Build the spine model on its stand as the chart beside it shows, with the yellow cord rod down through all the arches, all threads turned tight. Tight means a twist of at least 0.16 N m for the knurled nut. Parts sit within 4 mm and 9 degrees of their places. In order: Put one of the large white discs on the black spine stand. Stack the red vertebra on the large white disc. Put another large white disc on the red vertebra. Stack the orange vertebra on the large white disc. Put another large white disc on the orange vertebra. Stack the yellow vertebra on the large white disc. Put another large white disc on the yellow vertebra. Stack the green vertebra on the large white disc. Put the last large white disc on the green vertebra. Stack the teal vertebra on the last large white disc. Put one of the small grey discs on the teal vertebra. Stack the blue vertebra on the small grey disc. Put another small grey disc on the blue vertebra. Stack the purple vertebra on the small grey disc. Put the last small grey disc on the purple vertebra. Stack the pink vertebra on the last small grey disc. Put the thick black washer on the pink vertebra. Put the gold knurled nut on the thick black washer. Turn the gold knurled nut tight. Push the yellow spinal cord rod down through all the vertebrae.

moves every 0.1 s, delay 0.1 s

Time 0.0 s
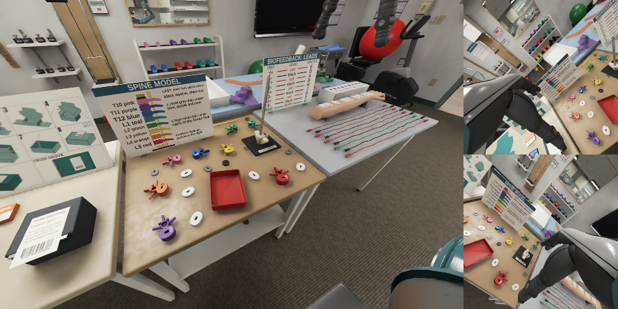C543 R552505332500600500459500591096t515488623i521606624m504606625e610508294 L458477303500600500541500409096t515512623i521394624m504394625e433476237 E476542

hold
R500497499 L500497499e500500503
R501491498e496498507 L501491498e500498507
R501483498501500500500e493494511 L502483497e502494509
R501477499e491488510 L501476498501500500500e506488508
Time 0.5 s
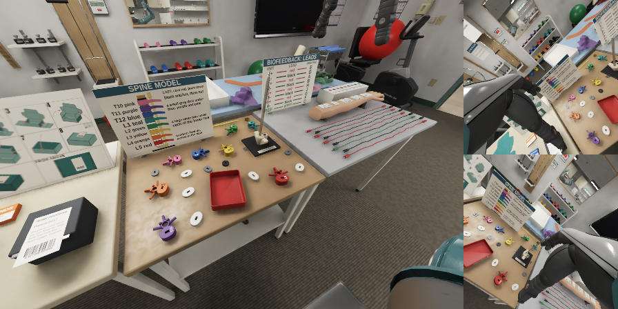C543 R552505333500600500459500591096t515488623i521606624m504606625e609510296 L458477303500600500541500409096t515512623i521394624m504394625e432478239 E476542

R500472499e489483508 L500472499e513484504
R500475499e491483506 L500476500e512482500
R500478500e493484503 L500479501e510482498
R500481501500500500500e496483501 L500480501e508482498
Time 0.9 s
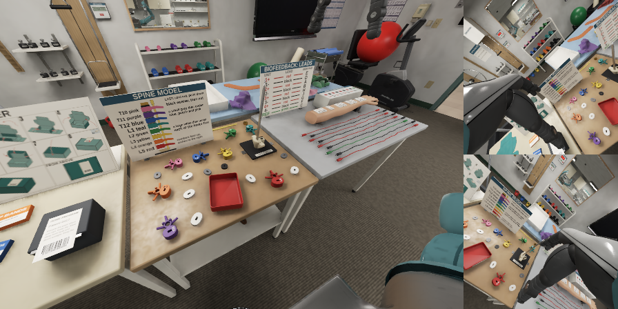C543 R550503336500600501459499591096t515488623i521606624m504606625e603513304 L456475307500600501541500409096t515512623i521394624m504394625e435481245 E476542

R499482501e498483499 L500481500e506483499
R500481501e498481498 L500481501e507482499
R500481501e498481498 L499482502e507482499
R499483501e498482498 L499483502e506483499
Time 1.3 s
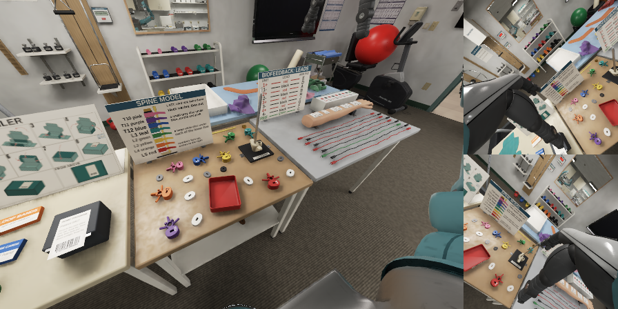C543 R548503340500600501459499591096t515488623i521606624m504606625e600514307 L454475311500600500541500409096t515512623i521394624m504394625e436482248 E476542

R499488502499500500500e500485498 L499488502499500500500e500486501
R499495502e502491498 L499495502e496492502
hold
hold
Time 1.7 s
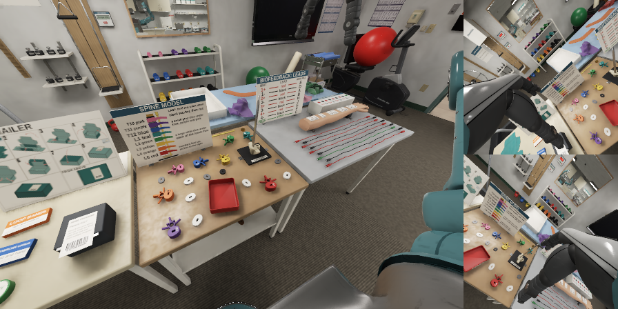C543 R547506343500600500459500591096t515488623i521606624m504606625e599514309 L453479314500600500541500409096t515512623i521394624m504394625e436483251 E476542

hold
hold
hold
B503497497
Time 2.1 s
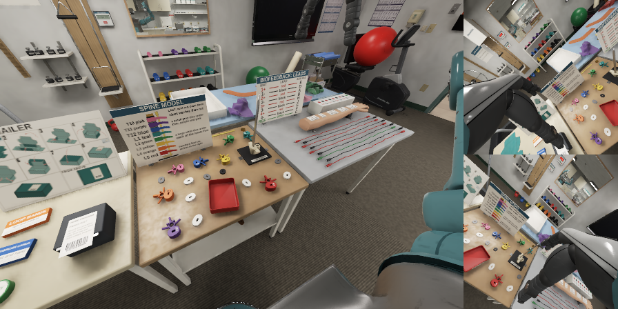C543 R547506343500600500459500591096t515488623i521606624m504606625e599514309 L453478314500600500541500409096t515512623i521394624m504394625e436483251 E476542

B509490490
B516482482
B523475474
B529469468
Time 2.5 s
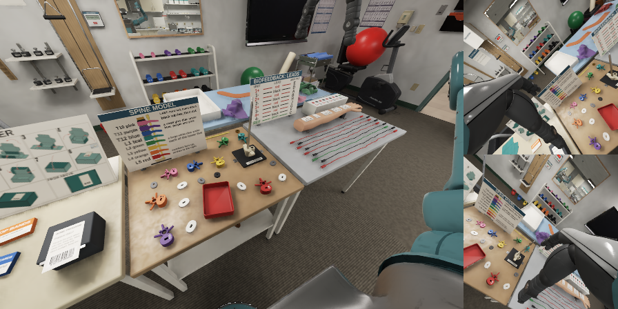C543 R547506343500600500459500591096t515488623i521606624m504606625e598514308 L453478314500600500541500409096t515512623i521394624m504394625e435483248 E476542

B533463462
B537458457
B540454453
B542452451
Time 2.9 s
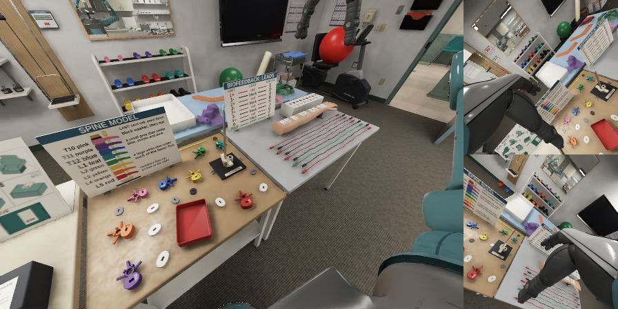C543 R547506343500600500459500591096t515488623i521606624m504606625e597514307 L453478314500600500541500409096t515512623i521394624m504394625e434483246 E476542

B543450450
B544450449
B543451450
B541453452
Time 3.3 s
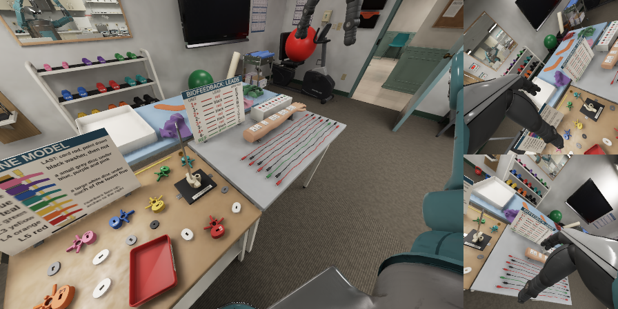C543 R547506343500600500459500591096t515488623i521606624m504606625e596514307 L453478314500600500541500409096t515512623i521394624m504394625e434483245 E476542

B538456456
B534461460
B530467465
B525473471
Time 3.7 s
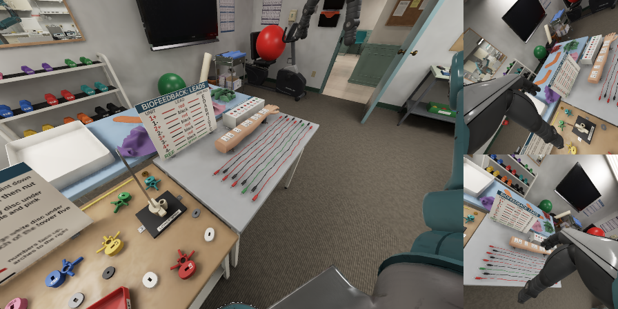C543 R547506343500600500459500591096t515488623i521606624m504606625e597514307 L453478314500600499541499409096t515512623i521394624m504394625e434483247 E476542

B519480479
B512487486
B505494494
hold
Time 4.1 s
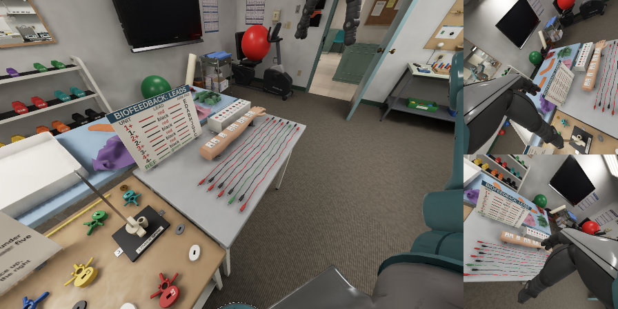C543 R547506343500600500459500591096t515488623i521606624m504606625e599514308 L453478314500600499541499409096t515512623i521394624m504394625e435483249 E476542

hold
hold
hold
hold
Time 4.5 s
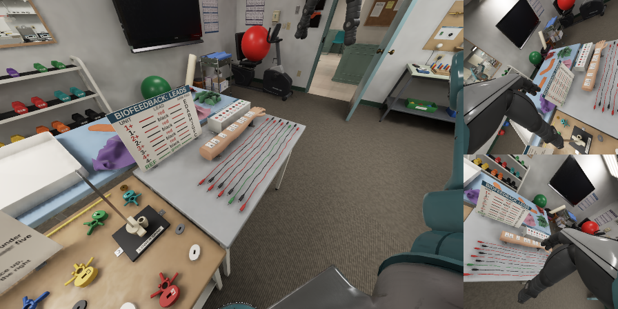C543 R547506343500600500459500591096t515488623i521606624m504606625e600514309 L453478314500600500541500409096t515512623i521394624m504394625e436483250 E476542

hold
hold
hold
hold
E510501
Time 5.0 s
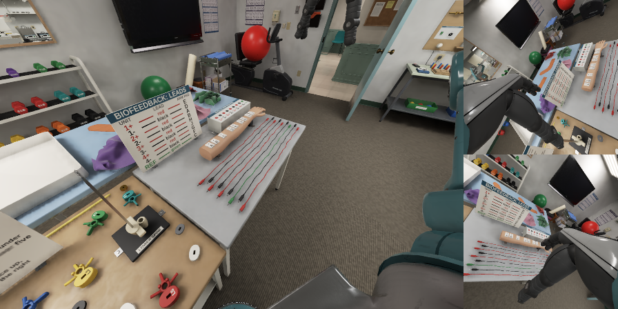C543 R547506343500600500459500591096t515488623i521606624m504606625e599514309 L453478314500600500541500409096t515512623i521394624m504394625e436483250 E476542

E532504
E562509
E593513
E620517
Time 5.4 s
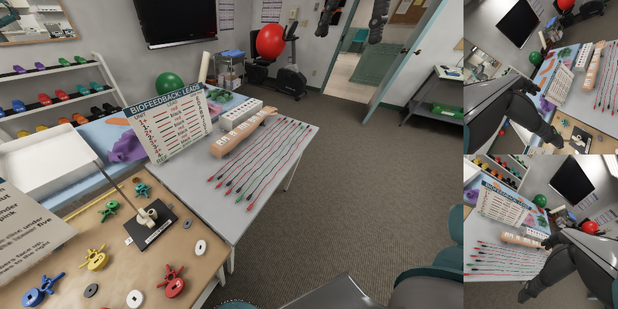C544 R560506338500600500470500595096t515488623i521606624m504606625e608514297 L463478319500600500530500405096t515512623i521394624m504394625e439483258 E483543

E640520
E653521
E657522
E653521
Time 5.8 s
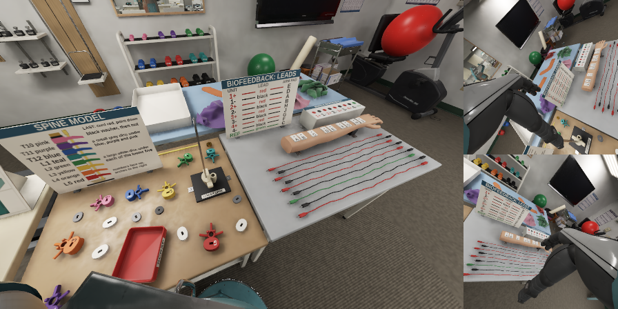C548 R610504290500600500527500596096t515488623i521606624m504606625e629512230 L519476327500600500473500404096t515512623i521394624m504394625e466481289 E516548

E639519
E618516
E589513
E556508
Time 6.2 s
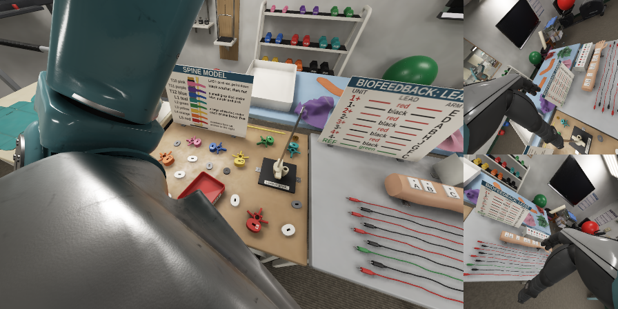C553 R626502216500600500578500562096t515488623i521606624m504606625e605510156 L574474299500600500422500438096t515512623i521394624m504394625e509479300 E552553

hold
hold
hold
hold
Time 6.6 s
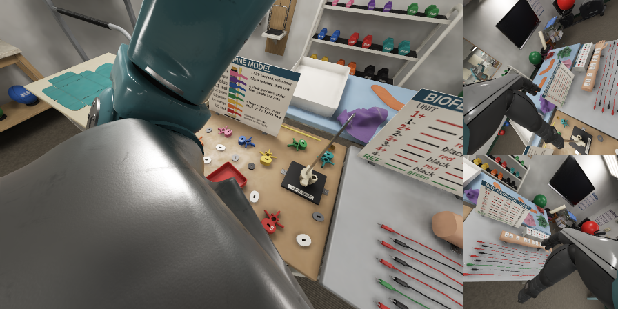C555 R621501193500600500589500546096t515488623i521606624m504606625e589510138 L586474285500600500411500454096t515512623i521394624m504394625e522478298 E563554

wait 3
Lm500503500
Li498500500m500520498
Li496500500m500547483
Li495500500m502555459
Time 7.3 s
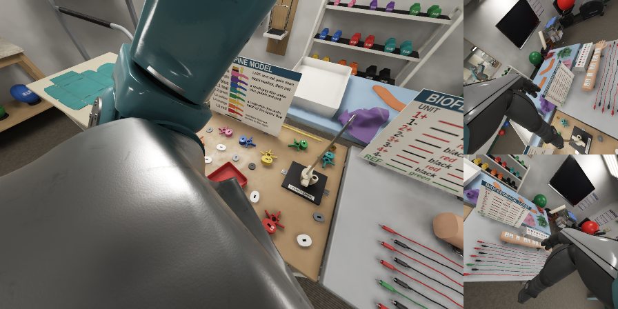C555 R621501192500600500589500546096t515488623i521606624m504606625e589510138 L586474284500600500411500454095t515512623i520394624m504409624e522478298 E563554

Lm502537455
Li498500500m502514469
hold
hold
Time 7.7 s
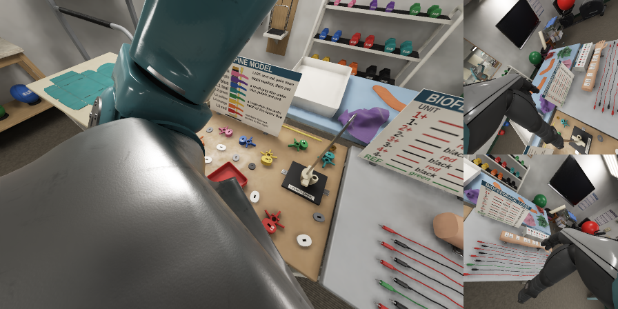C555 R621501192500600500589500546096t515488623i521606624m504606625e589510138 L586474284500600500411500454071t515512623i516395624m506456577e522478298 E563554

L498513499t500499500i500501500e499505519
L496527497499501499500t500495501i500504501m500500499e497511537
L493541497497502498500t500495501i500505501e492515548
L491551496495504498500t500495501i500505501e486516550
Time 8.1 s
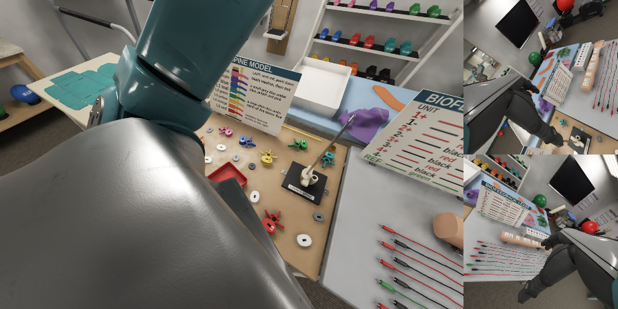C555 R621502192500600500589500546096t515488623i521606624m504606625e589510138 L585481284501600499411501455067t515509624i516398625m506457574e522481306 E563554

L489559495494505499500t500490502i500511502m500500499e483517548
L488563493493505499500t500497500i500503500m500499500e487523543
L488565493493505498500t500494501i500506501e492529539
L489565494493505498500t500488501i500512501m500500497
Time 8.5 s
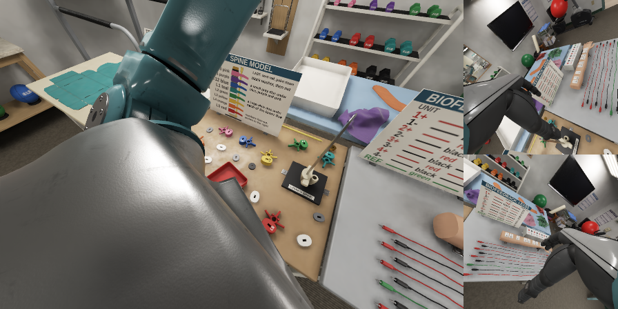C555 R621501192500600500589500546096t515488623i521606624m504606625e589510138 L581507281504600491408500461056t515502625i516406626m506456574e516488326 E563554

L489564494494505498500t500502500i500497500m500501500
L488564493494505499500
L489563493494505499500m500500502
L489563493494505499500t500503499
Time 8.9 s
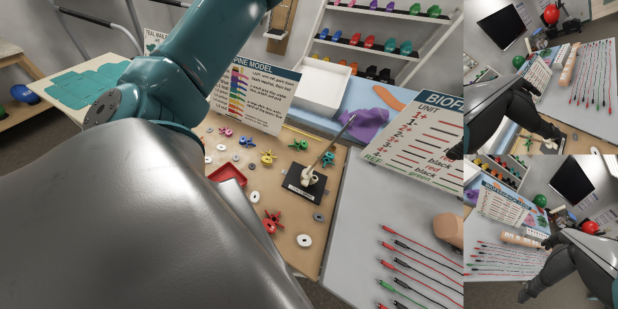C555 R621502193500600500589500546096t515488623i521606624m504606625e589510138 L576534277506598482405500468056t515502625i515404626m506457574e514503339 E563554

L489564493493505498500
L489564493493505498500
L488564494494505499500
L489563493494505499500
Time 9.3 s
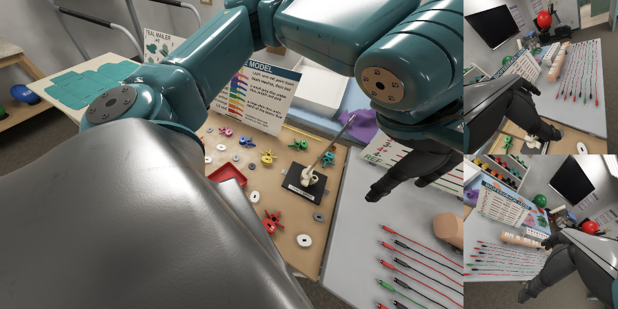C555 R621502192500600500589500546096t515488623i521606624m504606625e589510138 L571562274507596473403500475059t515503624i516403626m506457574e513521347 E563554

L489563493494504499500
L489564494494504499500e487545506
L489564494494505499500e483544505
L489564493494505498500e481544502
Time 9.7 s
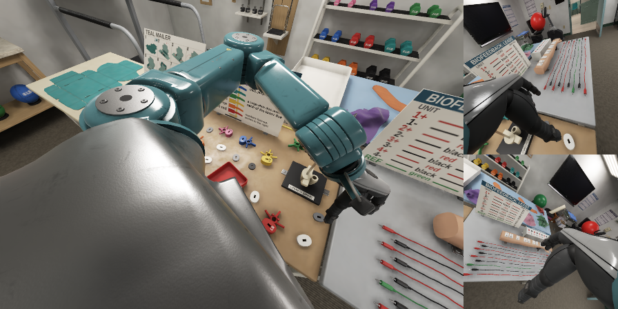C555 R621501192500600500589500546096t515488623i521606624m504606625e589510138 L567589271506593464402499482059t515504624i516403626m506456574e509541350 E563554

L489564493494505498500e480543499
L490564494494504499500e479541497
L492563495494504499500e480538494
L493561496494504499500e482533492
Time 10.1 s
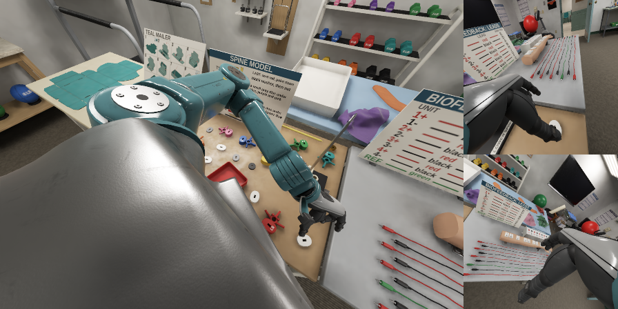C555 R621501192500600500589500546096t515488623i521606624m504606625e589510138 L562616267505589455401500489059t515504624i516403626m506456574e501559350 E563554

L494553498495504499500e486527492
L497542499496503500500e491521493
L500524500e496512495
L501508501499500500500e498504498
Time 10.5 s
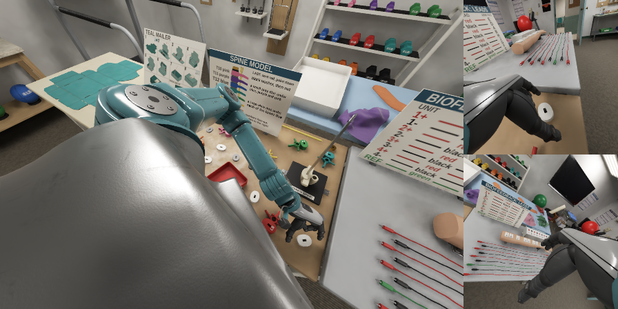C555 R621501192500600500589500546096t515488623i521606624m504606625e589510138 L559637266502586449400499494059t515504624i516403626m506456574e495571346 E563554

Le499500500
L500500500
L501501499t500497500i500501500
L505509497t500493500i500507500
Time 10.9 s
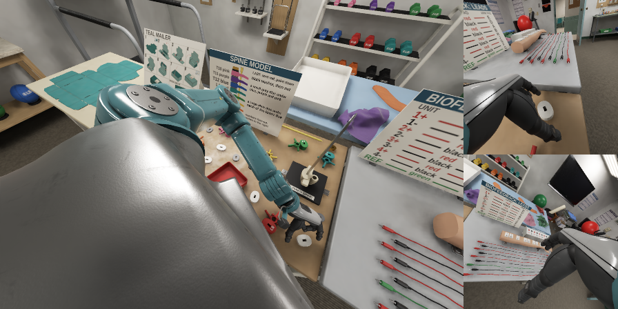C555 R621501192500600500589500546096t515488623i521606624m504606625e589510138 L560637266503586449400499494059t515503624i516403626m506456574e494572346 E563554

L508517495500499499500t500490495i499510494
L506515496t500489488i500509491
L502510498500499500500t500488483i500509484
L501508501t500490487i501510487
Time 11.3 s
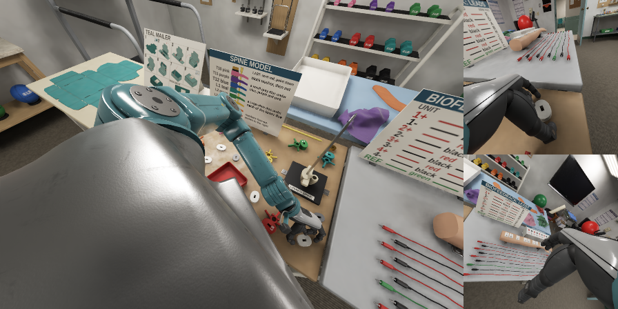C555 R621501192500600500589500546096t515488623i521606624m504606625e589510138 L562643265503586449400500493039t516490616i515416619m506456574e495576343 E563554

L500508500t501489493i501511492
L500506500t500495499i499499500
L500504500t500500501i500499501m500500498
L500504500t499501501m500500497
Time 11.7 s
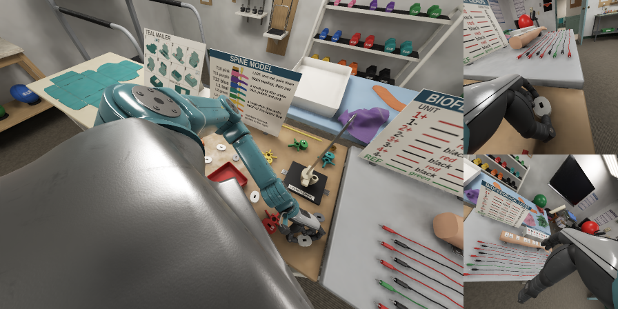C555 R621501192500600500589500546096t515488623i521606624m504606625e589510138 L562645265504586449400500493027t516482607i516423609m506456574e495578342 E563554

Lt500499499i501502498m500500497
Lt499498498i500502498m500500497
Lt499496499i500504499m500500497
hold
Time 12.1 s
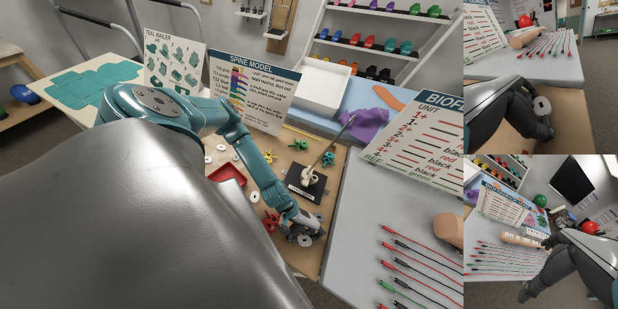C555 R621502192500600500589500546096t515488623i521606624m504606625e589510138 L562646265504586449400500493027t517482606i516423607m506456570e495578342 E563554

L499499500m500500497
L499487501e503490506
L500472502e505482511
L503458506e504474515
L504451510e503468517
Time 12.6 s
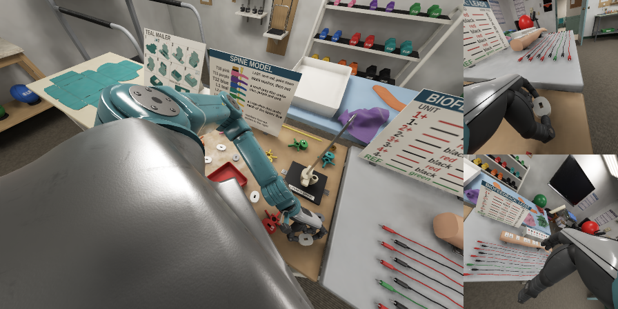C555 R621501192500600500589500546096t515488623i521606624m504606625e589510138 L562640265504586449400500493027t516482607i516424608m506456567e496574344 E563554

L506446516501499500500e501462518
L507445522503497499500e498460517
L509446527507490498500e498464513
L511447529512484497500
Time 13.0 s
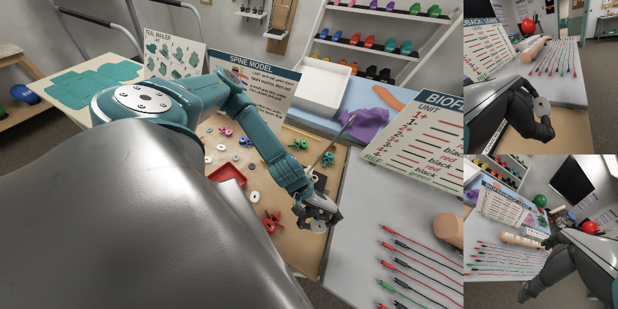C555 R621501192500600500589500546096t515488623i521606624m504606625e589510138 L565618272506587451400501490027t516482607i516424608m506456567e496559351 E563554

L512446529513481498500
L513446527512480499500
L514445523509480500500e521467497
L515443520506480500500e522464496
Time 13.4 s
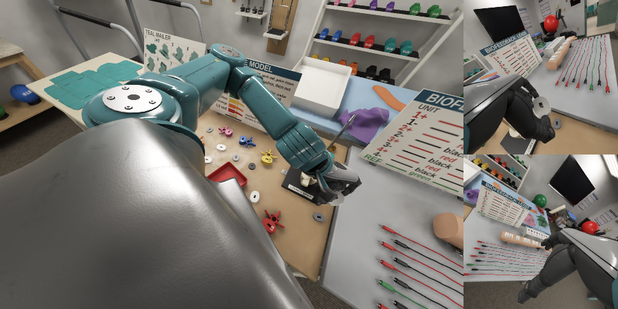C555 R621501192500600500589500546096t515488623i521606624m504606625e589510138 L570595285519593469406508466027t516482607i516424608m506456567e499547354 E563554

L514442520503480500500e517465496
L513444522499481500500e509467496
L509446529495481499500
L504450537492481498500
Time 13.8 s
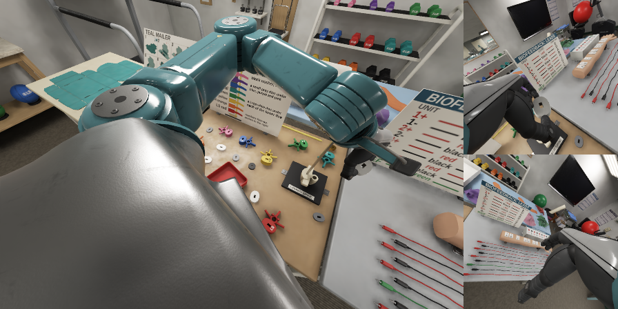C555 R621501192500600500589500546096t515488623i521606624m504606625e589510138 L576571294526594480420509441027t516482607i516424608m506456567e505532352 E563554

L499458544490482496500
L496468547489483494500
L495487540490485494500
L496503530493489495500
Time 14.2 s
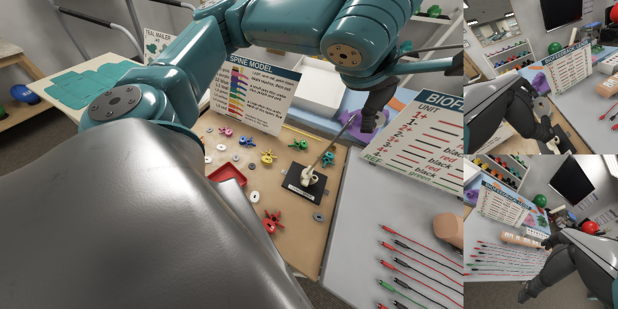C555 R621501192500600500589500546096t515488623i521606624m504606625e589510138 L576553312537589475439503421027t516482607i516424608m506456567e494527356 E563554

L498507516496494498500
L500503505499498499500
hold
L500500500
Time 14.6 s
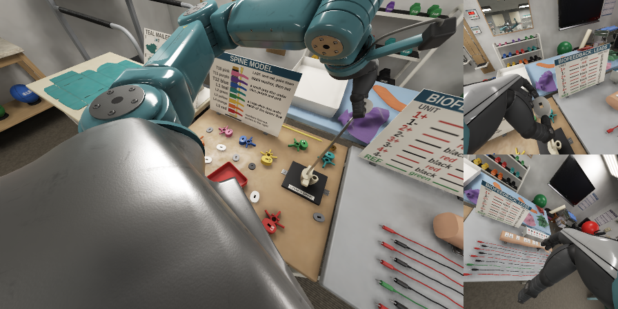C555 R621501192500600500589500546096t515488623i521606624m504606625e589510138 L576553320544586473447500415027t516482607i516424608m506456567e487530358 E563554

L500501500
L500505500500501500500
L500511500500502499500
L500514501
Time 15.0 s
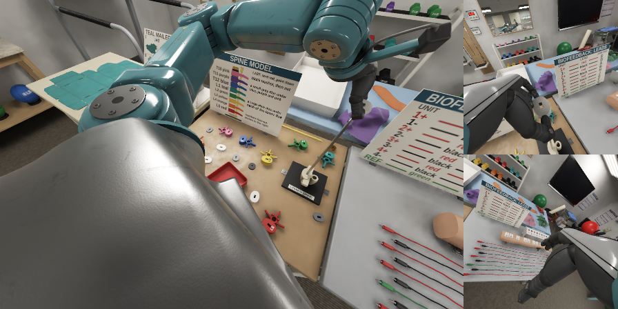C555 R621501192500600500589500546096t515488623i521606624m504606625e589510138 L576555320544586473447500415027t516482607i516424608m506456567e487530358 E563554

L500515501e497503500
L500518500
L500521499
L500523500
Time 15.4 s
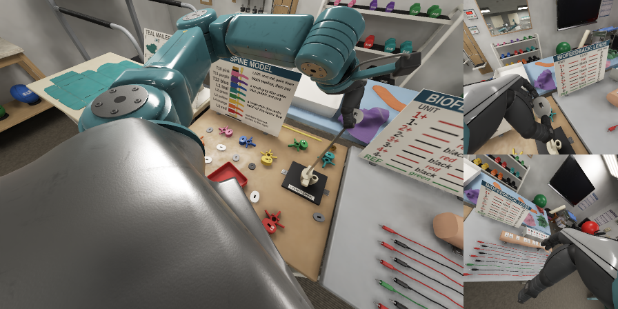C555 R621502193500600500589500546096t515488623i521606624m504606625e589510138 L576562320544585472446501416027t516482607i516424608m506456567e485533358 E563554

L500524500
L500530500
L500539501
L500551501e497521499
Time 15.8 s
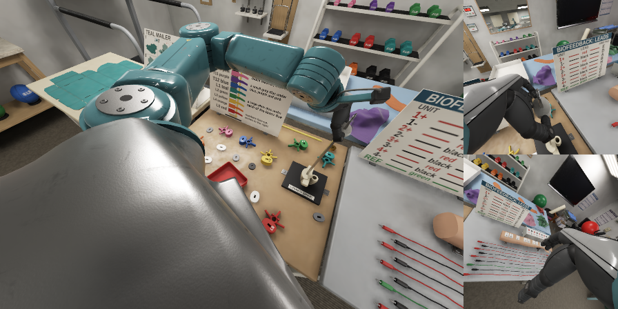C555 R621502192500600500589500546096t515488623i521606624m504606625e589510138 L576574320544585472446501416027t516482607i516424608m506456567e484538358 E563554

L500560501e500523497
L500565500e501526496
L500566500e502529494
L500565501e503530492
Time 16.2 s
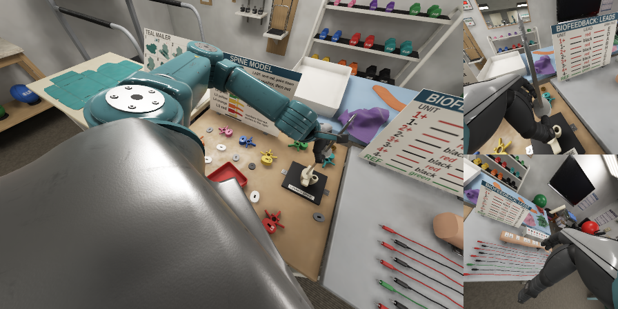C555 R621501192500600500589500546096t515488623i521606624m504606625e589510138 L576600320544585472446501416027t516482607i516424608m506456567e484548357 E563554

L500563501t501496499i500502499e504528492
L500552500
L500539500
L500525501
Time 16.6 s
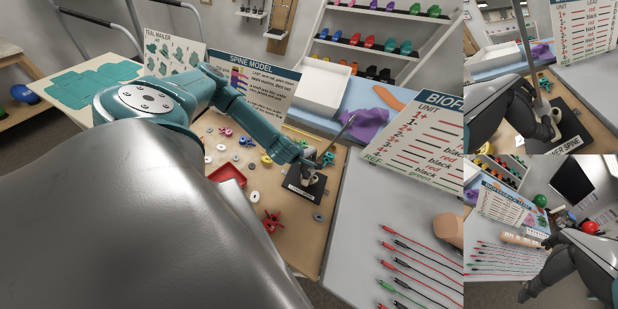C555 R621501192500600500589500546096t515488623i521606624m504606625e589510138 L576624320544585472446501416027t516482607i516424608m506456567e485560354 E563554

L500516501
hold
hold
L500500500
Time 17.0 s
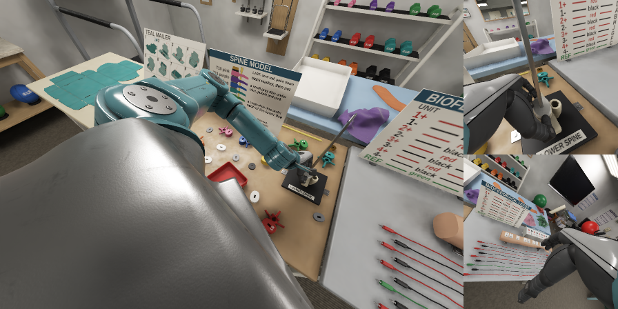C555 R621501192500600500589500546096t515488623i521606624m504606625e589510138 L576630320544585472446501416027t517482607i516424607m506456567e486564352 E563554

hold
hold
Ri499500500m500493500
Ri497500500m500467494
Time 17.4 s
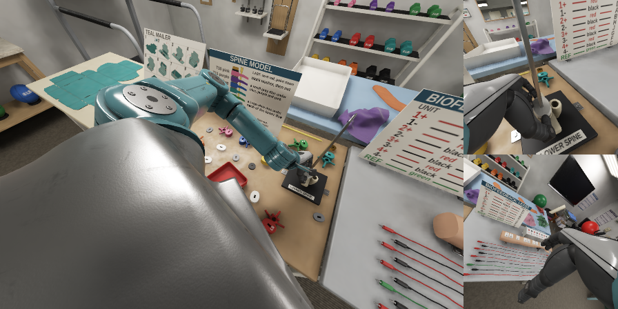C555 R621501192500600500589500546096t515488623i521606624m504606625e589510138 L575630320544585472446501416027t517482607i516424607m506456567e486564352 E563554

Ri495500500m501445473
Ri495500500m502451457
Rm502474462
hold
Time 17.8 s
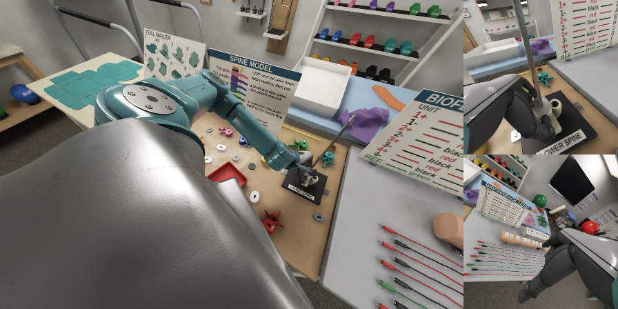C555 R621501192500600500589500546073t515488623i516605624m505547590e589510138 L575630320544585472446501416027t517482607i516424607m506456567e486564352 E563554

Rm500497492
Rm500500494
Rm500500496
R499502501t500503501i500492502 Lt500498500i500502500
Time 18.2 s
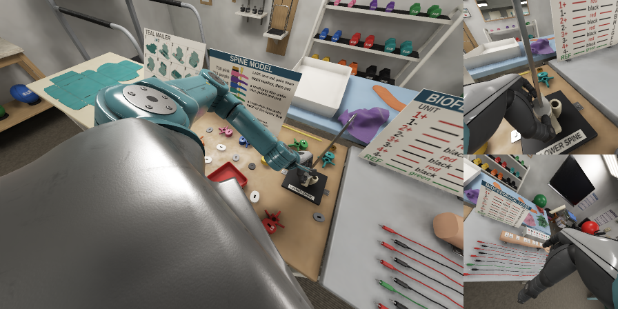C555 R621501192500600500589500546072t515488623i515605624m506543575e589510138 L575630320544585472446501416027t517482607i516424607m506456567e486564352 E563554

R494510506500498500500t500505502e497502494 Lt500499500i500501500
R487519513501496501500 L501499501t500501500i500499500
R481529519502491501500t500505501 L501498501
R476537524504485502500i500497501 L501496500t500502500i500498501
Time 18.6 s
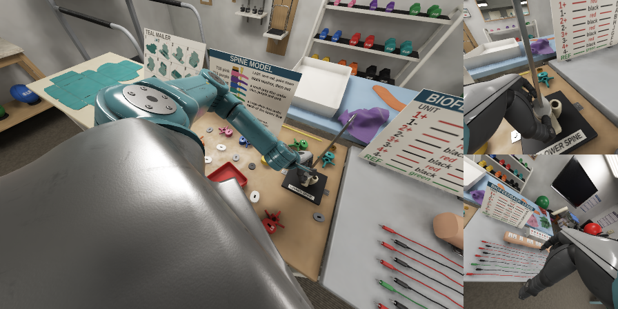C555 R617507196499600501587500549063t515493624i515598626m506543575e588511136 L576630320544585472446501416028t517483607i516423608m506456567e486564352 E563554

R473542528504482503500t500510502i500489502m500500498 L500488500t499502502i499497503
R470545530504480504500t499500500i500500499m500500499 L500477500t499506506i499494507m500500501
R469546532504479505500t500507501i500494500m500500499 L500464500t499507508m500500504e498480507
R468546532504479505500t500515501i500487501m500500497 L500453500t499504505i500498504m500500505e498475508
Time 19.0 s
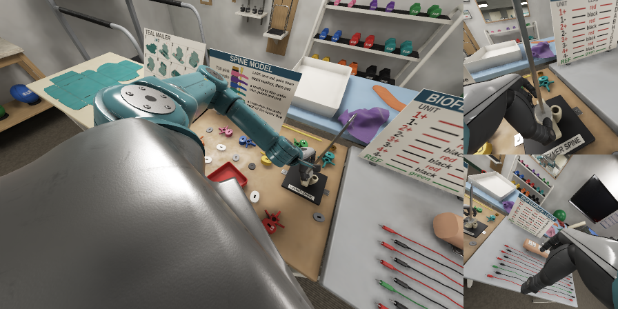C555 R605525208495600505571500571055t515498626i515592626m506543573e588520131 L576622320544585472446501416036t516488611i515417613m506456567e485561353 E563554

R469546531504480505500t500497499i500503499m500500501 L500448500m500500505e497475508
R469546532504480505500t500492498i500510498 L500448500e498477506
R469545533503480505500i500512498 L500448500m500500502e498477505
R469545533503479505500 L500448500e499476504
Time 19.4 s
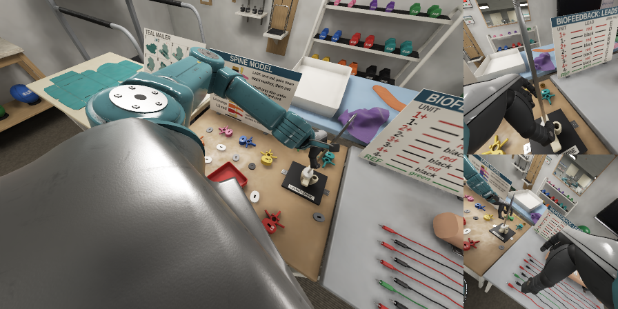C555 R591545222486599507547501588056t515498625i515594626m506543574e589527131 L576600320544585473446501416038t515490615i515417616m506457573e484551356 E563554

R469546533503479505500 L500448499m500500501
R469546533502480505500 L500448500
R469546533502480505500e516522530 L500448500
R468546533502480506500e515524534 L500447500
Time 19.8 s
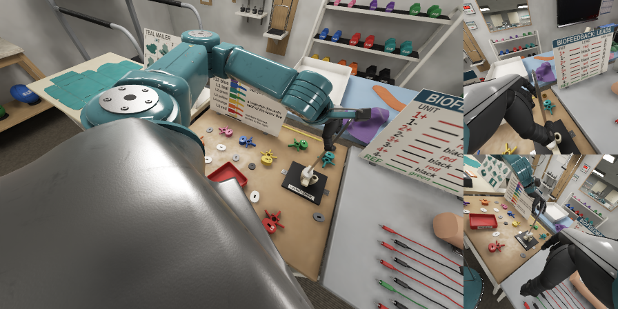C555 R578564236477597504519501598059t515496624i515597625m506543574e595536139 L576578320544585472446501416038t515490615i515417616m506457574e483542358 E563554

R469546533501480506500 L501447500
R469546533500480505500 L500448502501499502500e506474499
R469547534500480505500 L494447507503496508500
R469547534500480505500 L486447514505494515500
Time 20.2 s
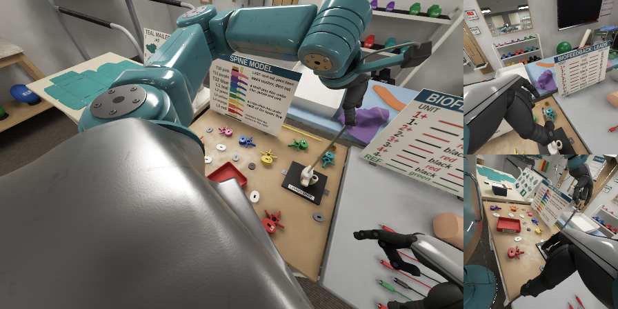C555 R564583249469595496489501599059t515496624i515597625m506543574e601547156 L575556321543587474447500415038t515490615i515417616m506457574e485532358 E563554

R469546533500480504500 L476457524505493520500
R469546534499480504500 L466471533505492522500
R468547534498480504500 L458485537505493520500e482482499
R469547533498481504500 L454496537504494517500e471491502
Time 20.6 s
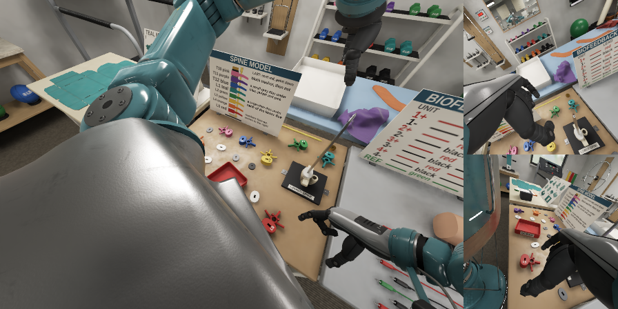C555 R550603263465592484460501592059t515496624i515597625m506543574e600561178 L563540332519597484457493410038t515490615i515417616m506457574e488520356 E563554

R471549530498481504500 L450506534502496512500
R475550526498482504500 L449514531501498506500
R483545518498484503500 L448518529500500500500
R490537510499487502500 L447521526499502494500
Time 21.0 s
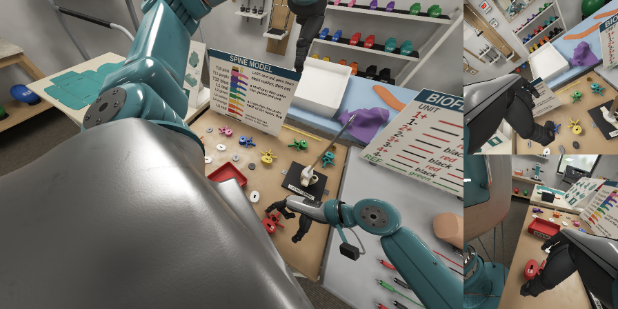C555 R539624274465589470436500577059t515496624i515597625m506543574e589573200 L541543346506599487463490408038t515490615i515417616m506457574e471521357 E563554

R495522504500493501500 L446525523498504489500
L448529522497505484500
Re501499499 L453534522495507480500e410540441
L460540522494508478500e427540434
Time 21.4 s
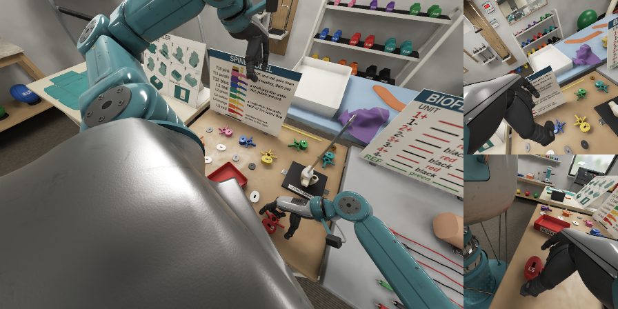C555 R537632276466588467429500571059t515496624i515597625m506543574e583578208 L519554356524596482455495411038t515490615i515417616m506457574e434535348 E563554

R501500501e502497501 L473548522495507481500e454534445
L487555521496505487500e477523465
L503558516498502493500e494511488
L515558512e506503507
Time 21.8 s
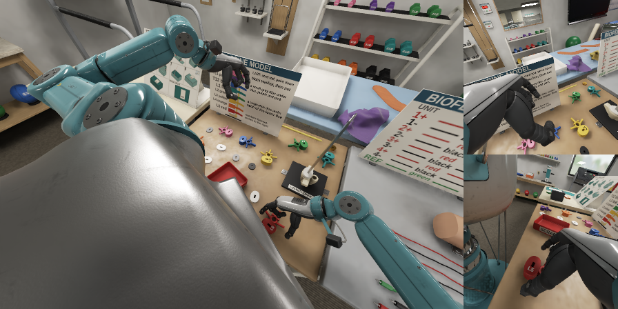C555 R537632276467588467430500571059t515496624i515597625m506543574e583577208 L511575364543586473446500416039t515490615i515417616m506457574e413549326 E563554

L526556509500500500500e515502520
L531554508e523500528
L531552509e528495532
L528551511e533484536
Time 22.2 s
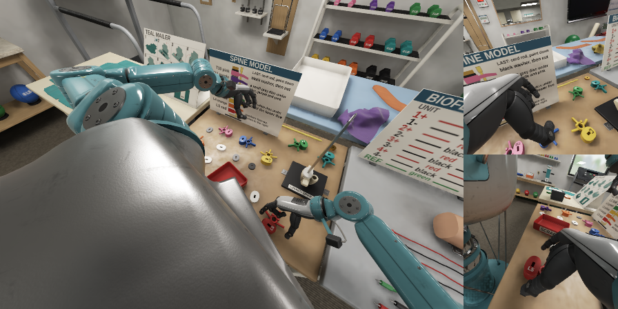C555 R537632276467588467430500571059t515496624i515597625m506543574e583577208 L522598368544585472446501416039t515490615i515417616m506457574e418550332 E563554

L519542515e532480532
L510531517e528484524
L503516512e516490513
L501506505e506498504
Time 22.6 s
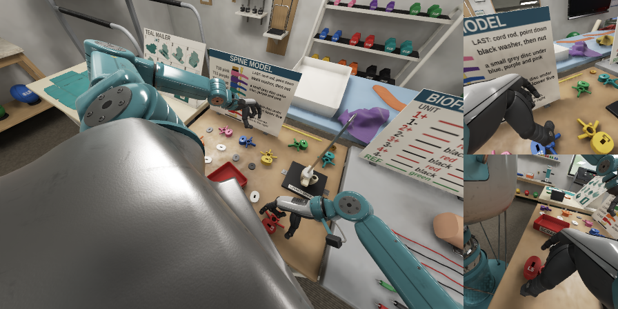C555 R537631276466588467430500571059t515496624i515597625m506543574e583577208 L528614374544585472446500416039t515490615i515417616m506457574e431543345 E563554

Le501500501
L500499501
hold
hold
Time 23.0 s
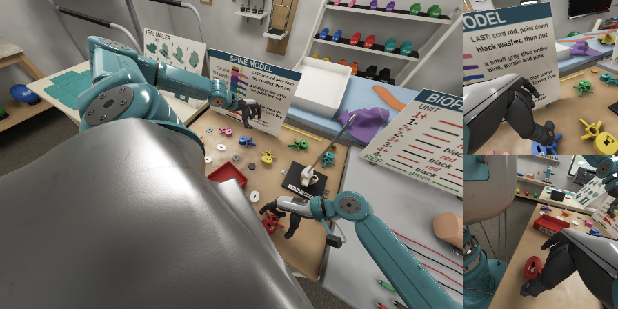C555 R537631276466588467430500571059t515496624i515597625m506543574e583577208 L528615375544585472446501416039t515490615i515417616m506457574e432542346 E563554

R495508500t500503500i500497500
R491516500500501500500t500508500i500491500
R493519500t500512500i500487500
R498516500t500512500i500488500
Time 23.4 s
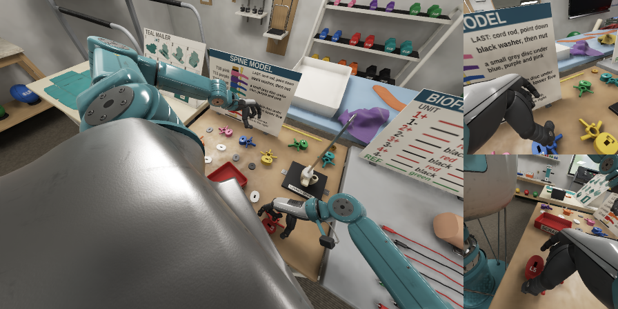C555 R535636276466588467430500572050t515502624i515590625m506543574e582578208 L528615375544585473446501416039t515490615i515417616m506457574e432542346 E563554

R499510499t500512500i500487500
Rt500511500i500488500
R500500500t500510500i500490500
Rt500498500i500499500
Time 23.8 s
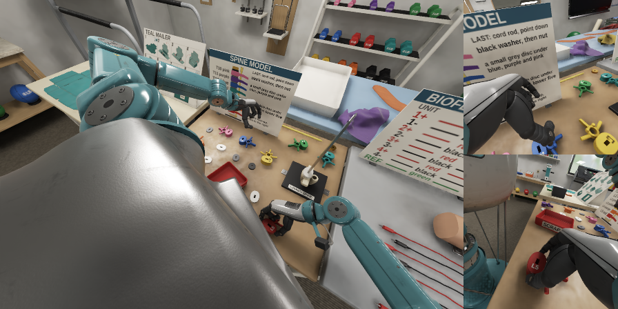C555 R534639276466588467430500572031t515515625i515576626m506543574e580580208 L528615375544585473446501416039t515490615i515417616m506457574e432542346 E563554

Rt501503499i501495499m500500499
R500498500t501508499i502490498m500500497
R501487500501501499500t500513499i501488498
R504474500502503499500m500500497
R509461501506507499500t501514498i501487498m500500497
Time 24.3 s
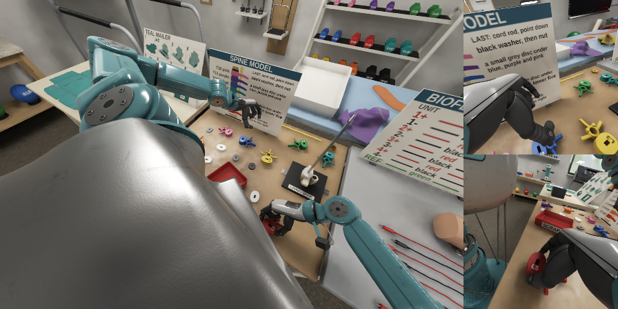C555 R534637276466589468431500572030t515514624i516575625m506544572e581580208 L528615375544585473446501416039t515490615i515417616m506457574e432542346 E563554

R515452502509511498500m500500497e525480476
R522447502510513497500m500500497e527475473
R527445504510515498500e524475474
R529445508508516498500m500500497
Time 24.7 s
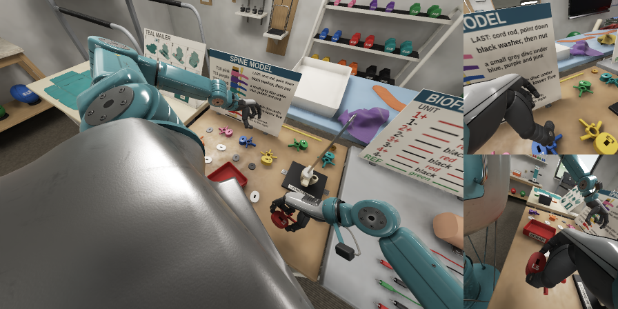C555 R541618278466593483441493581030t515515624i515575625m506544568e591572199 L528615375544585473446501416039t515490615i515417616m506457574e433542346 E563554

R529445512507517497500
R525445517505518497500m500500497
R521445521503519498500
R517445524501520500500
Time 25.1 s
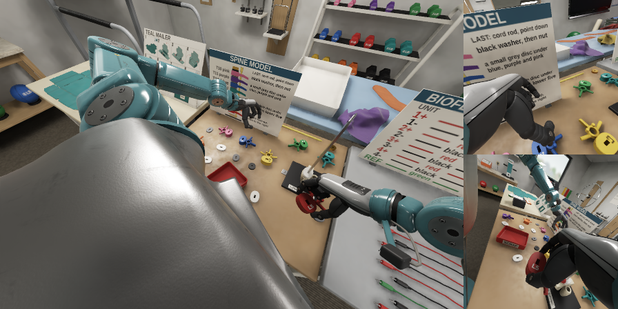C555 R553595283468595502463486592030t515515624i515575625m506544565e598560192 L528615375544585473446501416039t515490615i515417616m506457574e432542346 E563554

R514445527500521501500m500501499e505464516
R512446529498522502500e501461521
R512447531497523504500e497461525
R514449533497524506500
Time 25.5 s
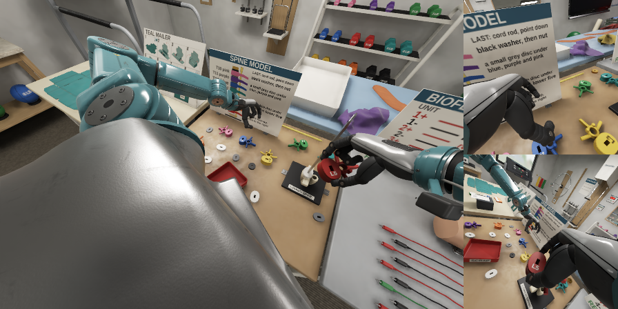C555 R559571295470595511493486599030t515515624i515575625m506544563e600545199 L528615375544586473446501416039t515490615i515417616m506457574e432542346 E563554

R517451534496524507500
R523457536496525509500
R527466536497525510500
R527485531498522509500
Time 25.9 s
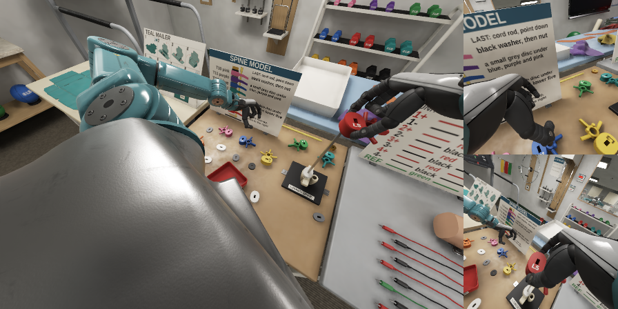C555 R566550309464592517529494596030t515515624i515575625m506545563e596530211 L528615375544586473446501416039t515490615i515417616m506457574e432542346 E563554

R523502523499517507500
R513507512500510504500
R505504504
hold
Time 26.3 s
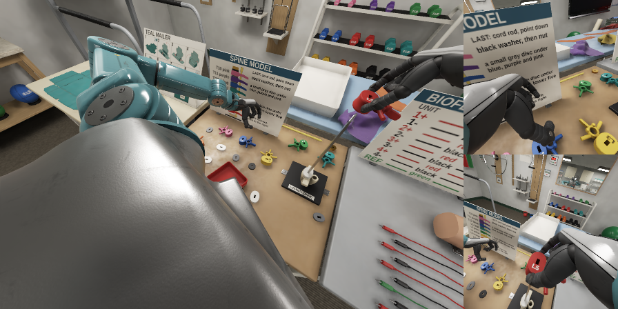C555 R575547320459588524552501586030t515515624i515575625m506545563e591528218 L528615375544586473446501416039t515490615i515417616m506457574e432542346 E563554

hold
hold
hold
R500505500499501497500
R501510500497502495500
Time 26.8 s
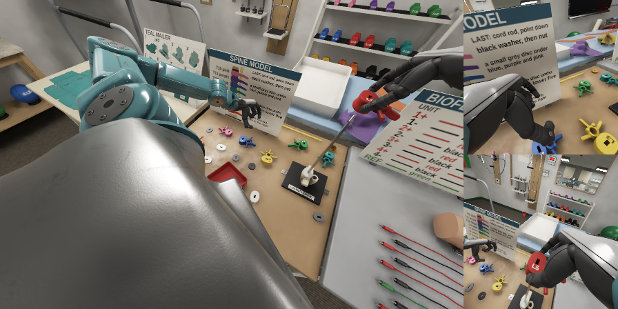C555 R575547320460588524552500585030t515515624i515575625m506545563e591528218 L528615375544585473446501416039t515490615i515417616m506457574e432542346 E563554

R500513500498501496500
R500514500e501502500
R500518500
R500521500
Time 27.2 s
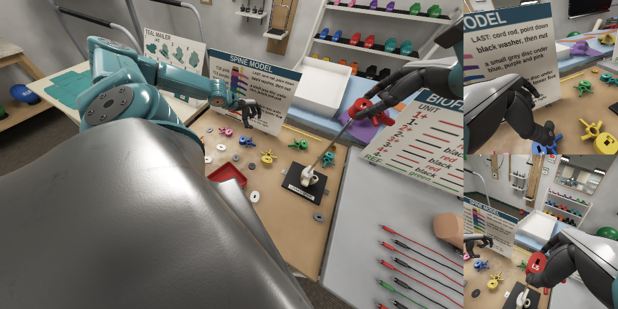C555 R576553320465591523554500584030t515515624i515575625m506545563e591529218 L528615375544585473446501416039t515490615i515417616m506457574e432542346 E563554

R500524500
R500524500
R500530499
R500539500
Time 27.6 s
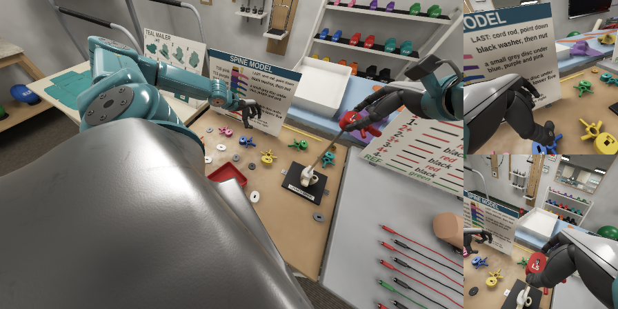C555 R576563320464591523554500584030t515515624i515575625m506545563e592534217 L528615375544586473446501416039t515490615i515417616m506457574e433542346 E563554

R501551500e501525496
R501560500
R500564500
R500565500
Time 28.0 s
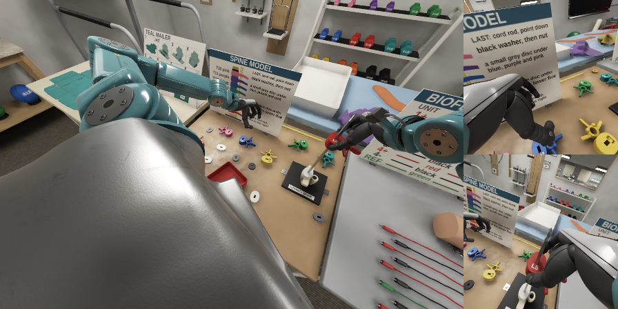C555 R576583320464591523553500585030t516515624i515575625m506545563e592545216 L528615375544586473446501416039t515490615i515417616m506457574e432542346 E563554

R500566500e490533500
R500563500e488530502
R500547499
R500531499
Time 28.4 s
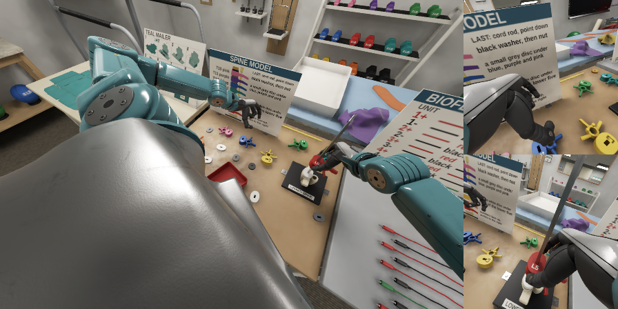C555 R576611320464591523553500585030t516515624i515575625m506545563e588559216 L528615375544586473446501416039t515490615i515417616m506457574e432542346 E563554

R500518500
R500512500
R500507500
hold
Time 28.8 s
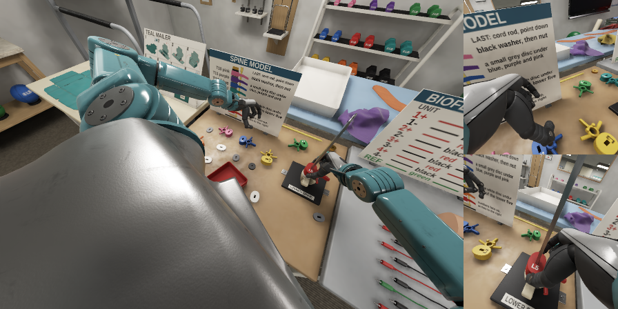C555 R576621320464591523553500584030t516515624i515575625m506545563e586565216 L528615375544586473446501416039t515490615i515417616m506457574e433542346 E563554

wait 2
Rt500509500i500493500
Rt500498502i500506502m500500503
Rt500484501i500522500m500499507
Rt500478499i500527498m500499509
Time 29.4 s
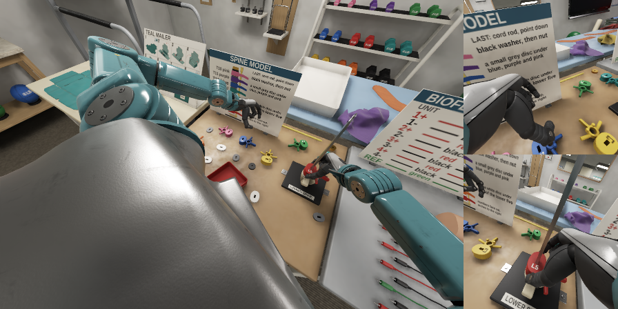C555 R576621320465591523554500584034t516513626i515579627m506544565e585565216 L528615375544586473446501416039t515490615i515417616m506457574e433542346 E563554

Rt500482498i500519497m500499508
Rt499487497i500510497
Ri500504499
hold
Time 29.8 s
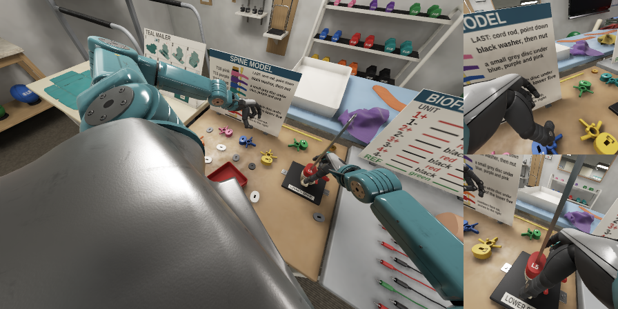C555 R576622320465591523554500584068t515491624i515604624m506543574e585565216 L528615375544586473446501416039t515490615i515417616m506457574e433542346 E563554

Rt500498500
R501499499t500507502i500495502
R504492494t500509502
R508483486i500496501
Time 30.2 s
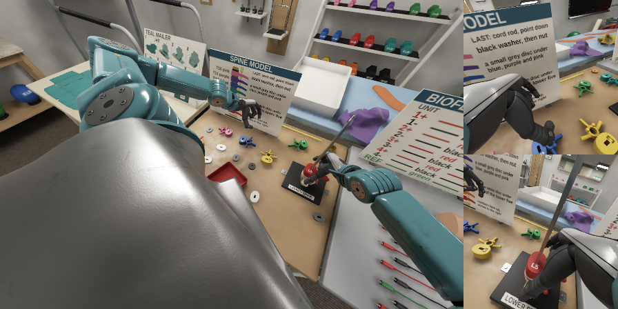C555 R576621319465591523554500584067t515492624i515603625m506543574e585565216 L528615375544585473446501416039t515490615i515417616m506457574e433542346 E563554

R502477475t500502500i500496501
R491475465t500503500i500495501m500501499e522489467
R478476458t500500499i500499500m500501500
R467480455499499501500t500501500i500498500
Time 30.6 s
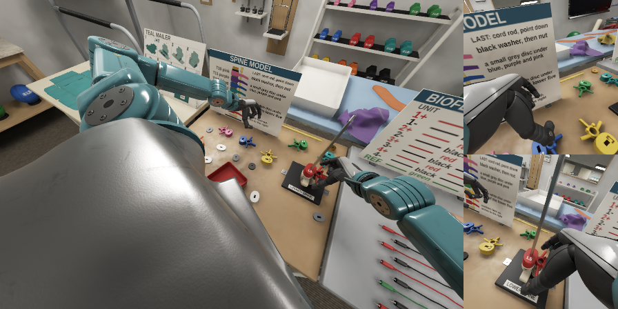C555 R575611308465591524554499584058t515498625i515597626m506544574e593562206 L528615375544585472446501416039t515490615i515417616m506457574e433542346 E563554

R459486463499497502500t500507501i500493501m500500498
R453492474498494504500t500499500i500500499m500499500
R450508492498492505500i500502499m500500501e494509508
R450524508499492504500e485517521
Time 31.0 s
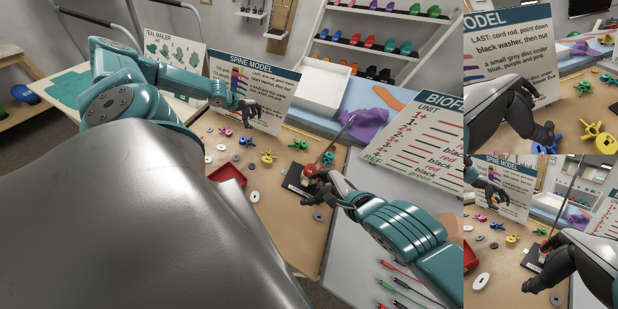C555 R557606294461590521549502587055t515500625i515594626m506543573e596563196 L528615375544585473446501416039t515490615i515417616m506457574e433542346 E563554

R450534513500493503500e479525523
R452537511501493503500
R456540508503493503500
R461542506503493502500
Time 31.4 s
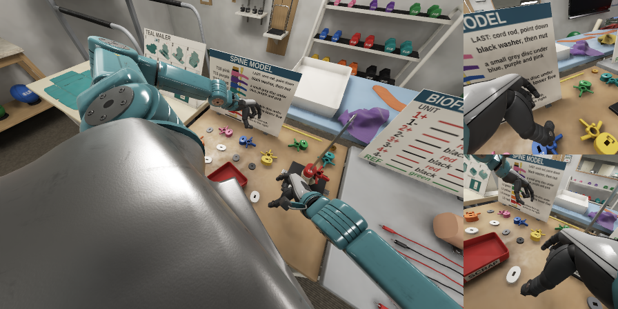C555 R536621299455588516539503592059t515497624i515597625m506544574e588572205 L528615375544586473446501416039t515490615i515417616m506457574e433542346 E563554

R472541504503494502500
R484536502503496502500e485517501
R494523501502498501500
R499508500501499500500
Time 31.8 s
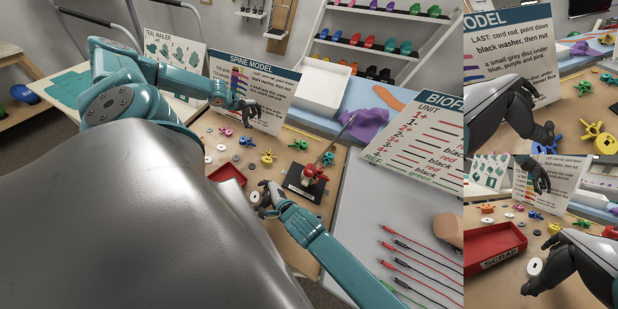C555 R526637300451586516532501595059t515497624i515597625m506544574e579582207 L528615375544586473446501416039t515490615i515417616m506457574e433542346 E563554

R500501500
hold
R500501500t500502500i500497500
R498508504500499500500t500507500i500492497
R497516508500498500500t501510495i500487489
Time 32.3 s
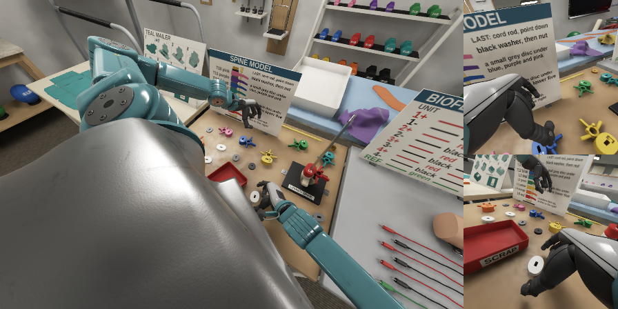C555 R525638300451586516532500595058t515497624i515596625m506544574e578583207 L528615375544585473446501416039t515490615i515417616m506457574e432542346 E563554

R497516506t500511488i501487483
R499511502t501512483i501489486
R501511500t499511487i501490493
R500509500t501512493i501492499
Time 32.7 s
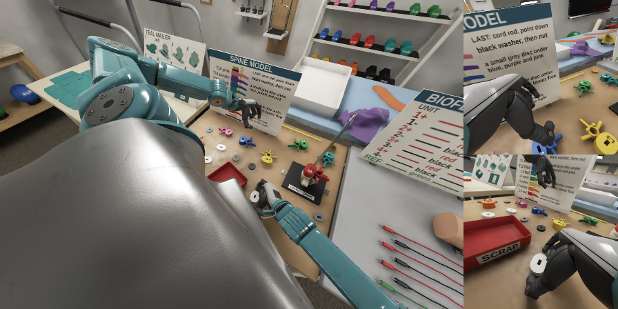C555 R524643302451586515530500595034t516512613i516578609m506544574e575585209 L528615375544586473446501416039t515490615i515417616m506457574e433542346 E563554

R499506500t500505499i500499500
Rt499500502i500498499m500500498
Rm500500497
Rm500500497
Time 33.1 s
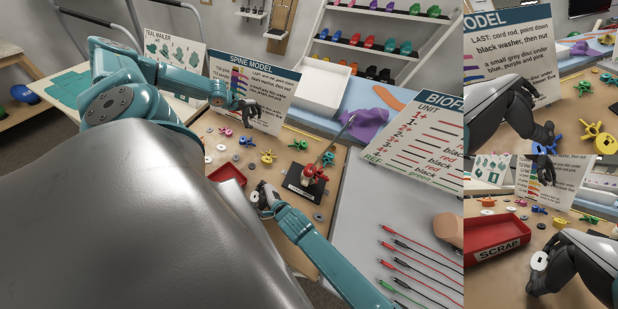C555 R524645303451585516530500595028t517517607i516575608m506544574e574586209 L528615375544586473446501416039t515490615i515417616m506457574e433542346 E563554

Rm500500497
R500504499m500500497
hold
R500502499m500500497
R501491499500500499500
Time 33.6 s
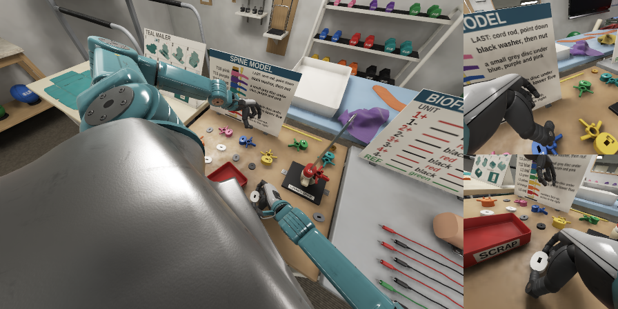C555 R524645303450586515530500595029t517516608i516575607m506544569e574585210 L528615375544586473446501416039t515490615i515417616m506457574e433542346 E563554

R502477499501499497500
R507462499502499494500e517483499
R513453498503499492500e522476499
R521449497504498491500e525471497
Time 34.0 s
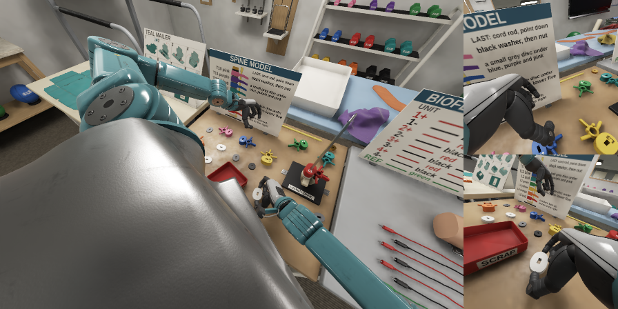C555 R527634302456588516529497596030t516515610i516574607m506544567e578582209 L528615375544585473446501416039t515490615i515417616m506457574e433542346 E563554

R527448496504498491500e526468495
R530448496503500491500e525465495
R531448498502501492500e523463495
R530447503502501494500e519461498
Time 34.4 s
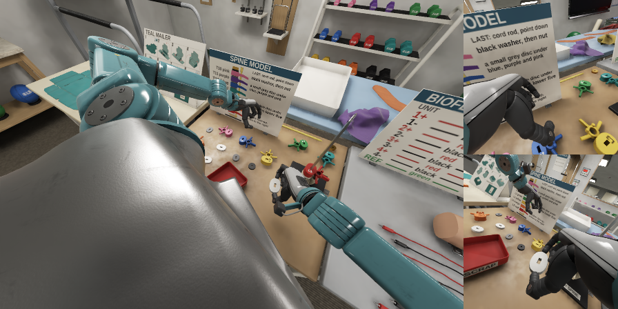C555 R539612300468592521527488595030t516515610i516574607m506544567e589569207 L528615375544585473446501416039t515490615i515417616m506457574e432542346 E563554

R527446507501502496500e515460501
R523445511500503499500e510461504
R520445514500504501500e506462507
R519444517499505502500
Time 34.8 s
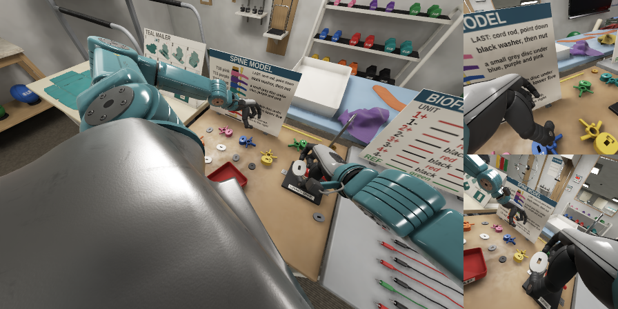C555 R550588304473593523530485594030t516515610i516574607m506544567e596552207 L528615375544585473446501416039t515490615i515417616m506457574e432542346 E563554

R518444519498506504500
R519445520498507507500t501503499
R522448520499507508500
R530454520499508509500
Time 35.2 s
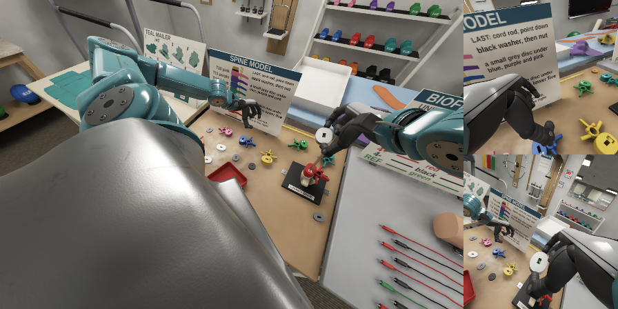C555 R558565312468592524539490591029t516515609i516574607m506544567e595537212 L528615375544586473446501416039t515490615i515417616m506457574e432542346 E563554

R536462519499509510500
R535481516499509510500e495491508
R529500511499507508500
R518506506500504504500
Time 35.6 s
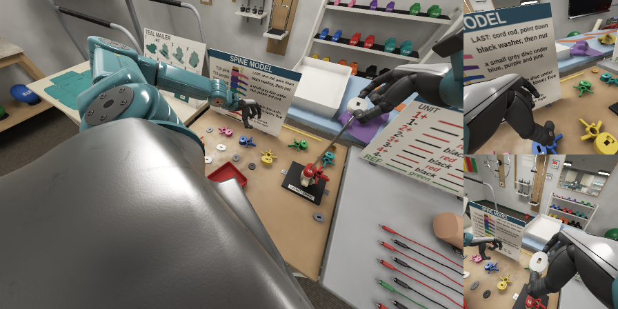C555 R572552319458587526551499586029t516515609i516574607m506544567e593531216 L528615375544586473446501416039t515490615i515417616m506457574e433542346 E563554

hold
hold
hold
R501505500500498501500
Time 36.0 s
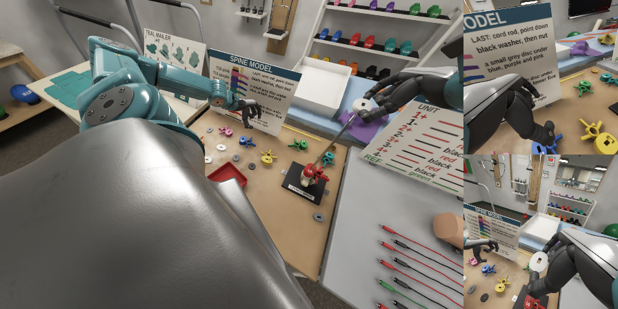C555 R575554320457586527553500585029t516515609i516574607m506544567e593532216 L528615375544585473446501416039t515490615i515417616m506457574e433542346 E563554

R502510501499496502500
R501513501
R499514500
R500518500
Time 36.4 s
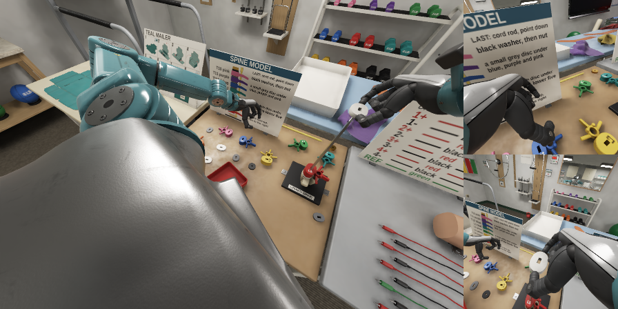C555 R575558321454585525549501587029t516515609i516574607m506544567e592535217 L528615375544586473446501416039t515490615i515417616m506457574e433542346 E563554

R500521500
R500523500
R500524500
R500531500
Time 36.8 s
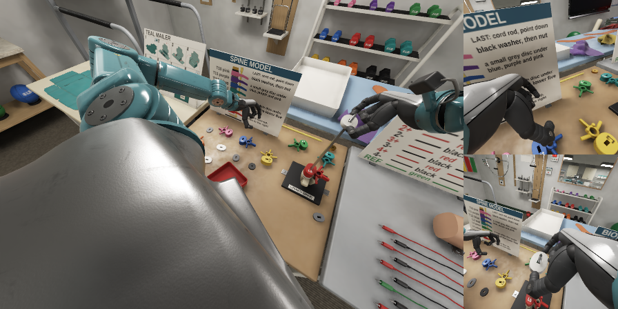C555 R575567321454585525550501587029t516515609i516574607m506544567e593540216 L528615375544586473446501416039t515490615i515417616m506457574e433542346 E563554

R500539500e500519497
R501551500e498524497
R501560500e495530497
R500565500e492534498
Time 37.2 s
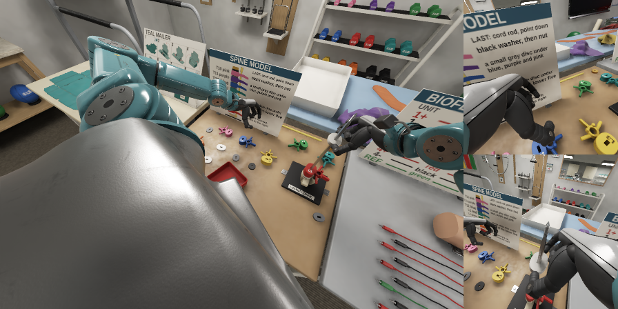C555 R575585321454585525549501587029t516515609i516574607m506544567e592548215 L528615375544586473446501416039t515490615i515417616m506457574e433542346 E563554

R500566500e489534500
R500562500e486531502
R500555500e485527503
R500539500e489518503
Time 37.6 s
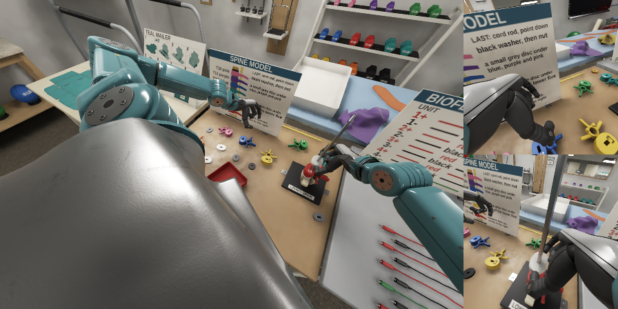C555 R575612321454585525549501587029t516515609i516574607m506544567e588562215 L528615375544586473446501416039t515490615i515417616m506457574e433542346 E563554

R500521500
R500507500
hold
R500501500
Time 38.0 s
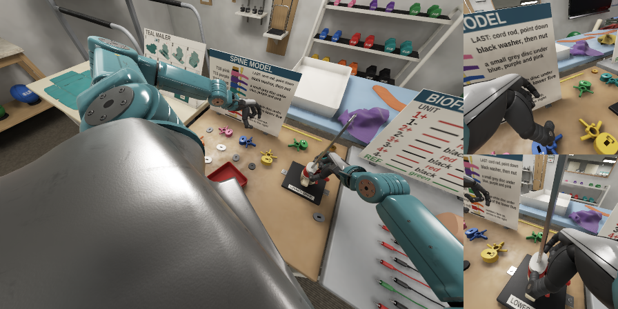C555 R575620321454585525549501587029t517515609i516574607m506544567e585567216 L528615375544585473446501416039t515490615i515417616m506457574e433542346 E563554

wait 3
Lt500501501i500499501
Lt501505505i500494506
Lt503512508i499486508
Lt500517507i500485507
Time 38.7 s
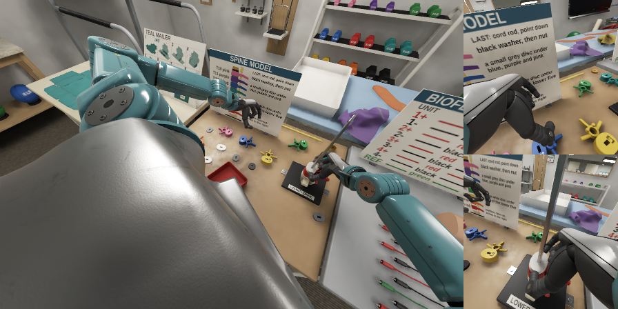C555 R575621321454585525550501587029t517515609i516574607m506544567e585567216 L528615375544586473446501416042t515492617i515414618m506457574e433542346 E563554

Lt498514504i501489503
Lt500508501i501493500
Lt500504499
hold
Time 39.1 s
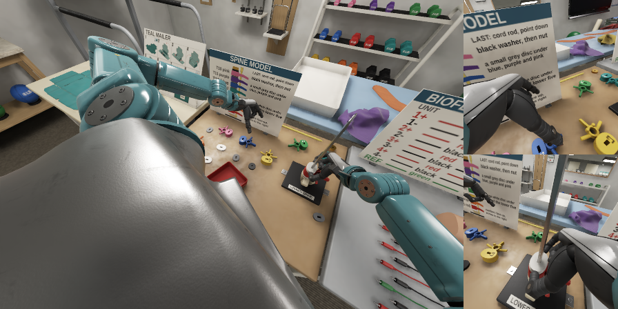C555 R575621321454585525550501587029t517515609i516574607m506544567e585567216 L528615375544586473446501416068t515510624i515397625m506457574e433542346 E563554

hold
hold
R500500500t500501500i500499500 L497500492499503501500t500490502i500509502
R500499500t500499500i500499500 L496498483499508503500t500491503i500510503m500500499
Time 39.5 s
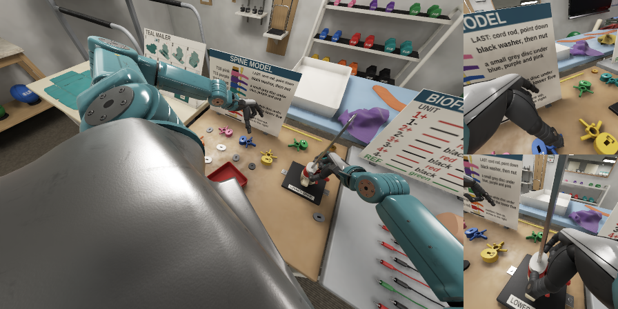C555 R575621321454585525550501587029t517515609i516574607m506544567e585567216 L528615375544586473446501416071t516512623i515395624m506457574e433542346 E563554

R500498500t500499502i500501500 L507493478498516506500t500495501i500506501m499500500
Ri500502500 L523487475497523508500t500498500i500502500m499500500
R504495498t499498504i500503500 L528479470497529510500t500496500i500504500m500500498
R511489492t500497505i499503501 L519468464498535511500t499500500i500501500m501500500
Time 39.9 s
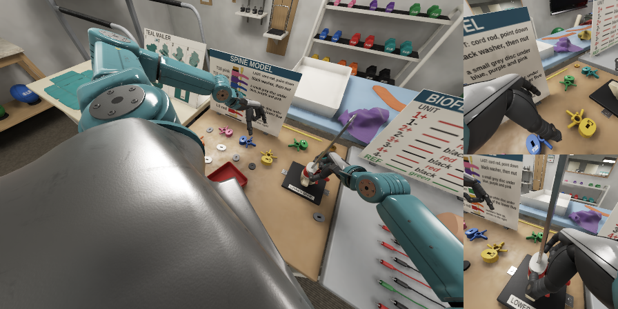C555 R575620321454585525550501587031t517514610i516576607m506544567e585567215 L531612366530587462430494429058t516504625i515404626m506457574e436539349 E563554

R517483481t500496505i499507508m500500503 L504460460499539511500t499500500i500501500
R519481469t499498502i499505508m500499505 L491458461500540510500t500497500i500504500m500500499
R517483457t499499500i500504505m500500505 L481460465501540509500t500501500i499500500m500500501
R512488447i500501501m500500504e523494447 L474463468502540508500t500497500i500503500m500500499
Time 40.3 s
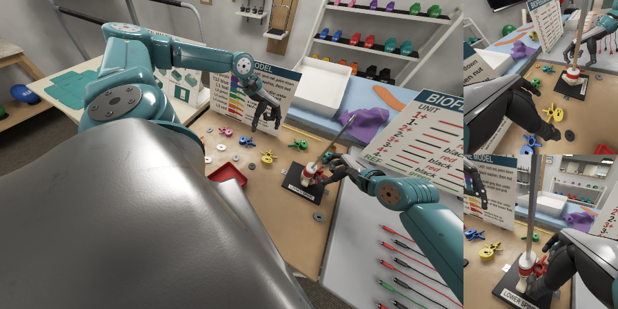C555 R581614313454585525550501587038t516510616i515583614m506544570e591565207 L533597350493589455405480475055t515502625i515407626m506457573e443537352 E563554

R508493441e519495442 L466471474501540506500t500501499i500496499m500500501
R507495439e513495440 L458482482501541504500m500500501
R507495439m500500501 L454496492500541503500i500497500
R507495439 L455510501499540503500t500501500
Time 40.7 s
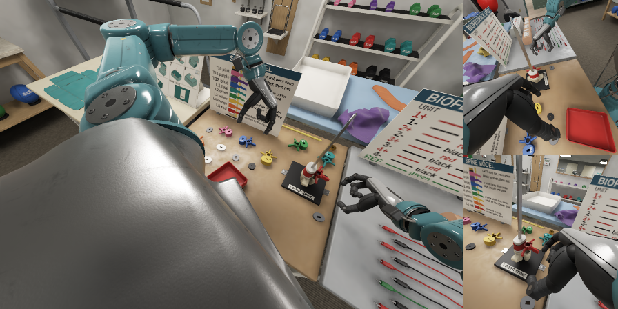C555 R585610289455585526550501587039t515510615i515584616m506544574e599563183 L518584339463588471409472531055t515501624i515405625m506457574e443536353 E563554

R507495440 L458520508498540503500
R507495441 L462526513497541502500
R507495447 L466529515496540503500
R507494456e491484459 L468530516496540504500
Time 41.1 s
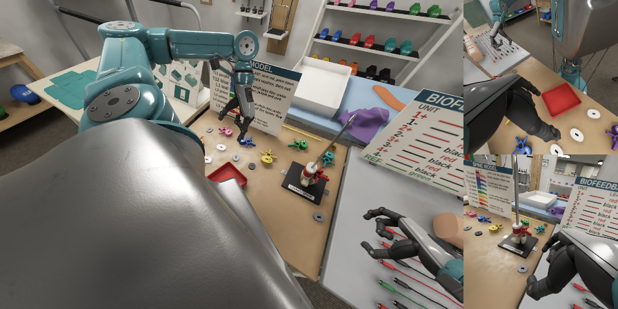C555 R588607264455585526550500587039t515510615i515584616m506544574e598559157 L500591342451587495443472577057t515502624i515405626m506457574e443536352 E563554

R505495470 L470530517496540504500
R503498486 L472530517495540505500
L473531516495540506500
L474530516496540507500
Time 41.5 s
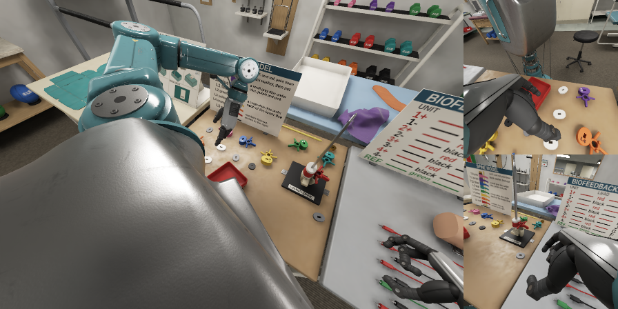C555 R591605250454585525550501587039t515510615i515584616m506544574e595555145 L487603350451585518497478597057t515502624i515405626m506457574e448537354 E563554

L474529514497540509500
L475529513497539509500e514505504
R500500500 L476530513498539510500e512506503
L478530513500539510500e512507503
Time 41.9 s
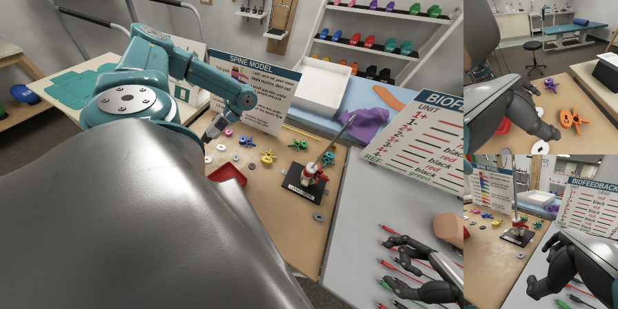C555 R591605250454585525550501587039t515510615i515584616m506544574e595555145 L476616356458581540554487583057t515502624i515405626m506457574e453540356 E563554

L479531510502539510500e511511502
L483531508503538509500e511515501
L488525504502529507500e508515500
L495513502501514503500e503510499
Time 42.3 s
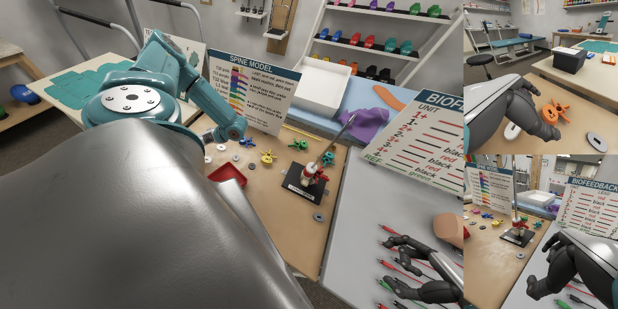C555 R591605250454585525550501587039t515510615i515584616m506544574e595555145 L468629362475575561592498540057t515502624i515405626m506457574e459545357 E563554

Le499503499
L500500500
hold
hold
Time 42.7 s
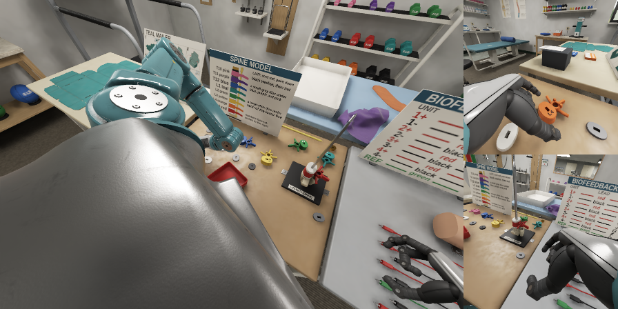C555 R591606250454585525550501587039t515510615i515584616m506544574e595555145 L467632363481574564596500529057t515502624i515405626m506457574e460547356 E563554

L494507504t500494500i500505500
L490513507t500489500i500511500
L492516506t500488500i500511500
L497515502t500489500i500511500
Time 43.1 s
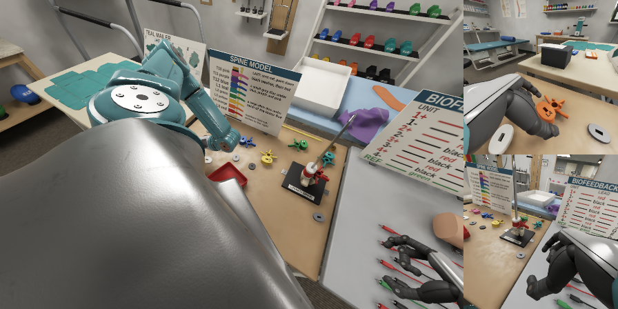C555 R591606250454585525550501587039t515510615i515584616m506544574e595555145 L465636365481574564596500529045t515495624i515413626m506457574e459548356 E563554

L500510500t500489500i500511500
Lt500490500i500512500
Lt500491500i500511500
Lt500501500i500503500
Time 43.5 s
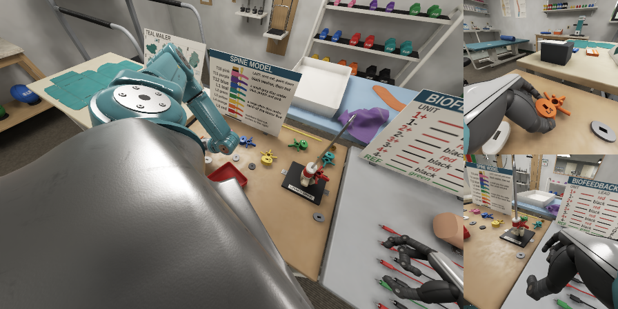C555 R591606250454585525550501587039t515510615i515584616m506544574e595555145 L464640365481574564596500529028t515484625i515424626m506457574e462550356 E563554

Lt500495499i501507498m500500498
L501498500t501490498i502511497m500500497
L502487499499497498500t501487498i502511498m500500497
L503473497497491496500t501485498i501513498m500500497
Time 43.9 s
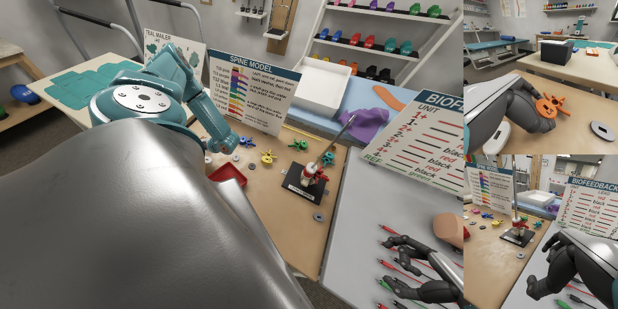C555 R591606250454585525550501587039t515510615i515584616m506544574e595555145 L464639365481575564596500529028t515485624i516426625m506457572e461550356 E563554

L509462493495481492500m500500497
L517457487494473488500m500500497
L527460478494467486500m500500497
L534466470495464485500
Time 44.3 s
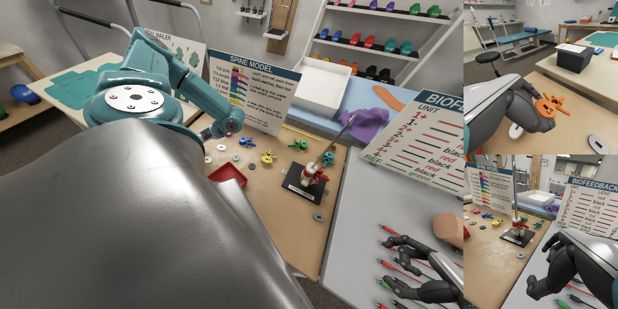C555 R591606250454585525550501587039t515510615i515584616m506544574e595555145 L470623360474582551581490557027t515484624i515426625m506456568e451542355 E563554

L540475465498464484500m500500497
L543483461500463485500
L546486460502462486500m500500497
L547484460503462488500
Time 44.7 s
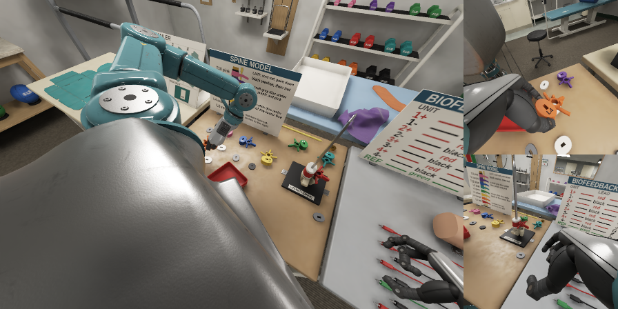C555 R591606250454585525550501587039t515510615i515584616m506544574e595555145 L487613344471589535537477590027t515484624i515426625m506456565e449539354 E563554

L548478463504462490500
L547472466504461493500m500499499
L546465471503461495500
L544460475502461497500
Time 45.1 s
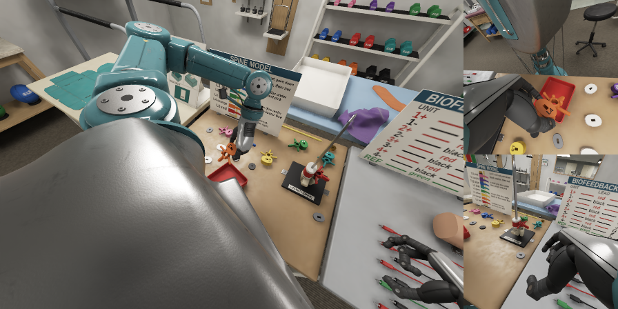C555 R591606250454585525550501587039t515510615i515584616m506544574e595555145 L506603329466591523482469593028t515484624i515426625m506456563e453538356 E563554

L541455480500460499500
L538452485498459500500
L536450489496460500500e511488502
L534450492494461500500e507486502
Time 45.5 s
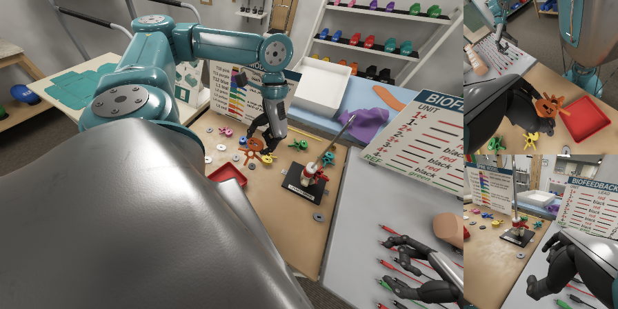C555 R591606250454585525550501587039t515510615i515584616m506544574e595555145 L523583320460592501433470567028t515484624i515426625m506455563e459535357 E563554

L533451494492461499500
L533452496490461498500
L534455497489462496500
L536458499488462495500
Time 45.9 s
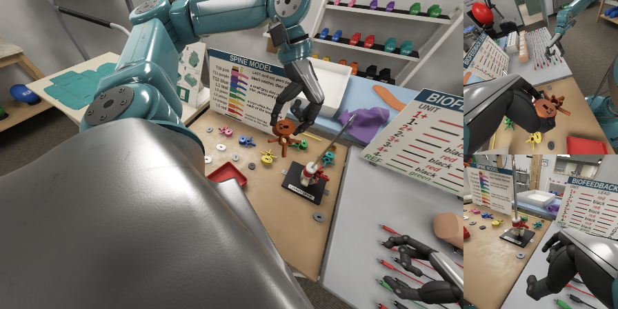C555 R591605250454585525550501587039t515510615i515584616m506544574e595554145 L537561316470590469405477523028t515484624i515426625m506455563e461529358 E563554

L539464502488462492500
L542470504488463490500
L546480508489464488500
L547490511491465486500
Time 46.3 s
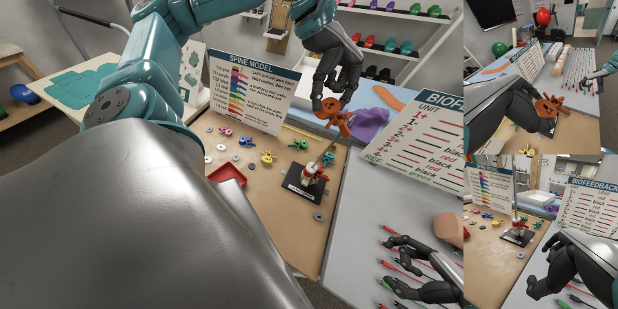C555 R591605250454585525550501587039t515510615i515584616m506544574e595554145 L556547317505584446405488473028t515484624i515426625m506455563e464526358 E563554

L541502511493469486500e508499501
L532509508495475488500e508500501
L518508504497485492500
hold
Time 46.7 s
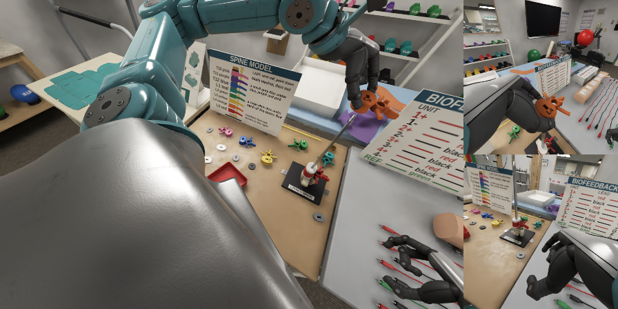C555 R591605250454585525550501587039t515510615i515584616m506544574e595554145 L574547321541575448422499437028t515484624i515426625m506455563e468526358 E563554

hold
hold
hold
hold
L501505501499504500500
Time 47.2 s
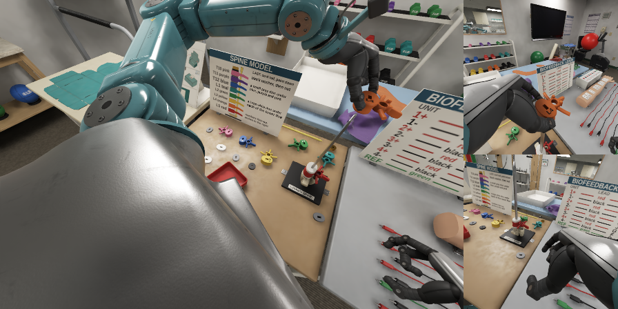C555 R591605250454585525550501587039t515510615i515584616m506544574e595554145 L574547321543574449424500435028t515484624i515426625m506455563e468526358 E563554

L502510502498506499500
L501513502498505499500t500486498
L500515500
L500518500
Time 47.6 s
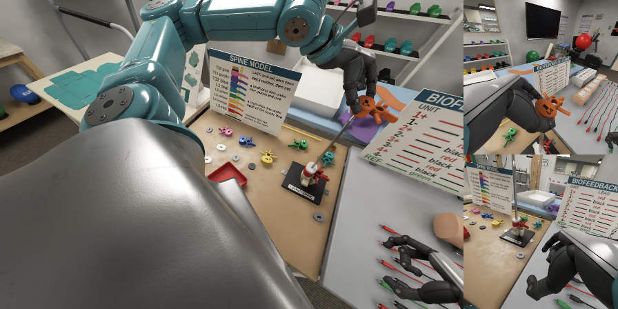C555 R591605250454585525550501587039t515510615i515584616m506544574e595554145 L574551321541573445420499440028t515484624i515426625m506455563e467528358 E563554

L500521500
L500523500
L500525500
L500530500
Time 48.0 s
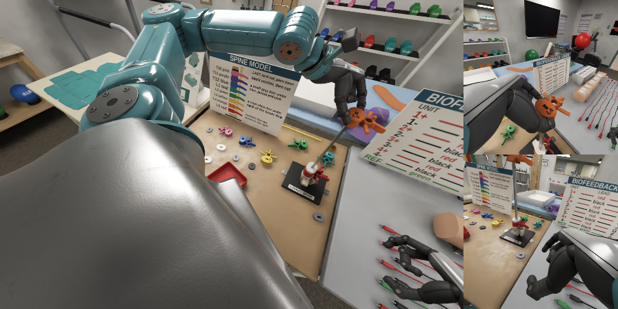C555 R591605250454585525550501587039t515510615i515584616m506544574e595554145 L575560321540573444420499441028t515484624i515426625m506455563e466531358 E563554

L500538500
L500551500
L500560500e506516500
L500565500e508518500
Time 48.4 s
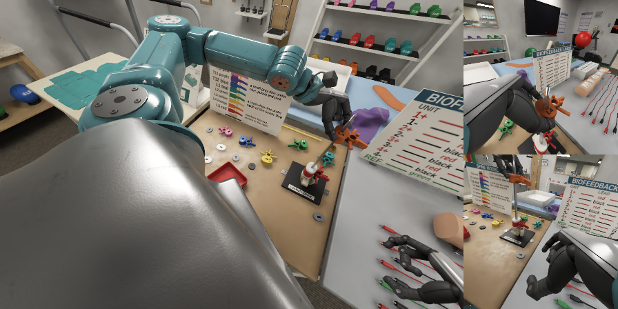C555 R591605250454585525550501587039t515510615i515584616m506544574e595554145 L575576321540573444420499441028t515484624i515426625m506455563e467536359 E563554

L500564500
L499558500
L499547500
L500531500
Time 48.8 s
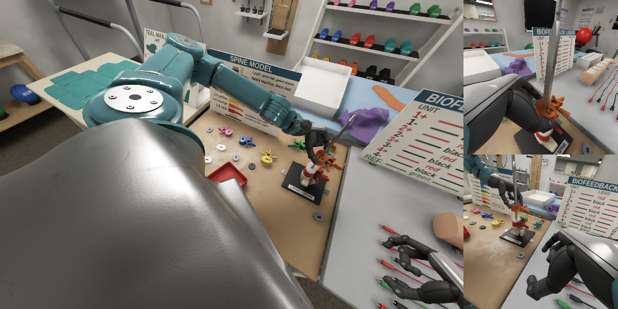C555 R591606250454585525550501587039t515510615i515584616m506544574e595555145 L575603321540573444419499441028t515484624i515426625m506455563e471546358 E563554

L500518500
hold
L500502500
hold
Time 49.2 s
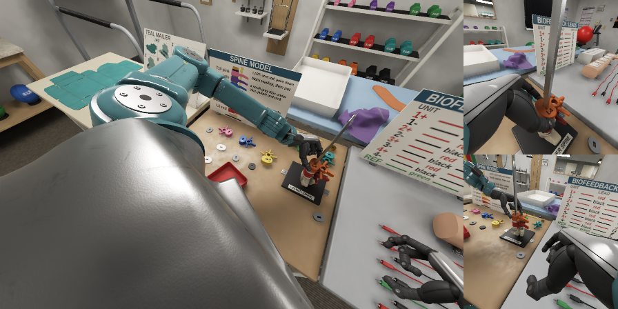C555 R591606250454585525550501587039t515510615i515584616m506544574e595555145 L575612321540573444419499441028t515484624i515426625m506455563e472551357 E563554

hold
Lm500499500
Lt500491499i501507500
Lt500503502i500493502m500501503
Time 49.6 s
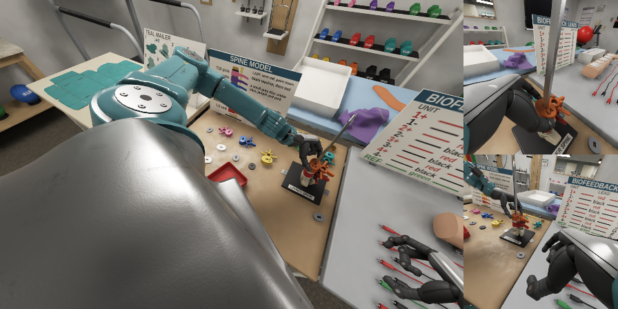C555 R591606250454585525550501587039t515510615i515584616m506544574e595555145 L575613321540573444420499441028t515484624i515426625m506455563e472551357 E563554

Lt500514502i500477501m500502507
Lt500526499i500472498m500501506
Lt501521497m500500506
Lt501514497i501490497m500500506
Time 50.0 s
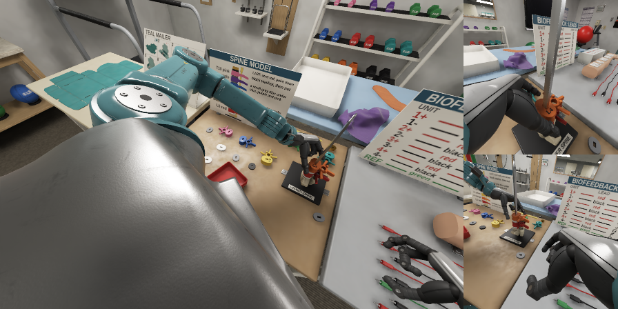C555 R591606250454585525550501587039t515510615i515584616m506544574e595555145 L575613321540573445420500441059t515503626i515401626m506456569e472551357 E563554

Lt500506498
Li500497499
hold
L499498501t500493501i500504501
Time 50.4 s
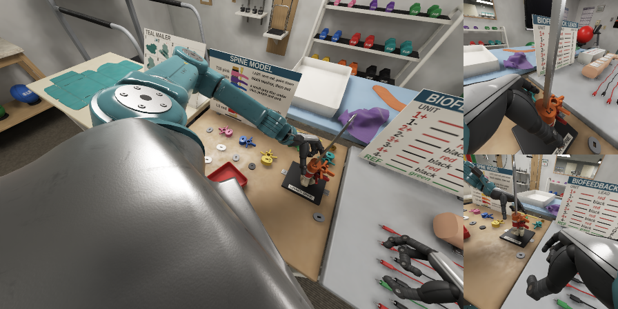C555 R591606250454585525550501587039t515510615i515584616m506544574e595555145 L575613321540573445420499441071t515512623i515396624m506457574e472551357 E563554

L494490507500500501500t500491501
L487481515501500503500t500493501i500505501
L476473520502502506500t500497501i500503501
L465472521503503509500t500493501i500508501m500500498
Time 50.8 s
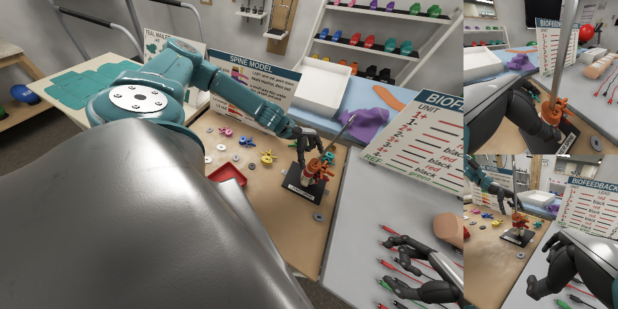C555 R591606250454585525550501587039t515510615i515584616m506544574e595555145 L570607325538574445420498441060t515504624i515401625m506457574e469547358 E563554

L455481518503504511500t500499500i500502500m499500500
L451497517503506512500m500500501
L465518527504508511500t500503499m500500501
L484535539504509509500t500502500
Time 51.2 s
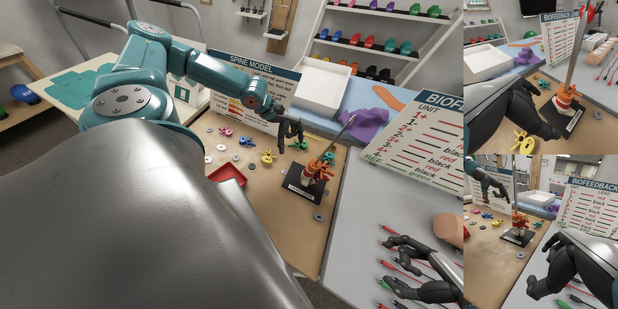C555 R591605250454585525550501587039t515510615i515584616m506544574e595555145 L552602334523582447417488446056t515502624i515404626m506457574e453538356 E563554

L498545545504509508500
L503546546504510507500
L498544546504512504500
L489542544504514502500
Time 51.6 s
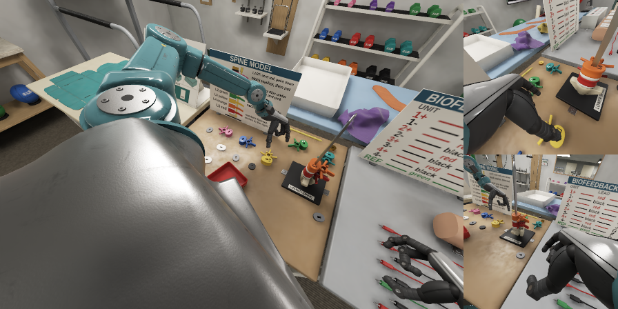C555 R591606250454585525550501587039t515510615i515584616m506544574e595555145 L550621353506586449412481457058t515503625i515403626m506457575e460540357 E563554

L471535537503515500500
L455525528503516499500e493510498
L443512517502517497500
L439501506501519495500
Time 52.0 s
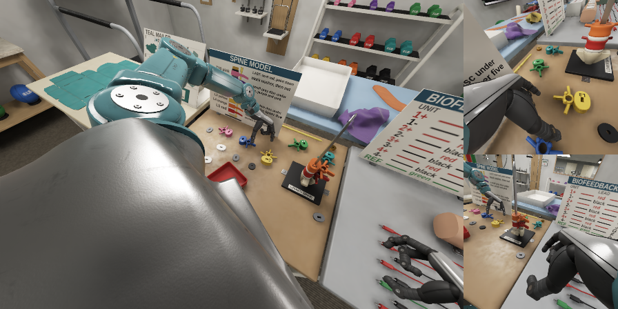C555 R591605250454585525550501587039t515510615i515584616m506544574e595554145 L535634367495588452404482477058t515503625i515403626m506457574e464547357 E563554

L436495499499521494500
L436494495498522494500
L437497494497523494500
L440502494496523494500
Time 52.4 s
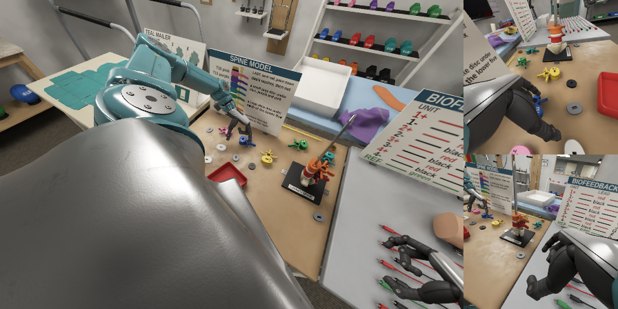C555 R591605250454585525550501587039t515510615i515584616m506544574e595555145 L507632366489588454401491508058t515503625i515403626m506457574e452544355 E563554

L453511495495520495500
L467518496495516496500
L483514498497510498500
hold
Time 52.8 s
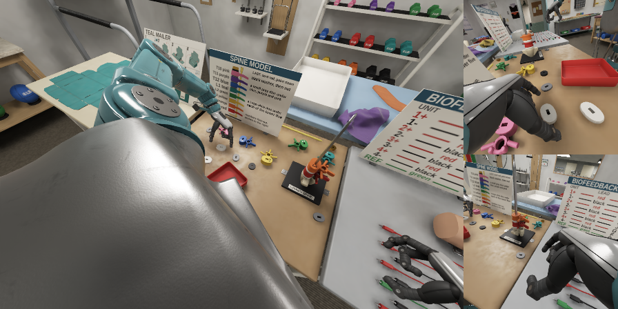C555 R591605250454585525550501587039t515510615i515584616m506544574e595555145 L489637364483586452406500533058t515503625i515403626m506457574e451547354 E563554

L500501499
hold
hold
hold
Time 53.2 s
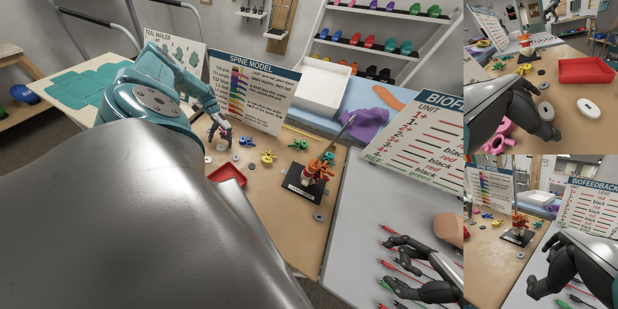C555 R591605250454585525550501587039t515510615i515584616m506544574e595555145 L489637364482586452406500535058t515503625i515403626m506457574e453549354 E563554

L501509495500499500500t500495500i500505500
L503517492t500492498i500510494
L502516494500499500500t500489492i500511491
L501511498t500489486i500511485
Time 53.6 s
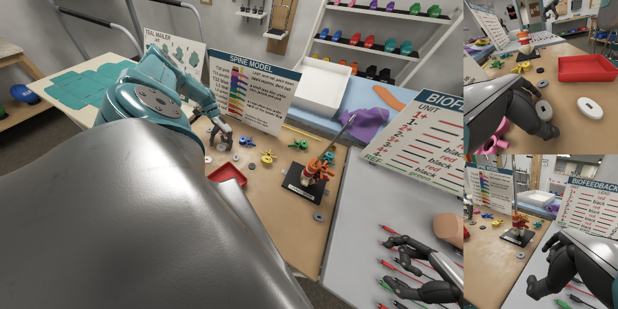C555 R591605250454585525550501587039t515510615i515584616m506544574e595555145 L490641362483586452406500534048t517498623i515413623m506457574e454550354 E563554

L501510498t499487485i501511487
L500509499t499488489i501510492
L500506500t500491496i500501500
L500504500t499498500i500498501m500500498
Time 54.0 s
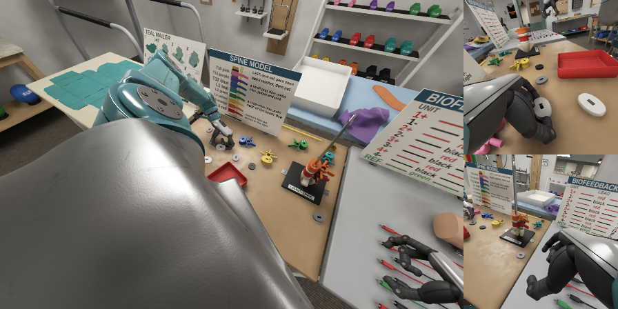C555 R591605250454585525550501587039t515510615i515584616m506544574e595555145 L489645362483586452406500534028t517484608i516425608m506457574e455553354 E563554

Lm500500497
Li499499501m500500497
Lt499496498i500504498m500500497
Lm500500497
hold
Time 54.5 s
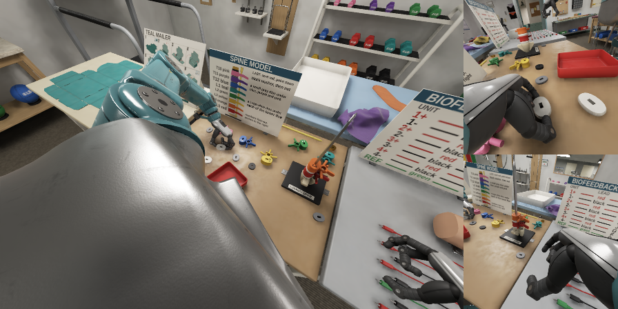C555 R591605250454585525550501587039t515510615i515584616m506544574e595555145 L490645362483586452406500534027t517483607i516424608m506457570e456554354 E563554

L500500500t499497500m500500497
L501488499500499501500
L504474498500497502500
L511462496501493504500
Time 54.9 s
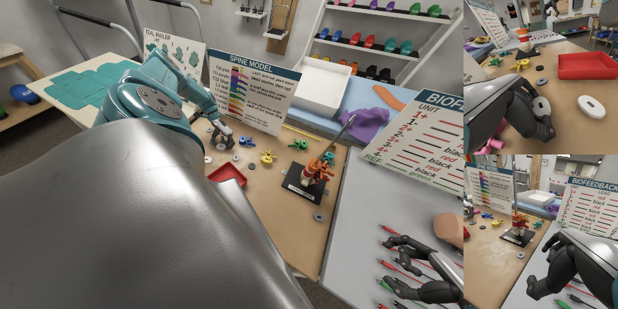C555 R591605250454585525550501587039t515510615i515584616m506544574e595555145 L490642362482586452405499533027t517482607i516424607m506456567e454552354 E563554

L518457492501489507500
L527456487500487508500
L535456483500485508500
L540458481500484508500
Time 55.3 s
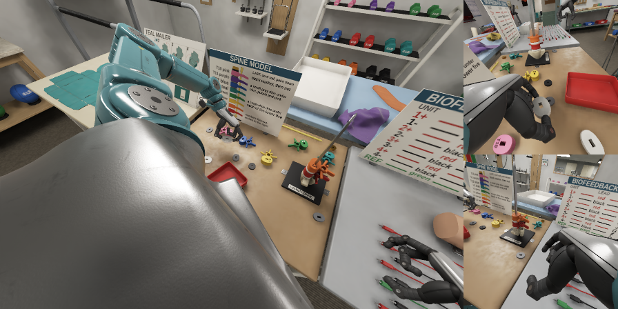C555 R591605250454585525550501587039t515510615i515584616m506544574e595555145 L499624357482585450402489517027t516482607i516424607m506457567e444539353 E563554

L541460481499484508500
L542461483499484506500
L542460485499483505500
L542458487498483504500
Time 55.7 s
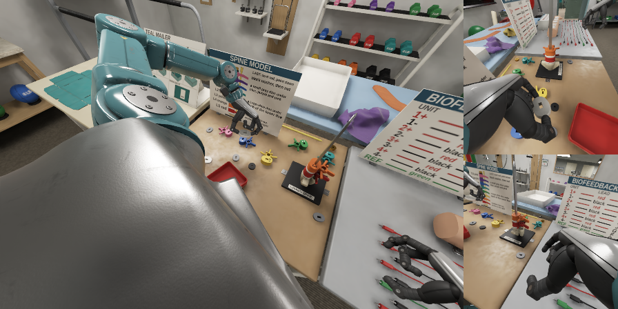C555 R591605250454585525550501587039t515510615i515584616m506544574e595555145 L517607350485583447403479494027t516482607i516424607m506457567e440534351 E563554

L541458488498483502500
L541458490499482501500
L540458490500482499500
L540457490500482498500
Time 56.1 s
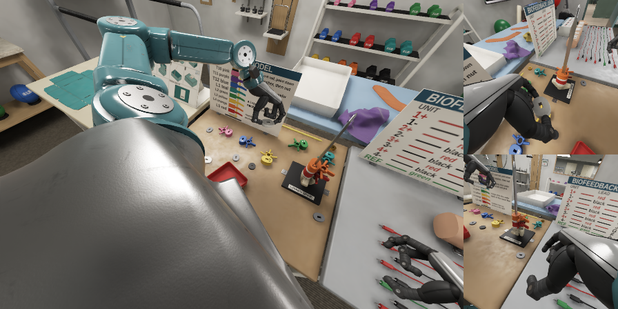C555 R591605250454585525550501587039t515510615i515584616m506544574e595555145 L535589345497582443408475470027t516482607i516424607m506457567e443534352 E563554

L540457488501482497500
L539457485502481496500
L538458482503481495500
L537460477504481494500
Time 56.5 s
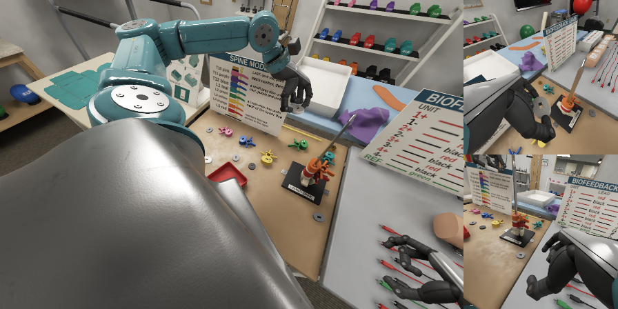C555 R591605250454585525550501587039t515510615i515584616m506544574e595554145 L552571339515584447418481446027t516482607i516424607m506457567e451536355 E563554

L536462472505481494500
L534465467506481495500
L532470465507481495500
L527484470506483495500
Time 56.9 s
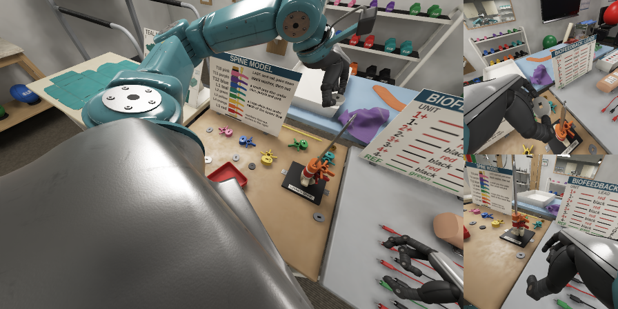C555 R591605250454585525550501587039t515510615i515584616m506544574e595555145 L568555328534586461435492425027t516482607i516424607m506457567e470538359 E563554

L520498477505487496500
L510503487503493498500
L503502495
hold
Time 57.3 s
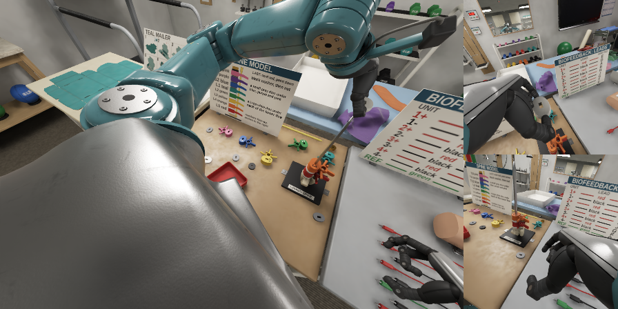C555 R591605250454585525550501587039t515510615i515584616m506544574e595555145 L575553320544586473447500415027t516482607i516424607m506457567e490538357 E563554

hold
L500506500501500501500
L500511500502499501500
L500514500
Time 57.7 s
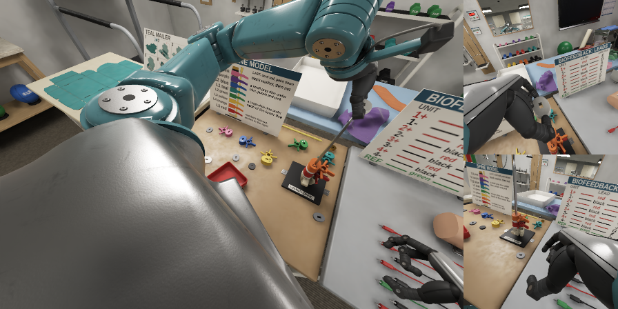C555 R591605250454585525550501587039t515510615i515584616m506544574e595555145 L575555320543586474448500415027t516482607i516424607m506457567e490539357 E563554

L500515500
L500518500
L500521500
L500524500
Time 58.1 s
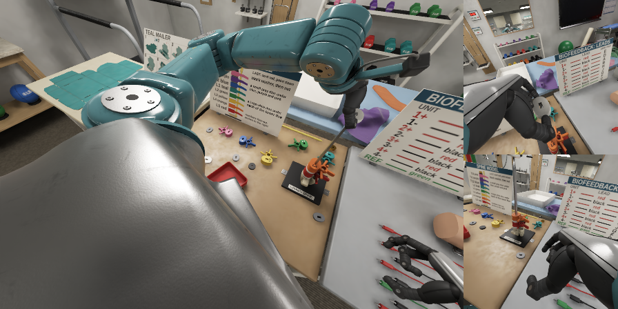C555 R591605250454585525550501587039t515510615i515584616m506544574e595555145 L576562320543587475448501415027t516482607i516424607m506457567e489542357 E563554

L500525500
L500530500e494511499
L500538500e493513499
L500550500e491519498
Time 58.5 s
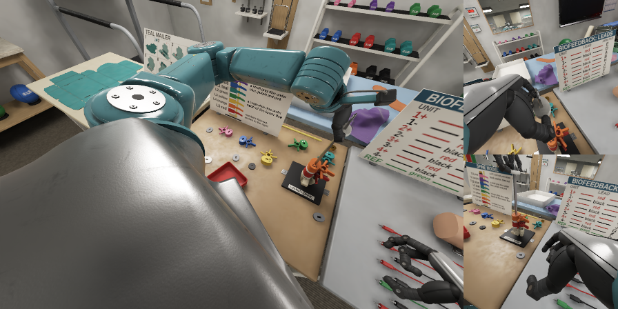C555 R591605250454585525550501587039t515510615i515584616m506544574e595555145 L576574320543587475448501415027t516482607i516424607m506457567e487547357 E563554

L500561500e492525495
L500565500e492527494
L500562500e495525493
L500545500500500500500
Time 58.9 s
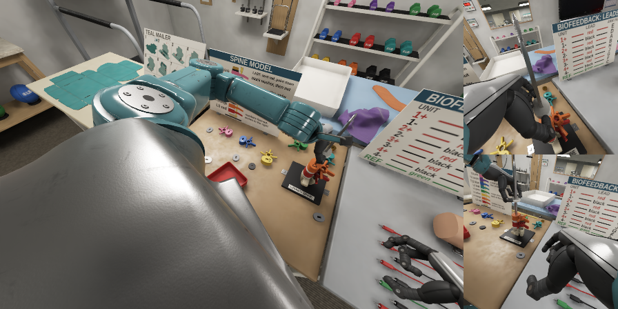C555 R591605250454585525550501587039t515510615i515584616m506544574e595555145 L576600320543587475448501415027t516482607i516424607m506457567e484556355 E563554

L499526500
L499515500
L500512500
hold
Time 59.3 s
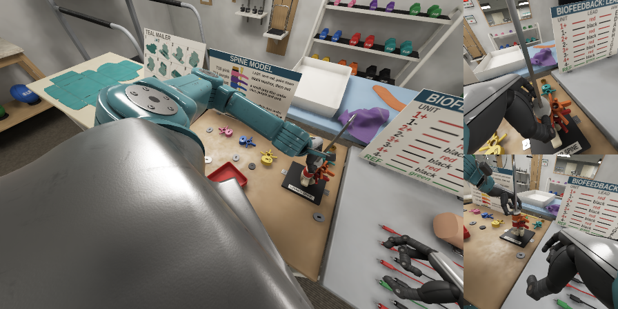C555 R591605250454585525550501587039t515510615i515584616m506544574e595555145 L576611320543587475448501415027t516482607i516424607m506457567e483562353 E563554

L500502500
hold
hold
Lt500497500i500502501
Lt502501507i499496510m500500501
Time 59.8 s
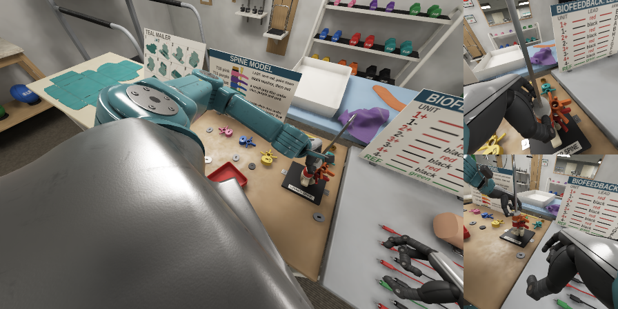C555 R591605250454585525550501587039t515510615i515584616m506544574e595555145 L576612320543587475448501415027t516482607i516424607m506457567e483563353 E563554

Lt500511515i498483516m500500503
Lt499521515i498473512m500500506
Lt498526508i501481506m500500506
Lt499517502
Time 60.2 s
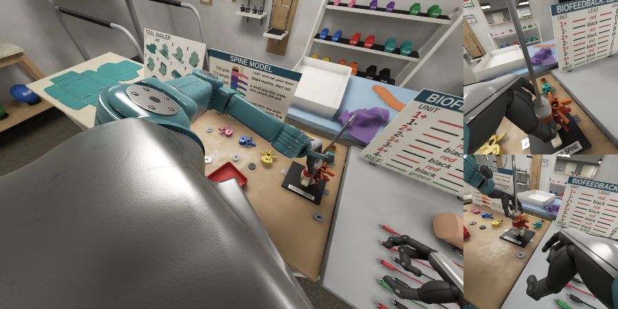C555 R591605250454585525550501587039t515510615i515584616m506544574e595555145 L576612320543587475448501415048t517494622i514405623m506457570e483563353 E563554

L500500500t499509499i501498500
Li500498499
hold
Li500501500
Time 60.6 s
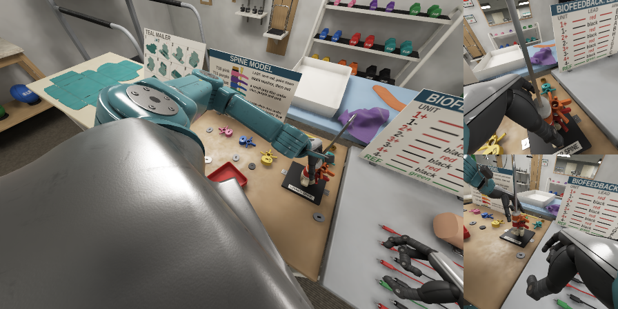C555 R591605250454585525550501587039t515510615i515584616m506544574e595555145 L576612320543587475448501415070t515511623i515397625m506457574e483563353 E563554

L495495503501503502500t500495501i500505500
L487486508503507505500t500491501
L480484513508515510500i500500499
L474489516513524515500
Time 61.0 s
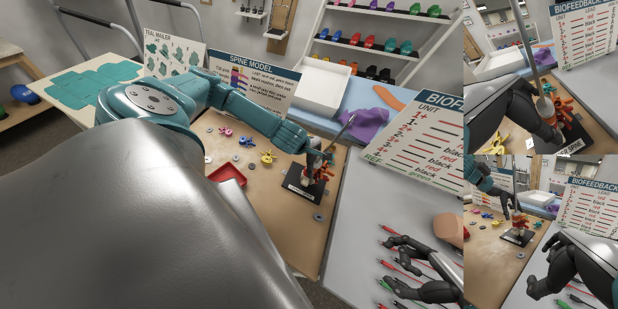C555 R591605250454585525550501587039t515510615i515584616m506544574e595555145 L573610321539589475444501417060t515507624i515406627m506457574e480560354 E563554

L472499517517529517500i500496498
L472509516520531516500t500499500i500494498
L471516515522531514500t500495501i500496499m500500499
L470518514523531512500t500500501i500494498m500500501
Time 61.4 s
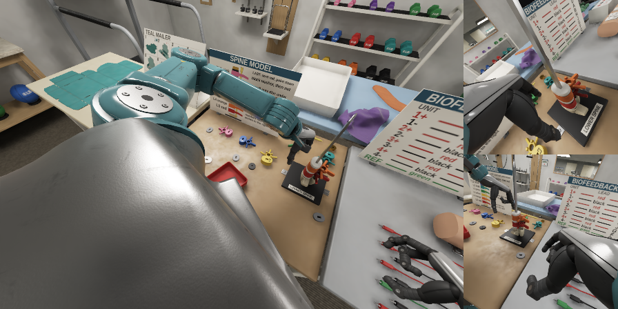C555 R591605250454585525550501587039t515510615i515584616m506544574e595555145 L560609329510599488416502445056t515503624i515406627m506457574e472551357 E563554

L470518514524531509500t500501500i500497498
L469519514525531506500m500500501
L470522513525530502500
L472525511525530500500
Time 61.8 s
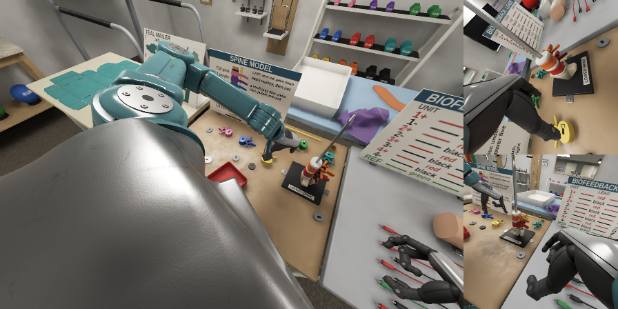C555 R591605250454585525550501587039t515510615i515584616m506544574e595555145 L547617336498597523401501489055t515502625i515406627m506457575e462548357 E563554

L478530508525530497500i500496498
L486535504523529495500t500498500i500493498m500500499
L493528501517521495500t500495501i500496499m500500497
L497513499508510497500
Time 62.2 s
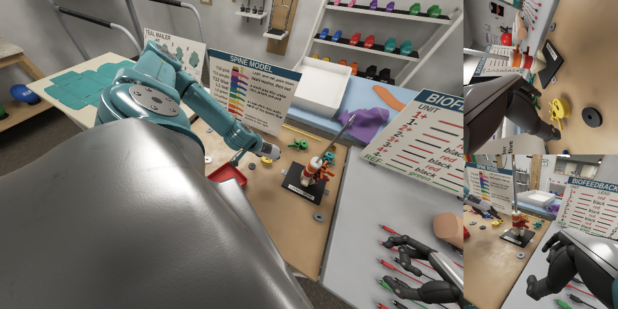C555 R591605250454585525550501587039t515510615i515584616m506544574e595555145 L538629341518583553405500533055t515502624i515406627m506457575e454549355 E563554

L500503499i500498500m500500497
Lm500500497
Lt500499500m500500497
Lm500500497
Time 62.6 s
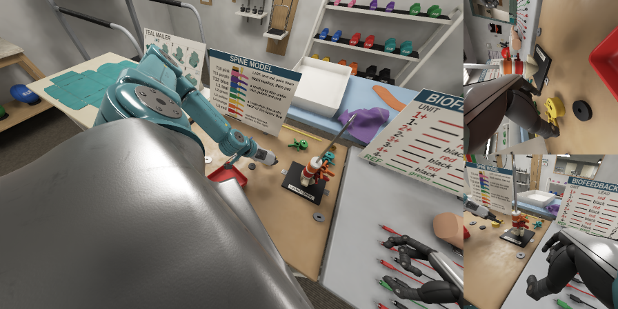C555 R591605250454585525550501587039t515510615i515584616m506544574e595555145 L538632341525579556409500541052t515498625i515404627m506457571e454550355 E563554

L503504502t500500499i500500499m500500505e506500502
L508512504t500495499i500506499
L509517504500501500500t500492499i500508499
L504518502t500490499i500509499
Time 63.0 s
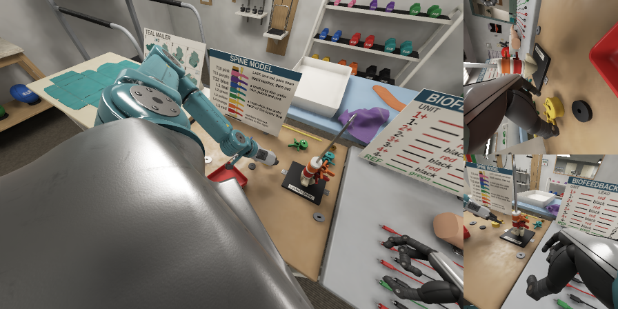C555 R591605250454585525550501587039t515510615i515584616m506544574e595555145 L540634342525579556409500541049t515496625i515406626m506457573e456551355 E563554

L500512500t500489500i500510500
L500505500t500489500i500512500
Lt500491500i500512500
Lt500492500i500512500
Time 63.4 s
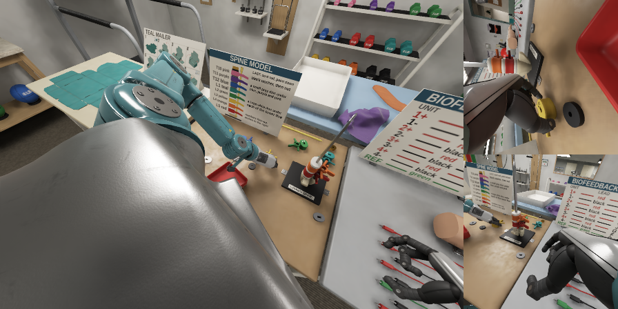C555 R591605250454585525550501587039t515510615i515584616m506544574e595554145 L540640342526579556409500542030t515483624i515420626m506457574e459554355 E563554

Lt500500499i500503500m500500499
Lt501494499i501506499m500500497
Lt501489498i501511498
Lt501488498m500500497
L500492500t501485498i501514498m500500497
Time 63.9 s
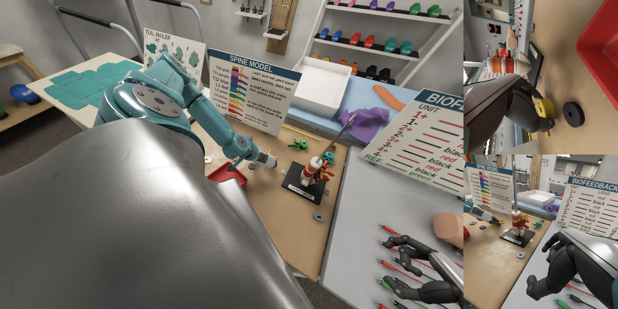C555 R591605250454585525550501587039t515510615i515584616m506544574e595554145 L541640342526579556409500542027t515482624i515424626m506457572e459554355 E563554

L501479499m500500497
L505464498m500500497
L510452496m500500497
L514445495500503501500
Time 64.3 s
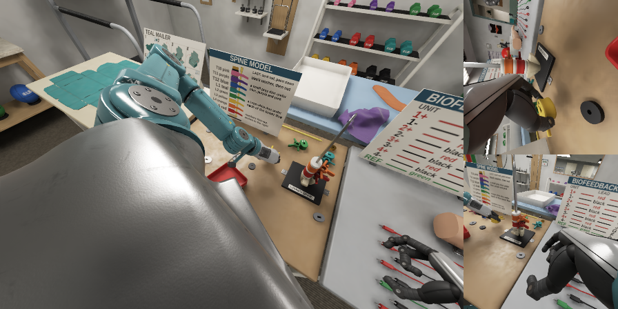C555 R591605250454585525550501587039t515510615i515584616m506544574e595554145 L542629341526579556409500542026t516481624i515424626m506456568e456550355 E563554

L518441494500508501500m500500497
L521440493499514501500
L522441493499518501500
L521442493500520501500t500486497m500499498
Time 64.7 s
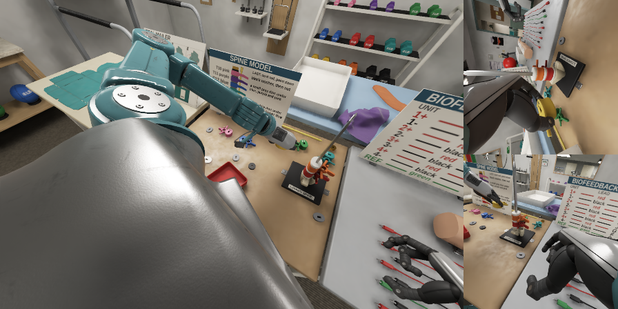C555 R591605250454585525550501587039t515510615i515584616m506544574e595554145 L550604339532579551416499554026t516481624i515424626m506456565e453542355 E563554

L519443495500521501500
L515444497500523501500
L509446499499524501500
L504446502499525501500
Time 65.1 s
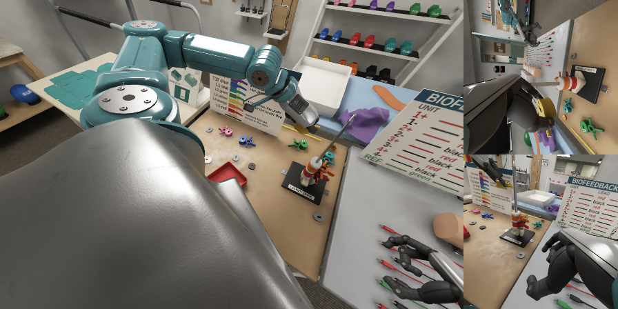C555 R591605250454585525550501587039t515510615i515584616m506544574e595554145 L558579336546580539437498578026t515481624i515424626m506455563e453537356 E563554

L498443506500529500500
L494440507500533500500e515488504
L500441499499537500500e532486506
L511448489499539500500e552484507
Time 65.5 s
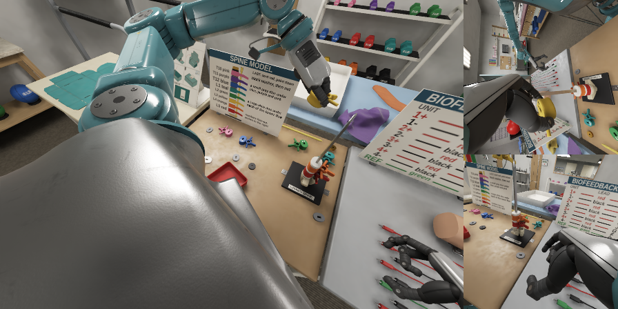C555 R591605250454585525550501587039t515510615i515584616m506544574e595555145 L557554337559580515477498597026t515481624i515424626m506455563e457533357 E563554

L527471476499540500500
L538493468499540500500
L536510470499535500500
L526517478500528500500
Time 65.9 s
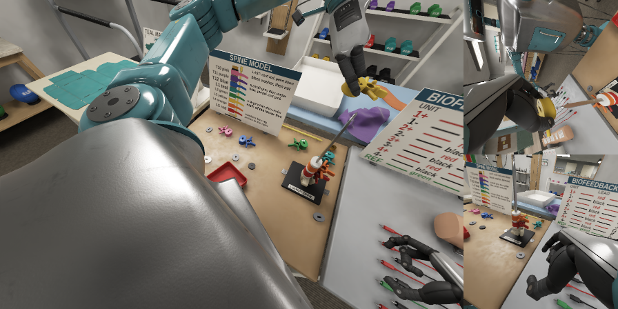C555 R590605250454585525550501587039t515510615i515584616m506544574e595554145 L569543325558579479535500594026t515481624i515424626m506455563e483527358 E563554

L514513489500516500500
L505506496
hold
L499500500
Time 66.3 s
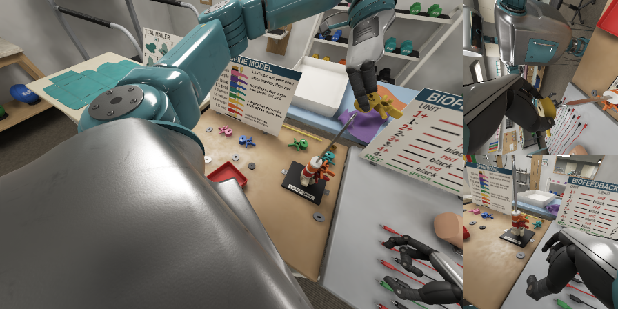C555 R590605250454585525550501587039t515510615i515584616m506544574e595554145 L574547320552579467553500585026t515481624i515424626m506455563e498529355 E563554

hold
hold
L500506502500501499500
L501512503499502499500
L501515502499502499500e499506500
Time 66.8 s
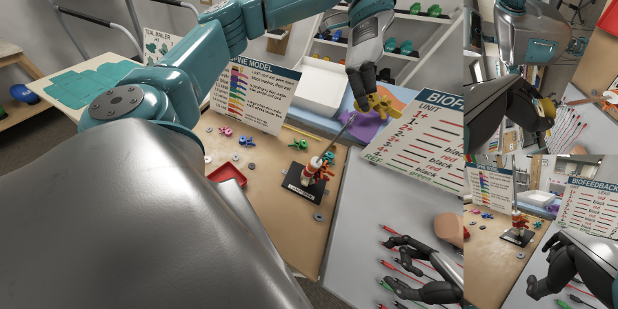C555 R590605250454585525550501587039t515510615i515584616m506544574e595554145 L574548321553578467553500585026t515481624i515424626m506455563e498529355 E563554

L500514500e497503501
L499517500
L500522500
L501523500
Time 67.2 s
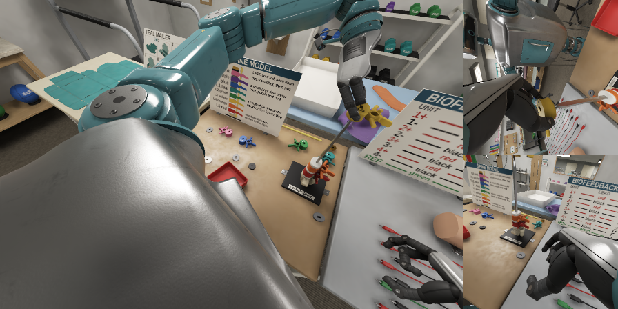C555 R590605250454585525550501587039t515510615i515584616m506544574e595555145 L574555321553578466554500584026t515481624i515424626m506455563e497532355 E563554

L500524500
L500530500
L500539501e496514500
L500551501e496517500
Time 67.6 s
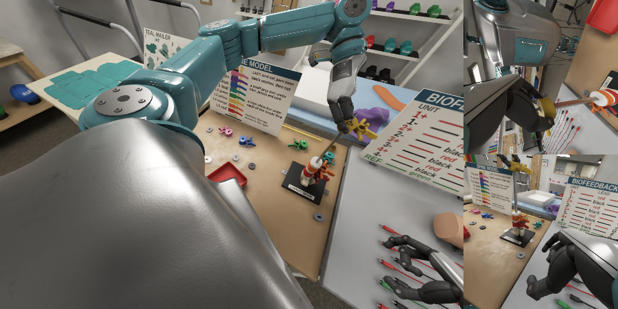C555 R591605250454585525550501587039t515510615i515584616m506544574e595554145 L574566321553578466554500584026t515480624i515423626m506455563e496537356 E563554

L500560501e498523498
L501565501e501525497
L501562501e503523495
L500545501t501488498i502516497
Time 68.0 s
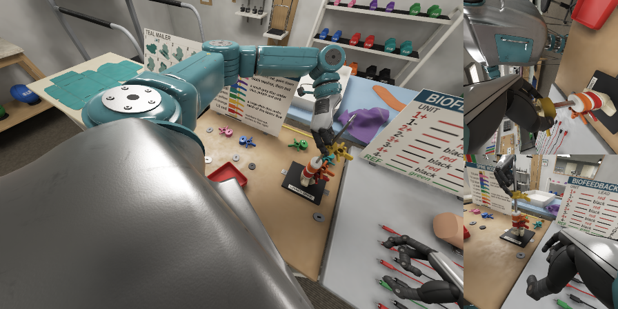C555 R591605250454585525550501587039t515510615i515584616m506544574e595555145 L574591321553578465555501584026t515480624i515423626m506455563e496546355 E563554

L500525501
L500511501
hold
hold
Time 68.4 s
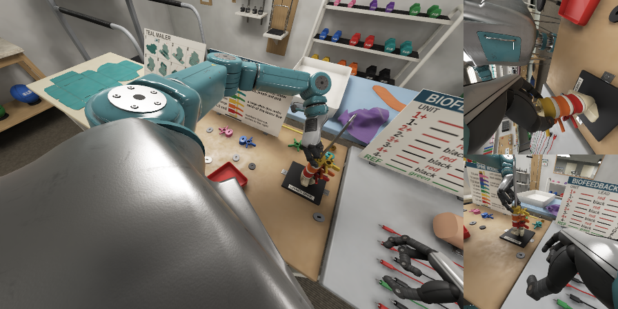C555 R591606250454585525550501587039t515510615i515584616m506544574e595555145 L574604321553578465555500584026t515480624i515423626m506455563e497552353 E563554

hold
Lt501493500i501509500
Lt500506502i500497501m500500503
Lt500521502i500482501m500501507
Lt500528499i501477499m500502508
Lt501521497m500501508
Lt500513497i500489497m500500505
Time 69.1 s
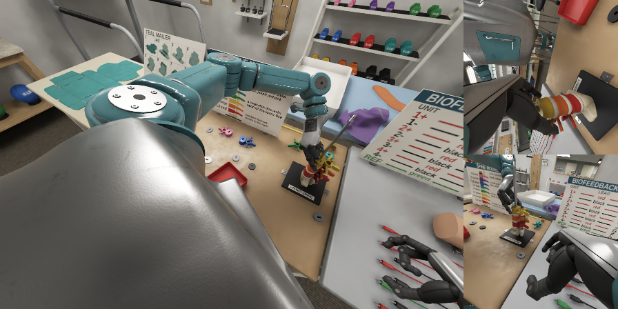C555 R591606250454585525550501587039t515510615i515584616m506544574e595555145 L574605322553578466554500584053t515499626i515405627m506457569e497552353 E563554

L500499499
hold
hold
L491493505500500501500t500494501i500503501
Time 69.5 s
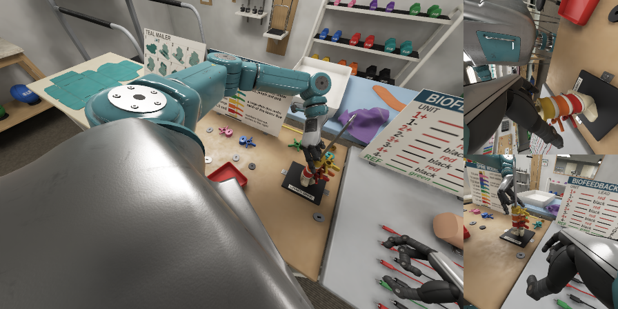C555 R591606250454585525550501587039t515510615i515584616m506544574e595555145 L574605321553578466554500584071t515512623i515395624m506457574e497552353 E563554

L481486510502499503500t501488501i500508501
L469487513505497508500t500486501i500511501
L460493514507496512500t500495500i500506500
L452502514508496515500t500496500i500506500
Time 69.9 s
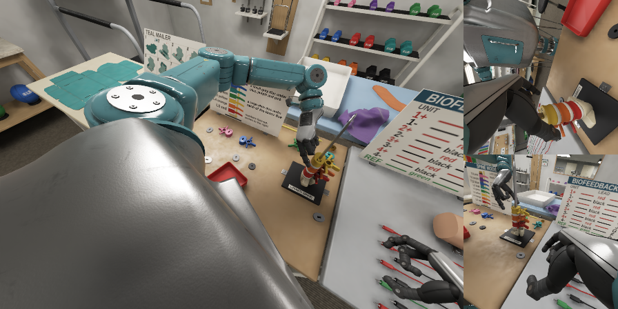C555 R591606250454585525550501587039t515510615i515584616m506544574e595555145 L567601325549582470553500585055t515501624i515403625m506457574e490549356 E563554

L447511513509495516500t500497500i500504501e467488506
L446516512509495517500t500491500i500508501m500500498
L447517512509495518500t500499500i500501500m500499500
L447518512508495518500t500502500m500500501
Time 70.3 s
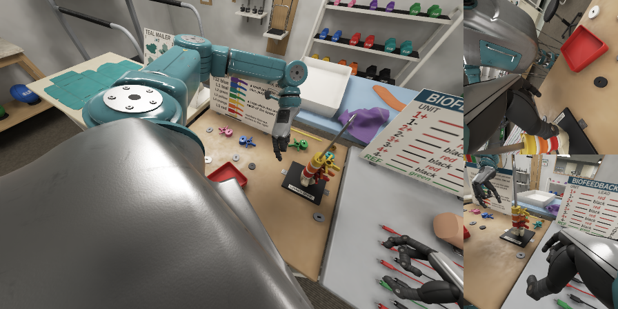C555 R591605250454585525550501587039t515510615i515584616m506544574e595555145 L544604331531594484546500589046t515495624i515410626m506457574e476544358 E563554

L446519511508495518500m500500501
L447519511508495518500
L447519512508495518500
L447519512507495518500
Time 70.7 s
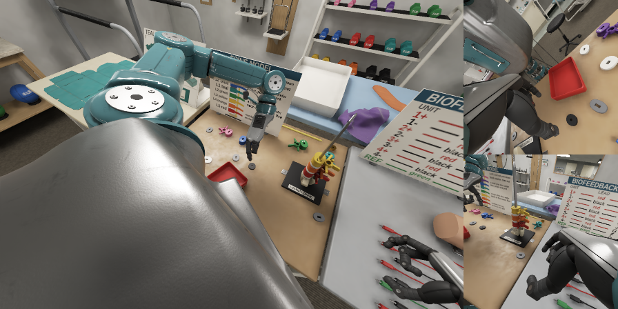C555 R591605250454585525550501587039t515510615i515584616m506544574e595555145 L520612336506600498539500592048t515496624i515409625m506457574e464543358 E563554

L447520512506495519500
L448520512506495519500
L448521512506495518500
L451525511506495518500
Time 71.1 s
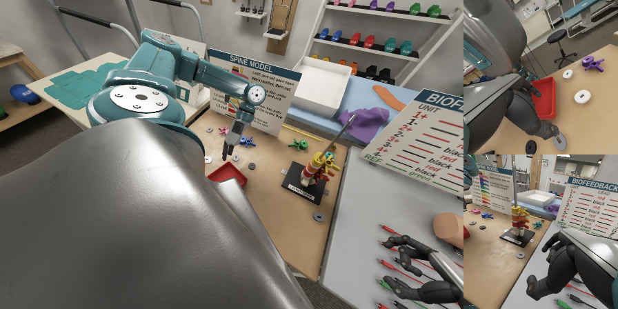C555 R591605250454585525550501587039t515510615i515584616m506544574e595555145 L497621342479598507532500595048t515496624i515409625m506457574e456543356 E563554

L457530510506495518500
L472533507505496515500e515512502
L485532504503497512500
L495520502502498507500
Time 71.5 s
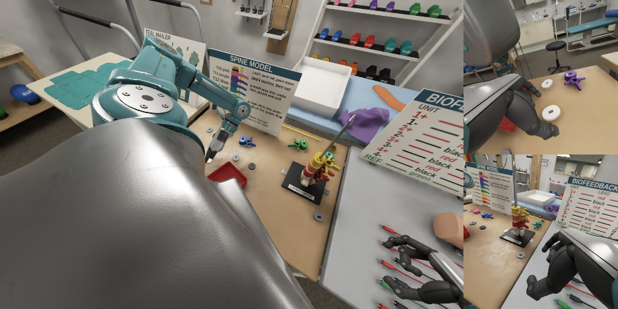C555 R591605250454585525550501587039t515510615i515584616m506544574e595555145 L478633346455589512525500597048t515497624i515409625m506457574e457546356 E563554

hold
hold
hold
L496510497500503499500t500499499i500502497
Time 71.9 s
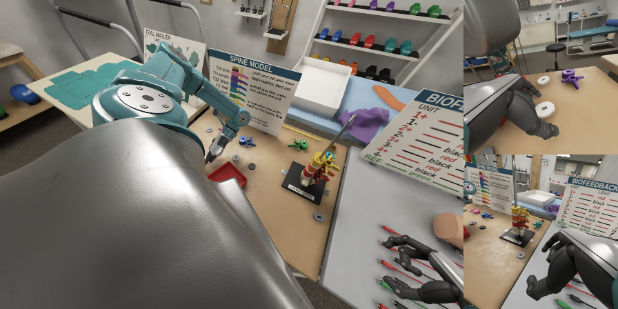C555 R591605250454585525550501587039t515510615i515584616m506544574e595555145 L476638347449585512523500597048t515497624i515409625m506457574e461549356 E563554

L492519494500505499500t500495494i500508489
L493520495t501489486i501512483
L498516498t500489484i501510486
L499512499t497489488i501509493
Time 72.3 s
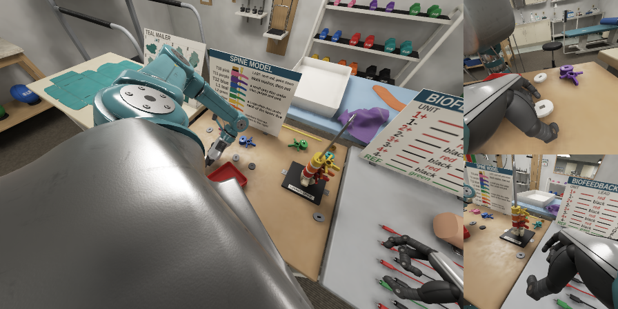C555 R591605250454585525550501587039t515510615i515584616m506544574e595555145 L474643346451586515527499596038t519491618i516420614m506457574e462551356 E563554

L500506500t497488495i501510499
Lt499490498i501512500
Lt501490500i501505500
Lt500498500i500501499
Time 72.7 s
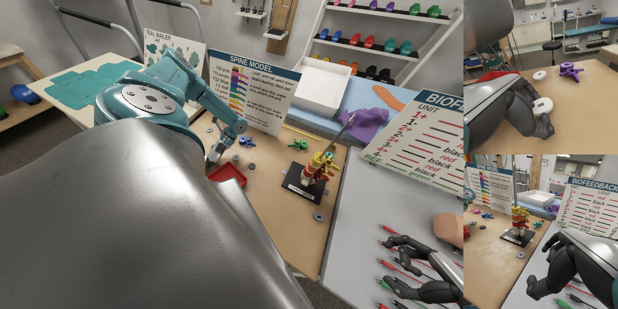C555 R591605250454585525550501587039t515510615i515584616m506544574e595555145 L474645345451586514528500596018t517477607i517431608m506457572e463553356 E563554

Lt499502499i500503498m500499500
Lm500500497
Lm500500497
L500503501t500499500i501504499m500500497
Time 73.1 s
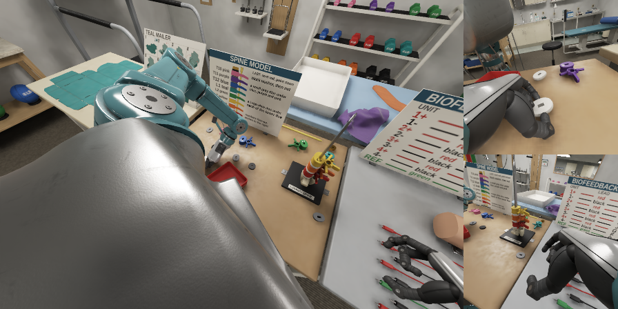C555 R591605250454585525550501587039t515510615i515584616m506544574e595555145 L474645345451586514528500596019t517478606i517432607m506456571e463553356 E563554

L500500501
L502488500500499500500
L504473499500497500500
L511460495501492500500i500502500m500500499
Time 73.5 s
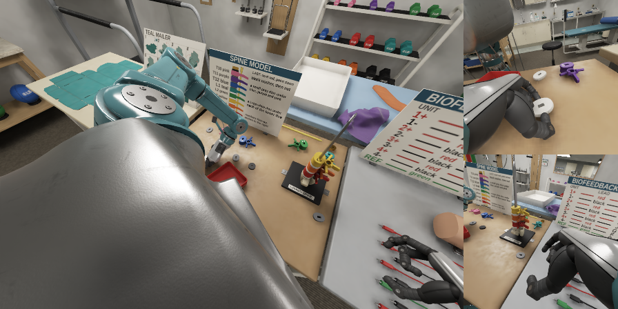C555 R591605250454585525550501587039t515510615i515584616m506544574e595555145 L474644345451586514527500596019t517478606i518432607m506456568e462552356 E563554

L519454491502487500500
L527452488502485500500
L533452485502483501500i500503499m500500501
L538453483501483501500
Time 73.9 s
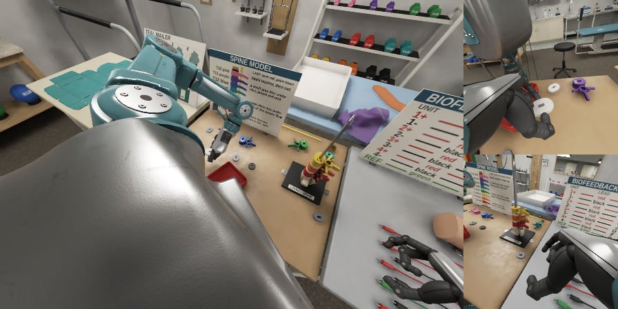C555 R591605250454585525550501587039t515510615i515584616m506544574e595555145 L482625341450586509512497599019t517478606i517432608m506456567e456544356 E563554

L541455483501483501500m501500500
L544457484501483500500m500500499
L545459484501483500500e516493504
L546460484500483500500e519493504
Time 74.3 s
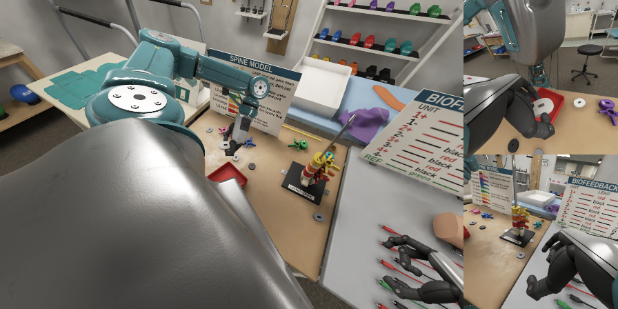C555 R591605250454585525550501587039t515510615i515584616m506544574e595555145 L499606334449586498487494599019t517478606i517432608m507456568e458542357 E563554

L547461485500483500500e523493504
L548462486500483500500
L548463486499483500500
L548463488499483500500
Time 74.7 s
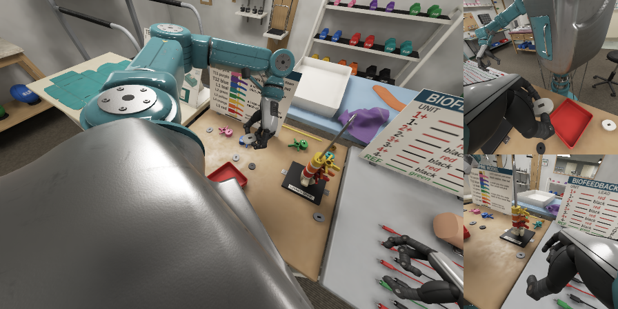C555 R591605250454585525550501587039t515510615i515584616m506544574e595555145 L519589327450586487463493593019t517478606i517432608m506456567e467539358 E563554

L548463489499484500500
L549462491499484499500
L549462493499484499500
L548462495498483498500e526486497
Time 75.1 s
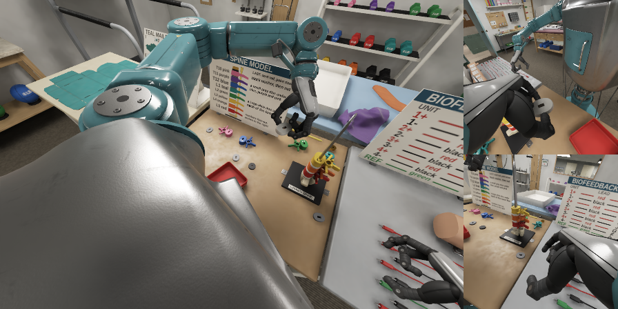C555 R591605250454585525550501587039t515510615i515584616m506544574e595555145 L540573322455586474442494581019t517478606i517432608m506456567e479535359 E563554

L547462497498484498500e527484495
L548463499499484498500e528485493
L547468499499485498500e529487492
L540485499499487498500e522492493
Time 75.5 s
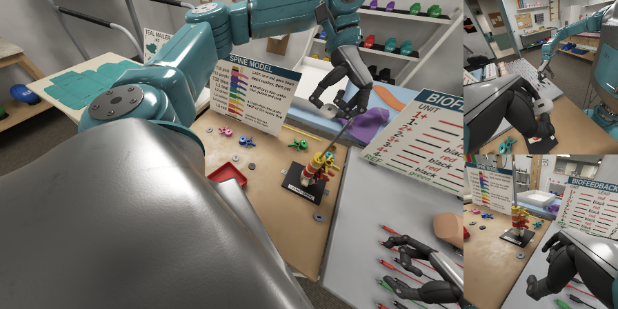C555 R591605250454585525550501587039t515510615i515584616m506544574e595555145 L561557320464586462424497565019t517478606i517432608m506456567e492529356 E563554

L531500500499489498500
L516504501
L504503501500498499500
L501501500
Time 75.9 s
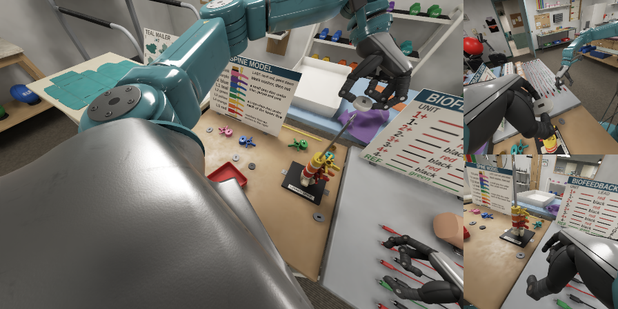C555 R591605250454585525550501587039t515510615i515584616m506544574e595554145 L574553320472585456415499553019t517478606i517432608m506456567e499527354 E563554

L500501500
hold
Lm500500501
hold
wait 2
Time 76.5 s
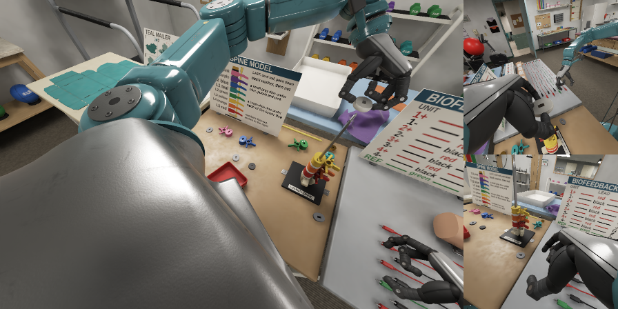C555 R591605250454585525550501587039t515510615i515584616m506544574e595555145 L575553320473586456415500553019t517478606i517432608m506456568e499528354 E563554

L500506500501498499500
L501512500501496497500
L500514500
L500515500
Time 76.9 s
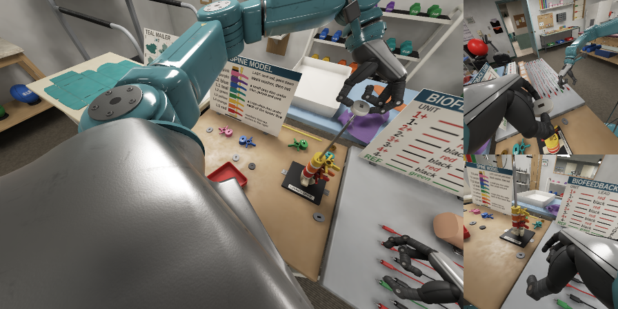C555 R591605250454585525550501587039t515510615i515584616m506544574e595555145 L575557320476587456413502550019t517478606i517432608m506456568e497529355 E563554

L501518499
L500522500
L499523500
L500524500
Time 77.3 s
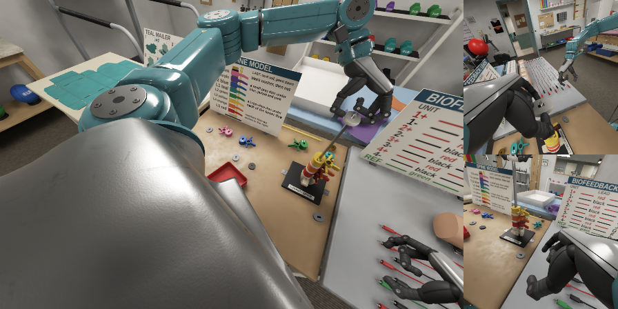C555 R591605250454585525550501587039t515510615i515584616m506544574e595554145 L575565320477587456413502550019t517478606i517432608m506456568e496532356 E563554

L500531500e499509500
L500539501
L500550501
L500559501
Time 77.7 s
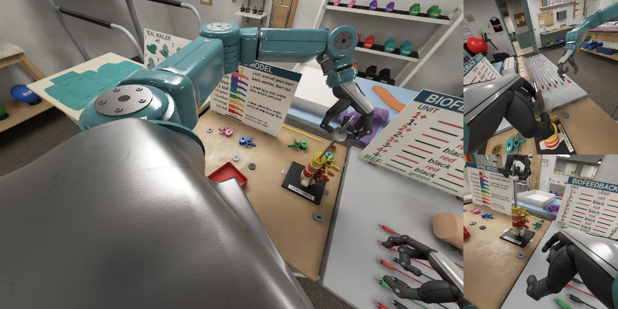C555 R591606250454585525550501587039t515510615i515584616m506544574e595555145 L575580320477587456413502550019t517478606i517432608m506456568e496538356 E563554

L500555501e503522497
L500545500e503516497
L500529500
L500517501
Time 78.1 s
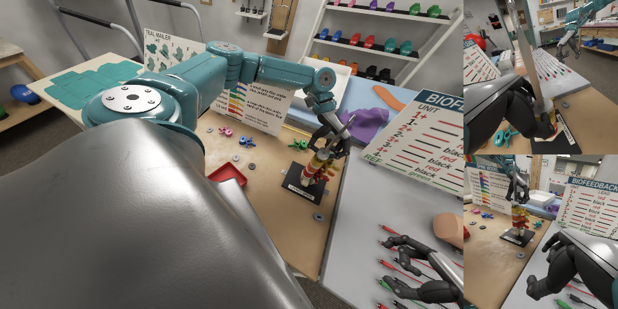C555 R591606250454585525550501587039t515510615i515584616m506544574e595555145 L575601319476587456413502550019t517478606i517432608m506456568e497547354 E563554

L500507501
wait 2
Li500501500
L500499500t499500500i500501500
L500498500t500501500i500499500
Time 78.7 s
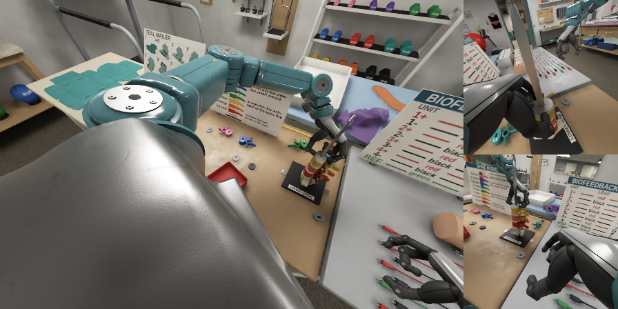C555 R591606250454585525550501587039t515510615i515584616m506544574e595555145 L575604320477587456413502550019t517478606i517432608m506456568e497549354 E563554

L501497502500499500500t500502500i500498500
L504492509501496500500t500503500i500498500
L507488517502492499500t500503500i500497500
L509489527505482498500t499505501i499493499m500500502
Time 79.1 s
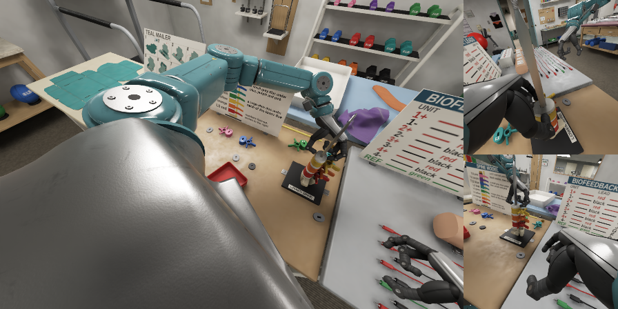C555 R591606250454585525550501587039t515510615i515584616m506544574e595555145 L576602321478587456412501548022t517480607i517430608m506456568e497548354 E563554

L510495535508472498500t499503500m500500504
L508506539510466498500t499501500m500500505
L506516538510465499500e480487505
L506519536510466500500m500500502e490486503
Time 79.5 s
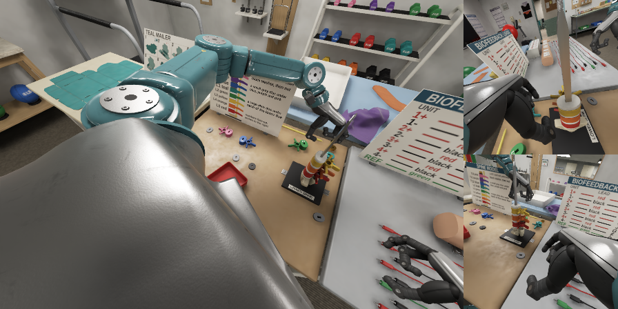C555 R591606250454585525550501587039t515510615i515584616m506544574e595555145 L580601335495592461401500513029t516484607i516423607m506456572e489543357 E563554

L506519535509467501500
L506521535509467502500e504500500
L507522536509466504500e510508498
L508522538509465505500
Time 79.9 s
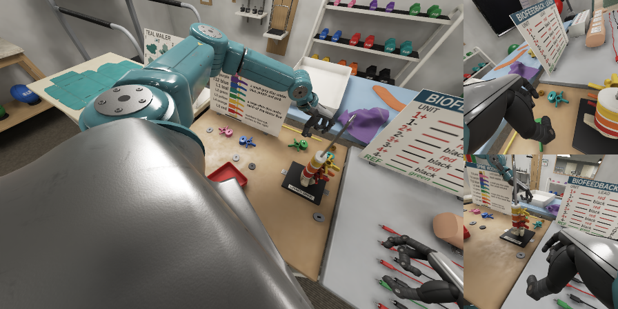C555 R591606250454585525550501587039t515510615i515584616m506544574e595555145 L583609351509596475406500465029t516484607i516423607m506456574e487540358 E563554

L509521538509464506500
L508527529509464507500
L506534516508464509500
L504535499506467509500
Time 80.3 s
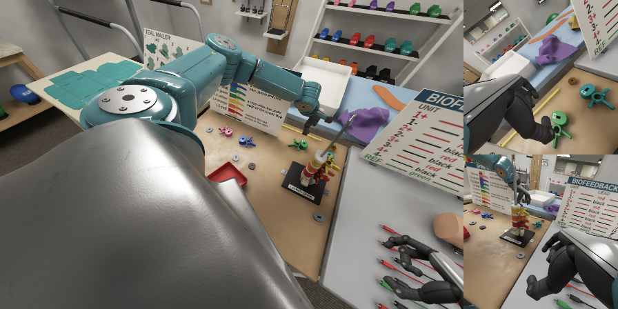C555 R591605250454585525550501587039t515510615i515584616m506544574e595554145 L586619366510599491436499423029t516484607i516423607m506456574e497545355 E563554

L502531486504471508500e542517475
L500520486503481506500
L499508492502492503500
L499503498
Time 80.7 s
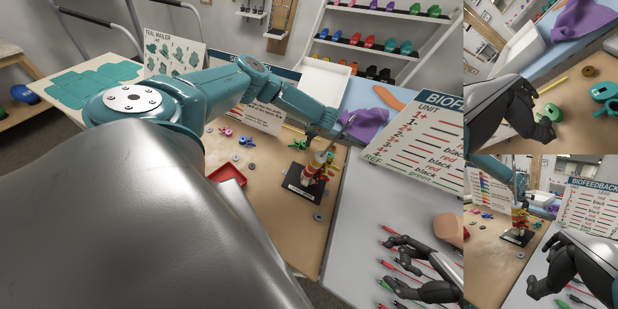C555 R591605250454585525550501587039t515510615i515584616m506544574e595555145 L587631364501600499471499404029t516484607i516423607m506456574e513552346 E563554

hold
hold
Lt501501502i500498504
Lt502507511i499490513
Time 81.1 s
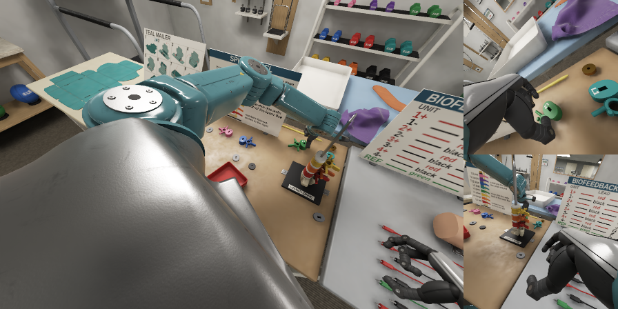C555 R591606250454585525550501587039t515510615i515584616m506544574e595555145 L587632364500600500473500404029t516484607i516423607m506456574e514553345 E563554

Lt503516516i499480516
Lt499523513i500480511
Lt498520505i500485503
Lt498511500i501493499
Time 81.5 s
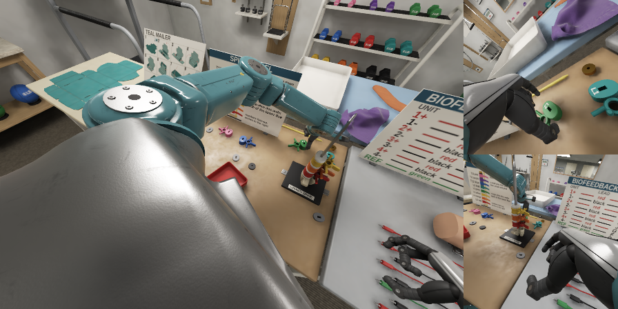C555 R591605250454585525550501587039t515510615i515584616m506544574e595555145 L587632364500600500473500404056t518500623i515402624m506456574e514553345 E563554

Lt499505499
hold
hold
L501509504500501500500t500499500i500501500
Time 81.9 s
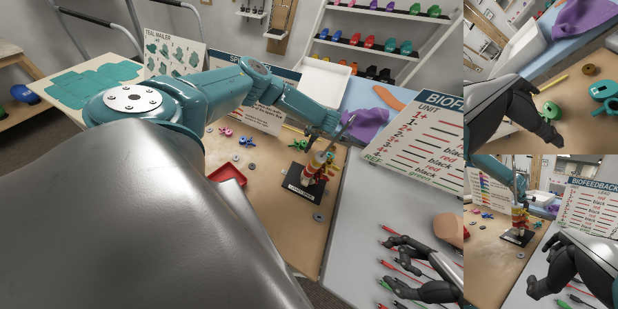C555 R591605250454585525550501587039t515510615i515584616m506544574e595555145 L587632364500600500473500404069t516512623i516399625m506456574e514553345 E563554

L503517507500502500500t500493501i500506500
L502520505500502500500t499488501i499510500
L501516501t499485501
L500509500t500487500i500509499
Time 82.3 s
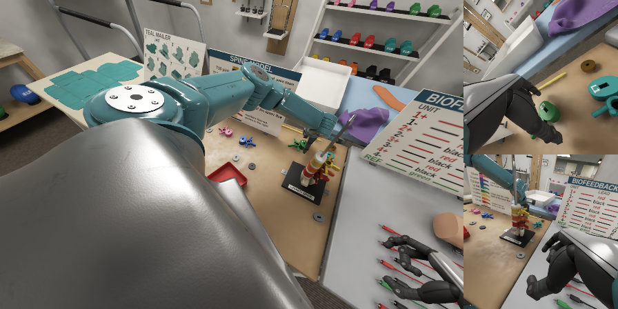C555 R591606250454585525550501587039t515510615i515584616m506544574e595555145 L588637366500600500471500404058t515505624i515407626m506456574e515556343 E563554

L500503500t500488500i500510500
Lt500488500i500511500
Lt500489500i500512500
Lt500490500i500512500
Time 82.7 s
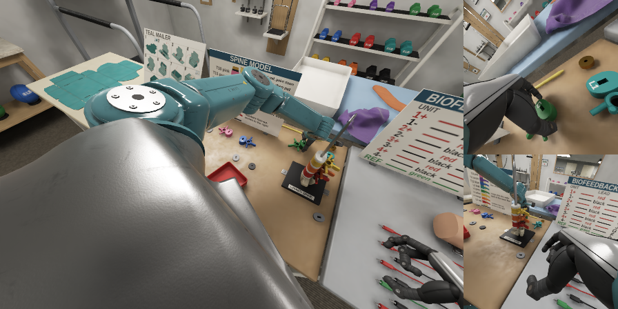C555 R591605250454585525550501587039t515510615i515584616m506544574e595555145 L588640366500600500471500404036t515489624i515419626m506456574e515558343 E563554

Lt500491500i500507500
Lt500501500i500503500
Lt501496499i501507498m500500498
Lt501490498i502512497m500500497
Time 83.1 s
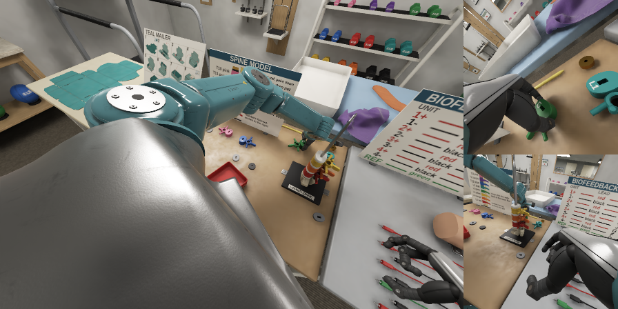C555 R591605250454585525550501587039t515510615i515584616m506544574e595555145 L588639366500600500471500404028t515484625i515426626m506456574e515558343 E563554

L500499501500501500500t501488498i502512498m500500497
L500492508500503500500t501485498i501513498m500500497
L501483516500506500500m500500497
L499476521500512500500m500500497
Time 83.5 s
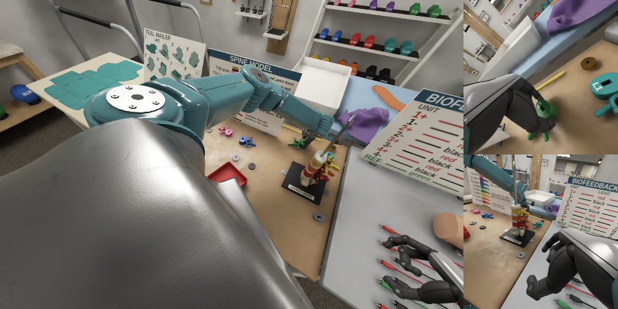C555 R591605250454585525550501587039t515510615i515584616m506544574e595555145 L588637368500600500468500405026t515483624i515427625m506456570e514557343 E563554

L495474519500518500500m500500497
L487478507500521499500
L479486492500521500500m500500497e465484519
L475494481500521500500e465487516
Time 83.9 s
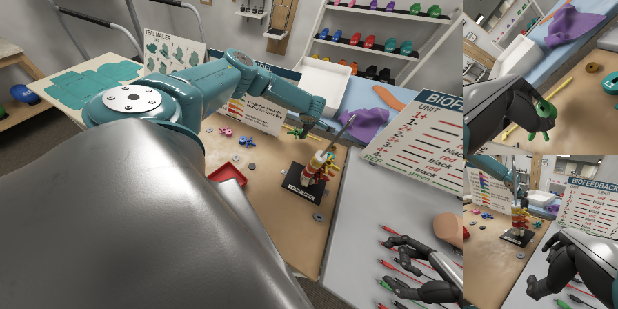C555 R591606250454585525550501587039t515510615i515584616m506544574e595555145 L584628373500600501444500417026t515483624i515427626m506456566e505551350 E563554

L475498476499521500500
L474500475499521500500t500487498i502514497m500499498
L474500475499521500500
L474500475499521501500
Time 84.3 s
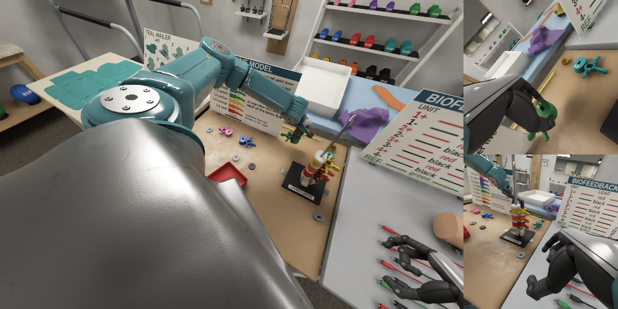C555 R591606250454585525550501587039t515510615i515584616m506544574e595555145 L573627363500600500421501438026t515483624i515427625m506456563e490547356 E563554

L474501475500521501500
L476506476500521500500
L478512479499521500500
L485521486499520500500e496501500
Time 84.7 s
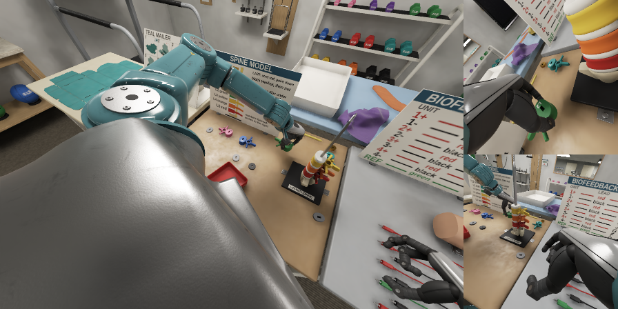C555 R591606250454585525550501587039t515510615i515584616m506544574e595555145 L563628353500600501406501466027t515483624i515427625m506455563e478545358 E563554

L493528493499518500500
L498525497500512500500
L499518499
L499508500
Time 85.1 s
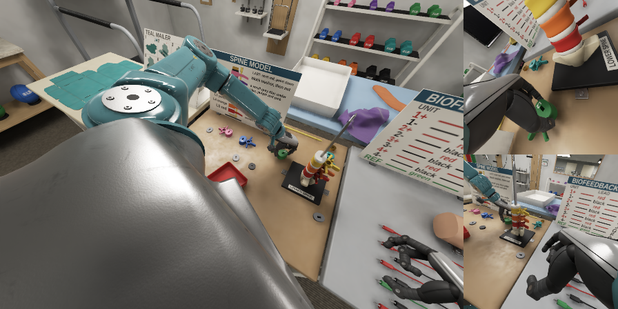C555 R591606250454585525550501587039t515510615i515584616m506544574e595555145 L560638350500600500401500487027t515483624i515427625m506455563e478547358 E563554

hold
hold
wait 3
L501499500
hold
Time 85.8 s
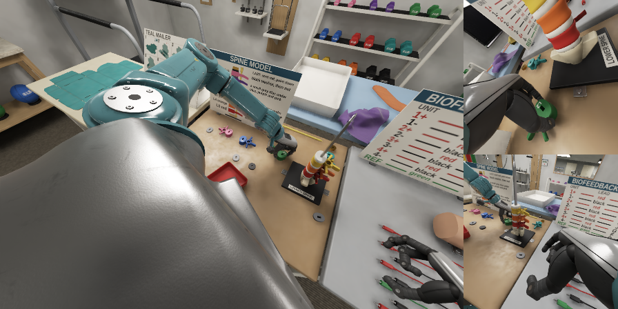C555 R591606250454585525550501587039t515510615i515584616m506544574e595555145 L560640350500600500401500487027t515483624i515427625m506455563e479548358 E563554

hold
hold
Lt500493499i500507499
L500499500t500499500i500501500
L500498500t500501500i500499500
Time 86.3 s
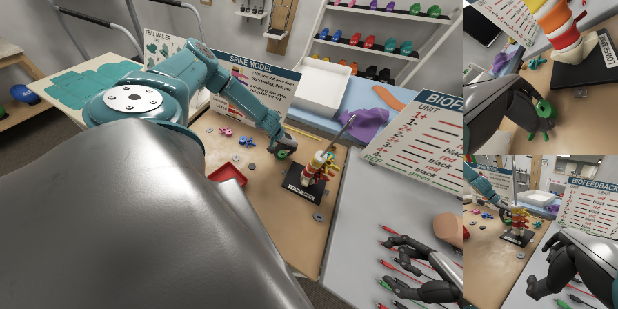C555 R591606250454585525550501587039t515510615i515584616m506544574e595555145 L560639350500600500401500487027t515483624i515427626m506455563e479548358 E563554

L500497500501499501500t500501500i500499500
L500493498509495503500t500502500i500498500
L501488496519490504500t500503500i500498500
L502484494527487506500t500505500i500493500m500501504
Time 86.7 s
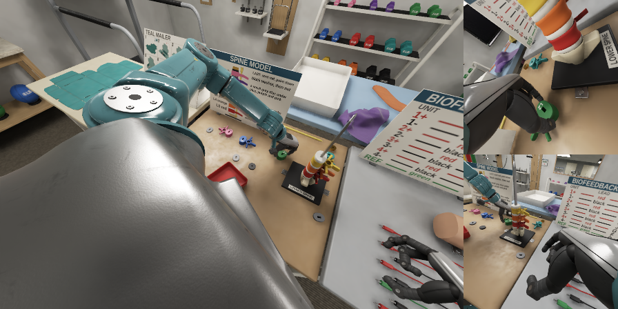C555 R591606250454585525550501587039t515510615i515584616m506544574e595555145 L560637349497600509402499482031t515486625i515424626m506455563e479548358 E563554

L502485492530485508500t500503500m500501506e538510493
L501494489531484511500t500501500m500500506e555515486
L501501488529484511500m500500506e560521478
L500502491519490508500m500500505
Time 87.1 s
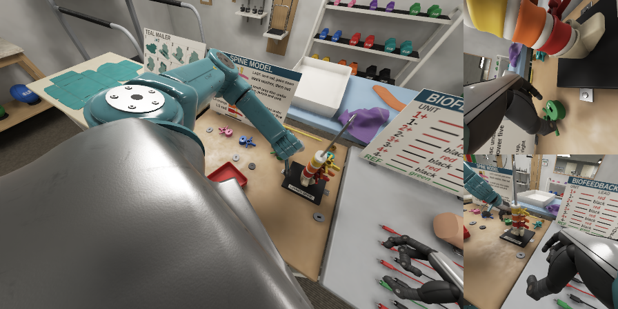C555 R591605250454585525550501587039t515510615i515584616m506544574e595554145 L560632347479586547408499460037t515489625i515418626m506456569e492552354 E563554

L499501496m500500504
L499501500502499501500m500500502
hold
hold
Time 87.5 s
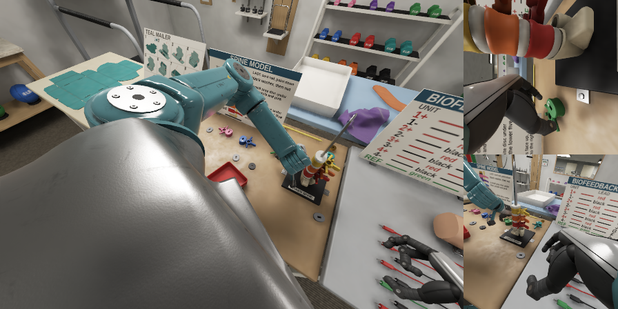C555 R591605250454585525550501587039t515510615i515584616m506544574e595554145 L559632346472579555411500454036t515489625i515418626m506456574e503557350 E563554

L501508506500498501500t500503500i500497500
L502516511500497500500
L502518508500498500500
L501515503
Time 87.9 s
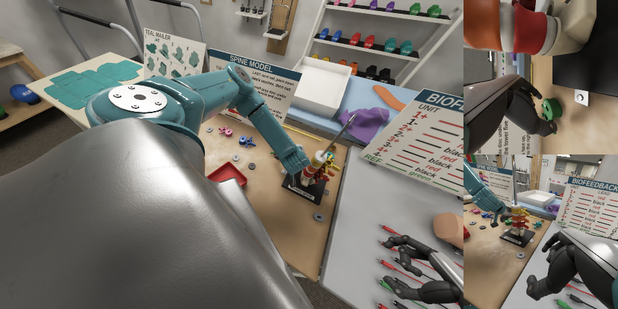C555 R591605250454585525550501587039t515510615i515584616m506544574e595554145 L560637349470579554412500452040t515491625i515416626m506456574e503558349 E563554

L500509500
L500503499
hold
L500500500
Lt500498500i500502500
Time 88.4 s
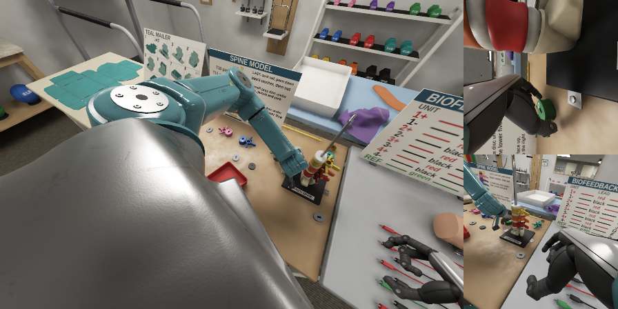C555 R591605250454585525550501587039t515510615i515584616m506544574e595554145 L560640349470579554412500452040t515491625i515415626m506456574e504561348 E563554

Lt500492500i500507500
L500499500t500488500i500511500
Lt500489500i500511500
L500500500t500491500i500506500
Lt500500499
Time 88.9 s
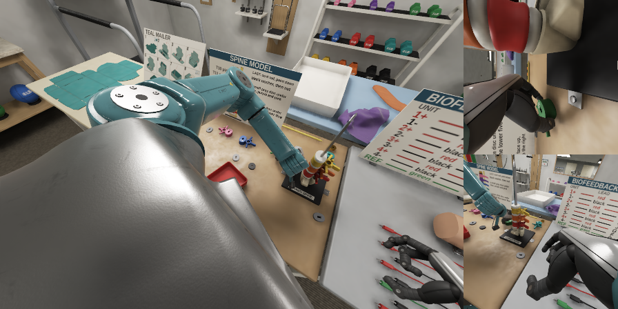C555 R591605250454585525550501587039t515510615i515584616m506544574e595554145 L560640349470579554412500452027t515482625i515424626m506456574e504560348 E563554

Lt501495498i501509498m500500498
Lt501490498i502514497m500500497
L500499500t501488498m500500497
L500488500499502500500t501485498i501513498m500500497
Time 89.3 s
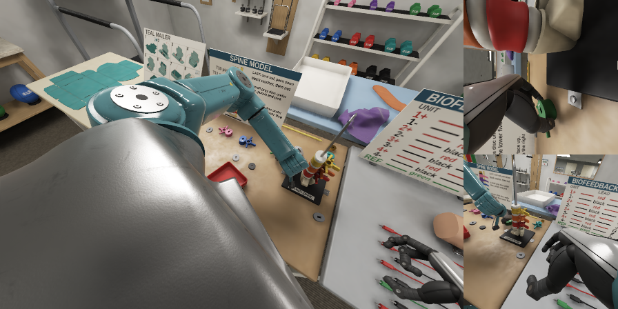C555 R591605250454585525550501587039t515510615i515584616m506544574e595554145 L560640349470579554412500452027t515483624i515427625m506456571e504561348 E563554

L500475499498507500500m500500497
L500462498495516500500m500500497e478470517
L500454497493524501500i502514497m500500497e466461521
L500446495492530503500e457459519
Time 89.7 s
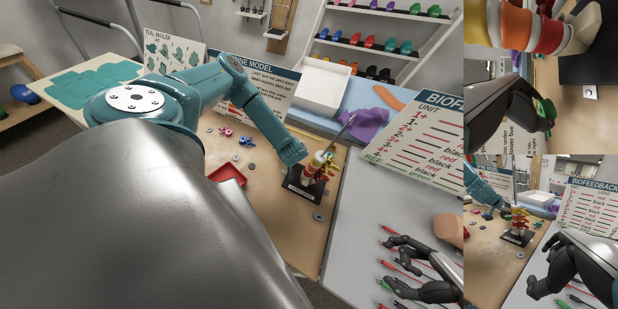C555 R591605250454585525550501587039t515510615i515584616m506544574e595555145 L560628348479581554406498467026t515482624i515426626m506456568e498554352 E563554

L501442493491534504500t501487498m500500497e450461515
L502440491492536504500e453463509
L502440491494537504500
L503441491496537504500m500499498
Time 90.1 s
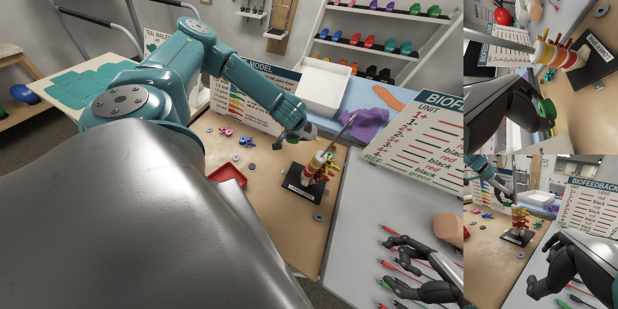C555 R591606250454585525550501587039t515510615i515584616m506544574e595555145 L562604345501587550402491517026t515482624i515427625m506456565e480537359 E563554

L504441491497537503500
L504442492498537501500
L503443492499537500500
L502445494499538499500
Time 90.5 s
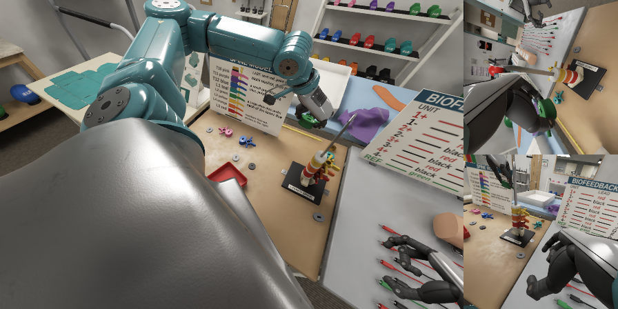C555 R591605250454585525550501587039t515510615i515584616m506544574e595555145 L563579341523588541425489565026t515482624i515427625m506455563e468528358 E563554

L502446495499538498500
L501447497499538496500e510486498
L500448498499537495500e514487499
L502452494498537494500e524489499
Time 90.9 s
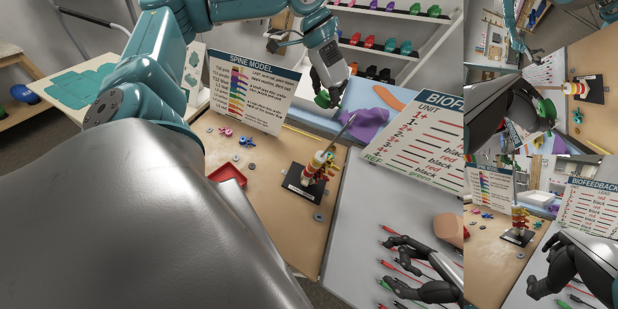C555 R591605250454585525550501587039t515510615i515584616m506544574e595554145 L564557339544587522470492595027t515482624i515427625m506455563e469523358 E563554

L507460487497537494500e532490498
L515478476496537494500e540491496
L521496468495536494500
L520510469495533495500
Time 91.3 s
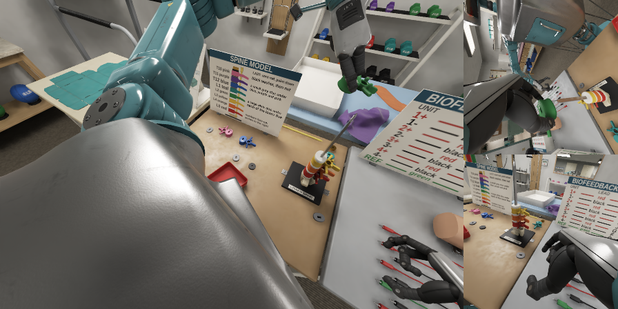C555 R591606250454585525550501587039t515510615i515584616m506544574e595555145 L569544330556583490523496597027t515482624i515427625m506455563e481519357 E563554

L515516476495527496500
L508512487497516498500
hold
hold
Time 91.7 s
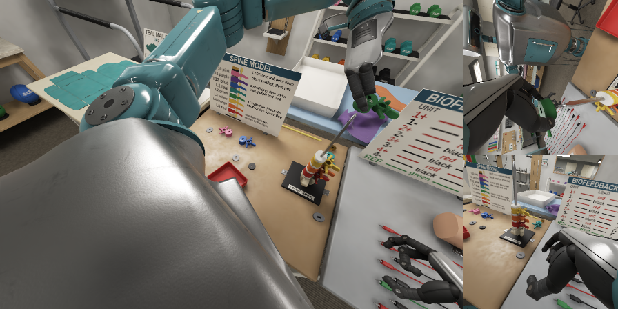C555 R591606250454585525550501587039t515510615i515584616m506544574e595555145 L574548321552579467553500585027t515482624i515427625m506455563e496522354 E563554

L500500500500499500500
hold
L500501500
L499505500499501499500
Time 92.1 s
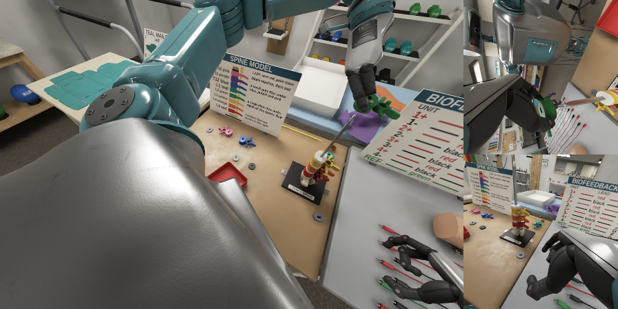C555 R591606250454585525550501587039t515510615i515584616m506544574e595555145 L574548321552579468552500585027t515482624i515427625m506455563e497522354 E563554

L499510500498501498500
L499513501
L500514500e499502501
L500517500
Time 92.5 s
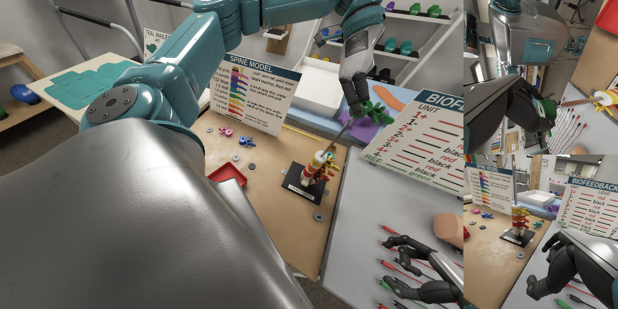C555 R591606250454585525550501587039t515510615i515584616m506544574e595555145 L574553321553577466553501585027t515482624i515427625m506455563e496525355 E563554

L500521500
L500524501
L500524500
L499530500
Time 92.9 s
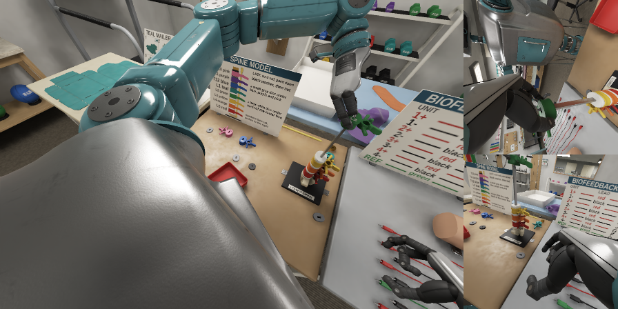C555 R591606250454585525550501587039t515510615i515584616m506544574e595555145 L574562321553577466553501585026t515482624i515426625m506455563e495528356 E563554

L500539501e501512501
L501551501
L501558500
L500550501
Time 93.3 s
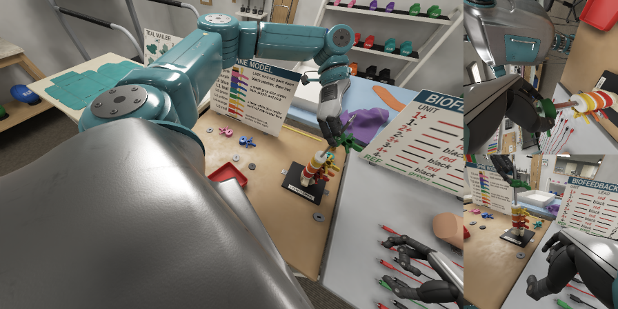C555 R591606250454585525550501587039t515510615i515584616m506544574e595555145 L574581321553577466553501585026t515482624i515426625m506455563e495534356 E563554

L500536501
L500523500e503506499
L500514500
L500506500
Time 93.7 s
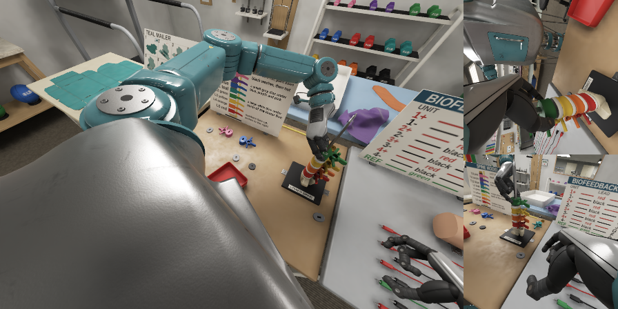C555 R591606250454585525550501587039t515510615i515584616m506544574e595555145 L574595321553577466553501585026t515482624i515426625m506455563e496541355 E563554

hold
hold
hold
R500502500e499505500 L500500501
R500505500e498515499 L500499501e500502501
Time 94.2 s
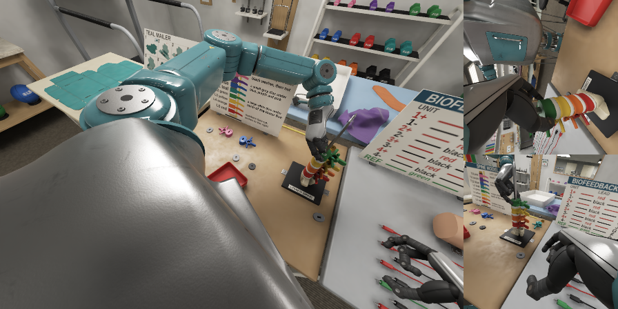C555 R591606250454585525550501587039t515510615i515584616m506544574e595555145 L574596321554577466553500585026t515482624i515426625m506455563e496541355 E563554

R500510500e497524499 Le499505503
R500513500e497529499 Le499508504
R500516500e497531500 Le499510504
R500518501e498532500 Le499511505
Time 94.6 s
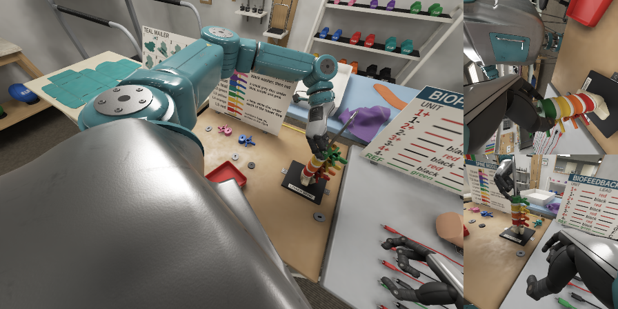C555 R589606250454585525550501587039t515510615i515584616m506544574e593560144 L573592320553577466553500585026t515482624i515426625m506455563e494540356 E563554

R500518501e499533501 Le499512505
R500517500e499531500 Le499512505
R500516500e498528500 L500500500e500511504
R500513500e497524501 Le500509503
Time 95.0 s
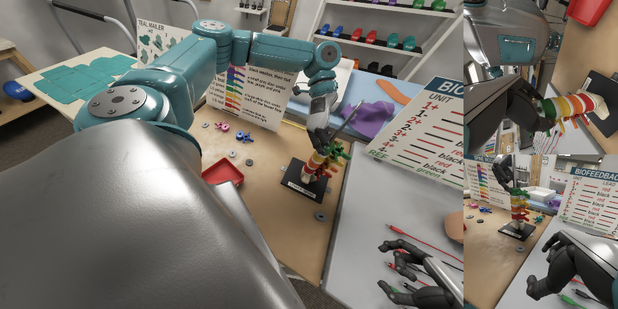C555 R586605248454585525550501587039t515510615i515584616m506544574e589565142 L569584319553577466553500585026t515482624i515426625m506455563e490536356 E563554

R500509500e497520501 Le501506502
Re496515501 L500501500
hold
hold
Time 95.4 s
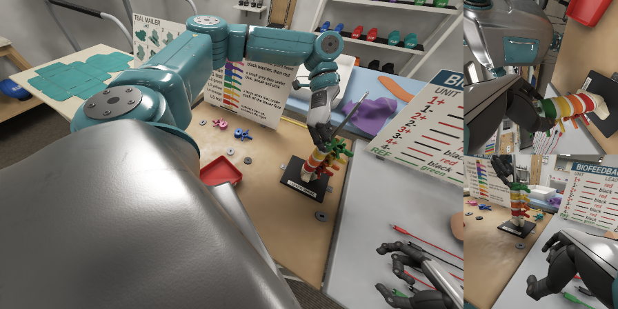C555 R585605247454585525550501587039t515510615i515584616m506544574e585570142 L568579318554577466553500585026t515482624i515426625m506455563e488535357 E563554

hold
Lt502487498
Lt502488499i501511499
Lt501498501i500499501m500500502
Lt500511502i499485502m500501505
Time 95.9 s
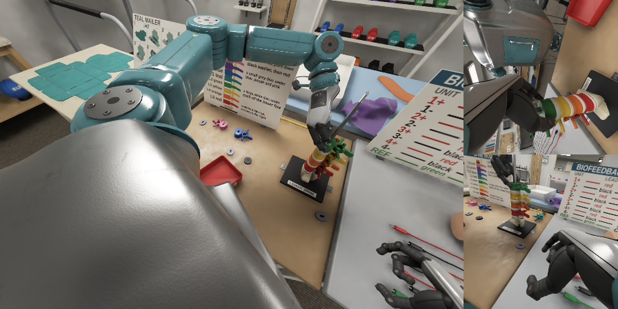C555 R585605247454585525550501587039t515510615i515584616m506544574e585570142 L568579318554577466553500585026t515482624i515426625m506455563e488535357 E563554

Lt500524500i500472499m500500506
Lt500525498m500500506
Lt500518497i501485496m500500506
Lm500501505
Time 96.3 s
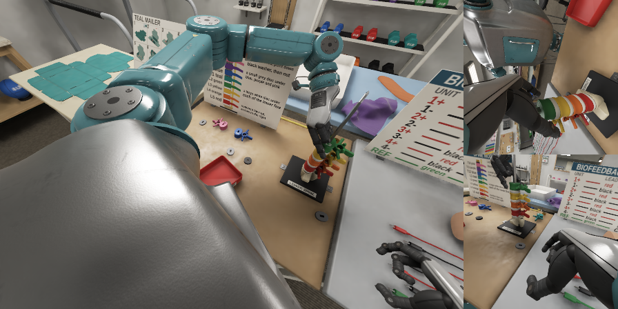C555 R585605247454585525550501587039t515510615i515584616m506544574e585570142 L568580318554577466553500585060t515503625i515400626m506456569e488535357 E563554

Lt500505499
hold
Lt500499500i499500500
L494495503500499501500t500493501i500504500
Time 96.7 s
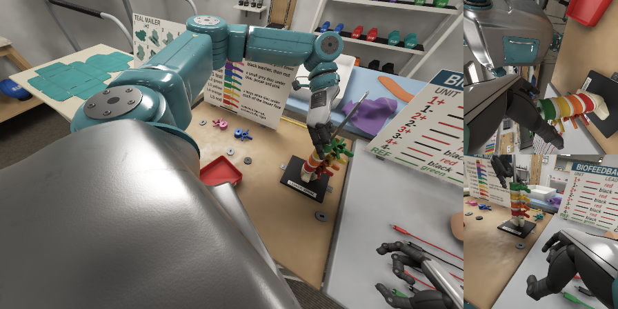C555 R585605247454585525550501587039t515510615i515584616m506544574e585570142 L568580318554577466553500585070t515513623i515399625m506457574e488535357 E563554

L485489506501497502500
L472488508503490505500t500493501i500503500
L459492507505482510500
L449501504505476514500
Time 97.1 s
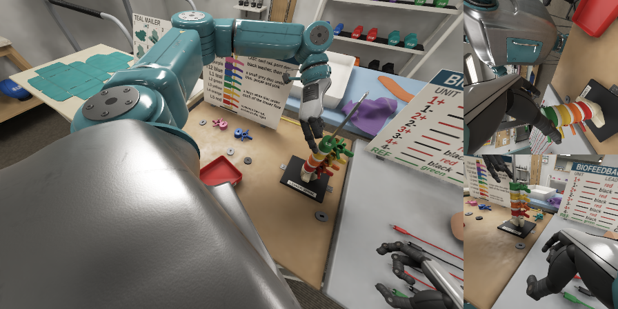C555 R585605247454585525550501587039t515510615i515584616m506544574e585570142 L559576320552581474544500590060t515505624i515403625m506457574e481533358 E563554

L445510500504472516500
L444517498503471517500t500503499i500501500
L444520497501471518500t500498501i500505501m500500499
L444521497499471518500t500499500i500500499m499500500
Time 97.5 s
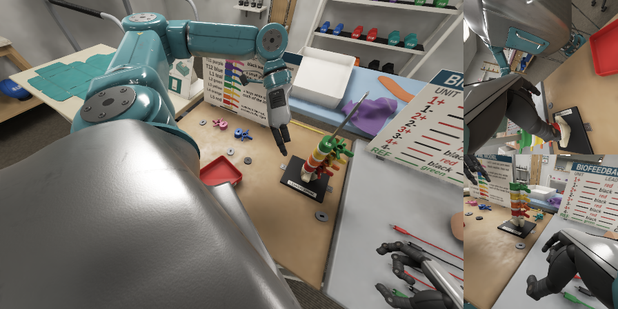C555 R585605247454585525550501587039t515510615i515584616m506544574e585570142 L535581321538593498504500600059t515504624i515404626m506457574e455534356 E563554

L444520498497471517500i500499500m500500501
L444521498495471517500m500500501e446508470
L445521499493471517500i500499500e448507464
L445521500492471516500e450503458
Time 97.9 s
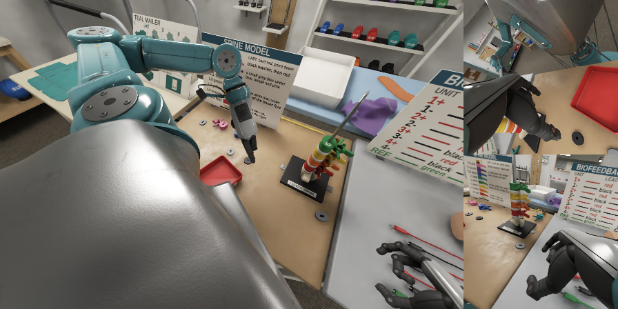C555 R585605247454585525550501587039t515510615i515584616m506544574e585570142 L510590321512599504461501592057t515502625i515404626m506457575e431537345 E563554

L444522500490472515500e453498453
L443522500489472514500e459493450
L443521501488471513500e465491448
L443521502486471511500e472491449
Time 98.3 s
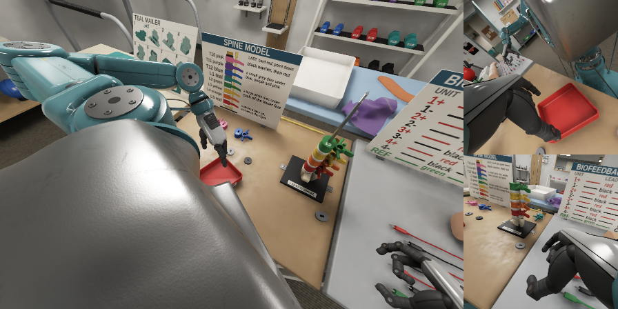C555 R585605247454585525550501587039t515510615i515584616m506544574e585570142 L485600320492599490426501567057t515503624i515404625m506457575e410536325 E563554

L443523502485471510500e480489456
L445526502484472508500e489481471
L449530502484472506500e498476490
L459534503486475505500e502488503
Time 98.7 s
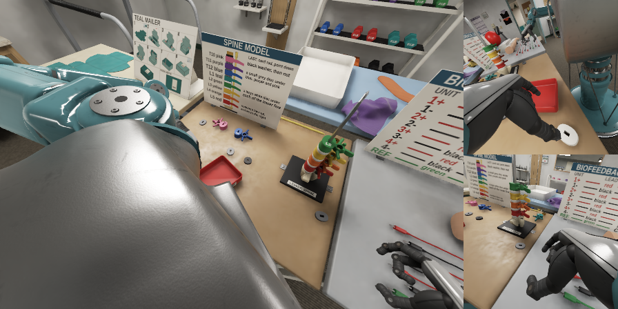C555 R585605247454585525550501587039t515510615i515584616m506544574e585570142 L461610320490592463405502530057t515503624i515404625m506457575e401531307 E563554

L474536503489479503500e501508505
L487527501493487502500
L495512500497495501500
hold
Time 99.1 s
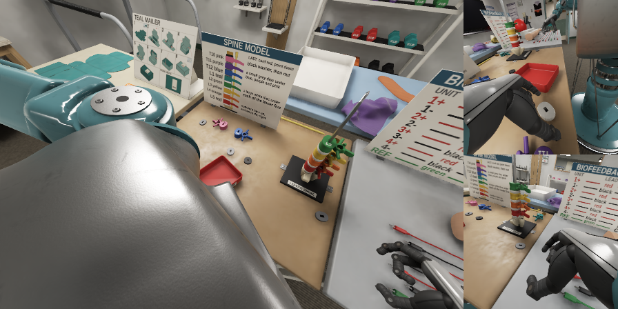C555 R585605247454585525550501587039t515510615i515584616m506544574e585570142 L452622320499585448400501504057t515503624i515404625m506457575e402531308 E563554

hold
hold
Lt500494500i500506500
L501502500t500492497i500512492
L504505497500498500500t500489490i500511489
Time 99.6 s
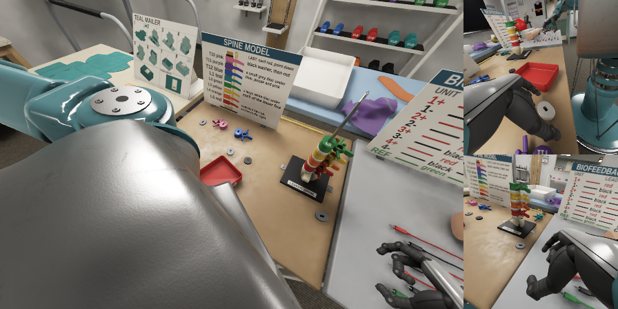C555 R585605247454585525550501587039t515510615i515584616m506544574e585570142 L452622320499585448400501504055t515501625i515405625m506457575e401532308 E563554

L506509494500496500500t500492496i500503500m500500499
L504512494t500494500i500504501m500500497
L502513498t500500498i500501496m500499500
L501508500t500500497i500500499m500500501
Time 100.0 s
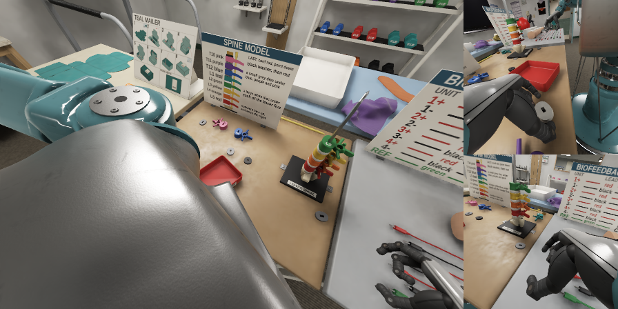C555 R585605247454585525550501587039t515510615i515584616m506544574e585570142 L453626318500585448400500500038t515489620i515416621m506457573e401534308 E563554

L499505499t498495496i500501501m500500499
Lt498490497i501507501m500500497
Li501507499
L499504499500500501500t500497499i500504500m500500497
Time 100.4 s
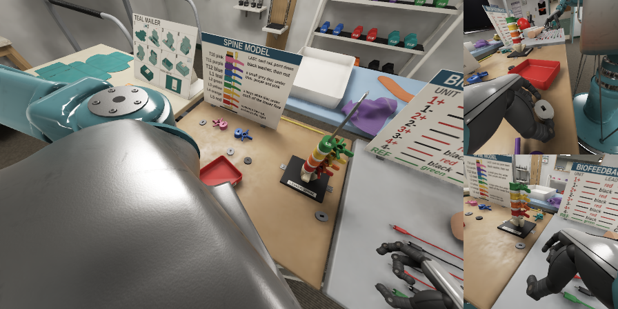C555 R585605247454585525550501587039t515510615i515584616m506544574e585570142 L454627318501586448400501500032t516485615i516419619m506456572e401535308 E563554

L499504500t499504500i499497501m500500497
L499506500i499497501m500500497
L499507500i499497500m500500497
L498509500t500501499
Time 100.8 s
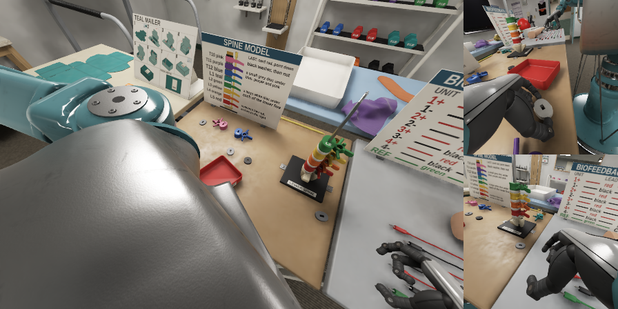C555 R585605247454585525550501587039t515510615i515584616m506544574e585570142 L454627318501585448400502500030t516484614i517422618m506456568e401536309 E563554

L498510500
L498511500t499500499i498498500
hold
hold
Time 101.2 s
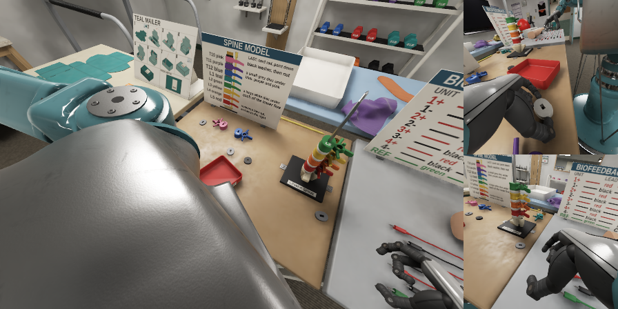C555 R585605247454585525550501587039t515510615i515584616m506544574e585570142 L454628318502585448400502500031t517485612i518422616m506456566e402537309 E563554

Lt498499499i498499500
L498507500
L500495501500501502500
L504479503499503503500
L514463505496508504500t500499499i499500499
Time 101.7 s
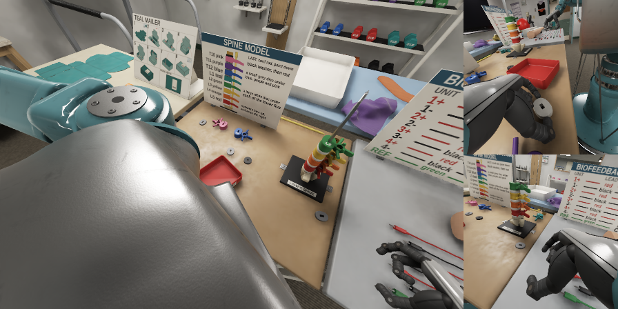C555 R585605247454585525550501587039t515510615i515584616m506544574e585570142 L454627318500586448400501501031t516485611i516421615m506456566e402535309 E563554

L523456507493513504500
L532454510492516505500t501498496i500501493m500500508
L538453513492516505500t501493496i501506494
L542454513492515506500t501492497i501509496m500500506
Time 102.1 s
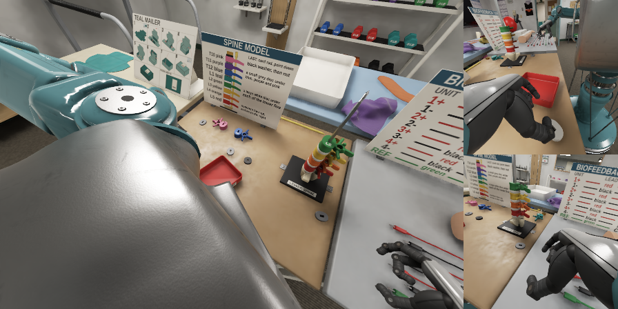C555 R585605247454585525550501587039t515510615i515584616m506544574e585570142 L462610321486581443402496518029t516483609i516422612m506457568e406527318 E563554

L544456513493513506500t500500499i500500498m500500501
L544458510494509505500i500501500
L528473505t500499500i500503500
L510490501
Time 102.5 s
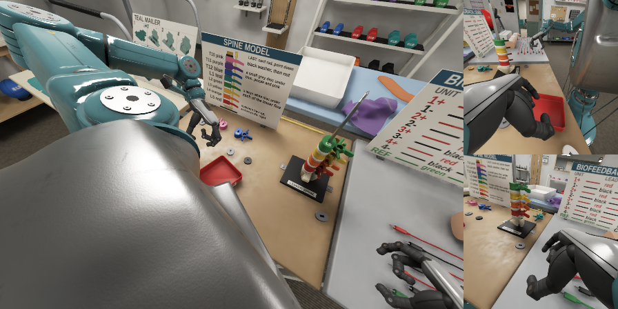C555 R585605247454585525550501587039t515510615i515584616m506544574e585570142 L479591326469574440407490536023t516480607i516426607m506457574e417526333 E563554

Lm500500501
L500500501500501500500m500500501
Lt500501500
L500500500t500501500i500501500
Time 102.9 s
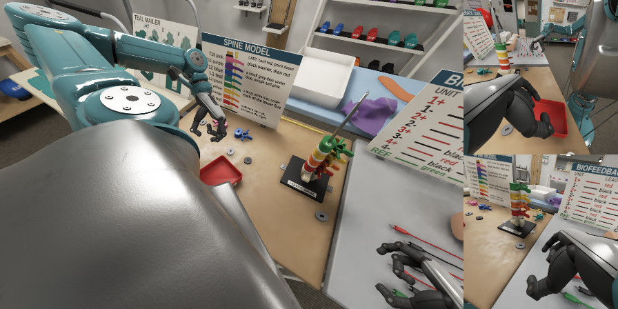C555 R585605247454585525550501587039t515510615i515584616m506544574e585570142 L482588327468573440408490537018t516477606i517430608m506457574e419527335 E563554

Lt500498499i500503499m500500498
R502500492 L494506499500499500500t501500504i500500504
R504500481 L486514497501498499500t502510514i498488514m500500499
R507500469 L475520494502493498500t499523517i498478516m500500501
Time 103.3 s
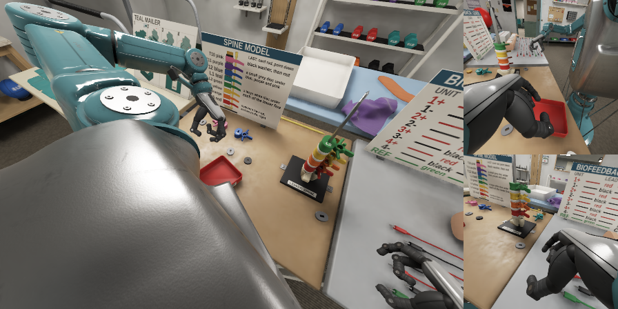C555 R585605246454585525550501587039t515510615i515584616m506544574e585570141 L481589326468573440408490537017t517476607i517432609m506457573e418527335 E563554

R509500459 L466524492504488496500t500523512i499479511
R510500452 L459528491506485495500
R511500447 L455532490507483495500t498506501i500493501
R513500444 L456535490507482495500e475505453
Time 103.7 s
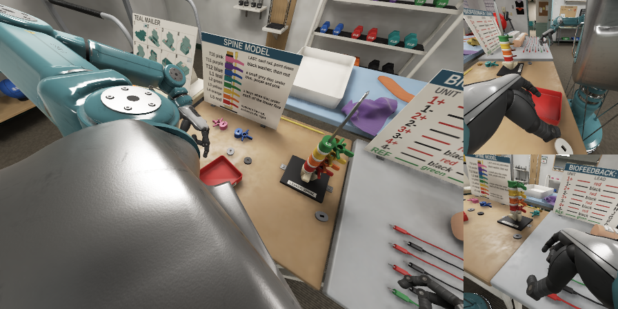C555 R589605230454585525550501587039t515510615i515584616m506544574e579561127 L468600323481577440403493522054t517501624i515407625m506457574e410524323 E563554

R513501443 L461538491508482496500
R513501444 L473537494507484497500
R513500444 L486535497506487498500
R513500445 L495524499504492499500
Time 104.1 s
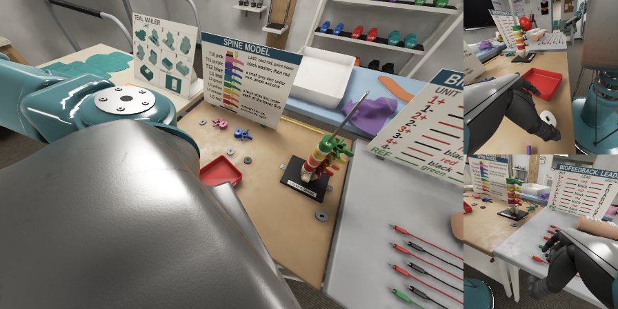C555 R594605205455585525550501587039t515510615i515584616m506544574e570543113 L453615320501584446400499496058t515503625i515403626m506457574e401528305 E563554

R512500446 L498510499
R511500453
R508500461
R505500476
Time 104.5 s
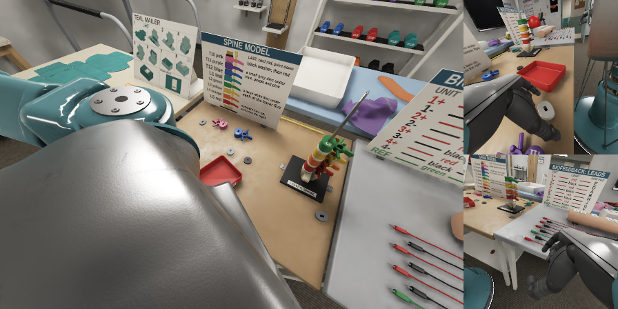C555 R599605183455585525550501587039t515510615i515584616m506544574e564529109 L452622319506586449401500489058t515503625i515403626m506457574e400532302 E563554

R502500490
hold
hold
L504508497500498500500
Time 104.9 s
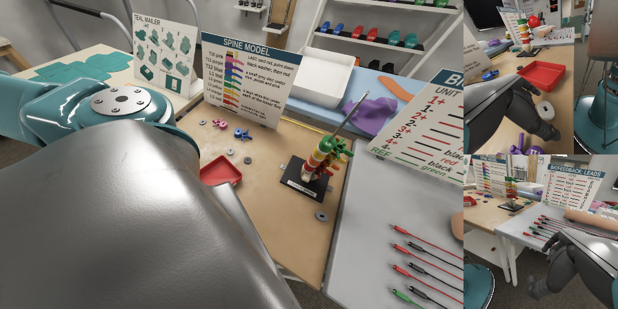C555 R601605176454585525550501587039t515510615i515584616m506544574e563527109 L452622319506586449401500489058t515503625i515403626m506457574e399531302 E563554

L507516494500496500500t500495500i500506500
L506515495t501492497i501511493
L502510498t500490492i500511491
L499512499t498486487i500512484
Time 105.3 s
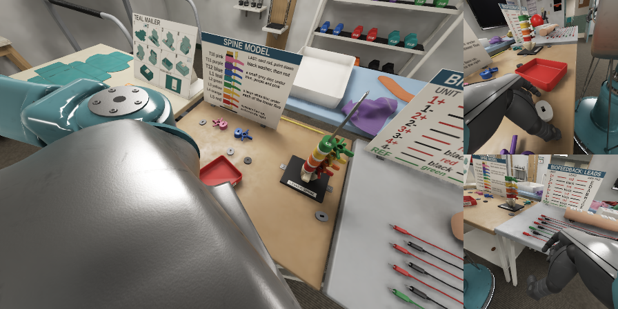C555 R600605177454585525550501587039t515510615i515584616m506544574e563527109 L454626318508585449401500485054t517502624i515409624m506457574e399534302 E563554

L500512500t497485485i501511488
L501510501t496486489i501511492
L500506500t497491496i500499500
Lt498496498i500500499m500500499
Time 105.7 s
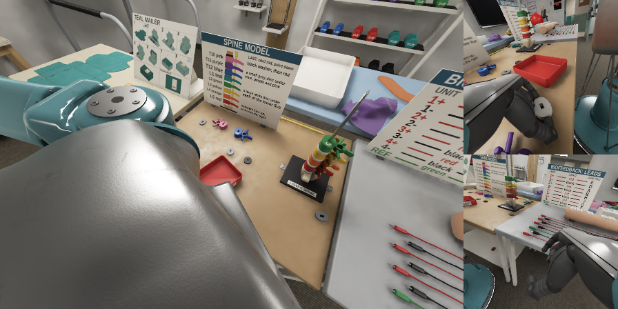C555 R600605177454585525550501587039t515510615i515584616m506544574e563527109 L454629318507585449401500485029t518484608i516425608m506457574e400537303 E563554

Lm500500497
L500503501t498499499
Lm500500497
hold
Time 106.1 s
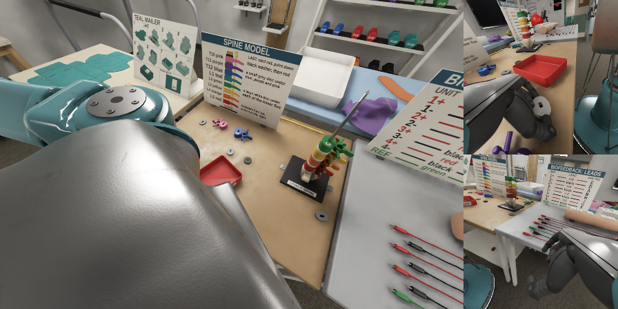C555 R600605177454585525550501587039t515510615i515584616m506544574e563527109 L454629318508586449401500485027t518482606i516424607m506456571e400537303 E563554

L501500501m500500497
L503488501
L508475500
L518466499t500498500i500504500m500500499
L530463500500500501500t501498500
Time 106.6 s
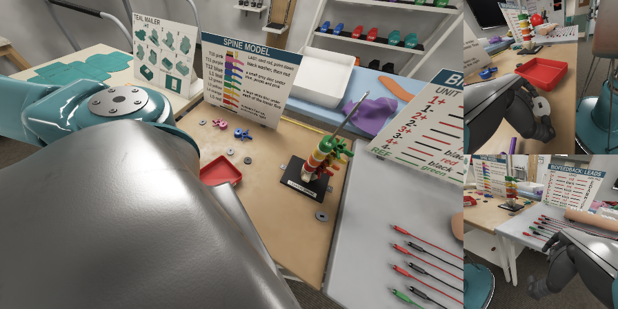C555 R600605177454585525550501587039t515510615i515584616m506544574e563527109 L455624318508586449401500485028t516482607i516423607m506456568e400533302 E563554

L542465502498502504500
L551468501496505507500i500503499
L556472501495507509500
L557474501495506510500
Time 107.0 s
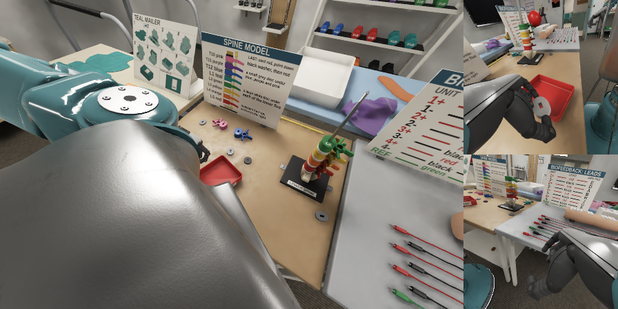C555 R601605177454585525550501587039t515510615i515584616m506544574e563527109 L472609318500585447401494489027t517483607i516424608m506456567e404522312 E563554

L557472501496504510500
L555469503497503509500
L551465505497501507500
L548462507497499506500
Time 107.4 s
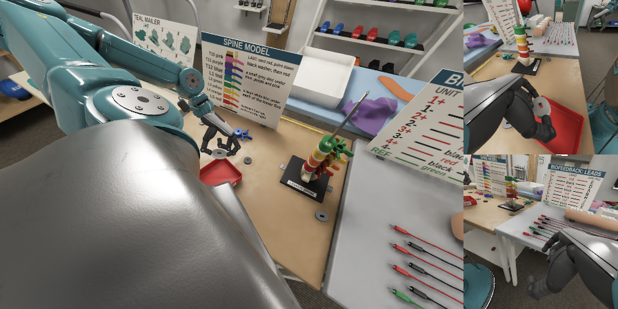C555 R600605177454585525550501587039t515510615i515584616m506544574e563527109 L495597319483580443402478498027t517483607i516424607m506456567e419519333 E563554

L545459508498496505500
L542456510499494503500
L538453511499491501500
L535451511500489499500
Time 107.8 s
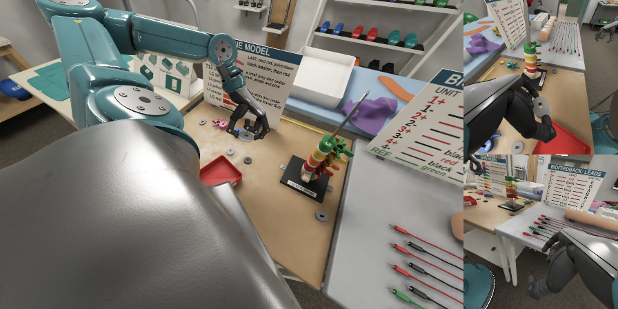C555 R600605177454585525550501587039t515510615i515584616m506544574e563527109 L514580322479577440405470495027t517483607i516424607m506456567e430525344 E563554

L534452510501486498500
L536453507501484497500
L538455503502482495500
L541457498504479494500
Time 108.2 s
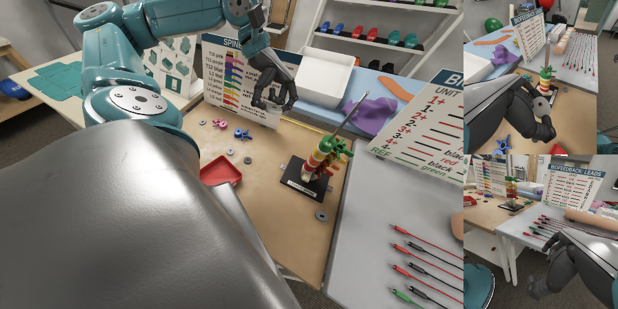C555 R600605177454585525550501587039t515510615i515584616m506544574e563527109 L530559326493578438407473476027t517483607i516424607m506456567e439530350 E563554

L544462492506477493500e545510516
L547467487507475493500
L548473482509474493500
L548479480509474494500
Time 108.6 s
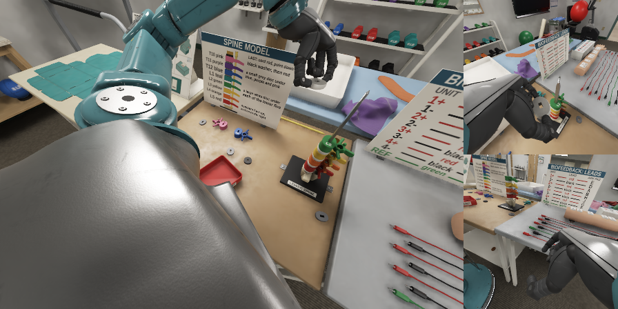C555 R601605177454585525550501587039t515510615i515584616m506544574e563527109 L550543324519583447418484445027t517483607i516424607m506456567e459535357 E563554

L541489481509476495500
L532499485508481496500
L517503491505489497500
hold
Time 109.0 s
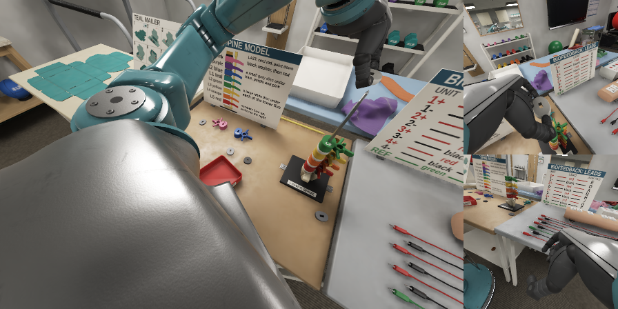C555 R600605177454585525550501587039t515510615i515584616m506544574e562527109 L568537318540586468440498420027t517483607i516424607m506456567e487532357 E563554

L500501500
hold
hold
hold
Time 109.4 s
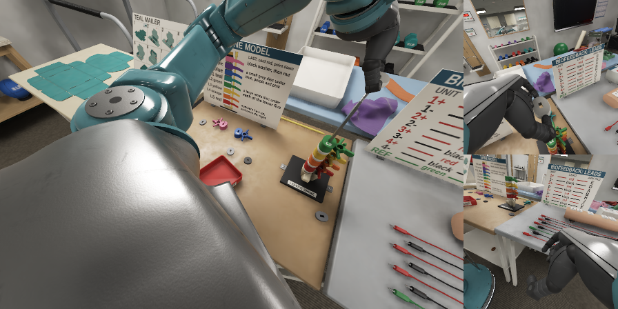C555 R600605177454585525550501587039t515510615i515584616m506544574e563527109 L569537317543586471443500418027t517483607i516424607m506456567e490532356 E563554

hold
L500501500
hold
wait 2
L500505499501499500500
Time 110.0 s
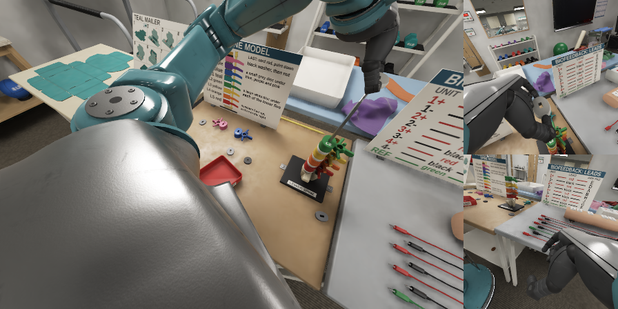C555 R600605177454585525550501587039t515510615i515584616m506544574e563527109 L569538317542586471443500418027t517483607i516424607m506456567e490532356 E563554

L501510499
L501513499
L500515500500499500500
L500518500
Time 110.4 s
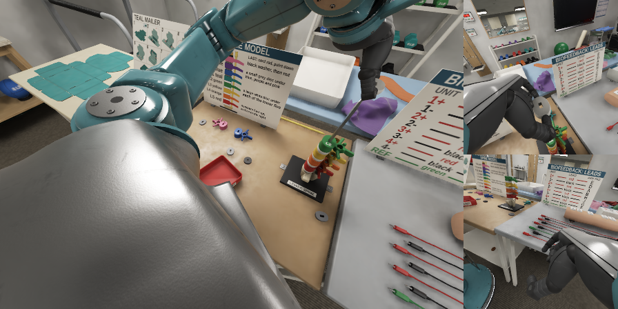C555 R600605177454585525550501587039t515510615i515584616m506544574e563527109 L570541316543586472444501417027t517483607i516424607m506456567e490534356 E563554

L500521500
L500523501
L500525500
L500531500
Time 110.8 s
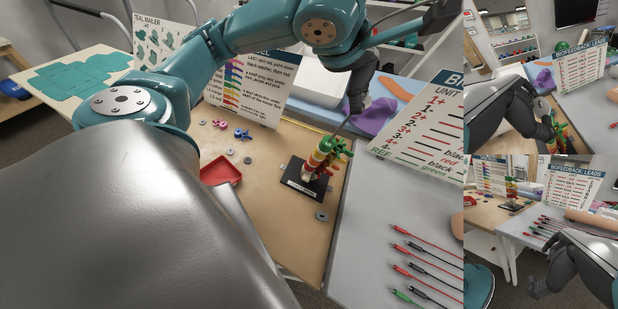C555 R600605177454585525550501587039t515510615i515584616m506544574e563527109 L570550317543586472444501417027t517483607i516424607m506456567e487538357 E563554

L500538500e487514501
L500550500e485518500
L500556500e486522499
L500544500
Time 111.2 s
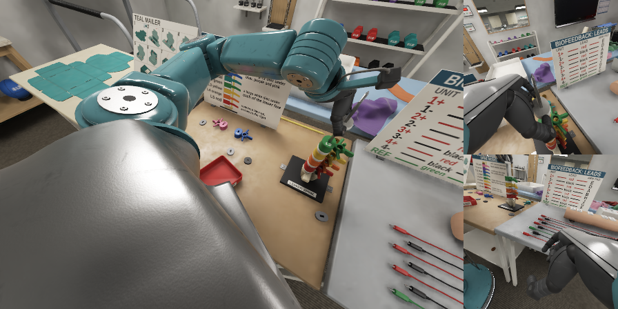C555 R601605177454585525550501587039t515510615i515584616m506544574e563528109 L570567317543586473444501417027t517483607i516424607m506456567e483545357 E563554

L500523500
L499508500
hold
hold
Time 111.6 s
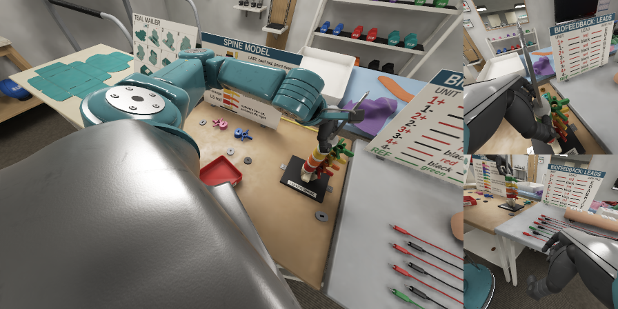C555 R601605177454585525550501587039t515510615i515584616m506544574e563528109 L570579317543586472444501417027t517483607i516424607m506456567e480550356 E563554

hold
R500499500 L501501501
R500496500e498499499 Le499498499
R500492500e497497498 L500501500e497495498
R500489500e498493498 L500501500e496493497
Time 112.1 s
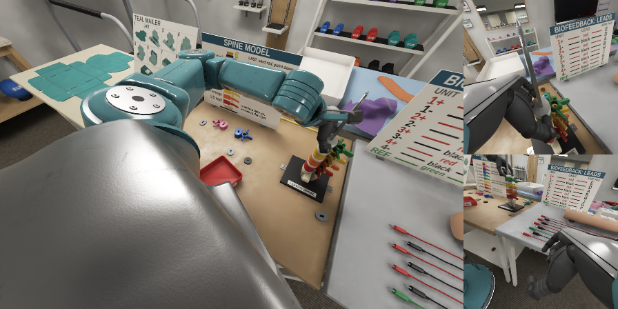C555 R601605177454585525550501587039t515510615i515584616m506544574e563528109 L570580317543586472444501417027t518483607i516424607m506456567e480551356 E563554

R500486500e498490499 L500502500e496492496
R500484500e497488498 Le495490496
R500482500e497487498 Le495488495
R499481500e497486498 Le495487495
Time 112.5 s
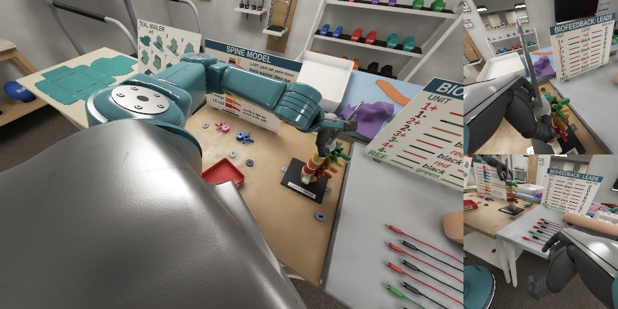C555 R604605178454585525550501587039t515510615i515584616m506544574e564531109 L573587318543586472444501417027t518483607i516424607m506456567e481554356 E563554

R500480500e497485498 Le495488495
R501480500e497485499 L500501500e495489495
R500482500e498486499 Le496488495
R500484501e498487499 Le496488495
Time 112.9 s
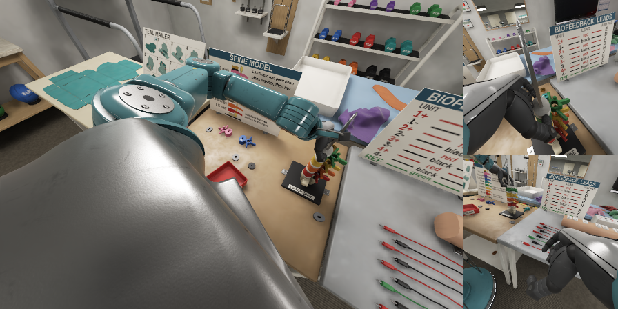C555 R607605180454585525550501587039t515510615i515584616m506544574e566533110 L576595320543586472444501417027t518483607i516424607m506456567e482557356 E563554

R500486500e498489499 L500500500e497490496
R500489500e499492499 Le498493497
R500492501e499494500 Le499496498
hold
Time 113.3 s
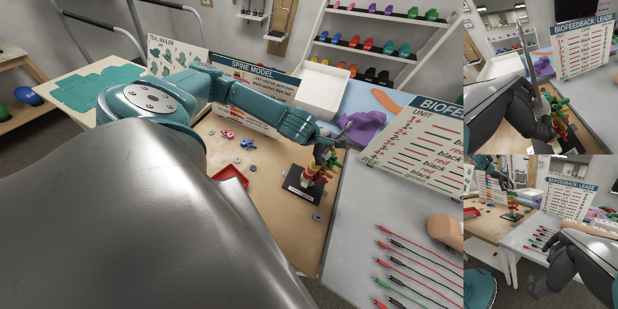C555 R609605181454585525550501587039t515510615i515584616m506544574e568535111 L578601321543586472444501417027t518483607i516424607m506456567e483559355 E563554

hold
hold
Lt500498501i500501502
Lt502503509i499494511m500500501
Lt499512515i497481516m500500503
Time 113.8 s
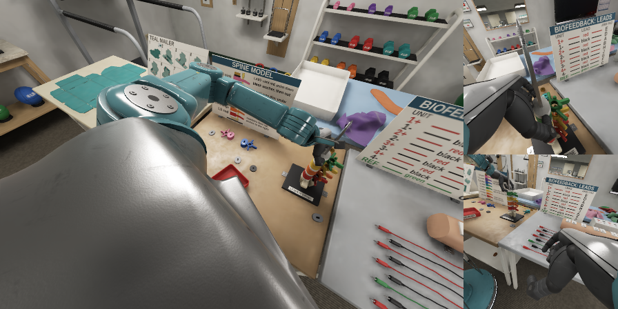C555 R609605181454585525550501587039t515510615i515584616m506544574e568535111 L578602321543586472444501417028t518483607i516424608m506456567e483559355 E563554

Lt498523514i499473512m500500506
Lt497523507i501481504m500500506
Lt499517501i502492500m500500502
Li501498500m500500503
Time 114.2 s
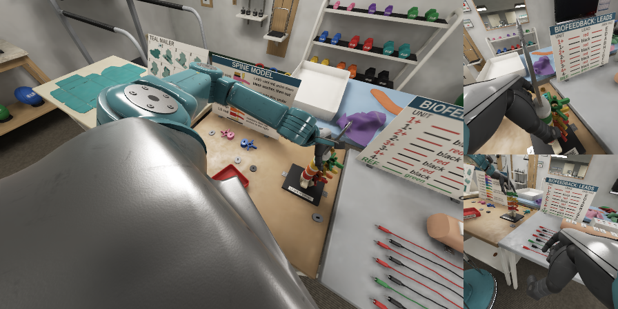C555 R609605181454585525550501587039t515510615i515584616m506544574e568534111 L578602321543586473444501417063t516504624i514397624m506457572e483559355 E563554

Lt499503499
Lt499497501
L495496503500502501500t499491501i500506501m500499501
L486491508500504503500i500511502
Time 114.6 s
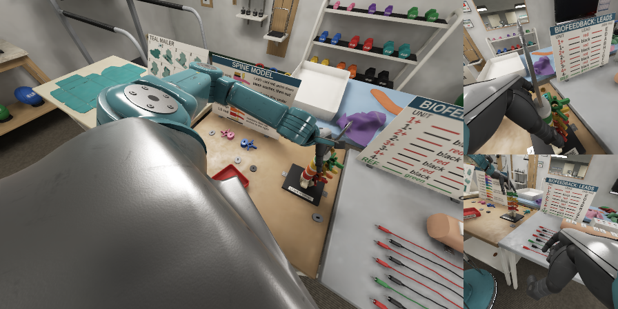C555 R609605181454585525550501587039t515510615i515584616m506544574e568534111 L578602321543586473444501417070t516511623i515394624m506457574e483559355 E563554

L475495513501511508500t500494500i500506501
L466509514502519514500t500496500
L464526512504526518500t500498500i500496498
L467540508506530520500
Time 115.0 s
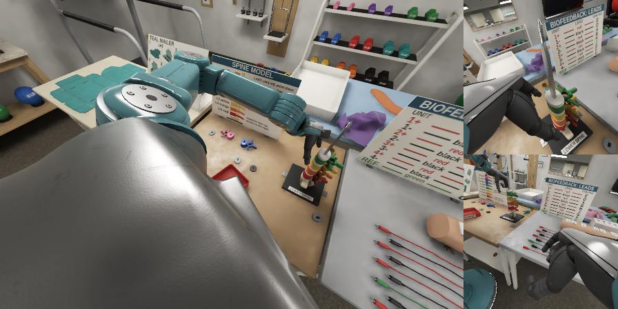C555 R609605181454585525550501587039t515510615i515584616m506544574e568534111 L568602325528591469432495427055t515502624i515407627m506456574e473552357 E563554

L474548509510532518500
L483551514512533516500i500495498
L501543523515533513500t500498500i500492498e526508498
L522528533517534510500t500494501i500496499m500500498e537504498
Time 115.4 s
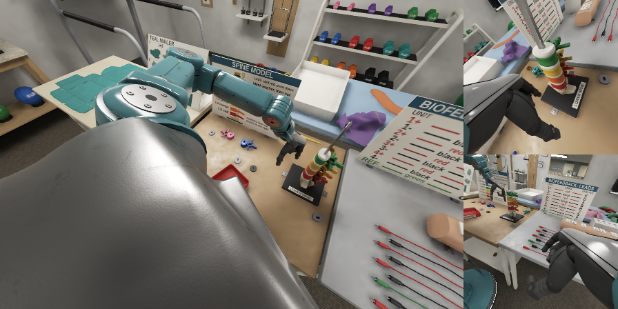C555 R609605181454585525550501587039t515510615i515584616m506544574e568534111 L555621330489597477409481462054t515501624i515407627m506456574e471552357 E563554

L537512538518534505500t499500500i500495498m500501500
L544501537519534501500t500502500i500499499
L548496533519534497500i500498499m500500501
L550496529518534493500i500497499
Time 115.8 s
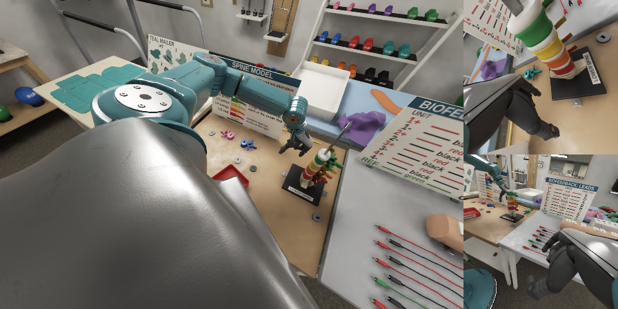C555 R609606181454585525550501587039t515510615i515584616m506544574e568535111 L568629346477597511403477504053t515499625i515406627m506457574e488554356 E563554

L552499520517534489500i500496498
L554503510515533485500
L550507499512530484500t500498500i500493498e525511486
L541512491509526484500t500495500i500496499m500500497e520514486
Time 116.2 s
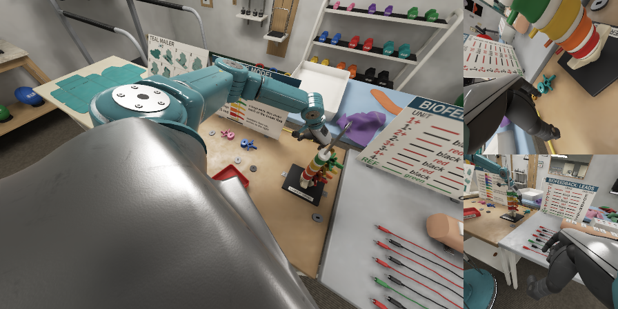C555 R609606181454585525550501587039t515510615i515584616m506544574e568535111 L591628356504592539412484546054t515501625i515407627m506456574e502556351 E563554

L534515486507523485500
R500500500 L526520488505520486500i500498500m500500497
L518524492503518487500t500504500i500496498m500500502
L510522496502513490500i500497498
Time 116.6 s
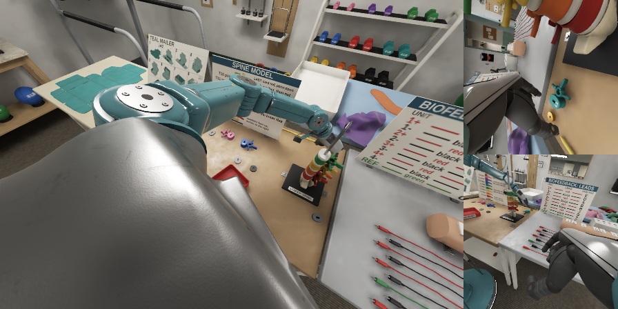C555 R609606181454585525550501587039t515510615i515584616m506544574e568535111 L607634352537584541431495572050t515496625i515406627m506456571e509564344 E563554

L503512498501506494500i500500499
L501503499501502498500t500499500i499500500
Lt500495500i500503501m500500498
Lt500499500i500501500m499500500
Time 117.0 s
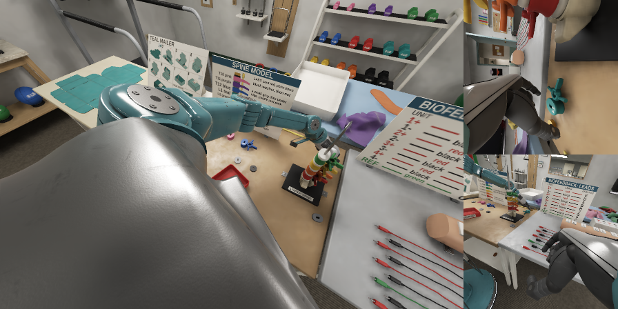C555 R609606181454585525550501587039t515510615i515584616m506544574e568535111 L610640350549579537439500579055t515500625i515404626m506456574e511573338 E563554

L503504500t500499500m500500501
L508511500t500495500i500505499
L509517499t500489500i500510500
L505518499t500489500i500511500
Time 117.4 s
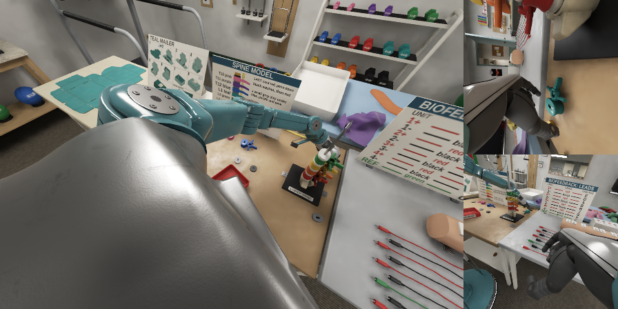C555 R609606181454585525550501587039t515510615i515584616m506544574e568535111 L612642350549579537440500580050t515497625i515407626m506456574e514574335 E563554

L501513499t500490500i500512500
L500506500t500490500i500511500
Lt500491500i500512500
Lt500491500i500511500
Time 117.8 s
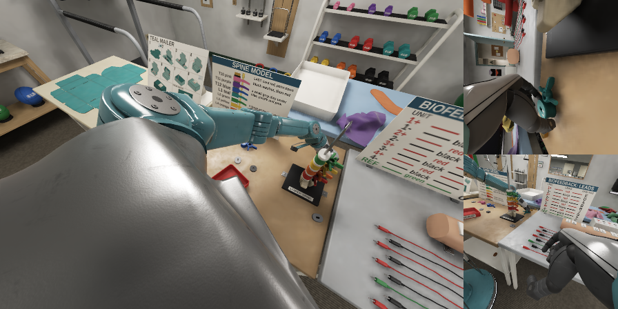C555 R609606181454585525550501587039t515510615i515584616m506544574e568535111 L613647350549579537440500580029t515483625i515422626m506456574e518576330 E563554

Lt500501499i500503499
Lt501495498i501507498m500500498
Lt501489497i501511497m500500497
Lt501487498i501511498m500500497
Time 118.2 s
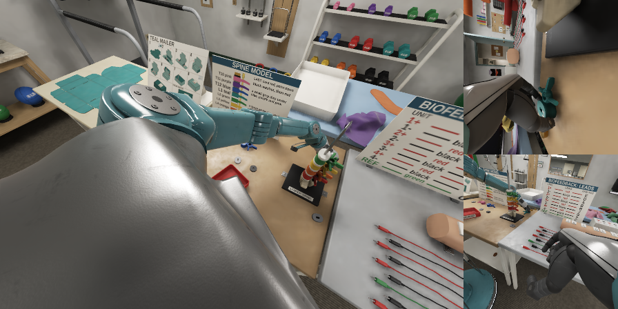C555 R609606181454585525550501587039t515510615i515584616m506544574e568535111 L613647350549579537440500580026t515482624i515426625m506456574e518576330 E563554

L501492500t501486498i502512498m500500497
L501480501m500500497
L501466502i501513498m500500497
L502454503m500500497
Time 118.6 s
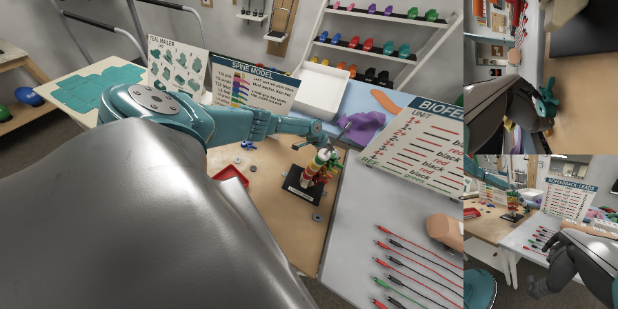C555 R609606181454585525550501587039t515510615i515584616m506544574e568535111 L614643350549579537440500580024t515481624i516426625m506456570e516575333 E563554

L503446504
L504440506m500500497
L505438508
L506437509m500500497
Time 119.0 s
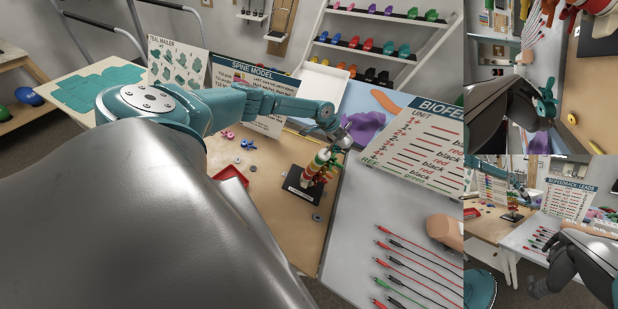C555 R609606181454585525550501587039t515510615i515584616m506544574e568535111 L615621352549579538439499580024t515481624i515426625m506456566e511564343 E563554

L506438509497496502500e504466510
L507439508493487506500e509461505
L506441507489478510500t500488498m500499499e514459500
L504442505485472511500
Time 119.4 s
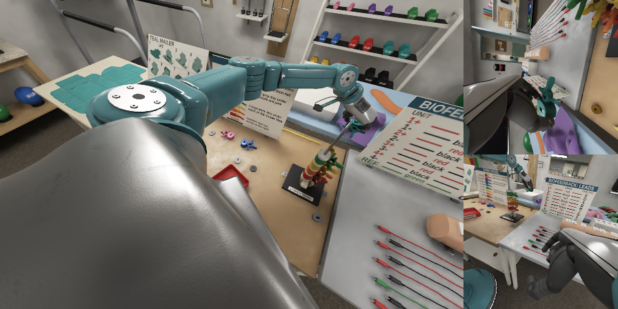C555 R609606181454585525550501587039t515510615i515584616m506544574e568535111 L617595356542582538433501574024t515481624i515426625m506456564e512549347 E563554

L499442503483467510500
L494441501483465508500
L485442496485465505500
L474447488489466502500e482465508
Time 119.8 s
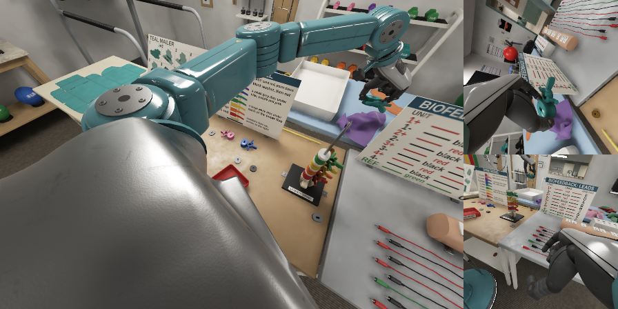C555 R609606181454585525550501587039t515510615i515584616m506544574e568535111 L616570357514594530407502537025t515481624i515426625m506455563e517533346 E563554

L465455481494467500500
L459463473500468500500
L457475464505469502500
L459486456510471504500
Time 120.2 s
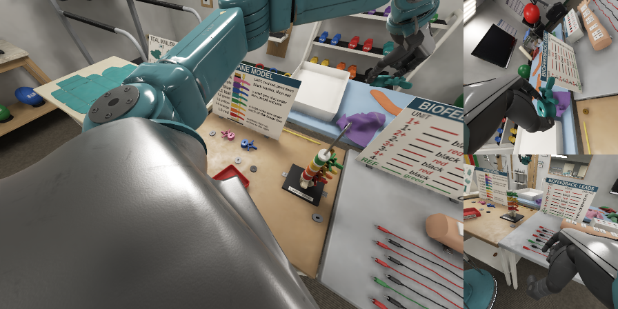C555 R609606181454585525550501587039t515510615i515584616m506544574e568535111 L602552350500597524401503489025t515481624i515426625m506455563e509521350 E563554

L462498451514473508500e519476482
L466509449517475511500e534473469
L473517454518478513500e539473461
L481523465515482513500e537476458
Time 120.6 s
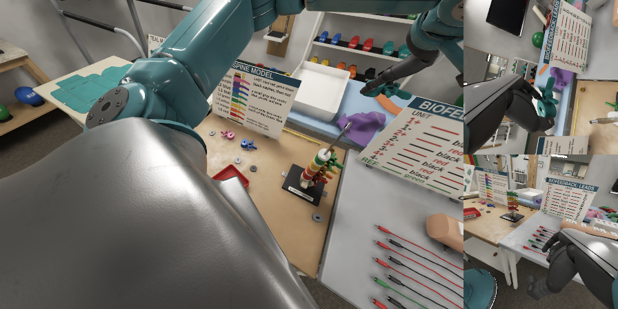C555 R609606181454585525550501587039t515510615i515584616m506544574e568535111 L584548331480590539413502451025t515481624i515426625m506455563e514510343 E563554

L488520479510487510500e527485467
L495511491
hold
hold
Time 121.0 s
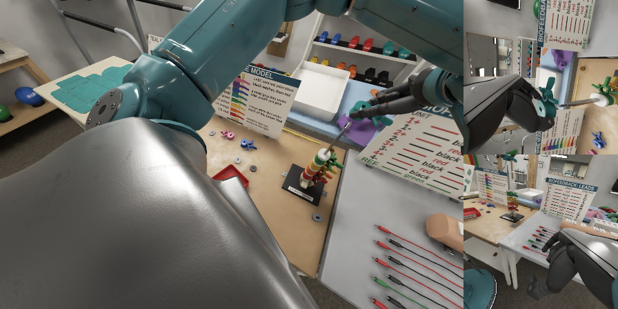C555 R609606181454585525550501587039t515510615i515584616m506544574e568535111 L578555321461579547424500435025t515481624i515426625m506455563e524503331 E563554

hold
hold
L500506500e501499498
L500512500500500499500e501499498
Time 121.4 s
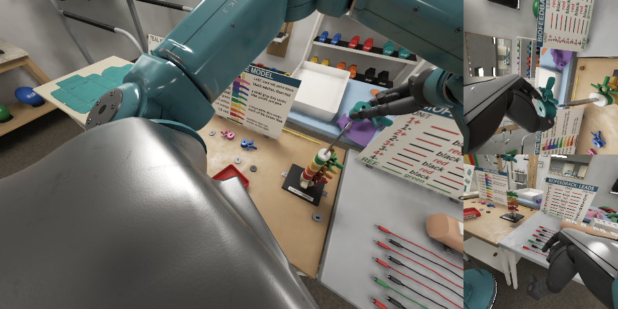C555 R609606181454585525550501587039t515510615i515584616m506544574e568535111 L578555321460579547424500435025t515481624i515426625m506455563e525503331 E563554

L500514500e502500498
L501515500e502500498
L500518500e503499496
L500521500e504498494
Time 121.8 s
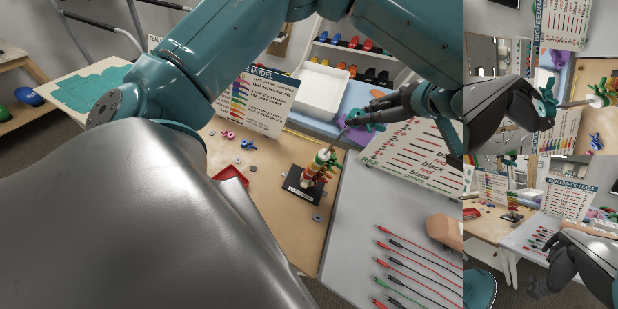C555 R609606181454585525550501587039t515510615i515584616m506544574e568535111 L578561321461579547424501435025t515481624i515426625m506455563e525503330 E563554

L500523500
L500524500
L500531500
L500538500
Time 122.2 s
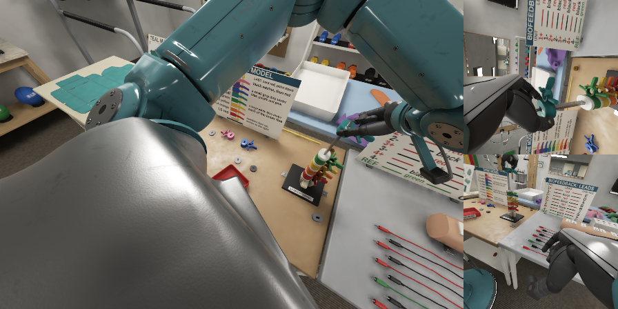C555 R609606181454585525550501587039t515510615i515584616m506544574e568535111 L578571321461579547424500435025t515481624i515427625m506455563e528505329 E563554

L500546500e512525499
Re500499500 L500549500e513525497
L500537500
L500519500
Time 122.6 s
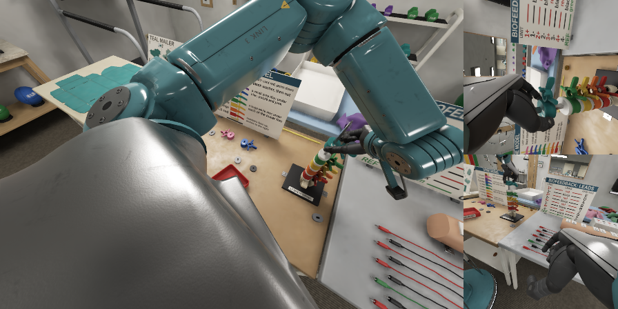C555 R609605181454585525550501587039t515510615i515584616m506544574e568534111 L578589321461579547424500435025t515481624i515427625m506455563e532515328 E563554

L500507500
hold
hold
Lt500487498
Lt500492500i502507500
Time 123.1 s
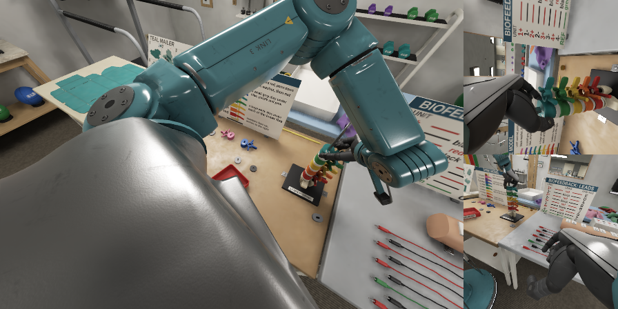C555 R609606181454585525550501587039t515510615i515584616m506544574e568535111 L578594321461579547424501435025t515481624i515427625m506455563e534518328 E563554

Lt500505502i501495502m500501503
L500501500t501518501i500479501m500500506
Lt500525499i500473498m500499508
Lt501524497m500500506
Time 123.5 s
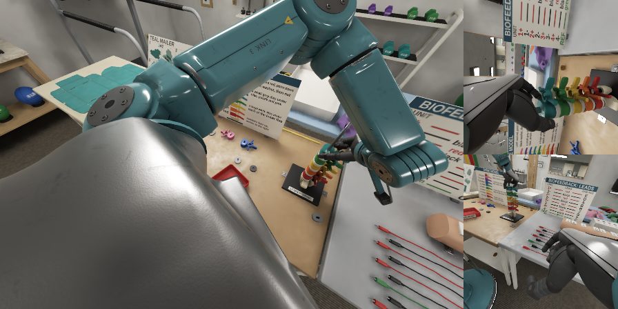C555 R609606181454585525550501587039t515510615i515584616m506544574e568535111 L578594321461579547424500435035t514487626i515418628m506456566e534518328 E563554

Li500487497m500501505
Lt501508498m500501503
hold
hold
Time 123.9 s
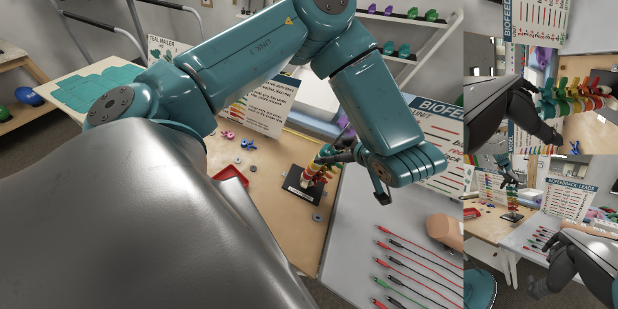C555 R609605181454585525550501587039t515510615i515584616m506544574e568535111 L578594321461579547424500436070t515511623i515395624m506456573e534518328 E563554

L504491492498501499500t500494502i500502501
L508483484493502498500t500487502i500507502
L506480477482505494500t500485500i500511501
L500483474471507491500t500488497i500512501
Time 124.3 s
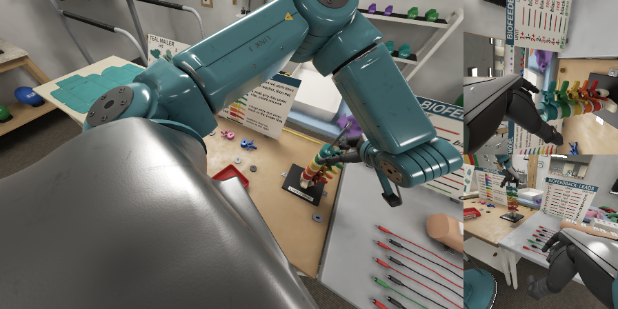C555 R609605181454585525550501587039t515510615i515584616m506544574e568535111 L580591318463582544423499437064t516506624i515397625m506456574e533516327 E563554

L491489472465506489500t500491491i500511494e462500538
L484497470463504490500t500488484i500512488e459509539
L478506469462502491500t500491486i501512483e456519538
L473513469462499491500i501509488
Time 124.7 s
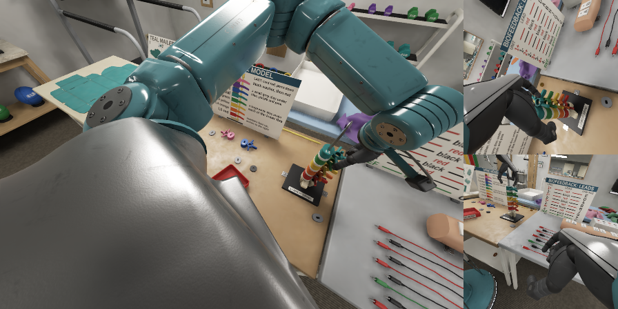C555 R609605181454585525550501587039t515510615i515584616m506544574e568535111 L578587304478598504416483448038t516489616i515415619m506456574e519516342 E563554

R500500500 L468518467463494491500t500496496i500503494
L469524467465489490500t500499500i500499500
L486536475470483489500t500496499i500503499m500500499
L505548485475478488500t500499500i500501500m500500501
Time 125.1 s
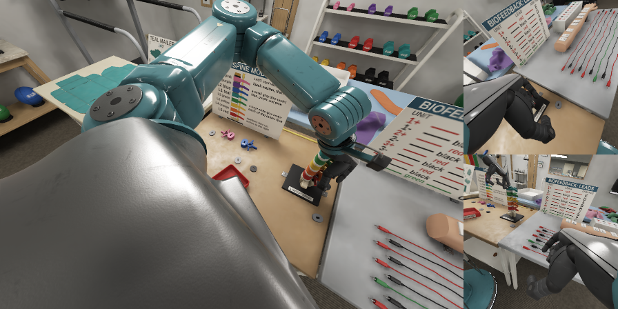C555 R609606181454585525550501587039t515510615i515584616m506544574e568535111 L566594289494588453416470454028t516483607i516423608m506456574e501531354 E563554

L516555492484473487500t500496499i500504499m500500499
L520556496493469487500t500501500i500500501m500500501e506567483
L520554496501466487500t500501500i500499500e517568471
L519550495507464489500i500499500e517575457
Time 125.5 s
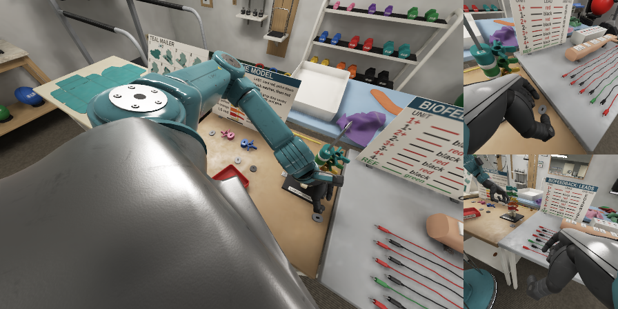C555 R609606181454585525550501587039t515510615i515584616m506544574e568535111 L572615284530573438432471433024t516480606i516426608m506456574e498556352 E563554

L516547495511463493500e512581441
L511545495514463497500e505578428
L507542495514465500500e502564423
L503536495513470502500e502546426
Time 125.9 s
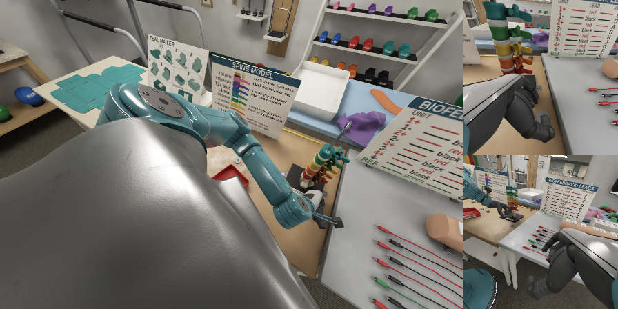C555 R609606181454585525550501587039t515510615i515584616m506544574e568535111 L581635283562574473472488405026t516482606i516425608m506456574e503588330 E563554

L500522496509481502500e501525452
L499508498
L500501500501498500500
hold
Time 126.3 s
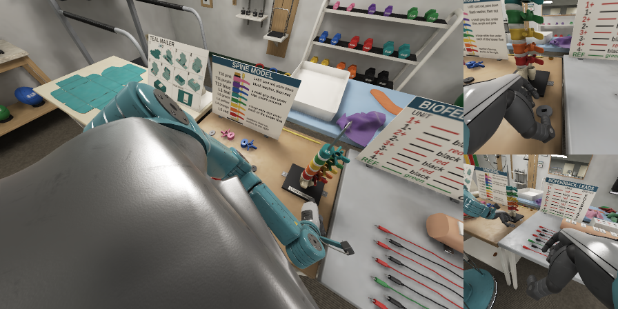C555 R609606181454585525550501587039t515510615i515584616m506544574e568535111 L581645283564577500501500400026t516482606i516425608m506456574e503600310 E563554

L501502500
L504508503e496503496
L507515507e494505493
L505517505e495504494
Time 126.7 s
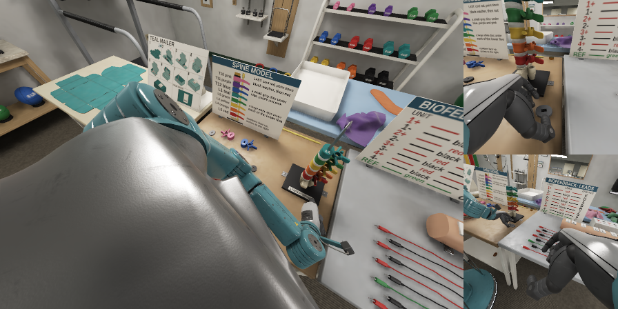C555 R609606181454585525550501587039t515510615i515584616m506544574e568535111 L582646284564577501501500400026t516482606i516425608m506456574e503601309 E563554

L502515502
L501508500
L500503500
hold
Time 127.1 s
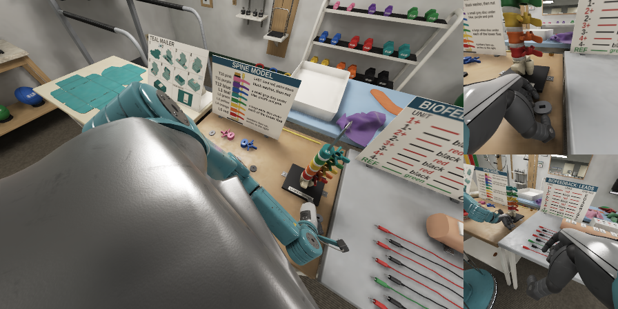C555 R609606181454585525550501587039t515510615i515584616m506544574e568535111 L584652285564577501501500400026t516482606i516425608m506456574e502602307 E563554

hold
L500502500t500497500i500503500
L500503500t501492500i501508500
Lt501488500i501512500
Li501510500
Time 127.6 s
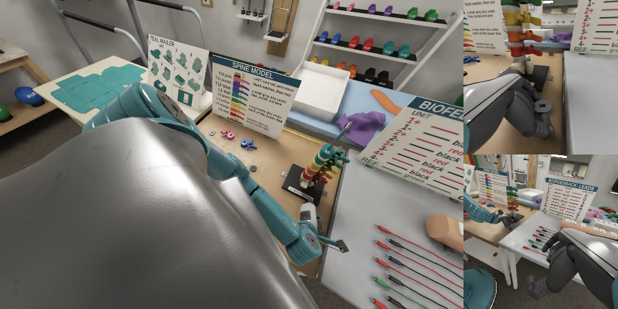C555 R609606181454585525550501587039t515510615i515584616m506544574e568535111 L584653285564576501501500400019t517477606i517430607m506456574e502602306 E563554

Lt500498500i500499500
L500503501t499504499i500501499m500500498
Lm500500497
Lt499500499i501505499m500500497
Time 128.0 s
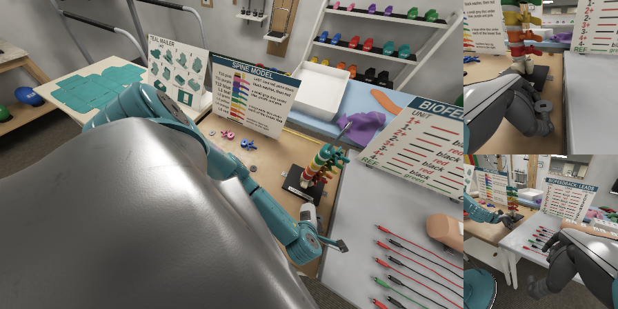C555 R609606181454585525550501587039t515510615i515584616m506544574e568535111 L584653285564576501501500400017t518476606i517433607m506456573e502602306 E563554

Li500504500m500500497
L499500499500501500500m500500497
L499489500500505500500
L499476501500510500500m500500497
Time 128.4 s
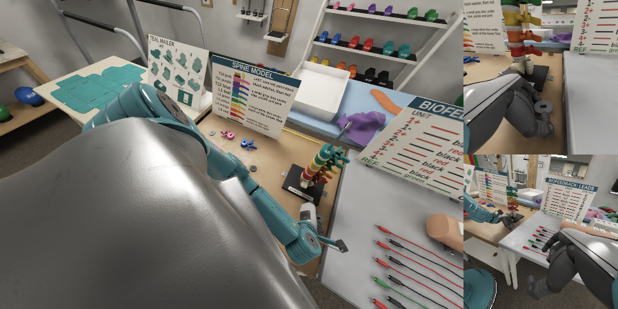C555 R609606181454585525550501587039t515510615i515584616m506544574e568535111 L583652285564577500500500400016t517476606i517434608m506456569e501602307 E563554

L500470502500516500500m500500498
L498473501500520500500m500500499e492486535
L490482496500522500500e488485535
L483492493500522500500m500500501e483486531
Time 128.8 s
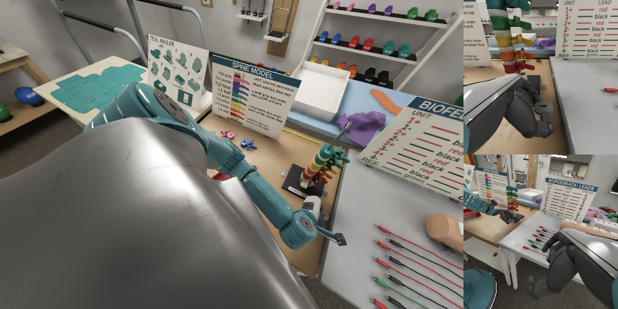C555 R609606181454585525550501587039t515510615i515584616m506544574e568535111 L583641284562577484476500403016t517476606i517434608m507456567e498598318 E563554

L483504493500522500500e482487527
L488514495500523500500
L495522498499523500500
L499525501499521500500
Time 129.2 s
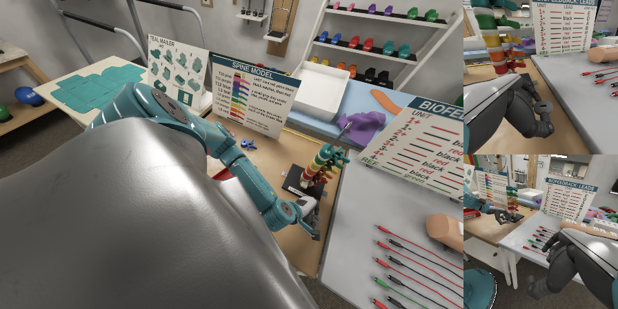C555 R609606181454585525550501587039t515510615i515584616m506544574e568535111 L576644281553577465445500417016t517476606i517434608m506456568e491593330 E563554

L500522502500513500500
L500516501
L500509500
hold
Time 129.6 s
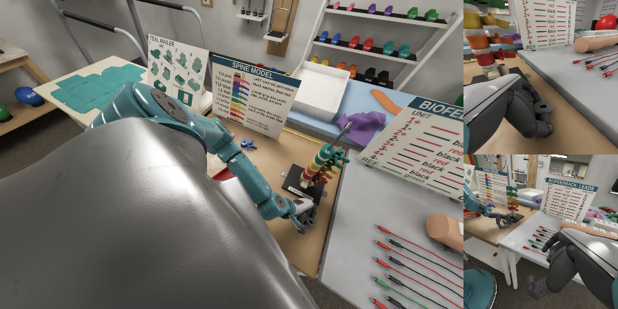C555 R609606181454585525550501587039t515510615i515584616m506544574e568535111 L576652281547577457433500426016t517476606i517434608m506456568e489591333 E563554

hold
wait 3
L501499500
hold
hold
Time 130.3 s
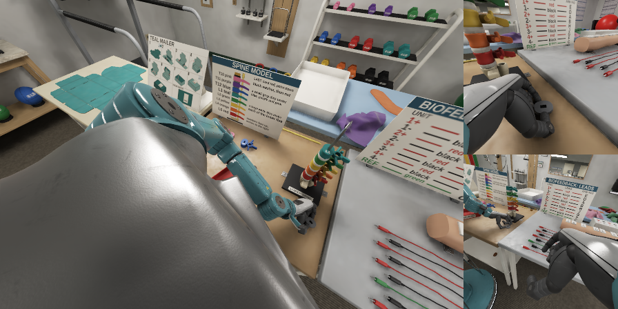C555 R609606181454585525550501587039t515510615i515584616m506544574e568535111 L576652281547577457433500426016t517476606i517434608m506456568e489591332 E563554

hold
L500499500i500501500
Lt501500500i500501500
L500498501t500501500i500499500
L500497501500501500500t500502500i500498500e503496504
L501490500502505502500t499503500i500497500
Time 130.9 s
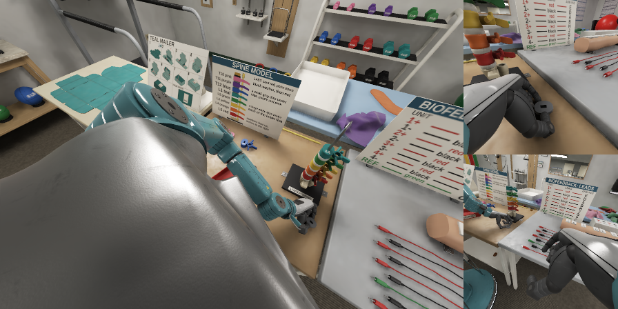C555 R609606181454585525550501587039t515510615i515584616m506544574e568535111 L576652281547577457433500426017t518477607i517434608m506456568e489591332 E563554

L500483500505509505500t499504500i499494499m500500501
L496483500508513507500t499505500i499492499m500500503
L492488499508515507500t499502500m500500504
L494495499505510505500m500500504
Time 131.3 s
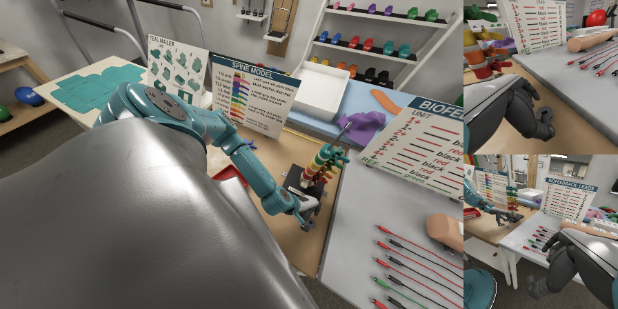C555 R609606181454585525550501587039t515510615i515584616m506544574e568535111 L575646281538582457424501434024t517481606i517427608m506456569e492585337 E563554

hold
L499500500m500500502
hold
L501501500i500501500
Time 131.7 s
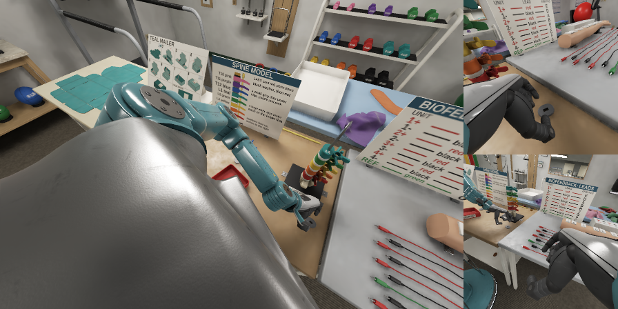C555 R609606181454585525550501587039t515510615i515584616m506544574e568535111 L573645281530586458419500441027t516482607i516424607m506456574e494582340 E563554

L506508499
L509515498e509505492
L507517498
L502515499
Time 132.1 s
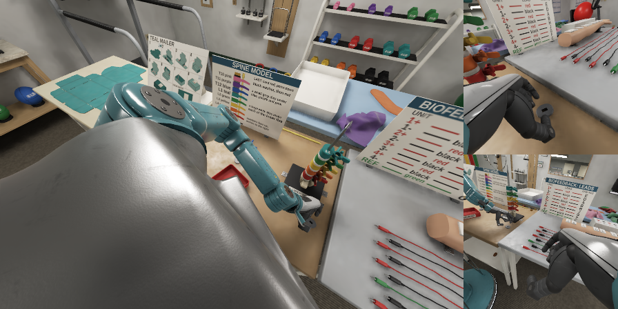C555 R609606181454585525550501587039t515510615i515584616m506544574e568535111 L575648281530586458419500441026t516482606i516425607m506456574e495583338 E563554

L499509500
hold
hold
L500500500
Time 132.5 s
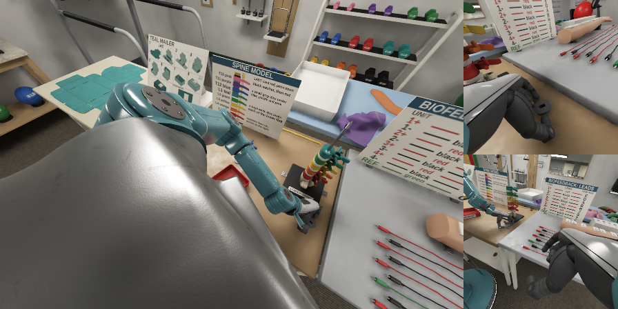C555 R609606181454585525550501587039t515510615i515584616m506544574e568535111 L576652280530586458419500441026t516482606i516425607m506456574e496585336 E563554

Lt500497500i500503500
L500502500t501492500i501508500
L500504500t502489500i502512500
Lt501491500i501510500
Lt500498501i500500499
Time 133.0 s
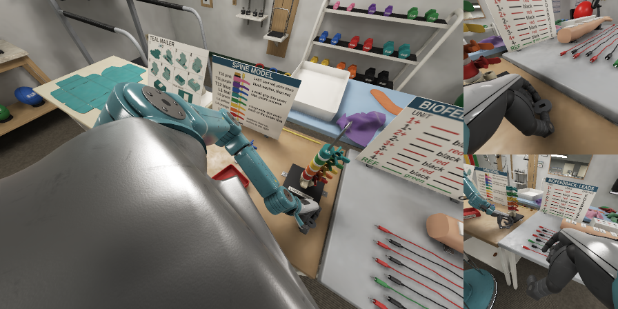C555 R609606181454585525550501587039t515510615i515584616m506544574e568535111 L576653280530585458419500441015t518475607i518433608m506456574e496585336 E563554

Lt499504499i500501498m500500499
Lm500500497
Lt499501499i501505499
Lt499498500i500504500m500500497
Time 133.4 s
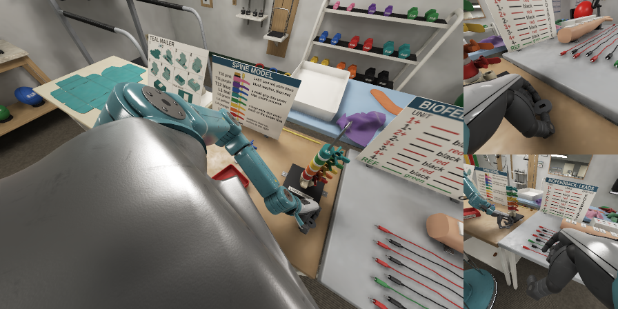C555 R609606181454585525550501587039t515510615i515584616m506544574e568535111 L576653280530586458419500441017t518477606i517434607m506456572e496585336 E563554

Lt499498500m500500497
L500499500i500502500m500500497
L501487500501500501500m500500497
L503472500501501502500
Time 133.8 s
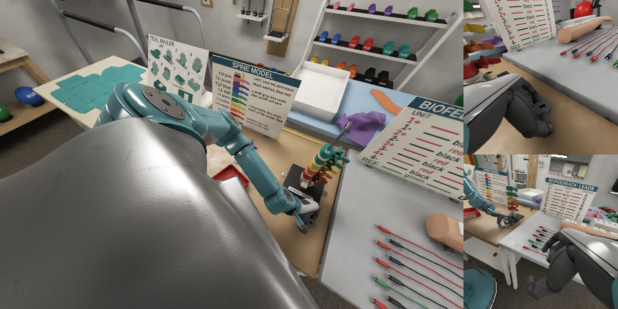C555 R609606181454585525550501587039t515510615i515584616m506544574e568535111 L576652280530586458419500441016t517476606i517435608m507456568e496585336 E563554

L506458500500504506500e516473516
L510450500500508511500e526460519
L514445499502512514500m500500501e533451516
L517441498502515515500e535446511
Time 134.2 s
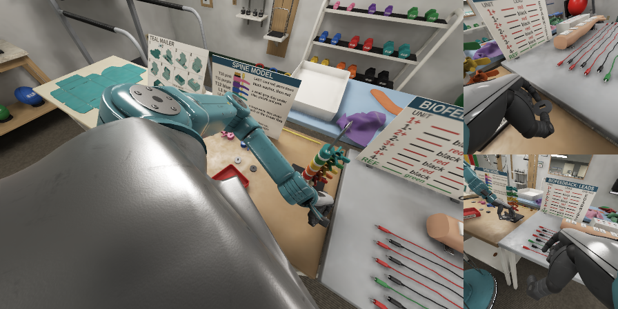C555 R609605181454585525550501587039t515510615i515584616m506544574e568535111 L578634280517589457415491448016t517476606i517435608m507456567e502575342 E563554

L520439498502516514500e534446505
L521439499503517512500e531448500
L517439502503518509500e521453500
L511438507502518506500m500500499e510458502
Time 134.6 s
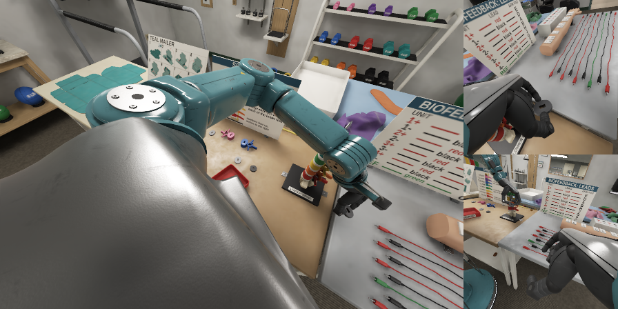C555 R609606181454585525550501587039t515510615i515584616m506544574e568535111 L585609280491591460408477468016t517476606i517435608m507456568e515553345 E563554

L502440514500518503500e497465507
L493443520499519500500
L485447526498520497500
L479452531497521496500
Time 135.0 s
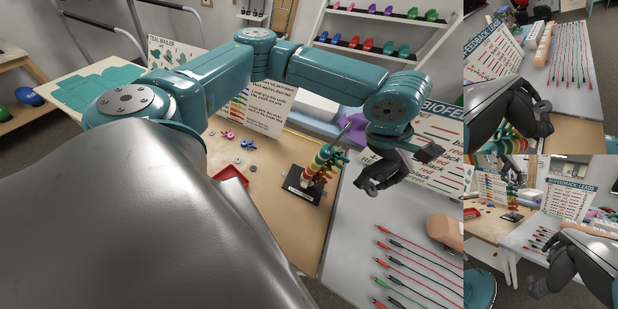C555 R609606181454585525550501587039t515510615i515584616m506544574e568535111 L585584287479591465403475494016t517476606i517435608m507456567e515538347 E563554

L479456537494522494500
L483459543491522493500
L491466549489522492500
L498475551488522493500
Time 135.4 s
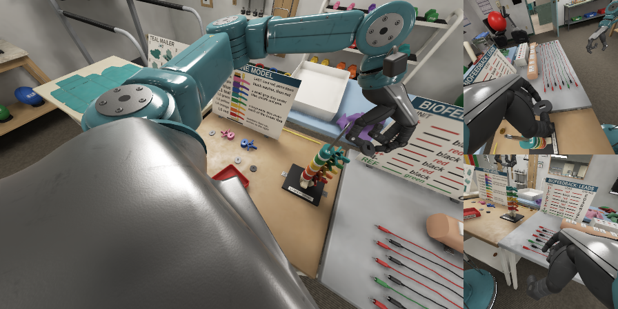C555 R609606181454585525550501587039t515510615i515584616m506544574e568535111 L577565303476590463405486526016t517476606i517435608m507456567e501534354 E563554

L502489546489520494500
L503500536490516495500
L502504520494510498500
hold
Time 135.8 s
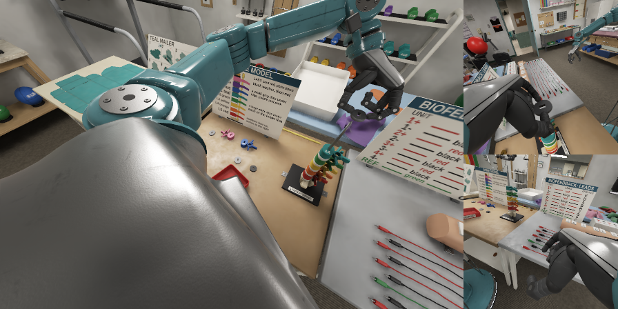C555 R609606181454585525550501587039t515510615i515584616m506544574e568535111 L577560320474586456414500551016t517476606i517435608m507456567e501538354 E563554

hold
hold
hold
Lm500500501
Lt500499500
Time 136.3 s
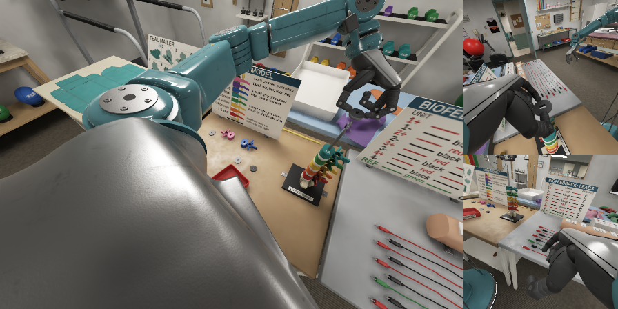C555 R609606181454585525550501587039t515510615i515584616m506544574e568535111 L577561321473586456415500553016t517476606i517435608m507456567e502539354 E563554

L500501501
hold
hold
hold
L501504500501498500500
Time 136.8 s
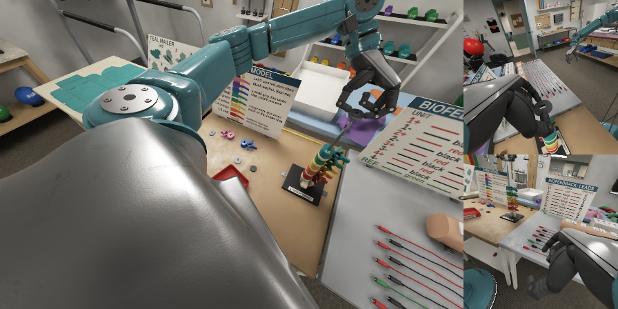C555 R609606181454585525550501587039t515510615i515584616m506544574e568535111 L577561321473586456415500553015t517476607i517435608m507456568e502539354 E563554

L502509500501497500500e495498502
L501513499501498500500e496502501
L500514499e498504501
L500518500e498508500
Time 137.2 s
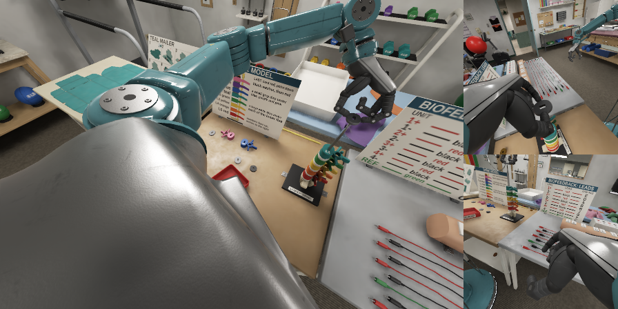C555 R609606181454585525550501587039t515510615i515584616m506544574e568535111 L578565321474586457414499550015t517476607i517435608m507456568e501539354 E563554

L500522501e498510500
L500523500
L500525500
L500530500
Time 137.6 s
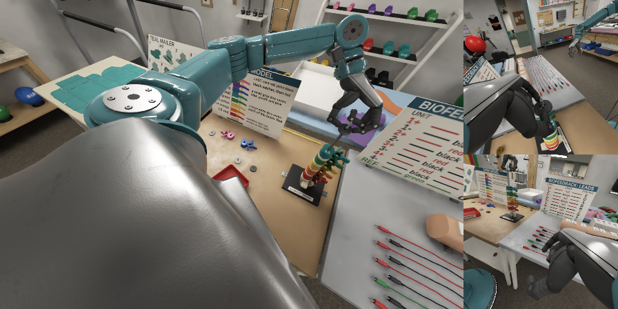C555 R609606181454585525550501587039t515510615i515584616m506544574e568535111 L578574321474586457414499550015t517476607i517435608m507456568e500543354 E563554

L500536500
L500535500
L500529500
L500521500
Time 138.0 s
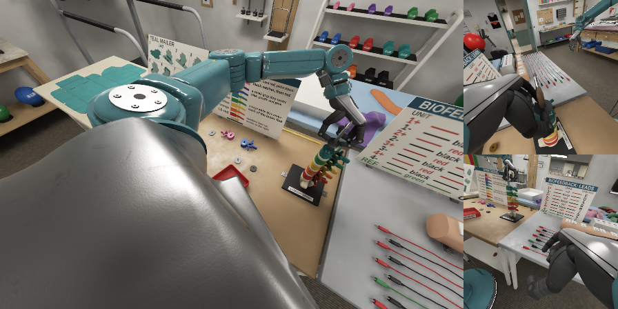C555 R609606181454585525550501587039t515510615i515584616m506544574e568535111 L578588321474586457414499550015t517476607i517434608m507456568e500549353 E563554

L500514500
L500507500
hold
hold
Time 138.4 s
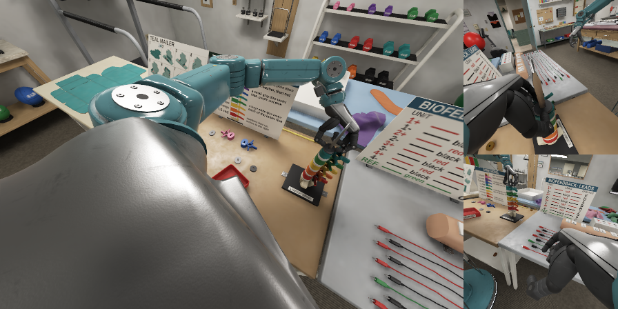C555 R609606181454585525550501587039t515510615i515584616m506544574e568535111 L578594321474586457414499550015t517476607i517434608m507456568e500552353 E563554

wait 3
L499499500
hold
hold
L500500500
Li500502499
Li500501500
L500499500t500501500i500499500
L500498500t500502500
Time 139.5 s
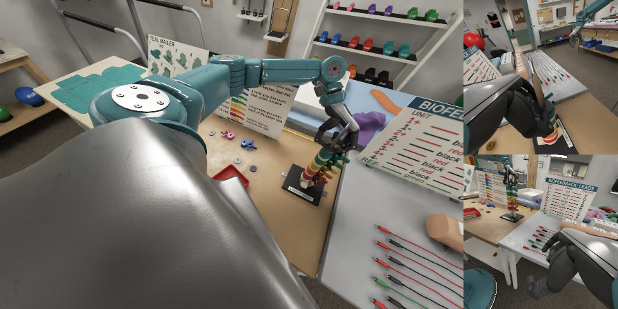C555 R609606181454585525550501587039t515510615i515584616m506544574e568535111 L578593321474586457414499550015t517476607i517434608m507456568e500552353 E563554

L500497502500499500500t500503500i500498500
L501494511502497499500t500503500i500497500e497492503
L501492521504493498500t499505500i499493499m500500501
L492499531509484496500i499493499m500500503
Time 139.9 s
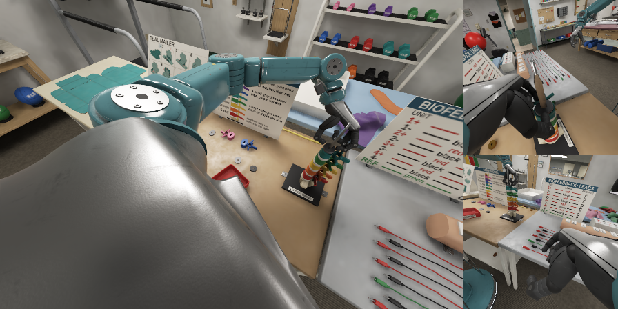C555 R609606181454585525550501587039t515510615i515584616m506544574e568535111 L578592323475587457413499549020t517479607i517432608m507456568e499551353 E563554

L480510538514475495500t499502500m500500505
L470521540517470496500
L466529538517467497500m500500503
L466535535515466499500
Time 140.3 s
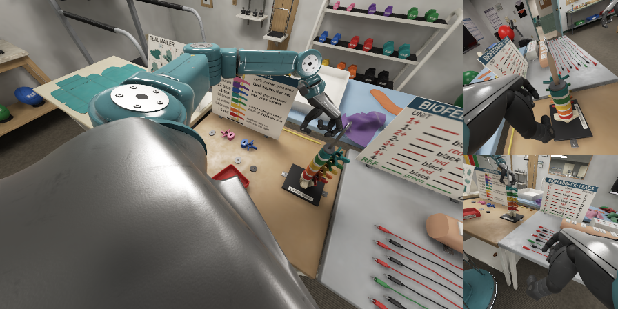C555 R609606181454585525550501587039t515510615i515584616m506544574e568535111 L571596338492595469402498518026t516482607i516425607m507456573e481547358 E563554

L467537535513466500500
L471539536509466501500
L473539535504465501500
L464534530500464499500
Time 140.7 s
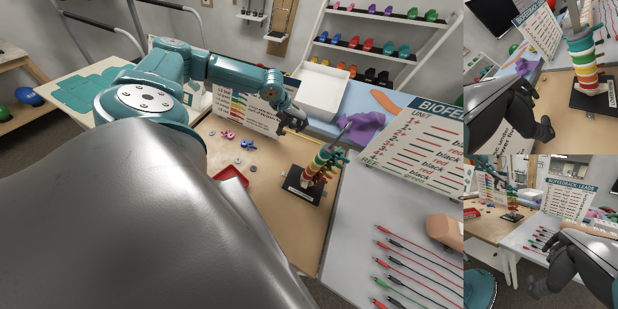C555 R609606181454585525550501587039t515510615i515584616m506544574e568535111 L558612354503599487405499468026t516482607i516425607m506456574e463546358 E563554

L451528525497464497500
L444523521495465494500
L443522519493465491500
L445523517492466488500
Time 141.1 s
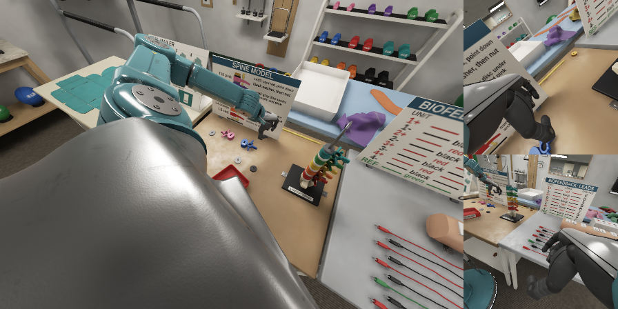C555 R609606181454585525550501587039t515510615i515584616m506544574e568535111 L539624365514598487434500425027t516482607i516425607m506456574e451543355 E563554

L449526515493468486500
L460528511495471486500
L473528507496476487500
L487519503498486491500
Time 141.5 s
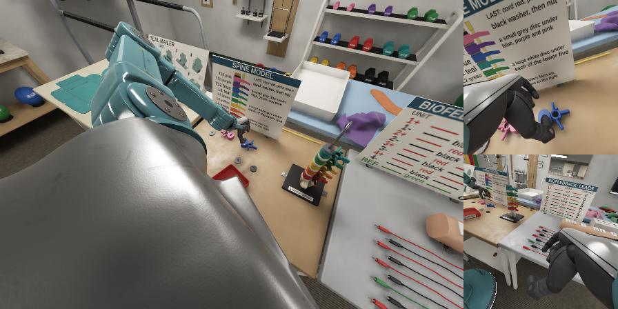C555 R609606181454585525550501587039t515510615i515584616m506544574e568535111 L519635371538592490474500403026t516482607i516425607m506456574e444539352 E563554

L496507501
hold
hold
hold
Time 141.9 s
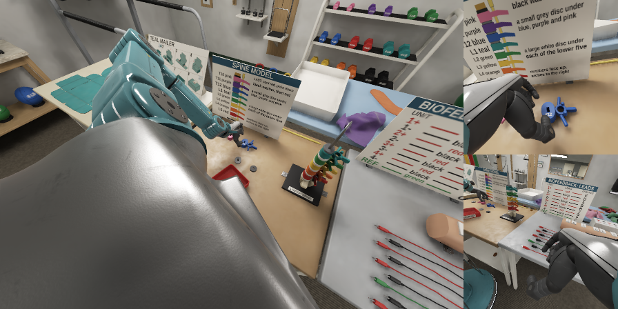C555 R609606181454585525550501587039t515510615i515584616m506544574e568535111 L516639372546588493486500401026t516482607i516425607m506456574e444542353 E563554

hold
L500500500t501500501i500499502
Lt502503507i499494509
Lt502513515i498483516
Lt501523515i499478514
Lt498525508i501480505
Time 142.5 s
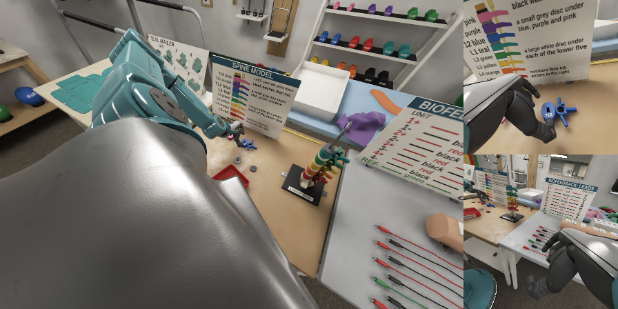C555 R609606181454585525550501587039t515510615i515584616m506544574e568535111 L516639372546588493486500401042t518491619i514411622m506456574e444542353 E563554

Lt500517501
Lt498507499i501495499
hold
hold
hold
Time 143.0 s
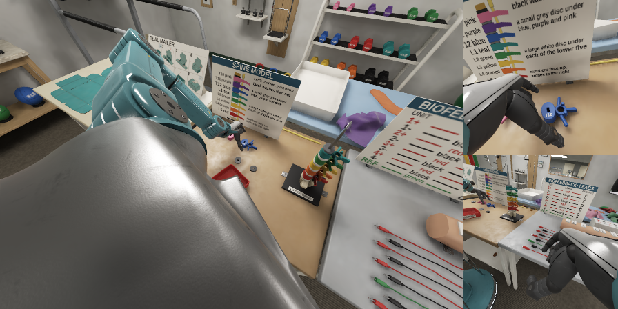C555 R609606181454585525550501587039t515510615i515584616m506544574e568535111 L516639372546588493486500401071t515512623i516395624m506456574e444542353 E563554

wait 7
L504508504t500496501i500504501
L507516507t500489502i500512502
L506519505t500484501i500517501
L502516502500499500500i500514500
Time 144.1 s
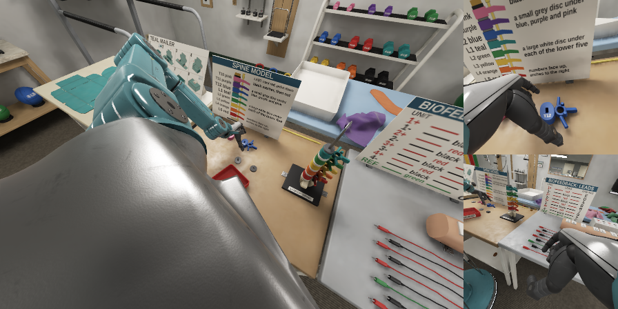C555 R609606181454585525550501587039t515510615i515584616m506544574e568535111 L517643374546588493486500401064t515507624i516400625m506456574e446545353 E563554

L499510500t500491500i500512500
Lt499490500i499512500
Lt500487500i500513500
Li500512500
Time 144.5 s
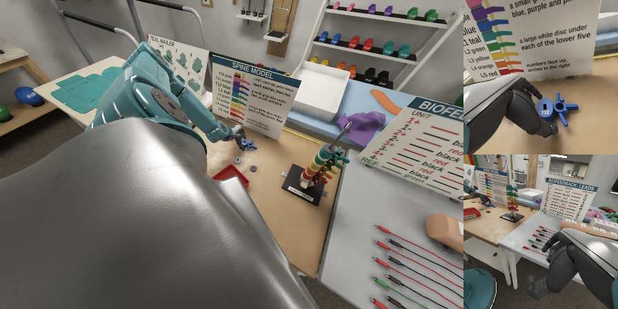C555 R609606181454585525550501587039t515510615i515584616m506544574e568535111 L517647374546588494487500401039t515492625i515419625m506456574e448548353 E563554

Lt500491500i500511500
Lt500496500i500501500
Lt500498499i500503499
Lt501493499i501508498m500500497
Lt501490498i502513497
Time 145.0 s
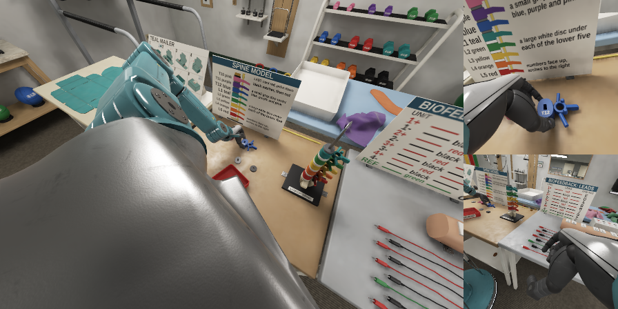C555 R609606181454585525550501587039t515510615i515584616m506544574e568535111 L517647374546588494487500401026t515483625i515428625m507456574e448548353 E563554

L501498500t501489498m500500497
L502487499t501486498i501514498m500500497
L503474498i501513497m500500497
L507462494m500500497
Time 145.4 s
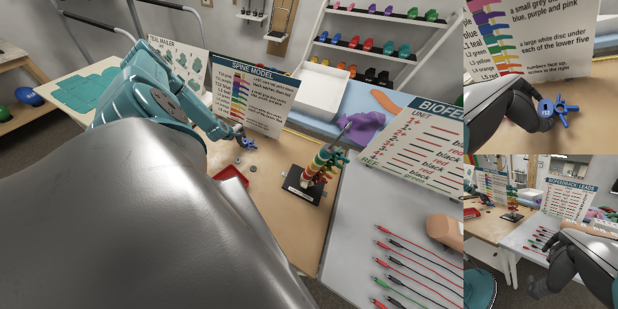C555 R609606181454585525550501587039t515510615i515584616m506544574e568535111 L518643374546588494487500401025t515483624i515430625m507456569e448547353 E563554

L513454489m500500497
L521450483
L527450479m500500497
L533453475499500499500
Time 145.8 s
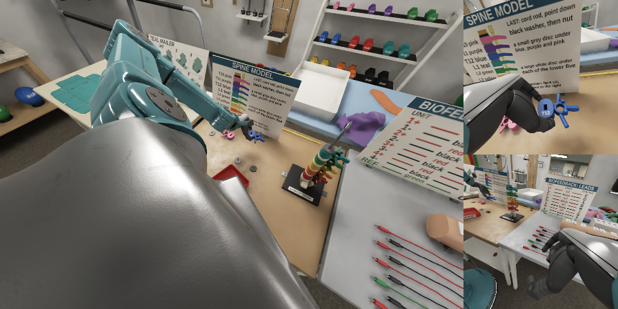C555 R609606181454585525550501587039t515510615i515584616m506544574e568535111 L525624369546588494487500401025t515483624i515430625m507456566e443538352 E563554

L535457473496498499500
L535459473486493497500m500499498
L533460474476487494500
L531458475471484491500
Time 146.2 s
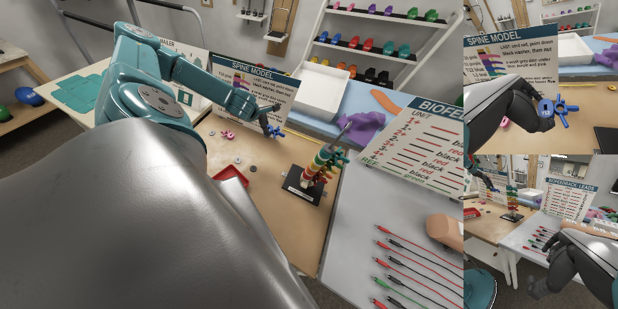C555 R609606181454585525550501587039t515510615i515584616m506544574e568535111 L539605357550585486495487401025t515483624i515430625m507456563e446538353 E563554

L529455475473484491500
L526451476479488493500e517499507
L524448478485493495500
L521444480494499498500
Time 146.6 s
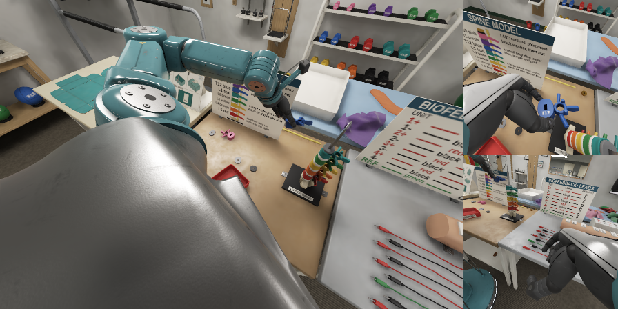C555 R609606181454585525550501587039t515510615i515584616m506544574e568535111 L552584346564571470510454412025t515483624i515430625m507455563e452539356 E563554

L518444480502504501500
L521444478511511504500
L526448475519516506500e561490505
L534462468525519506500e572486498
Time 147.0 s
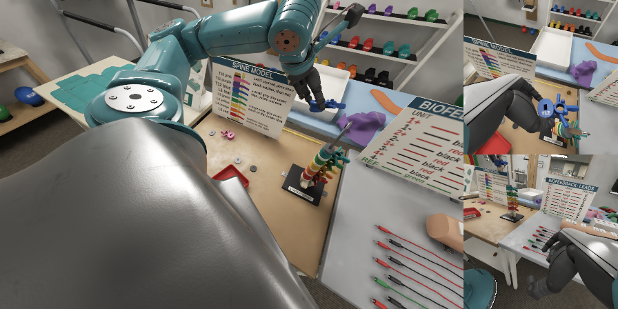C555 R609606181454585525550501587039t515510615i515584616m506544574e568535111 L560561337559575469503460408025t515483624i515430625m507455563e468538359 E563554

L538477464528520506500e572485491
L534495467525517504500e556485488
L526506475518512502500e538488488
L514507487509506501500
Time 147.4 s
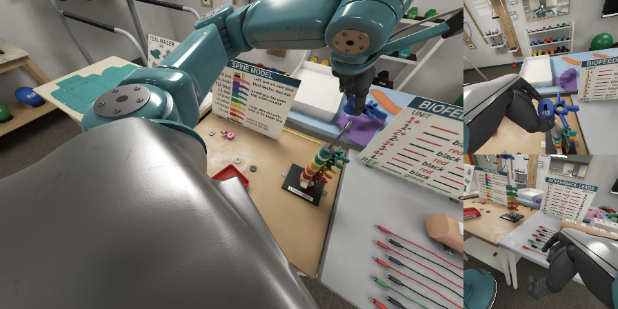C555 R609606181454585525550501587039t515510615i515584616m506544574e568535111 L574554324546588486480495402025t515483624i515430625m507455563e496531356 E563554

L505503496503502500500
hold
hold
L500506501499499498500
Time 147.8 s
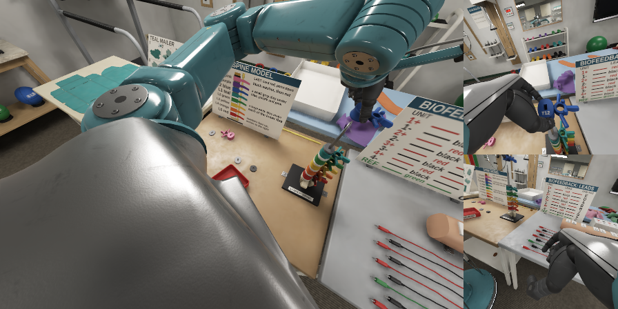C555 R609606181454585525550501587039t515510615i515584616m506544574e568535111 L577555322545589489477500403025t515483624i515430625m507455563e501530354 E563554

L500511502498499498500
L499514502
L499515501
L500518500
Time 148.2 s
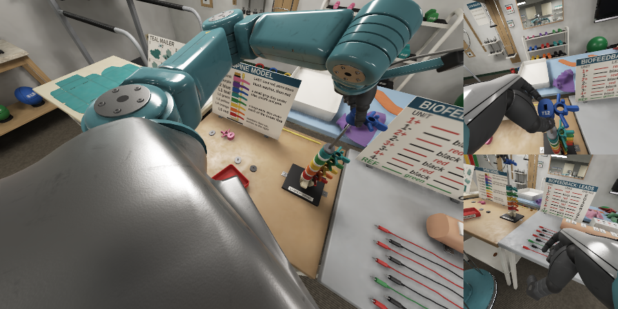C555 R609606181454585525550501587039t515510615i515584616m506544574e568535111 L576560322547587488477499403025t515483624i515430625m507455563e500532355 E563554

L500521500500499500500
L500523500
L500524500
L500530500
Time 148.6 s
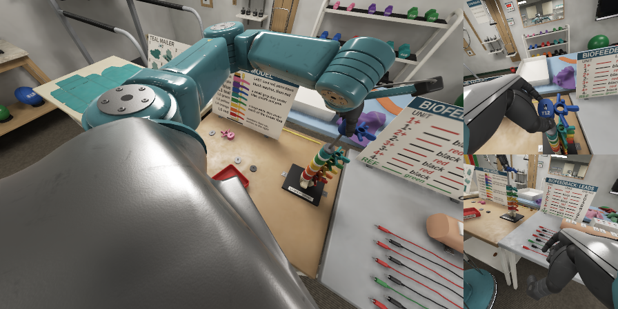C555 R609606181454585525550501587039t515510615i515584616m506544574e568535111 L576569322547588489478499402025t515483624i515430625m507455563e499537355 E563554

L500536500e497513500
L500532500e497512500
L500523500
L500516500
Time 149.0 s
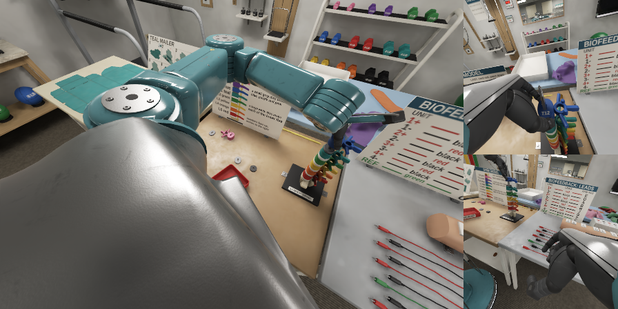C555 R609606181454585525550501587039t515510615i515584616m506544574e568535111 L576582322547588489478499402025t515483624i515430625m507455563e498543355 E563554

L500512500
L500507500
hold
hold
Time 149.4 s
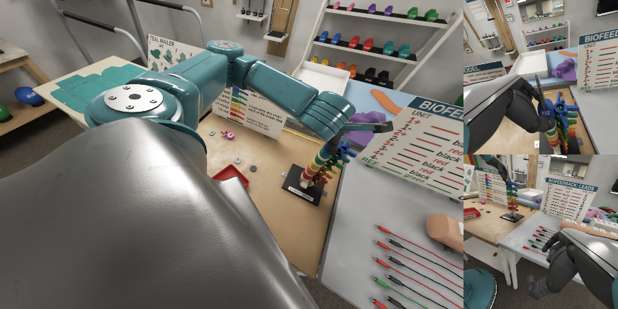C555 R609606181454585525550501587039t515510615i515584616m506544574e568535111 L577586322547587489478499402025t515483624i515430625m507455563e498546355 E563554

hold
Lt501491499i501506500m500500501
Lt501502502i500490503m500501503
Lt500517501i499478501m500501506
Lt500527499i500469498m500499507
Lt500522498i500476496m500500506
Lt500514497i501487497m500500506
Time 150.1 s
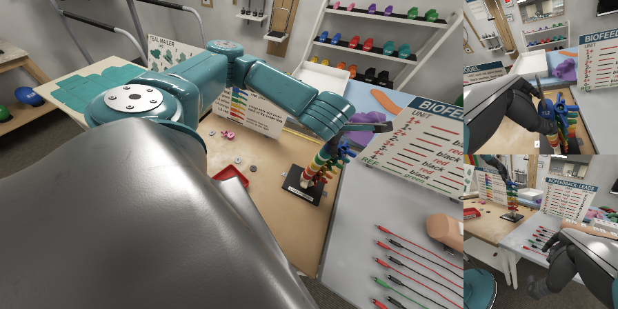C555 R609606181454585525550501587039t515510615i515584616m506544574e568535111 L576586322547587489478499402052t515499626i515407627m507456568e498546355 E563554

hold
hold
L491493503500504500500t500498501i500504501
L481488507500510500500t500492501i500510501
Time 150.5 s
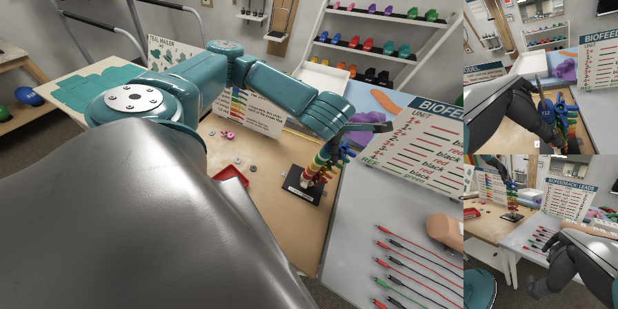C555 R609606181454585525550501587039t515510615i515584616m506544574e568535111 L576586322547587489478499402071t515512623i516395624m507456574e498546355 E563554

L471493512500522500500t500488501i500512501
L467502515500532500500t500487501i500512495
L467513515499536500500i500512488
L471520514499537499500i500511484
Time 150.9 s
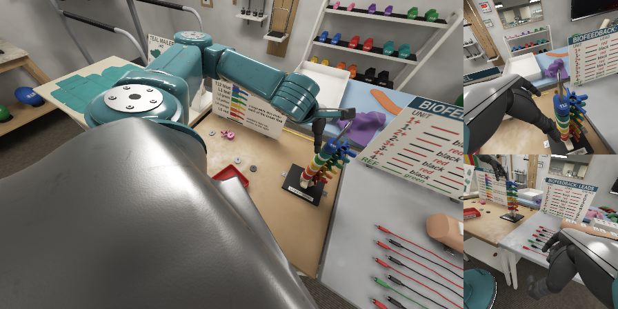C555 R609606181454585525550501587039t515510615i515584616m506544574e568535111 L566584326541588476451499413053t515501626i516410624m507456574e474542359 E563554

L476522513499534499500t500499497i500504492
L480520513499529499500t500495493i500502495
L482519512499526499500t500490485
L483518511499525499500t501491491i500502499
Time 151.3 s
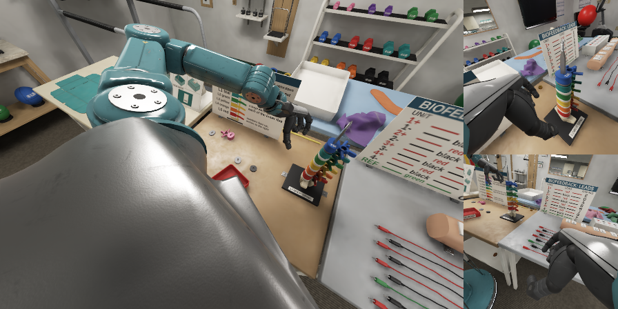C555 R609606181454585525550501587039t515510615i515584616m506544574e568535111 L554593331525587458416499446041t516494623i516420611m507456574e451538355 E563554

L484517510500524499500t500503501i500500499
L484518510500524500500t499502500
L483520510500526500500t499499497i500501500
L482520510500529500500t499494497i500504500m500500498
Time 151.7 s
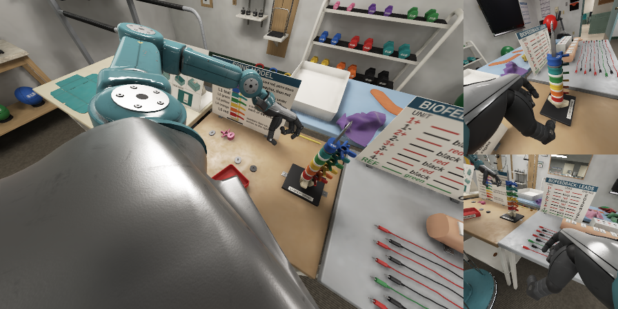C555 R609606181454585525550501587039t515510615i515584616m506544574e568535111 L546601335510587451402499479036t516490617i516421608m507456574e449538355 E563554

L480522510500532500500t500497494i500499500m499500500
L478524511499535500500t500499500i500501500m500501500
L476526511499537499500t500502497i500498500e530512506
L475527511500538500500t499500500i500501500
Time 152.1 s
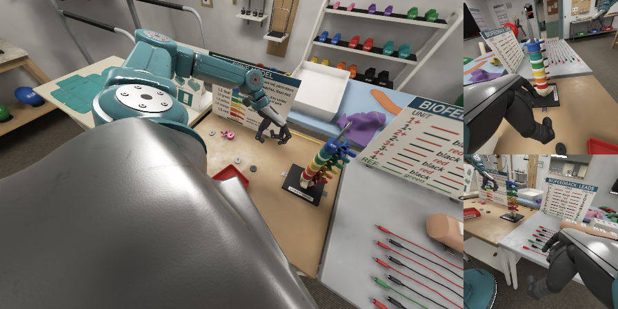C555 R609606181454585525550501587039t515510615i515584616m506544574e568535111 L537610340487586451403499524031t515485611i516422609m506456574e456543357 E563554

L475526512500538500500t500496499i500504499m500500498
L475527511500538501500t501499498i500499500m499500500
L475528511500538501500m500500501
L475529510501538501500t500502498
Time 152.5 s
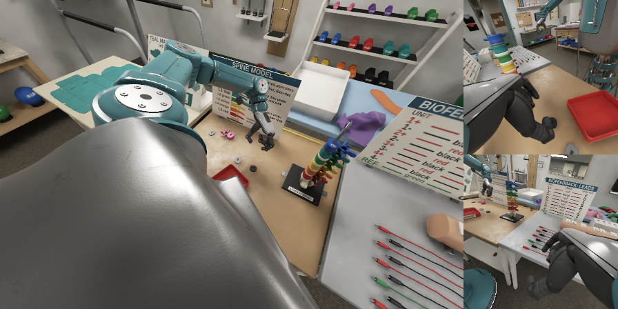C555 R609605181454585525550501587039t515510615i515584616m506544574e568535111 L525621345464586464430501571028t515483610i516424608m506457573e470549358 E563554

L476531509501538501500e531515494
L478533508501538501500e532515493
L484534506501537501500e531516490
L489535503501535501500e529518488
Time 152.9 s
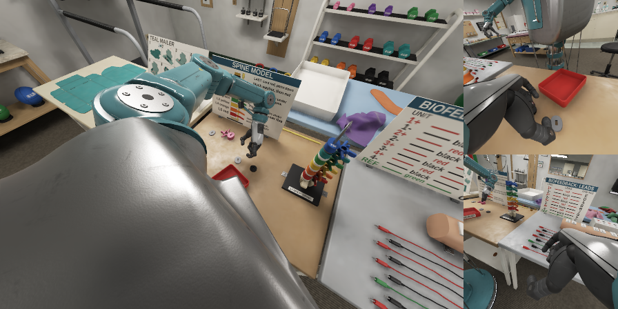C555 R609605181454585525550501587039t515510615i515584616m506544574e568535111 L515634350451586487477501597031t515485608i516421609m507457574e484556356 E563554

L494527501501526500500
L498514501501513500500
hold
L500500500501501500500
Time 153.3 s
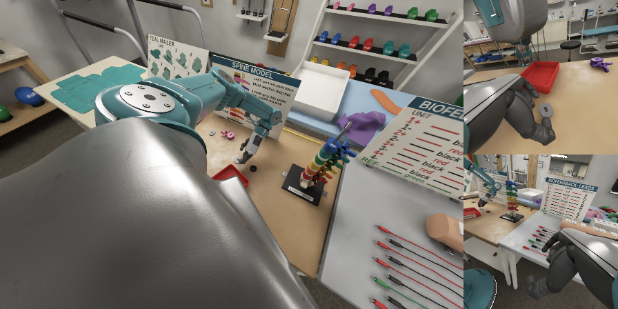C555 R609606181454585525550501587039t515510615i515584616m506544574e568535111 L512645351449586506513501599031t515485608i516421609m507457574e493562352 E563554

hold
hold
L496508497
L492515494500501500500
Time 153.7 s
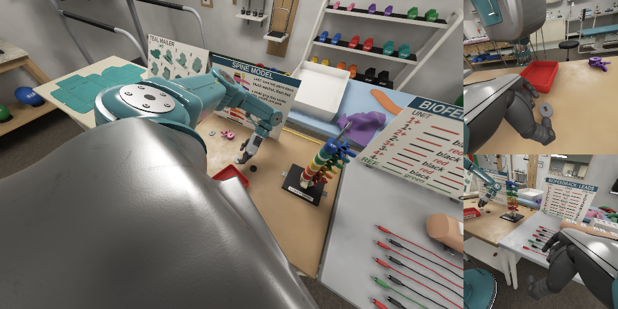C555 R609606181454585525550501587039t515510615i515584616m506544574e568535111 L512645352449586507514500599031t515485608i516421609m507457574e493562352 E563554

L494517495500502500500
L498515498
L500509500
L500503500
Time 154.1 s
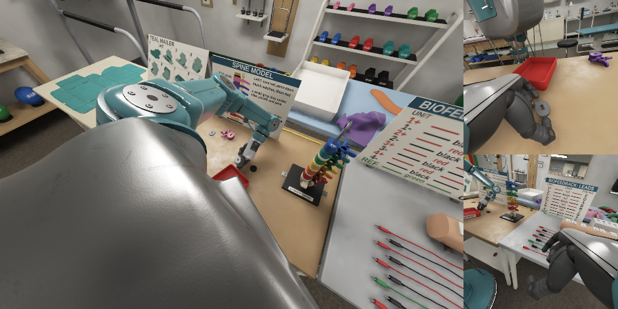C555 R609606181454585525550501587039t515510615i515584616m506544574e568535111 L509651350449586508516500599031t515485608i516421609m507457574e493566350 E563554

hold
hold
L500502500t500497499i500502499
L500503500t501492499i501508499
L500504500t501488499i501511499
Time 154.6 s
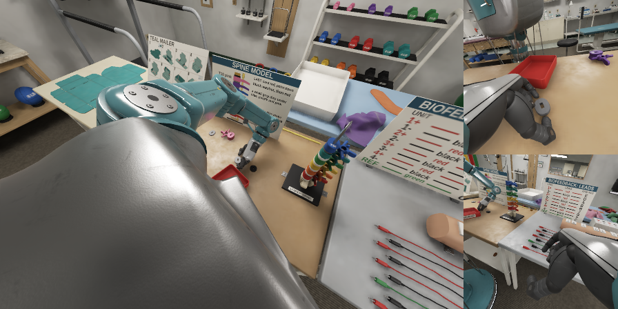C555 R609606181454585525550501587039t515510615i515584616m506544574e568535111 L510652350449586508516500599029t516484607i516423608m507457574e494566350 E563554

L500504500t501489499i501511500
Lt499500500i500500499m500500499
Lt499500499m500500497
hold
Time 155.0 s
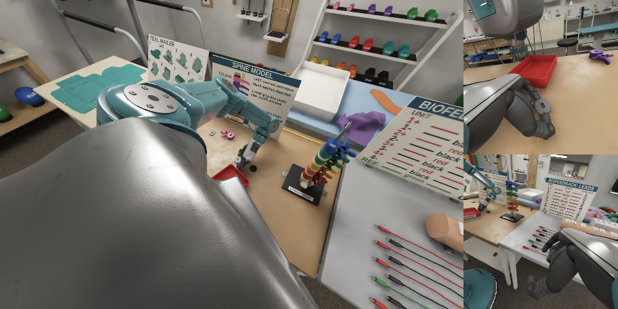C555 R609606181454585525550501587039t515510615i515584616m506544574e568535111 L510653350449586508516500599021t518479607i517429607m507457574e494567350 E563554

Lt498498500i500502500m500500497
Lm500500497
L500500500500499500500
L500488500501496500500m500500497
L503473499503492500500
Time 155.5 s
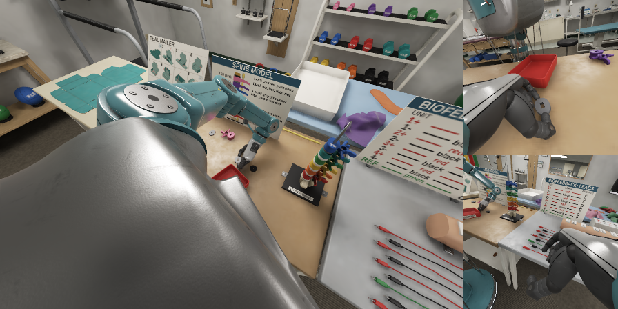C555 R609606181454585525550501587039t515510615i515584616m506544574e568535111 L510653350449586508515500599021t518479606i517428607m507457569e494567350 E563554

L508459498508481500500m500499499e475469517
L513453496512471500500
L519451493513466502500
L525450491512463504500
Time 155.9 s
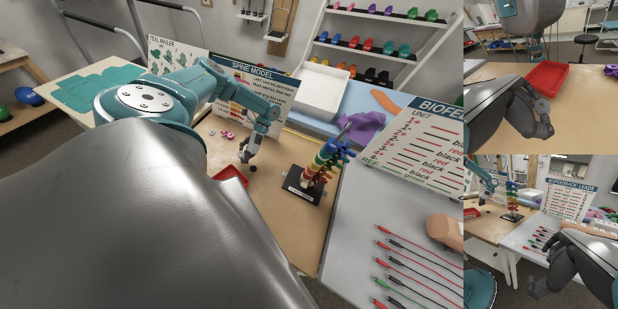C555 R609606181454585525550501587039t515510615i515584616m506544574e568535111 L513638349448585505490488599021t516478607i517428607m507456567e484555356 E563554

L529451489510462505500
L531452487509462505500
L531452485507461506500e488480503
L531452484504461506500t501497499i500503500e489480502
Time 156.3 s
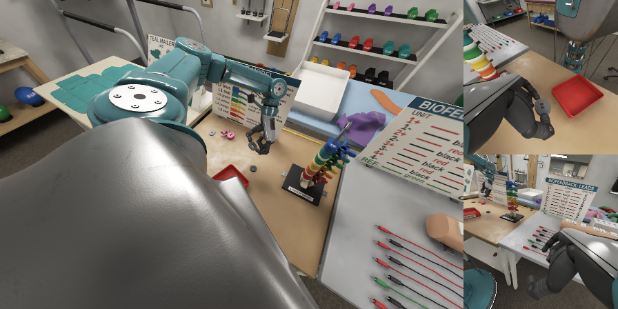C555 R609606181454585525550501587039t515510615i515584616m506544574e568535111 L525616344444582489442471576021t516478607i517428607m507456568e475546358 E563554

L530453482502460504500
L530452481501460502500
L529452480499460499500m500500499
L529453479498460497500
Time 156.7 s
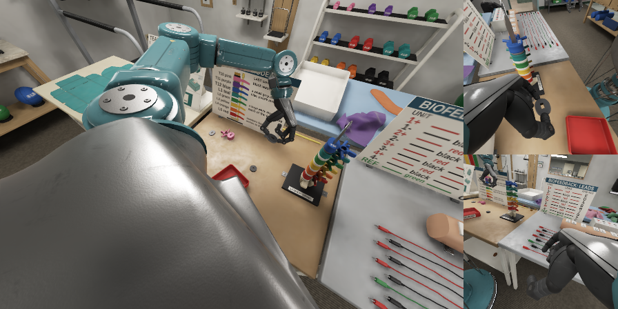C555 R609605181454585525550501587039t515510615i515584616m506544574e568535111 L538596335453580463412464531021t517478606i517429608m507456568e469538359 E563554

L530454480499461494500
L532454481501461492500
L534455484502462490500
L536458487503462489500
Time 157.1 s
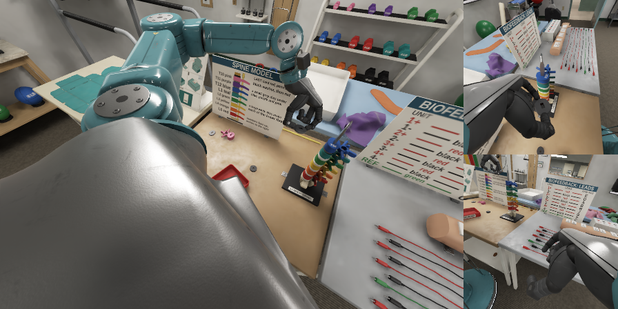C555 R609605181454585525550501587039t515510615i515584616m506544574e568535111 L552576326488583445407471478021t517478606i517428608m507456567e464534358 E563554

L538462490506463489500e526483502
L540468492508464489500e541479500
L535486495508468490500
L526504496507474492500
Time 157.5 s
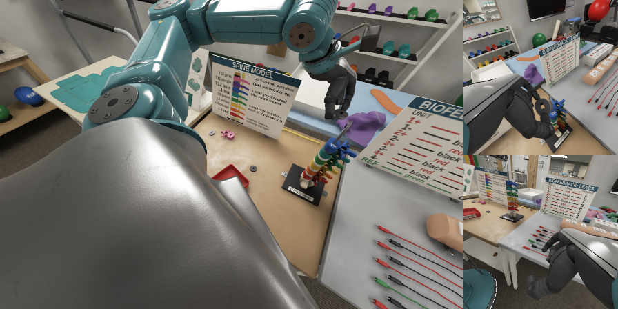C555 R609605181454585525550501587039t515510615i515584616m506544574e568535111 L570560322528586458429489431021t517478606i517428608m507456567e474527359 E563554

L514508498505484495500
hold
Lt500498500
Lm500500501
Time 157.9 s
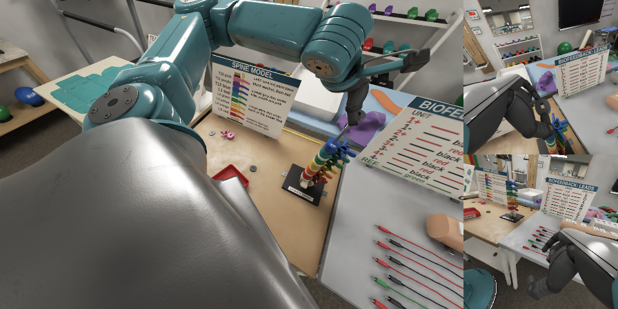C555 R609606181454585525550501587039t515510615i515584616m506544574e568535111 L578561321544586473448500415021t517478606i517428608m507456567e485526358 E563554

hold
hold
L500506501500499501500
L500511501500498501500
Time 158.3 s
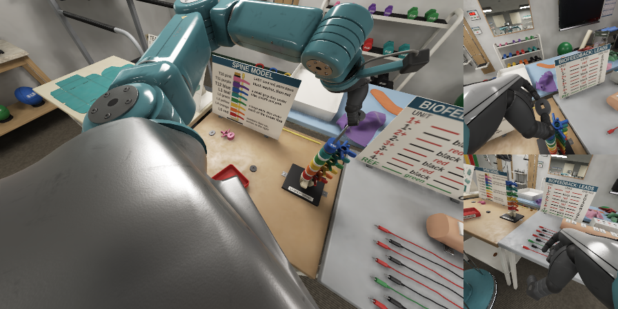C555 R609606181454585525550501587039t515510615i515584616m506544574e568535111 L578561321544586473448500415021t517478607i517429608m507456567e485526358 E563554

L500514500
L500515500
L500518500
L500522500
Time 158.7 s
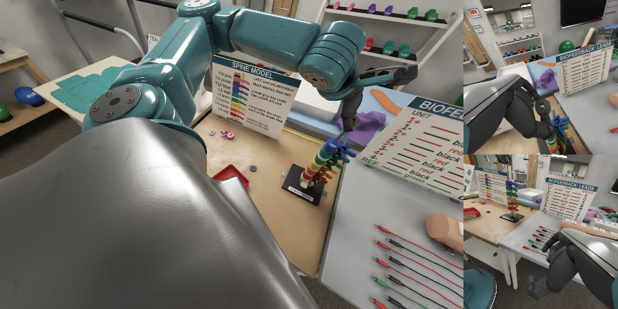C555 R609606181454585525550501587039t515510615i515584616m506544574e568535111 L578566321544586474449500414021t517478607i517429608m507456568e486528358 E563554

L500523500
L500524500
L500527500e503509499
L500529500
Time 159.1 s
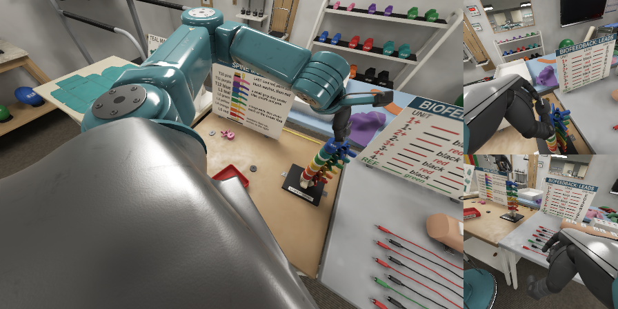C555 R609606181454585525550501587039t515510615i515584616m506544574e568535111 L578576322544586474449500414021t517478607i517429608m507456568e487533358 E563554

L500523500
L500515500
L500507500
hold
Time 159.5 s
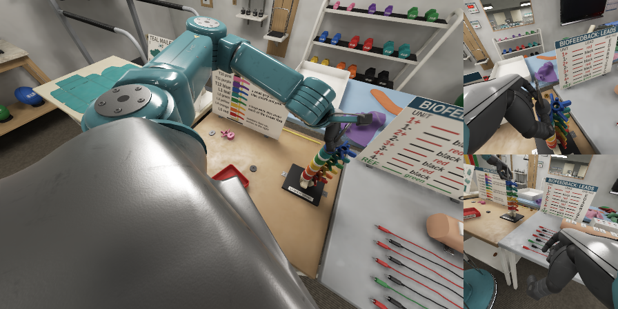C555 R609605181454585525550501587039t515510615i515584616m506544574e568535111 L578585321544586474449500414021t517478607i517429608m507456568e487536358 E563554

hold
Lt501498500i500501501
Lt502503508i498494510m500501502
Lt500514516i497480517m500501504
L500503500t497526515i498469514m500500505
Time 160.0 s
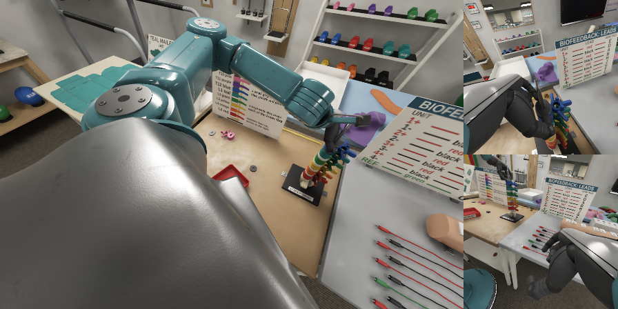C555 R609605181454585525550501587039t515510615i515584616m506544574e568535111 L578585322544586474449500414024t518481612i516428614m507456569e487537358 E563554

Lt499527508i501477506m500500505
Lt500518501i502490500
Lt500508499i501495499
Lt499504499
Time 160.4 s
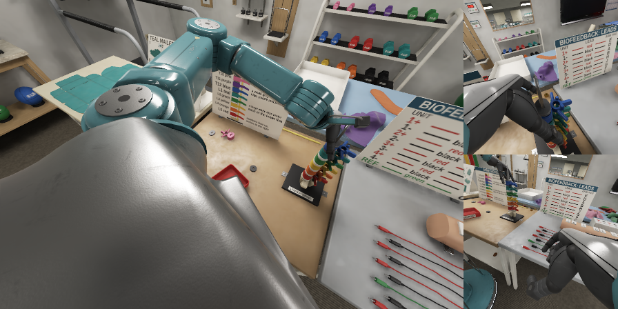C555 R609605181454585525550501587039t515510615i515584616m506544574e568535111 L578586321544586474449500414067t517510624i515398625m507457574e487537358 E563554

hold
hold
L490493504500498502500t500495501i500510502
L479488508501494505500t500489502i500511502
L466492508502487512500t500492501
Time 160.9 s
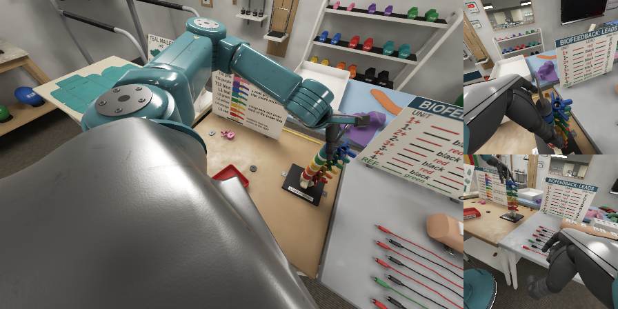C555 R609606181454585525550501587039t515510615i515584616m506544574e568535111 L576585322543586474450499413069t516511623i515397625m507457574e486536358 E563554

L456503506503479520500t500495500i500504500e511488498
L451517502502475525500t499497500e521493496
L450528499500473527500t499499500e525501495
L449534499497474527500t500495500i500504500m500500497e518509496
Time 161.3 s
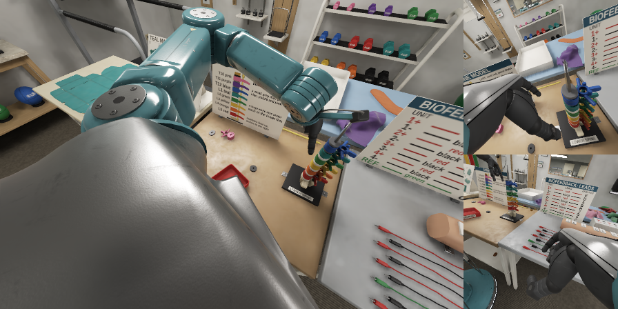C555 R609605181454585525550501587039t515510615i515584616m506544574e568535111 L558586325526596486476492403055t516501625i515407626m507457574e488532358 E563554

L449536500496475526500t500499500i499500500m499500500e509513499
L448534502494477524500t500496500i500504500m500500499e496514501
L446532505493479522500t500501500i500498500m500500501e483514503
L443528507492481519500e472513503
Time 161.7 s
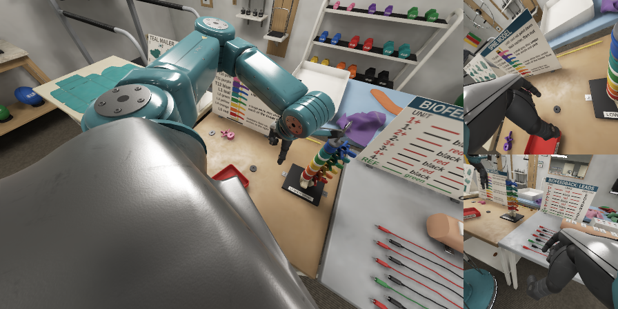C555 R609606181454585525550501587039t515510615i515584616m506544574e568535111 L535601325495599484516485402050t515498625i515409626m506457573e491537357 E563554

L442525507493482517500e465510504
L442523507493484516500e462508502
L441522507493486514500e457505500
L441521507494488512500
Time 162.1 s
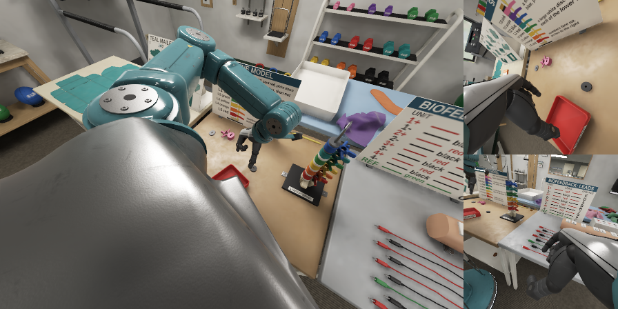C555 R609606181454585525550501587039t515510615i515584616m506544574e568535111 L510612328477592469545482413052t515499625i515407626m506457574e476542359 E563554

L441520506496489511500
L440520506497491510500
L440520506498492509500
L441521506500493509500
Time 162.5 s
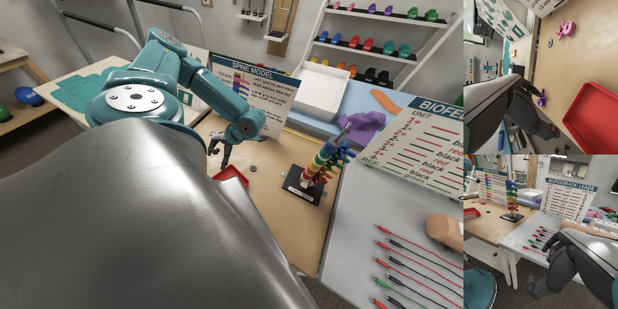C555 R609606181454585525550501587039t515510615i515584616m506544574e568535111 L484620330468585458562485423052t515499625i515407626m506457574e457542357 E563554

L442522506501494508500
L444524506501495508500
L447526505501496507500
L458528504502497506500
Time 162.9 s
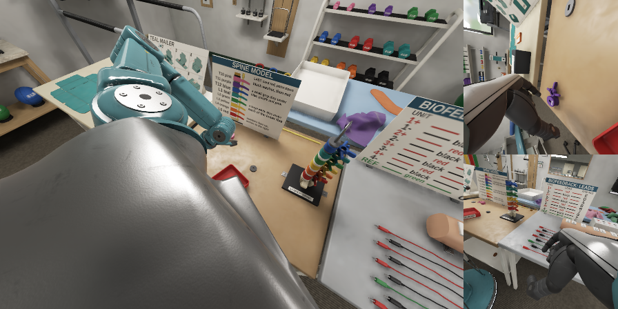C555 R609606181454585525550501587039t515510615i515584616m506544574e568535111 L459630332462581455570493429052t515499625i515407626m506457574e444541353 E563554

L471526503502498505500
L486516501
L496506500501500501500
hold
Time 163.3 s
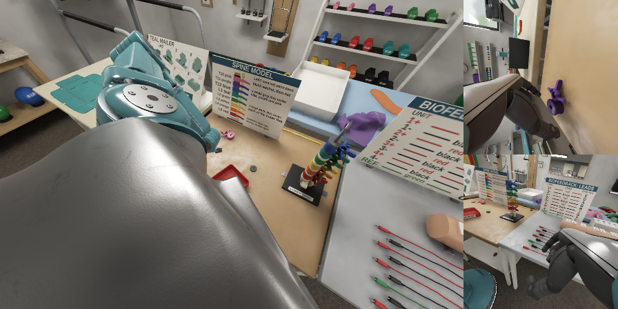C555 R609606181454585525550501587039t515510615i515584616m506544574e568535111 L445640333458579455573499432052t515499625i515407626m506457574e445543353 E563554

hold
L495507500t500499500i500501500
L490514500t500493500i500507500
L492517500t500489500i500510500
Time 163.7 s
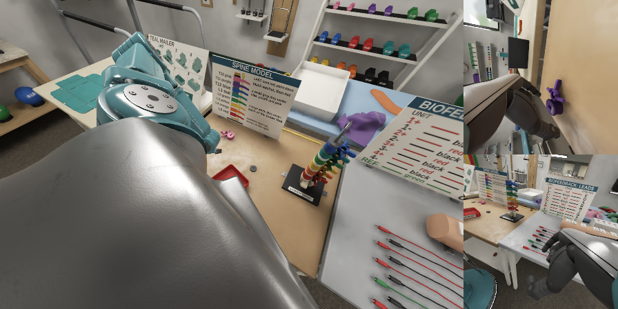C555 R609606181454585525550501587039t515510615i515584616m506544574e568535111 L445641333458579455573500431052t515499625i515407626m506457574e446544353 E563554

L497515500t500490500i500510500
L500509500t500490500i500510500
Lt500491500i500511500
Lt500491500i500512500
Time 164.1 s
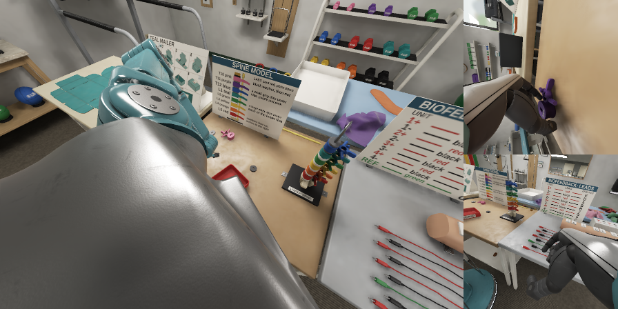C555 R609606181454585525550501587039t515510615i515584616m506544574e568535111 L442647333458579455573500431034t515487625i515420626m506457574e449547354 E563554

L500500500t500491500i500506500
Lt500501499
Lt501497499i501507498m500500499
Lt501492498i502512497m500500497
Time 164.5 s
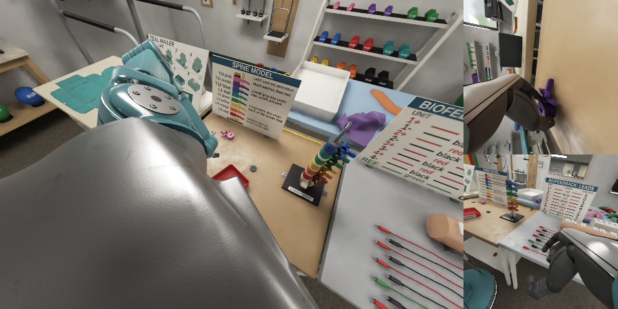C555 R609606181454585525550501587039t515510615i515584616m506544574e568535111 L442647333458579455573500431024t515481625i515427626m506457574e449547354 E563554

L501498500t501487498i502514497
L504488498i501512498m500500497
L511477497t500486497i500513497m500500497
L524472493t500486498i501513497m500500497
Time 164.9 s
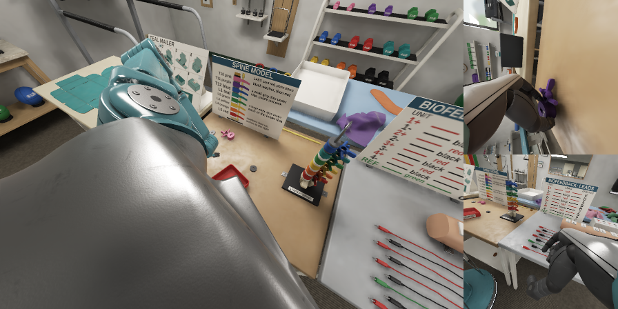C555 R609606181454585525550501587039t515510615i515584616m506544574e568535111 L443645333458579455573500431024t516482624i516430625m506457571e448546353 E563554

L539473489m500500497
L551478485
L558483483m500500497
L561486482
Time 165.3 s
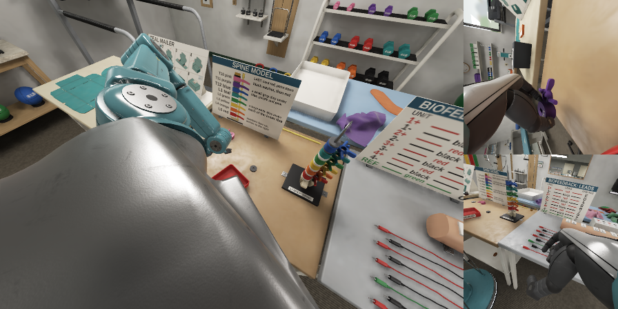C555 R609606181454585525550501587039t515510615i515584616m506544574e568535111 L458634329458579456573500431023t515481624i515430625m506457567e451545355 E563554

L561485483
L559480484500501499500m500499498
L557475485500504497500e548501501
L555470485501515491500e550487501
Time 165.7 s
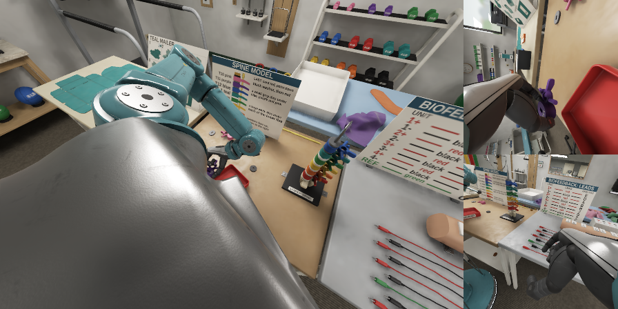C555 R609606181454585525550501587039t515510615i515584616m506544574e568535111 L484627322458579456572500431023t515481624i515430625m506456564e471552357 E563554

L552465486501526484500e551471499
L549461487500531482500e547461496
L547458488499531483500e539454494
L545456490497530485500e530450490
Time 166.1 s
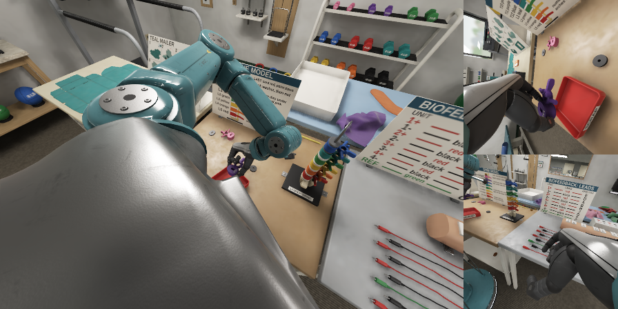C555 R609606181454585525550501587039t515510615i515584616m506544574e568535111 L507613316462588470545489411024t515481624i515430625m506456563e492541357 E563554

L544455490496529488500e520453491
L544454491496528492500e516454488
L544454492497527495500e512458487
L544453493498526498500e511459484
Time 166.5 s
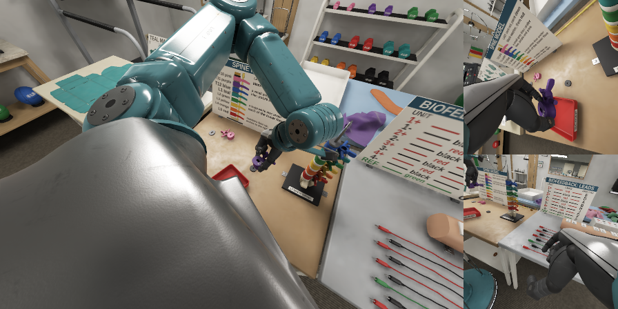C555 R609606181454585525550501587039t515510615i515584616m506544574e568535111 L526594312468593481501481402024t515481624i515430625m506456563e503521352 E563554

L544455494500526501500e513461479
L546454496503525503500e515461475
L547455498506524504500e517463470
L547457501509524506500e518466467
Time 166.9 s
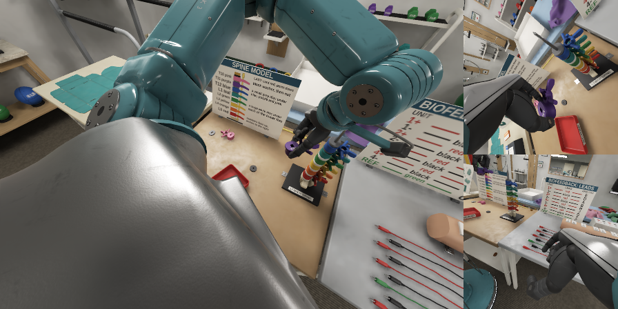C555 R609605181454585525550501587039t515510615i515584616m506544574e568534111 L545574310463593495464480409024t515481624i515430625m506456563e508504343 E563554

L547460506512523506500e517470465
L548465513515521506500e518480468
L547473519517520505500e518491475
L538491518516517504500e517500483
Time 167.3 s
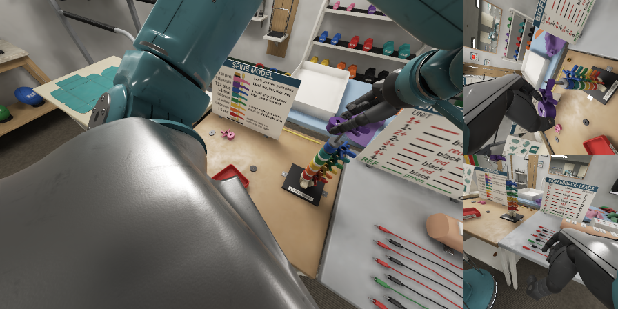C555 R609606181454585525550501587039t515510615i515584616m506544574e568535111 L565556314457587523437490423024t515481624i515430625m506456563e516491329 E563554

L527507514513513503500
L514509508508507501500
L505505503503503500500
hold
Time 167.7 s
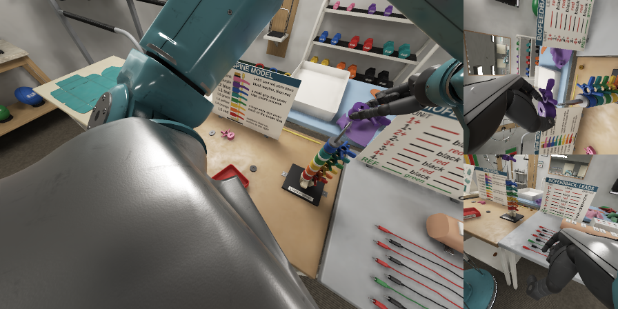C555 R609606181454585525550501587039t515510615i515584616m506544574e568535111 L578555321459579546424499435024t515481624i515430625m506456563e523492323 E563554

hold
hold
hold
L501505500499502499500
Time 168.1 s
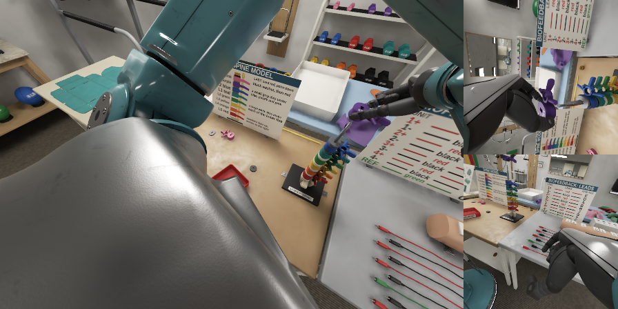C555 R609606181454585525550501587039t515510615i515584616m506544574e568535111 L578555321460579547424500435024t515481624i515430625m506456563e523493324 E563554

L502510500499505499500
L501513500499504499500
L500515500
L500518500
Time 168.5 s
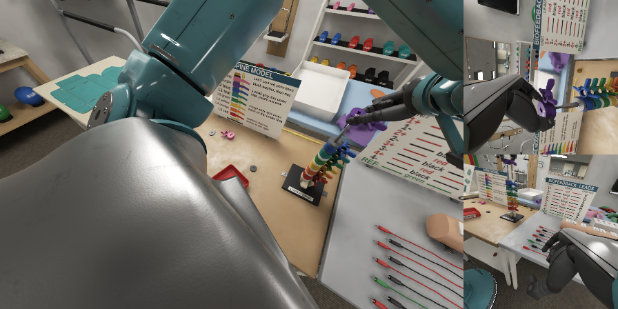C555 R609606181454585525550501587039t515510615i515584616m506544574e568535111 L578560321463580548421500439024t515481624i515430625m506456563e523494325 E563554

L500522500
L500523500
L500523500e508509498
L500524500
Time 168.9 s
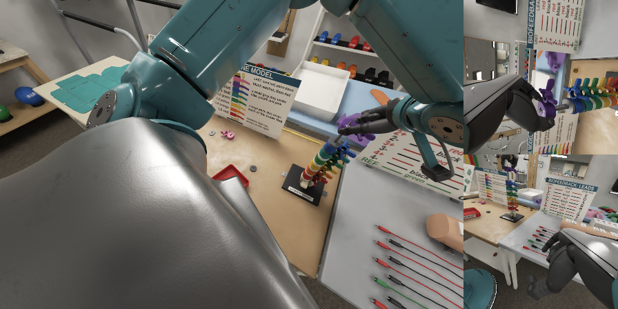C555 R609606181454585525550501587039t515510615i515584616m506544574e568535111 L578569321463580548421500439024t515481624i515430625m506456563e525498326 E563554

L500523500
L500519500
L500513500
L500507500
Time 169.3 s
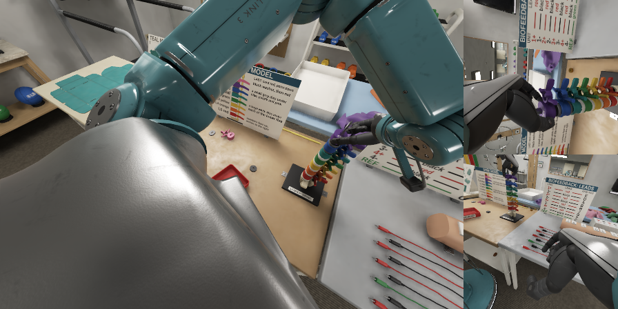C555 R609606181454585525550501587039t515510615i515584616m506544574e568535111 L578578321463580548421500439024t515481624i515430625m506456563e528503326 E563554

hold
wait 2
R500502500 L500499500
R500505500e500504500 Le499500500
R500508500e501507500 Le499502500
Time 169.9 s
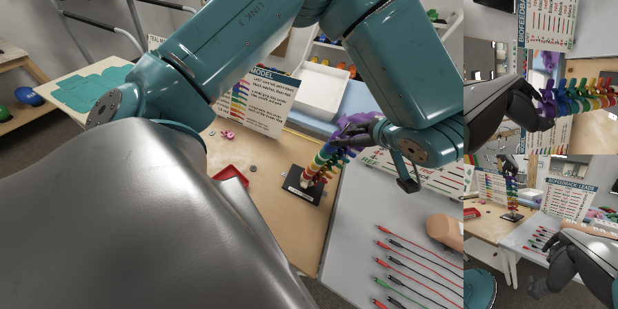C555 R609606181454585525550501587039t515510615i515584616m506544574e568535111 L578579321463580548421500439024t515481624i515430625m506456563e529504326 E563554

R501510500e502508501 Le499504501
R500512500e502509501 Le498505502
R500515500e503511501 Le498507503
R500517501e503512502 L500499500e498508503
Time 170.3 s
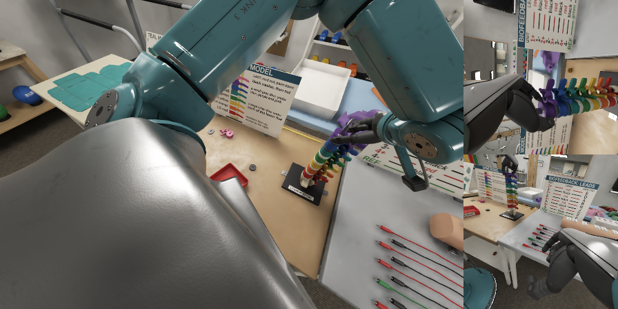C555 R608606180454585525550501587039t515510615i515584616m506544574e567534111 L577574320463580548421500439024t515481624i515430625m506456563e527501325 E563554

R500519500e504513502 Le497508503
R500520500e504514502 Le497510504
R500521500e504514502 Le497511504
R500521500e504515502 Le497511503
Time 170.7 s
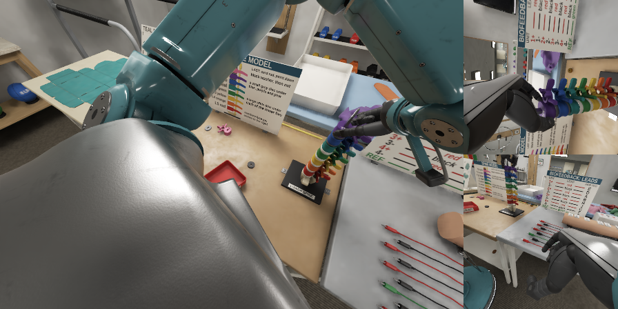C555 R605606179454585525550501587039t515510615i515584616m506544574e566531110 L574566319463580548421500439024t515481624i515430625m506456563e523497326 E563554

R500522500e504515503 Le498512503
R500521500e504515503 Le498512503
R500520500e504514502 Le498512503
R500518500e503513502 L500500500e499512503
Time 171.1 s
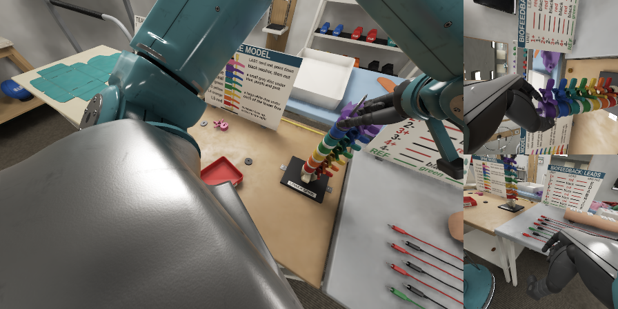C555 R601606177454585525550501587039t515510615i515584616m506544574e563528109 L570556317463580548421500439024t515481624i515430625m506456563e518492325 E563554

R500517500e503512502 Le499511502
R500515500e502511502 L500501500e499509502
R500512500e502510501 Le500508501
R500509500e501508501 Le500506501
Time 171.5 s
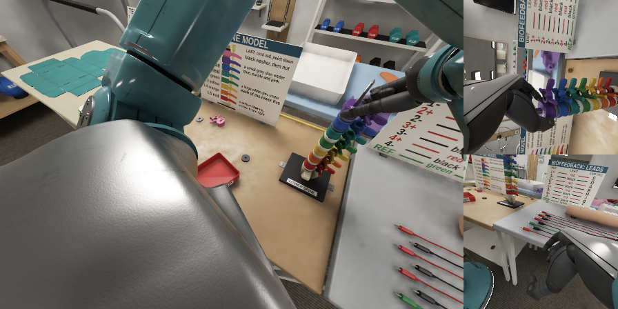C555 R598605175454585525550501587039t515510615i515584616m506544574e561525108 L567549315463580548421500439024t515481624i515430625m506456563e514488325 E563554

R499507499e501506501 L500501500t502487498m500499499
R500504500e500504500
Re499504499
hold
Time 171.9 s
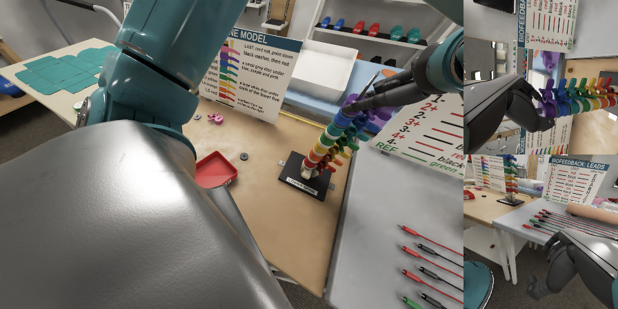C555 R596604174454585525550501587039t515510615i515584616m506544574e560524108 L565545314463580548421500439024t516481624i515430625m506455563e512487325 E563554

hold
hold
E499499
E488484
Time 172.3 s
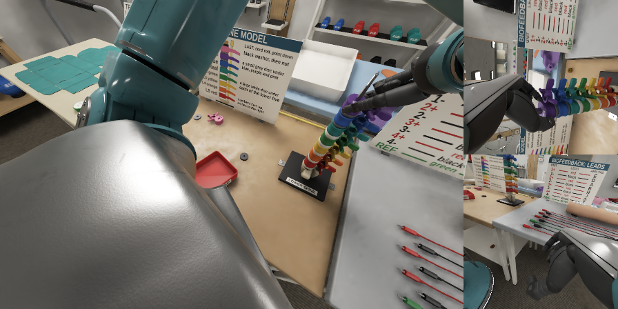C555 R596605175454585525550501587039t515510615i515584616m506544574e560525107 L565545314463580548421500439024t516482624i515430625m506455562e512487325 E563554

E468457
E448430
E438418
E446429
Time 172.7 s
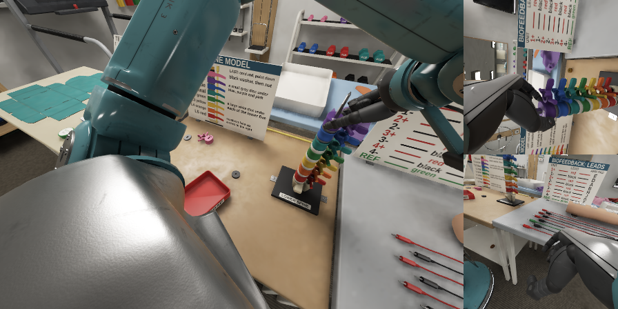C546 R602608183452585520540501592039t515510615i515584616m506544574e573528112 L556549318458580543428500431024t516482624i515430625m506455562e502490323 E557546

E466455
hold
hold
hold
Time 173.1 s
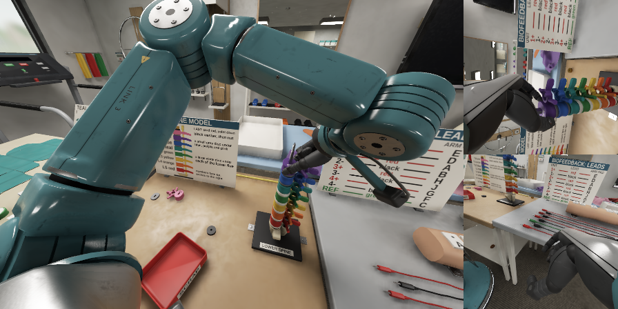C532 R608614199449585511522501597039t515510615i515584616m506544574e593534125 L538554324451580535442500419024t516482624i515430625m506455562e484496319 E546532

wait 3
Lt500487498i501512498
Lt500493500i500504500m500501501
Lt500504502i500487502m500501504
Lt500518501i500476500m500501506
R500500500 Lt500527498i500472498m500499507
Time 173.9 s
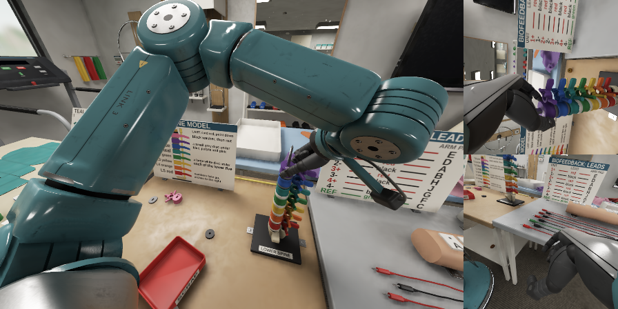C532 R608614200449585510522501598039t515510615i515584616m506544574e593534125 L538555324451580535442500418030t515484626i515422627m506456565e484496319 E546531

Lt500523497m500500506
Lt500515497i501490498m500500505
Li501494499m500501504
hold
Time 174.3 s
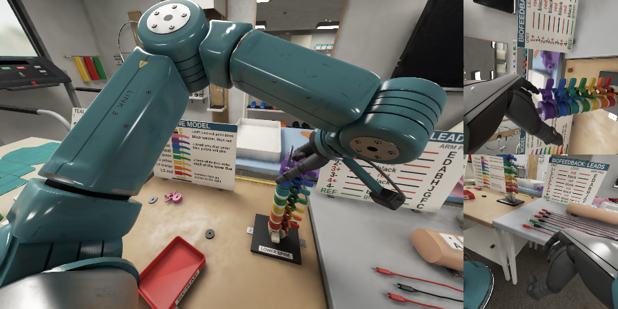C532 R608614200449585510522501598039t515510615i515584616m506544574e593534125 L538555324451580535442500418069t515510623i515397625m506456573e484496319 E546531

Lt500501500
L501497499t500491502i500503501
L505488495t500490502i500507501
L508476492t500492501i500511501
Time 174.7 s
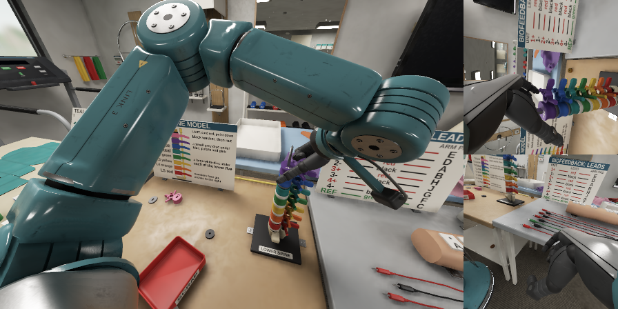C532 R608614200449585510522501598039t515510615i515584616m506544574e593534125 L538554324451580535442500418065t515507624i516398625m506456574e484496318 E546531

L505462491t500495500i500503500
L498451492t500497500
L488445493t500497500i500501499e482480486
L480451493i500503500m500500499e478481488
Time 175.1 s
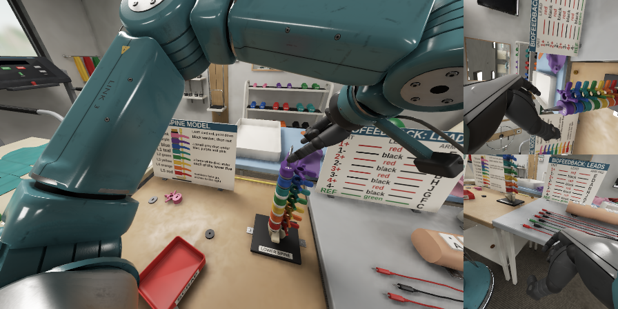C532 R608614200449585510522501598039t515510615i515584616m506544574e593534125 L539536320451580535442500418055t515500625i516404626m506456574e483491314 E546531

L475483490t500493501i500507501m500500497
L470517489t499500500i499500500m499500500
L463536499t500496500i500504500m499500500
L456540509498502501500t500502499i500498499m500500502
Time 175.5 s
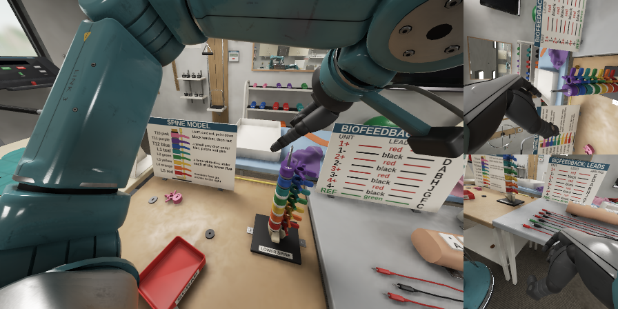C532 R608614200449585510522501598039t515510615i515584616m506544574e593534125 L527533317451580535442500419049t515497625i515409626m506456573e474487313 E546531

L452540515490510503500t500498500i500501500m501500500e447525531
L452538517482520505500t500503500i500497500m501500501
L452536518479525507500t500502500
L451536519478527508500
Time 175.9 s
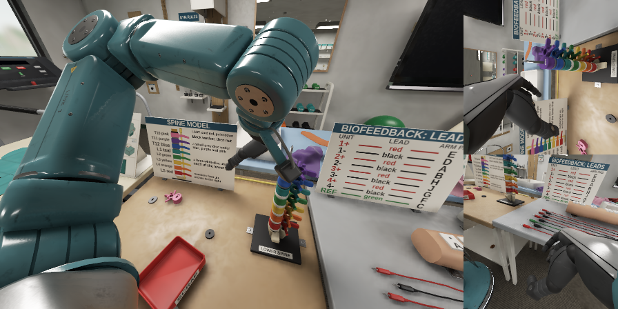C532 R608614200449585510522501598039t515510615i515584616m506544574e593534125 L507550323454583531427484433050t515497625i515408626m507456574e452498326 E546531

L451536519479528510500
L451536519481529511500
L451535519483528510500
L451535520485528509500
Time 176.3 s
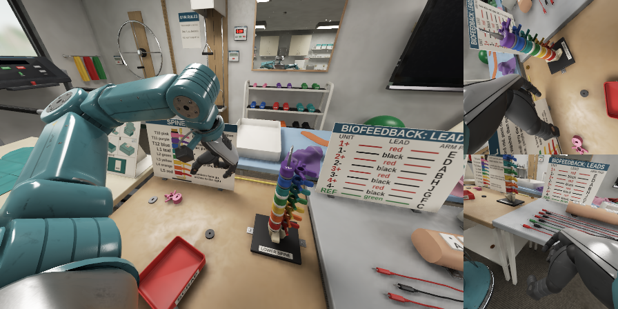C532 R608614200449585510522501598039t515510615i515584616m506544574e593534125 L486565330454585525412459476051t515498625i515407626m507456575e422526330 E546531

L451535520487529509500
L450535520488531507500
L450534520487532505500
L451534520486532504500
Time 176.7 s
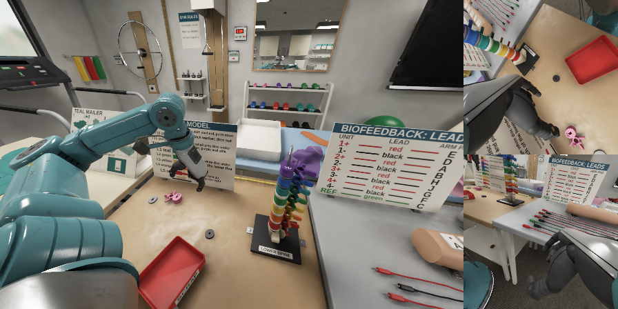C532 R608614200449585510522501598039t515510615i515584616m506544574e593534125 L465580339457586528417450523051t515498625i515407626m507456575e404548319 E546531

L452534521484533504500
L453534522483534504500
L455533522482534505500e500488503
L458532522481534507500e508483513
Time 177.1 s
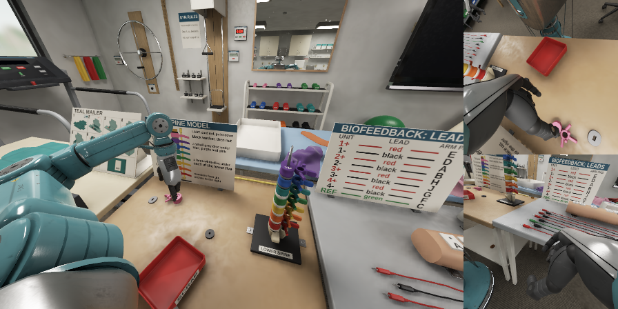C532 R608614200449585510522501598039t515510615i515584616m506544574e593534125 L445595348466591525442459570051t515498625i515407626m507456575e398555311 E546531

L463531522481534509500
L466530522482534511500
L469530522483533513500
L474530522484533515500
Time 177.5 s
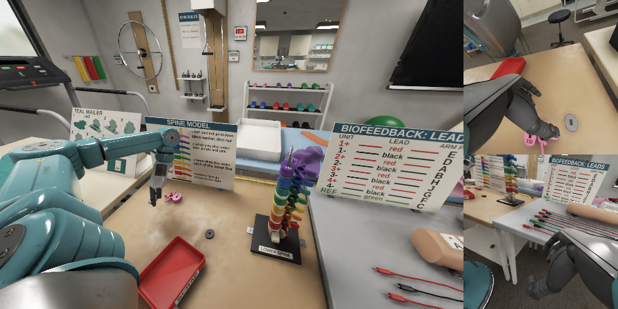C532 R608614200449585510522501598039t515510615i515584616m506544574e593534125 L428609356465592515488479597051t515498625i515407626m507456575e403548318 E546531

L482529523487532516500
L489526521490528515500
L496515513495517509500
hold
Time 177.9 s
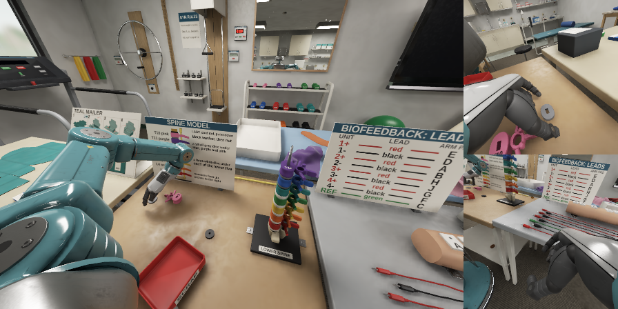C532 R608614200449585510522501598039t515510615i515584616m506544574e593534125 L420620364452587515531500595051t515498625i515407626m507456575e418546330 E546531

L501500501501501501500
hold
L500502500t500498500i500501500
L496510498500499500500t500495496i500507493
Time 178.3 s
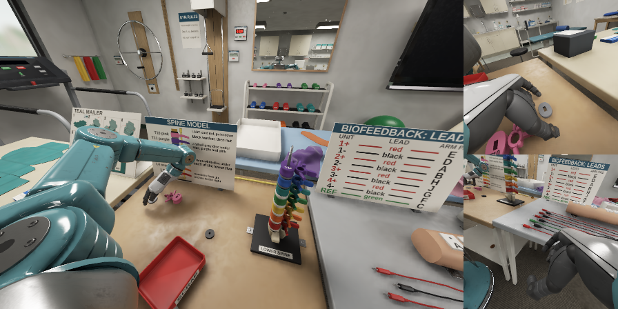C532 R608614200449585510522501598039t515510615i515584616m506544574e593534125 L420621365451586517533500595051t515498625i515407626m507456575e420546331 E546531

L492517496500498500500t500491490i500510488
L494517497t501489483i501511483
L498513499t500490486i501510488
L500510500t500489491i501510494
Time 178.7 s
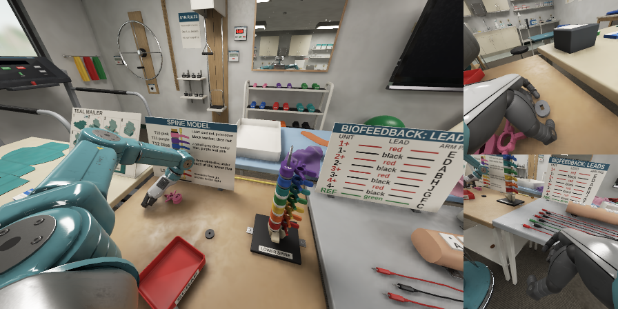C532 R608614200449585510522501598039t515510615i515584616m506544574e593534125 L418627364451586516531500595033t517487612i516421611m507456575e420547331 E546531

L501506500t500489497i501510499
L500504500t500489499i500505500
Lt499498500i500499500
Lt498501500i500501500m500500498
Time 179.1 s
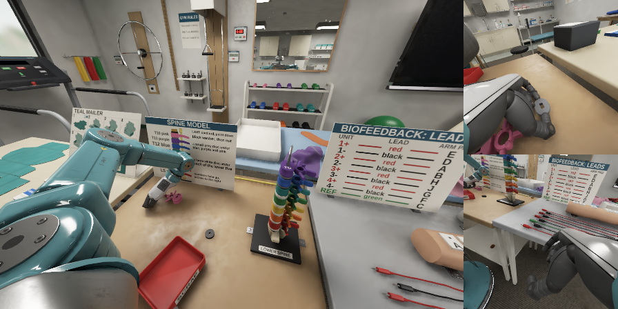C532 R608614200449585510522501598039t515510615i515584616m506544574e593534125 L418628364451586516531500595021t518478607i517429607m507456575e422548332 E546531

Lm500500497
Li500502500m500500497
Lm500500497
Lt498498500i500503500m500500497
L500500499500499500500
L500491490500496499500m500500497
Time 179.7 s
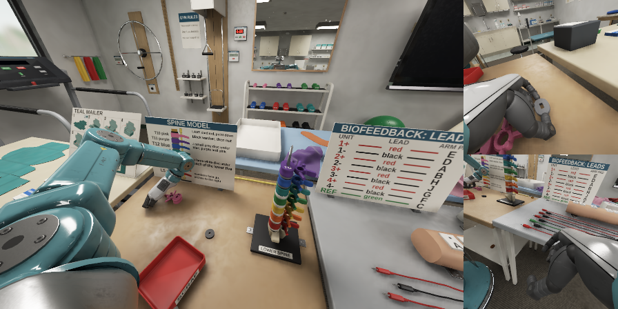C532 R608614200449585510522501598039t515510615i515584616m506544574e593534125 L418628364451586516531500595021t518479606i517429607m507456570e422548332 E546531

L501479480501490497500
L507470471503479493500t500499499
L515468464505469491500
L524469461506464491500
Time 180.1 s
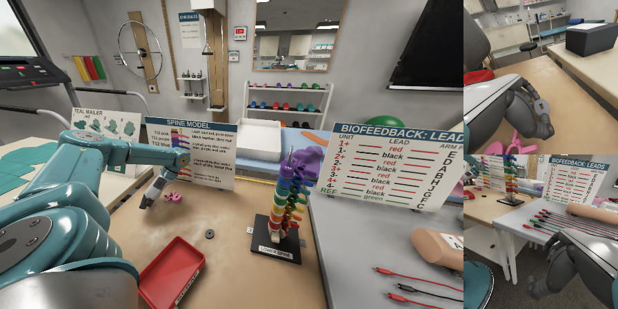C532 R608614200449585510522501598039t515510615i515584616m506544574e593534125 L419621356454588510515496599021t516479606i517429607m507456567e412547326 E546531

L531470459507462491500
L536471458508461492500
L539472459508460493500
L542473460508461495500
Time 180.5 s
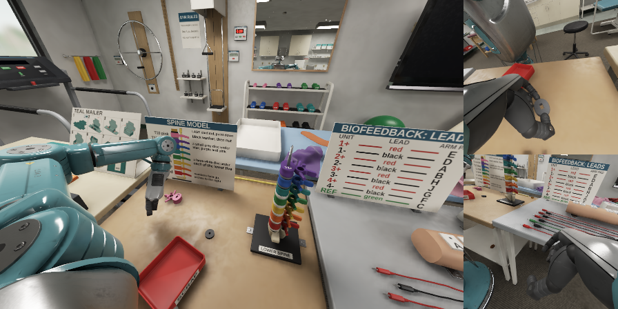C532 R608614200449585510522501598039t515510615i515584616m506544574e593534125 L432608338463593499461486591021t517479606i517429607m507456567e398549312 E546531

L545473461508461497500
L546471462507462498500e488507477
L545468465505462498500e493507484
L544462471503463499500e497502495
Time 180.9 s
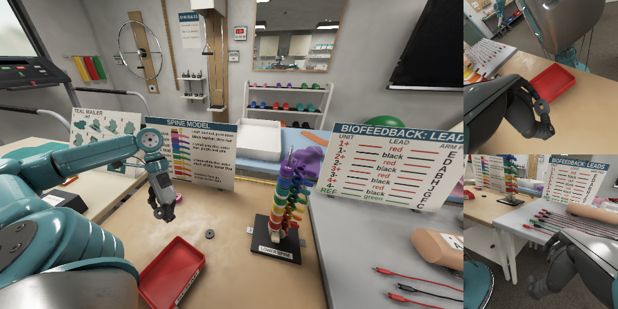C532 R608614200449585510522501598039t515510615i515584616m506544574e593534125 L451597321470595493419478554021t517479606i517429607m507456567e391551300 E546531

L542457479502464500500e505497510
L537451491500465499500e511493519
L533447503499465498500e516489526
L534447510498466498500
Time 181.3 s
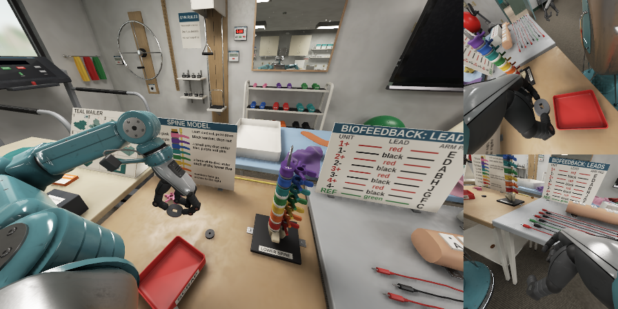C532 R608614200449585510522501598039t515510615i515584616m506544574e593534125 L468579312476596483403477505021t517479606i517429607m507456567e392551303 E546531

L539450513497466497500
L545456514496467495500
L549461512496468493500
L553465510496469491500
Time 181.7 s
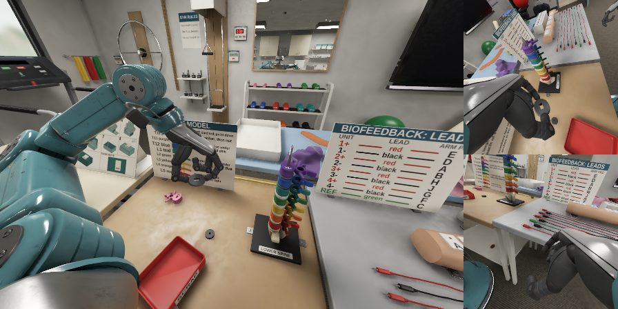C532 R608614200449585510522501598039t515510615i515584616m506544574e593534125 L485558317492595471411480459021t517479606i517429607m507456567e404542319 E546531

L555468509497470490500
L556471508498470489500e542475523
L556474507499471487500
L556476507501472486500
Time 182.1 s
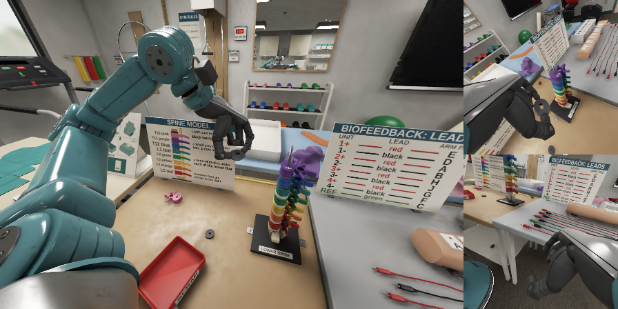C532 R608614200449585510522501598039t515510615i515584616m506544574e593534125 L509544321518593468436487425021t517479606i517429607m507456567e421532331 E546531

L555480506501473487500
L547491504502477488500t501499500
L535500503502483491500
L519502502502491495500
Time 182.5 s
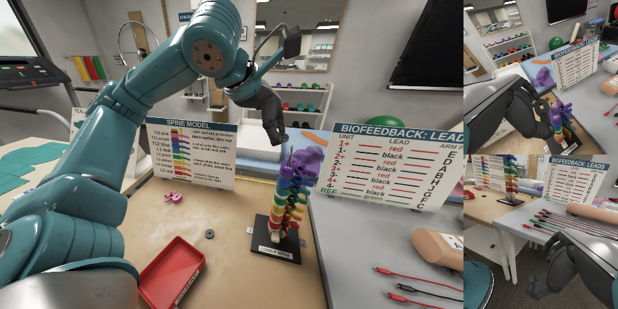C532 R608614200449585510522501598039t515510615i515584616m506544574e593534125 L532536324544588482467497406021t517479606i517429607m507456567e440522336 E546531

hold
hold
L499501500500500499500
Lm500500501
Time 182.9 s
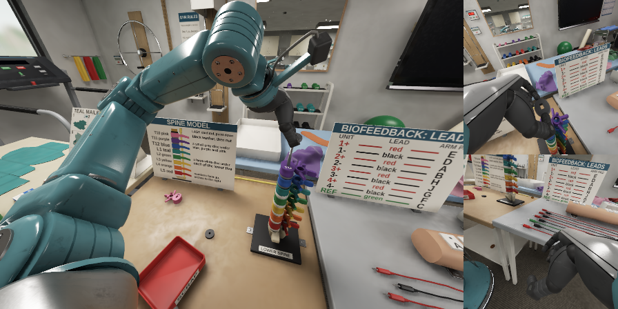C532 R608613200449585510522501598039t515510615i515584616m506544574e593534125 L537536324549586487475500403021t518479607i517429607m507456567e445521337 E546531

L500501500500500500500
L501506501500500502500
L501511501
L500514501500500502500
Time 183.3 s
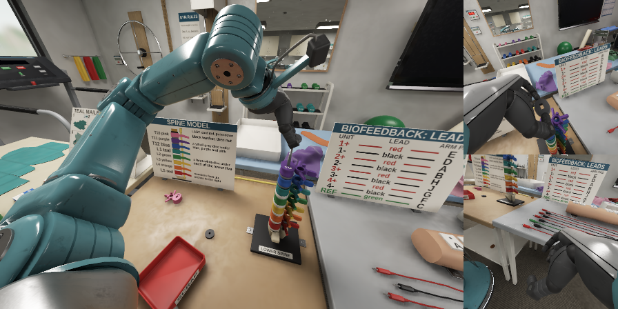C532 R608613200449585510522501598039t515510615i515584616m506544574e593534125 L537537325549586487475500403021t518479607i517429607m507456568e445522337 E546531

L500515500
L500518500
L500521500
L500522500
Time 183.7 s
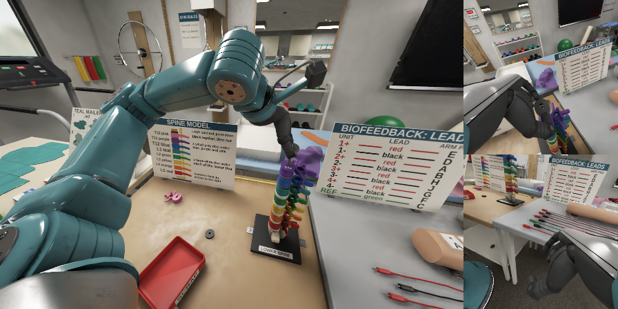C532 R608613200449585510522501598039t515510615i515584616m506544574e593534125 L537544325548587487475499403021t518479607i517429607m507456568e445524338 E546531

L500521500e497507501
L500517500e497504500
L500512501
L500506501
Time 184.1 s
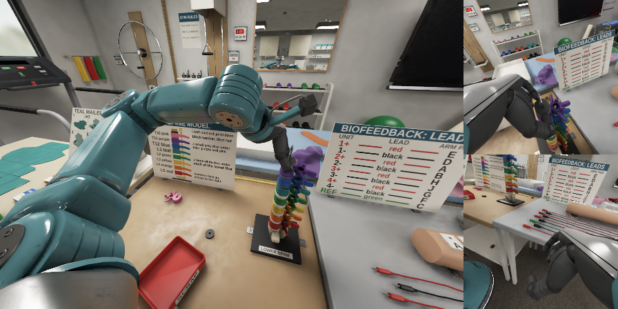C532 R608614200449585510522501598039t515510615i515584616m506544574e593534125 L537553325548587487475499403021t518479607i517429607m507456568e444528338 E546531

hold
hold
R500500500 Lt499499500i500502500
Lt500501504i499498506m500500501
Lt501507512i498486515m500500502
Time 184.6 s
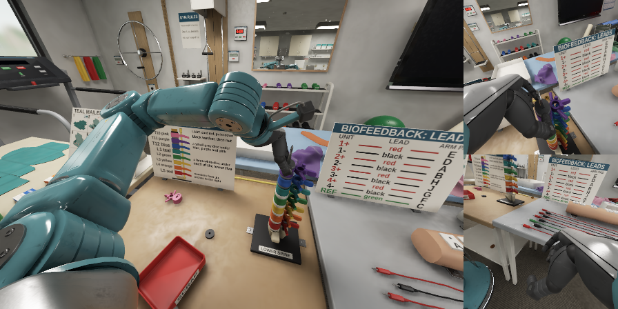C532 R608614200449585510522501598039t515510615i515584616m506544574e593534125 L537554325548587487475499403021t518479607i517429607m507456568e443528338 E546531

L500502500t499520516i497471516m500500504
L501503500500500500500t497527511i500472509m500500505
Lt497523504
Lt499513500
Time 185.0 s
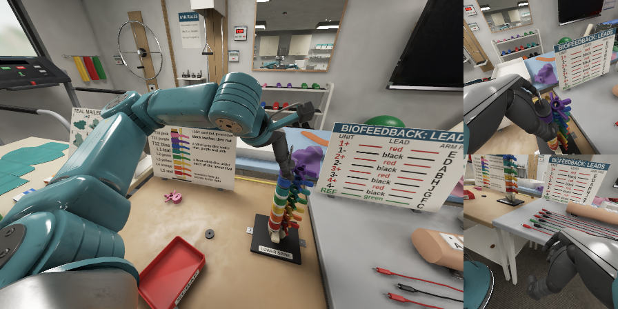C532 R608614200449585510522501598039t515510615i515584616m506544574e593534125 L537554325548587487475499403054t517499624i514402625m507456572e443528338 E546531

Lt499505499i500497500
Lt500502500i500497500
hold
L498498501t500493501i500508501
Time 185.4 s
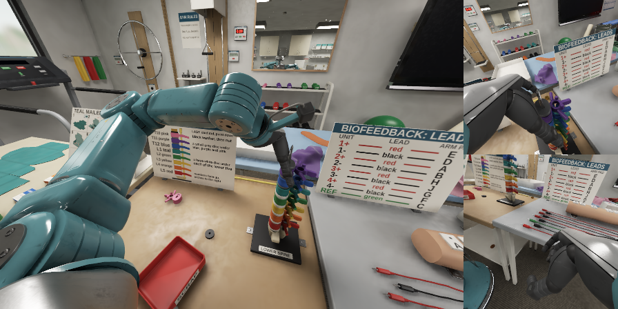C532 R608613200449585510522501598039t515510615i515584616m506544574e593534125 L537554325548587487475499403071t515512623i515395624m507456574e443528338 E546531

L489493504501500502500t500489501i500511501
L477489507501500504500t500493501i500504500
L465494512502500509500t500495500i500500499
L456505516504501513500t500499500
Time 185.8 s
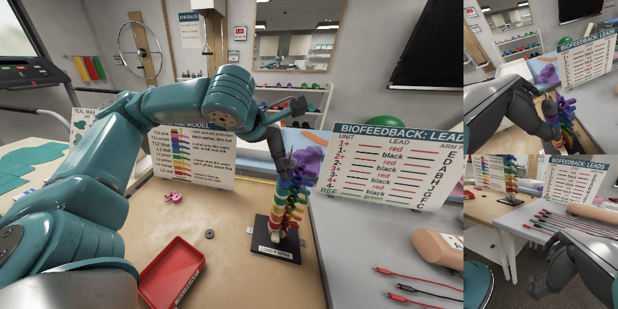C532 R608614200449585510522501598039t515510615i515584616m506544574e593534125 L532552326545588488475500403056t516503624i515406626m507456574e439528337 E546531

L453519519505501517500t500495501i500504501m500500499
L453529520505501518500t500498500i500502500m500500501
L453534520504501518500t500497500i500502500m499500500
L453535520505501518500t500497500i500502500m500500498
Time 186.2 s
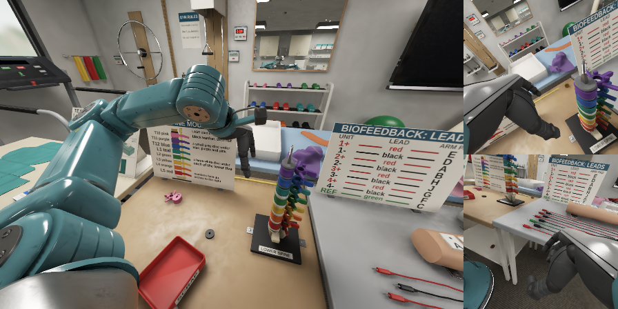C532 R608614200449585510522501598039t515510615i515584616m506544574e593534125 L512559334525597493474500404052t516499625i515407626m507456573e426533333 E546531

L453535519505501518500t500501500i500500499m500500501
L454536519505501518500m500500501
L454536519505501518500
L454535520506501518500
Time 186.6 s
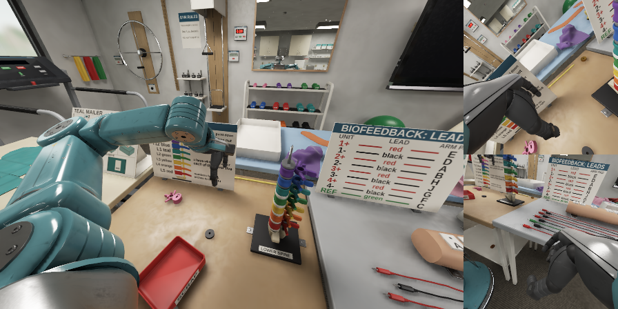C532 R608613200449585510522501598039t515510615i515584616m506544574e593534125 L491574343499600500472500404052t516498625i516407625m506456574e413540326 E546531

L454535520506502518500t499501500
L454536519506502518500
Re500499500 L453536519506501518500e481508479
L454537519506501517500
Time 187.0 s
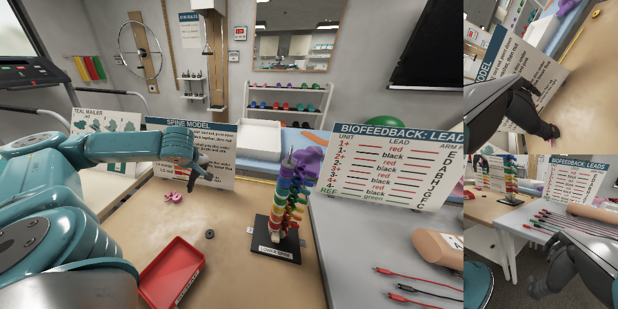C532 R608613200449585510522501598039t515510615i515584616m506544574e593534125 L470589351473596508470500405053t515500625i516407625m506456574e402544317 E546531

L458540518506501517500
L464543515506501516500
L477542509505501514500
L489536505504501511500
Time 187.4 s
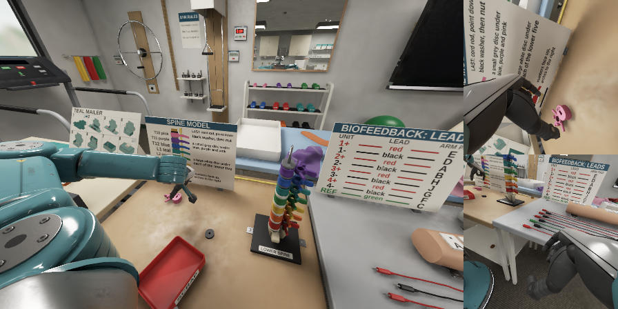C532 R608613200449585510522501598039t515510615i515584616m506544574e593533125 L451606359450585517468500405053t515500625i516407625m506456574e398545312 E546531

L496521502
L499507500
L500501499500500500500
hold
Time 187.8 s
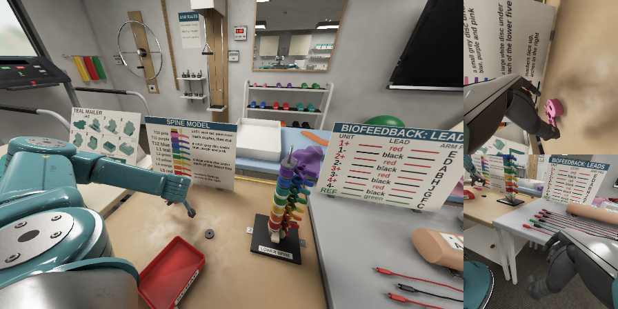C532 R608613200449585510522501598039t515510615i515584616m506544574e593533125 L447615361442579520468500405053t515500625i516407625m506456574e401546316 E546531

hold
Re500500499 Le499504498
hold
L500499501e498505496
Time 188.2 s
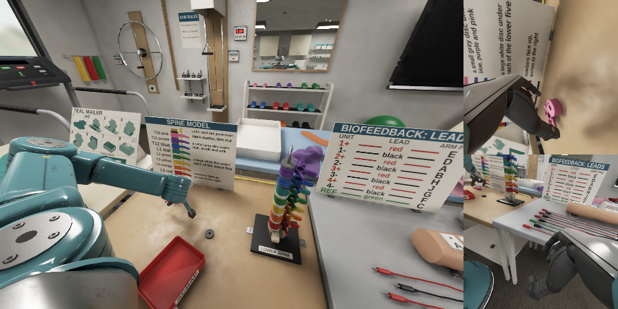C532 R608614200449585510522501598039t515510615i515584616m506544574e593534125 L447616360442579520468500405053t515500625i516407625m506456574e401547316 E546531

Le497507495
Le498509495
Le498508496
L500500500
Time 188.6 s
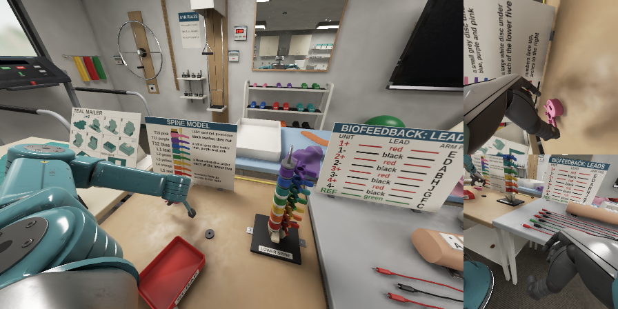C532 R608614200449585510522501598039t515510615i515584616m506544574e593534125 L447616361442579520467500405053t515500625i516407625m506456574e400549315 E546531

hold
hold
L497507505i499504501
L495515509t500495500i499510501
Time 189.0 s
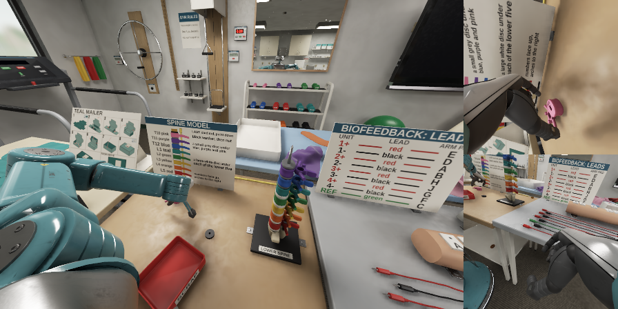C532 R608614200449585510522501598039t515510615i515584616m506544574e593534125 L447616361442579520468500405053t515500625i516407625m506456574e400550315 E546531

L496518507t500490499i500513500
L499515502t500490500i500510500e507495509
L500509500t500490500i500510500
Lt500489500i500512500
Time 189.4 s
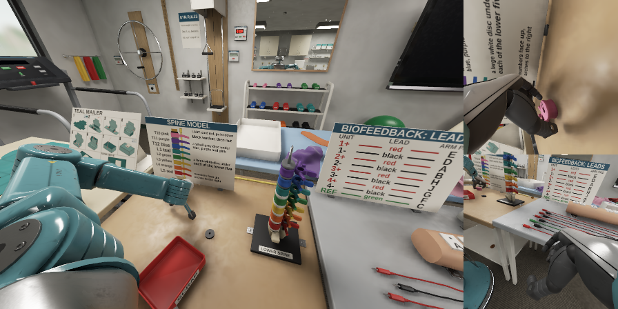C532 R608614200449585510522501598039t515510615i515584616m506544574e593534125 L446622363442579520468500405038t515491624i515419625m506456574e402549317 E546531

Lt500490500i500513500
Lt500491500i500506500
Lt500501499
L500498500500501500500t501496499i501508498m500500499
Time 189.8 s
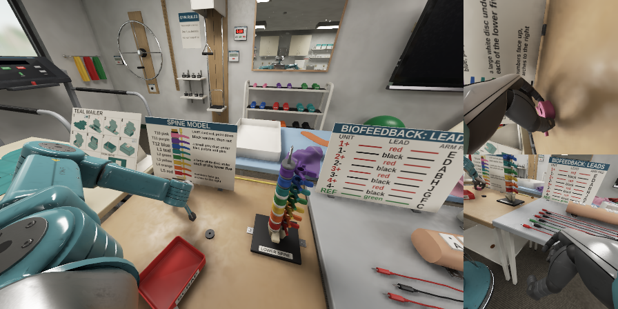C532 R608614200449585510522501598039t515510615i515584616m506544574e593534125 L446623363442579520468500405024t515482625i515430626m506456574e403549318 E546531

L502487499500504499500t501491498i502513496m500500497
L505474498499508497500t501487498i502513496e483498482
L511462495497517495500t501485498i502513497m500500497
L517455493496528493500m500500497
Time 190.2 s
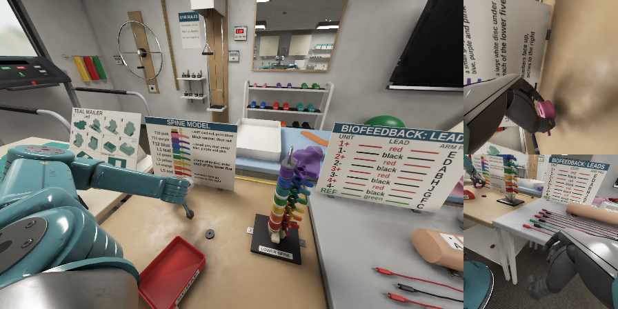C532 R608614200449585510522501598039t515510615i515584616m506544574e593534125 L447618363445580523462500408024t515483624i515432625m506456572e399549313 E546531

L523450492495534492500m500500497
L529448491494537493500m500500497e483498468
L534449490493539494500e493496485
L538450489493539495500m500500497e501495502
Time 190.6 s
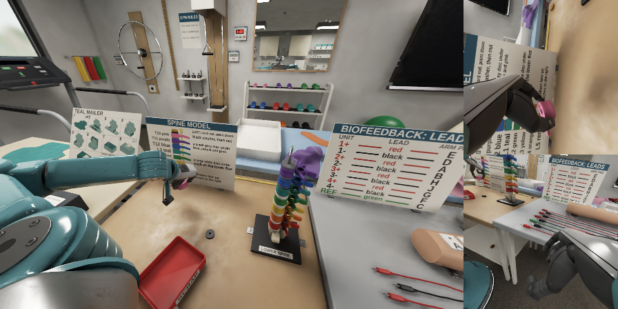C532 R608614200449585510522501598039t515510615i515584616m506544574e594534125 L457598360467587537425499434023t515482624i516432625m506456568e389548297 E546531

L541452489494539496500e509494518
L544456488494540497500m500500497e517497531
L545458488495540499500
L546459488496540500500
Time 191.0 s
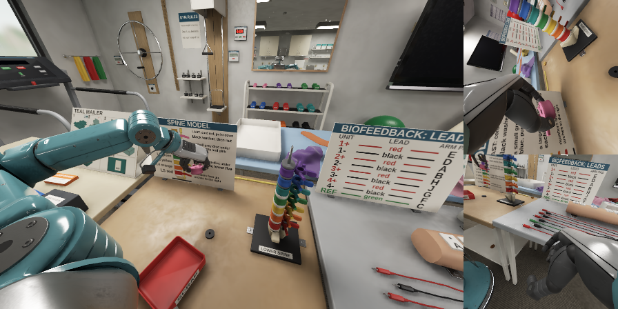C532 R608614200449585510522501598039t515510615i515584616m506544574e593534125 L475578355494592540401500486023t515482624i516432625m506456565e392546303 E546531

L548461487498539500500m500499499
L549462487500539499500
L549463486502539499500
L549464486503539498500
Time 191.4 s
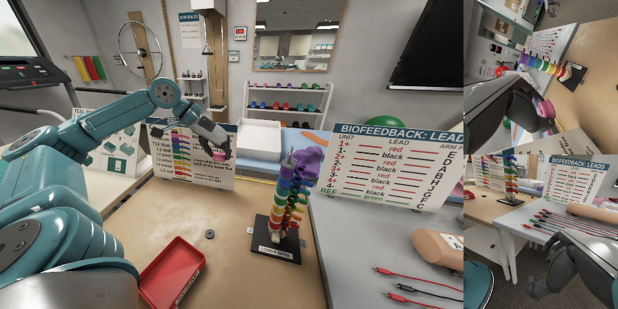C532 R608614200449585510522501598039t515510615i515584616m506544574e593534125 L496561350517593534410500543024t515482624i516432625m506455563e407541322 E546531

L548465486504539496500
L547465486504539495500e558479526
L546465485504539493500
L544465482504538492500
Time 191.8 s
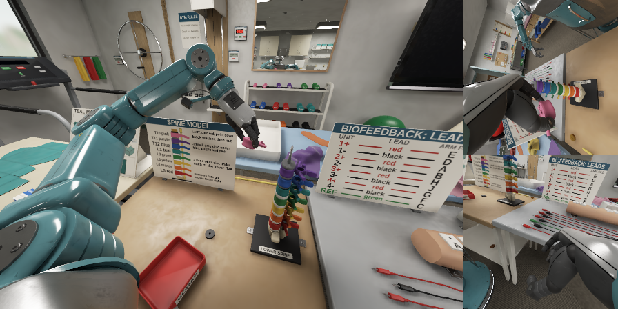C532 R608614200449585510522501598039t515510615i515584616m506544574e593534125 L517545343538590522448501585024t515482624i516432625m506455563e431534336 E546531

L539467477503537491500
L531471472501536490500
L516487471500531491500
L504503474500525493500
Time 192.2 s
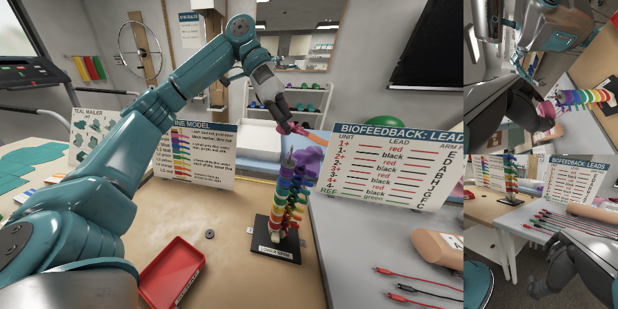C532 R608614200449585510522501598039t515510615i515584616m506544574e593534125 L534530333556583499502501600024t515482624i516432625m506455563e456527339 E546531

L498506485500514496500e503504501
L499502495e499501500
Le499500500
L500501500500500500500
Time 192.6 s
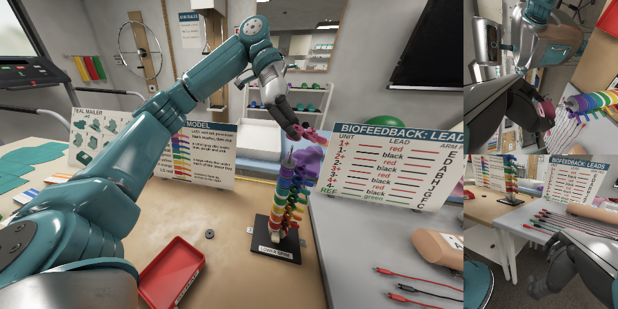C532 R608613200449585510522501598039t515510615i515584616m506544574e593533125 L535531325559579485525500597024t515482624i516432625m506455563e460528340 E546531

hold
L499500500500499500500
L499502499500495500500
L499505498501491499500
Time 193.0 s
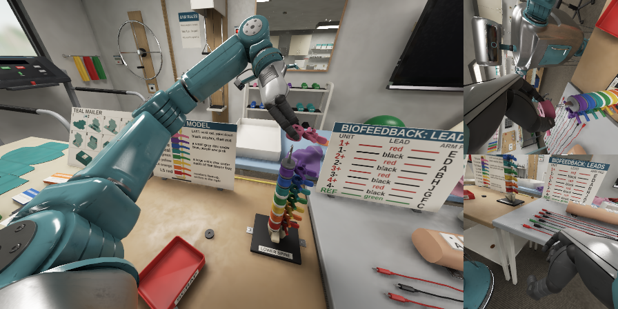C532 R608613200449585510522501598039t515510615i515584616m506544574e593533125 L535531325560579485524500597024t515482624i516432625m506455563e459528340 E546531

L499507498501489499500
L499507497500489500500
L500510498500493500500
L500513500e492504500
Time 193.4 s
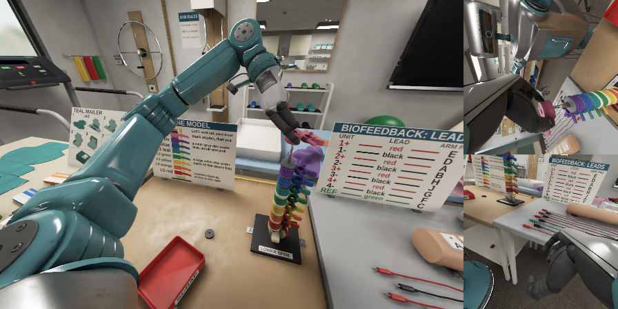C532 R608613200449585510522501598039t515510615i515584616m506544574e593533125 L535533324561579495510499599024t515482624i516432625m506455563e453530340 E546531

L500518501e492505500
L499521500
L499519500
L500514500
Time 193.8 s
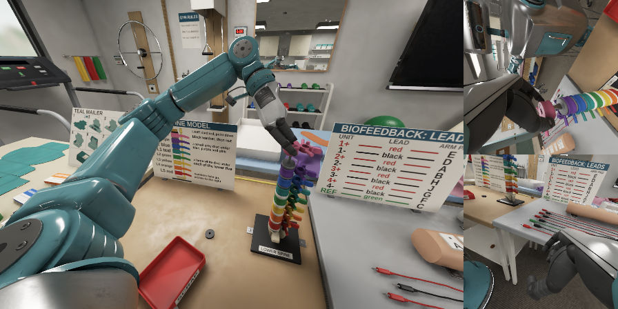C532 R608614200449585510522501598039t515510615i515584616m506544574e593534125 L535541324562579496508498600024t515482624i516432625m506455563e450533340 E546531

L500512500
L500512501
L500508502
hold
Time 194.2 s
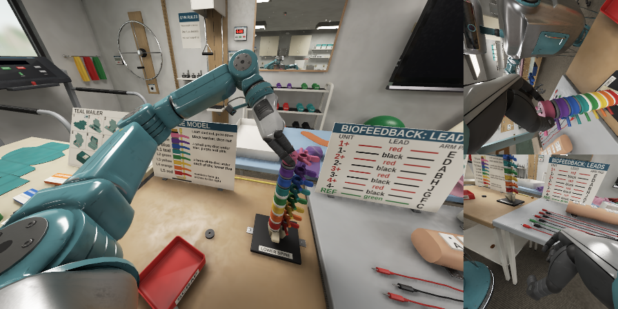C532 R608614200449585510522501598039t515510615i515584616m506544574e593534125 L535547324562579496508499600023t515481624i515431626m506455563e448536340 E546531

Lt503488498
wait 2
Lt503492499i500508499
Lt502504502i499494502m500501503
Lt501518502i499476501m500501507
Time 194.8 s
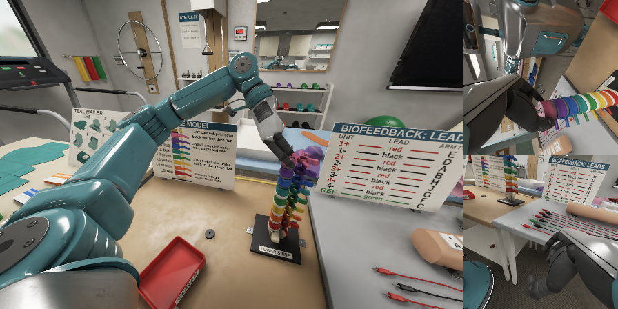C532 R608614200449585510522501598039t515510615i515584616m506544574e593534125 L535547324562579496508499600024t514481624i515430626m506455563e448536340 E546531

Lt500525500i499472499m500501509
L500500500t500524497i501477497m500501507
Lt500515497i502486497m500500505
Li501493498
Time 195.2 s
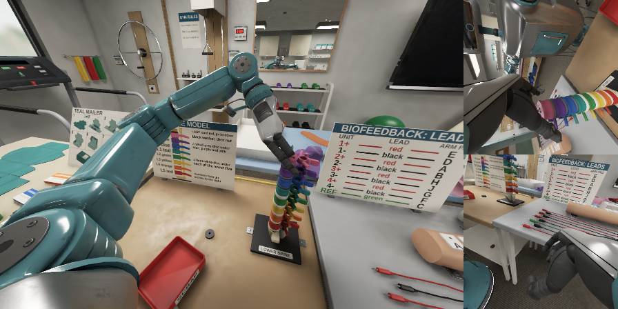C532 R608614200449585510522501598039t515510615i515584616m506544574e593534125 L535547324562579496508499600064t515508624i515400626m506457573e448536340 E546531

hold
hold
L490494500500498501500t500493501i500503501
L480490501500495502500t500487501i500508501
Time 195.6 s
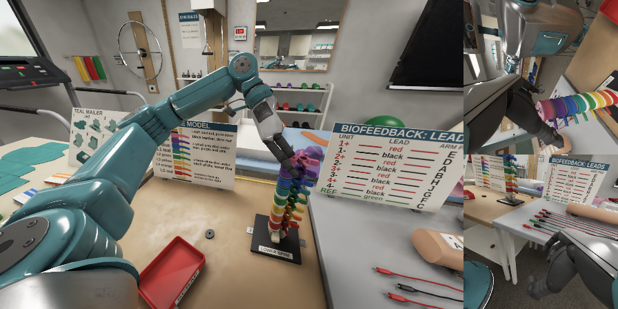C532 R608614200449585510522501598039t515510615i515584616m506544574e593534125 L535547324561579496508499600071t515512623i515395624m506457575e448536340 E546531

L470498501500489505500t500486500i500511501
L464514500500484509500t500493500i500512499
L464531500499479511500t500496499i500505500
L468543500497477511500t500496499i500502500
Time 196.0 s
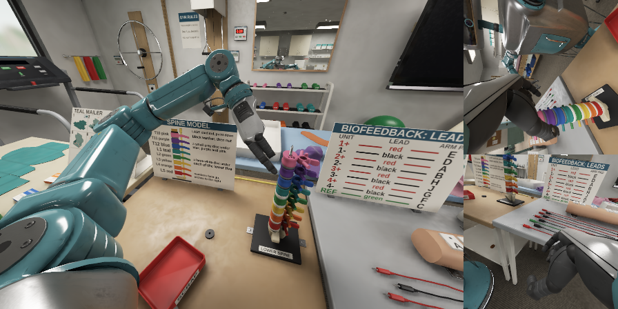C532 R608614200449585510522501598039t515510615i515584616m506544574e593534125 L521550325554584508489498599050t516498624i515409625m506457575e436536338 E546531

L470548500496476511500t500492499i500505501m500500498
L470549500495476511500t500498500i500503500m500500499
L470549500495476511500t500496501i500507500m500500499
L470549501494477511500t500493502i500509500m500500497
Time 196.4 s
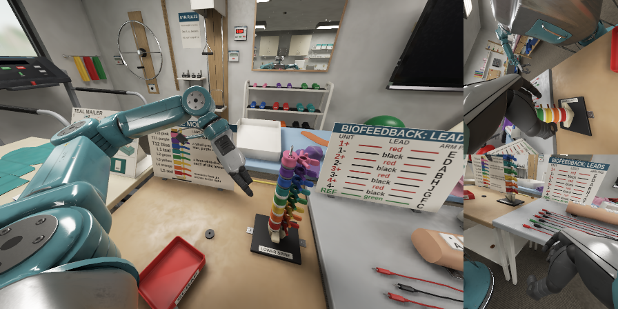C532 R608614200449585510522501598039t515510615i515584616m506544574e593534125 L507570325534592518455499589042t516492623i515413625m506457573e418541330 E546531

L470549502493477510500t500492501i500509500
L470549502492476509500m500500497
L470549502491476508500i500502500m500500497e475501477
L471549502491476507500m500500497
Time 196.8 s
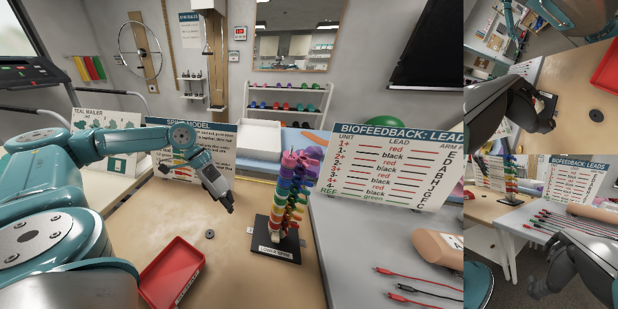C532 R608614200449585510522501598039t515510615i515584616m506544574e593534125 L494592326514598516427499568030t516484624i515422625m506457570e405542320 E546531

L474550502490477506500i500499500m500500497
L478550502490478506500i501500500m500500497
L486544502492481504500m500500497
L493535501494485503500i500501500m500500497
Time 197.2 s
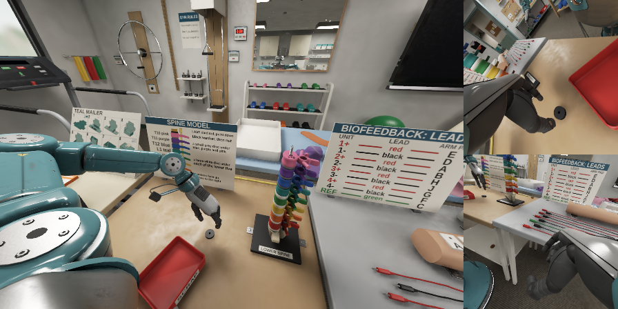C532 R608614200449585510522501598039t515510615i515584616m506544574e593534125 L483613326502600504408500540029t516484624i516422625m506456566e399542313 E546531

L497520501496492502500m500499498
L499507500
Lm500499499
hold
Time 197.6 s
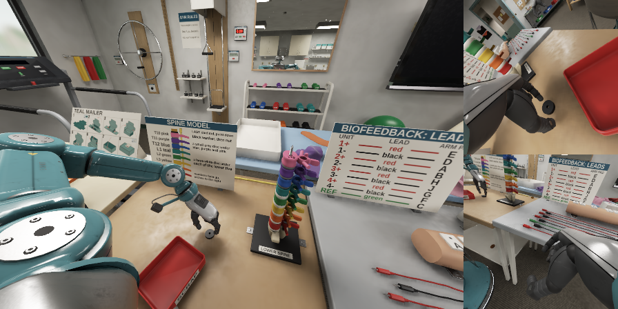C532 R608614200449585510522501598039t515510615i515584616m506544574e593534125 L482621326500600500405500530030t516484624i516423625m506456563e400542314 E546531

L501501500t499512499i499490496m500501511
L504510499t500508494i500495488
L506519498t500499486i500502483
L505521499t500493484i501507487
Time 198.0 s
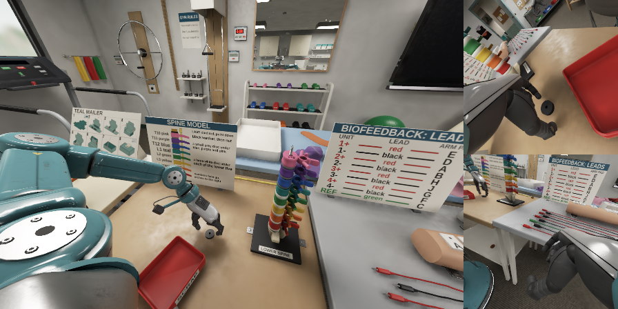C532 R608614200449585510522501598039t515510615i515584616m506544574e593534125 L483623326500600500405500530038t516491621i515419617m506457573e401543315 E546531

L502517500501499499500t500492488i501509494
L500510500t501489494i501509499
L500505499500500500500t502490499i502512500
Lt502490500
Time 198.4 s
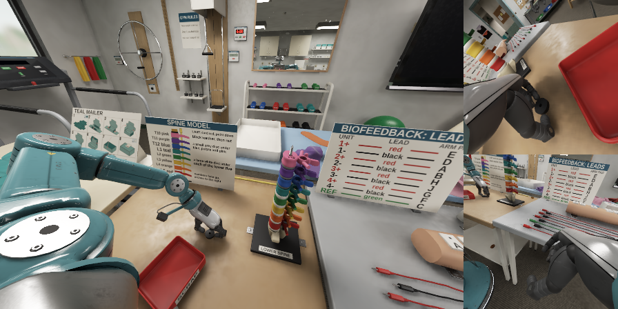C532 R608614200449585510522501598039t515510615i515584616m506544574e593534125 L484629326500600501404500530020t516479606i517430607m506456574e403544318 E546531

Lt501493500i500504501
L498503500t499504500i499500500
Lt500504499i500501499m500500497
hold
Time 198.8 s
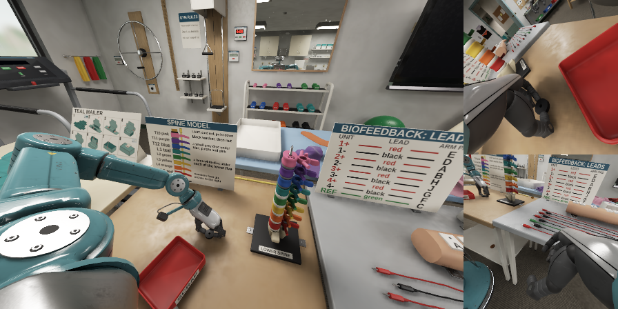C532 R608614200449585510522501598039t515510615i515584616m506544574e593534125 L484629326500600500405500530016t516477606i517434607m506456574e403544318 E546531

Lt500498500i500503500m500500497
Lt500498501m500500497
L499500500
L501489499498500500500m500500497
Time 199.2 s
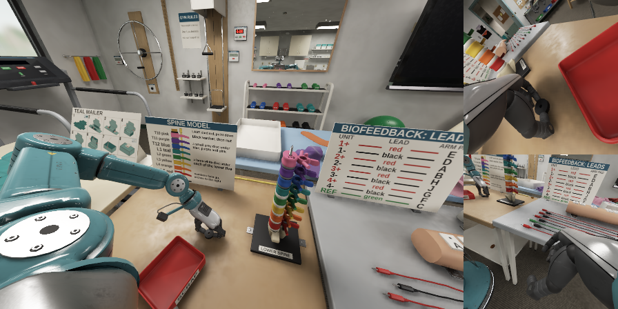C532 R608614200449585510522501598039t515510615i515584616m506544574e593534125 L484629326500600500405500530016t516477606i518435607m506456570e403544318 E546531

L504474499495500499500
L510461497488500497500t500498499i500503499
L517455495482500496500
L525452493479501496500
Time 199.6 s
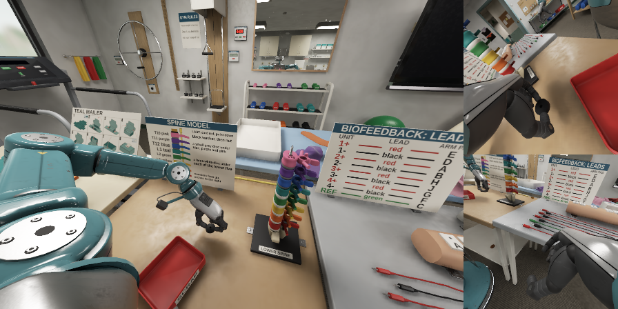C532 R608613200449585510522501598039t515510615i515584616m506544574e593534125 L487617325503599488405506529015t517476606i518435607m506456567e402543317 E546531

L530450490479501496500
L530449487481502496500
L528448486484502496500
L525446485487501497500
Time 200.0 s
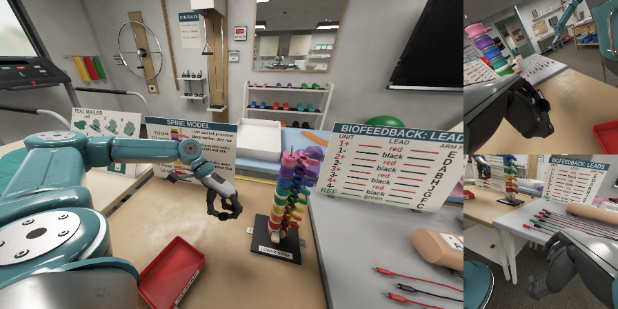C532 R608614200449585510522501598039t515510615i515584616m506544574e593534125 L499595319508592461406520528015t517476606i517435608m506456567e407544322 E546531

L523444484491500498500
L520444483
L519443484501499500500
L521443487505498501500e520487514
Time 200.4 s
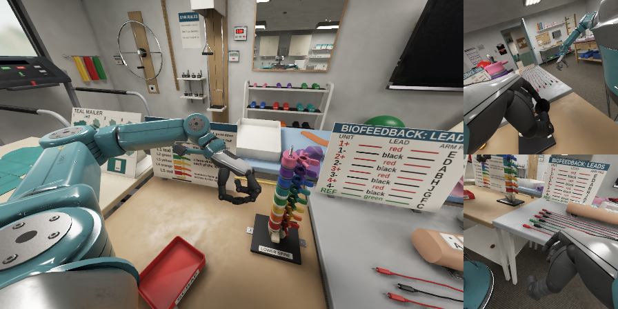C532 R608614200449585510522501598039t515510615i515584616m506544574e593534125 L508571312509587452406524526015t517476606i517435608m506456567e413544327 E546531

L524444493509498502500e529481518
L529447503513497503500e541476520
L534452513516496504500e548472519
L538459521519497505500e553468513
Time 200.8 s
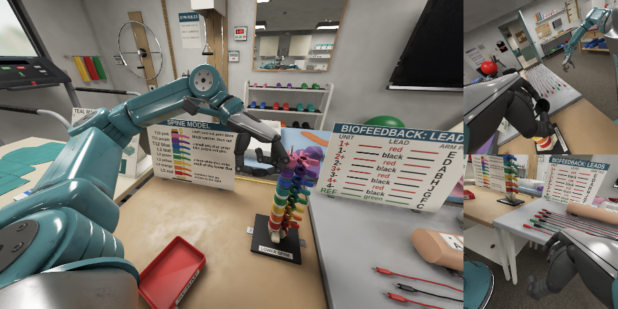C532 R608614200449585510522501598039t515510615i515584616m506544574e593534125 L520548312507594467405516525015t517476606i517435608m506456567e425537334 E546531

L538468526521498505500e553467508
L534483526520498504500
L527495522516499503500
L514500513510499502500
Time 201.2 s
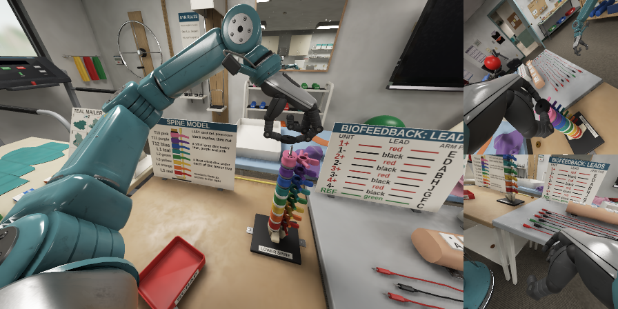C532 R608614200449585510522501598039t515510615i515584616m506544574e593534125 L534536322501600494403502525015t517476606i517435608m506456567e446523338 E546531

hold
L500501501
hold
hold
hold
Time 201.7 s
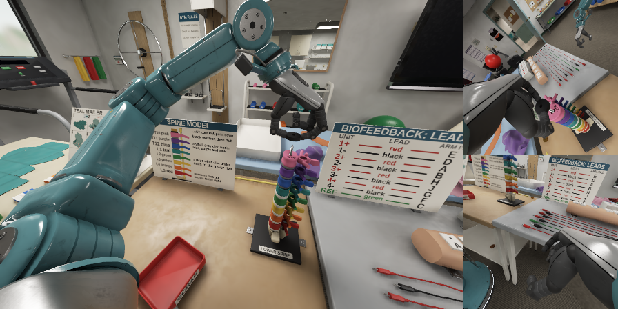C532 R608613200449585510522501598039t515510615i515584616m506544574e593533125 L536537325500600500403500524015t517476606i517435608m506456567e451521338 E546531

L501506500
L503511501
L502514501t500499500i501504499
L501514500
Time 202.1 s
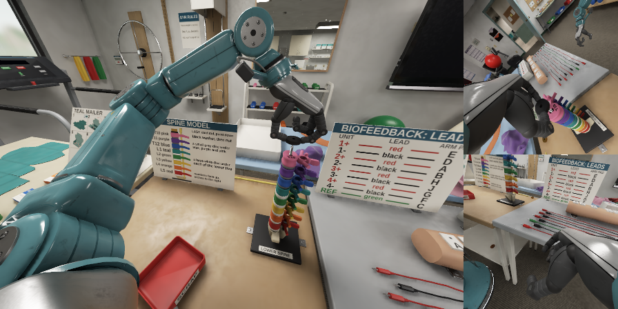C532 R608613200449585510522501598039t515510615i515584616m506544574e593534125 L537540325500600500403500524015t517476606i517435608m506456567e451522338 E546531

L500513499
L500512500
L500511500
L500509500
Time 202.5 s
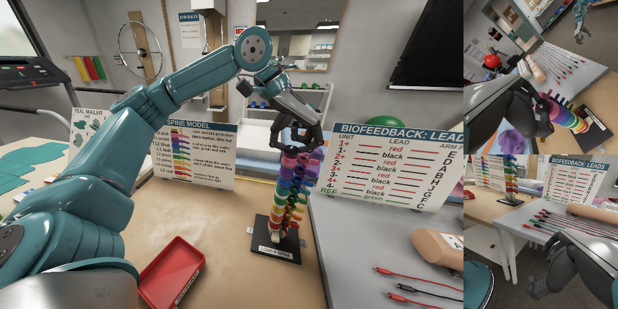C532 R608613200449585510522501598039t515510615i515584616m506544574e593534125 L537545325500600500403500524015t517476607i518435608m506456567e449525339 E546531

L500506500
hold
hold
L500500500i500502499
Lt500500501i500501500
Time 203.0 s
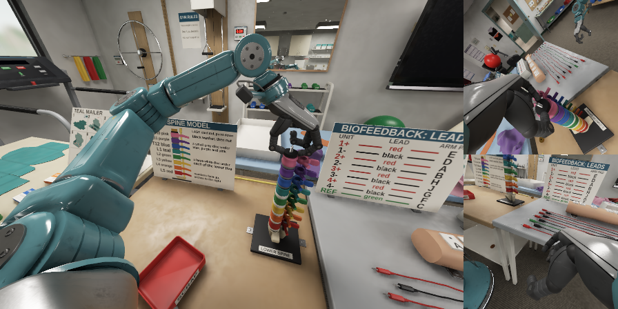C532 R608613200449585510522501598039t515510615i515584616m506544574e593534125 L537547325500600500403500524015t517476607i518435608m506456567e449526339 E546531

L500499500t500501500i500499500
L501498501t500502500i500498500
L504494506498500500500t500503500i500498500
L507492512495500501500t500503500i500497500
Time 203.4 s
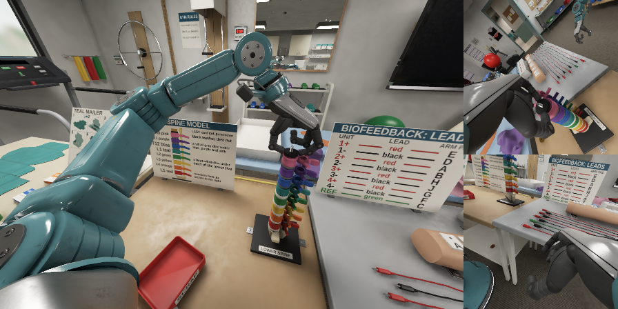C532 R608613200449585510522501598039t515510615i515584616m506544574e593534125 L538546325500600500403500524018t517478607i518433608m506456567e449526339 E546531

L514506521489500503500t499506500i499491500m500500503e517503502
L519524529484499504500t499504500m500500505e521510503
L522538533480497505500t499501499m500500505
L522545532480496504500
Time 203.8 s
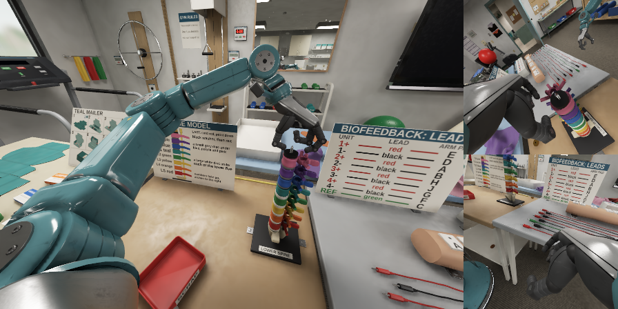C532 R609614200449585510522501598039t515510615i515584616m506544574e594534125 L544552335495598481403500523027t516483607i517425608m506457571e456528340 E546531

L521550528483495503500m500500502
L519551526487493502500
L518549529492491502500
L518545534497489501500
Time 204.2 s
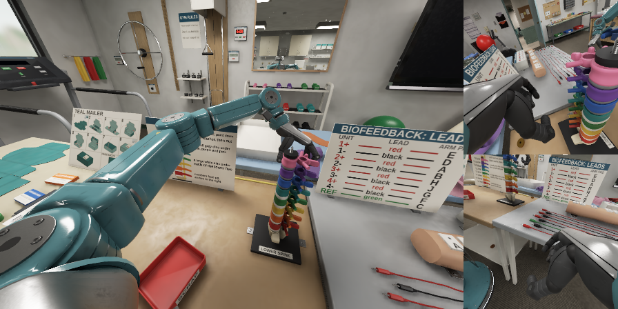C532 R609614200449585510522501598039t515510615i515584616m506544574e594534125 L553573346494590458401500515027t516482606i517424608m506457574e469540340 E546531

L517542537502487500500e521514496
L517540538507485499500e517511497
L517540538513483500500
L517540536517481501500
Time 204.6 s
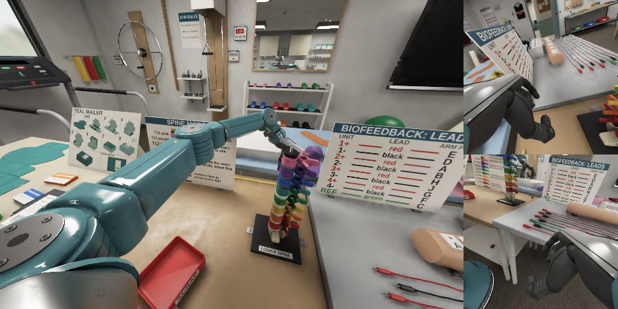C532 R608614200449585510522501598039t515510615i515584616m506544574e593534125 L560590361501592461400500496027t516482606i517424608m506457574e478546338 E546531

L515542532520480503500
L514543528522480505500
L511539519520482505500
L508532510516486504500e504497498
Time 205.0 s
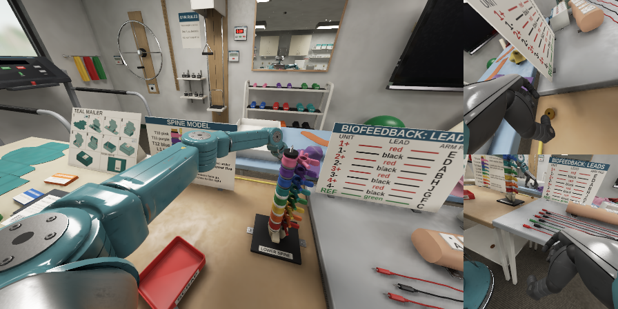C532 R608614200449585510522501598039t515510615i515584616m506544574e593534125 L566609375502599488405498468027t516482606i517424608m506457574e481551337 E546531

L504518503510492502500e503495499
Le500497500
hold
L500499501
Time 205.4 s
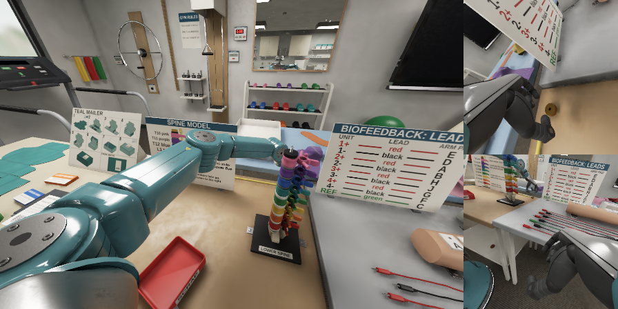C532 R609614200449585510522501598039t515510615i515584616m506544574e594534125 L567616377500600500409500458027t516482606i517424608m506457574e483550337 E546531

hold
hold
Lt501502504i499497505m500500505
Lt502509512i501487514m499498521
Lt501518517i504477516m498477542
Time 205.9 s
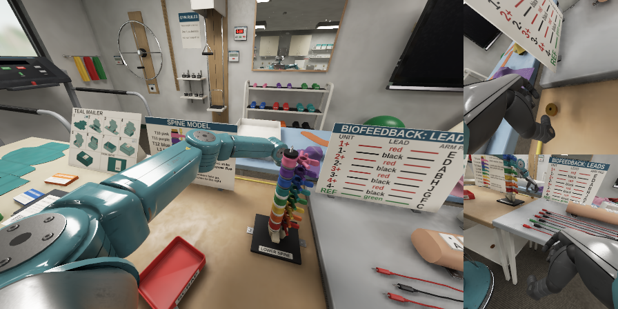C532 R608614200449585510522501598039t515510615i515584616m506544574e594534125 L567616377500600500409500458028t516482607i516423610m506457575e483550337 E546531

Lt496525511i506478509m499445543
Lt498520504i506486501m501447526
Lt500510500m502462507
Lt501504500m501483500
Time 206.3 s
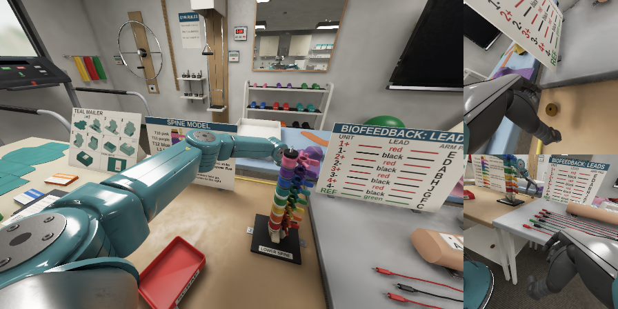C532 R608614200449585510522501598039t515510615i515584616m506544574e593534125 L567616377500600500409500458089t515508623i522396625m505410625e483550337 E546531

Lt500502500i501499500
hold
hold
hold
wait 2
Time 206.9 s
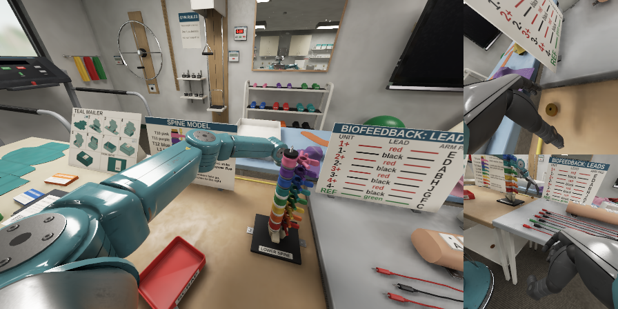C532 R608614200449585510522501598039t515510615i515584616m506544574e593534125 L567616377500600500409500458096t515512623i524394624m506394625e482550337 E546531

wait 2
L504509501t500494501i500505501m500502500
L507518503t500488501i500511501m500508500
L505521502t500485501i500514501m500512500
L502517501501500500500t499488500i500512500m500512500
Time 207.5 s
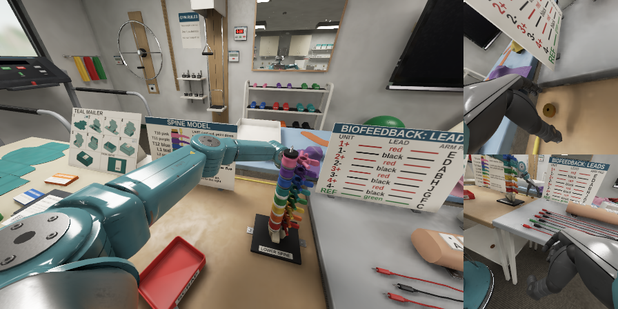C532 R608614200449585510522501598039t515510615i515584616m506544574e593534125 L569621378500600500409500459087t516503624i524403625m506399625e485553335 E546531

L500509500t499488500i500512500m500512500
Lt500487500i500511500m500512500
Lt500487500i500512500m500512500
Lt500489500i500512500m500512500
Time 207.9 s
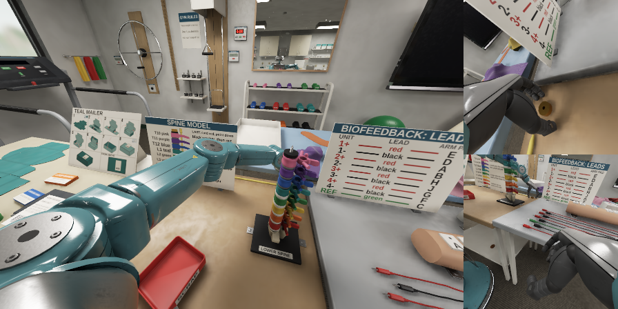C532 R608614200449585510522501598039t515510615i515584616m506544574e593534125 L569624378500600500409500458055t515487625i524419626m506415625e487556334 E546531

Lt500491500i500512500m500512500
Lt500491500i500513500m500512500
Lt500490500i500511500m500512500
Lt500490500i500506500m500511500
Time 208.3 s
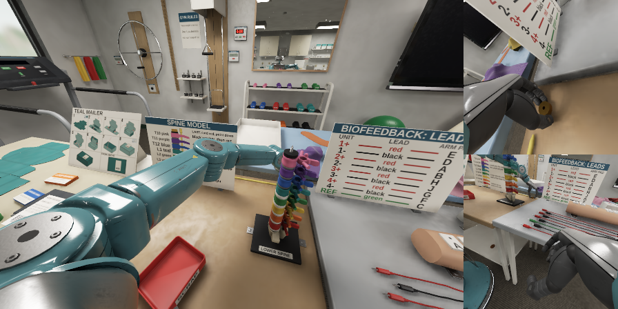C532 R608614200449585510522501598039t515510615i515584616m506544574e593534125 L569624378500600500409500458028t515475625i524434626m506430625e487556334 E546531

Lt500502500i500501500m500505500
L500501500t501496499i499505499m500501499
Lt501487496i499508497m500504497
L500499500t502482495i499509497m500505497
L500487500498500500500m500506498
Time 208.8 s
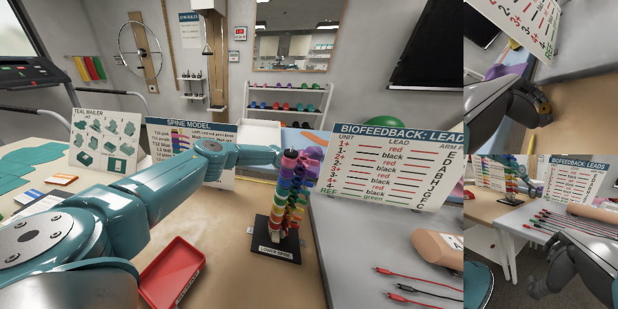C532 R608614200449585510522501598039t515510615i515584616m506544574e594534125 L569624378500600500409500458022t515474625i524437626m506436625e487556334 E546531

L499472499497500499500i498509498
L495458496494501499500
L490450492490502498500i498510497
L483447485488502498500t502483495m500508497e471473510
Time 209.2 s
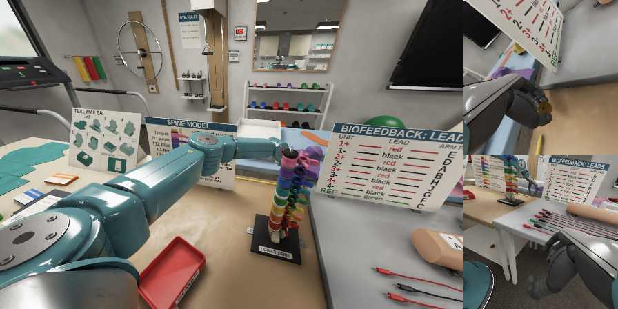C532 R608614200449585510522501598039t515510615i515584616m506544574e593534125 L568614377501600496409499459021t515472624i524436626m506435625e484551336 E546531

L477446477488502498500t502481495i498512497e463470510
L476445473489501498500t502480494i498512496m500509496
L480444473490502499500
L483443474493502500500
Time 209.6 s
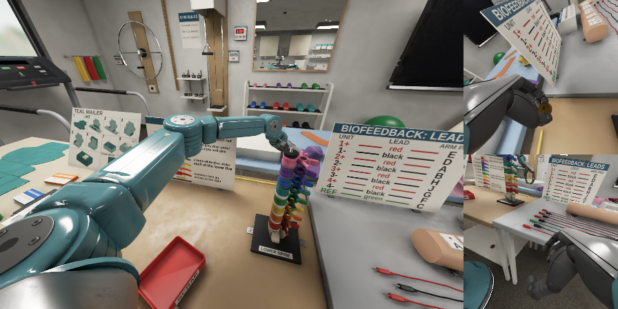C532 R608614200449585510522501598039t515510615i515584616m506544574e593534125 L560591368504598480408496461021t515472624i525437626m506436625e470540340 E546531

L486441474495502500500
L487439474497503500500e487473497
L488439475500503500500e488472495
L489440474503503501500e491473495
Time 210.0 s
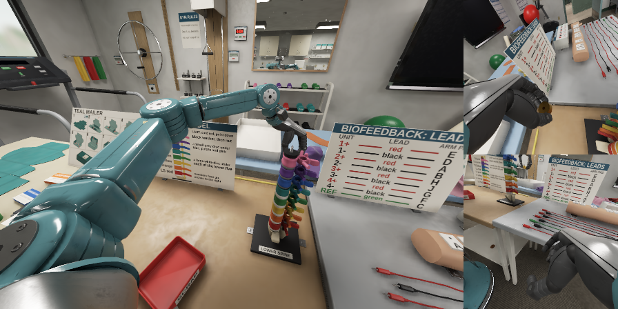C532 R608614200449585510522501598039t515510615i515584616m506544574e594534125 L553566357504596473407494465020t514472624i525437626m506436625e461530340 E546531

L488441473505503501500e494474493
L487443470507503501500e494471491
L485446466509503501500e491473490
L480457459510504501500e486476490
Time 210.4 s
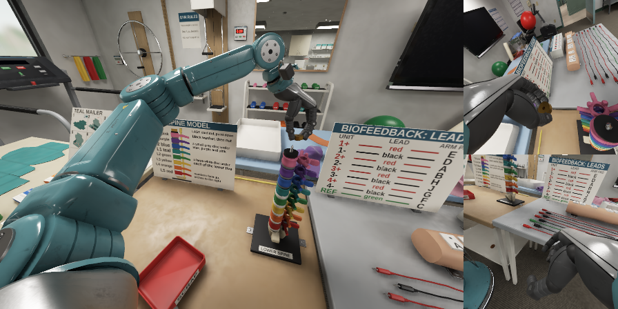C532 R608614200449585510522501598039t515510615i515584616m506544574e593534125 L548541346503598480405496468020t514472624i525437626m506436625e457518337 E546531

L476473455511504501500e481482491
L477495461510503501500
L482511470508502501500
L491512483504501501500t504479494
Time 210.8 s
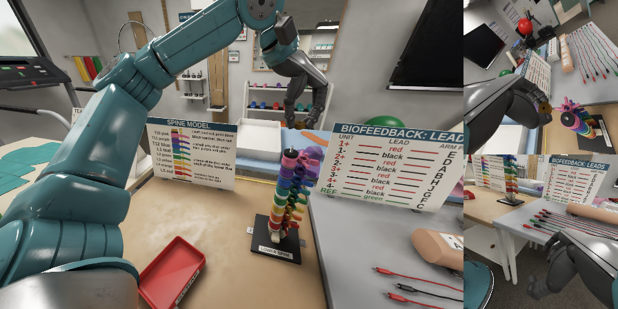C532 R608614200449585510522501598039t515510615i515584616m506544574e593534125 L539529329501600496404500472020t514472624i525437626m506436625e450511333 E546531

hold
Lt503482495i497510497m500507498
hold
L499501500
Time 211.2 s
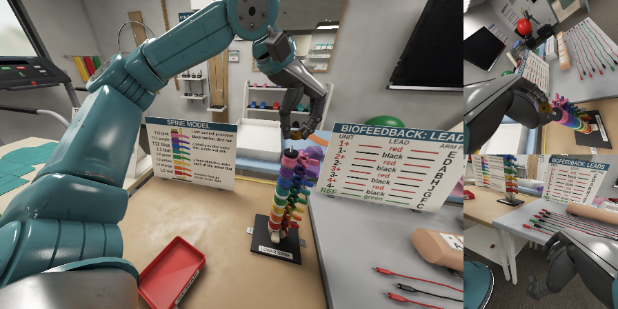C532 R608614200449585510522501598039t515510615i515584616m506544574e593534125 L537532325500600500404500473021t515472625i525437626m506436625e447511333 E546531

L500505500
L500509500
L500512500
L500512500
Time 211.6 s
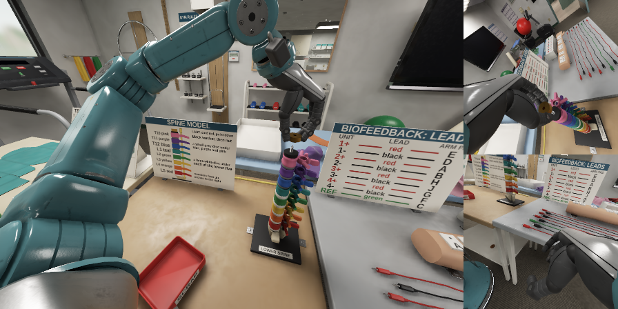C532 R608614200449585510522501598039t515510615i515584616m506544574e593534125 L537534325500600500404500473021t515472625i524437626m506436625e447512334 E546531

L500511500t502480494i498512496m499508497
L500509500
L500506500
hold
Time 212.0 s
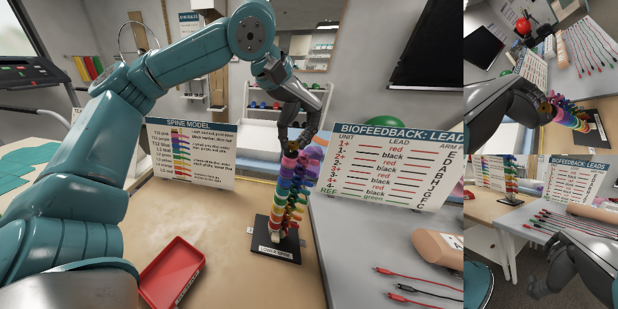C532 R608614200449585510522501598039t515510615i515584616m506544574e593534125 L537539325500600500404500473021t515472625i524437626m506436625e446514334 E546531

hold
L500501500500522501500t503472490i497516494m500512495
L500501500500544501500t503470489i497517494e503514506
L499501501500553500500m500513495
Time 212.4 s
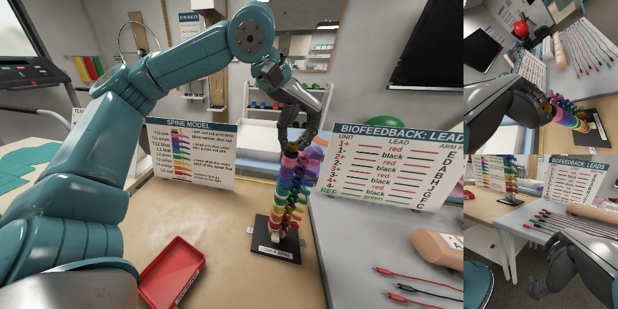C532 R608614200449585510522501598039t515510615i515584616m506544574e593534125 L537539325499600500401499485020t515472624i524437626m506436625e446516335 E546531

L499501501500553499500
L500501501500554500500m500513494
L500501501500554500500e541504502
L500501501500554500500t503473490m500512495
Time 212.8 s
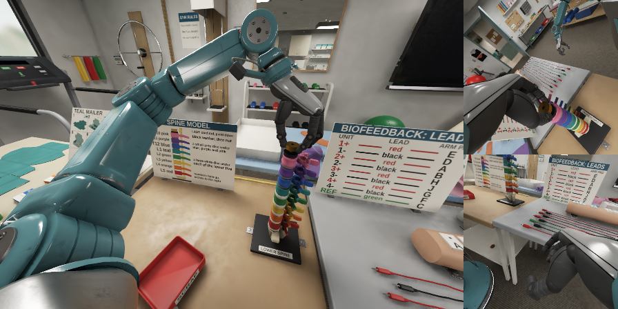C532 R608614200449585510522501598039t515510615i515584616m506544574e593534125 L537539324500600500419500558020t515471624i524437626m506436625e455522338 E546531

L499501501500550500500
L499501500500532500500t502474490i497516494
Lt502474491
L499500501501502501500m500511495
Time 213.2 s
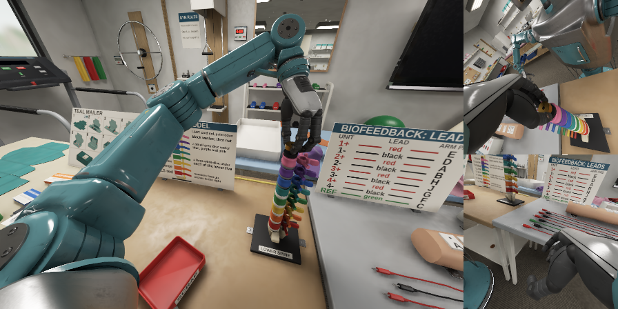C532 R608614200449585510522501598039t515510615i515584616m506544574e593534125 L536539324501600499471501596020t516472624i524437626m506436625e471522337 E546531

hold
hold
L500502501t502480493i498512496m500509496
L500503501500495500500t500493498i499504499m500503499e493499501
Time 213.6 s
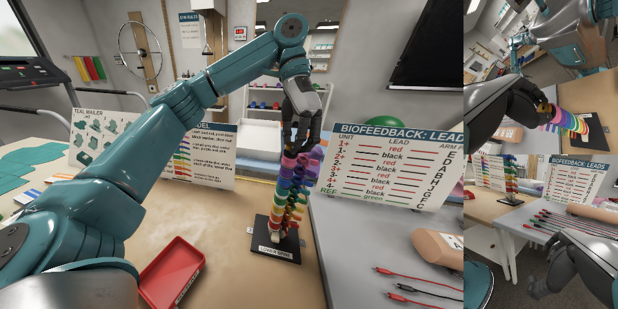C532 R608614200449585510522501598039t515510615i515584616m506544574e593534125 L536539324500600500473500596020t515472624i524437626m506436625e472522337 E546531

L500503501501478500500t500501500i500499500m500499500e475498503
L500503502501459500500t500501500i500499500m500499500
L500502502500449500500t501501500i500498500m500498500
L500501501500447500500t501502500i499499500m500498500e456496499
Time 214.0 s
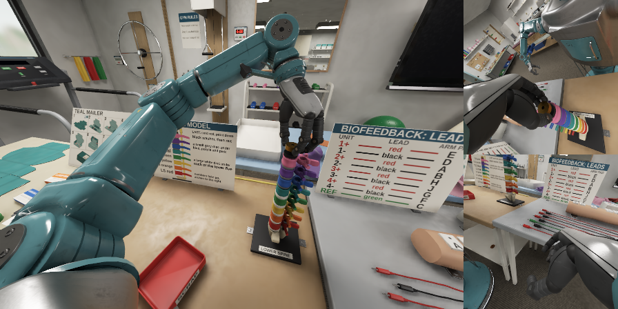C532 R609614200449585510522501598039t515510615i515584616m506544574e594534125 L537540325500600501445499584024t514473624i524434626m506434625e464522338 E546531

L500500500500446499500t500505500i499495499m500495500
L500499499500446499500t500510500i499489499m500490500
L500499500500446499500t500513500i499483498m500486500e479485492
L500499500500447499500i500489500m501490500
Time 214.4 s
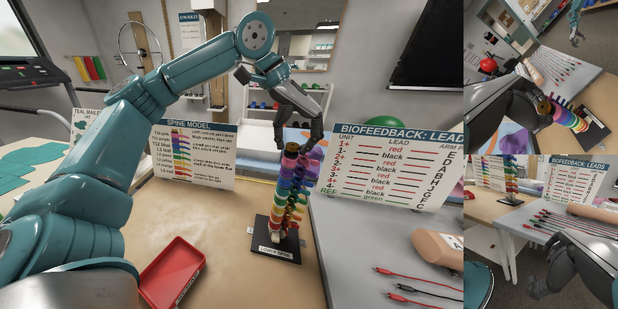C532 R609614200449585510522501598039t515510615i515584616m506544574e594534125 L537540325499600501402499521035t515478624i524428626m506428625e449519337 E546531

L500499499500447499500i501496500
L501500500500447499500e513473489
L503499503500446499500i500501500
L504498506500450499500
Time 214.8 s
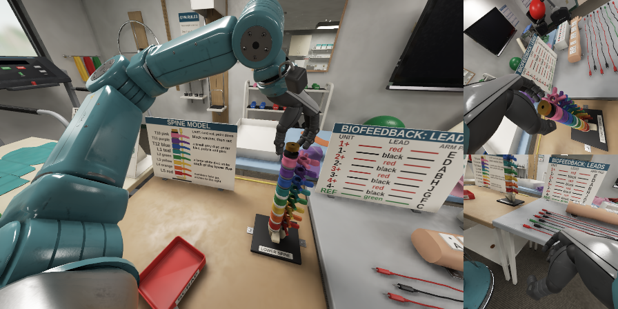C532 R608614200449585510522501598039t515510615i515584616m506544574e594534125 L537540325499600500416499446055t515488624i524418625m507418625e448510333 E546531

L505498507500468500500
L504500508
L499500510500498500500
L496500512
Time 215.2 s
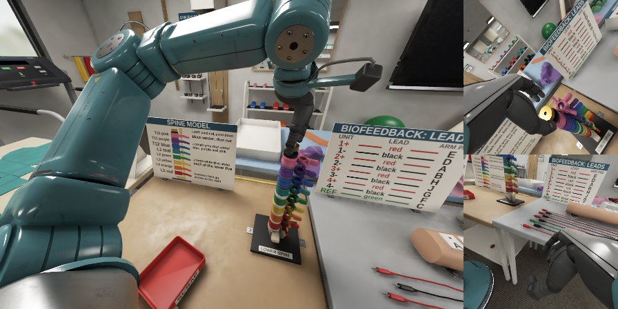C532 R608614200449585510522501598039t515510615i515584616m506544574e593534125 L538539328500600500451500413056t515489624i524418625m507418625e457503329 E546531

L497501513t499497500e493502501
L499501513t500495500
L502500512t500493500
L506500512t501492500
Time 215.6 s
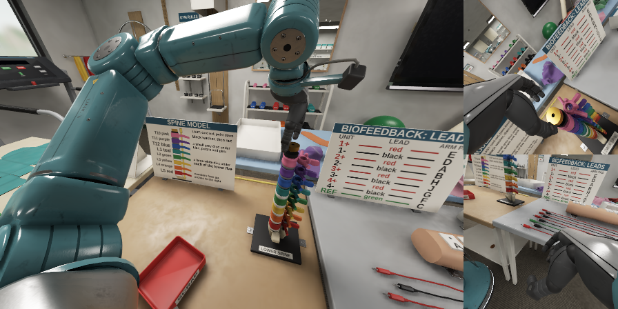C532 R608614200449585510522501598039t515510615i515584616m506544574e594534125 L537539332500600500451500413060t514493624i524418625m507418625e455504330 E546531

L509500509t502491500
L512500506
L513500501t505494500
L513500497
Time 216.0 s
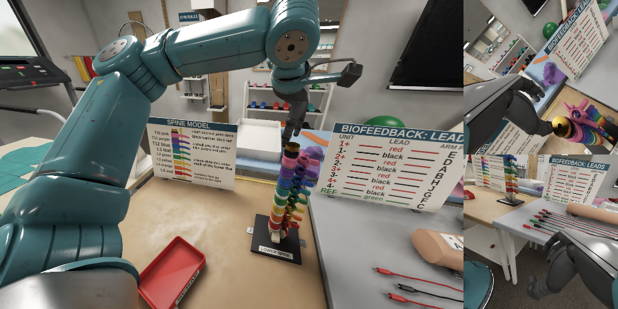C532 R608614200449585510522501598039t515510615i515584616m506544574e594534125 L540539336500600500451500413054t511487624i524418625m507418625e457504330 E546531

L511501494t506499500
L509501491t506502501
L506501488t505505501
L503501487t504507501
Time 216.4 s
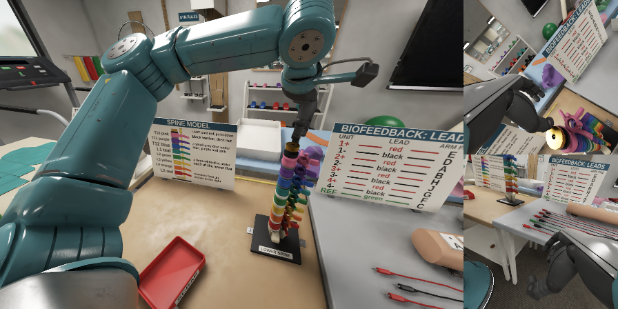C532 R608614200449585510522501598039t515510615i515584616m506544574e593534125 L544539335500600500451500413047t515480624i524418625m507418625e461504330 E546531

L499501487t502509501
L495501488t500510500
L491501490t498510500
L489500493t495509500
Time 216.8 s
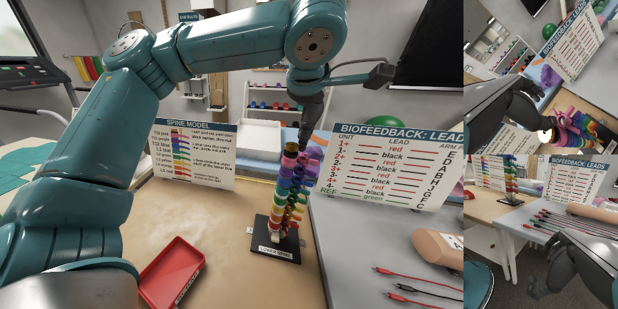C532 R608614200449585510522501598039t515510615i515584616m506544574e593534125 L544539330500600500451500413050t521484625i524418625m507418625e462503329 E546531

L488500497t494507500e489498499
L487500501t493505500
L488500505t492502499
L491500508t493498499
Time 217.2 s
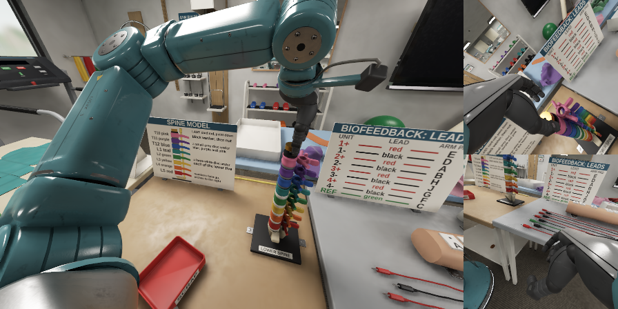C532 R608614200449585510522501598039t515510615i515584616m506544574e593534125 L540539329500600500451500413061t519494625i524418625m507418625e458502329 E546531

L495500510t496496500
L498500511t498495500
L501500512t500495500
L505500511t502495500
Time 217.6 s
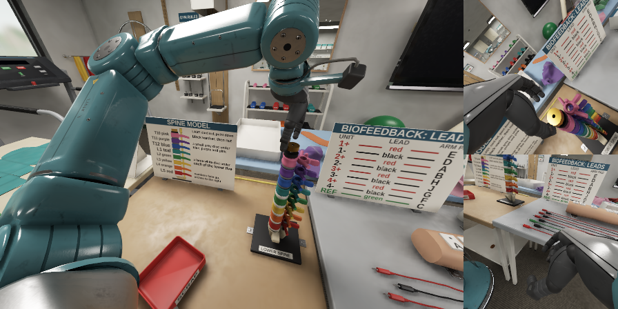C532 R608614200449585510522501598039t515510615i515584616m506544574e593534125 L537539333500600500451500413059t511493624i524418625m507418625e455504330 E546531

L508500508t503495500
L510501504t503496500
L512500501t505496500
L513500498t506497501
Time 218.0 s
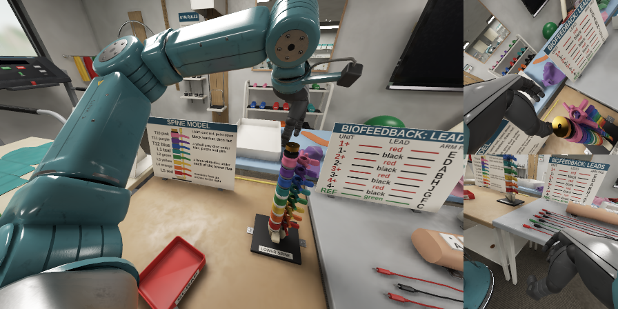C532 R608614200449585510522501598039t515510615i515584616m506544574e594534125 L540539336500600500451500413056t510489624i524418625m507418625e457505330 E546531

L512500494t507498501
L509501490t507501501
L506501488t507504501
L502501487t505507501
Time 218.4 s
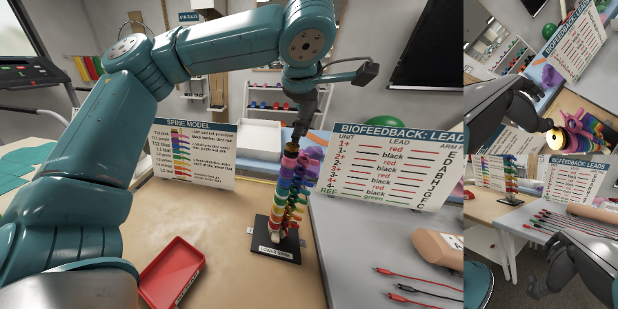C532 R608614200449585510522501598039t515510615i515584616m506544574e593534125 L544539335500600500451500413048t514481624i524418625m507418625e461504330 E546531

L498501487t503509500
L494501488t500509500
L491501490t498510500
L489500493t495508500e491496498
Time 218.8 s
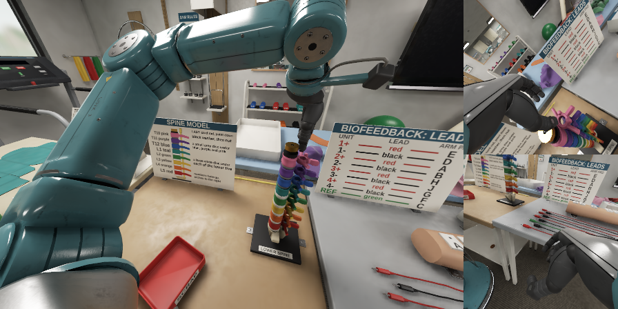C532 R608614200449585510522501598039t515510615i515584616m506544574e593534125 L544539330500600500451500413052t522485624i524418625m507418625e462503329 E546531

L488500497t494507500
L487500501t493504499
L488500505t492501499
L491500508t494498500
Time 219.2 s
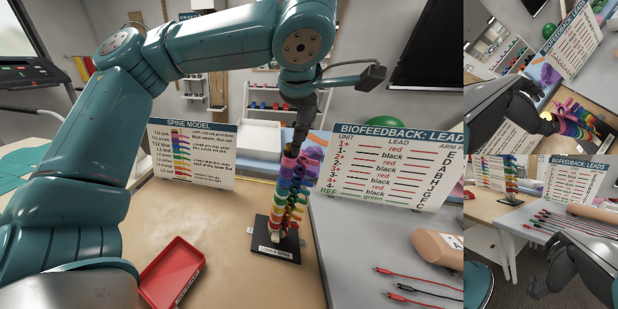C532 R608614200449585510522501598039t515510615i515584616m506544574e593534125 L540540329500600500451500413061t518494624i524418625m507418625e458502329 E546531

L495500510t496496500
L497500511t499495500
L499500507t500495500
L500500503t502494500
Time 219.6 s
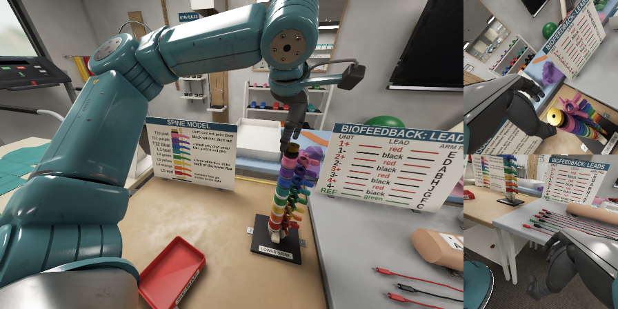C532 R608614200449585510522501598039t515510615i515584616m506544574e593534125 L537540333500600500451500413060t512493624i524418625m507418625e455504330 E546531

Lt502495500
Lt503495500
L501500500
L503500504t504496501
L506500507
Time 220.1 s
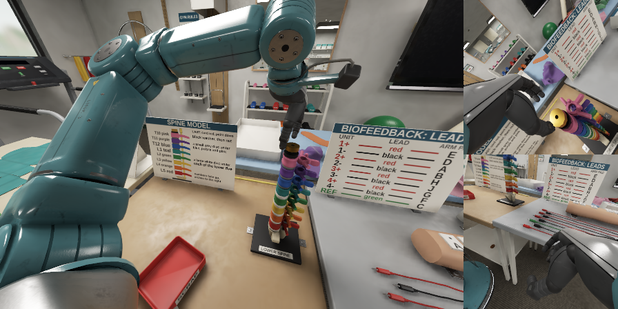C532 R608614200449585510522501598039t515510615i515584616m506544574e594534125 L537540333500600500451500413055t512488624i524418625m507418625e455504330 E546531

L509500508t505497501
L511500506t506497500
L512500501
L513501497t507499500
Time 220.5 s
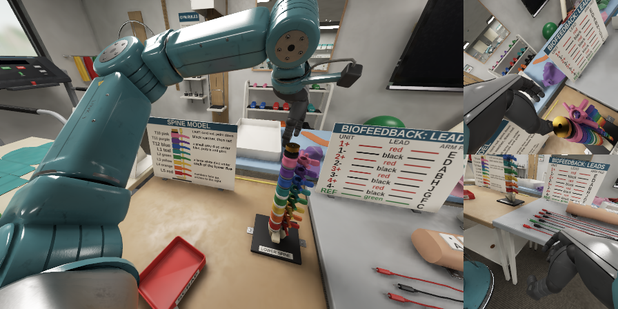C532 R609614200449585510522501598039t515510615i515584616m506544574e594534125 L540539336500600500451500413053t512487625i524418625m507418625e457505330 E546531

L512501494
L509501491t506504500
L505500488t505506500
L502500487t503508500
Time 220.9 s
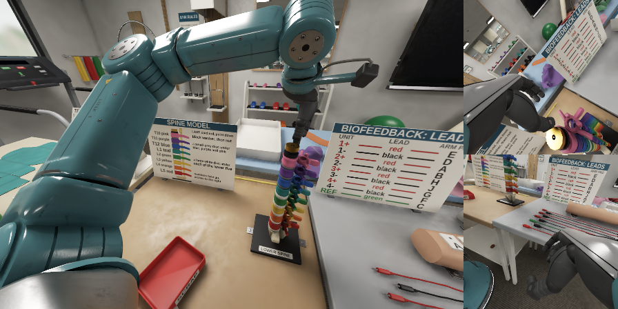C532 R608614200449585510522501598039t515510615i515584616m506544574e593534125 L544539335500600500451500413048t517482624i524418625m507418625e461504330 E546531

L498500487t501509500
L495501488t498509500
L491501491t496509500e495497498
L489501494t494507500e491498499
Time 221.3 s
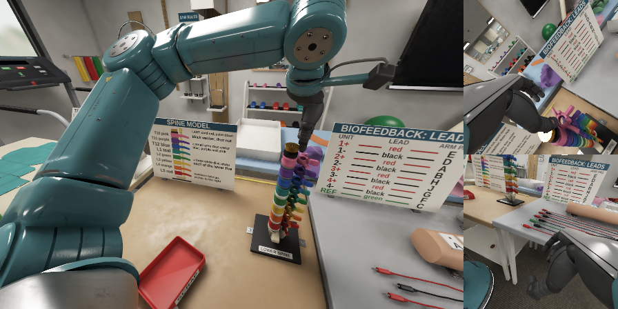C532 R608614200449585510522501598039t515510615i515584616m506544574e593534125 L544539330500600500451500413053t521486624i524418625m507418625e462503329 E546531

L488500498t494504500e489500500
L489500502t494501500
L490500506t494498500
L491500508t496496500
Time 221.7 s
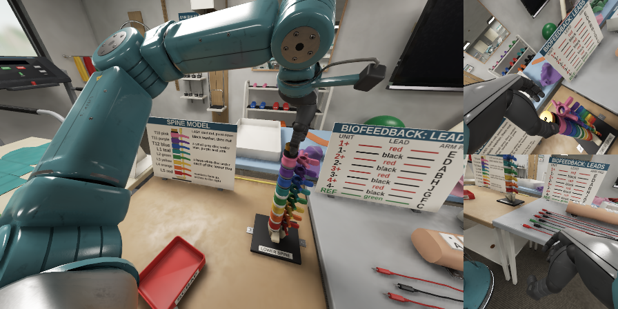C532 R608613200449585510522501598039t515510615i515584616m506544574e593533125 L539539329500600500451500413061t516494624i524418625m507418625e458502329 E546531

L494500510t497495501
L498500512t499494501
L502500512t500494500
L505500511t501493500
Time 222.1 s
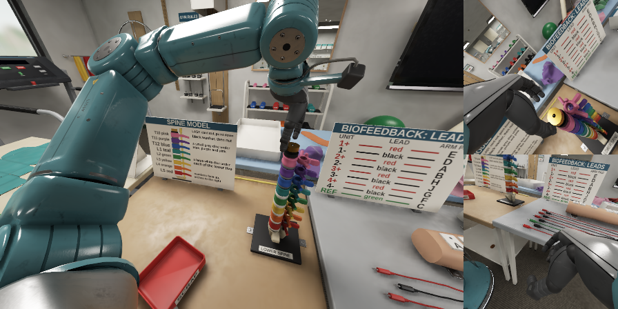C532 R608613200449585510522501598039t515510615i515584616m506544574e593533125 L537539332500600500451500413060t512493625i524418625m507418625e455504330 E546531

L508500508t503495500
L511500504
L512500501t505497500
L512500497t505499500
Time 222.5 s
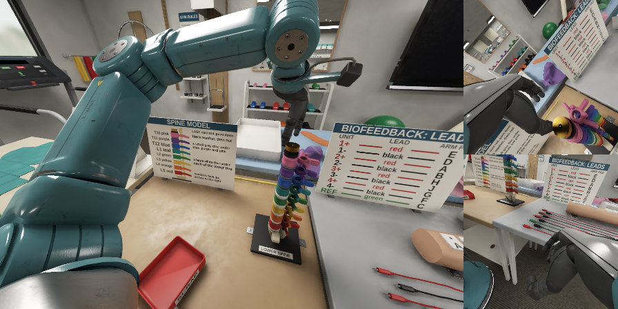C532 R608613200449585510522501598039t515510615i515584616m506544574e593533125 L540539336500600500451500413053t511486624i524418625m507418625e457505330 E546531

L511500494t506501500
L510500491t507503500
L506501488t506505500
L502501487t505507500
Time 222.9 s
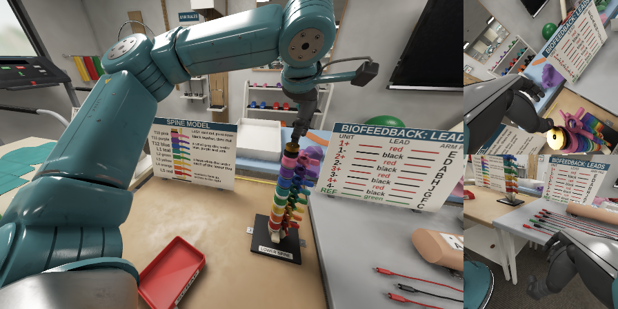C532 R608613200449585510522501598039t515510615i515584616m506544574e593533125 L544539335500600500451500413048t514482624i524418625m507418625e461504330 E546531

L498501487t503509501
L495501487t500510501e497494497
L491501490t497510500
L489500493t495508500
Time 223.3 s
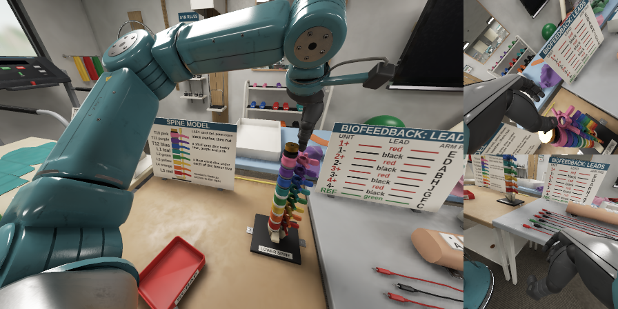C532 R608614200449585510522501598039t515510615i515584616m506544574e593534125 L544539330500600500451500413052t521485625i524418625m507418625e462502329 E546531

L488500498t494506500
L488500502t494502500
L489500505t494499500
L491500508t496497500
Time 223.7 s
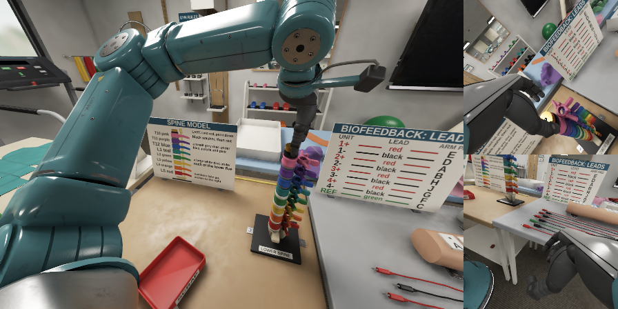C532 R608614200449585510522501598039t515510615i515584616m506544574e593534125 L540540329500600500451500413062t517495625i524418625m507418625e458503329 E546531

L495500510t497495500
L498500511t499494500
L502500511t500494500
L505500511t502493500
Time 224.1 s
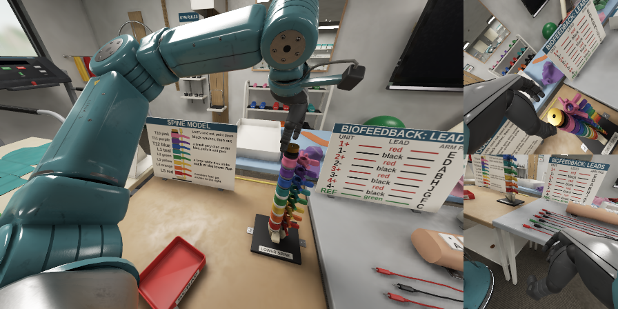C532 R609614200449585510522501598039t515510615i515584616m506544574e594534125 L537540333500600500451500413060t512493624i524418625m507418625e455504330 E546531

L508501508t503494500
L510500505t504495500
L512500501t505496500
L513500498
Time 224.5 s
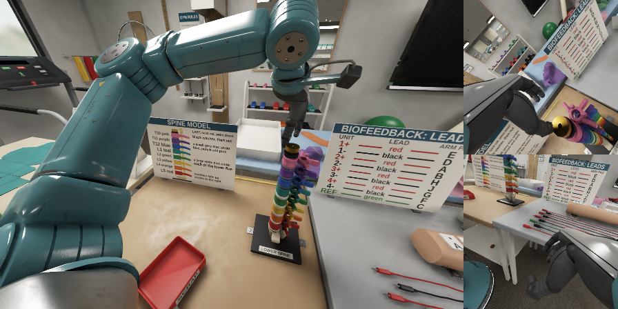C532 R609614200449585510522501598039t515510615i515584616m506544574e594534125 L540540336500600500451500413055t511488624i524418625m507418625e457505331 E546531

L512500494t506499500
L510500490t506502500
L506500488t506504500
L502500487t505506501
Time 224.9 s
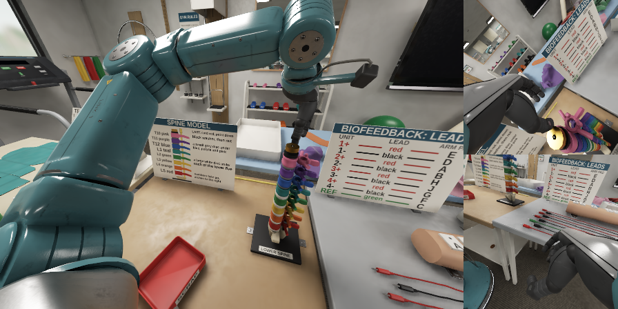C532 R609614200449585510522501598039t515510615i515584616m506544574e594534125 L544540335500600500451500413048t514482624i524418625m507418625e461504330 E546531

L498501487t503508501e500494496
L495501488t500509501
L491501490t498510500
L489500494t496509500
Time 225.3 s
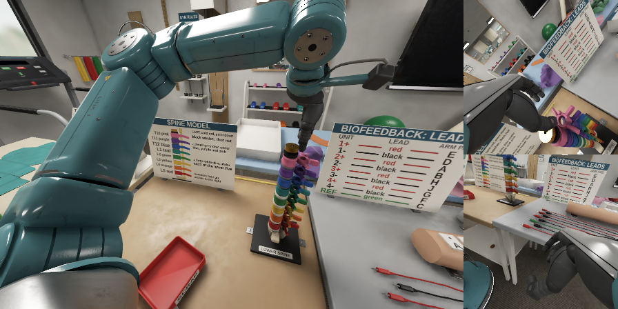C532 R608614200449585510522501598039t515510615i515584616m506544574e593534125 L544540330500600500451500413051t521484624i524418625m507418625e462502329 E546531

L488500498t494507500
L487500501t493504500
L488500505t492501500
L490500508t492498500
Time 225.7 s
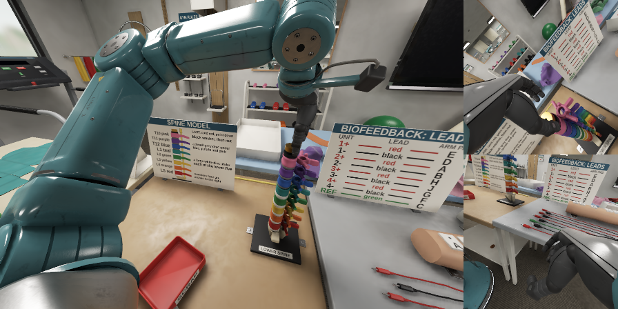C532 R608614200449585510522501598039t515510615i515584616m506544574e593534125 L540540329500600500451500413061t520494624i524418625m507418625e458503329 E546531

L494500510t495496500
L497500510t498495500
L499500507t500494500
Lt501495500
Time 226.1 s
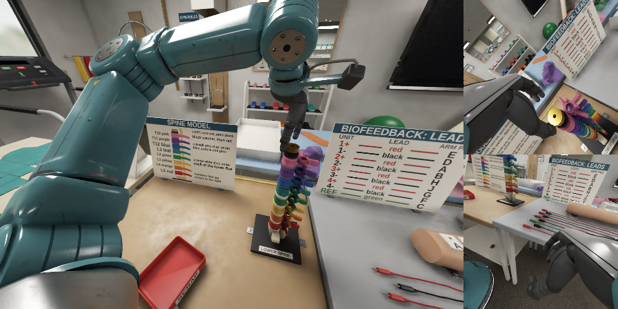C532 R608614200449585510522501598039t515510615i515584616m506544574e593534125 L537540333500600500451500413059t512492624i524418625m507418625e455504330 E546531

Lt502496500
Lt502496500
L501500501t503496500
L503500505t504496500
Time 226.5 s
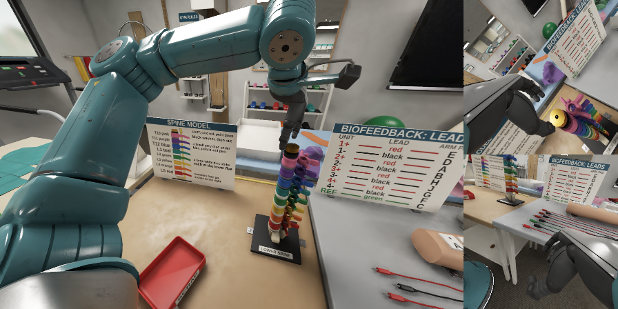C532 R608614200449585510522501598039t515510615i515584616m506544574e594534125 L537540333500600500451500413056t512490624i524418625m507418625e455505330 E546531

L506500508t504495500
L509500508t504495500
L511500505t505495500
L513500501
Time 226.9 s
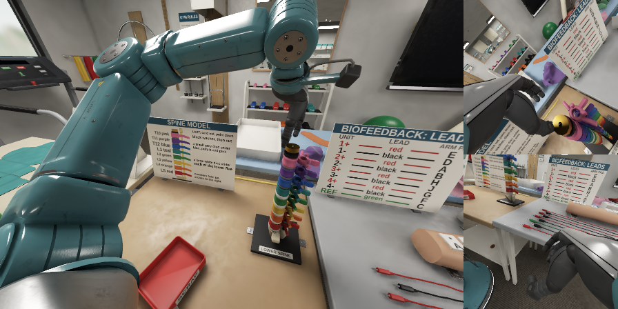C532 R609614200449585510522501598039t515510615i515584616m506544574e594534125 L539540336500600500451500413054t512488624i524418625m507418625e456505331 E546531

L513500498t506498500
L512500494t506501500
L509500491t506503500
L506500489t505505500
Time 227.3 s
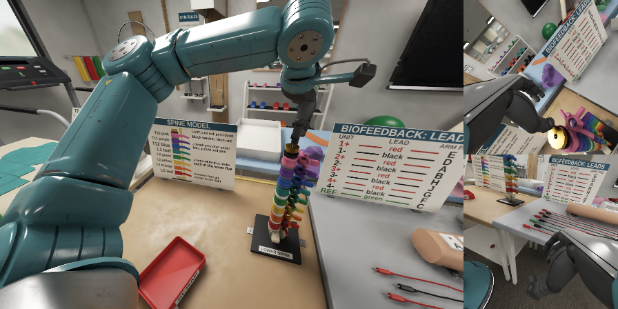C532 R608614200449585510522501598039t515510615i515584616m506544574e593534125 L544540335500600500451500413049t516482624i524418625m507418625e460504330 E546531

L502501488t503507501e503494496
L498501487t501508501
L495501488t499509501
L492500491t496509500
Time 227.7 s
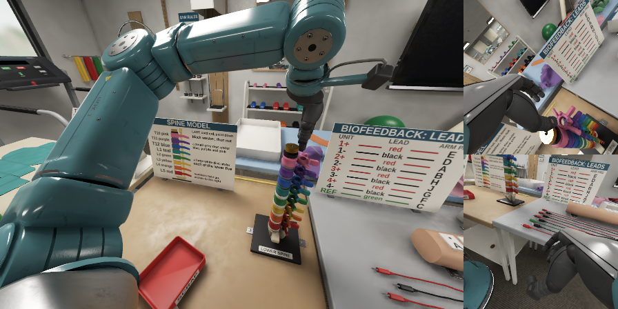C532 R608614200449585510522501598039t515510615i515584616m506544574e593534125 L544540331500600500451500413051t521484624i524418625m507418625e462502329 E546531

L489500494t495508500
L486500495t494506500
L485500496t493504500
L487501493t493500500
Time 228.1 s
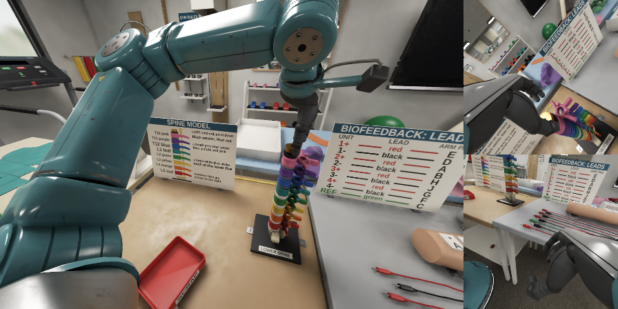C532 R608614200449585510522501598039t515510615i515584616m506544574e593534125 L540540328500600500451500413060t517493625i524418625m507418625e459502329 E546531

L491501489t498497500
L495501491t501496500
Lt502496500
hold
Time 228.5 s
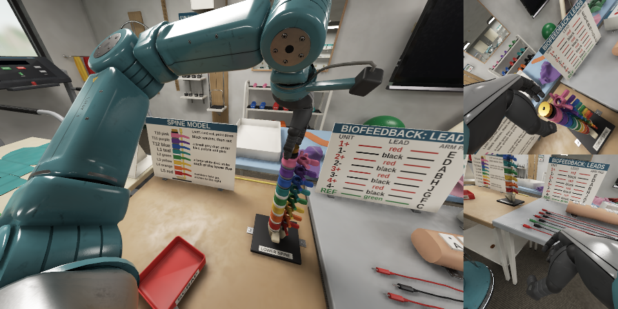C532 R608614200449585510522501598039t515510615i515584616m506544574e593534125 L537540325500600500451500413057t514490625i524418625m507418625e456503329 E546531

hold
Lt500498500i500503500m500503500
L500500500500501500500t500493500i500508500m500508500
Lt500489500i500512500m500512500
Lt500489500i500512500m500512500
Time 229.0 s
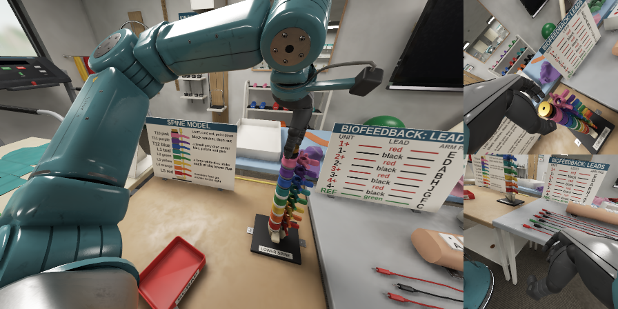C532 R608614200449585510522501598039t515510615i515584616m506544574e593534125 L537540325500600500450500413050t515486625i524421625m507422625e456503329 E546531

L500500500500501500500t500489500i500512500m500512500
Lt500489500i500510500m500505500
L500500500500501500500t500493500i500505500m500505500
L500500500500501500500t500493498i499503499m500504499
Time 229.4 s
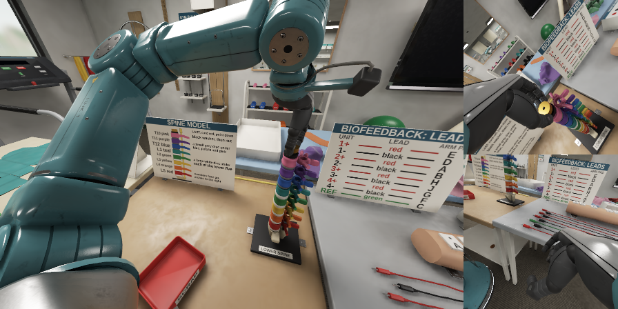C532 R608614200449585510522501598039t515510615i515584616m506544574e594534125 L537540325500600500449500414024t515475625i524436626m507435626e456503329 E546531

Lt502479493i498510497m499511496
L500500500500504500500t503467486i497516493m499516492
L500500500500521500500t503466486i498517494m499516492
L500500501500540500500t503465485i498519493m499518492e476521510
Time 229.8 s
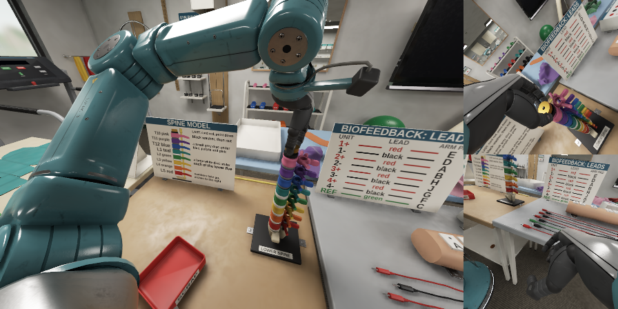C532 R608614200449585510522501598039t515510615i515584616m506544574e593534125 L537540325500600500447500415021t516473624i523437625m506437625e455503330 E546531

L500499501500550500500t503464484m499519491
L500499500500554500500t503465485m499518492
L500499500500555500500t502467486i496517494m499517492
L500499500500551499500t500469488i496516494m499516493e500518507
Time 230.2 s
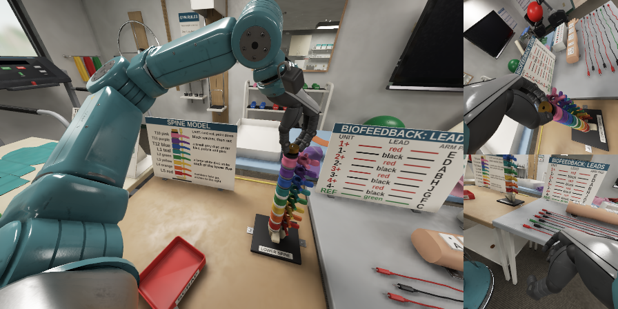C532 R608614200449585510522501598039t515510615i515584616m506544574e593534125 L537540325499600500406499466020t517472624i525437625m507437625e447514334 E546531

L500499500500533499500t497471489i497516494m499514494
Lt497473490m499511495
Lt497475491i498516494m500508496
Lt497476492i498516495m500507497
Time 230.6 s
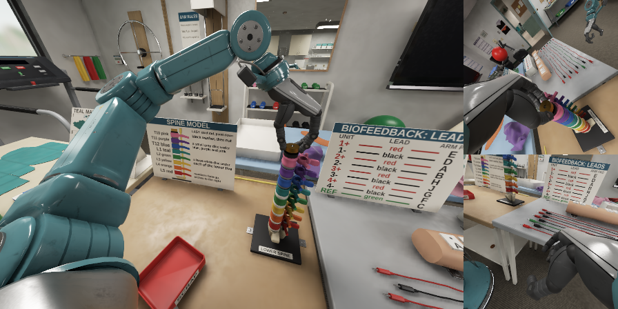C532 R608614200449585510522501598039t515510615i515584616m506544574e593534125 L537540325501600500401501514018t518472624i524435626m505441624e447519336 E546531

L499499497500503501500t496477492
L499499497500517501500
L499500497500532501500t496478493i498516495
L499500497500540500500
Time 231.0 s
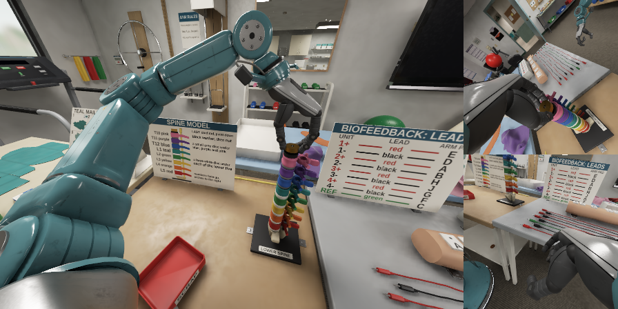C532 R608614200449585510522501598039t515510615i515584616m506544574e593534125 L537540325500600500404500529019t518471624i524435626m505440625e448519336 E546531

L499500497500541500500e528504503
L498500497500542501500
L498499497501539501500t493478492m501506497
L498499497500526501500t490480493i496518494
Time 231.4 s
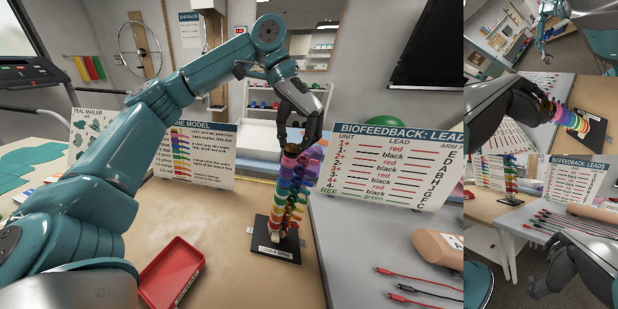C532 R608613200449585510522501598039t515510615i515584616m506544574e593533125 L537540325501600500436501577017t522471624i525434626m505443624e458522338 E546531

Lt493481493m501502499
Lt499483494i497517495m501499500
L495499496501502501500t499484495i498516495
Lm501499500
Lt499488497i498512497
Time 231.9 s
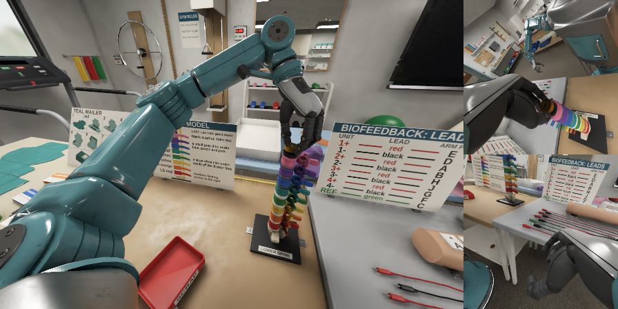C532 R608613200449585510522501598039t515510615i515584616m506544574e593533125 L537540325501600499448501585015t514469624i525433626m505445623e464522338 E546531

L495499496501500501500t500496499i499504499
L495499496501496502500t500501500i500499500m500499500
L495499496500481502500i500499500m500498500e480494499
L495499496500464501500t500502500i500499500m500497500
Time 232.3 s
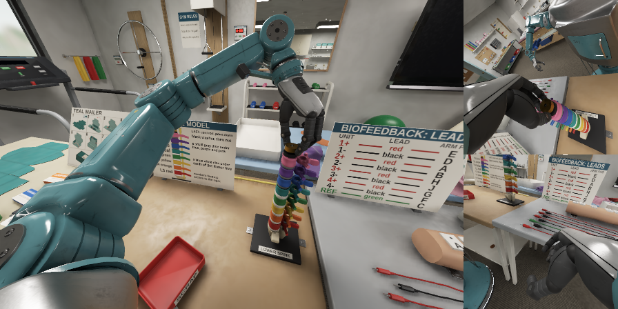C532 R608613200449585510522501598039t515510615i515584616m506544574e593533125 L537540325501600500443500582017t514471624i524432627m505445624e464522338 E546531

L495499497500454501500t500502500i500498500m500497500
L497499497500454500500t501505500i500495499m500493500
L498499497500470500500t502509500i499494499m501487500
Lt502508500i499497499m502486500
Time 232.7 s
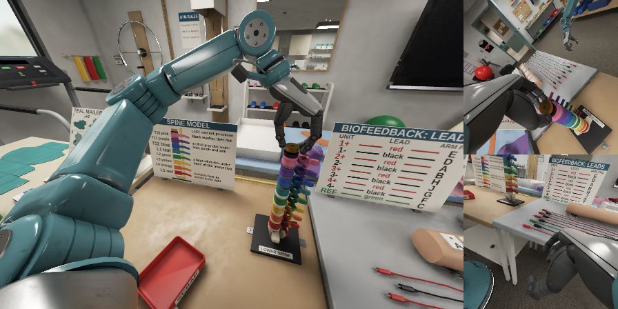C532 R608613200449585510522501598039t515510615i515584616m506544574e593533125 L537539325500600500406500534027t514475624i524428626m505437624e451520337 E546531

Lt501503500i500500499m502489500
Li500502500m500498501
Lt500496500i500502500m500502501
Lt500491500i500508500m500509500
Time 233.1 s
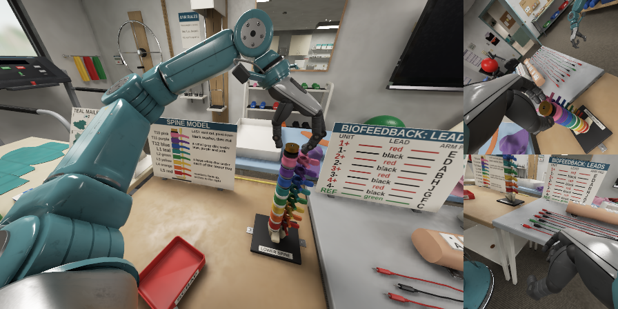C532 R608613200449585510522501598039t515510615i515584616m506544574e593533125 L536539325500600500405500530038t515480624i524427625m507425625e449519337 E546531

Lt500489500i500512500m500512500
Lt500495500i500505500m500506500
L500500500500501500500t501492498i499503499m500503499
Lt502478492i498510496m499507496
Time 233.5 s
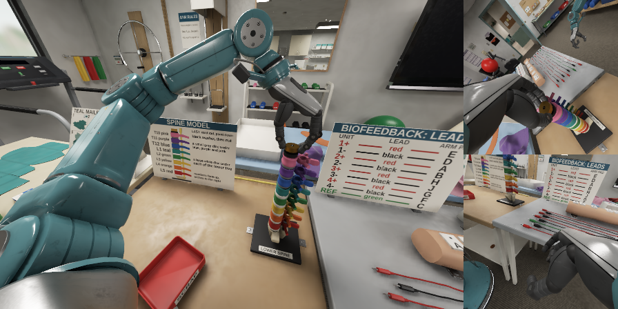C532 R608613200449585510522501598039t515510615i515584616m506544574e593533125 L536539325500600500405500530023t515473624i524434626m507434626e449519337 E546531

L500500500500504500500t504466485i497517494m499514493
L501500500500516500500t503473489i498514495m499510495
L501500499500530500500t502479493i499513496m500507497e518501502
L501500499500539500500t501476490i499515495m500508496
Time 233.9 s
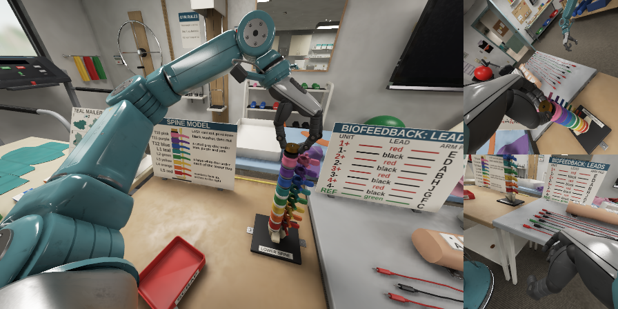C532 R608613200449585510522501598039t515510615i515584616m506544574e593533125 L536540325500600500411500545020t518470623i523433625m506437624e451520337 E546531

L500500498500541500500t499472488i498518494m500509496
L500500498500542500500t497470486i497519493m500511495
L499499497500540500500t493470487m501509496
L499499498500526500500t490471487m501510496
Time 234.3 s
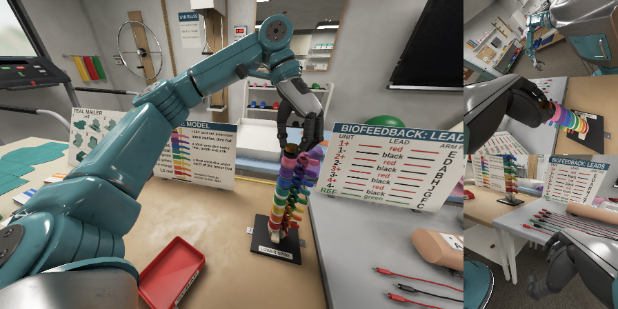C532 R608614200449585510522501598039t515510615i515584616m506544574e593534125 L537540325500600500450500587017t525468623i523434625m505438623e463522338 E546531

hold
Lt487472487
hold
Lt493478491i499514496m501507497
Lt495493498i500505499m500503499
L500498500t500501500i500499500m500499500
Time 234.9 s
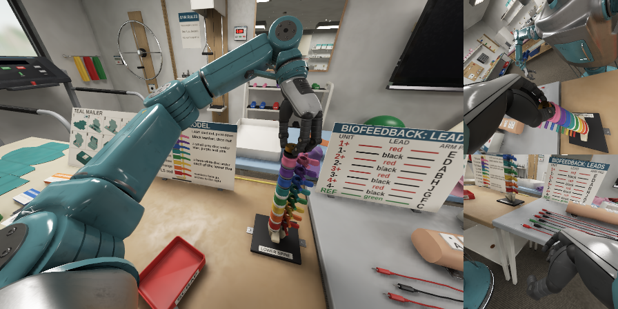C532 R608614200449585510522501598039t515510615i515584616m506544574e593534125 L537540325500600500463501593016t527467623i523434625m505438623e469522337 E546531

Lt499501500i499499500
L499496500t499501500i499498500m500498500
L501488503501498500500t499502500i500498500m500498500e503491497
L505481509501492500500t497507500i500494500m500494500e505486495
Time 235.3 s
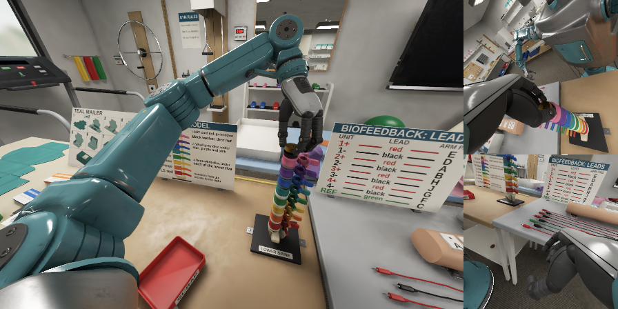C532 R608614200449585510522501598039t515510615i515584616m506544574e593534125 L537539325500600500464501593021t527470623i523431625m505435624e469522337 E546531

L513490523501482501500t493511501i501492500m501492501e504490495
L521507537501472501500t492509501i501495500m501493501e504499499
L525523545501465501500t493505501i501500500m501496501e499506502
L522533545502461501500t495502501m501498501
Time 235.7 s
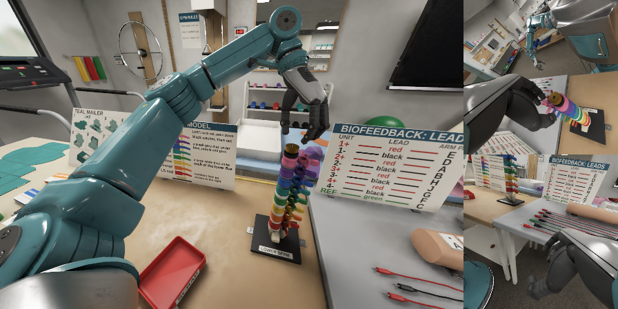C532 R608614200449585510522501598039t515510615i515584616m506544574e593534125 L542536334499600501442499582038t521479624i524424625m505428624e471519336 E546531

L514541543502460501500i500501500
L506547542501460500500t498500500
L494550538501460500500e467516508
L483550532501460500500t499500500
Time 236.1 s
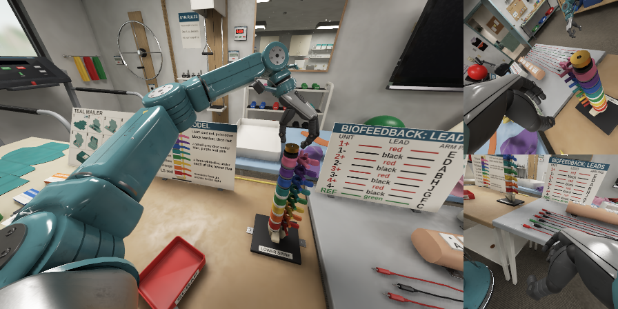C532 R608614200449585510522501598039t515510615i515584616m506544574e593534125 L548552352496600501407496537040t516481625i524425625m506426625e466524338 E546531

L472549525501461499500
L467550522500461499500
L467549522500461499500
L472550523500461499500
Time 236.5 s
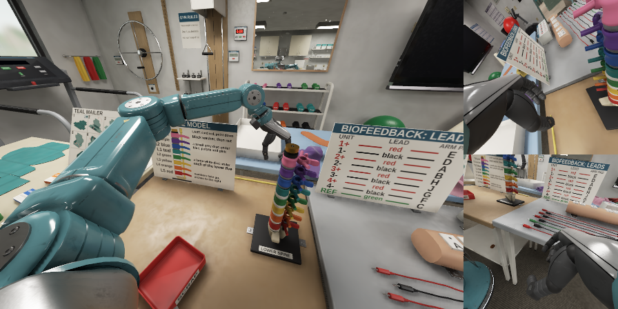C532 R608614200449585510522501598039t515510615i515584616m506544574e594534125 L538574364496600499402496480040t515481624i524425625m506426625e448531340 E546531

L480551526501461499500e488511499
L489551529501460499500e505510502
L499551531501461499500e523512505
L505550530502462499500e534515506
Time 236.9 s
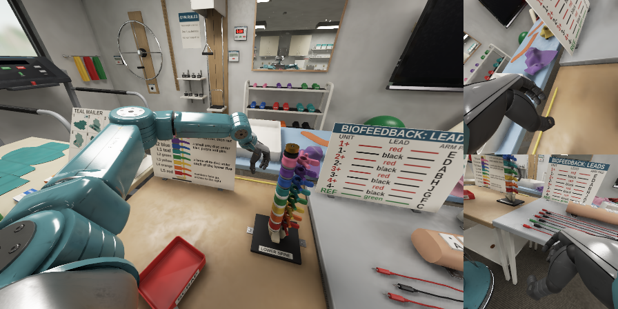C532 R608614200449585510522501598039t515510615i515584616m506544574e594534125 L529595375498600498429497429040t515481624i524425625m506426625e443536339 E546531

L506546522503467499500e534515504
L504538513502474499500
L502521506502485500500
L501508501501494500500
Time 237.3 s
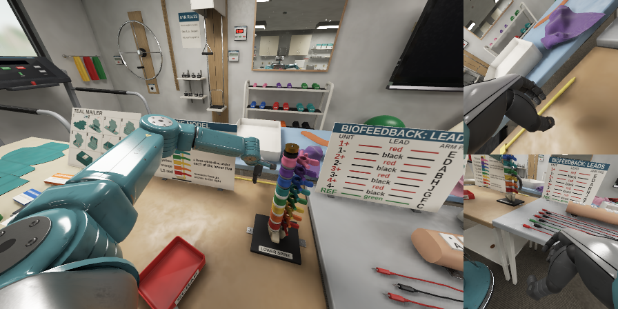C532 R608614200449585510522501598039t515510615i515584616m506544574e593534125 L530614385500600499470499405040t515481624i524425625m506426625e456543341 E546531

hold
hold
hold
Lt500504500i499495501m500504498
Lt500513501i497485502m499517487
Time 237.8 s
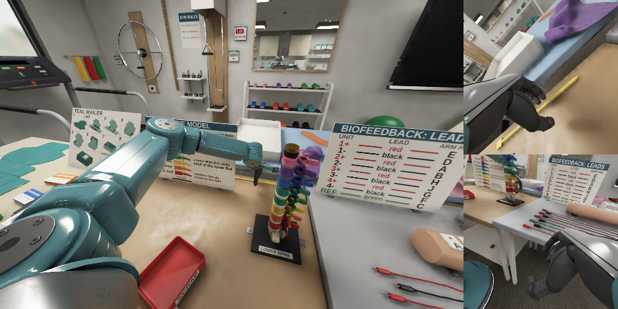C532 R608614200449585510522501598039t515510615i515584616m506544574e593534125 L531616385500600500475500403041t515481625i524425625m506426625e458544341 E546531

Lt500523500i496477500m499529468
Lt500525499i493479498m500523459
Lt500519498i494485497m501511466
Lm501502486
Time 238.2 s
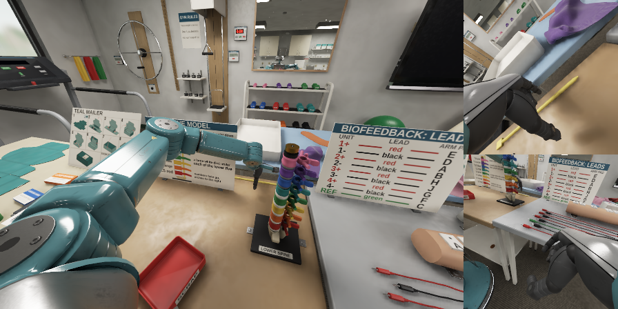C532 R608614200449585510522501598039t515510615i515584616m506544574e593534125 L531616385500600500475500403064t515506624i518399625m505456586e458544341 E546531

Lt500504499m500501494
Lm500500496
Lm500500497
Lt500491502i500503501
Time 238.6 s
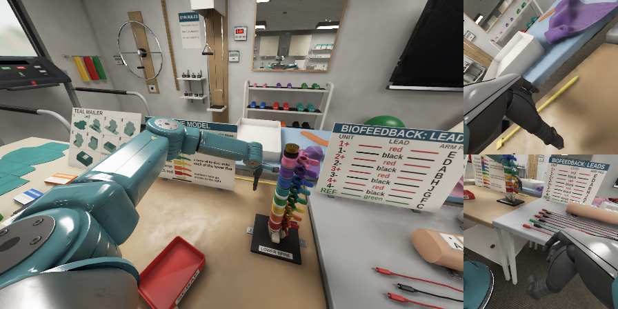C532 R608614200449585510522501598039t515510615i515584616m506544574e593534125 L531616385500600500475500403072t515513623i515395624m506456575e458544341 E546531

Lt500486502i500508502
L500503501t500485499i500511501
L501510504t500491498i500512499
L502516506t500497501i500506501m500500499
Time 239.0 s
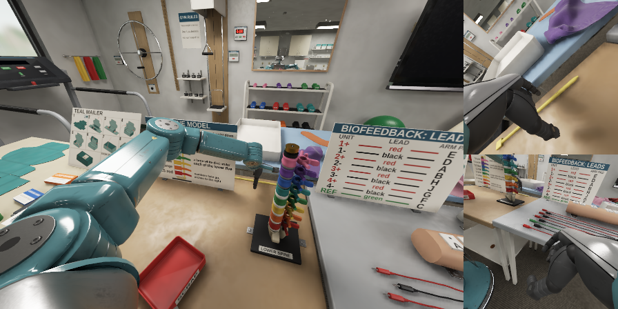C532 R608614200449585510522501598039t515510615i515584616m506544574e593534125 L531617386500600500475500403051t515497624i515406626m506456575e458544341 E546531

L501517504t501482500i501519500m500500497
L500514501t500498500i500503500m501500500
L500508498t500491499i500510499m500500499
L499503496t500491499i500510499m500500497
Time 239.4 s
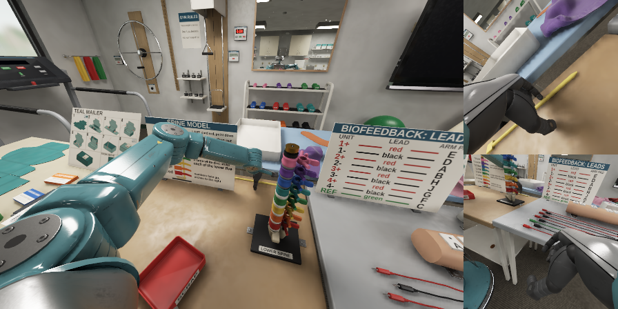C532 R608614200449585510522501598039t515510615i515584616m506544574e593534125 L531624387500600500475500403036t516488624i516417626m507456573e460547341 E546531

L497501491t501488500i501512499
L496501488t499512499i499487498m500500502
L497500492t499516499i499480497
L499500497t501518498i499485498
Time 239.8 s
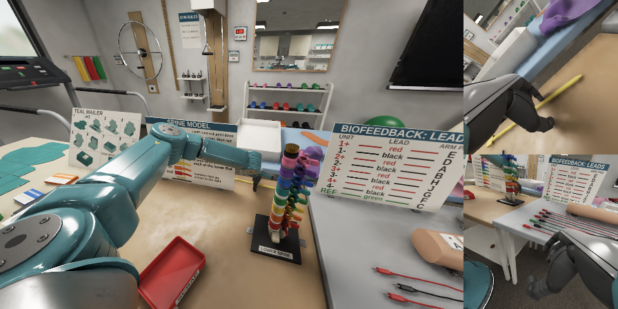C532 R608614200449585510522501598039t515510615i515584616m506544574e593534125 L530624383500600500475500403034t515486624i515418625m506456572e458548341 E546531

Lt500507499i500497500
Lt499501500
L501501501t499497498i500506495
L502507505t500493492i500510486
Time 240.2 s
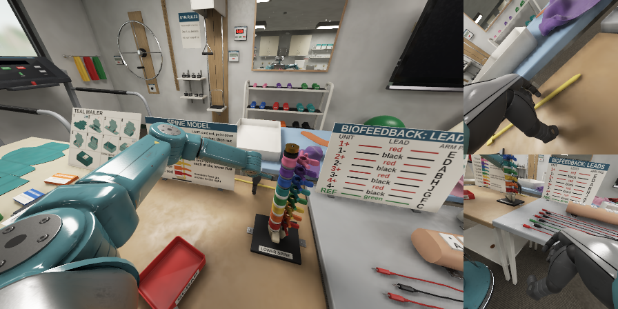C532 R608614200449585510522501598039t515510615i515584616m506544574e593534125 L530624383500600500475500403048t515496623i515411623m506456574e458548341 E546531

L502513508t501488484i501511485
L502513510t502487487i502510491
L502510509t501490492i501503497
L501504505t500498497i500503499
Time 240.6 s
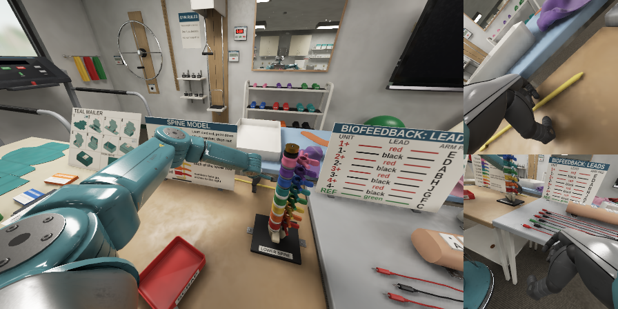C532 R608614200449585510522501598039t515510615i515584616m506544574e593534125 L531628386500600500475500403027t516483608i517425608m506456574e461550341 E546531

hold
Lt500496499i501506499m500500499
Lt501490498i502510497m500500497
L500501500t501489498i502510497
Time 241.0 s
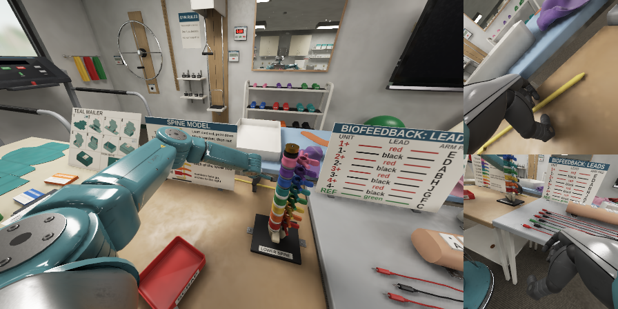C532 R608614200449585510522501598039t515510615i515584616m506544574e593534125 L531629387500600500475500403021t516479606i517430607m506456573e461551341 E546531

Lt501494499i501505499m500500497
L501499500t501495500i500503500m500500497
Lt500505502i499499503m500500504
L500500500t500500502i499501503
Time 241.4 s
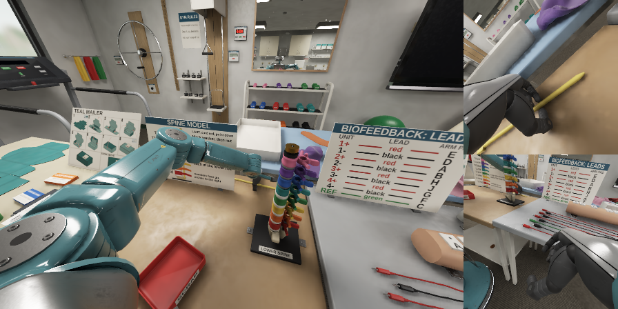C532 R608614200449585510522501598039t515510615i515584616m506544574e593534125 L531629387500600500475500403007t518469605i518438605m506456569e461551341 E546531

Lt500498501i500502502m500500504
Li500504501
Lt500496500i500504500
Lt500496500i500504500
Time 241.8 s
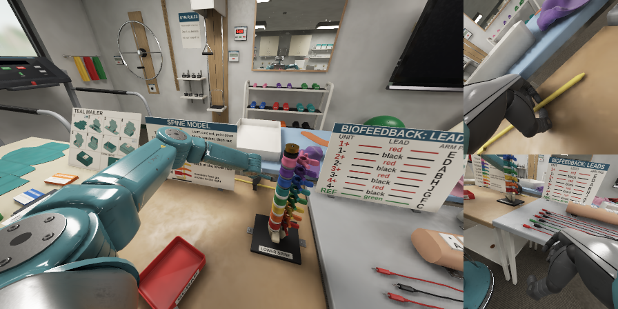C532 R608614200449585510522501598039t515510615i515584616m506544574e593534125 L531629387500600500475500403005t517469606i518440608m506457574e461551341 E546531

Li500505500
Lt500497500
Lt500499500i500500501
Lt500499499i500502499m500500499
Lt501496497i501505497m500500497
Lt501493496i501507496
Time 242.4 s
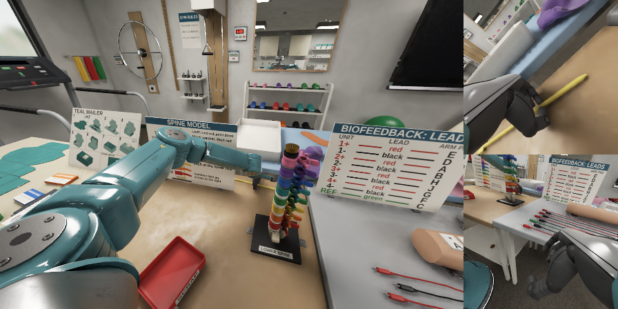C532 R608614200449585510522501598039t515510615i515584616m506544574e593534125 L531629387500600500475500403000t517465606i518443608m506457574e461551341 E546531

Lm500500497
Lt501493497i502508497m500500497
L500497500m500500497
L500493500m500500497e500493501
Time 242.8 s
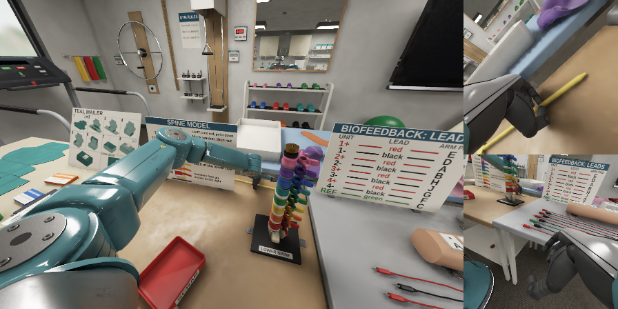C532 R608614200449585510522501598039t515510615i515584616m506544574e593534125 L531629387500600500475500403000t518464605i519445607m506456570e461551341 E546531

L501485501t500492497i500508496m500500497
L501476502
L502463503m500500497
L503452505
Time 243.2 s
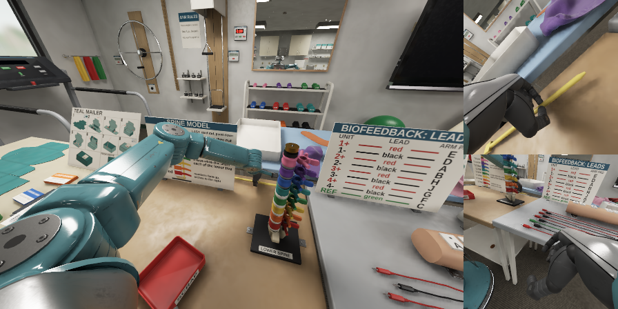C532 R608613200449585510522501598039t515510615i515584616m506544574e593533125 L531623387500600500475500403000t517464606i519445608m506456566e460547341 E546531

L504443507e496474499
L504439508t502493497i502508495m500499498
L505437508
L505439508
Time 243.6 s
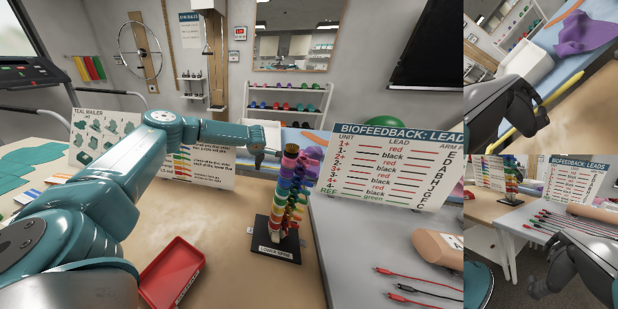C532 R608614200449585510522501598039t515510615i515584616m506544574e593534125 L533600390500600500475501403000t517464606i519445608m507456564e458537341 E546531

L504439509
L504438509500499501500e513474495
L504438509500499502500e518472493
L503437508501498503500e520474491
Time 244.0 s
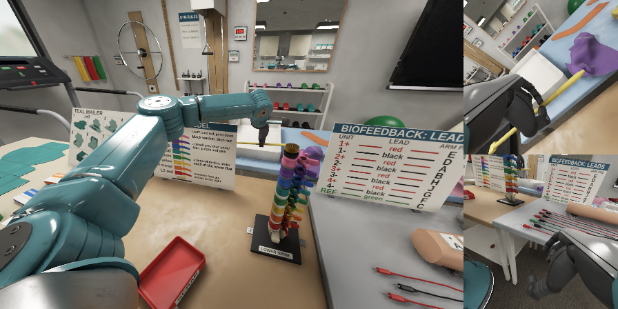C532 R608614200449585510522501598039t515510615i515584616m506544574e593534125 L535573394500600500475500403000t518464606i520445608m507455563e461528339 E546531

L501438505503496504500e522474489
L497438501503494506500e526471486
L491440496503493507500e520471484
L484445489503493507500
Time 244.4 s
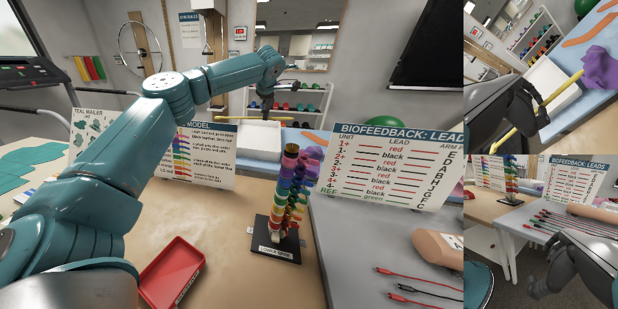C532 R608614200449585510522501598039t515510615i515584616m506544574e593534125 L534547396494600502480501402000t518464606i520445608m507455563e471516335 E546531

L472459478503493506500i501509494
L462476468503494505500
L457499464502494505500
L458519464501493505500e451505503
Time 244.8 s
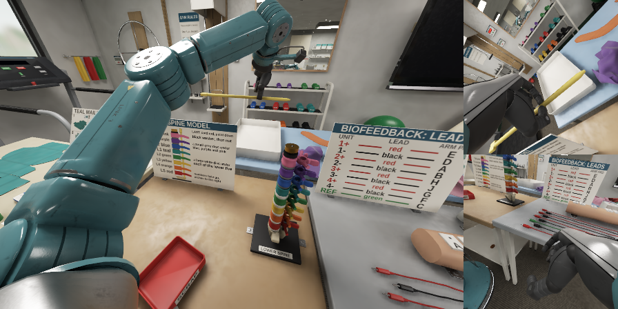C532 R608614200449585510522501598039t515510615i515584616m506544574e593534125 L523529387486599506490504401000t518464606i520445608m507455563e465508332 E546531

L463535466500493504500
L467544469499494503500
L471550474499494502500
L474554477499494500500
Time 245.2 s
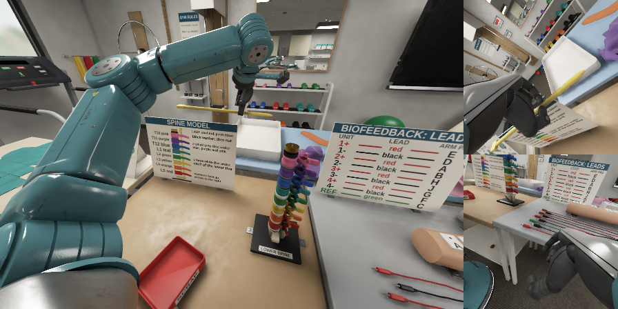C532 R608614200449585510522501598039t515510615i515584616m506544574e593534125 L507540373480598506499506400000t518464606i520445608m507455563e446512334 E546531

L477557478499495499500e474524502
L478558480498495499500
L480558482498495498500
L482558483498495497500
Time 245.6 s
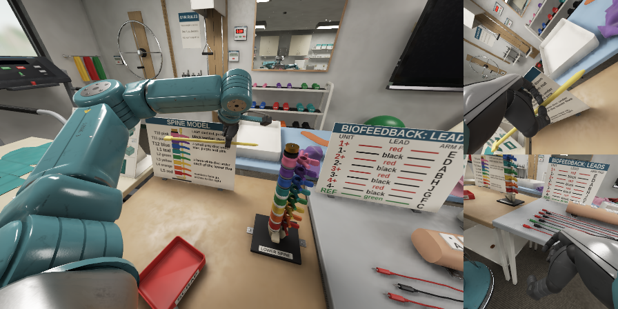C532 R608614200449585510522501598039t515510615i515584616m506544574e593534125 L497564364480598504506506400000t518464606i520445608m507455563e435523335 E546531

L482558483499495496500
L482558483499495495500
L483558484499496494500e482520495
L483558485499496494500
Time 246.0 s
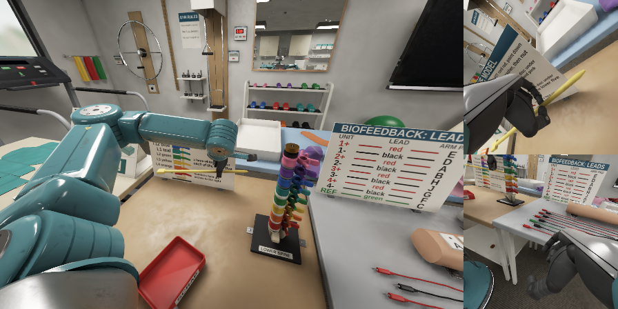C532 R608614200449585510522501598039t515510615i515584616m506544574e593534125 L489589356486599502514504401000t518464606i520445608m507455563e426535334 E546531

L484558486499496493500
L486556488499496493500e488522494
L490547491499497494500e493518496
L493537494500498495500
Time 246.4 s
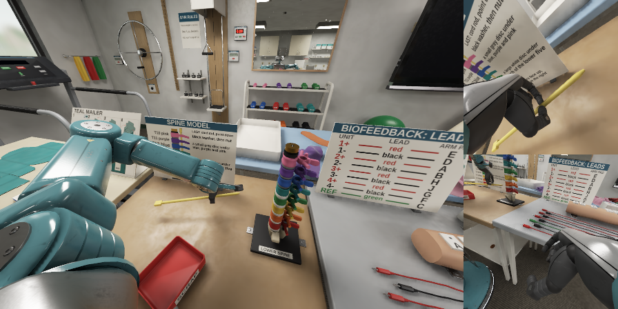C532 R608613200449585510522501598039t515510615i515584616m506544574e593534125 L483613350495600500520501402000t518464606i520445608m507455563e421543332 E546531

L496520497t502493498
L499506499500499499500
L500500500
hold
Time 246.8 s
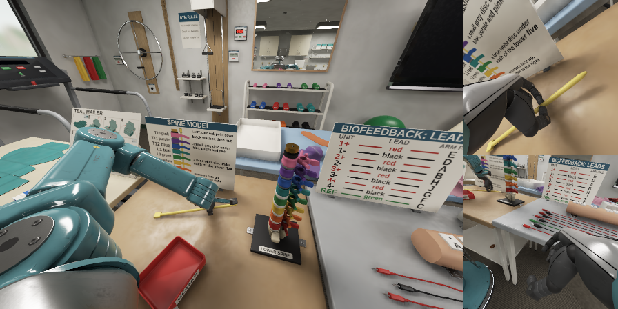C532 R608614200449585510522501598039t515510615i515584616m506544574e593534125 L481624349500600500522500403000t519464606i520445608m507455563e420547331 E546531

L500501501500499500500
L500508501500494500500
L500514500500490500500
L501512499500493500500
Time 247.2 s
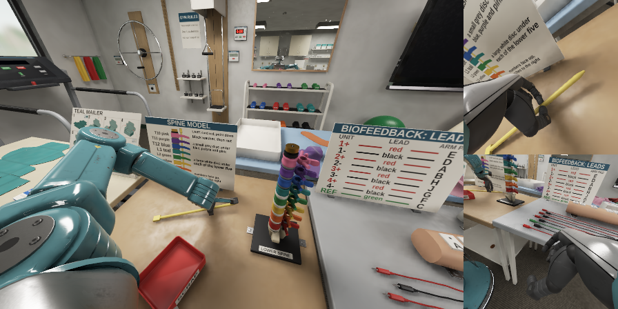C532 R608614200449585510522501598039t515510615i515584616m506544574e594534125 L481625349500600500526500403000t519464607i520445608m507455563e422547332 E546531

L500508499500497500500
hold
hold
L500501500t501493497i500509494
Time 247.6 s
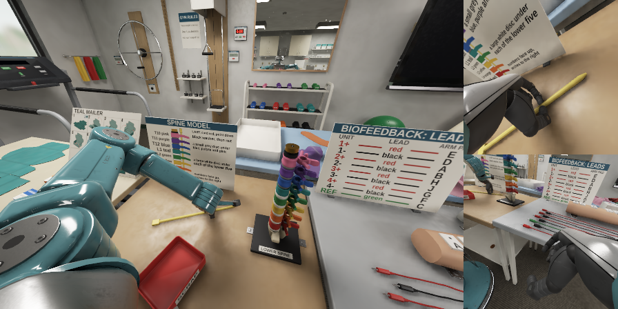C532 R608614200449585510522501598039t515510615i515584616m506544574e593534125 L481629349500600500533500405000t519464607i520445608m507455563e425548334 E546531

Lt501497498i500504497
L500500500t501500500i501500500
L500499500t500501500i502499500
L500497500t500501500i501498500
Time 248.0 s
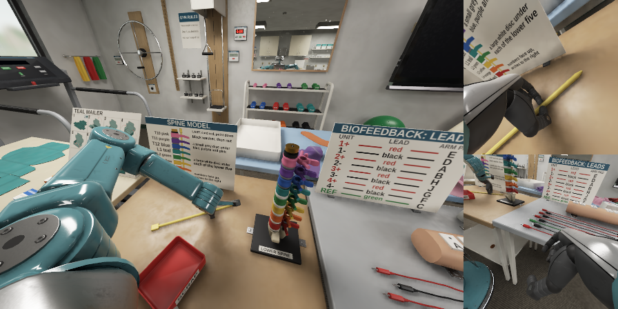C532 R608614200449585510522501598039t515510615i515584616m506544574e593534125 L481629349500600500533500405000t519465606i520445608m507455563e425548334 E546531

L500489501500503499500t499502501i500498500
L499478501501506498500t500503500i500497500
L495466501501514495500t499506500i499492500m500501505
L492457501501522492500t499504500i498493500m500501506
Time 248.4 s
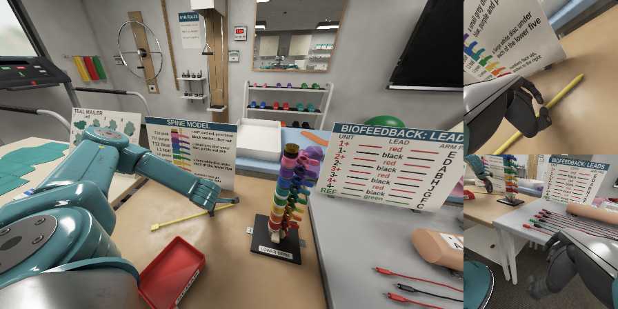C532 R608614200449585510522501598039t515510615i515584616m506544574e593534125 L481624349502600500529500404004t519467607i520442608m507455563e421547332 E546531

L489450502501527490500t499502500m500500506
L487446503500530489500i498498500m500500506
L486444504498532488500m500500505
L485443505497533488500m500500504e472509451
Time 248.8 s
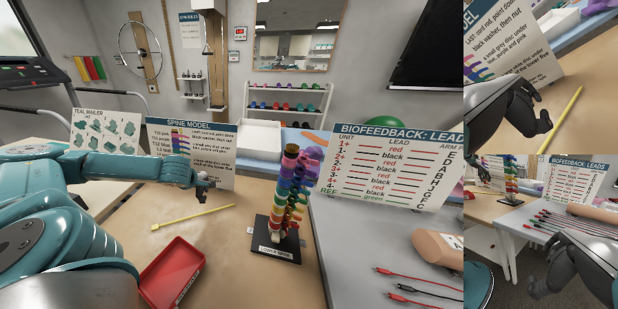C532 R608614200449585510522501598039t515510615i515584616m506544574e593534125 L477603350515599498492499400010t518471607i518435608m507456570e397548310 E546531

L486442506496532488500e487509472
Re500501500 L487442506495532488500e498508494
Re500502500 L488444505493532489500e507503513
L490447505492530491500e512497526
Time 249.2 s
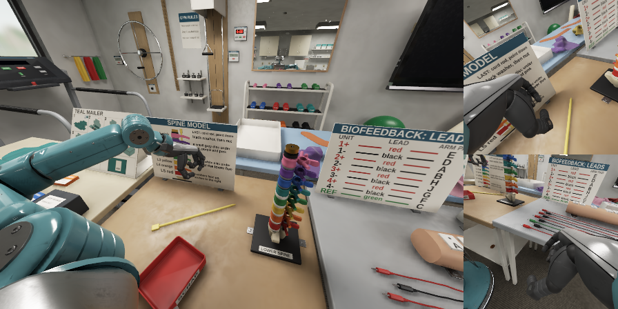C532 R609614200449585510522501598039t515510615i515584616m506544574e594534125 L472579351527595483447500415011t518471607i518435608m507456574e389552297 E546531

L492453504493526493500e515492530
L494463502494522495500
L497479501496513497500
hold
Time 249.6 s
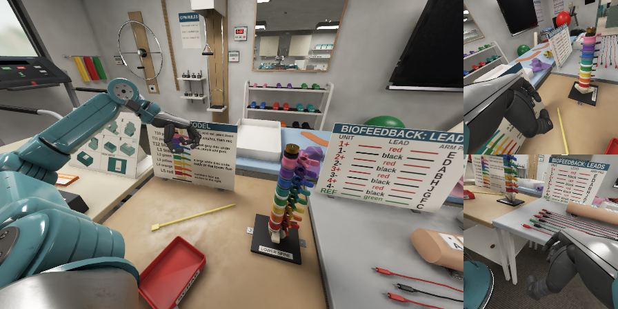C532 R609614200449585510522501598039t515510615i515584616m506544574e594534125 L468559352527589464419501441011t518471607i518435608m507456574e395550307 E546531

hold
hold
hold
hold
hold
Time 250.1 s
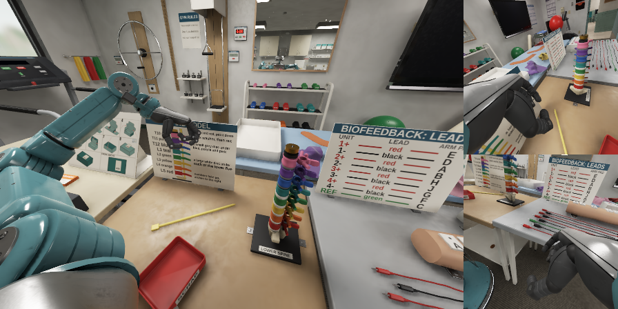C532 R609614200449585510522501598039t515510615i515584616m506544574e593534125 L467557352527588461417501444011t518471607i518435608m507456574e396549309 E546531

L500501501
hold
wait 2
R500490500
R500479500
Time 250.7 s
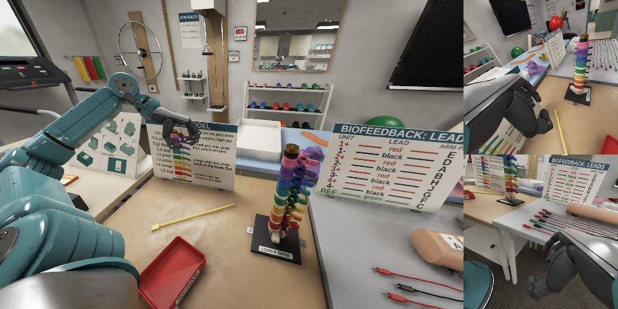C532 R609614200449585510522501598039t515510615i515584616m506544574e593534125 L467557352527588461417500444011t518471607i518435608m507456574e396549309 E546531

R500469500
R500465500
R500465500
R500470500
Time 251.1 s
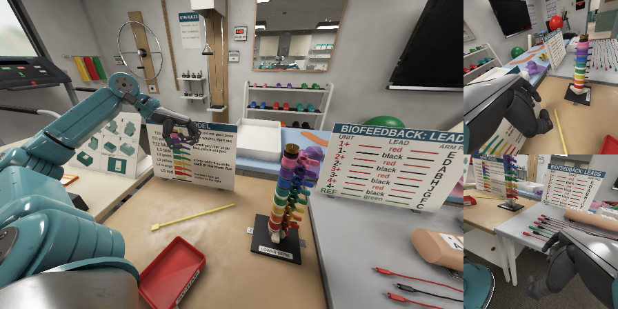C532 R609602200449585510522501598039t515510615i515584616m506544574e590528123 L467557352527588461417500444011t518471607i518435608m507456574e396549309 E546531

R500482500
R500494500
hold
hold
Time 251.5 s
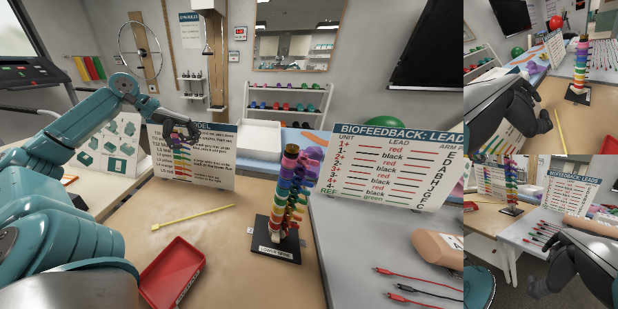C532 R608594200449585510522501598039t515510615i515584616m506544574e588524123 L467557352527588461417500444011t518471607i518435608m507456574e396549309 E546531

B499501503
B498506514
L500500500 B496512529
B494518543
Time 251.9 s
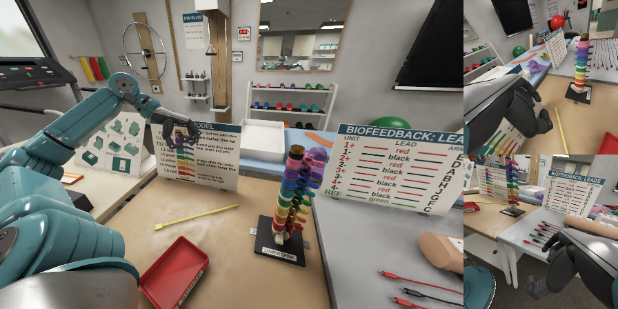C532 R608594200449585511522501598039t515510615i515584616m506544574e587524121 L467557352526588462417500444011t518471607i518435608m507456574e397549310 E546531

B491522554
B490526562
B489528568
B488529570
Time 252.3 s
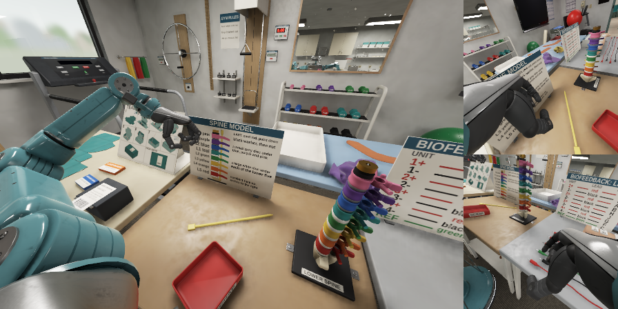C532 R608594200449585510522501598039t515510615i515584616m506544574e587524119 L468557352527588462417501444011t518471607i518435608m507456574e400549310 E546531

B488528569
B489526565
B491523558
B493519547
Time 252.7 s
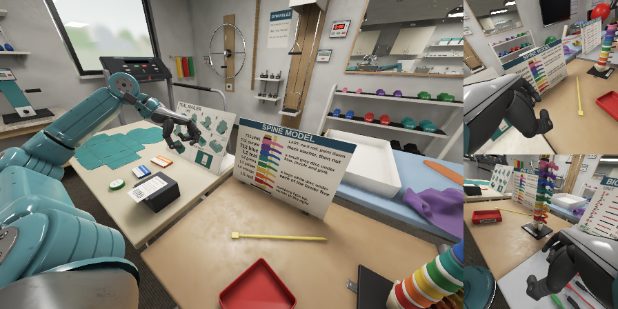C532 R609594200449585510521501598039t515510615i515584616m506544574e587524119 L468557352527588461417501444011t518471607i518435608m507456574e400549310 E546531

B495514534
B497508519
hold
L501500499500500501500
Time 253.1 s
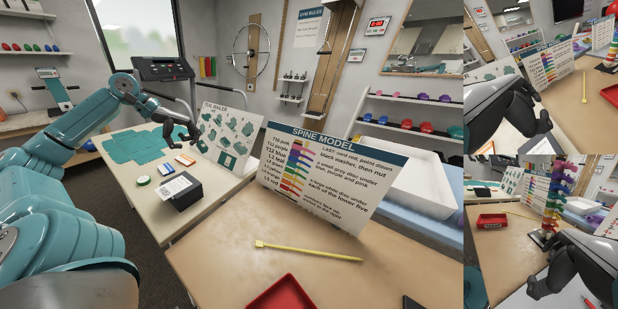C532 R609594200449585510522501598039t515510615i515584616m506544574e588524122 L468557352527588461417501444011t518471607i518435608m507456574e396549309 E546531

hold
hold
hold
hold
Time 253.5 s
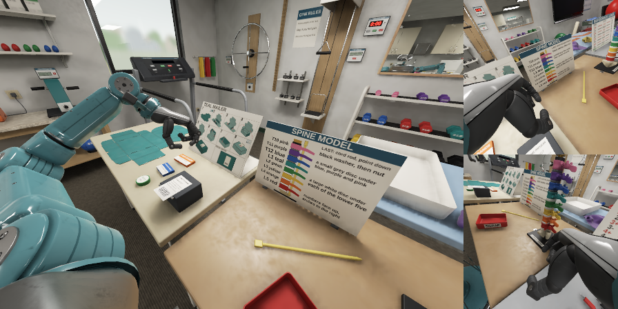C532 R609594200449585510522501598039t515510615i515584616m506544574e588524122 L467558352526588461417500444011t518471607i518435608m507456574e396549309 E546531

hold
E488500
E464500
E432500
E400500
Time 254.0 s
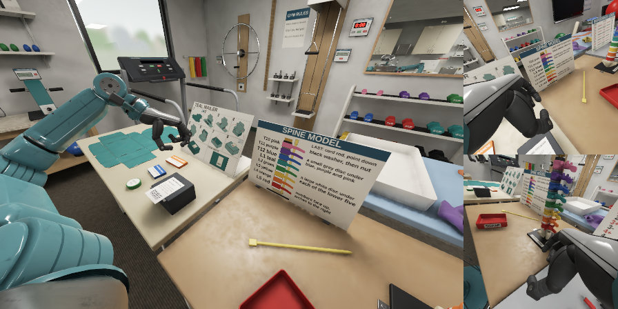C532 R610594209448585506513501599039t515510615i515584616m506544574e596524130 L457558349529588464422500437011t518471607i518435608m507456574e389549299 E541531

E375500
E360500
E357500
E366500
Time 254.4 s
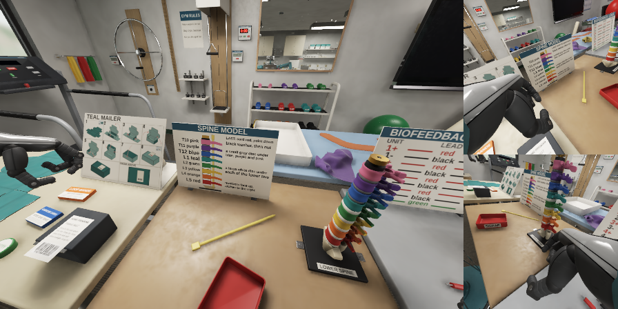C532 R603594267452585478460501592039t515510615i515584616m506544574e632524192 L400558308544588484466500406011t518471607i518435608m507456574e367549230 E510531

E387500
E417500
E452500
hold
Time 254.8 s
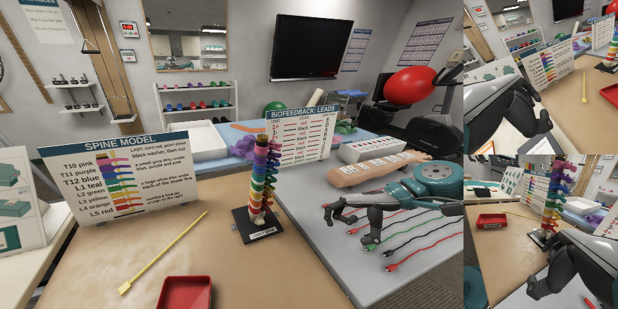C532 R573594308468585459423501563039t515510615i515584616m506544574e633524255 L373558251546588506513500401011t518471607i518435608m507456574e380549168 E483531

hold
hold
hold
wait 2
R487502498t500503495i500496495
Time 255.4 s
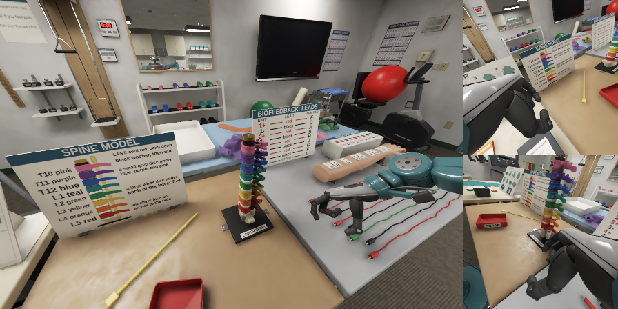C532 R569594312470585458420501560039t515510615i515584616m506544574e631524261 L372558245546588508517500401011t518471607i518435608m507456574e383549162 E480531

R472505495501500499500t501508492i501491492
R458507492503500498500t502511493i502489494
R450507490505500497500t499500500i500501500
R448507489505500497500t500503498i500497498m500500497
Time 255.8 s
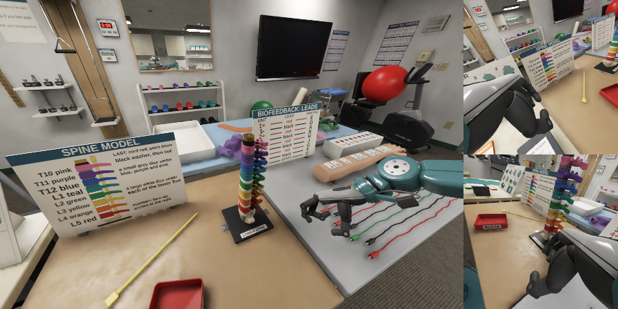C532 R559596310471587459420502560027t516518608i516575608m506544574e631526264 L372558245546588508517500401011t518471607i518435608m507456574e383549162 E480531

R449506489504500497500t500504499i500496499m501500500
R451505489504500498500t501502498i501499499m500500501
R456504492504501498500t501503499i500498500
R461503495504502498500t500500499i500498499m500500499e485584517
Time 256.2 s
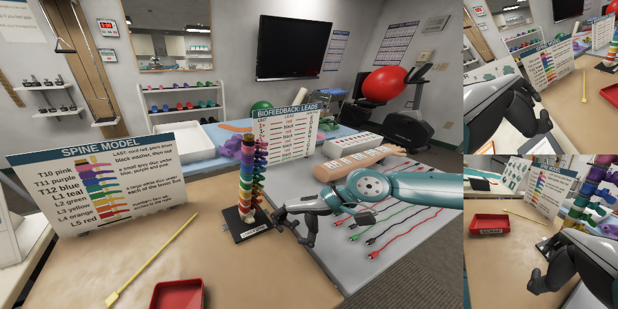C532 R537599305476590464419502559022t516521607i517572608m507543574e629538273 L372558245546589508517500401011t518471607i518435608m507456574e383549162 E480531

R460504495505502498500i500498500m500500501e472576521
R449505491505501497500i500498500m500500501e453572532
R439506489506500496500t500502500i500497500m500500498e435567539
R435506488506500496500t500501500i500499500m500500499
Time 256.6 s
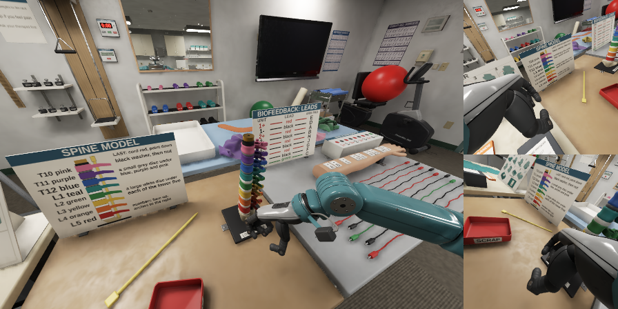C532 R519601302478593470420501561021t516521606i517571608m506543575e617572283 L372558245546589508517500401011t518471607i518435608m507456574e383549162 E480531

R435506487506500496500t501502500i500501500
R435506487506501496500m500500501
R435506487507501496500m500500501
R435507487506500496500
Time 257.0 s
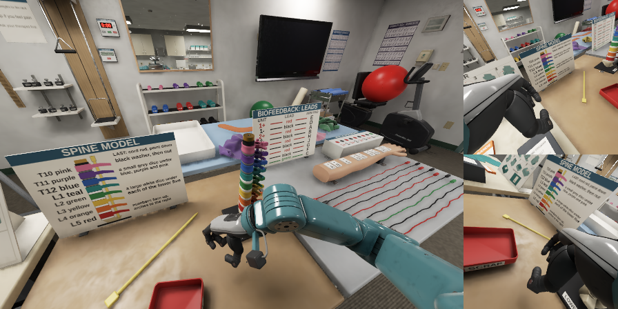C532 R492604297484596478421501561019t517523606i517570608m506543574e584590297 L372557245546589508517500401011t518471607i518435608m507456574e383549162 E480531

R435507487506500496500
R435507487506500497500e431494502
R436507487506500497500e435488499
R436508487506500497500e437487492
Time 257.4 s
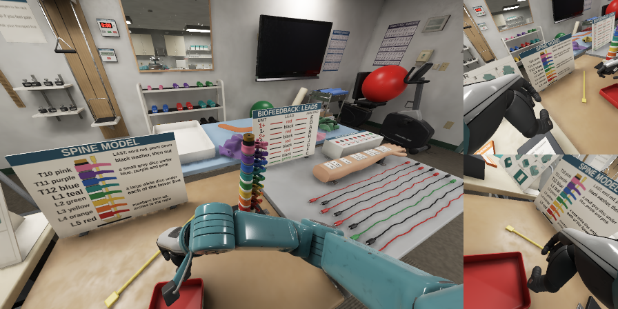C532 R464607292491599486421501561019t517524606i517570608m506543574e552592300 L372557245546589508517500401011t518471607i518435608m507456574e383549162 E480531

R436509487505500496500e439480490
R438514487505500496500e445468494
R444520489505500497500e452462495
R460528493505500498500e466472493
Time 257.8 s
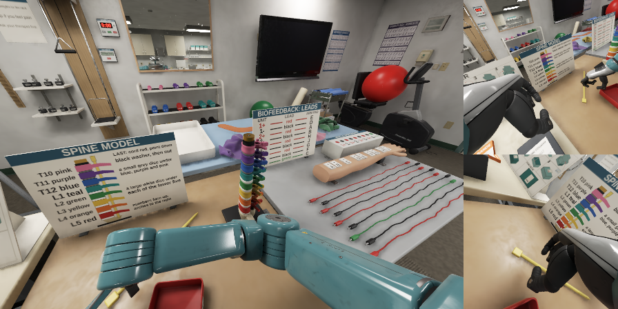C532 R437611287498600495421501562019t517524606i517571608m506543574e525582297 L372557245546589508517500401011t518471607i518435608m507456574e383549162 E480531

R477529497503500499500e480489491
R490520499501500500500e493499494
hold
hold
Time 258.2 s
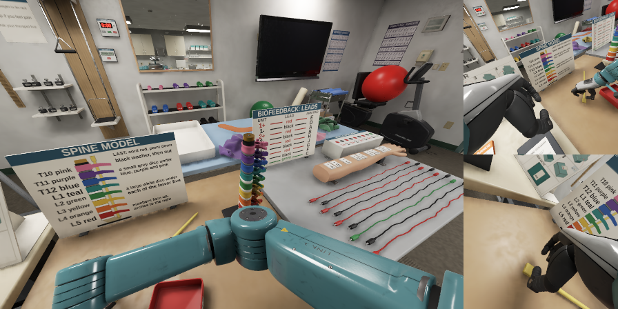C532 R425621285501600501421500562019t517524606i517571608m506543574e514575294 L372557245546589508517500401011t518471607i518435608m507456574e383549162 E480531

hold
R506510498499495500500
R510518496499490500500
R508520497
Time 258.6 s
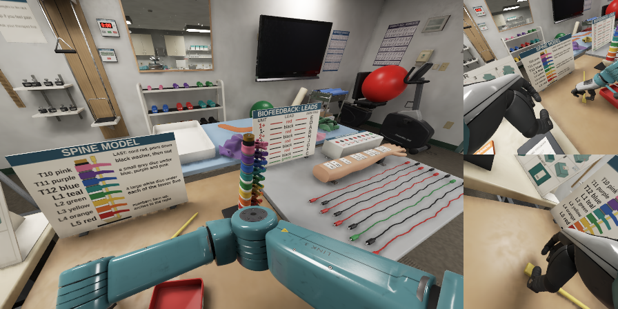C532 R426622284500600500420500560019t517524606i517571608m506543574e516576294 L372558245546588508517500401011t518471607i518435608m507456574e383549162 E480531

R503516499500497500500
R500510500
hold
hold
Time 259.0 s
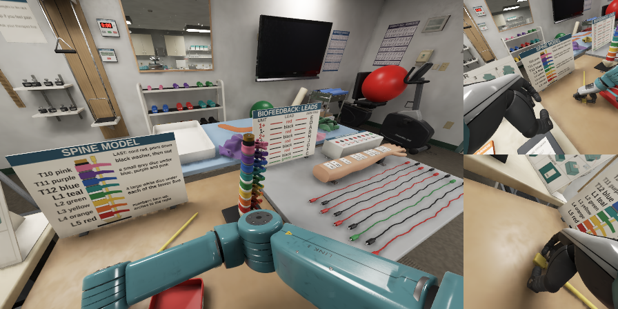C532 R428629284500600500416500554019t517524606i517570607m506543574e519579295 L372558245546588508517500401011t518471607i518435608m507456574e383549162 E480531

hold
R500500500t500502500i500498501
Rt500505500i500496501
hold
R500501500i500495500
Rt500502500i500495500
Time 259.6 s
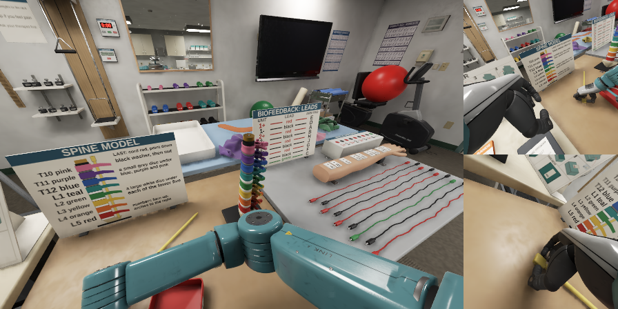C532 R428629284500600500416500554013t517527606i517567608m506543574e519579294 L372558245546588508517500401011t518471607i518435608m507456574e383549162 E480531

Ri500495500
Ri500500501
R501500500t500501499i500498499m500500499
R501494500498500501500t501504498i501495498m500500497
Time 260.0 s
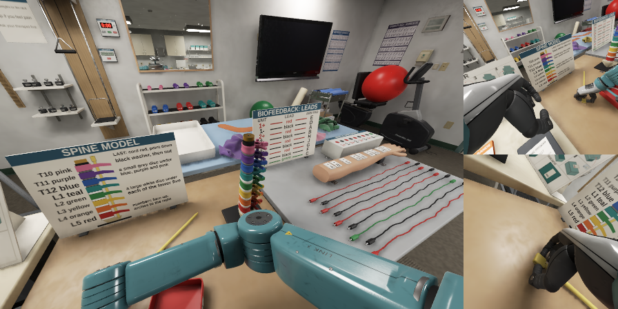C532 R428629284500600500416500554010t517529606i518563608m506543574e518579294 L372558245546588508517500401011t518471607i518435608m507456574e383549162 E480531

R500485500496500503500t501507497i502492496
R500474502493500505500i501493497m500500497e508490513
R502466504490500506500t500508497i501491496m500500497e511479520
R504457507487500508500m500500497e516468526
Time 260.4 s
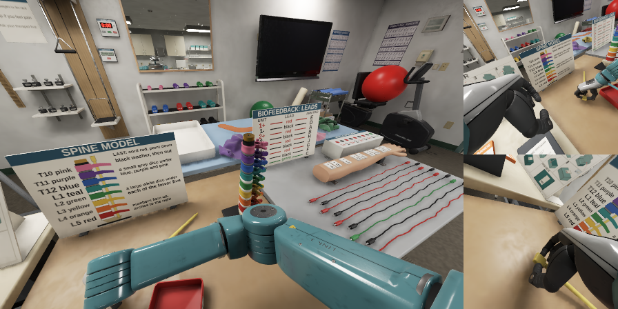C532 R428621284495600492416500554009t518530606i518563607m506543571e521577297 L372557245546588508517500401011t518471607i518435608m507456574e383549162 E480531

R506451508485500510500m500500497e521463528
R508448511484500510500m500500497e525471524
R509447514483500510500e526483518
R511447518483500510500m500500497e527490514
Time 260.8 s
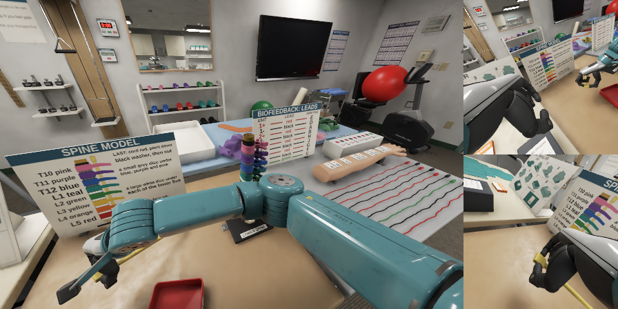C532 R430600287481594471416500554008t518530606i518563608m506544567e529564308 L372557245546588508517500401011t518471607i518435608m507456574e383549162 E480531

R512448520484500510500e526492512
R513448521485500510500e524492510
R514449522486500509500m500501498
R515450524486500509500
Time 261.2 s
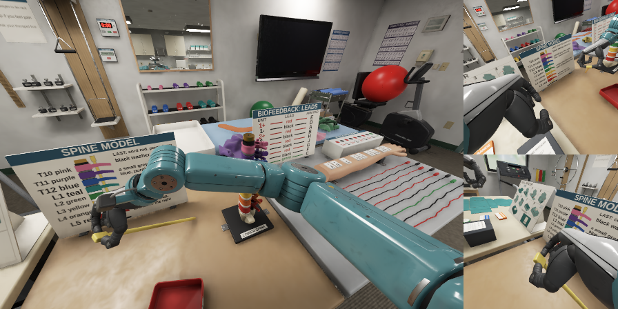C532 R435577294468581451416500554009t518530606i518563608m506544564e540560313 L372557245546588508517500401011t518471607i518435608m507456574e383549162 E480531

R516449525487499508500
R520448526494498503500
R524448525502497498500
R529450524508495494500
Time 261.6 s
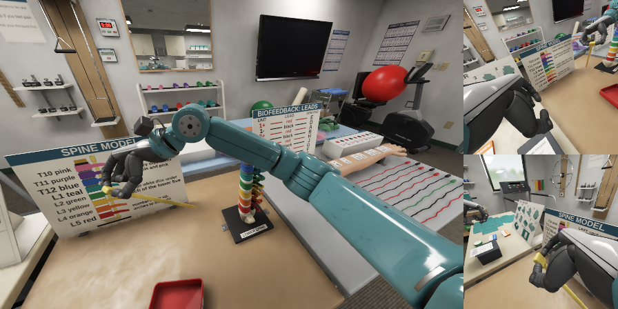C532 R443554305463571441415500553009t518530606i518563608m506545563e546555316 L372557245546588508517500401011t518471607i518435608m507456574e383549162 E480531

R533452523511493492500
R537454523511493492500
R539456523510494493500
R539457525508496495500e510462497
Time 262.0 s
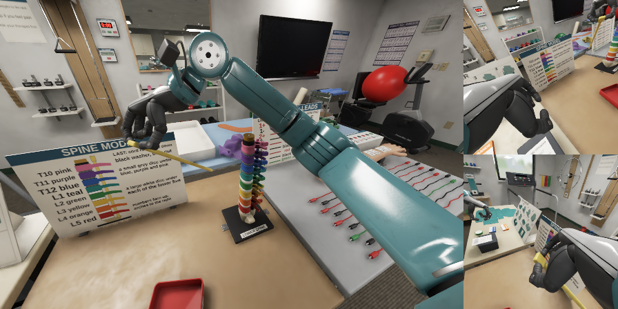C532 R458534315476583449411502545009t518530606i518563608m506545563e549539317 L372557245546588508517500401011t518471607i518435608m507456574e383549162 E480531

R538457526505498496500
R537456528501501498500
R535456529498504500500
R534456530494507503500
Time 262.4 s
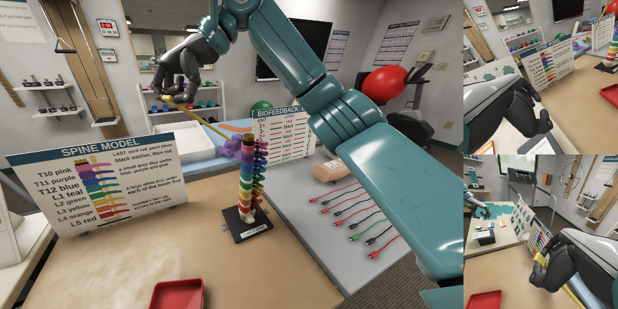C532 R474516327480586453410503544009t518530606i518563608m506545563e553524315 L372557245546588508517500401011t518471607i518435608m507456574e383549162 E480531

R534455530491509505500
R535455528487513508500
R536455524484516511500
R539454518482518515500
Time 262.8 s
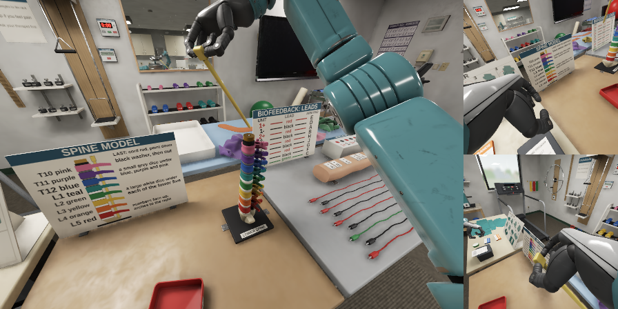C532 R489496339464575444418503557009t518530606i518563608m506545563e554512311 L372557245546588508517500401011t518471607i518435608m507456574e383549162 E480531

R540453512481520518500
R541455506480522522500
R540458500481522524500
R537463496484520524500
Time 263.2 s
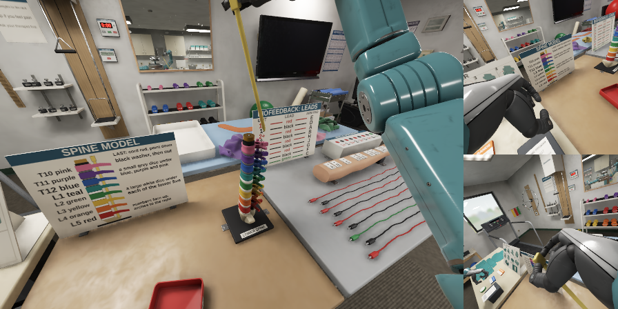C532 R505475343429543444438501578009t518530606i518563608m506545563e568511310 L372557245546588508517500401011t518471607i518435608m507456574e383549162 E480531

R531470494487517522500e545525498
R524481495491514518500e537523496 Le500499498
R518490496494510514500
R510497499496505508500
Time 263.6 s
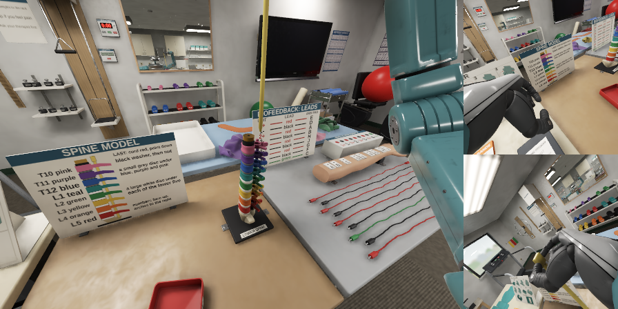C532 R516463341410511459459500591009t518530606i518563608m506545563e586522310 L372557245546588508517500401011t518471607i518435608m507456574e383549162 E480531

hold
hold
R499500500500500500500
hold
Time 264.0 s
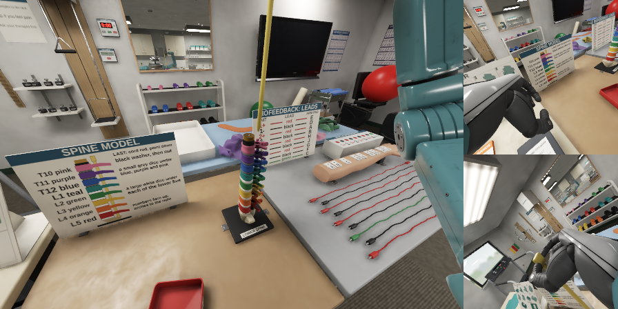C532 R518462341408505461461500592009t518530606i518563608m506545563e590526309 L372557245546588508517500401011t518471607i518435608m507456574e383549162 E480531

R500500500m499497500
hold
hold
Rm500498501
hold
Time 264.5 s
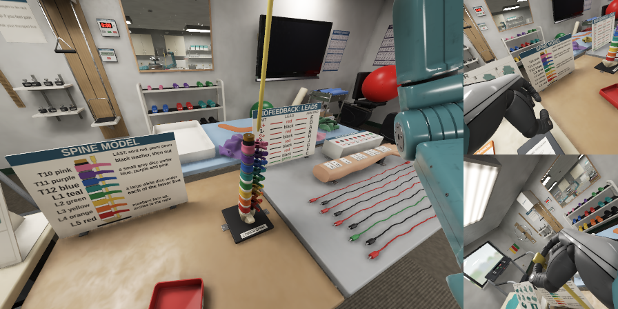C532 R518462341408505461461500592007t518530606i518563608m506540564e590526309 L372557245546588508517500401011t518471607i518435608m507456574e383549162 E480531

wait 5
R501499501502500500500
R501500502504500499500
R501512501
R500523500
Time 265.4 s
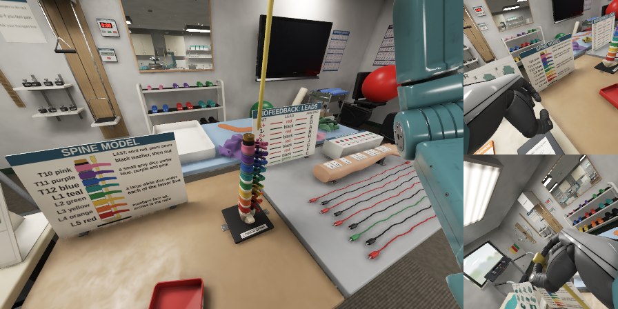C532 R518462342408507461461498592007t518530606i518563608m506540564e590525309 L372557245546588508517500401011t518471607i518435608m507456574e383549162 E480531

R501519500
hold
hold
R499500500
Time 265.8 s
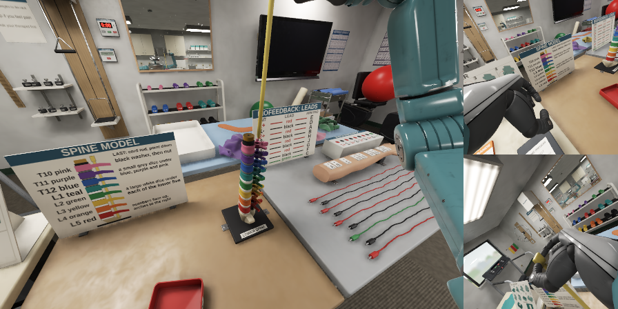C532 R518469341408507461461497592007t518530606i518563608m506540564e593531309 L372557245546588508517500401011t518471607i518435608m507456574e383549162 E480531

hold
hold
R500501500
R500503499
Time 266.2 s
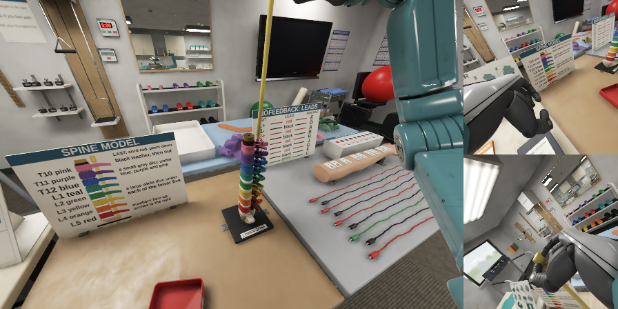C532 R518469342408508461461497592007t518530606i518563608m506540564e593531309 L372557245546588508517500401011t518471607i518435608m507456574e383549162 E480531

R501505500
R501509500
R500513500
R500518500
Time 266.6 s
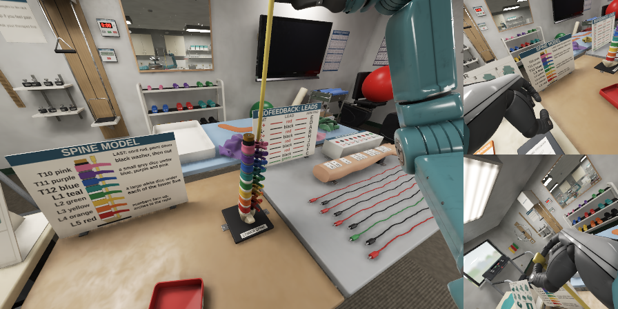C532 R518472341408508461461497592007t518530606i518563608m506540564e594533309 L372557245546588508517500401011t518471607i518435608m507456574e383549162 E480531

R500521500
R500523500
R500524500
R500531500e515520491
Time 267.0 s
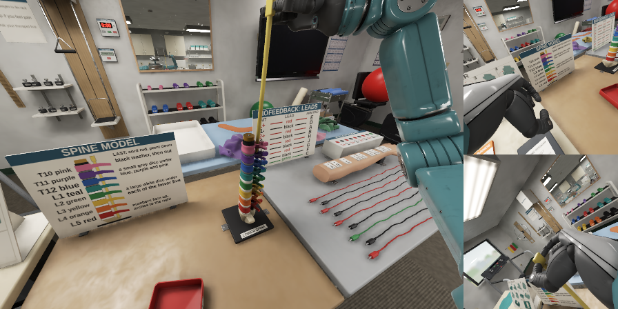C532 R518481341408507461461497592007t518530606i518563608m506540564e598539308 L372557245546588508517500401011t518471607i518435608m507456574e383549162 E480531

R500539500e519523487
R501551500
R501560500
R500565500
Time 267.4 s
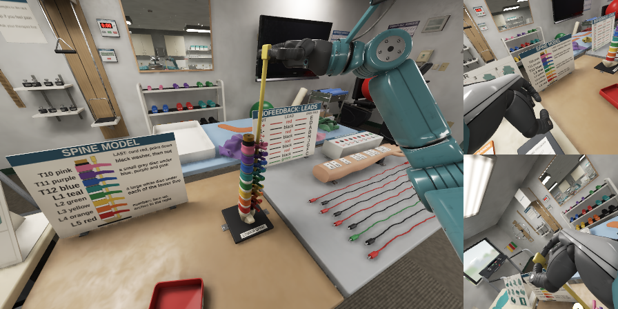C532 R518500342408507462461497592007t518530606i518563608m506540564e605550303 L372558246546588508517500401011t518471607i518435608m507456574e383549162 E480531

R500565500
R500566500
R500563500e512524479
R500550500e508518484
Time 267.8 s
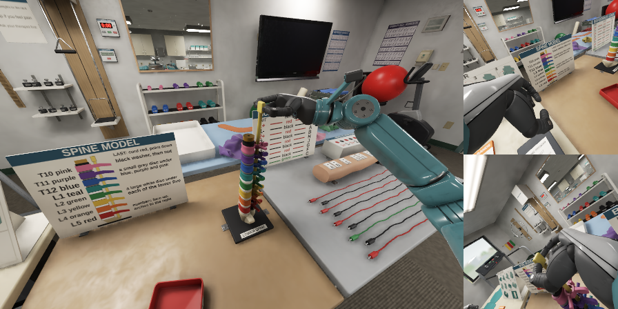C532 R518528342408507462461497592007t518530606i518563608m506540564e613563293 L372558245546588508517500401011t518471607i518435608m507456574e383549162 E480531

R500534500
R500521499
R500514499
hold
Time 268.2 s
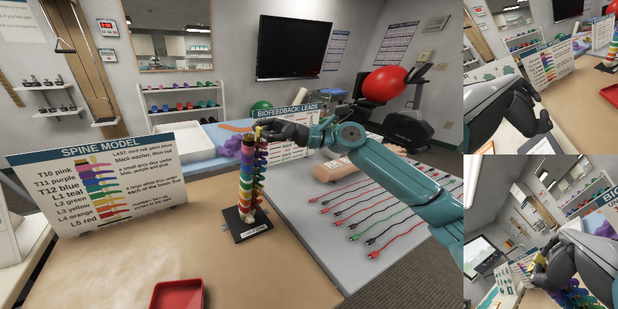C532 R518541341408507461461497592007t518530606i518563608m506540564e616569288 L372557245546588508517500401011t518471607i518435608m507456574e383549162 E480531

hold
R500500500
hold
Rt500506497i501493497
Rt500502499i500498499
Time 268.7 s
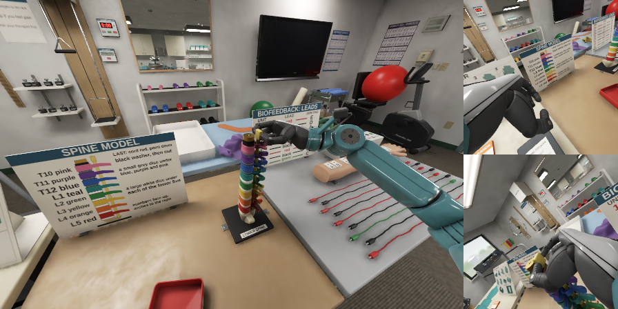C532 R518542341408507461461497592007t518530606i518563608m506540564e616570287 L372557245546588508517500401011t518471607i518435608m507456574e383549162 E480531

R501500501t500499500i500501500
Rt500498500
Rt500497501i500502500
Rt500497501i500502500
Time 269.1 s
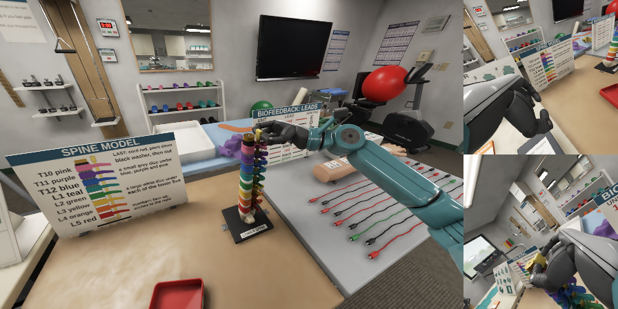C532 R519542341408507461461497592009t518529606i518564608m506540564e616570287 L372557245546588508517500401011t518471607i518435608m507456574e383549162 E480531

R502499501t499495500i499506500m500500502
R512495505t499493500i499508499m500501505
R522491509m501501506
R528490511t500497500i500503500m501501505
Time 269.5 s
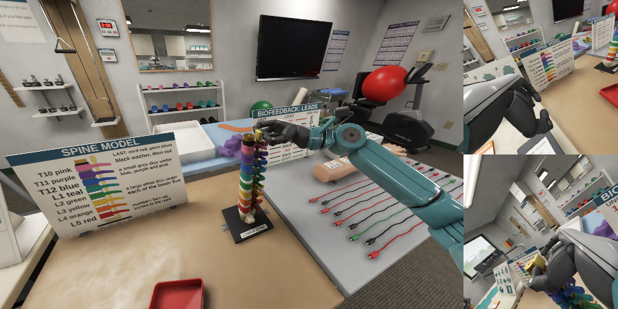C532 R521541342408507461461497592017t517523607i517570608m506540566e616569287 L372557245546588508517500401011t518471607i518435608m507456574e383549162 E480531

R529489512t500499499m500502505
R529489513m500502504
R529489513
R530489512
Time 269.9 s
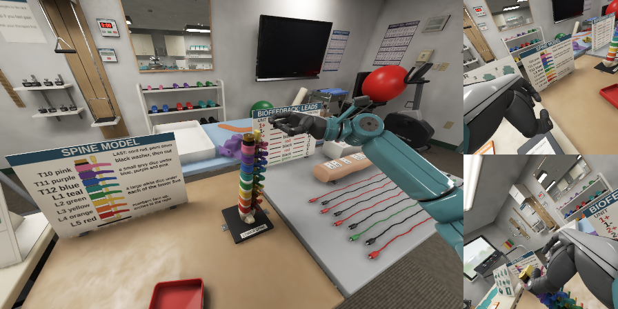C532 R533537347408507461461497592023t517520606i517573608m506543573e617568286 L372557245546588508517500401011t518471607i518435608m507456574e383549162 E480531

R528489511
R517493507
hold
hold
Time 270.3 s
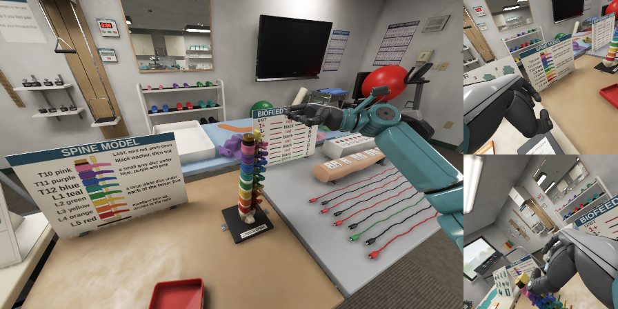C532 R544533352408507461461497592023t517520606i517573608m506543574e617566287 L372557245546588508517500401011t518471607i518435608m507456574e383549162 E480531

hold
R500500500
hold
hold
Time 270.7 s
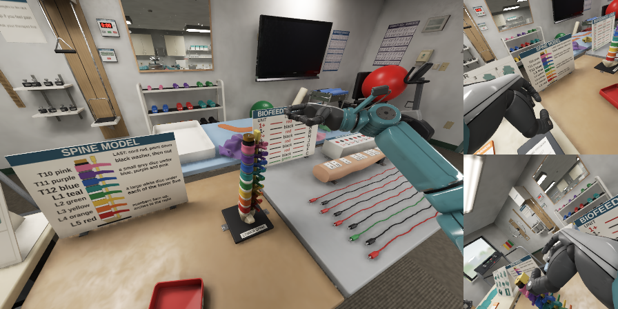C532 R544533352408507461461497592023t517520606i517573608m506543574e617566287 L372557245546588508517500401011t518471607i518435608m507456574e383549162 E480531

hold
hold
hold
hold
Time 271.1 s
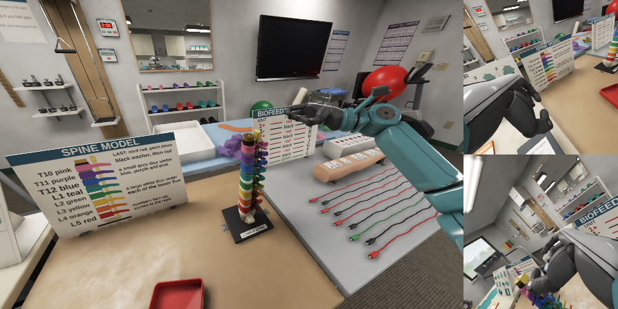C532 R544533352408507461461497592023t517520606i517573608m506543574e617566287 L372557245546588508517500401011t518471607i518435608m507456574e383549162 E480531

done
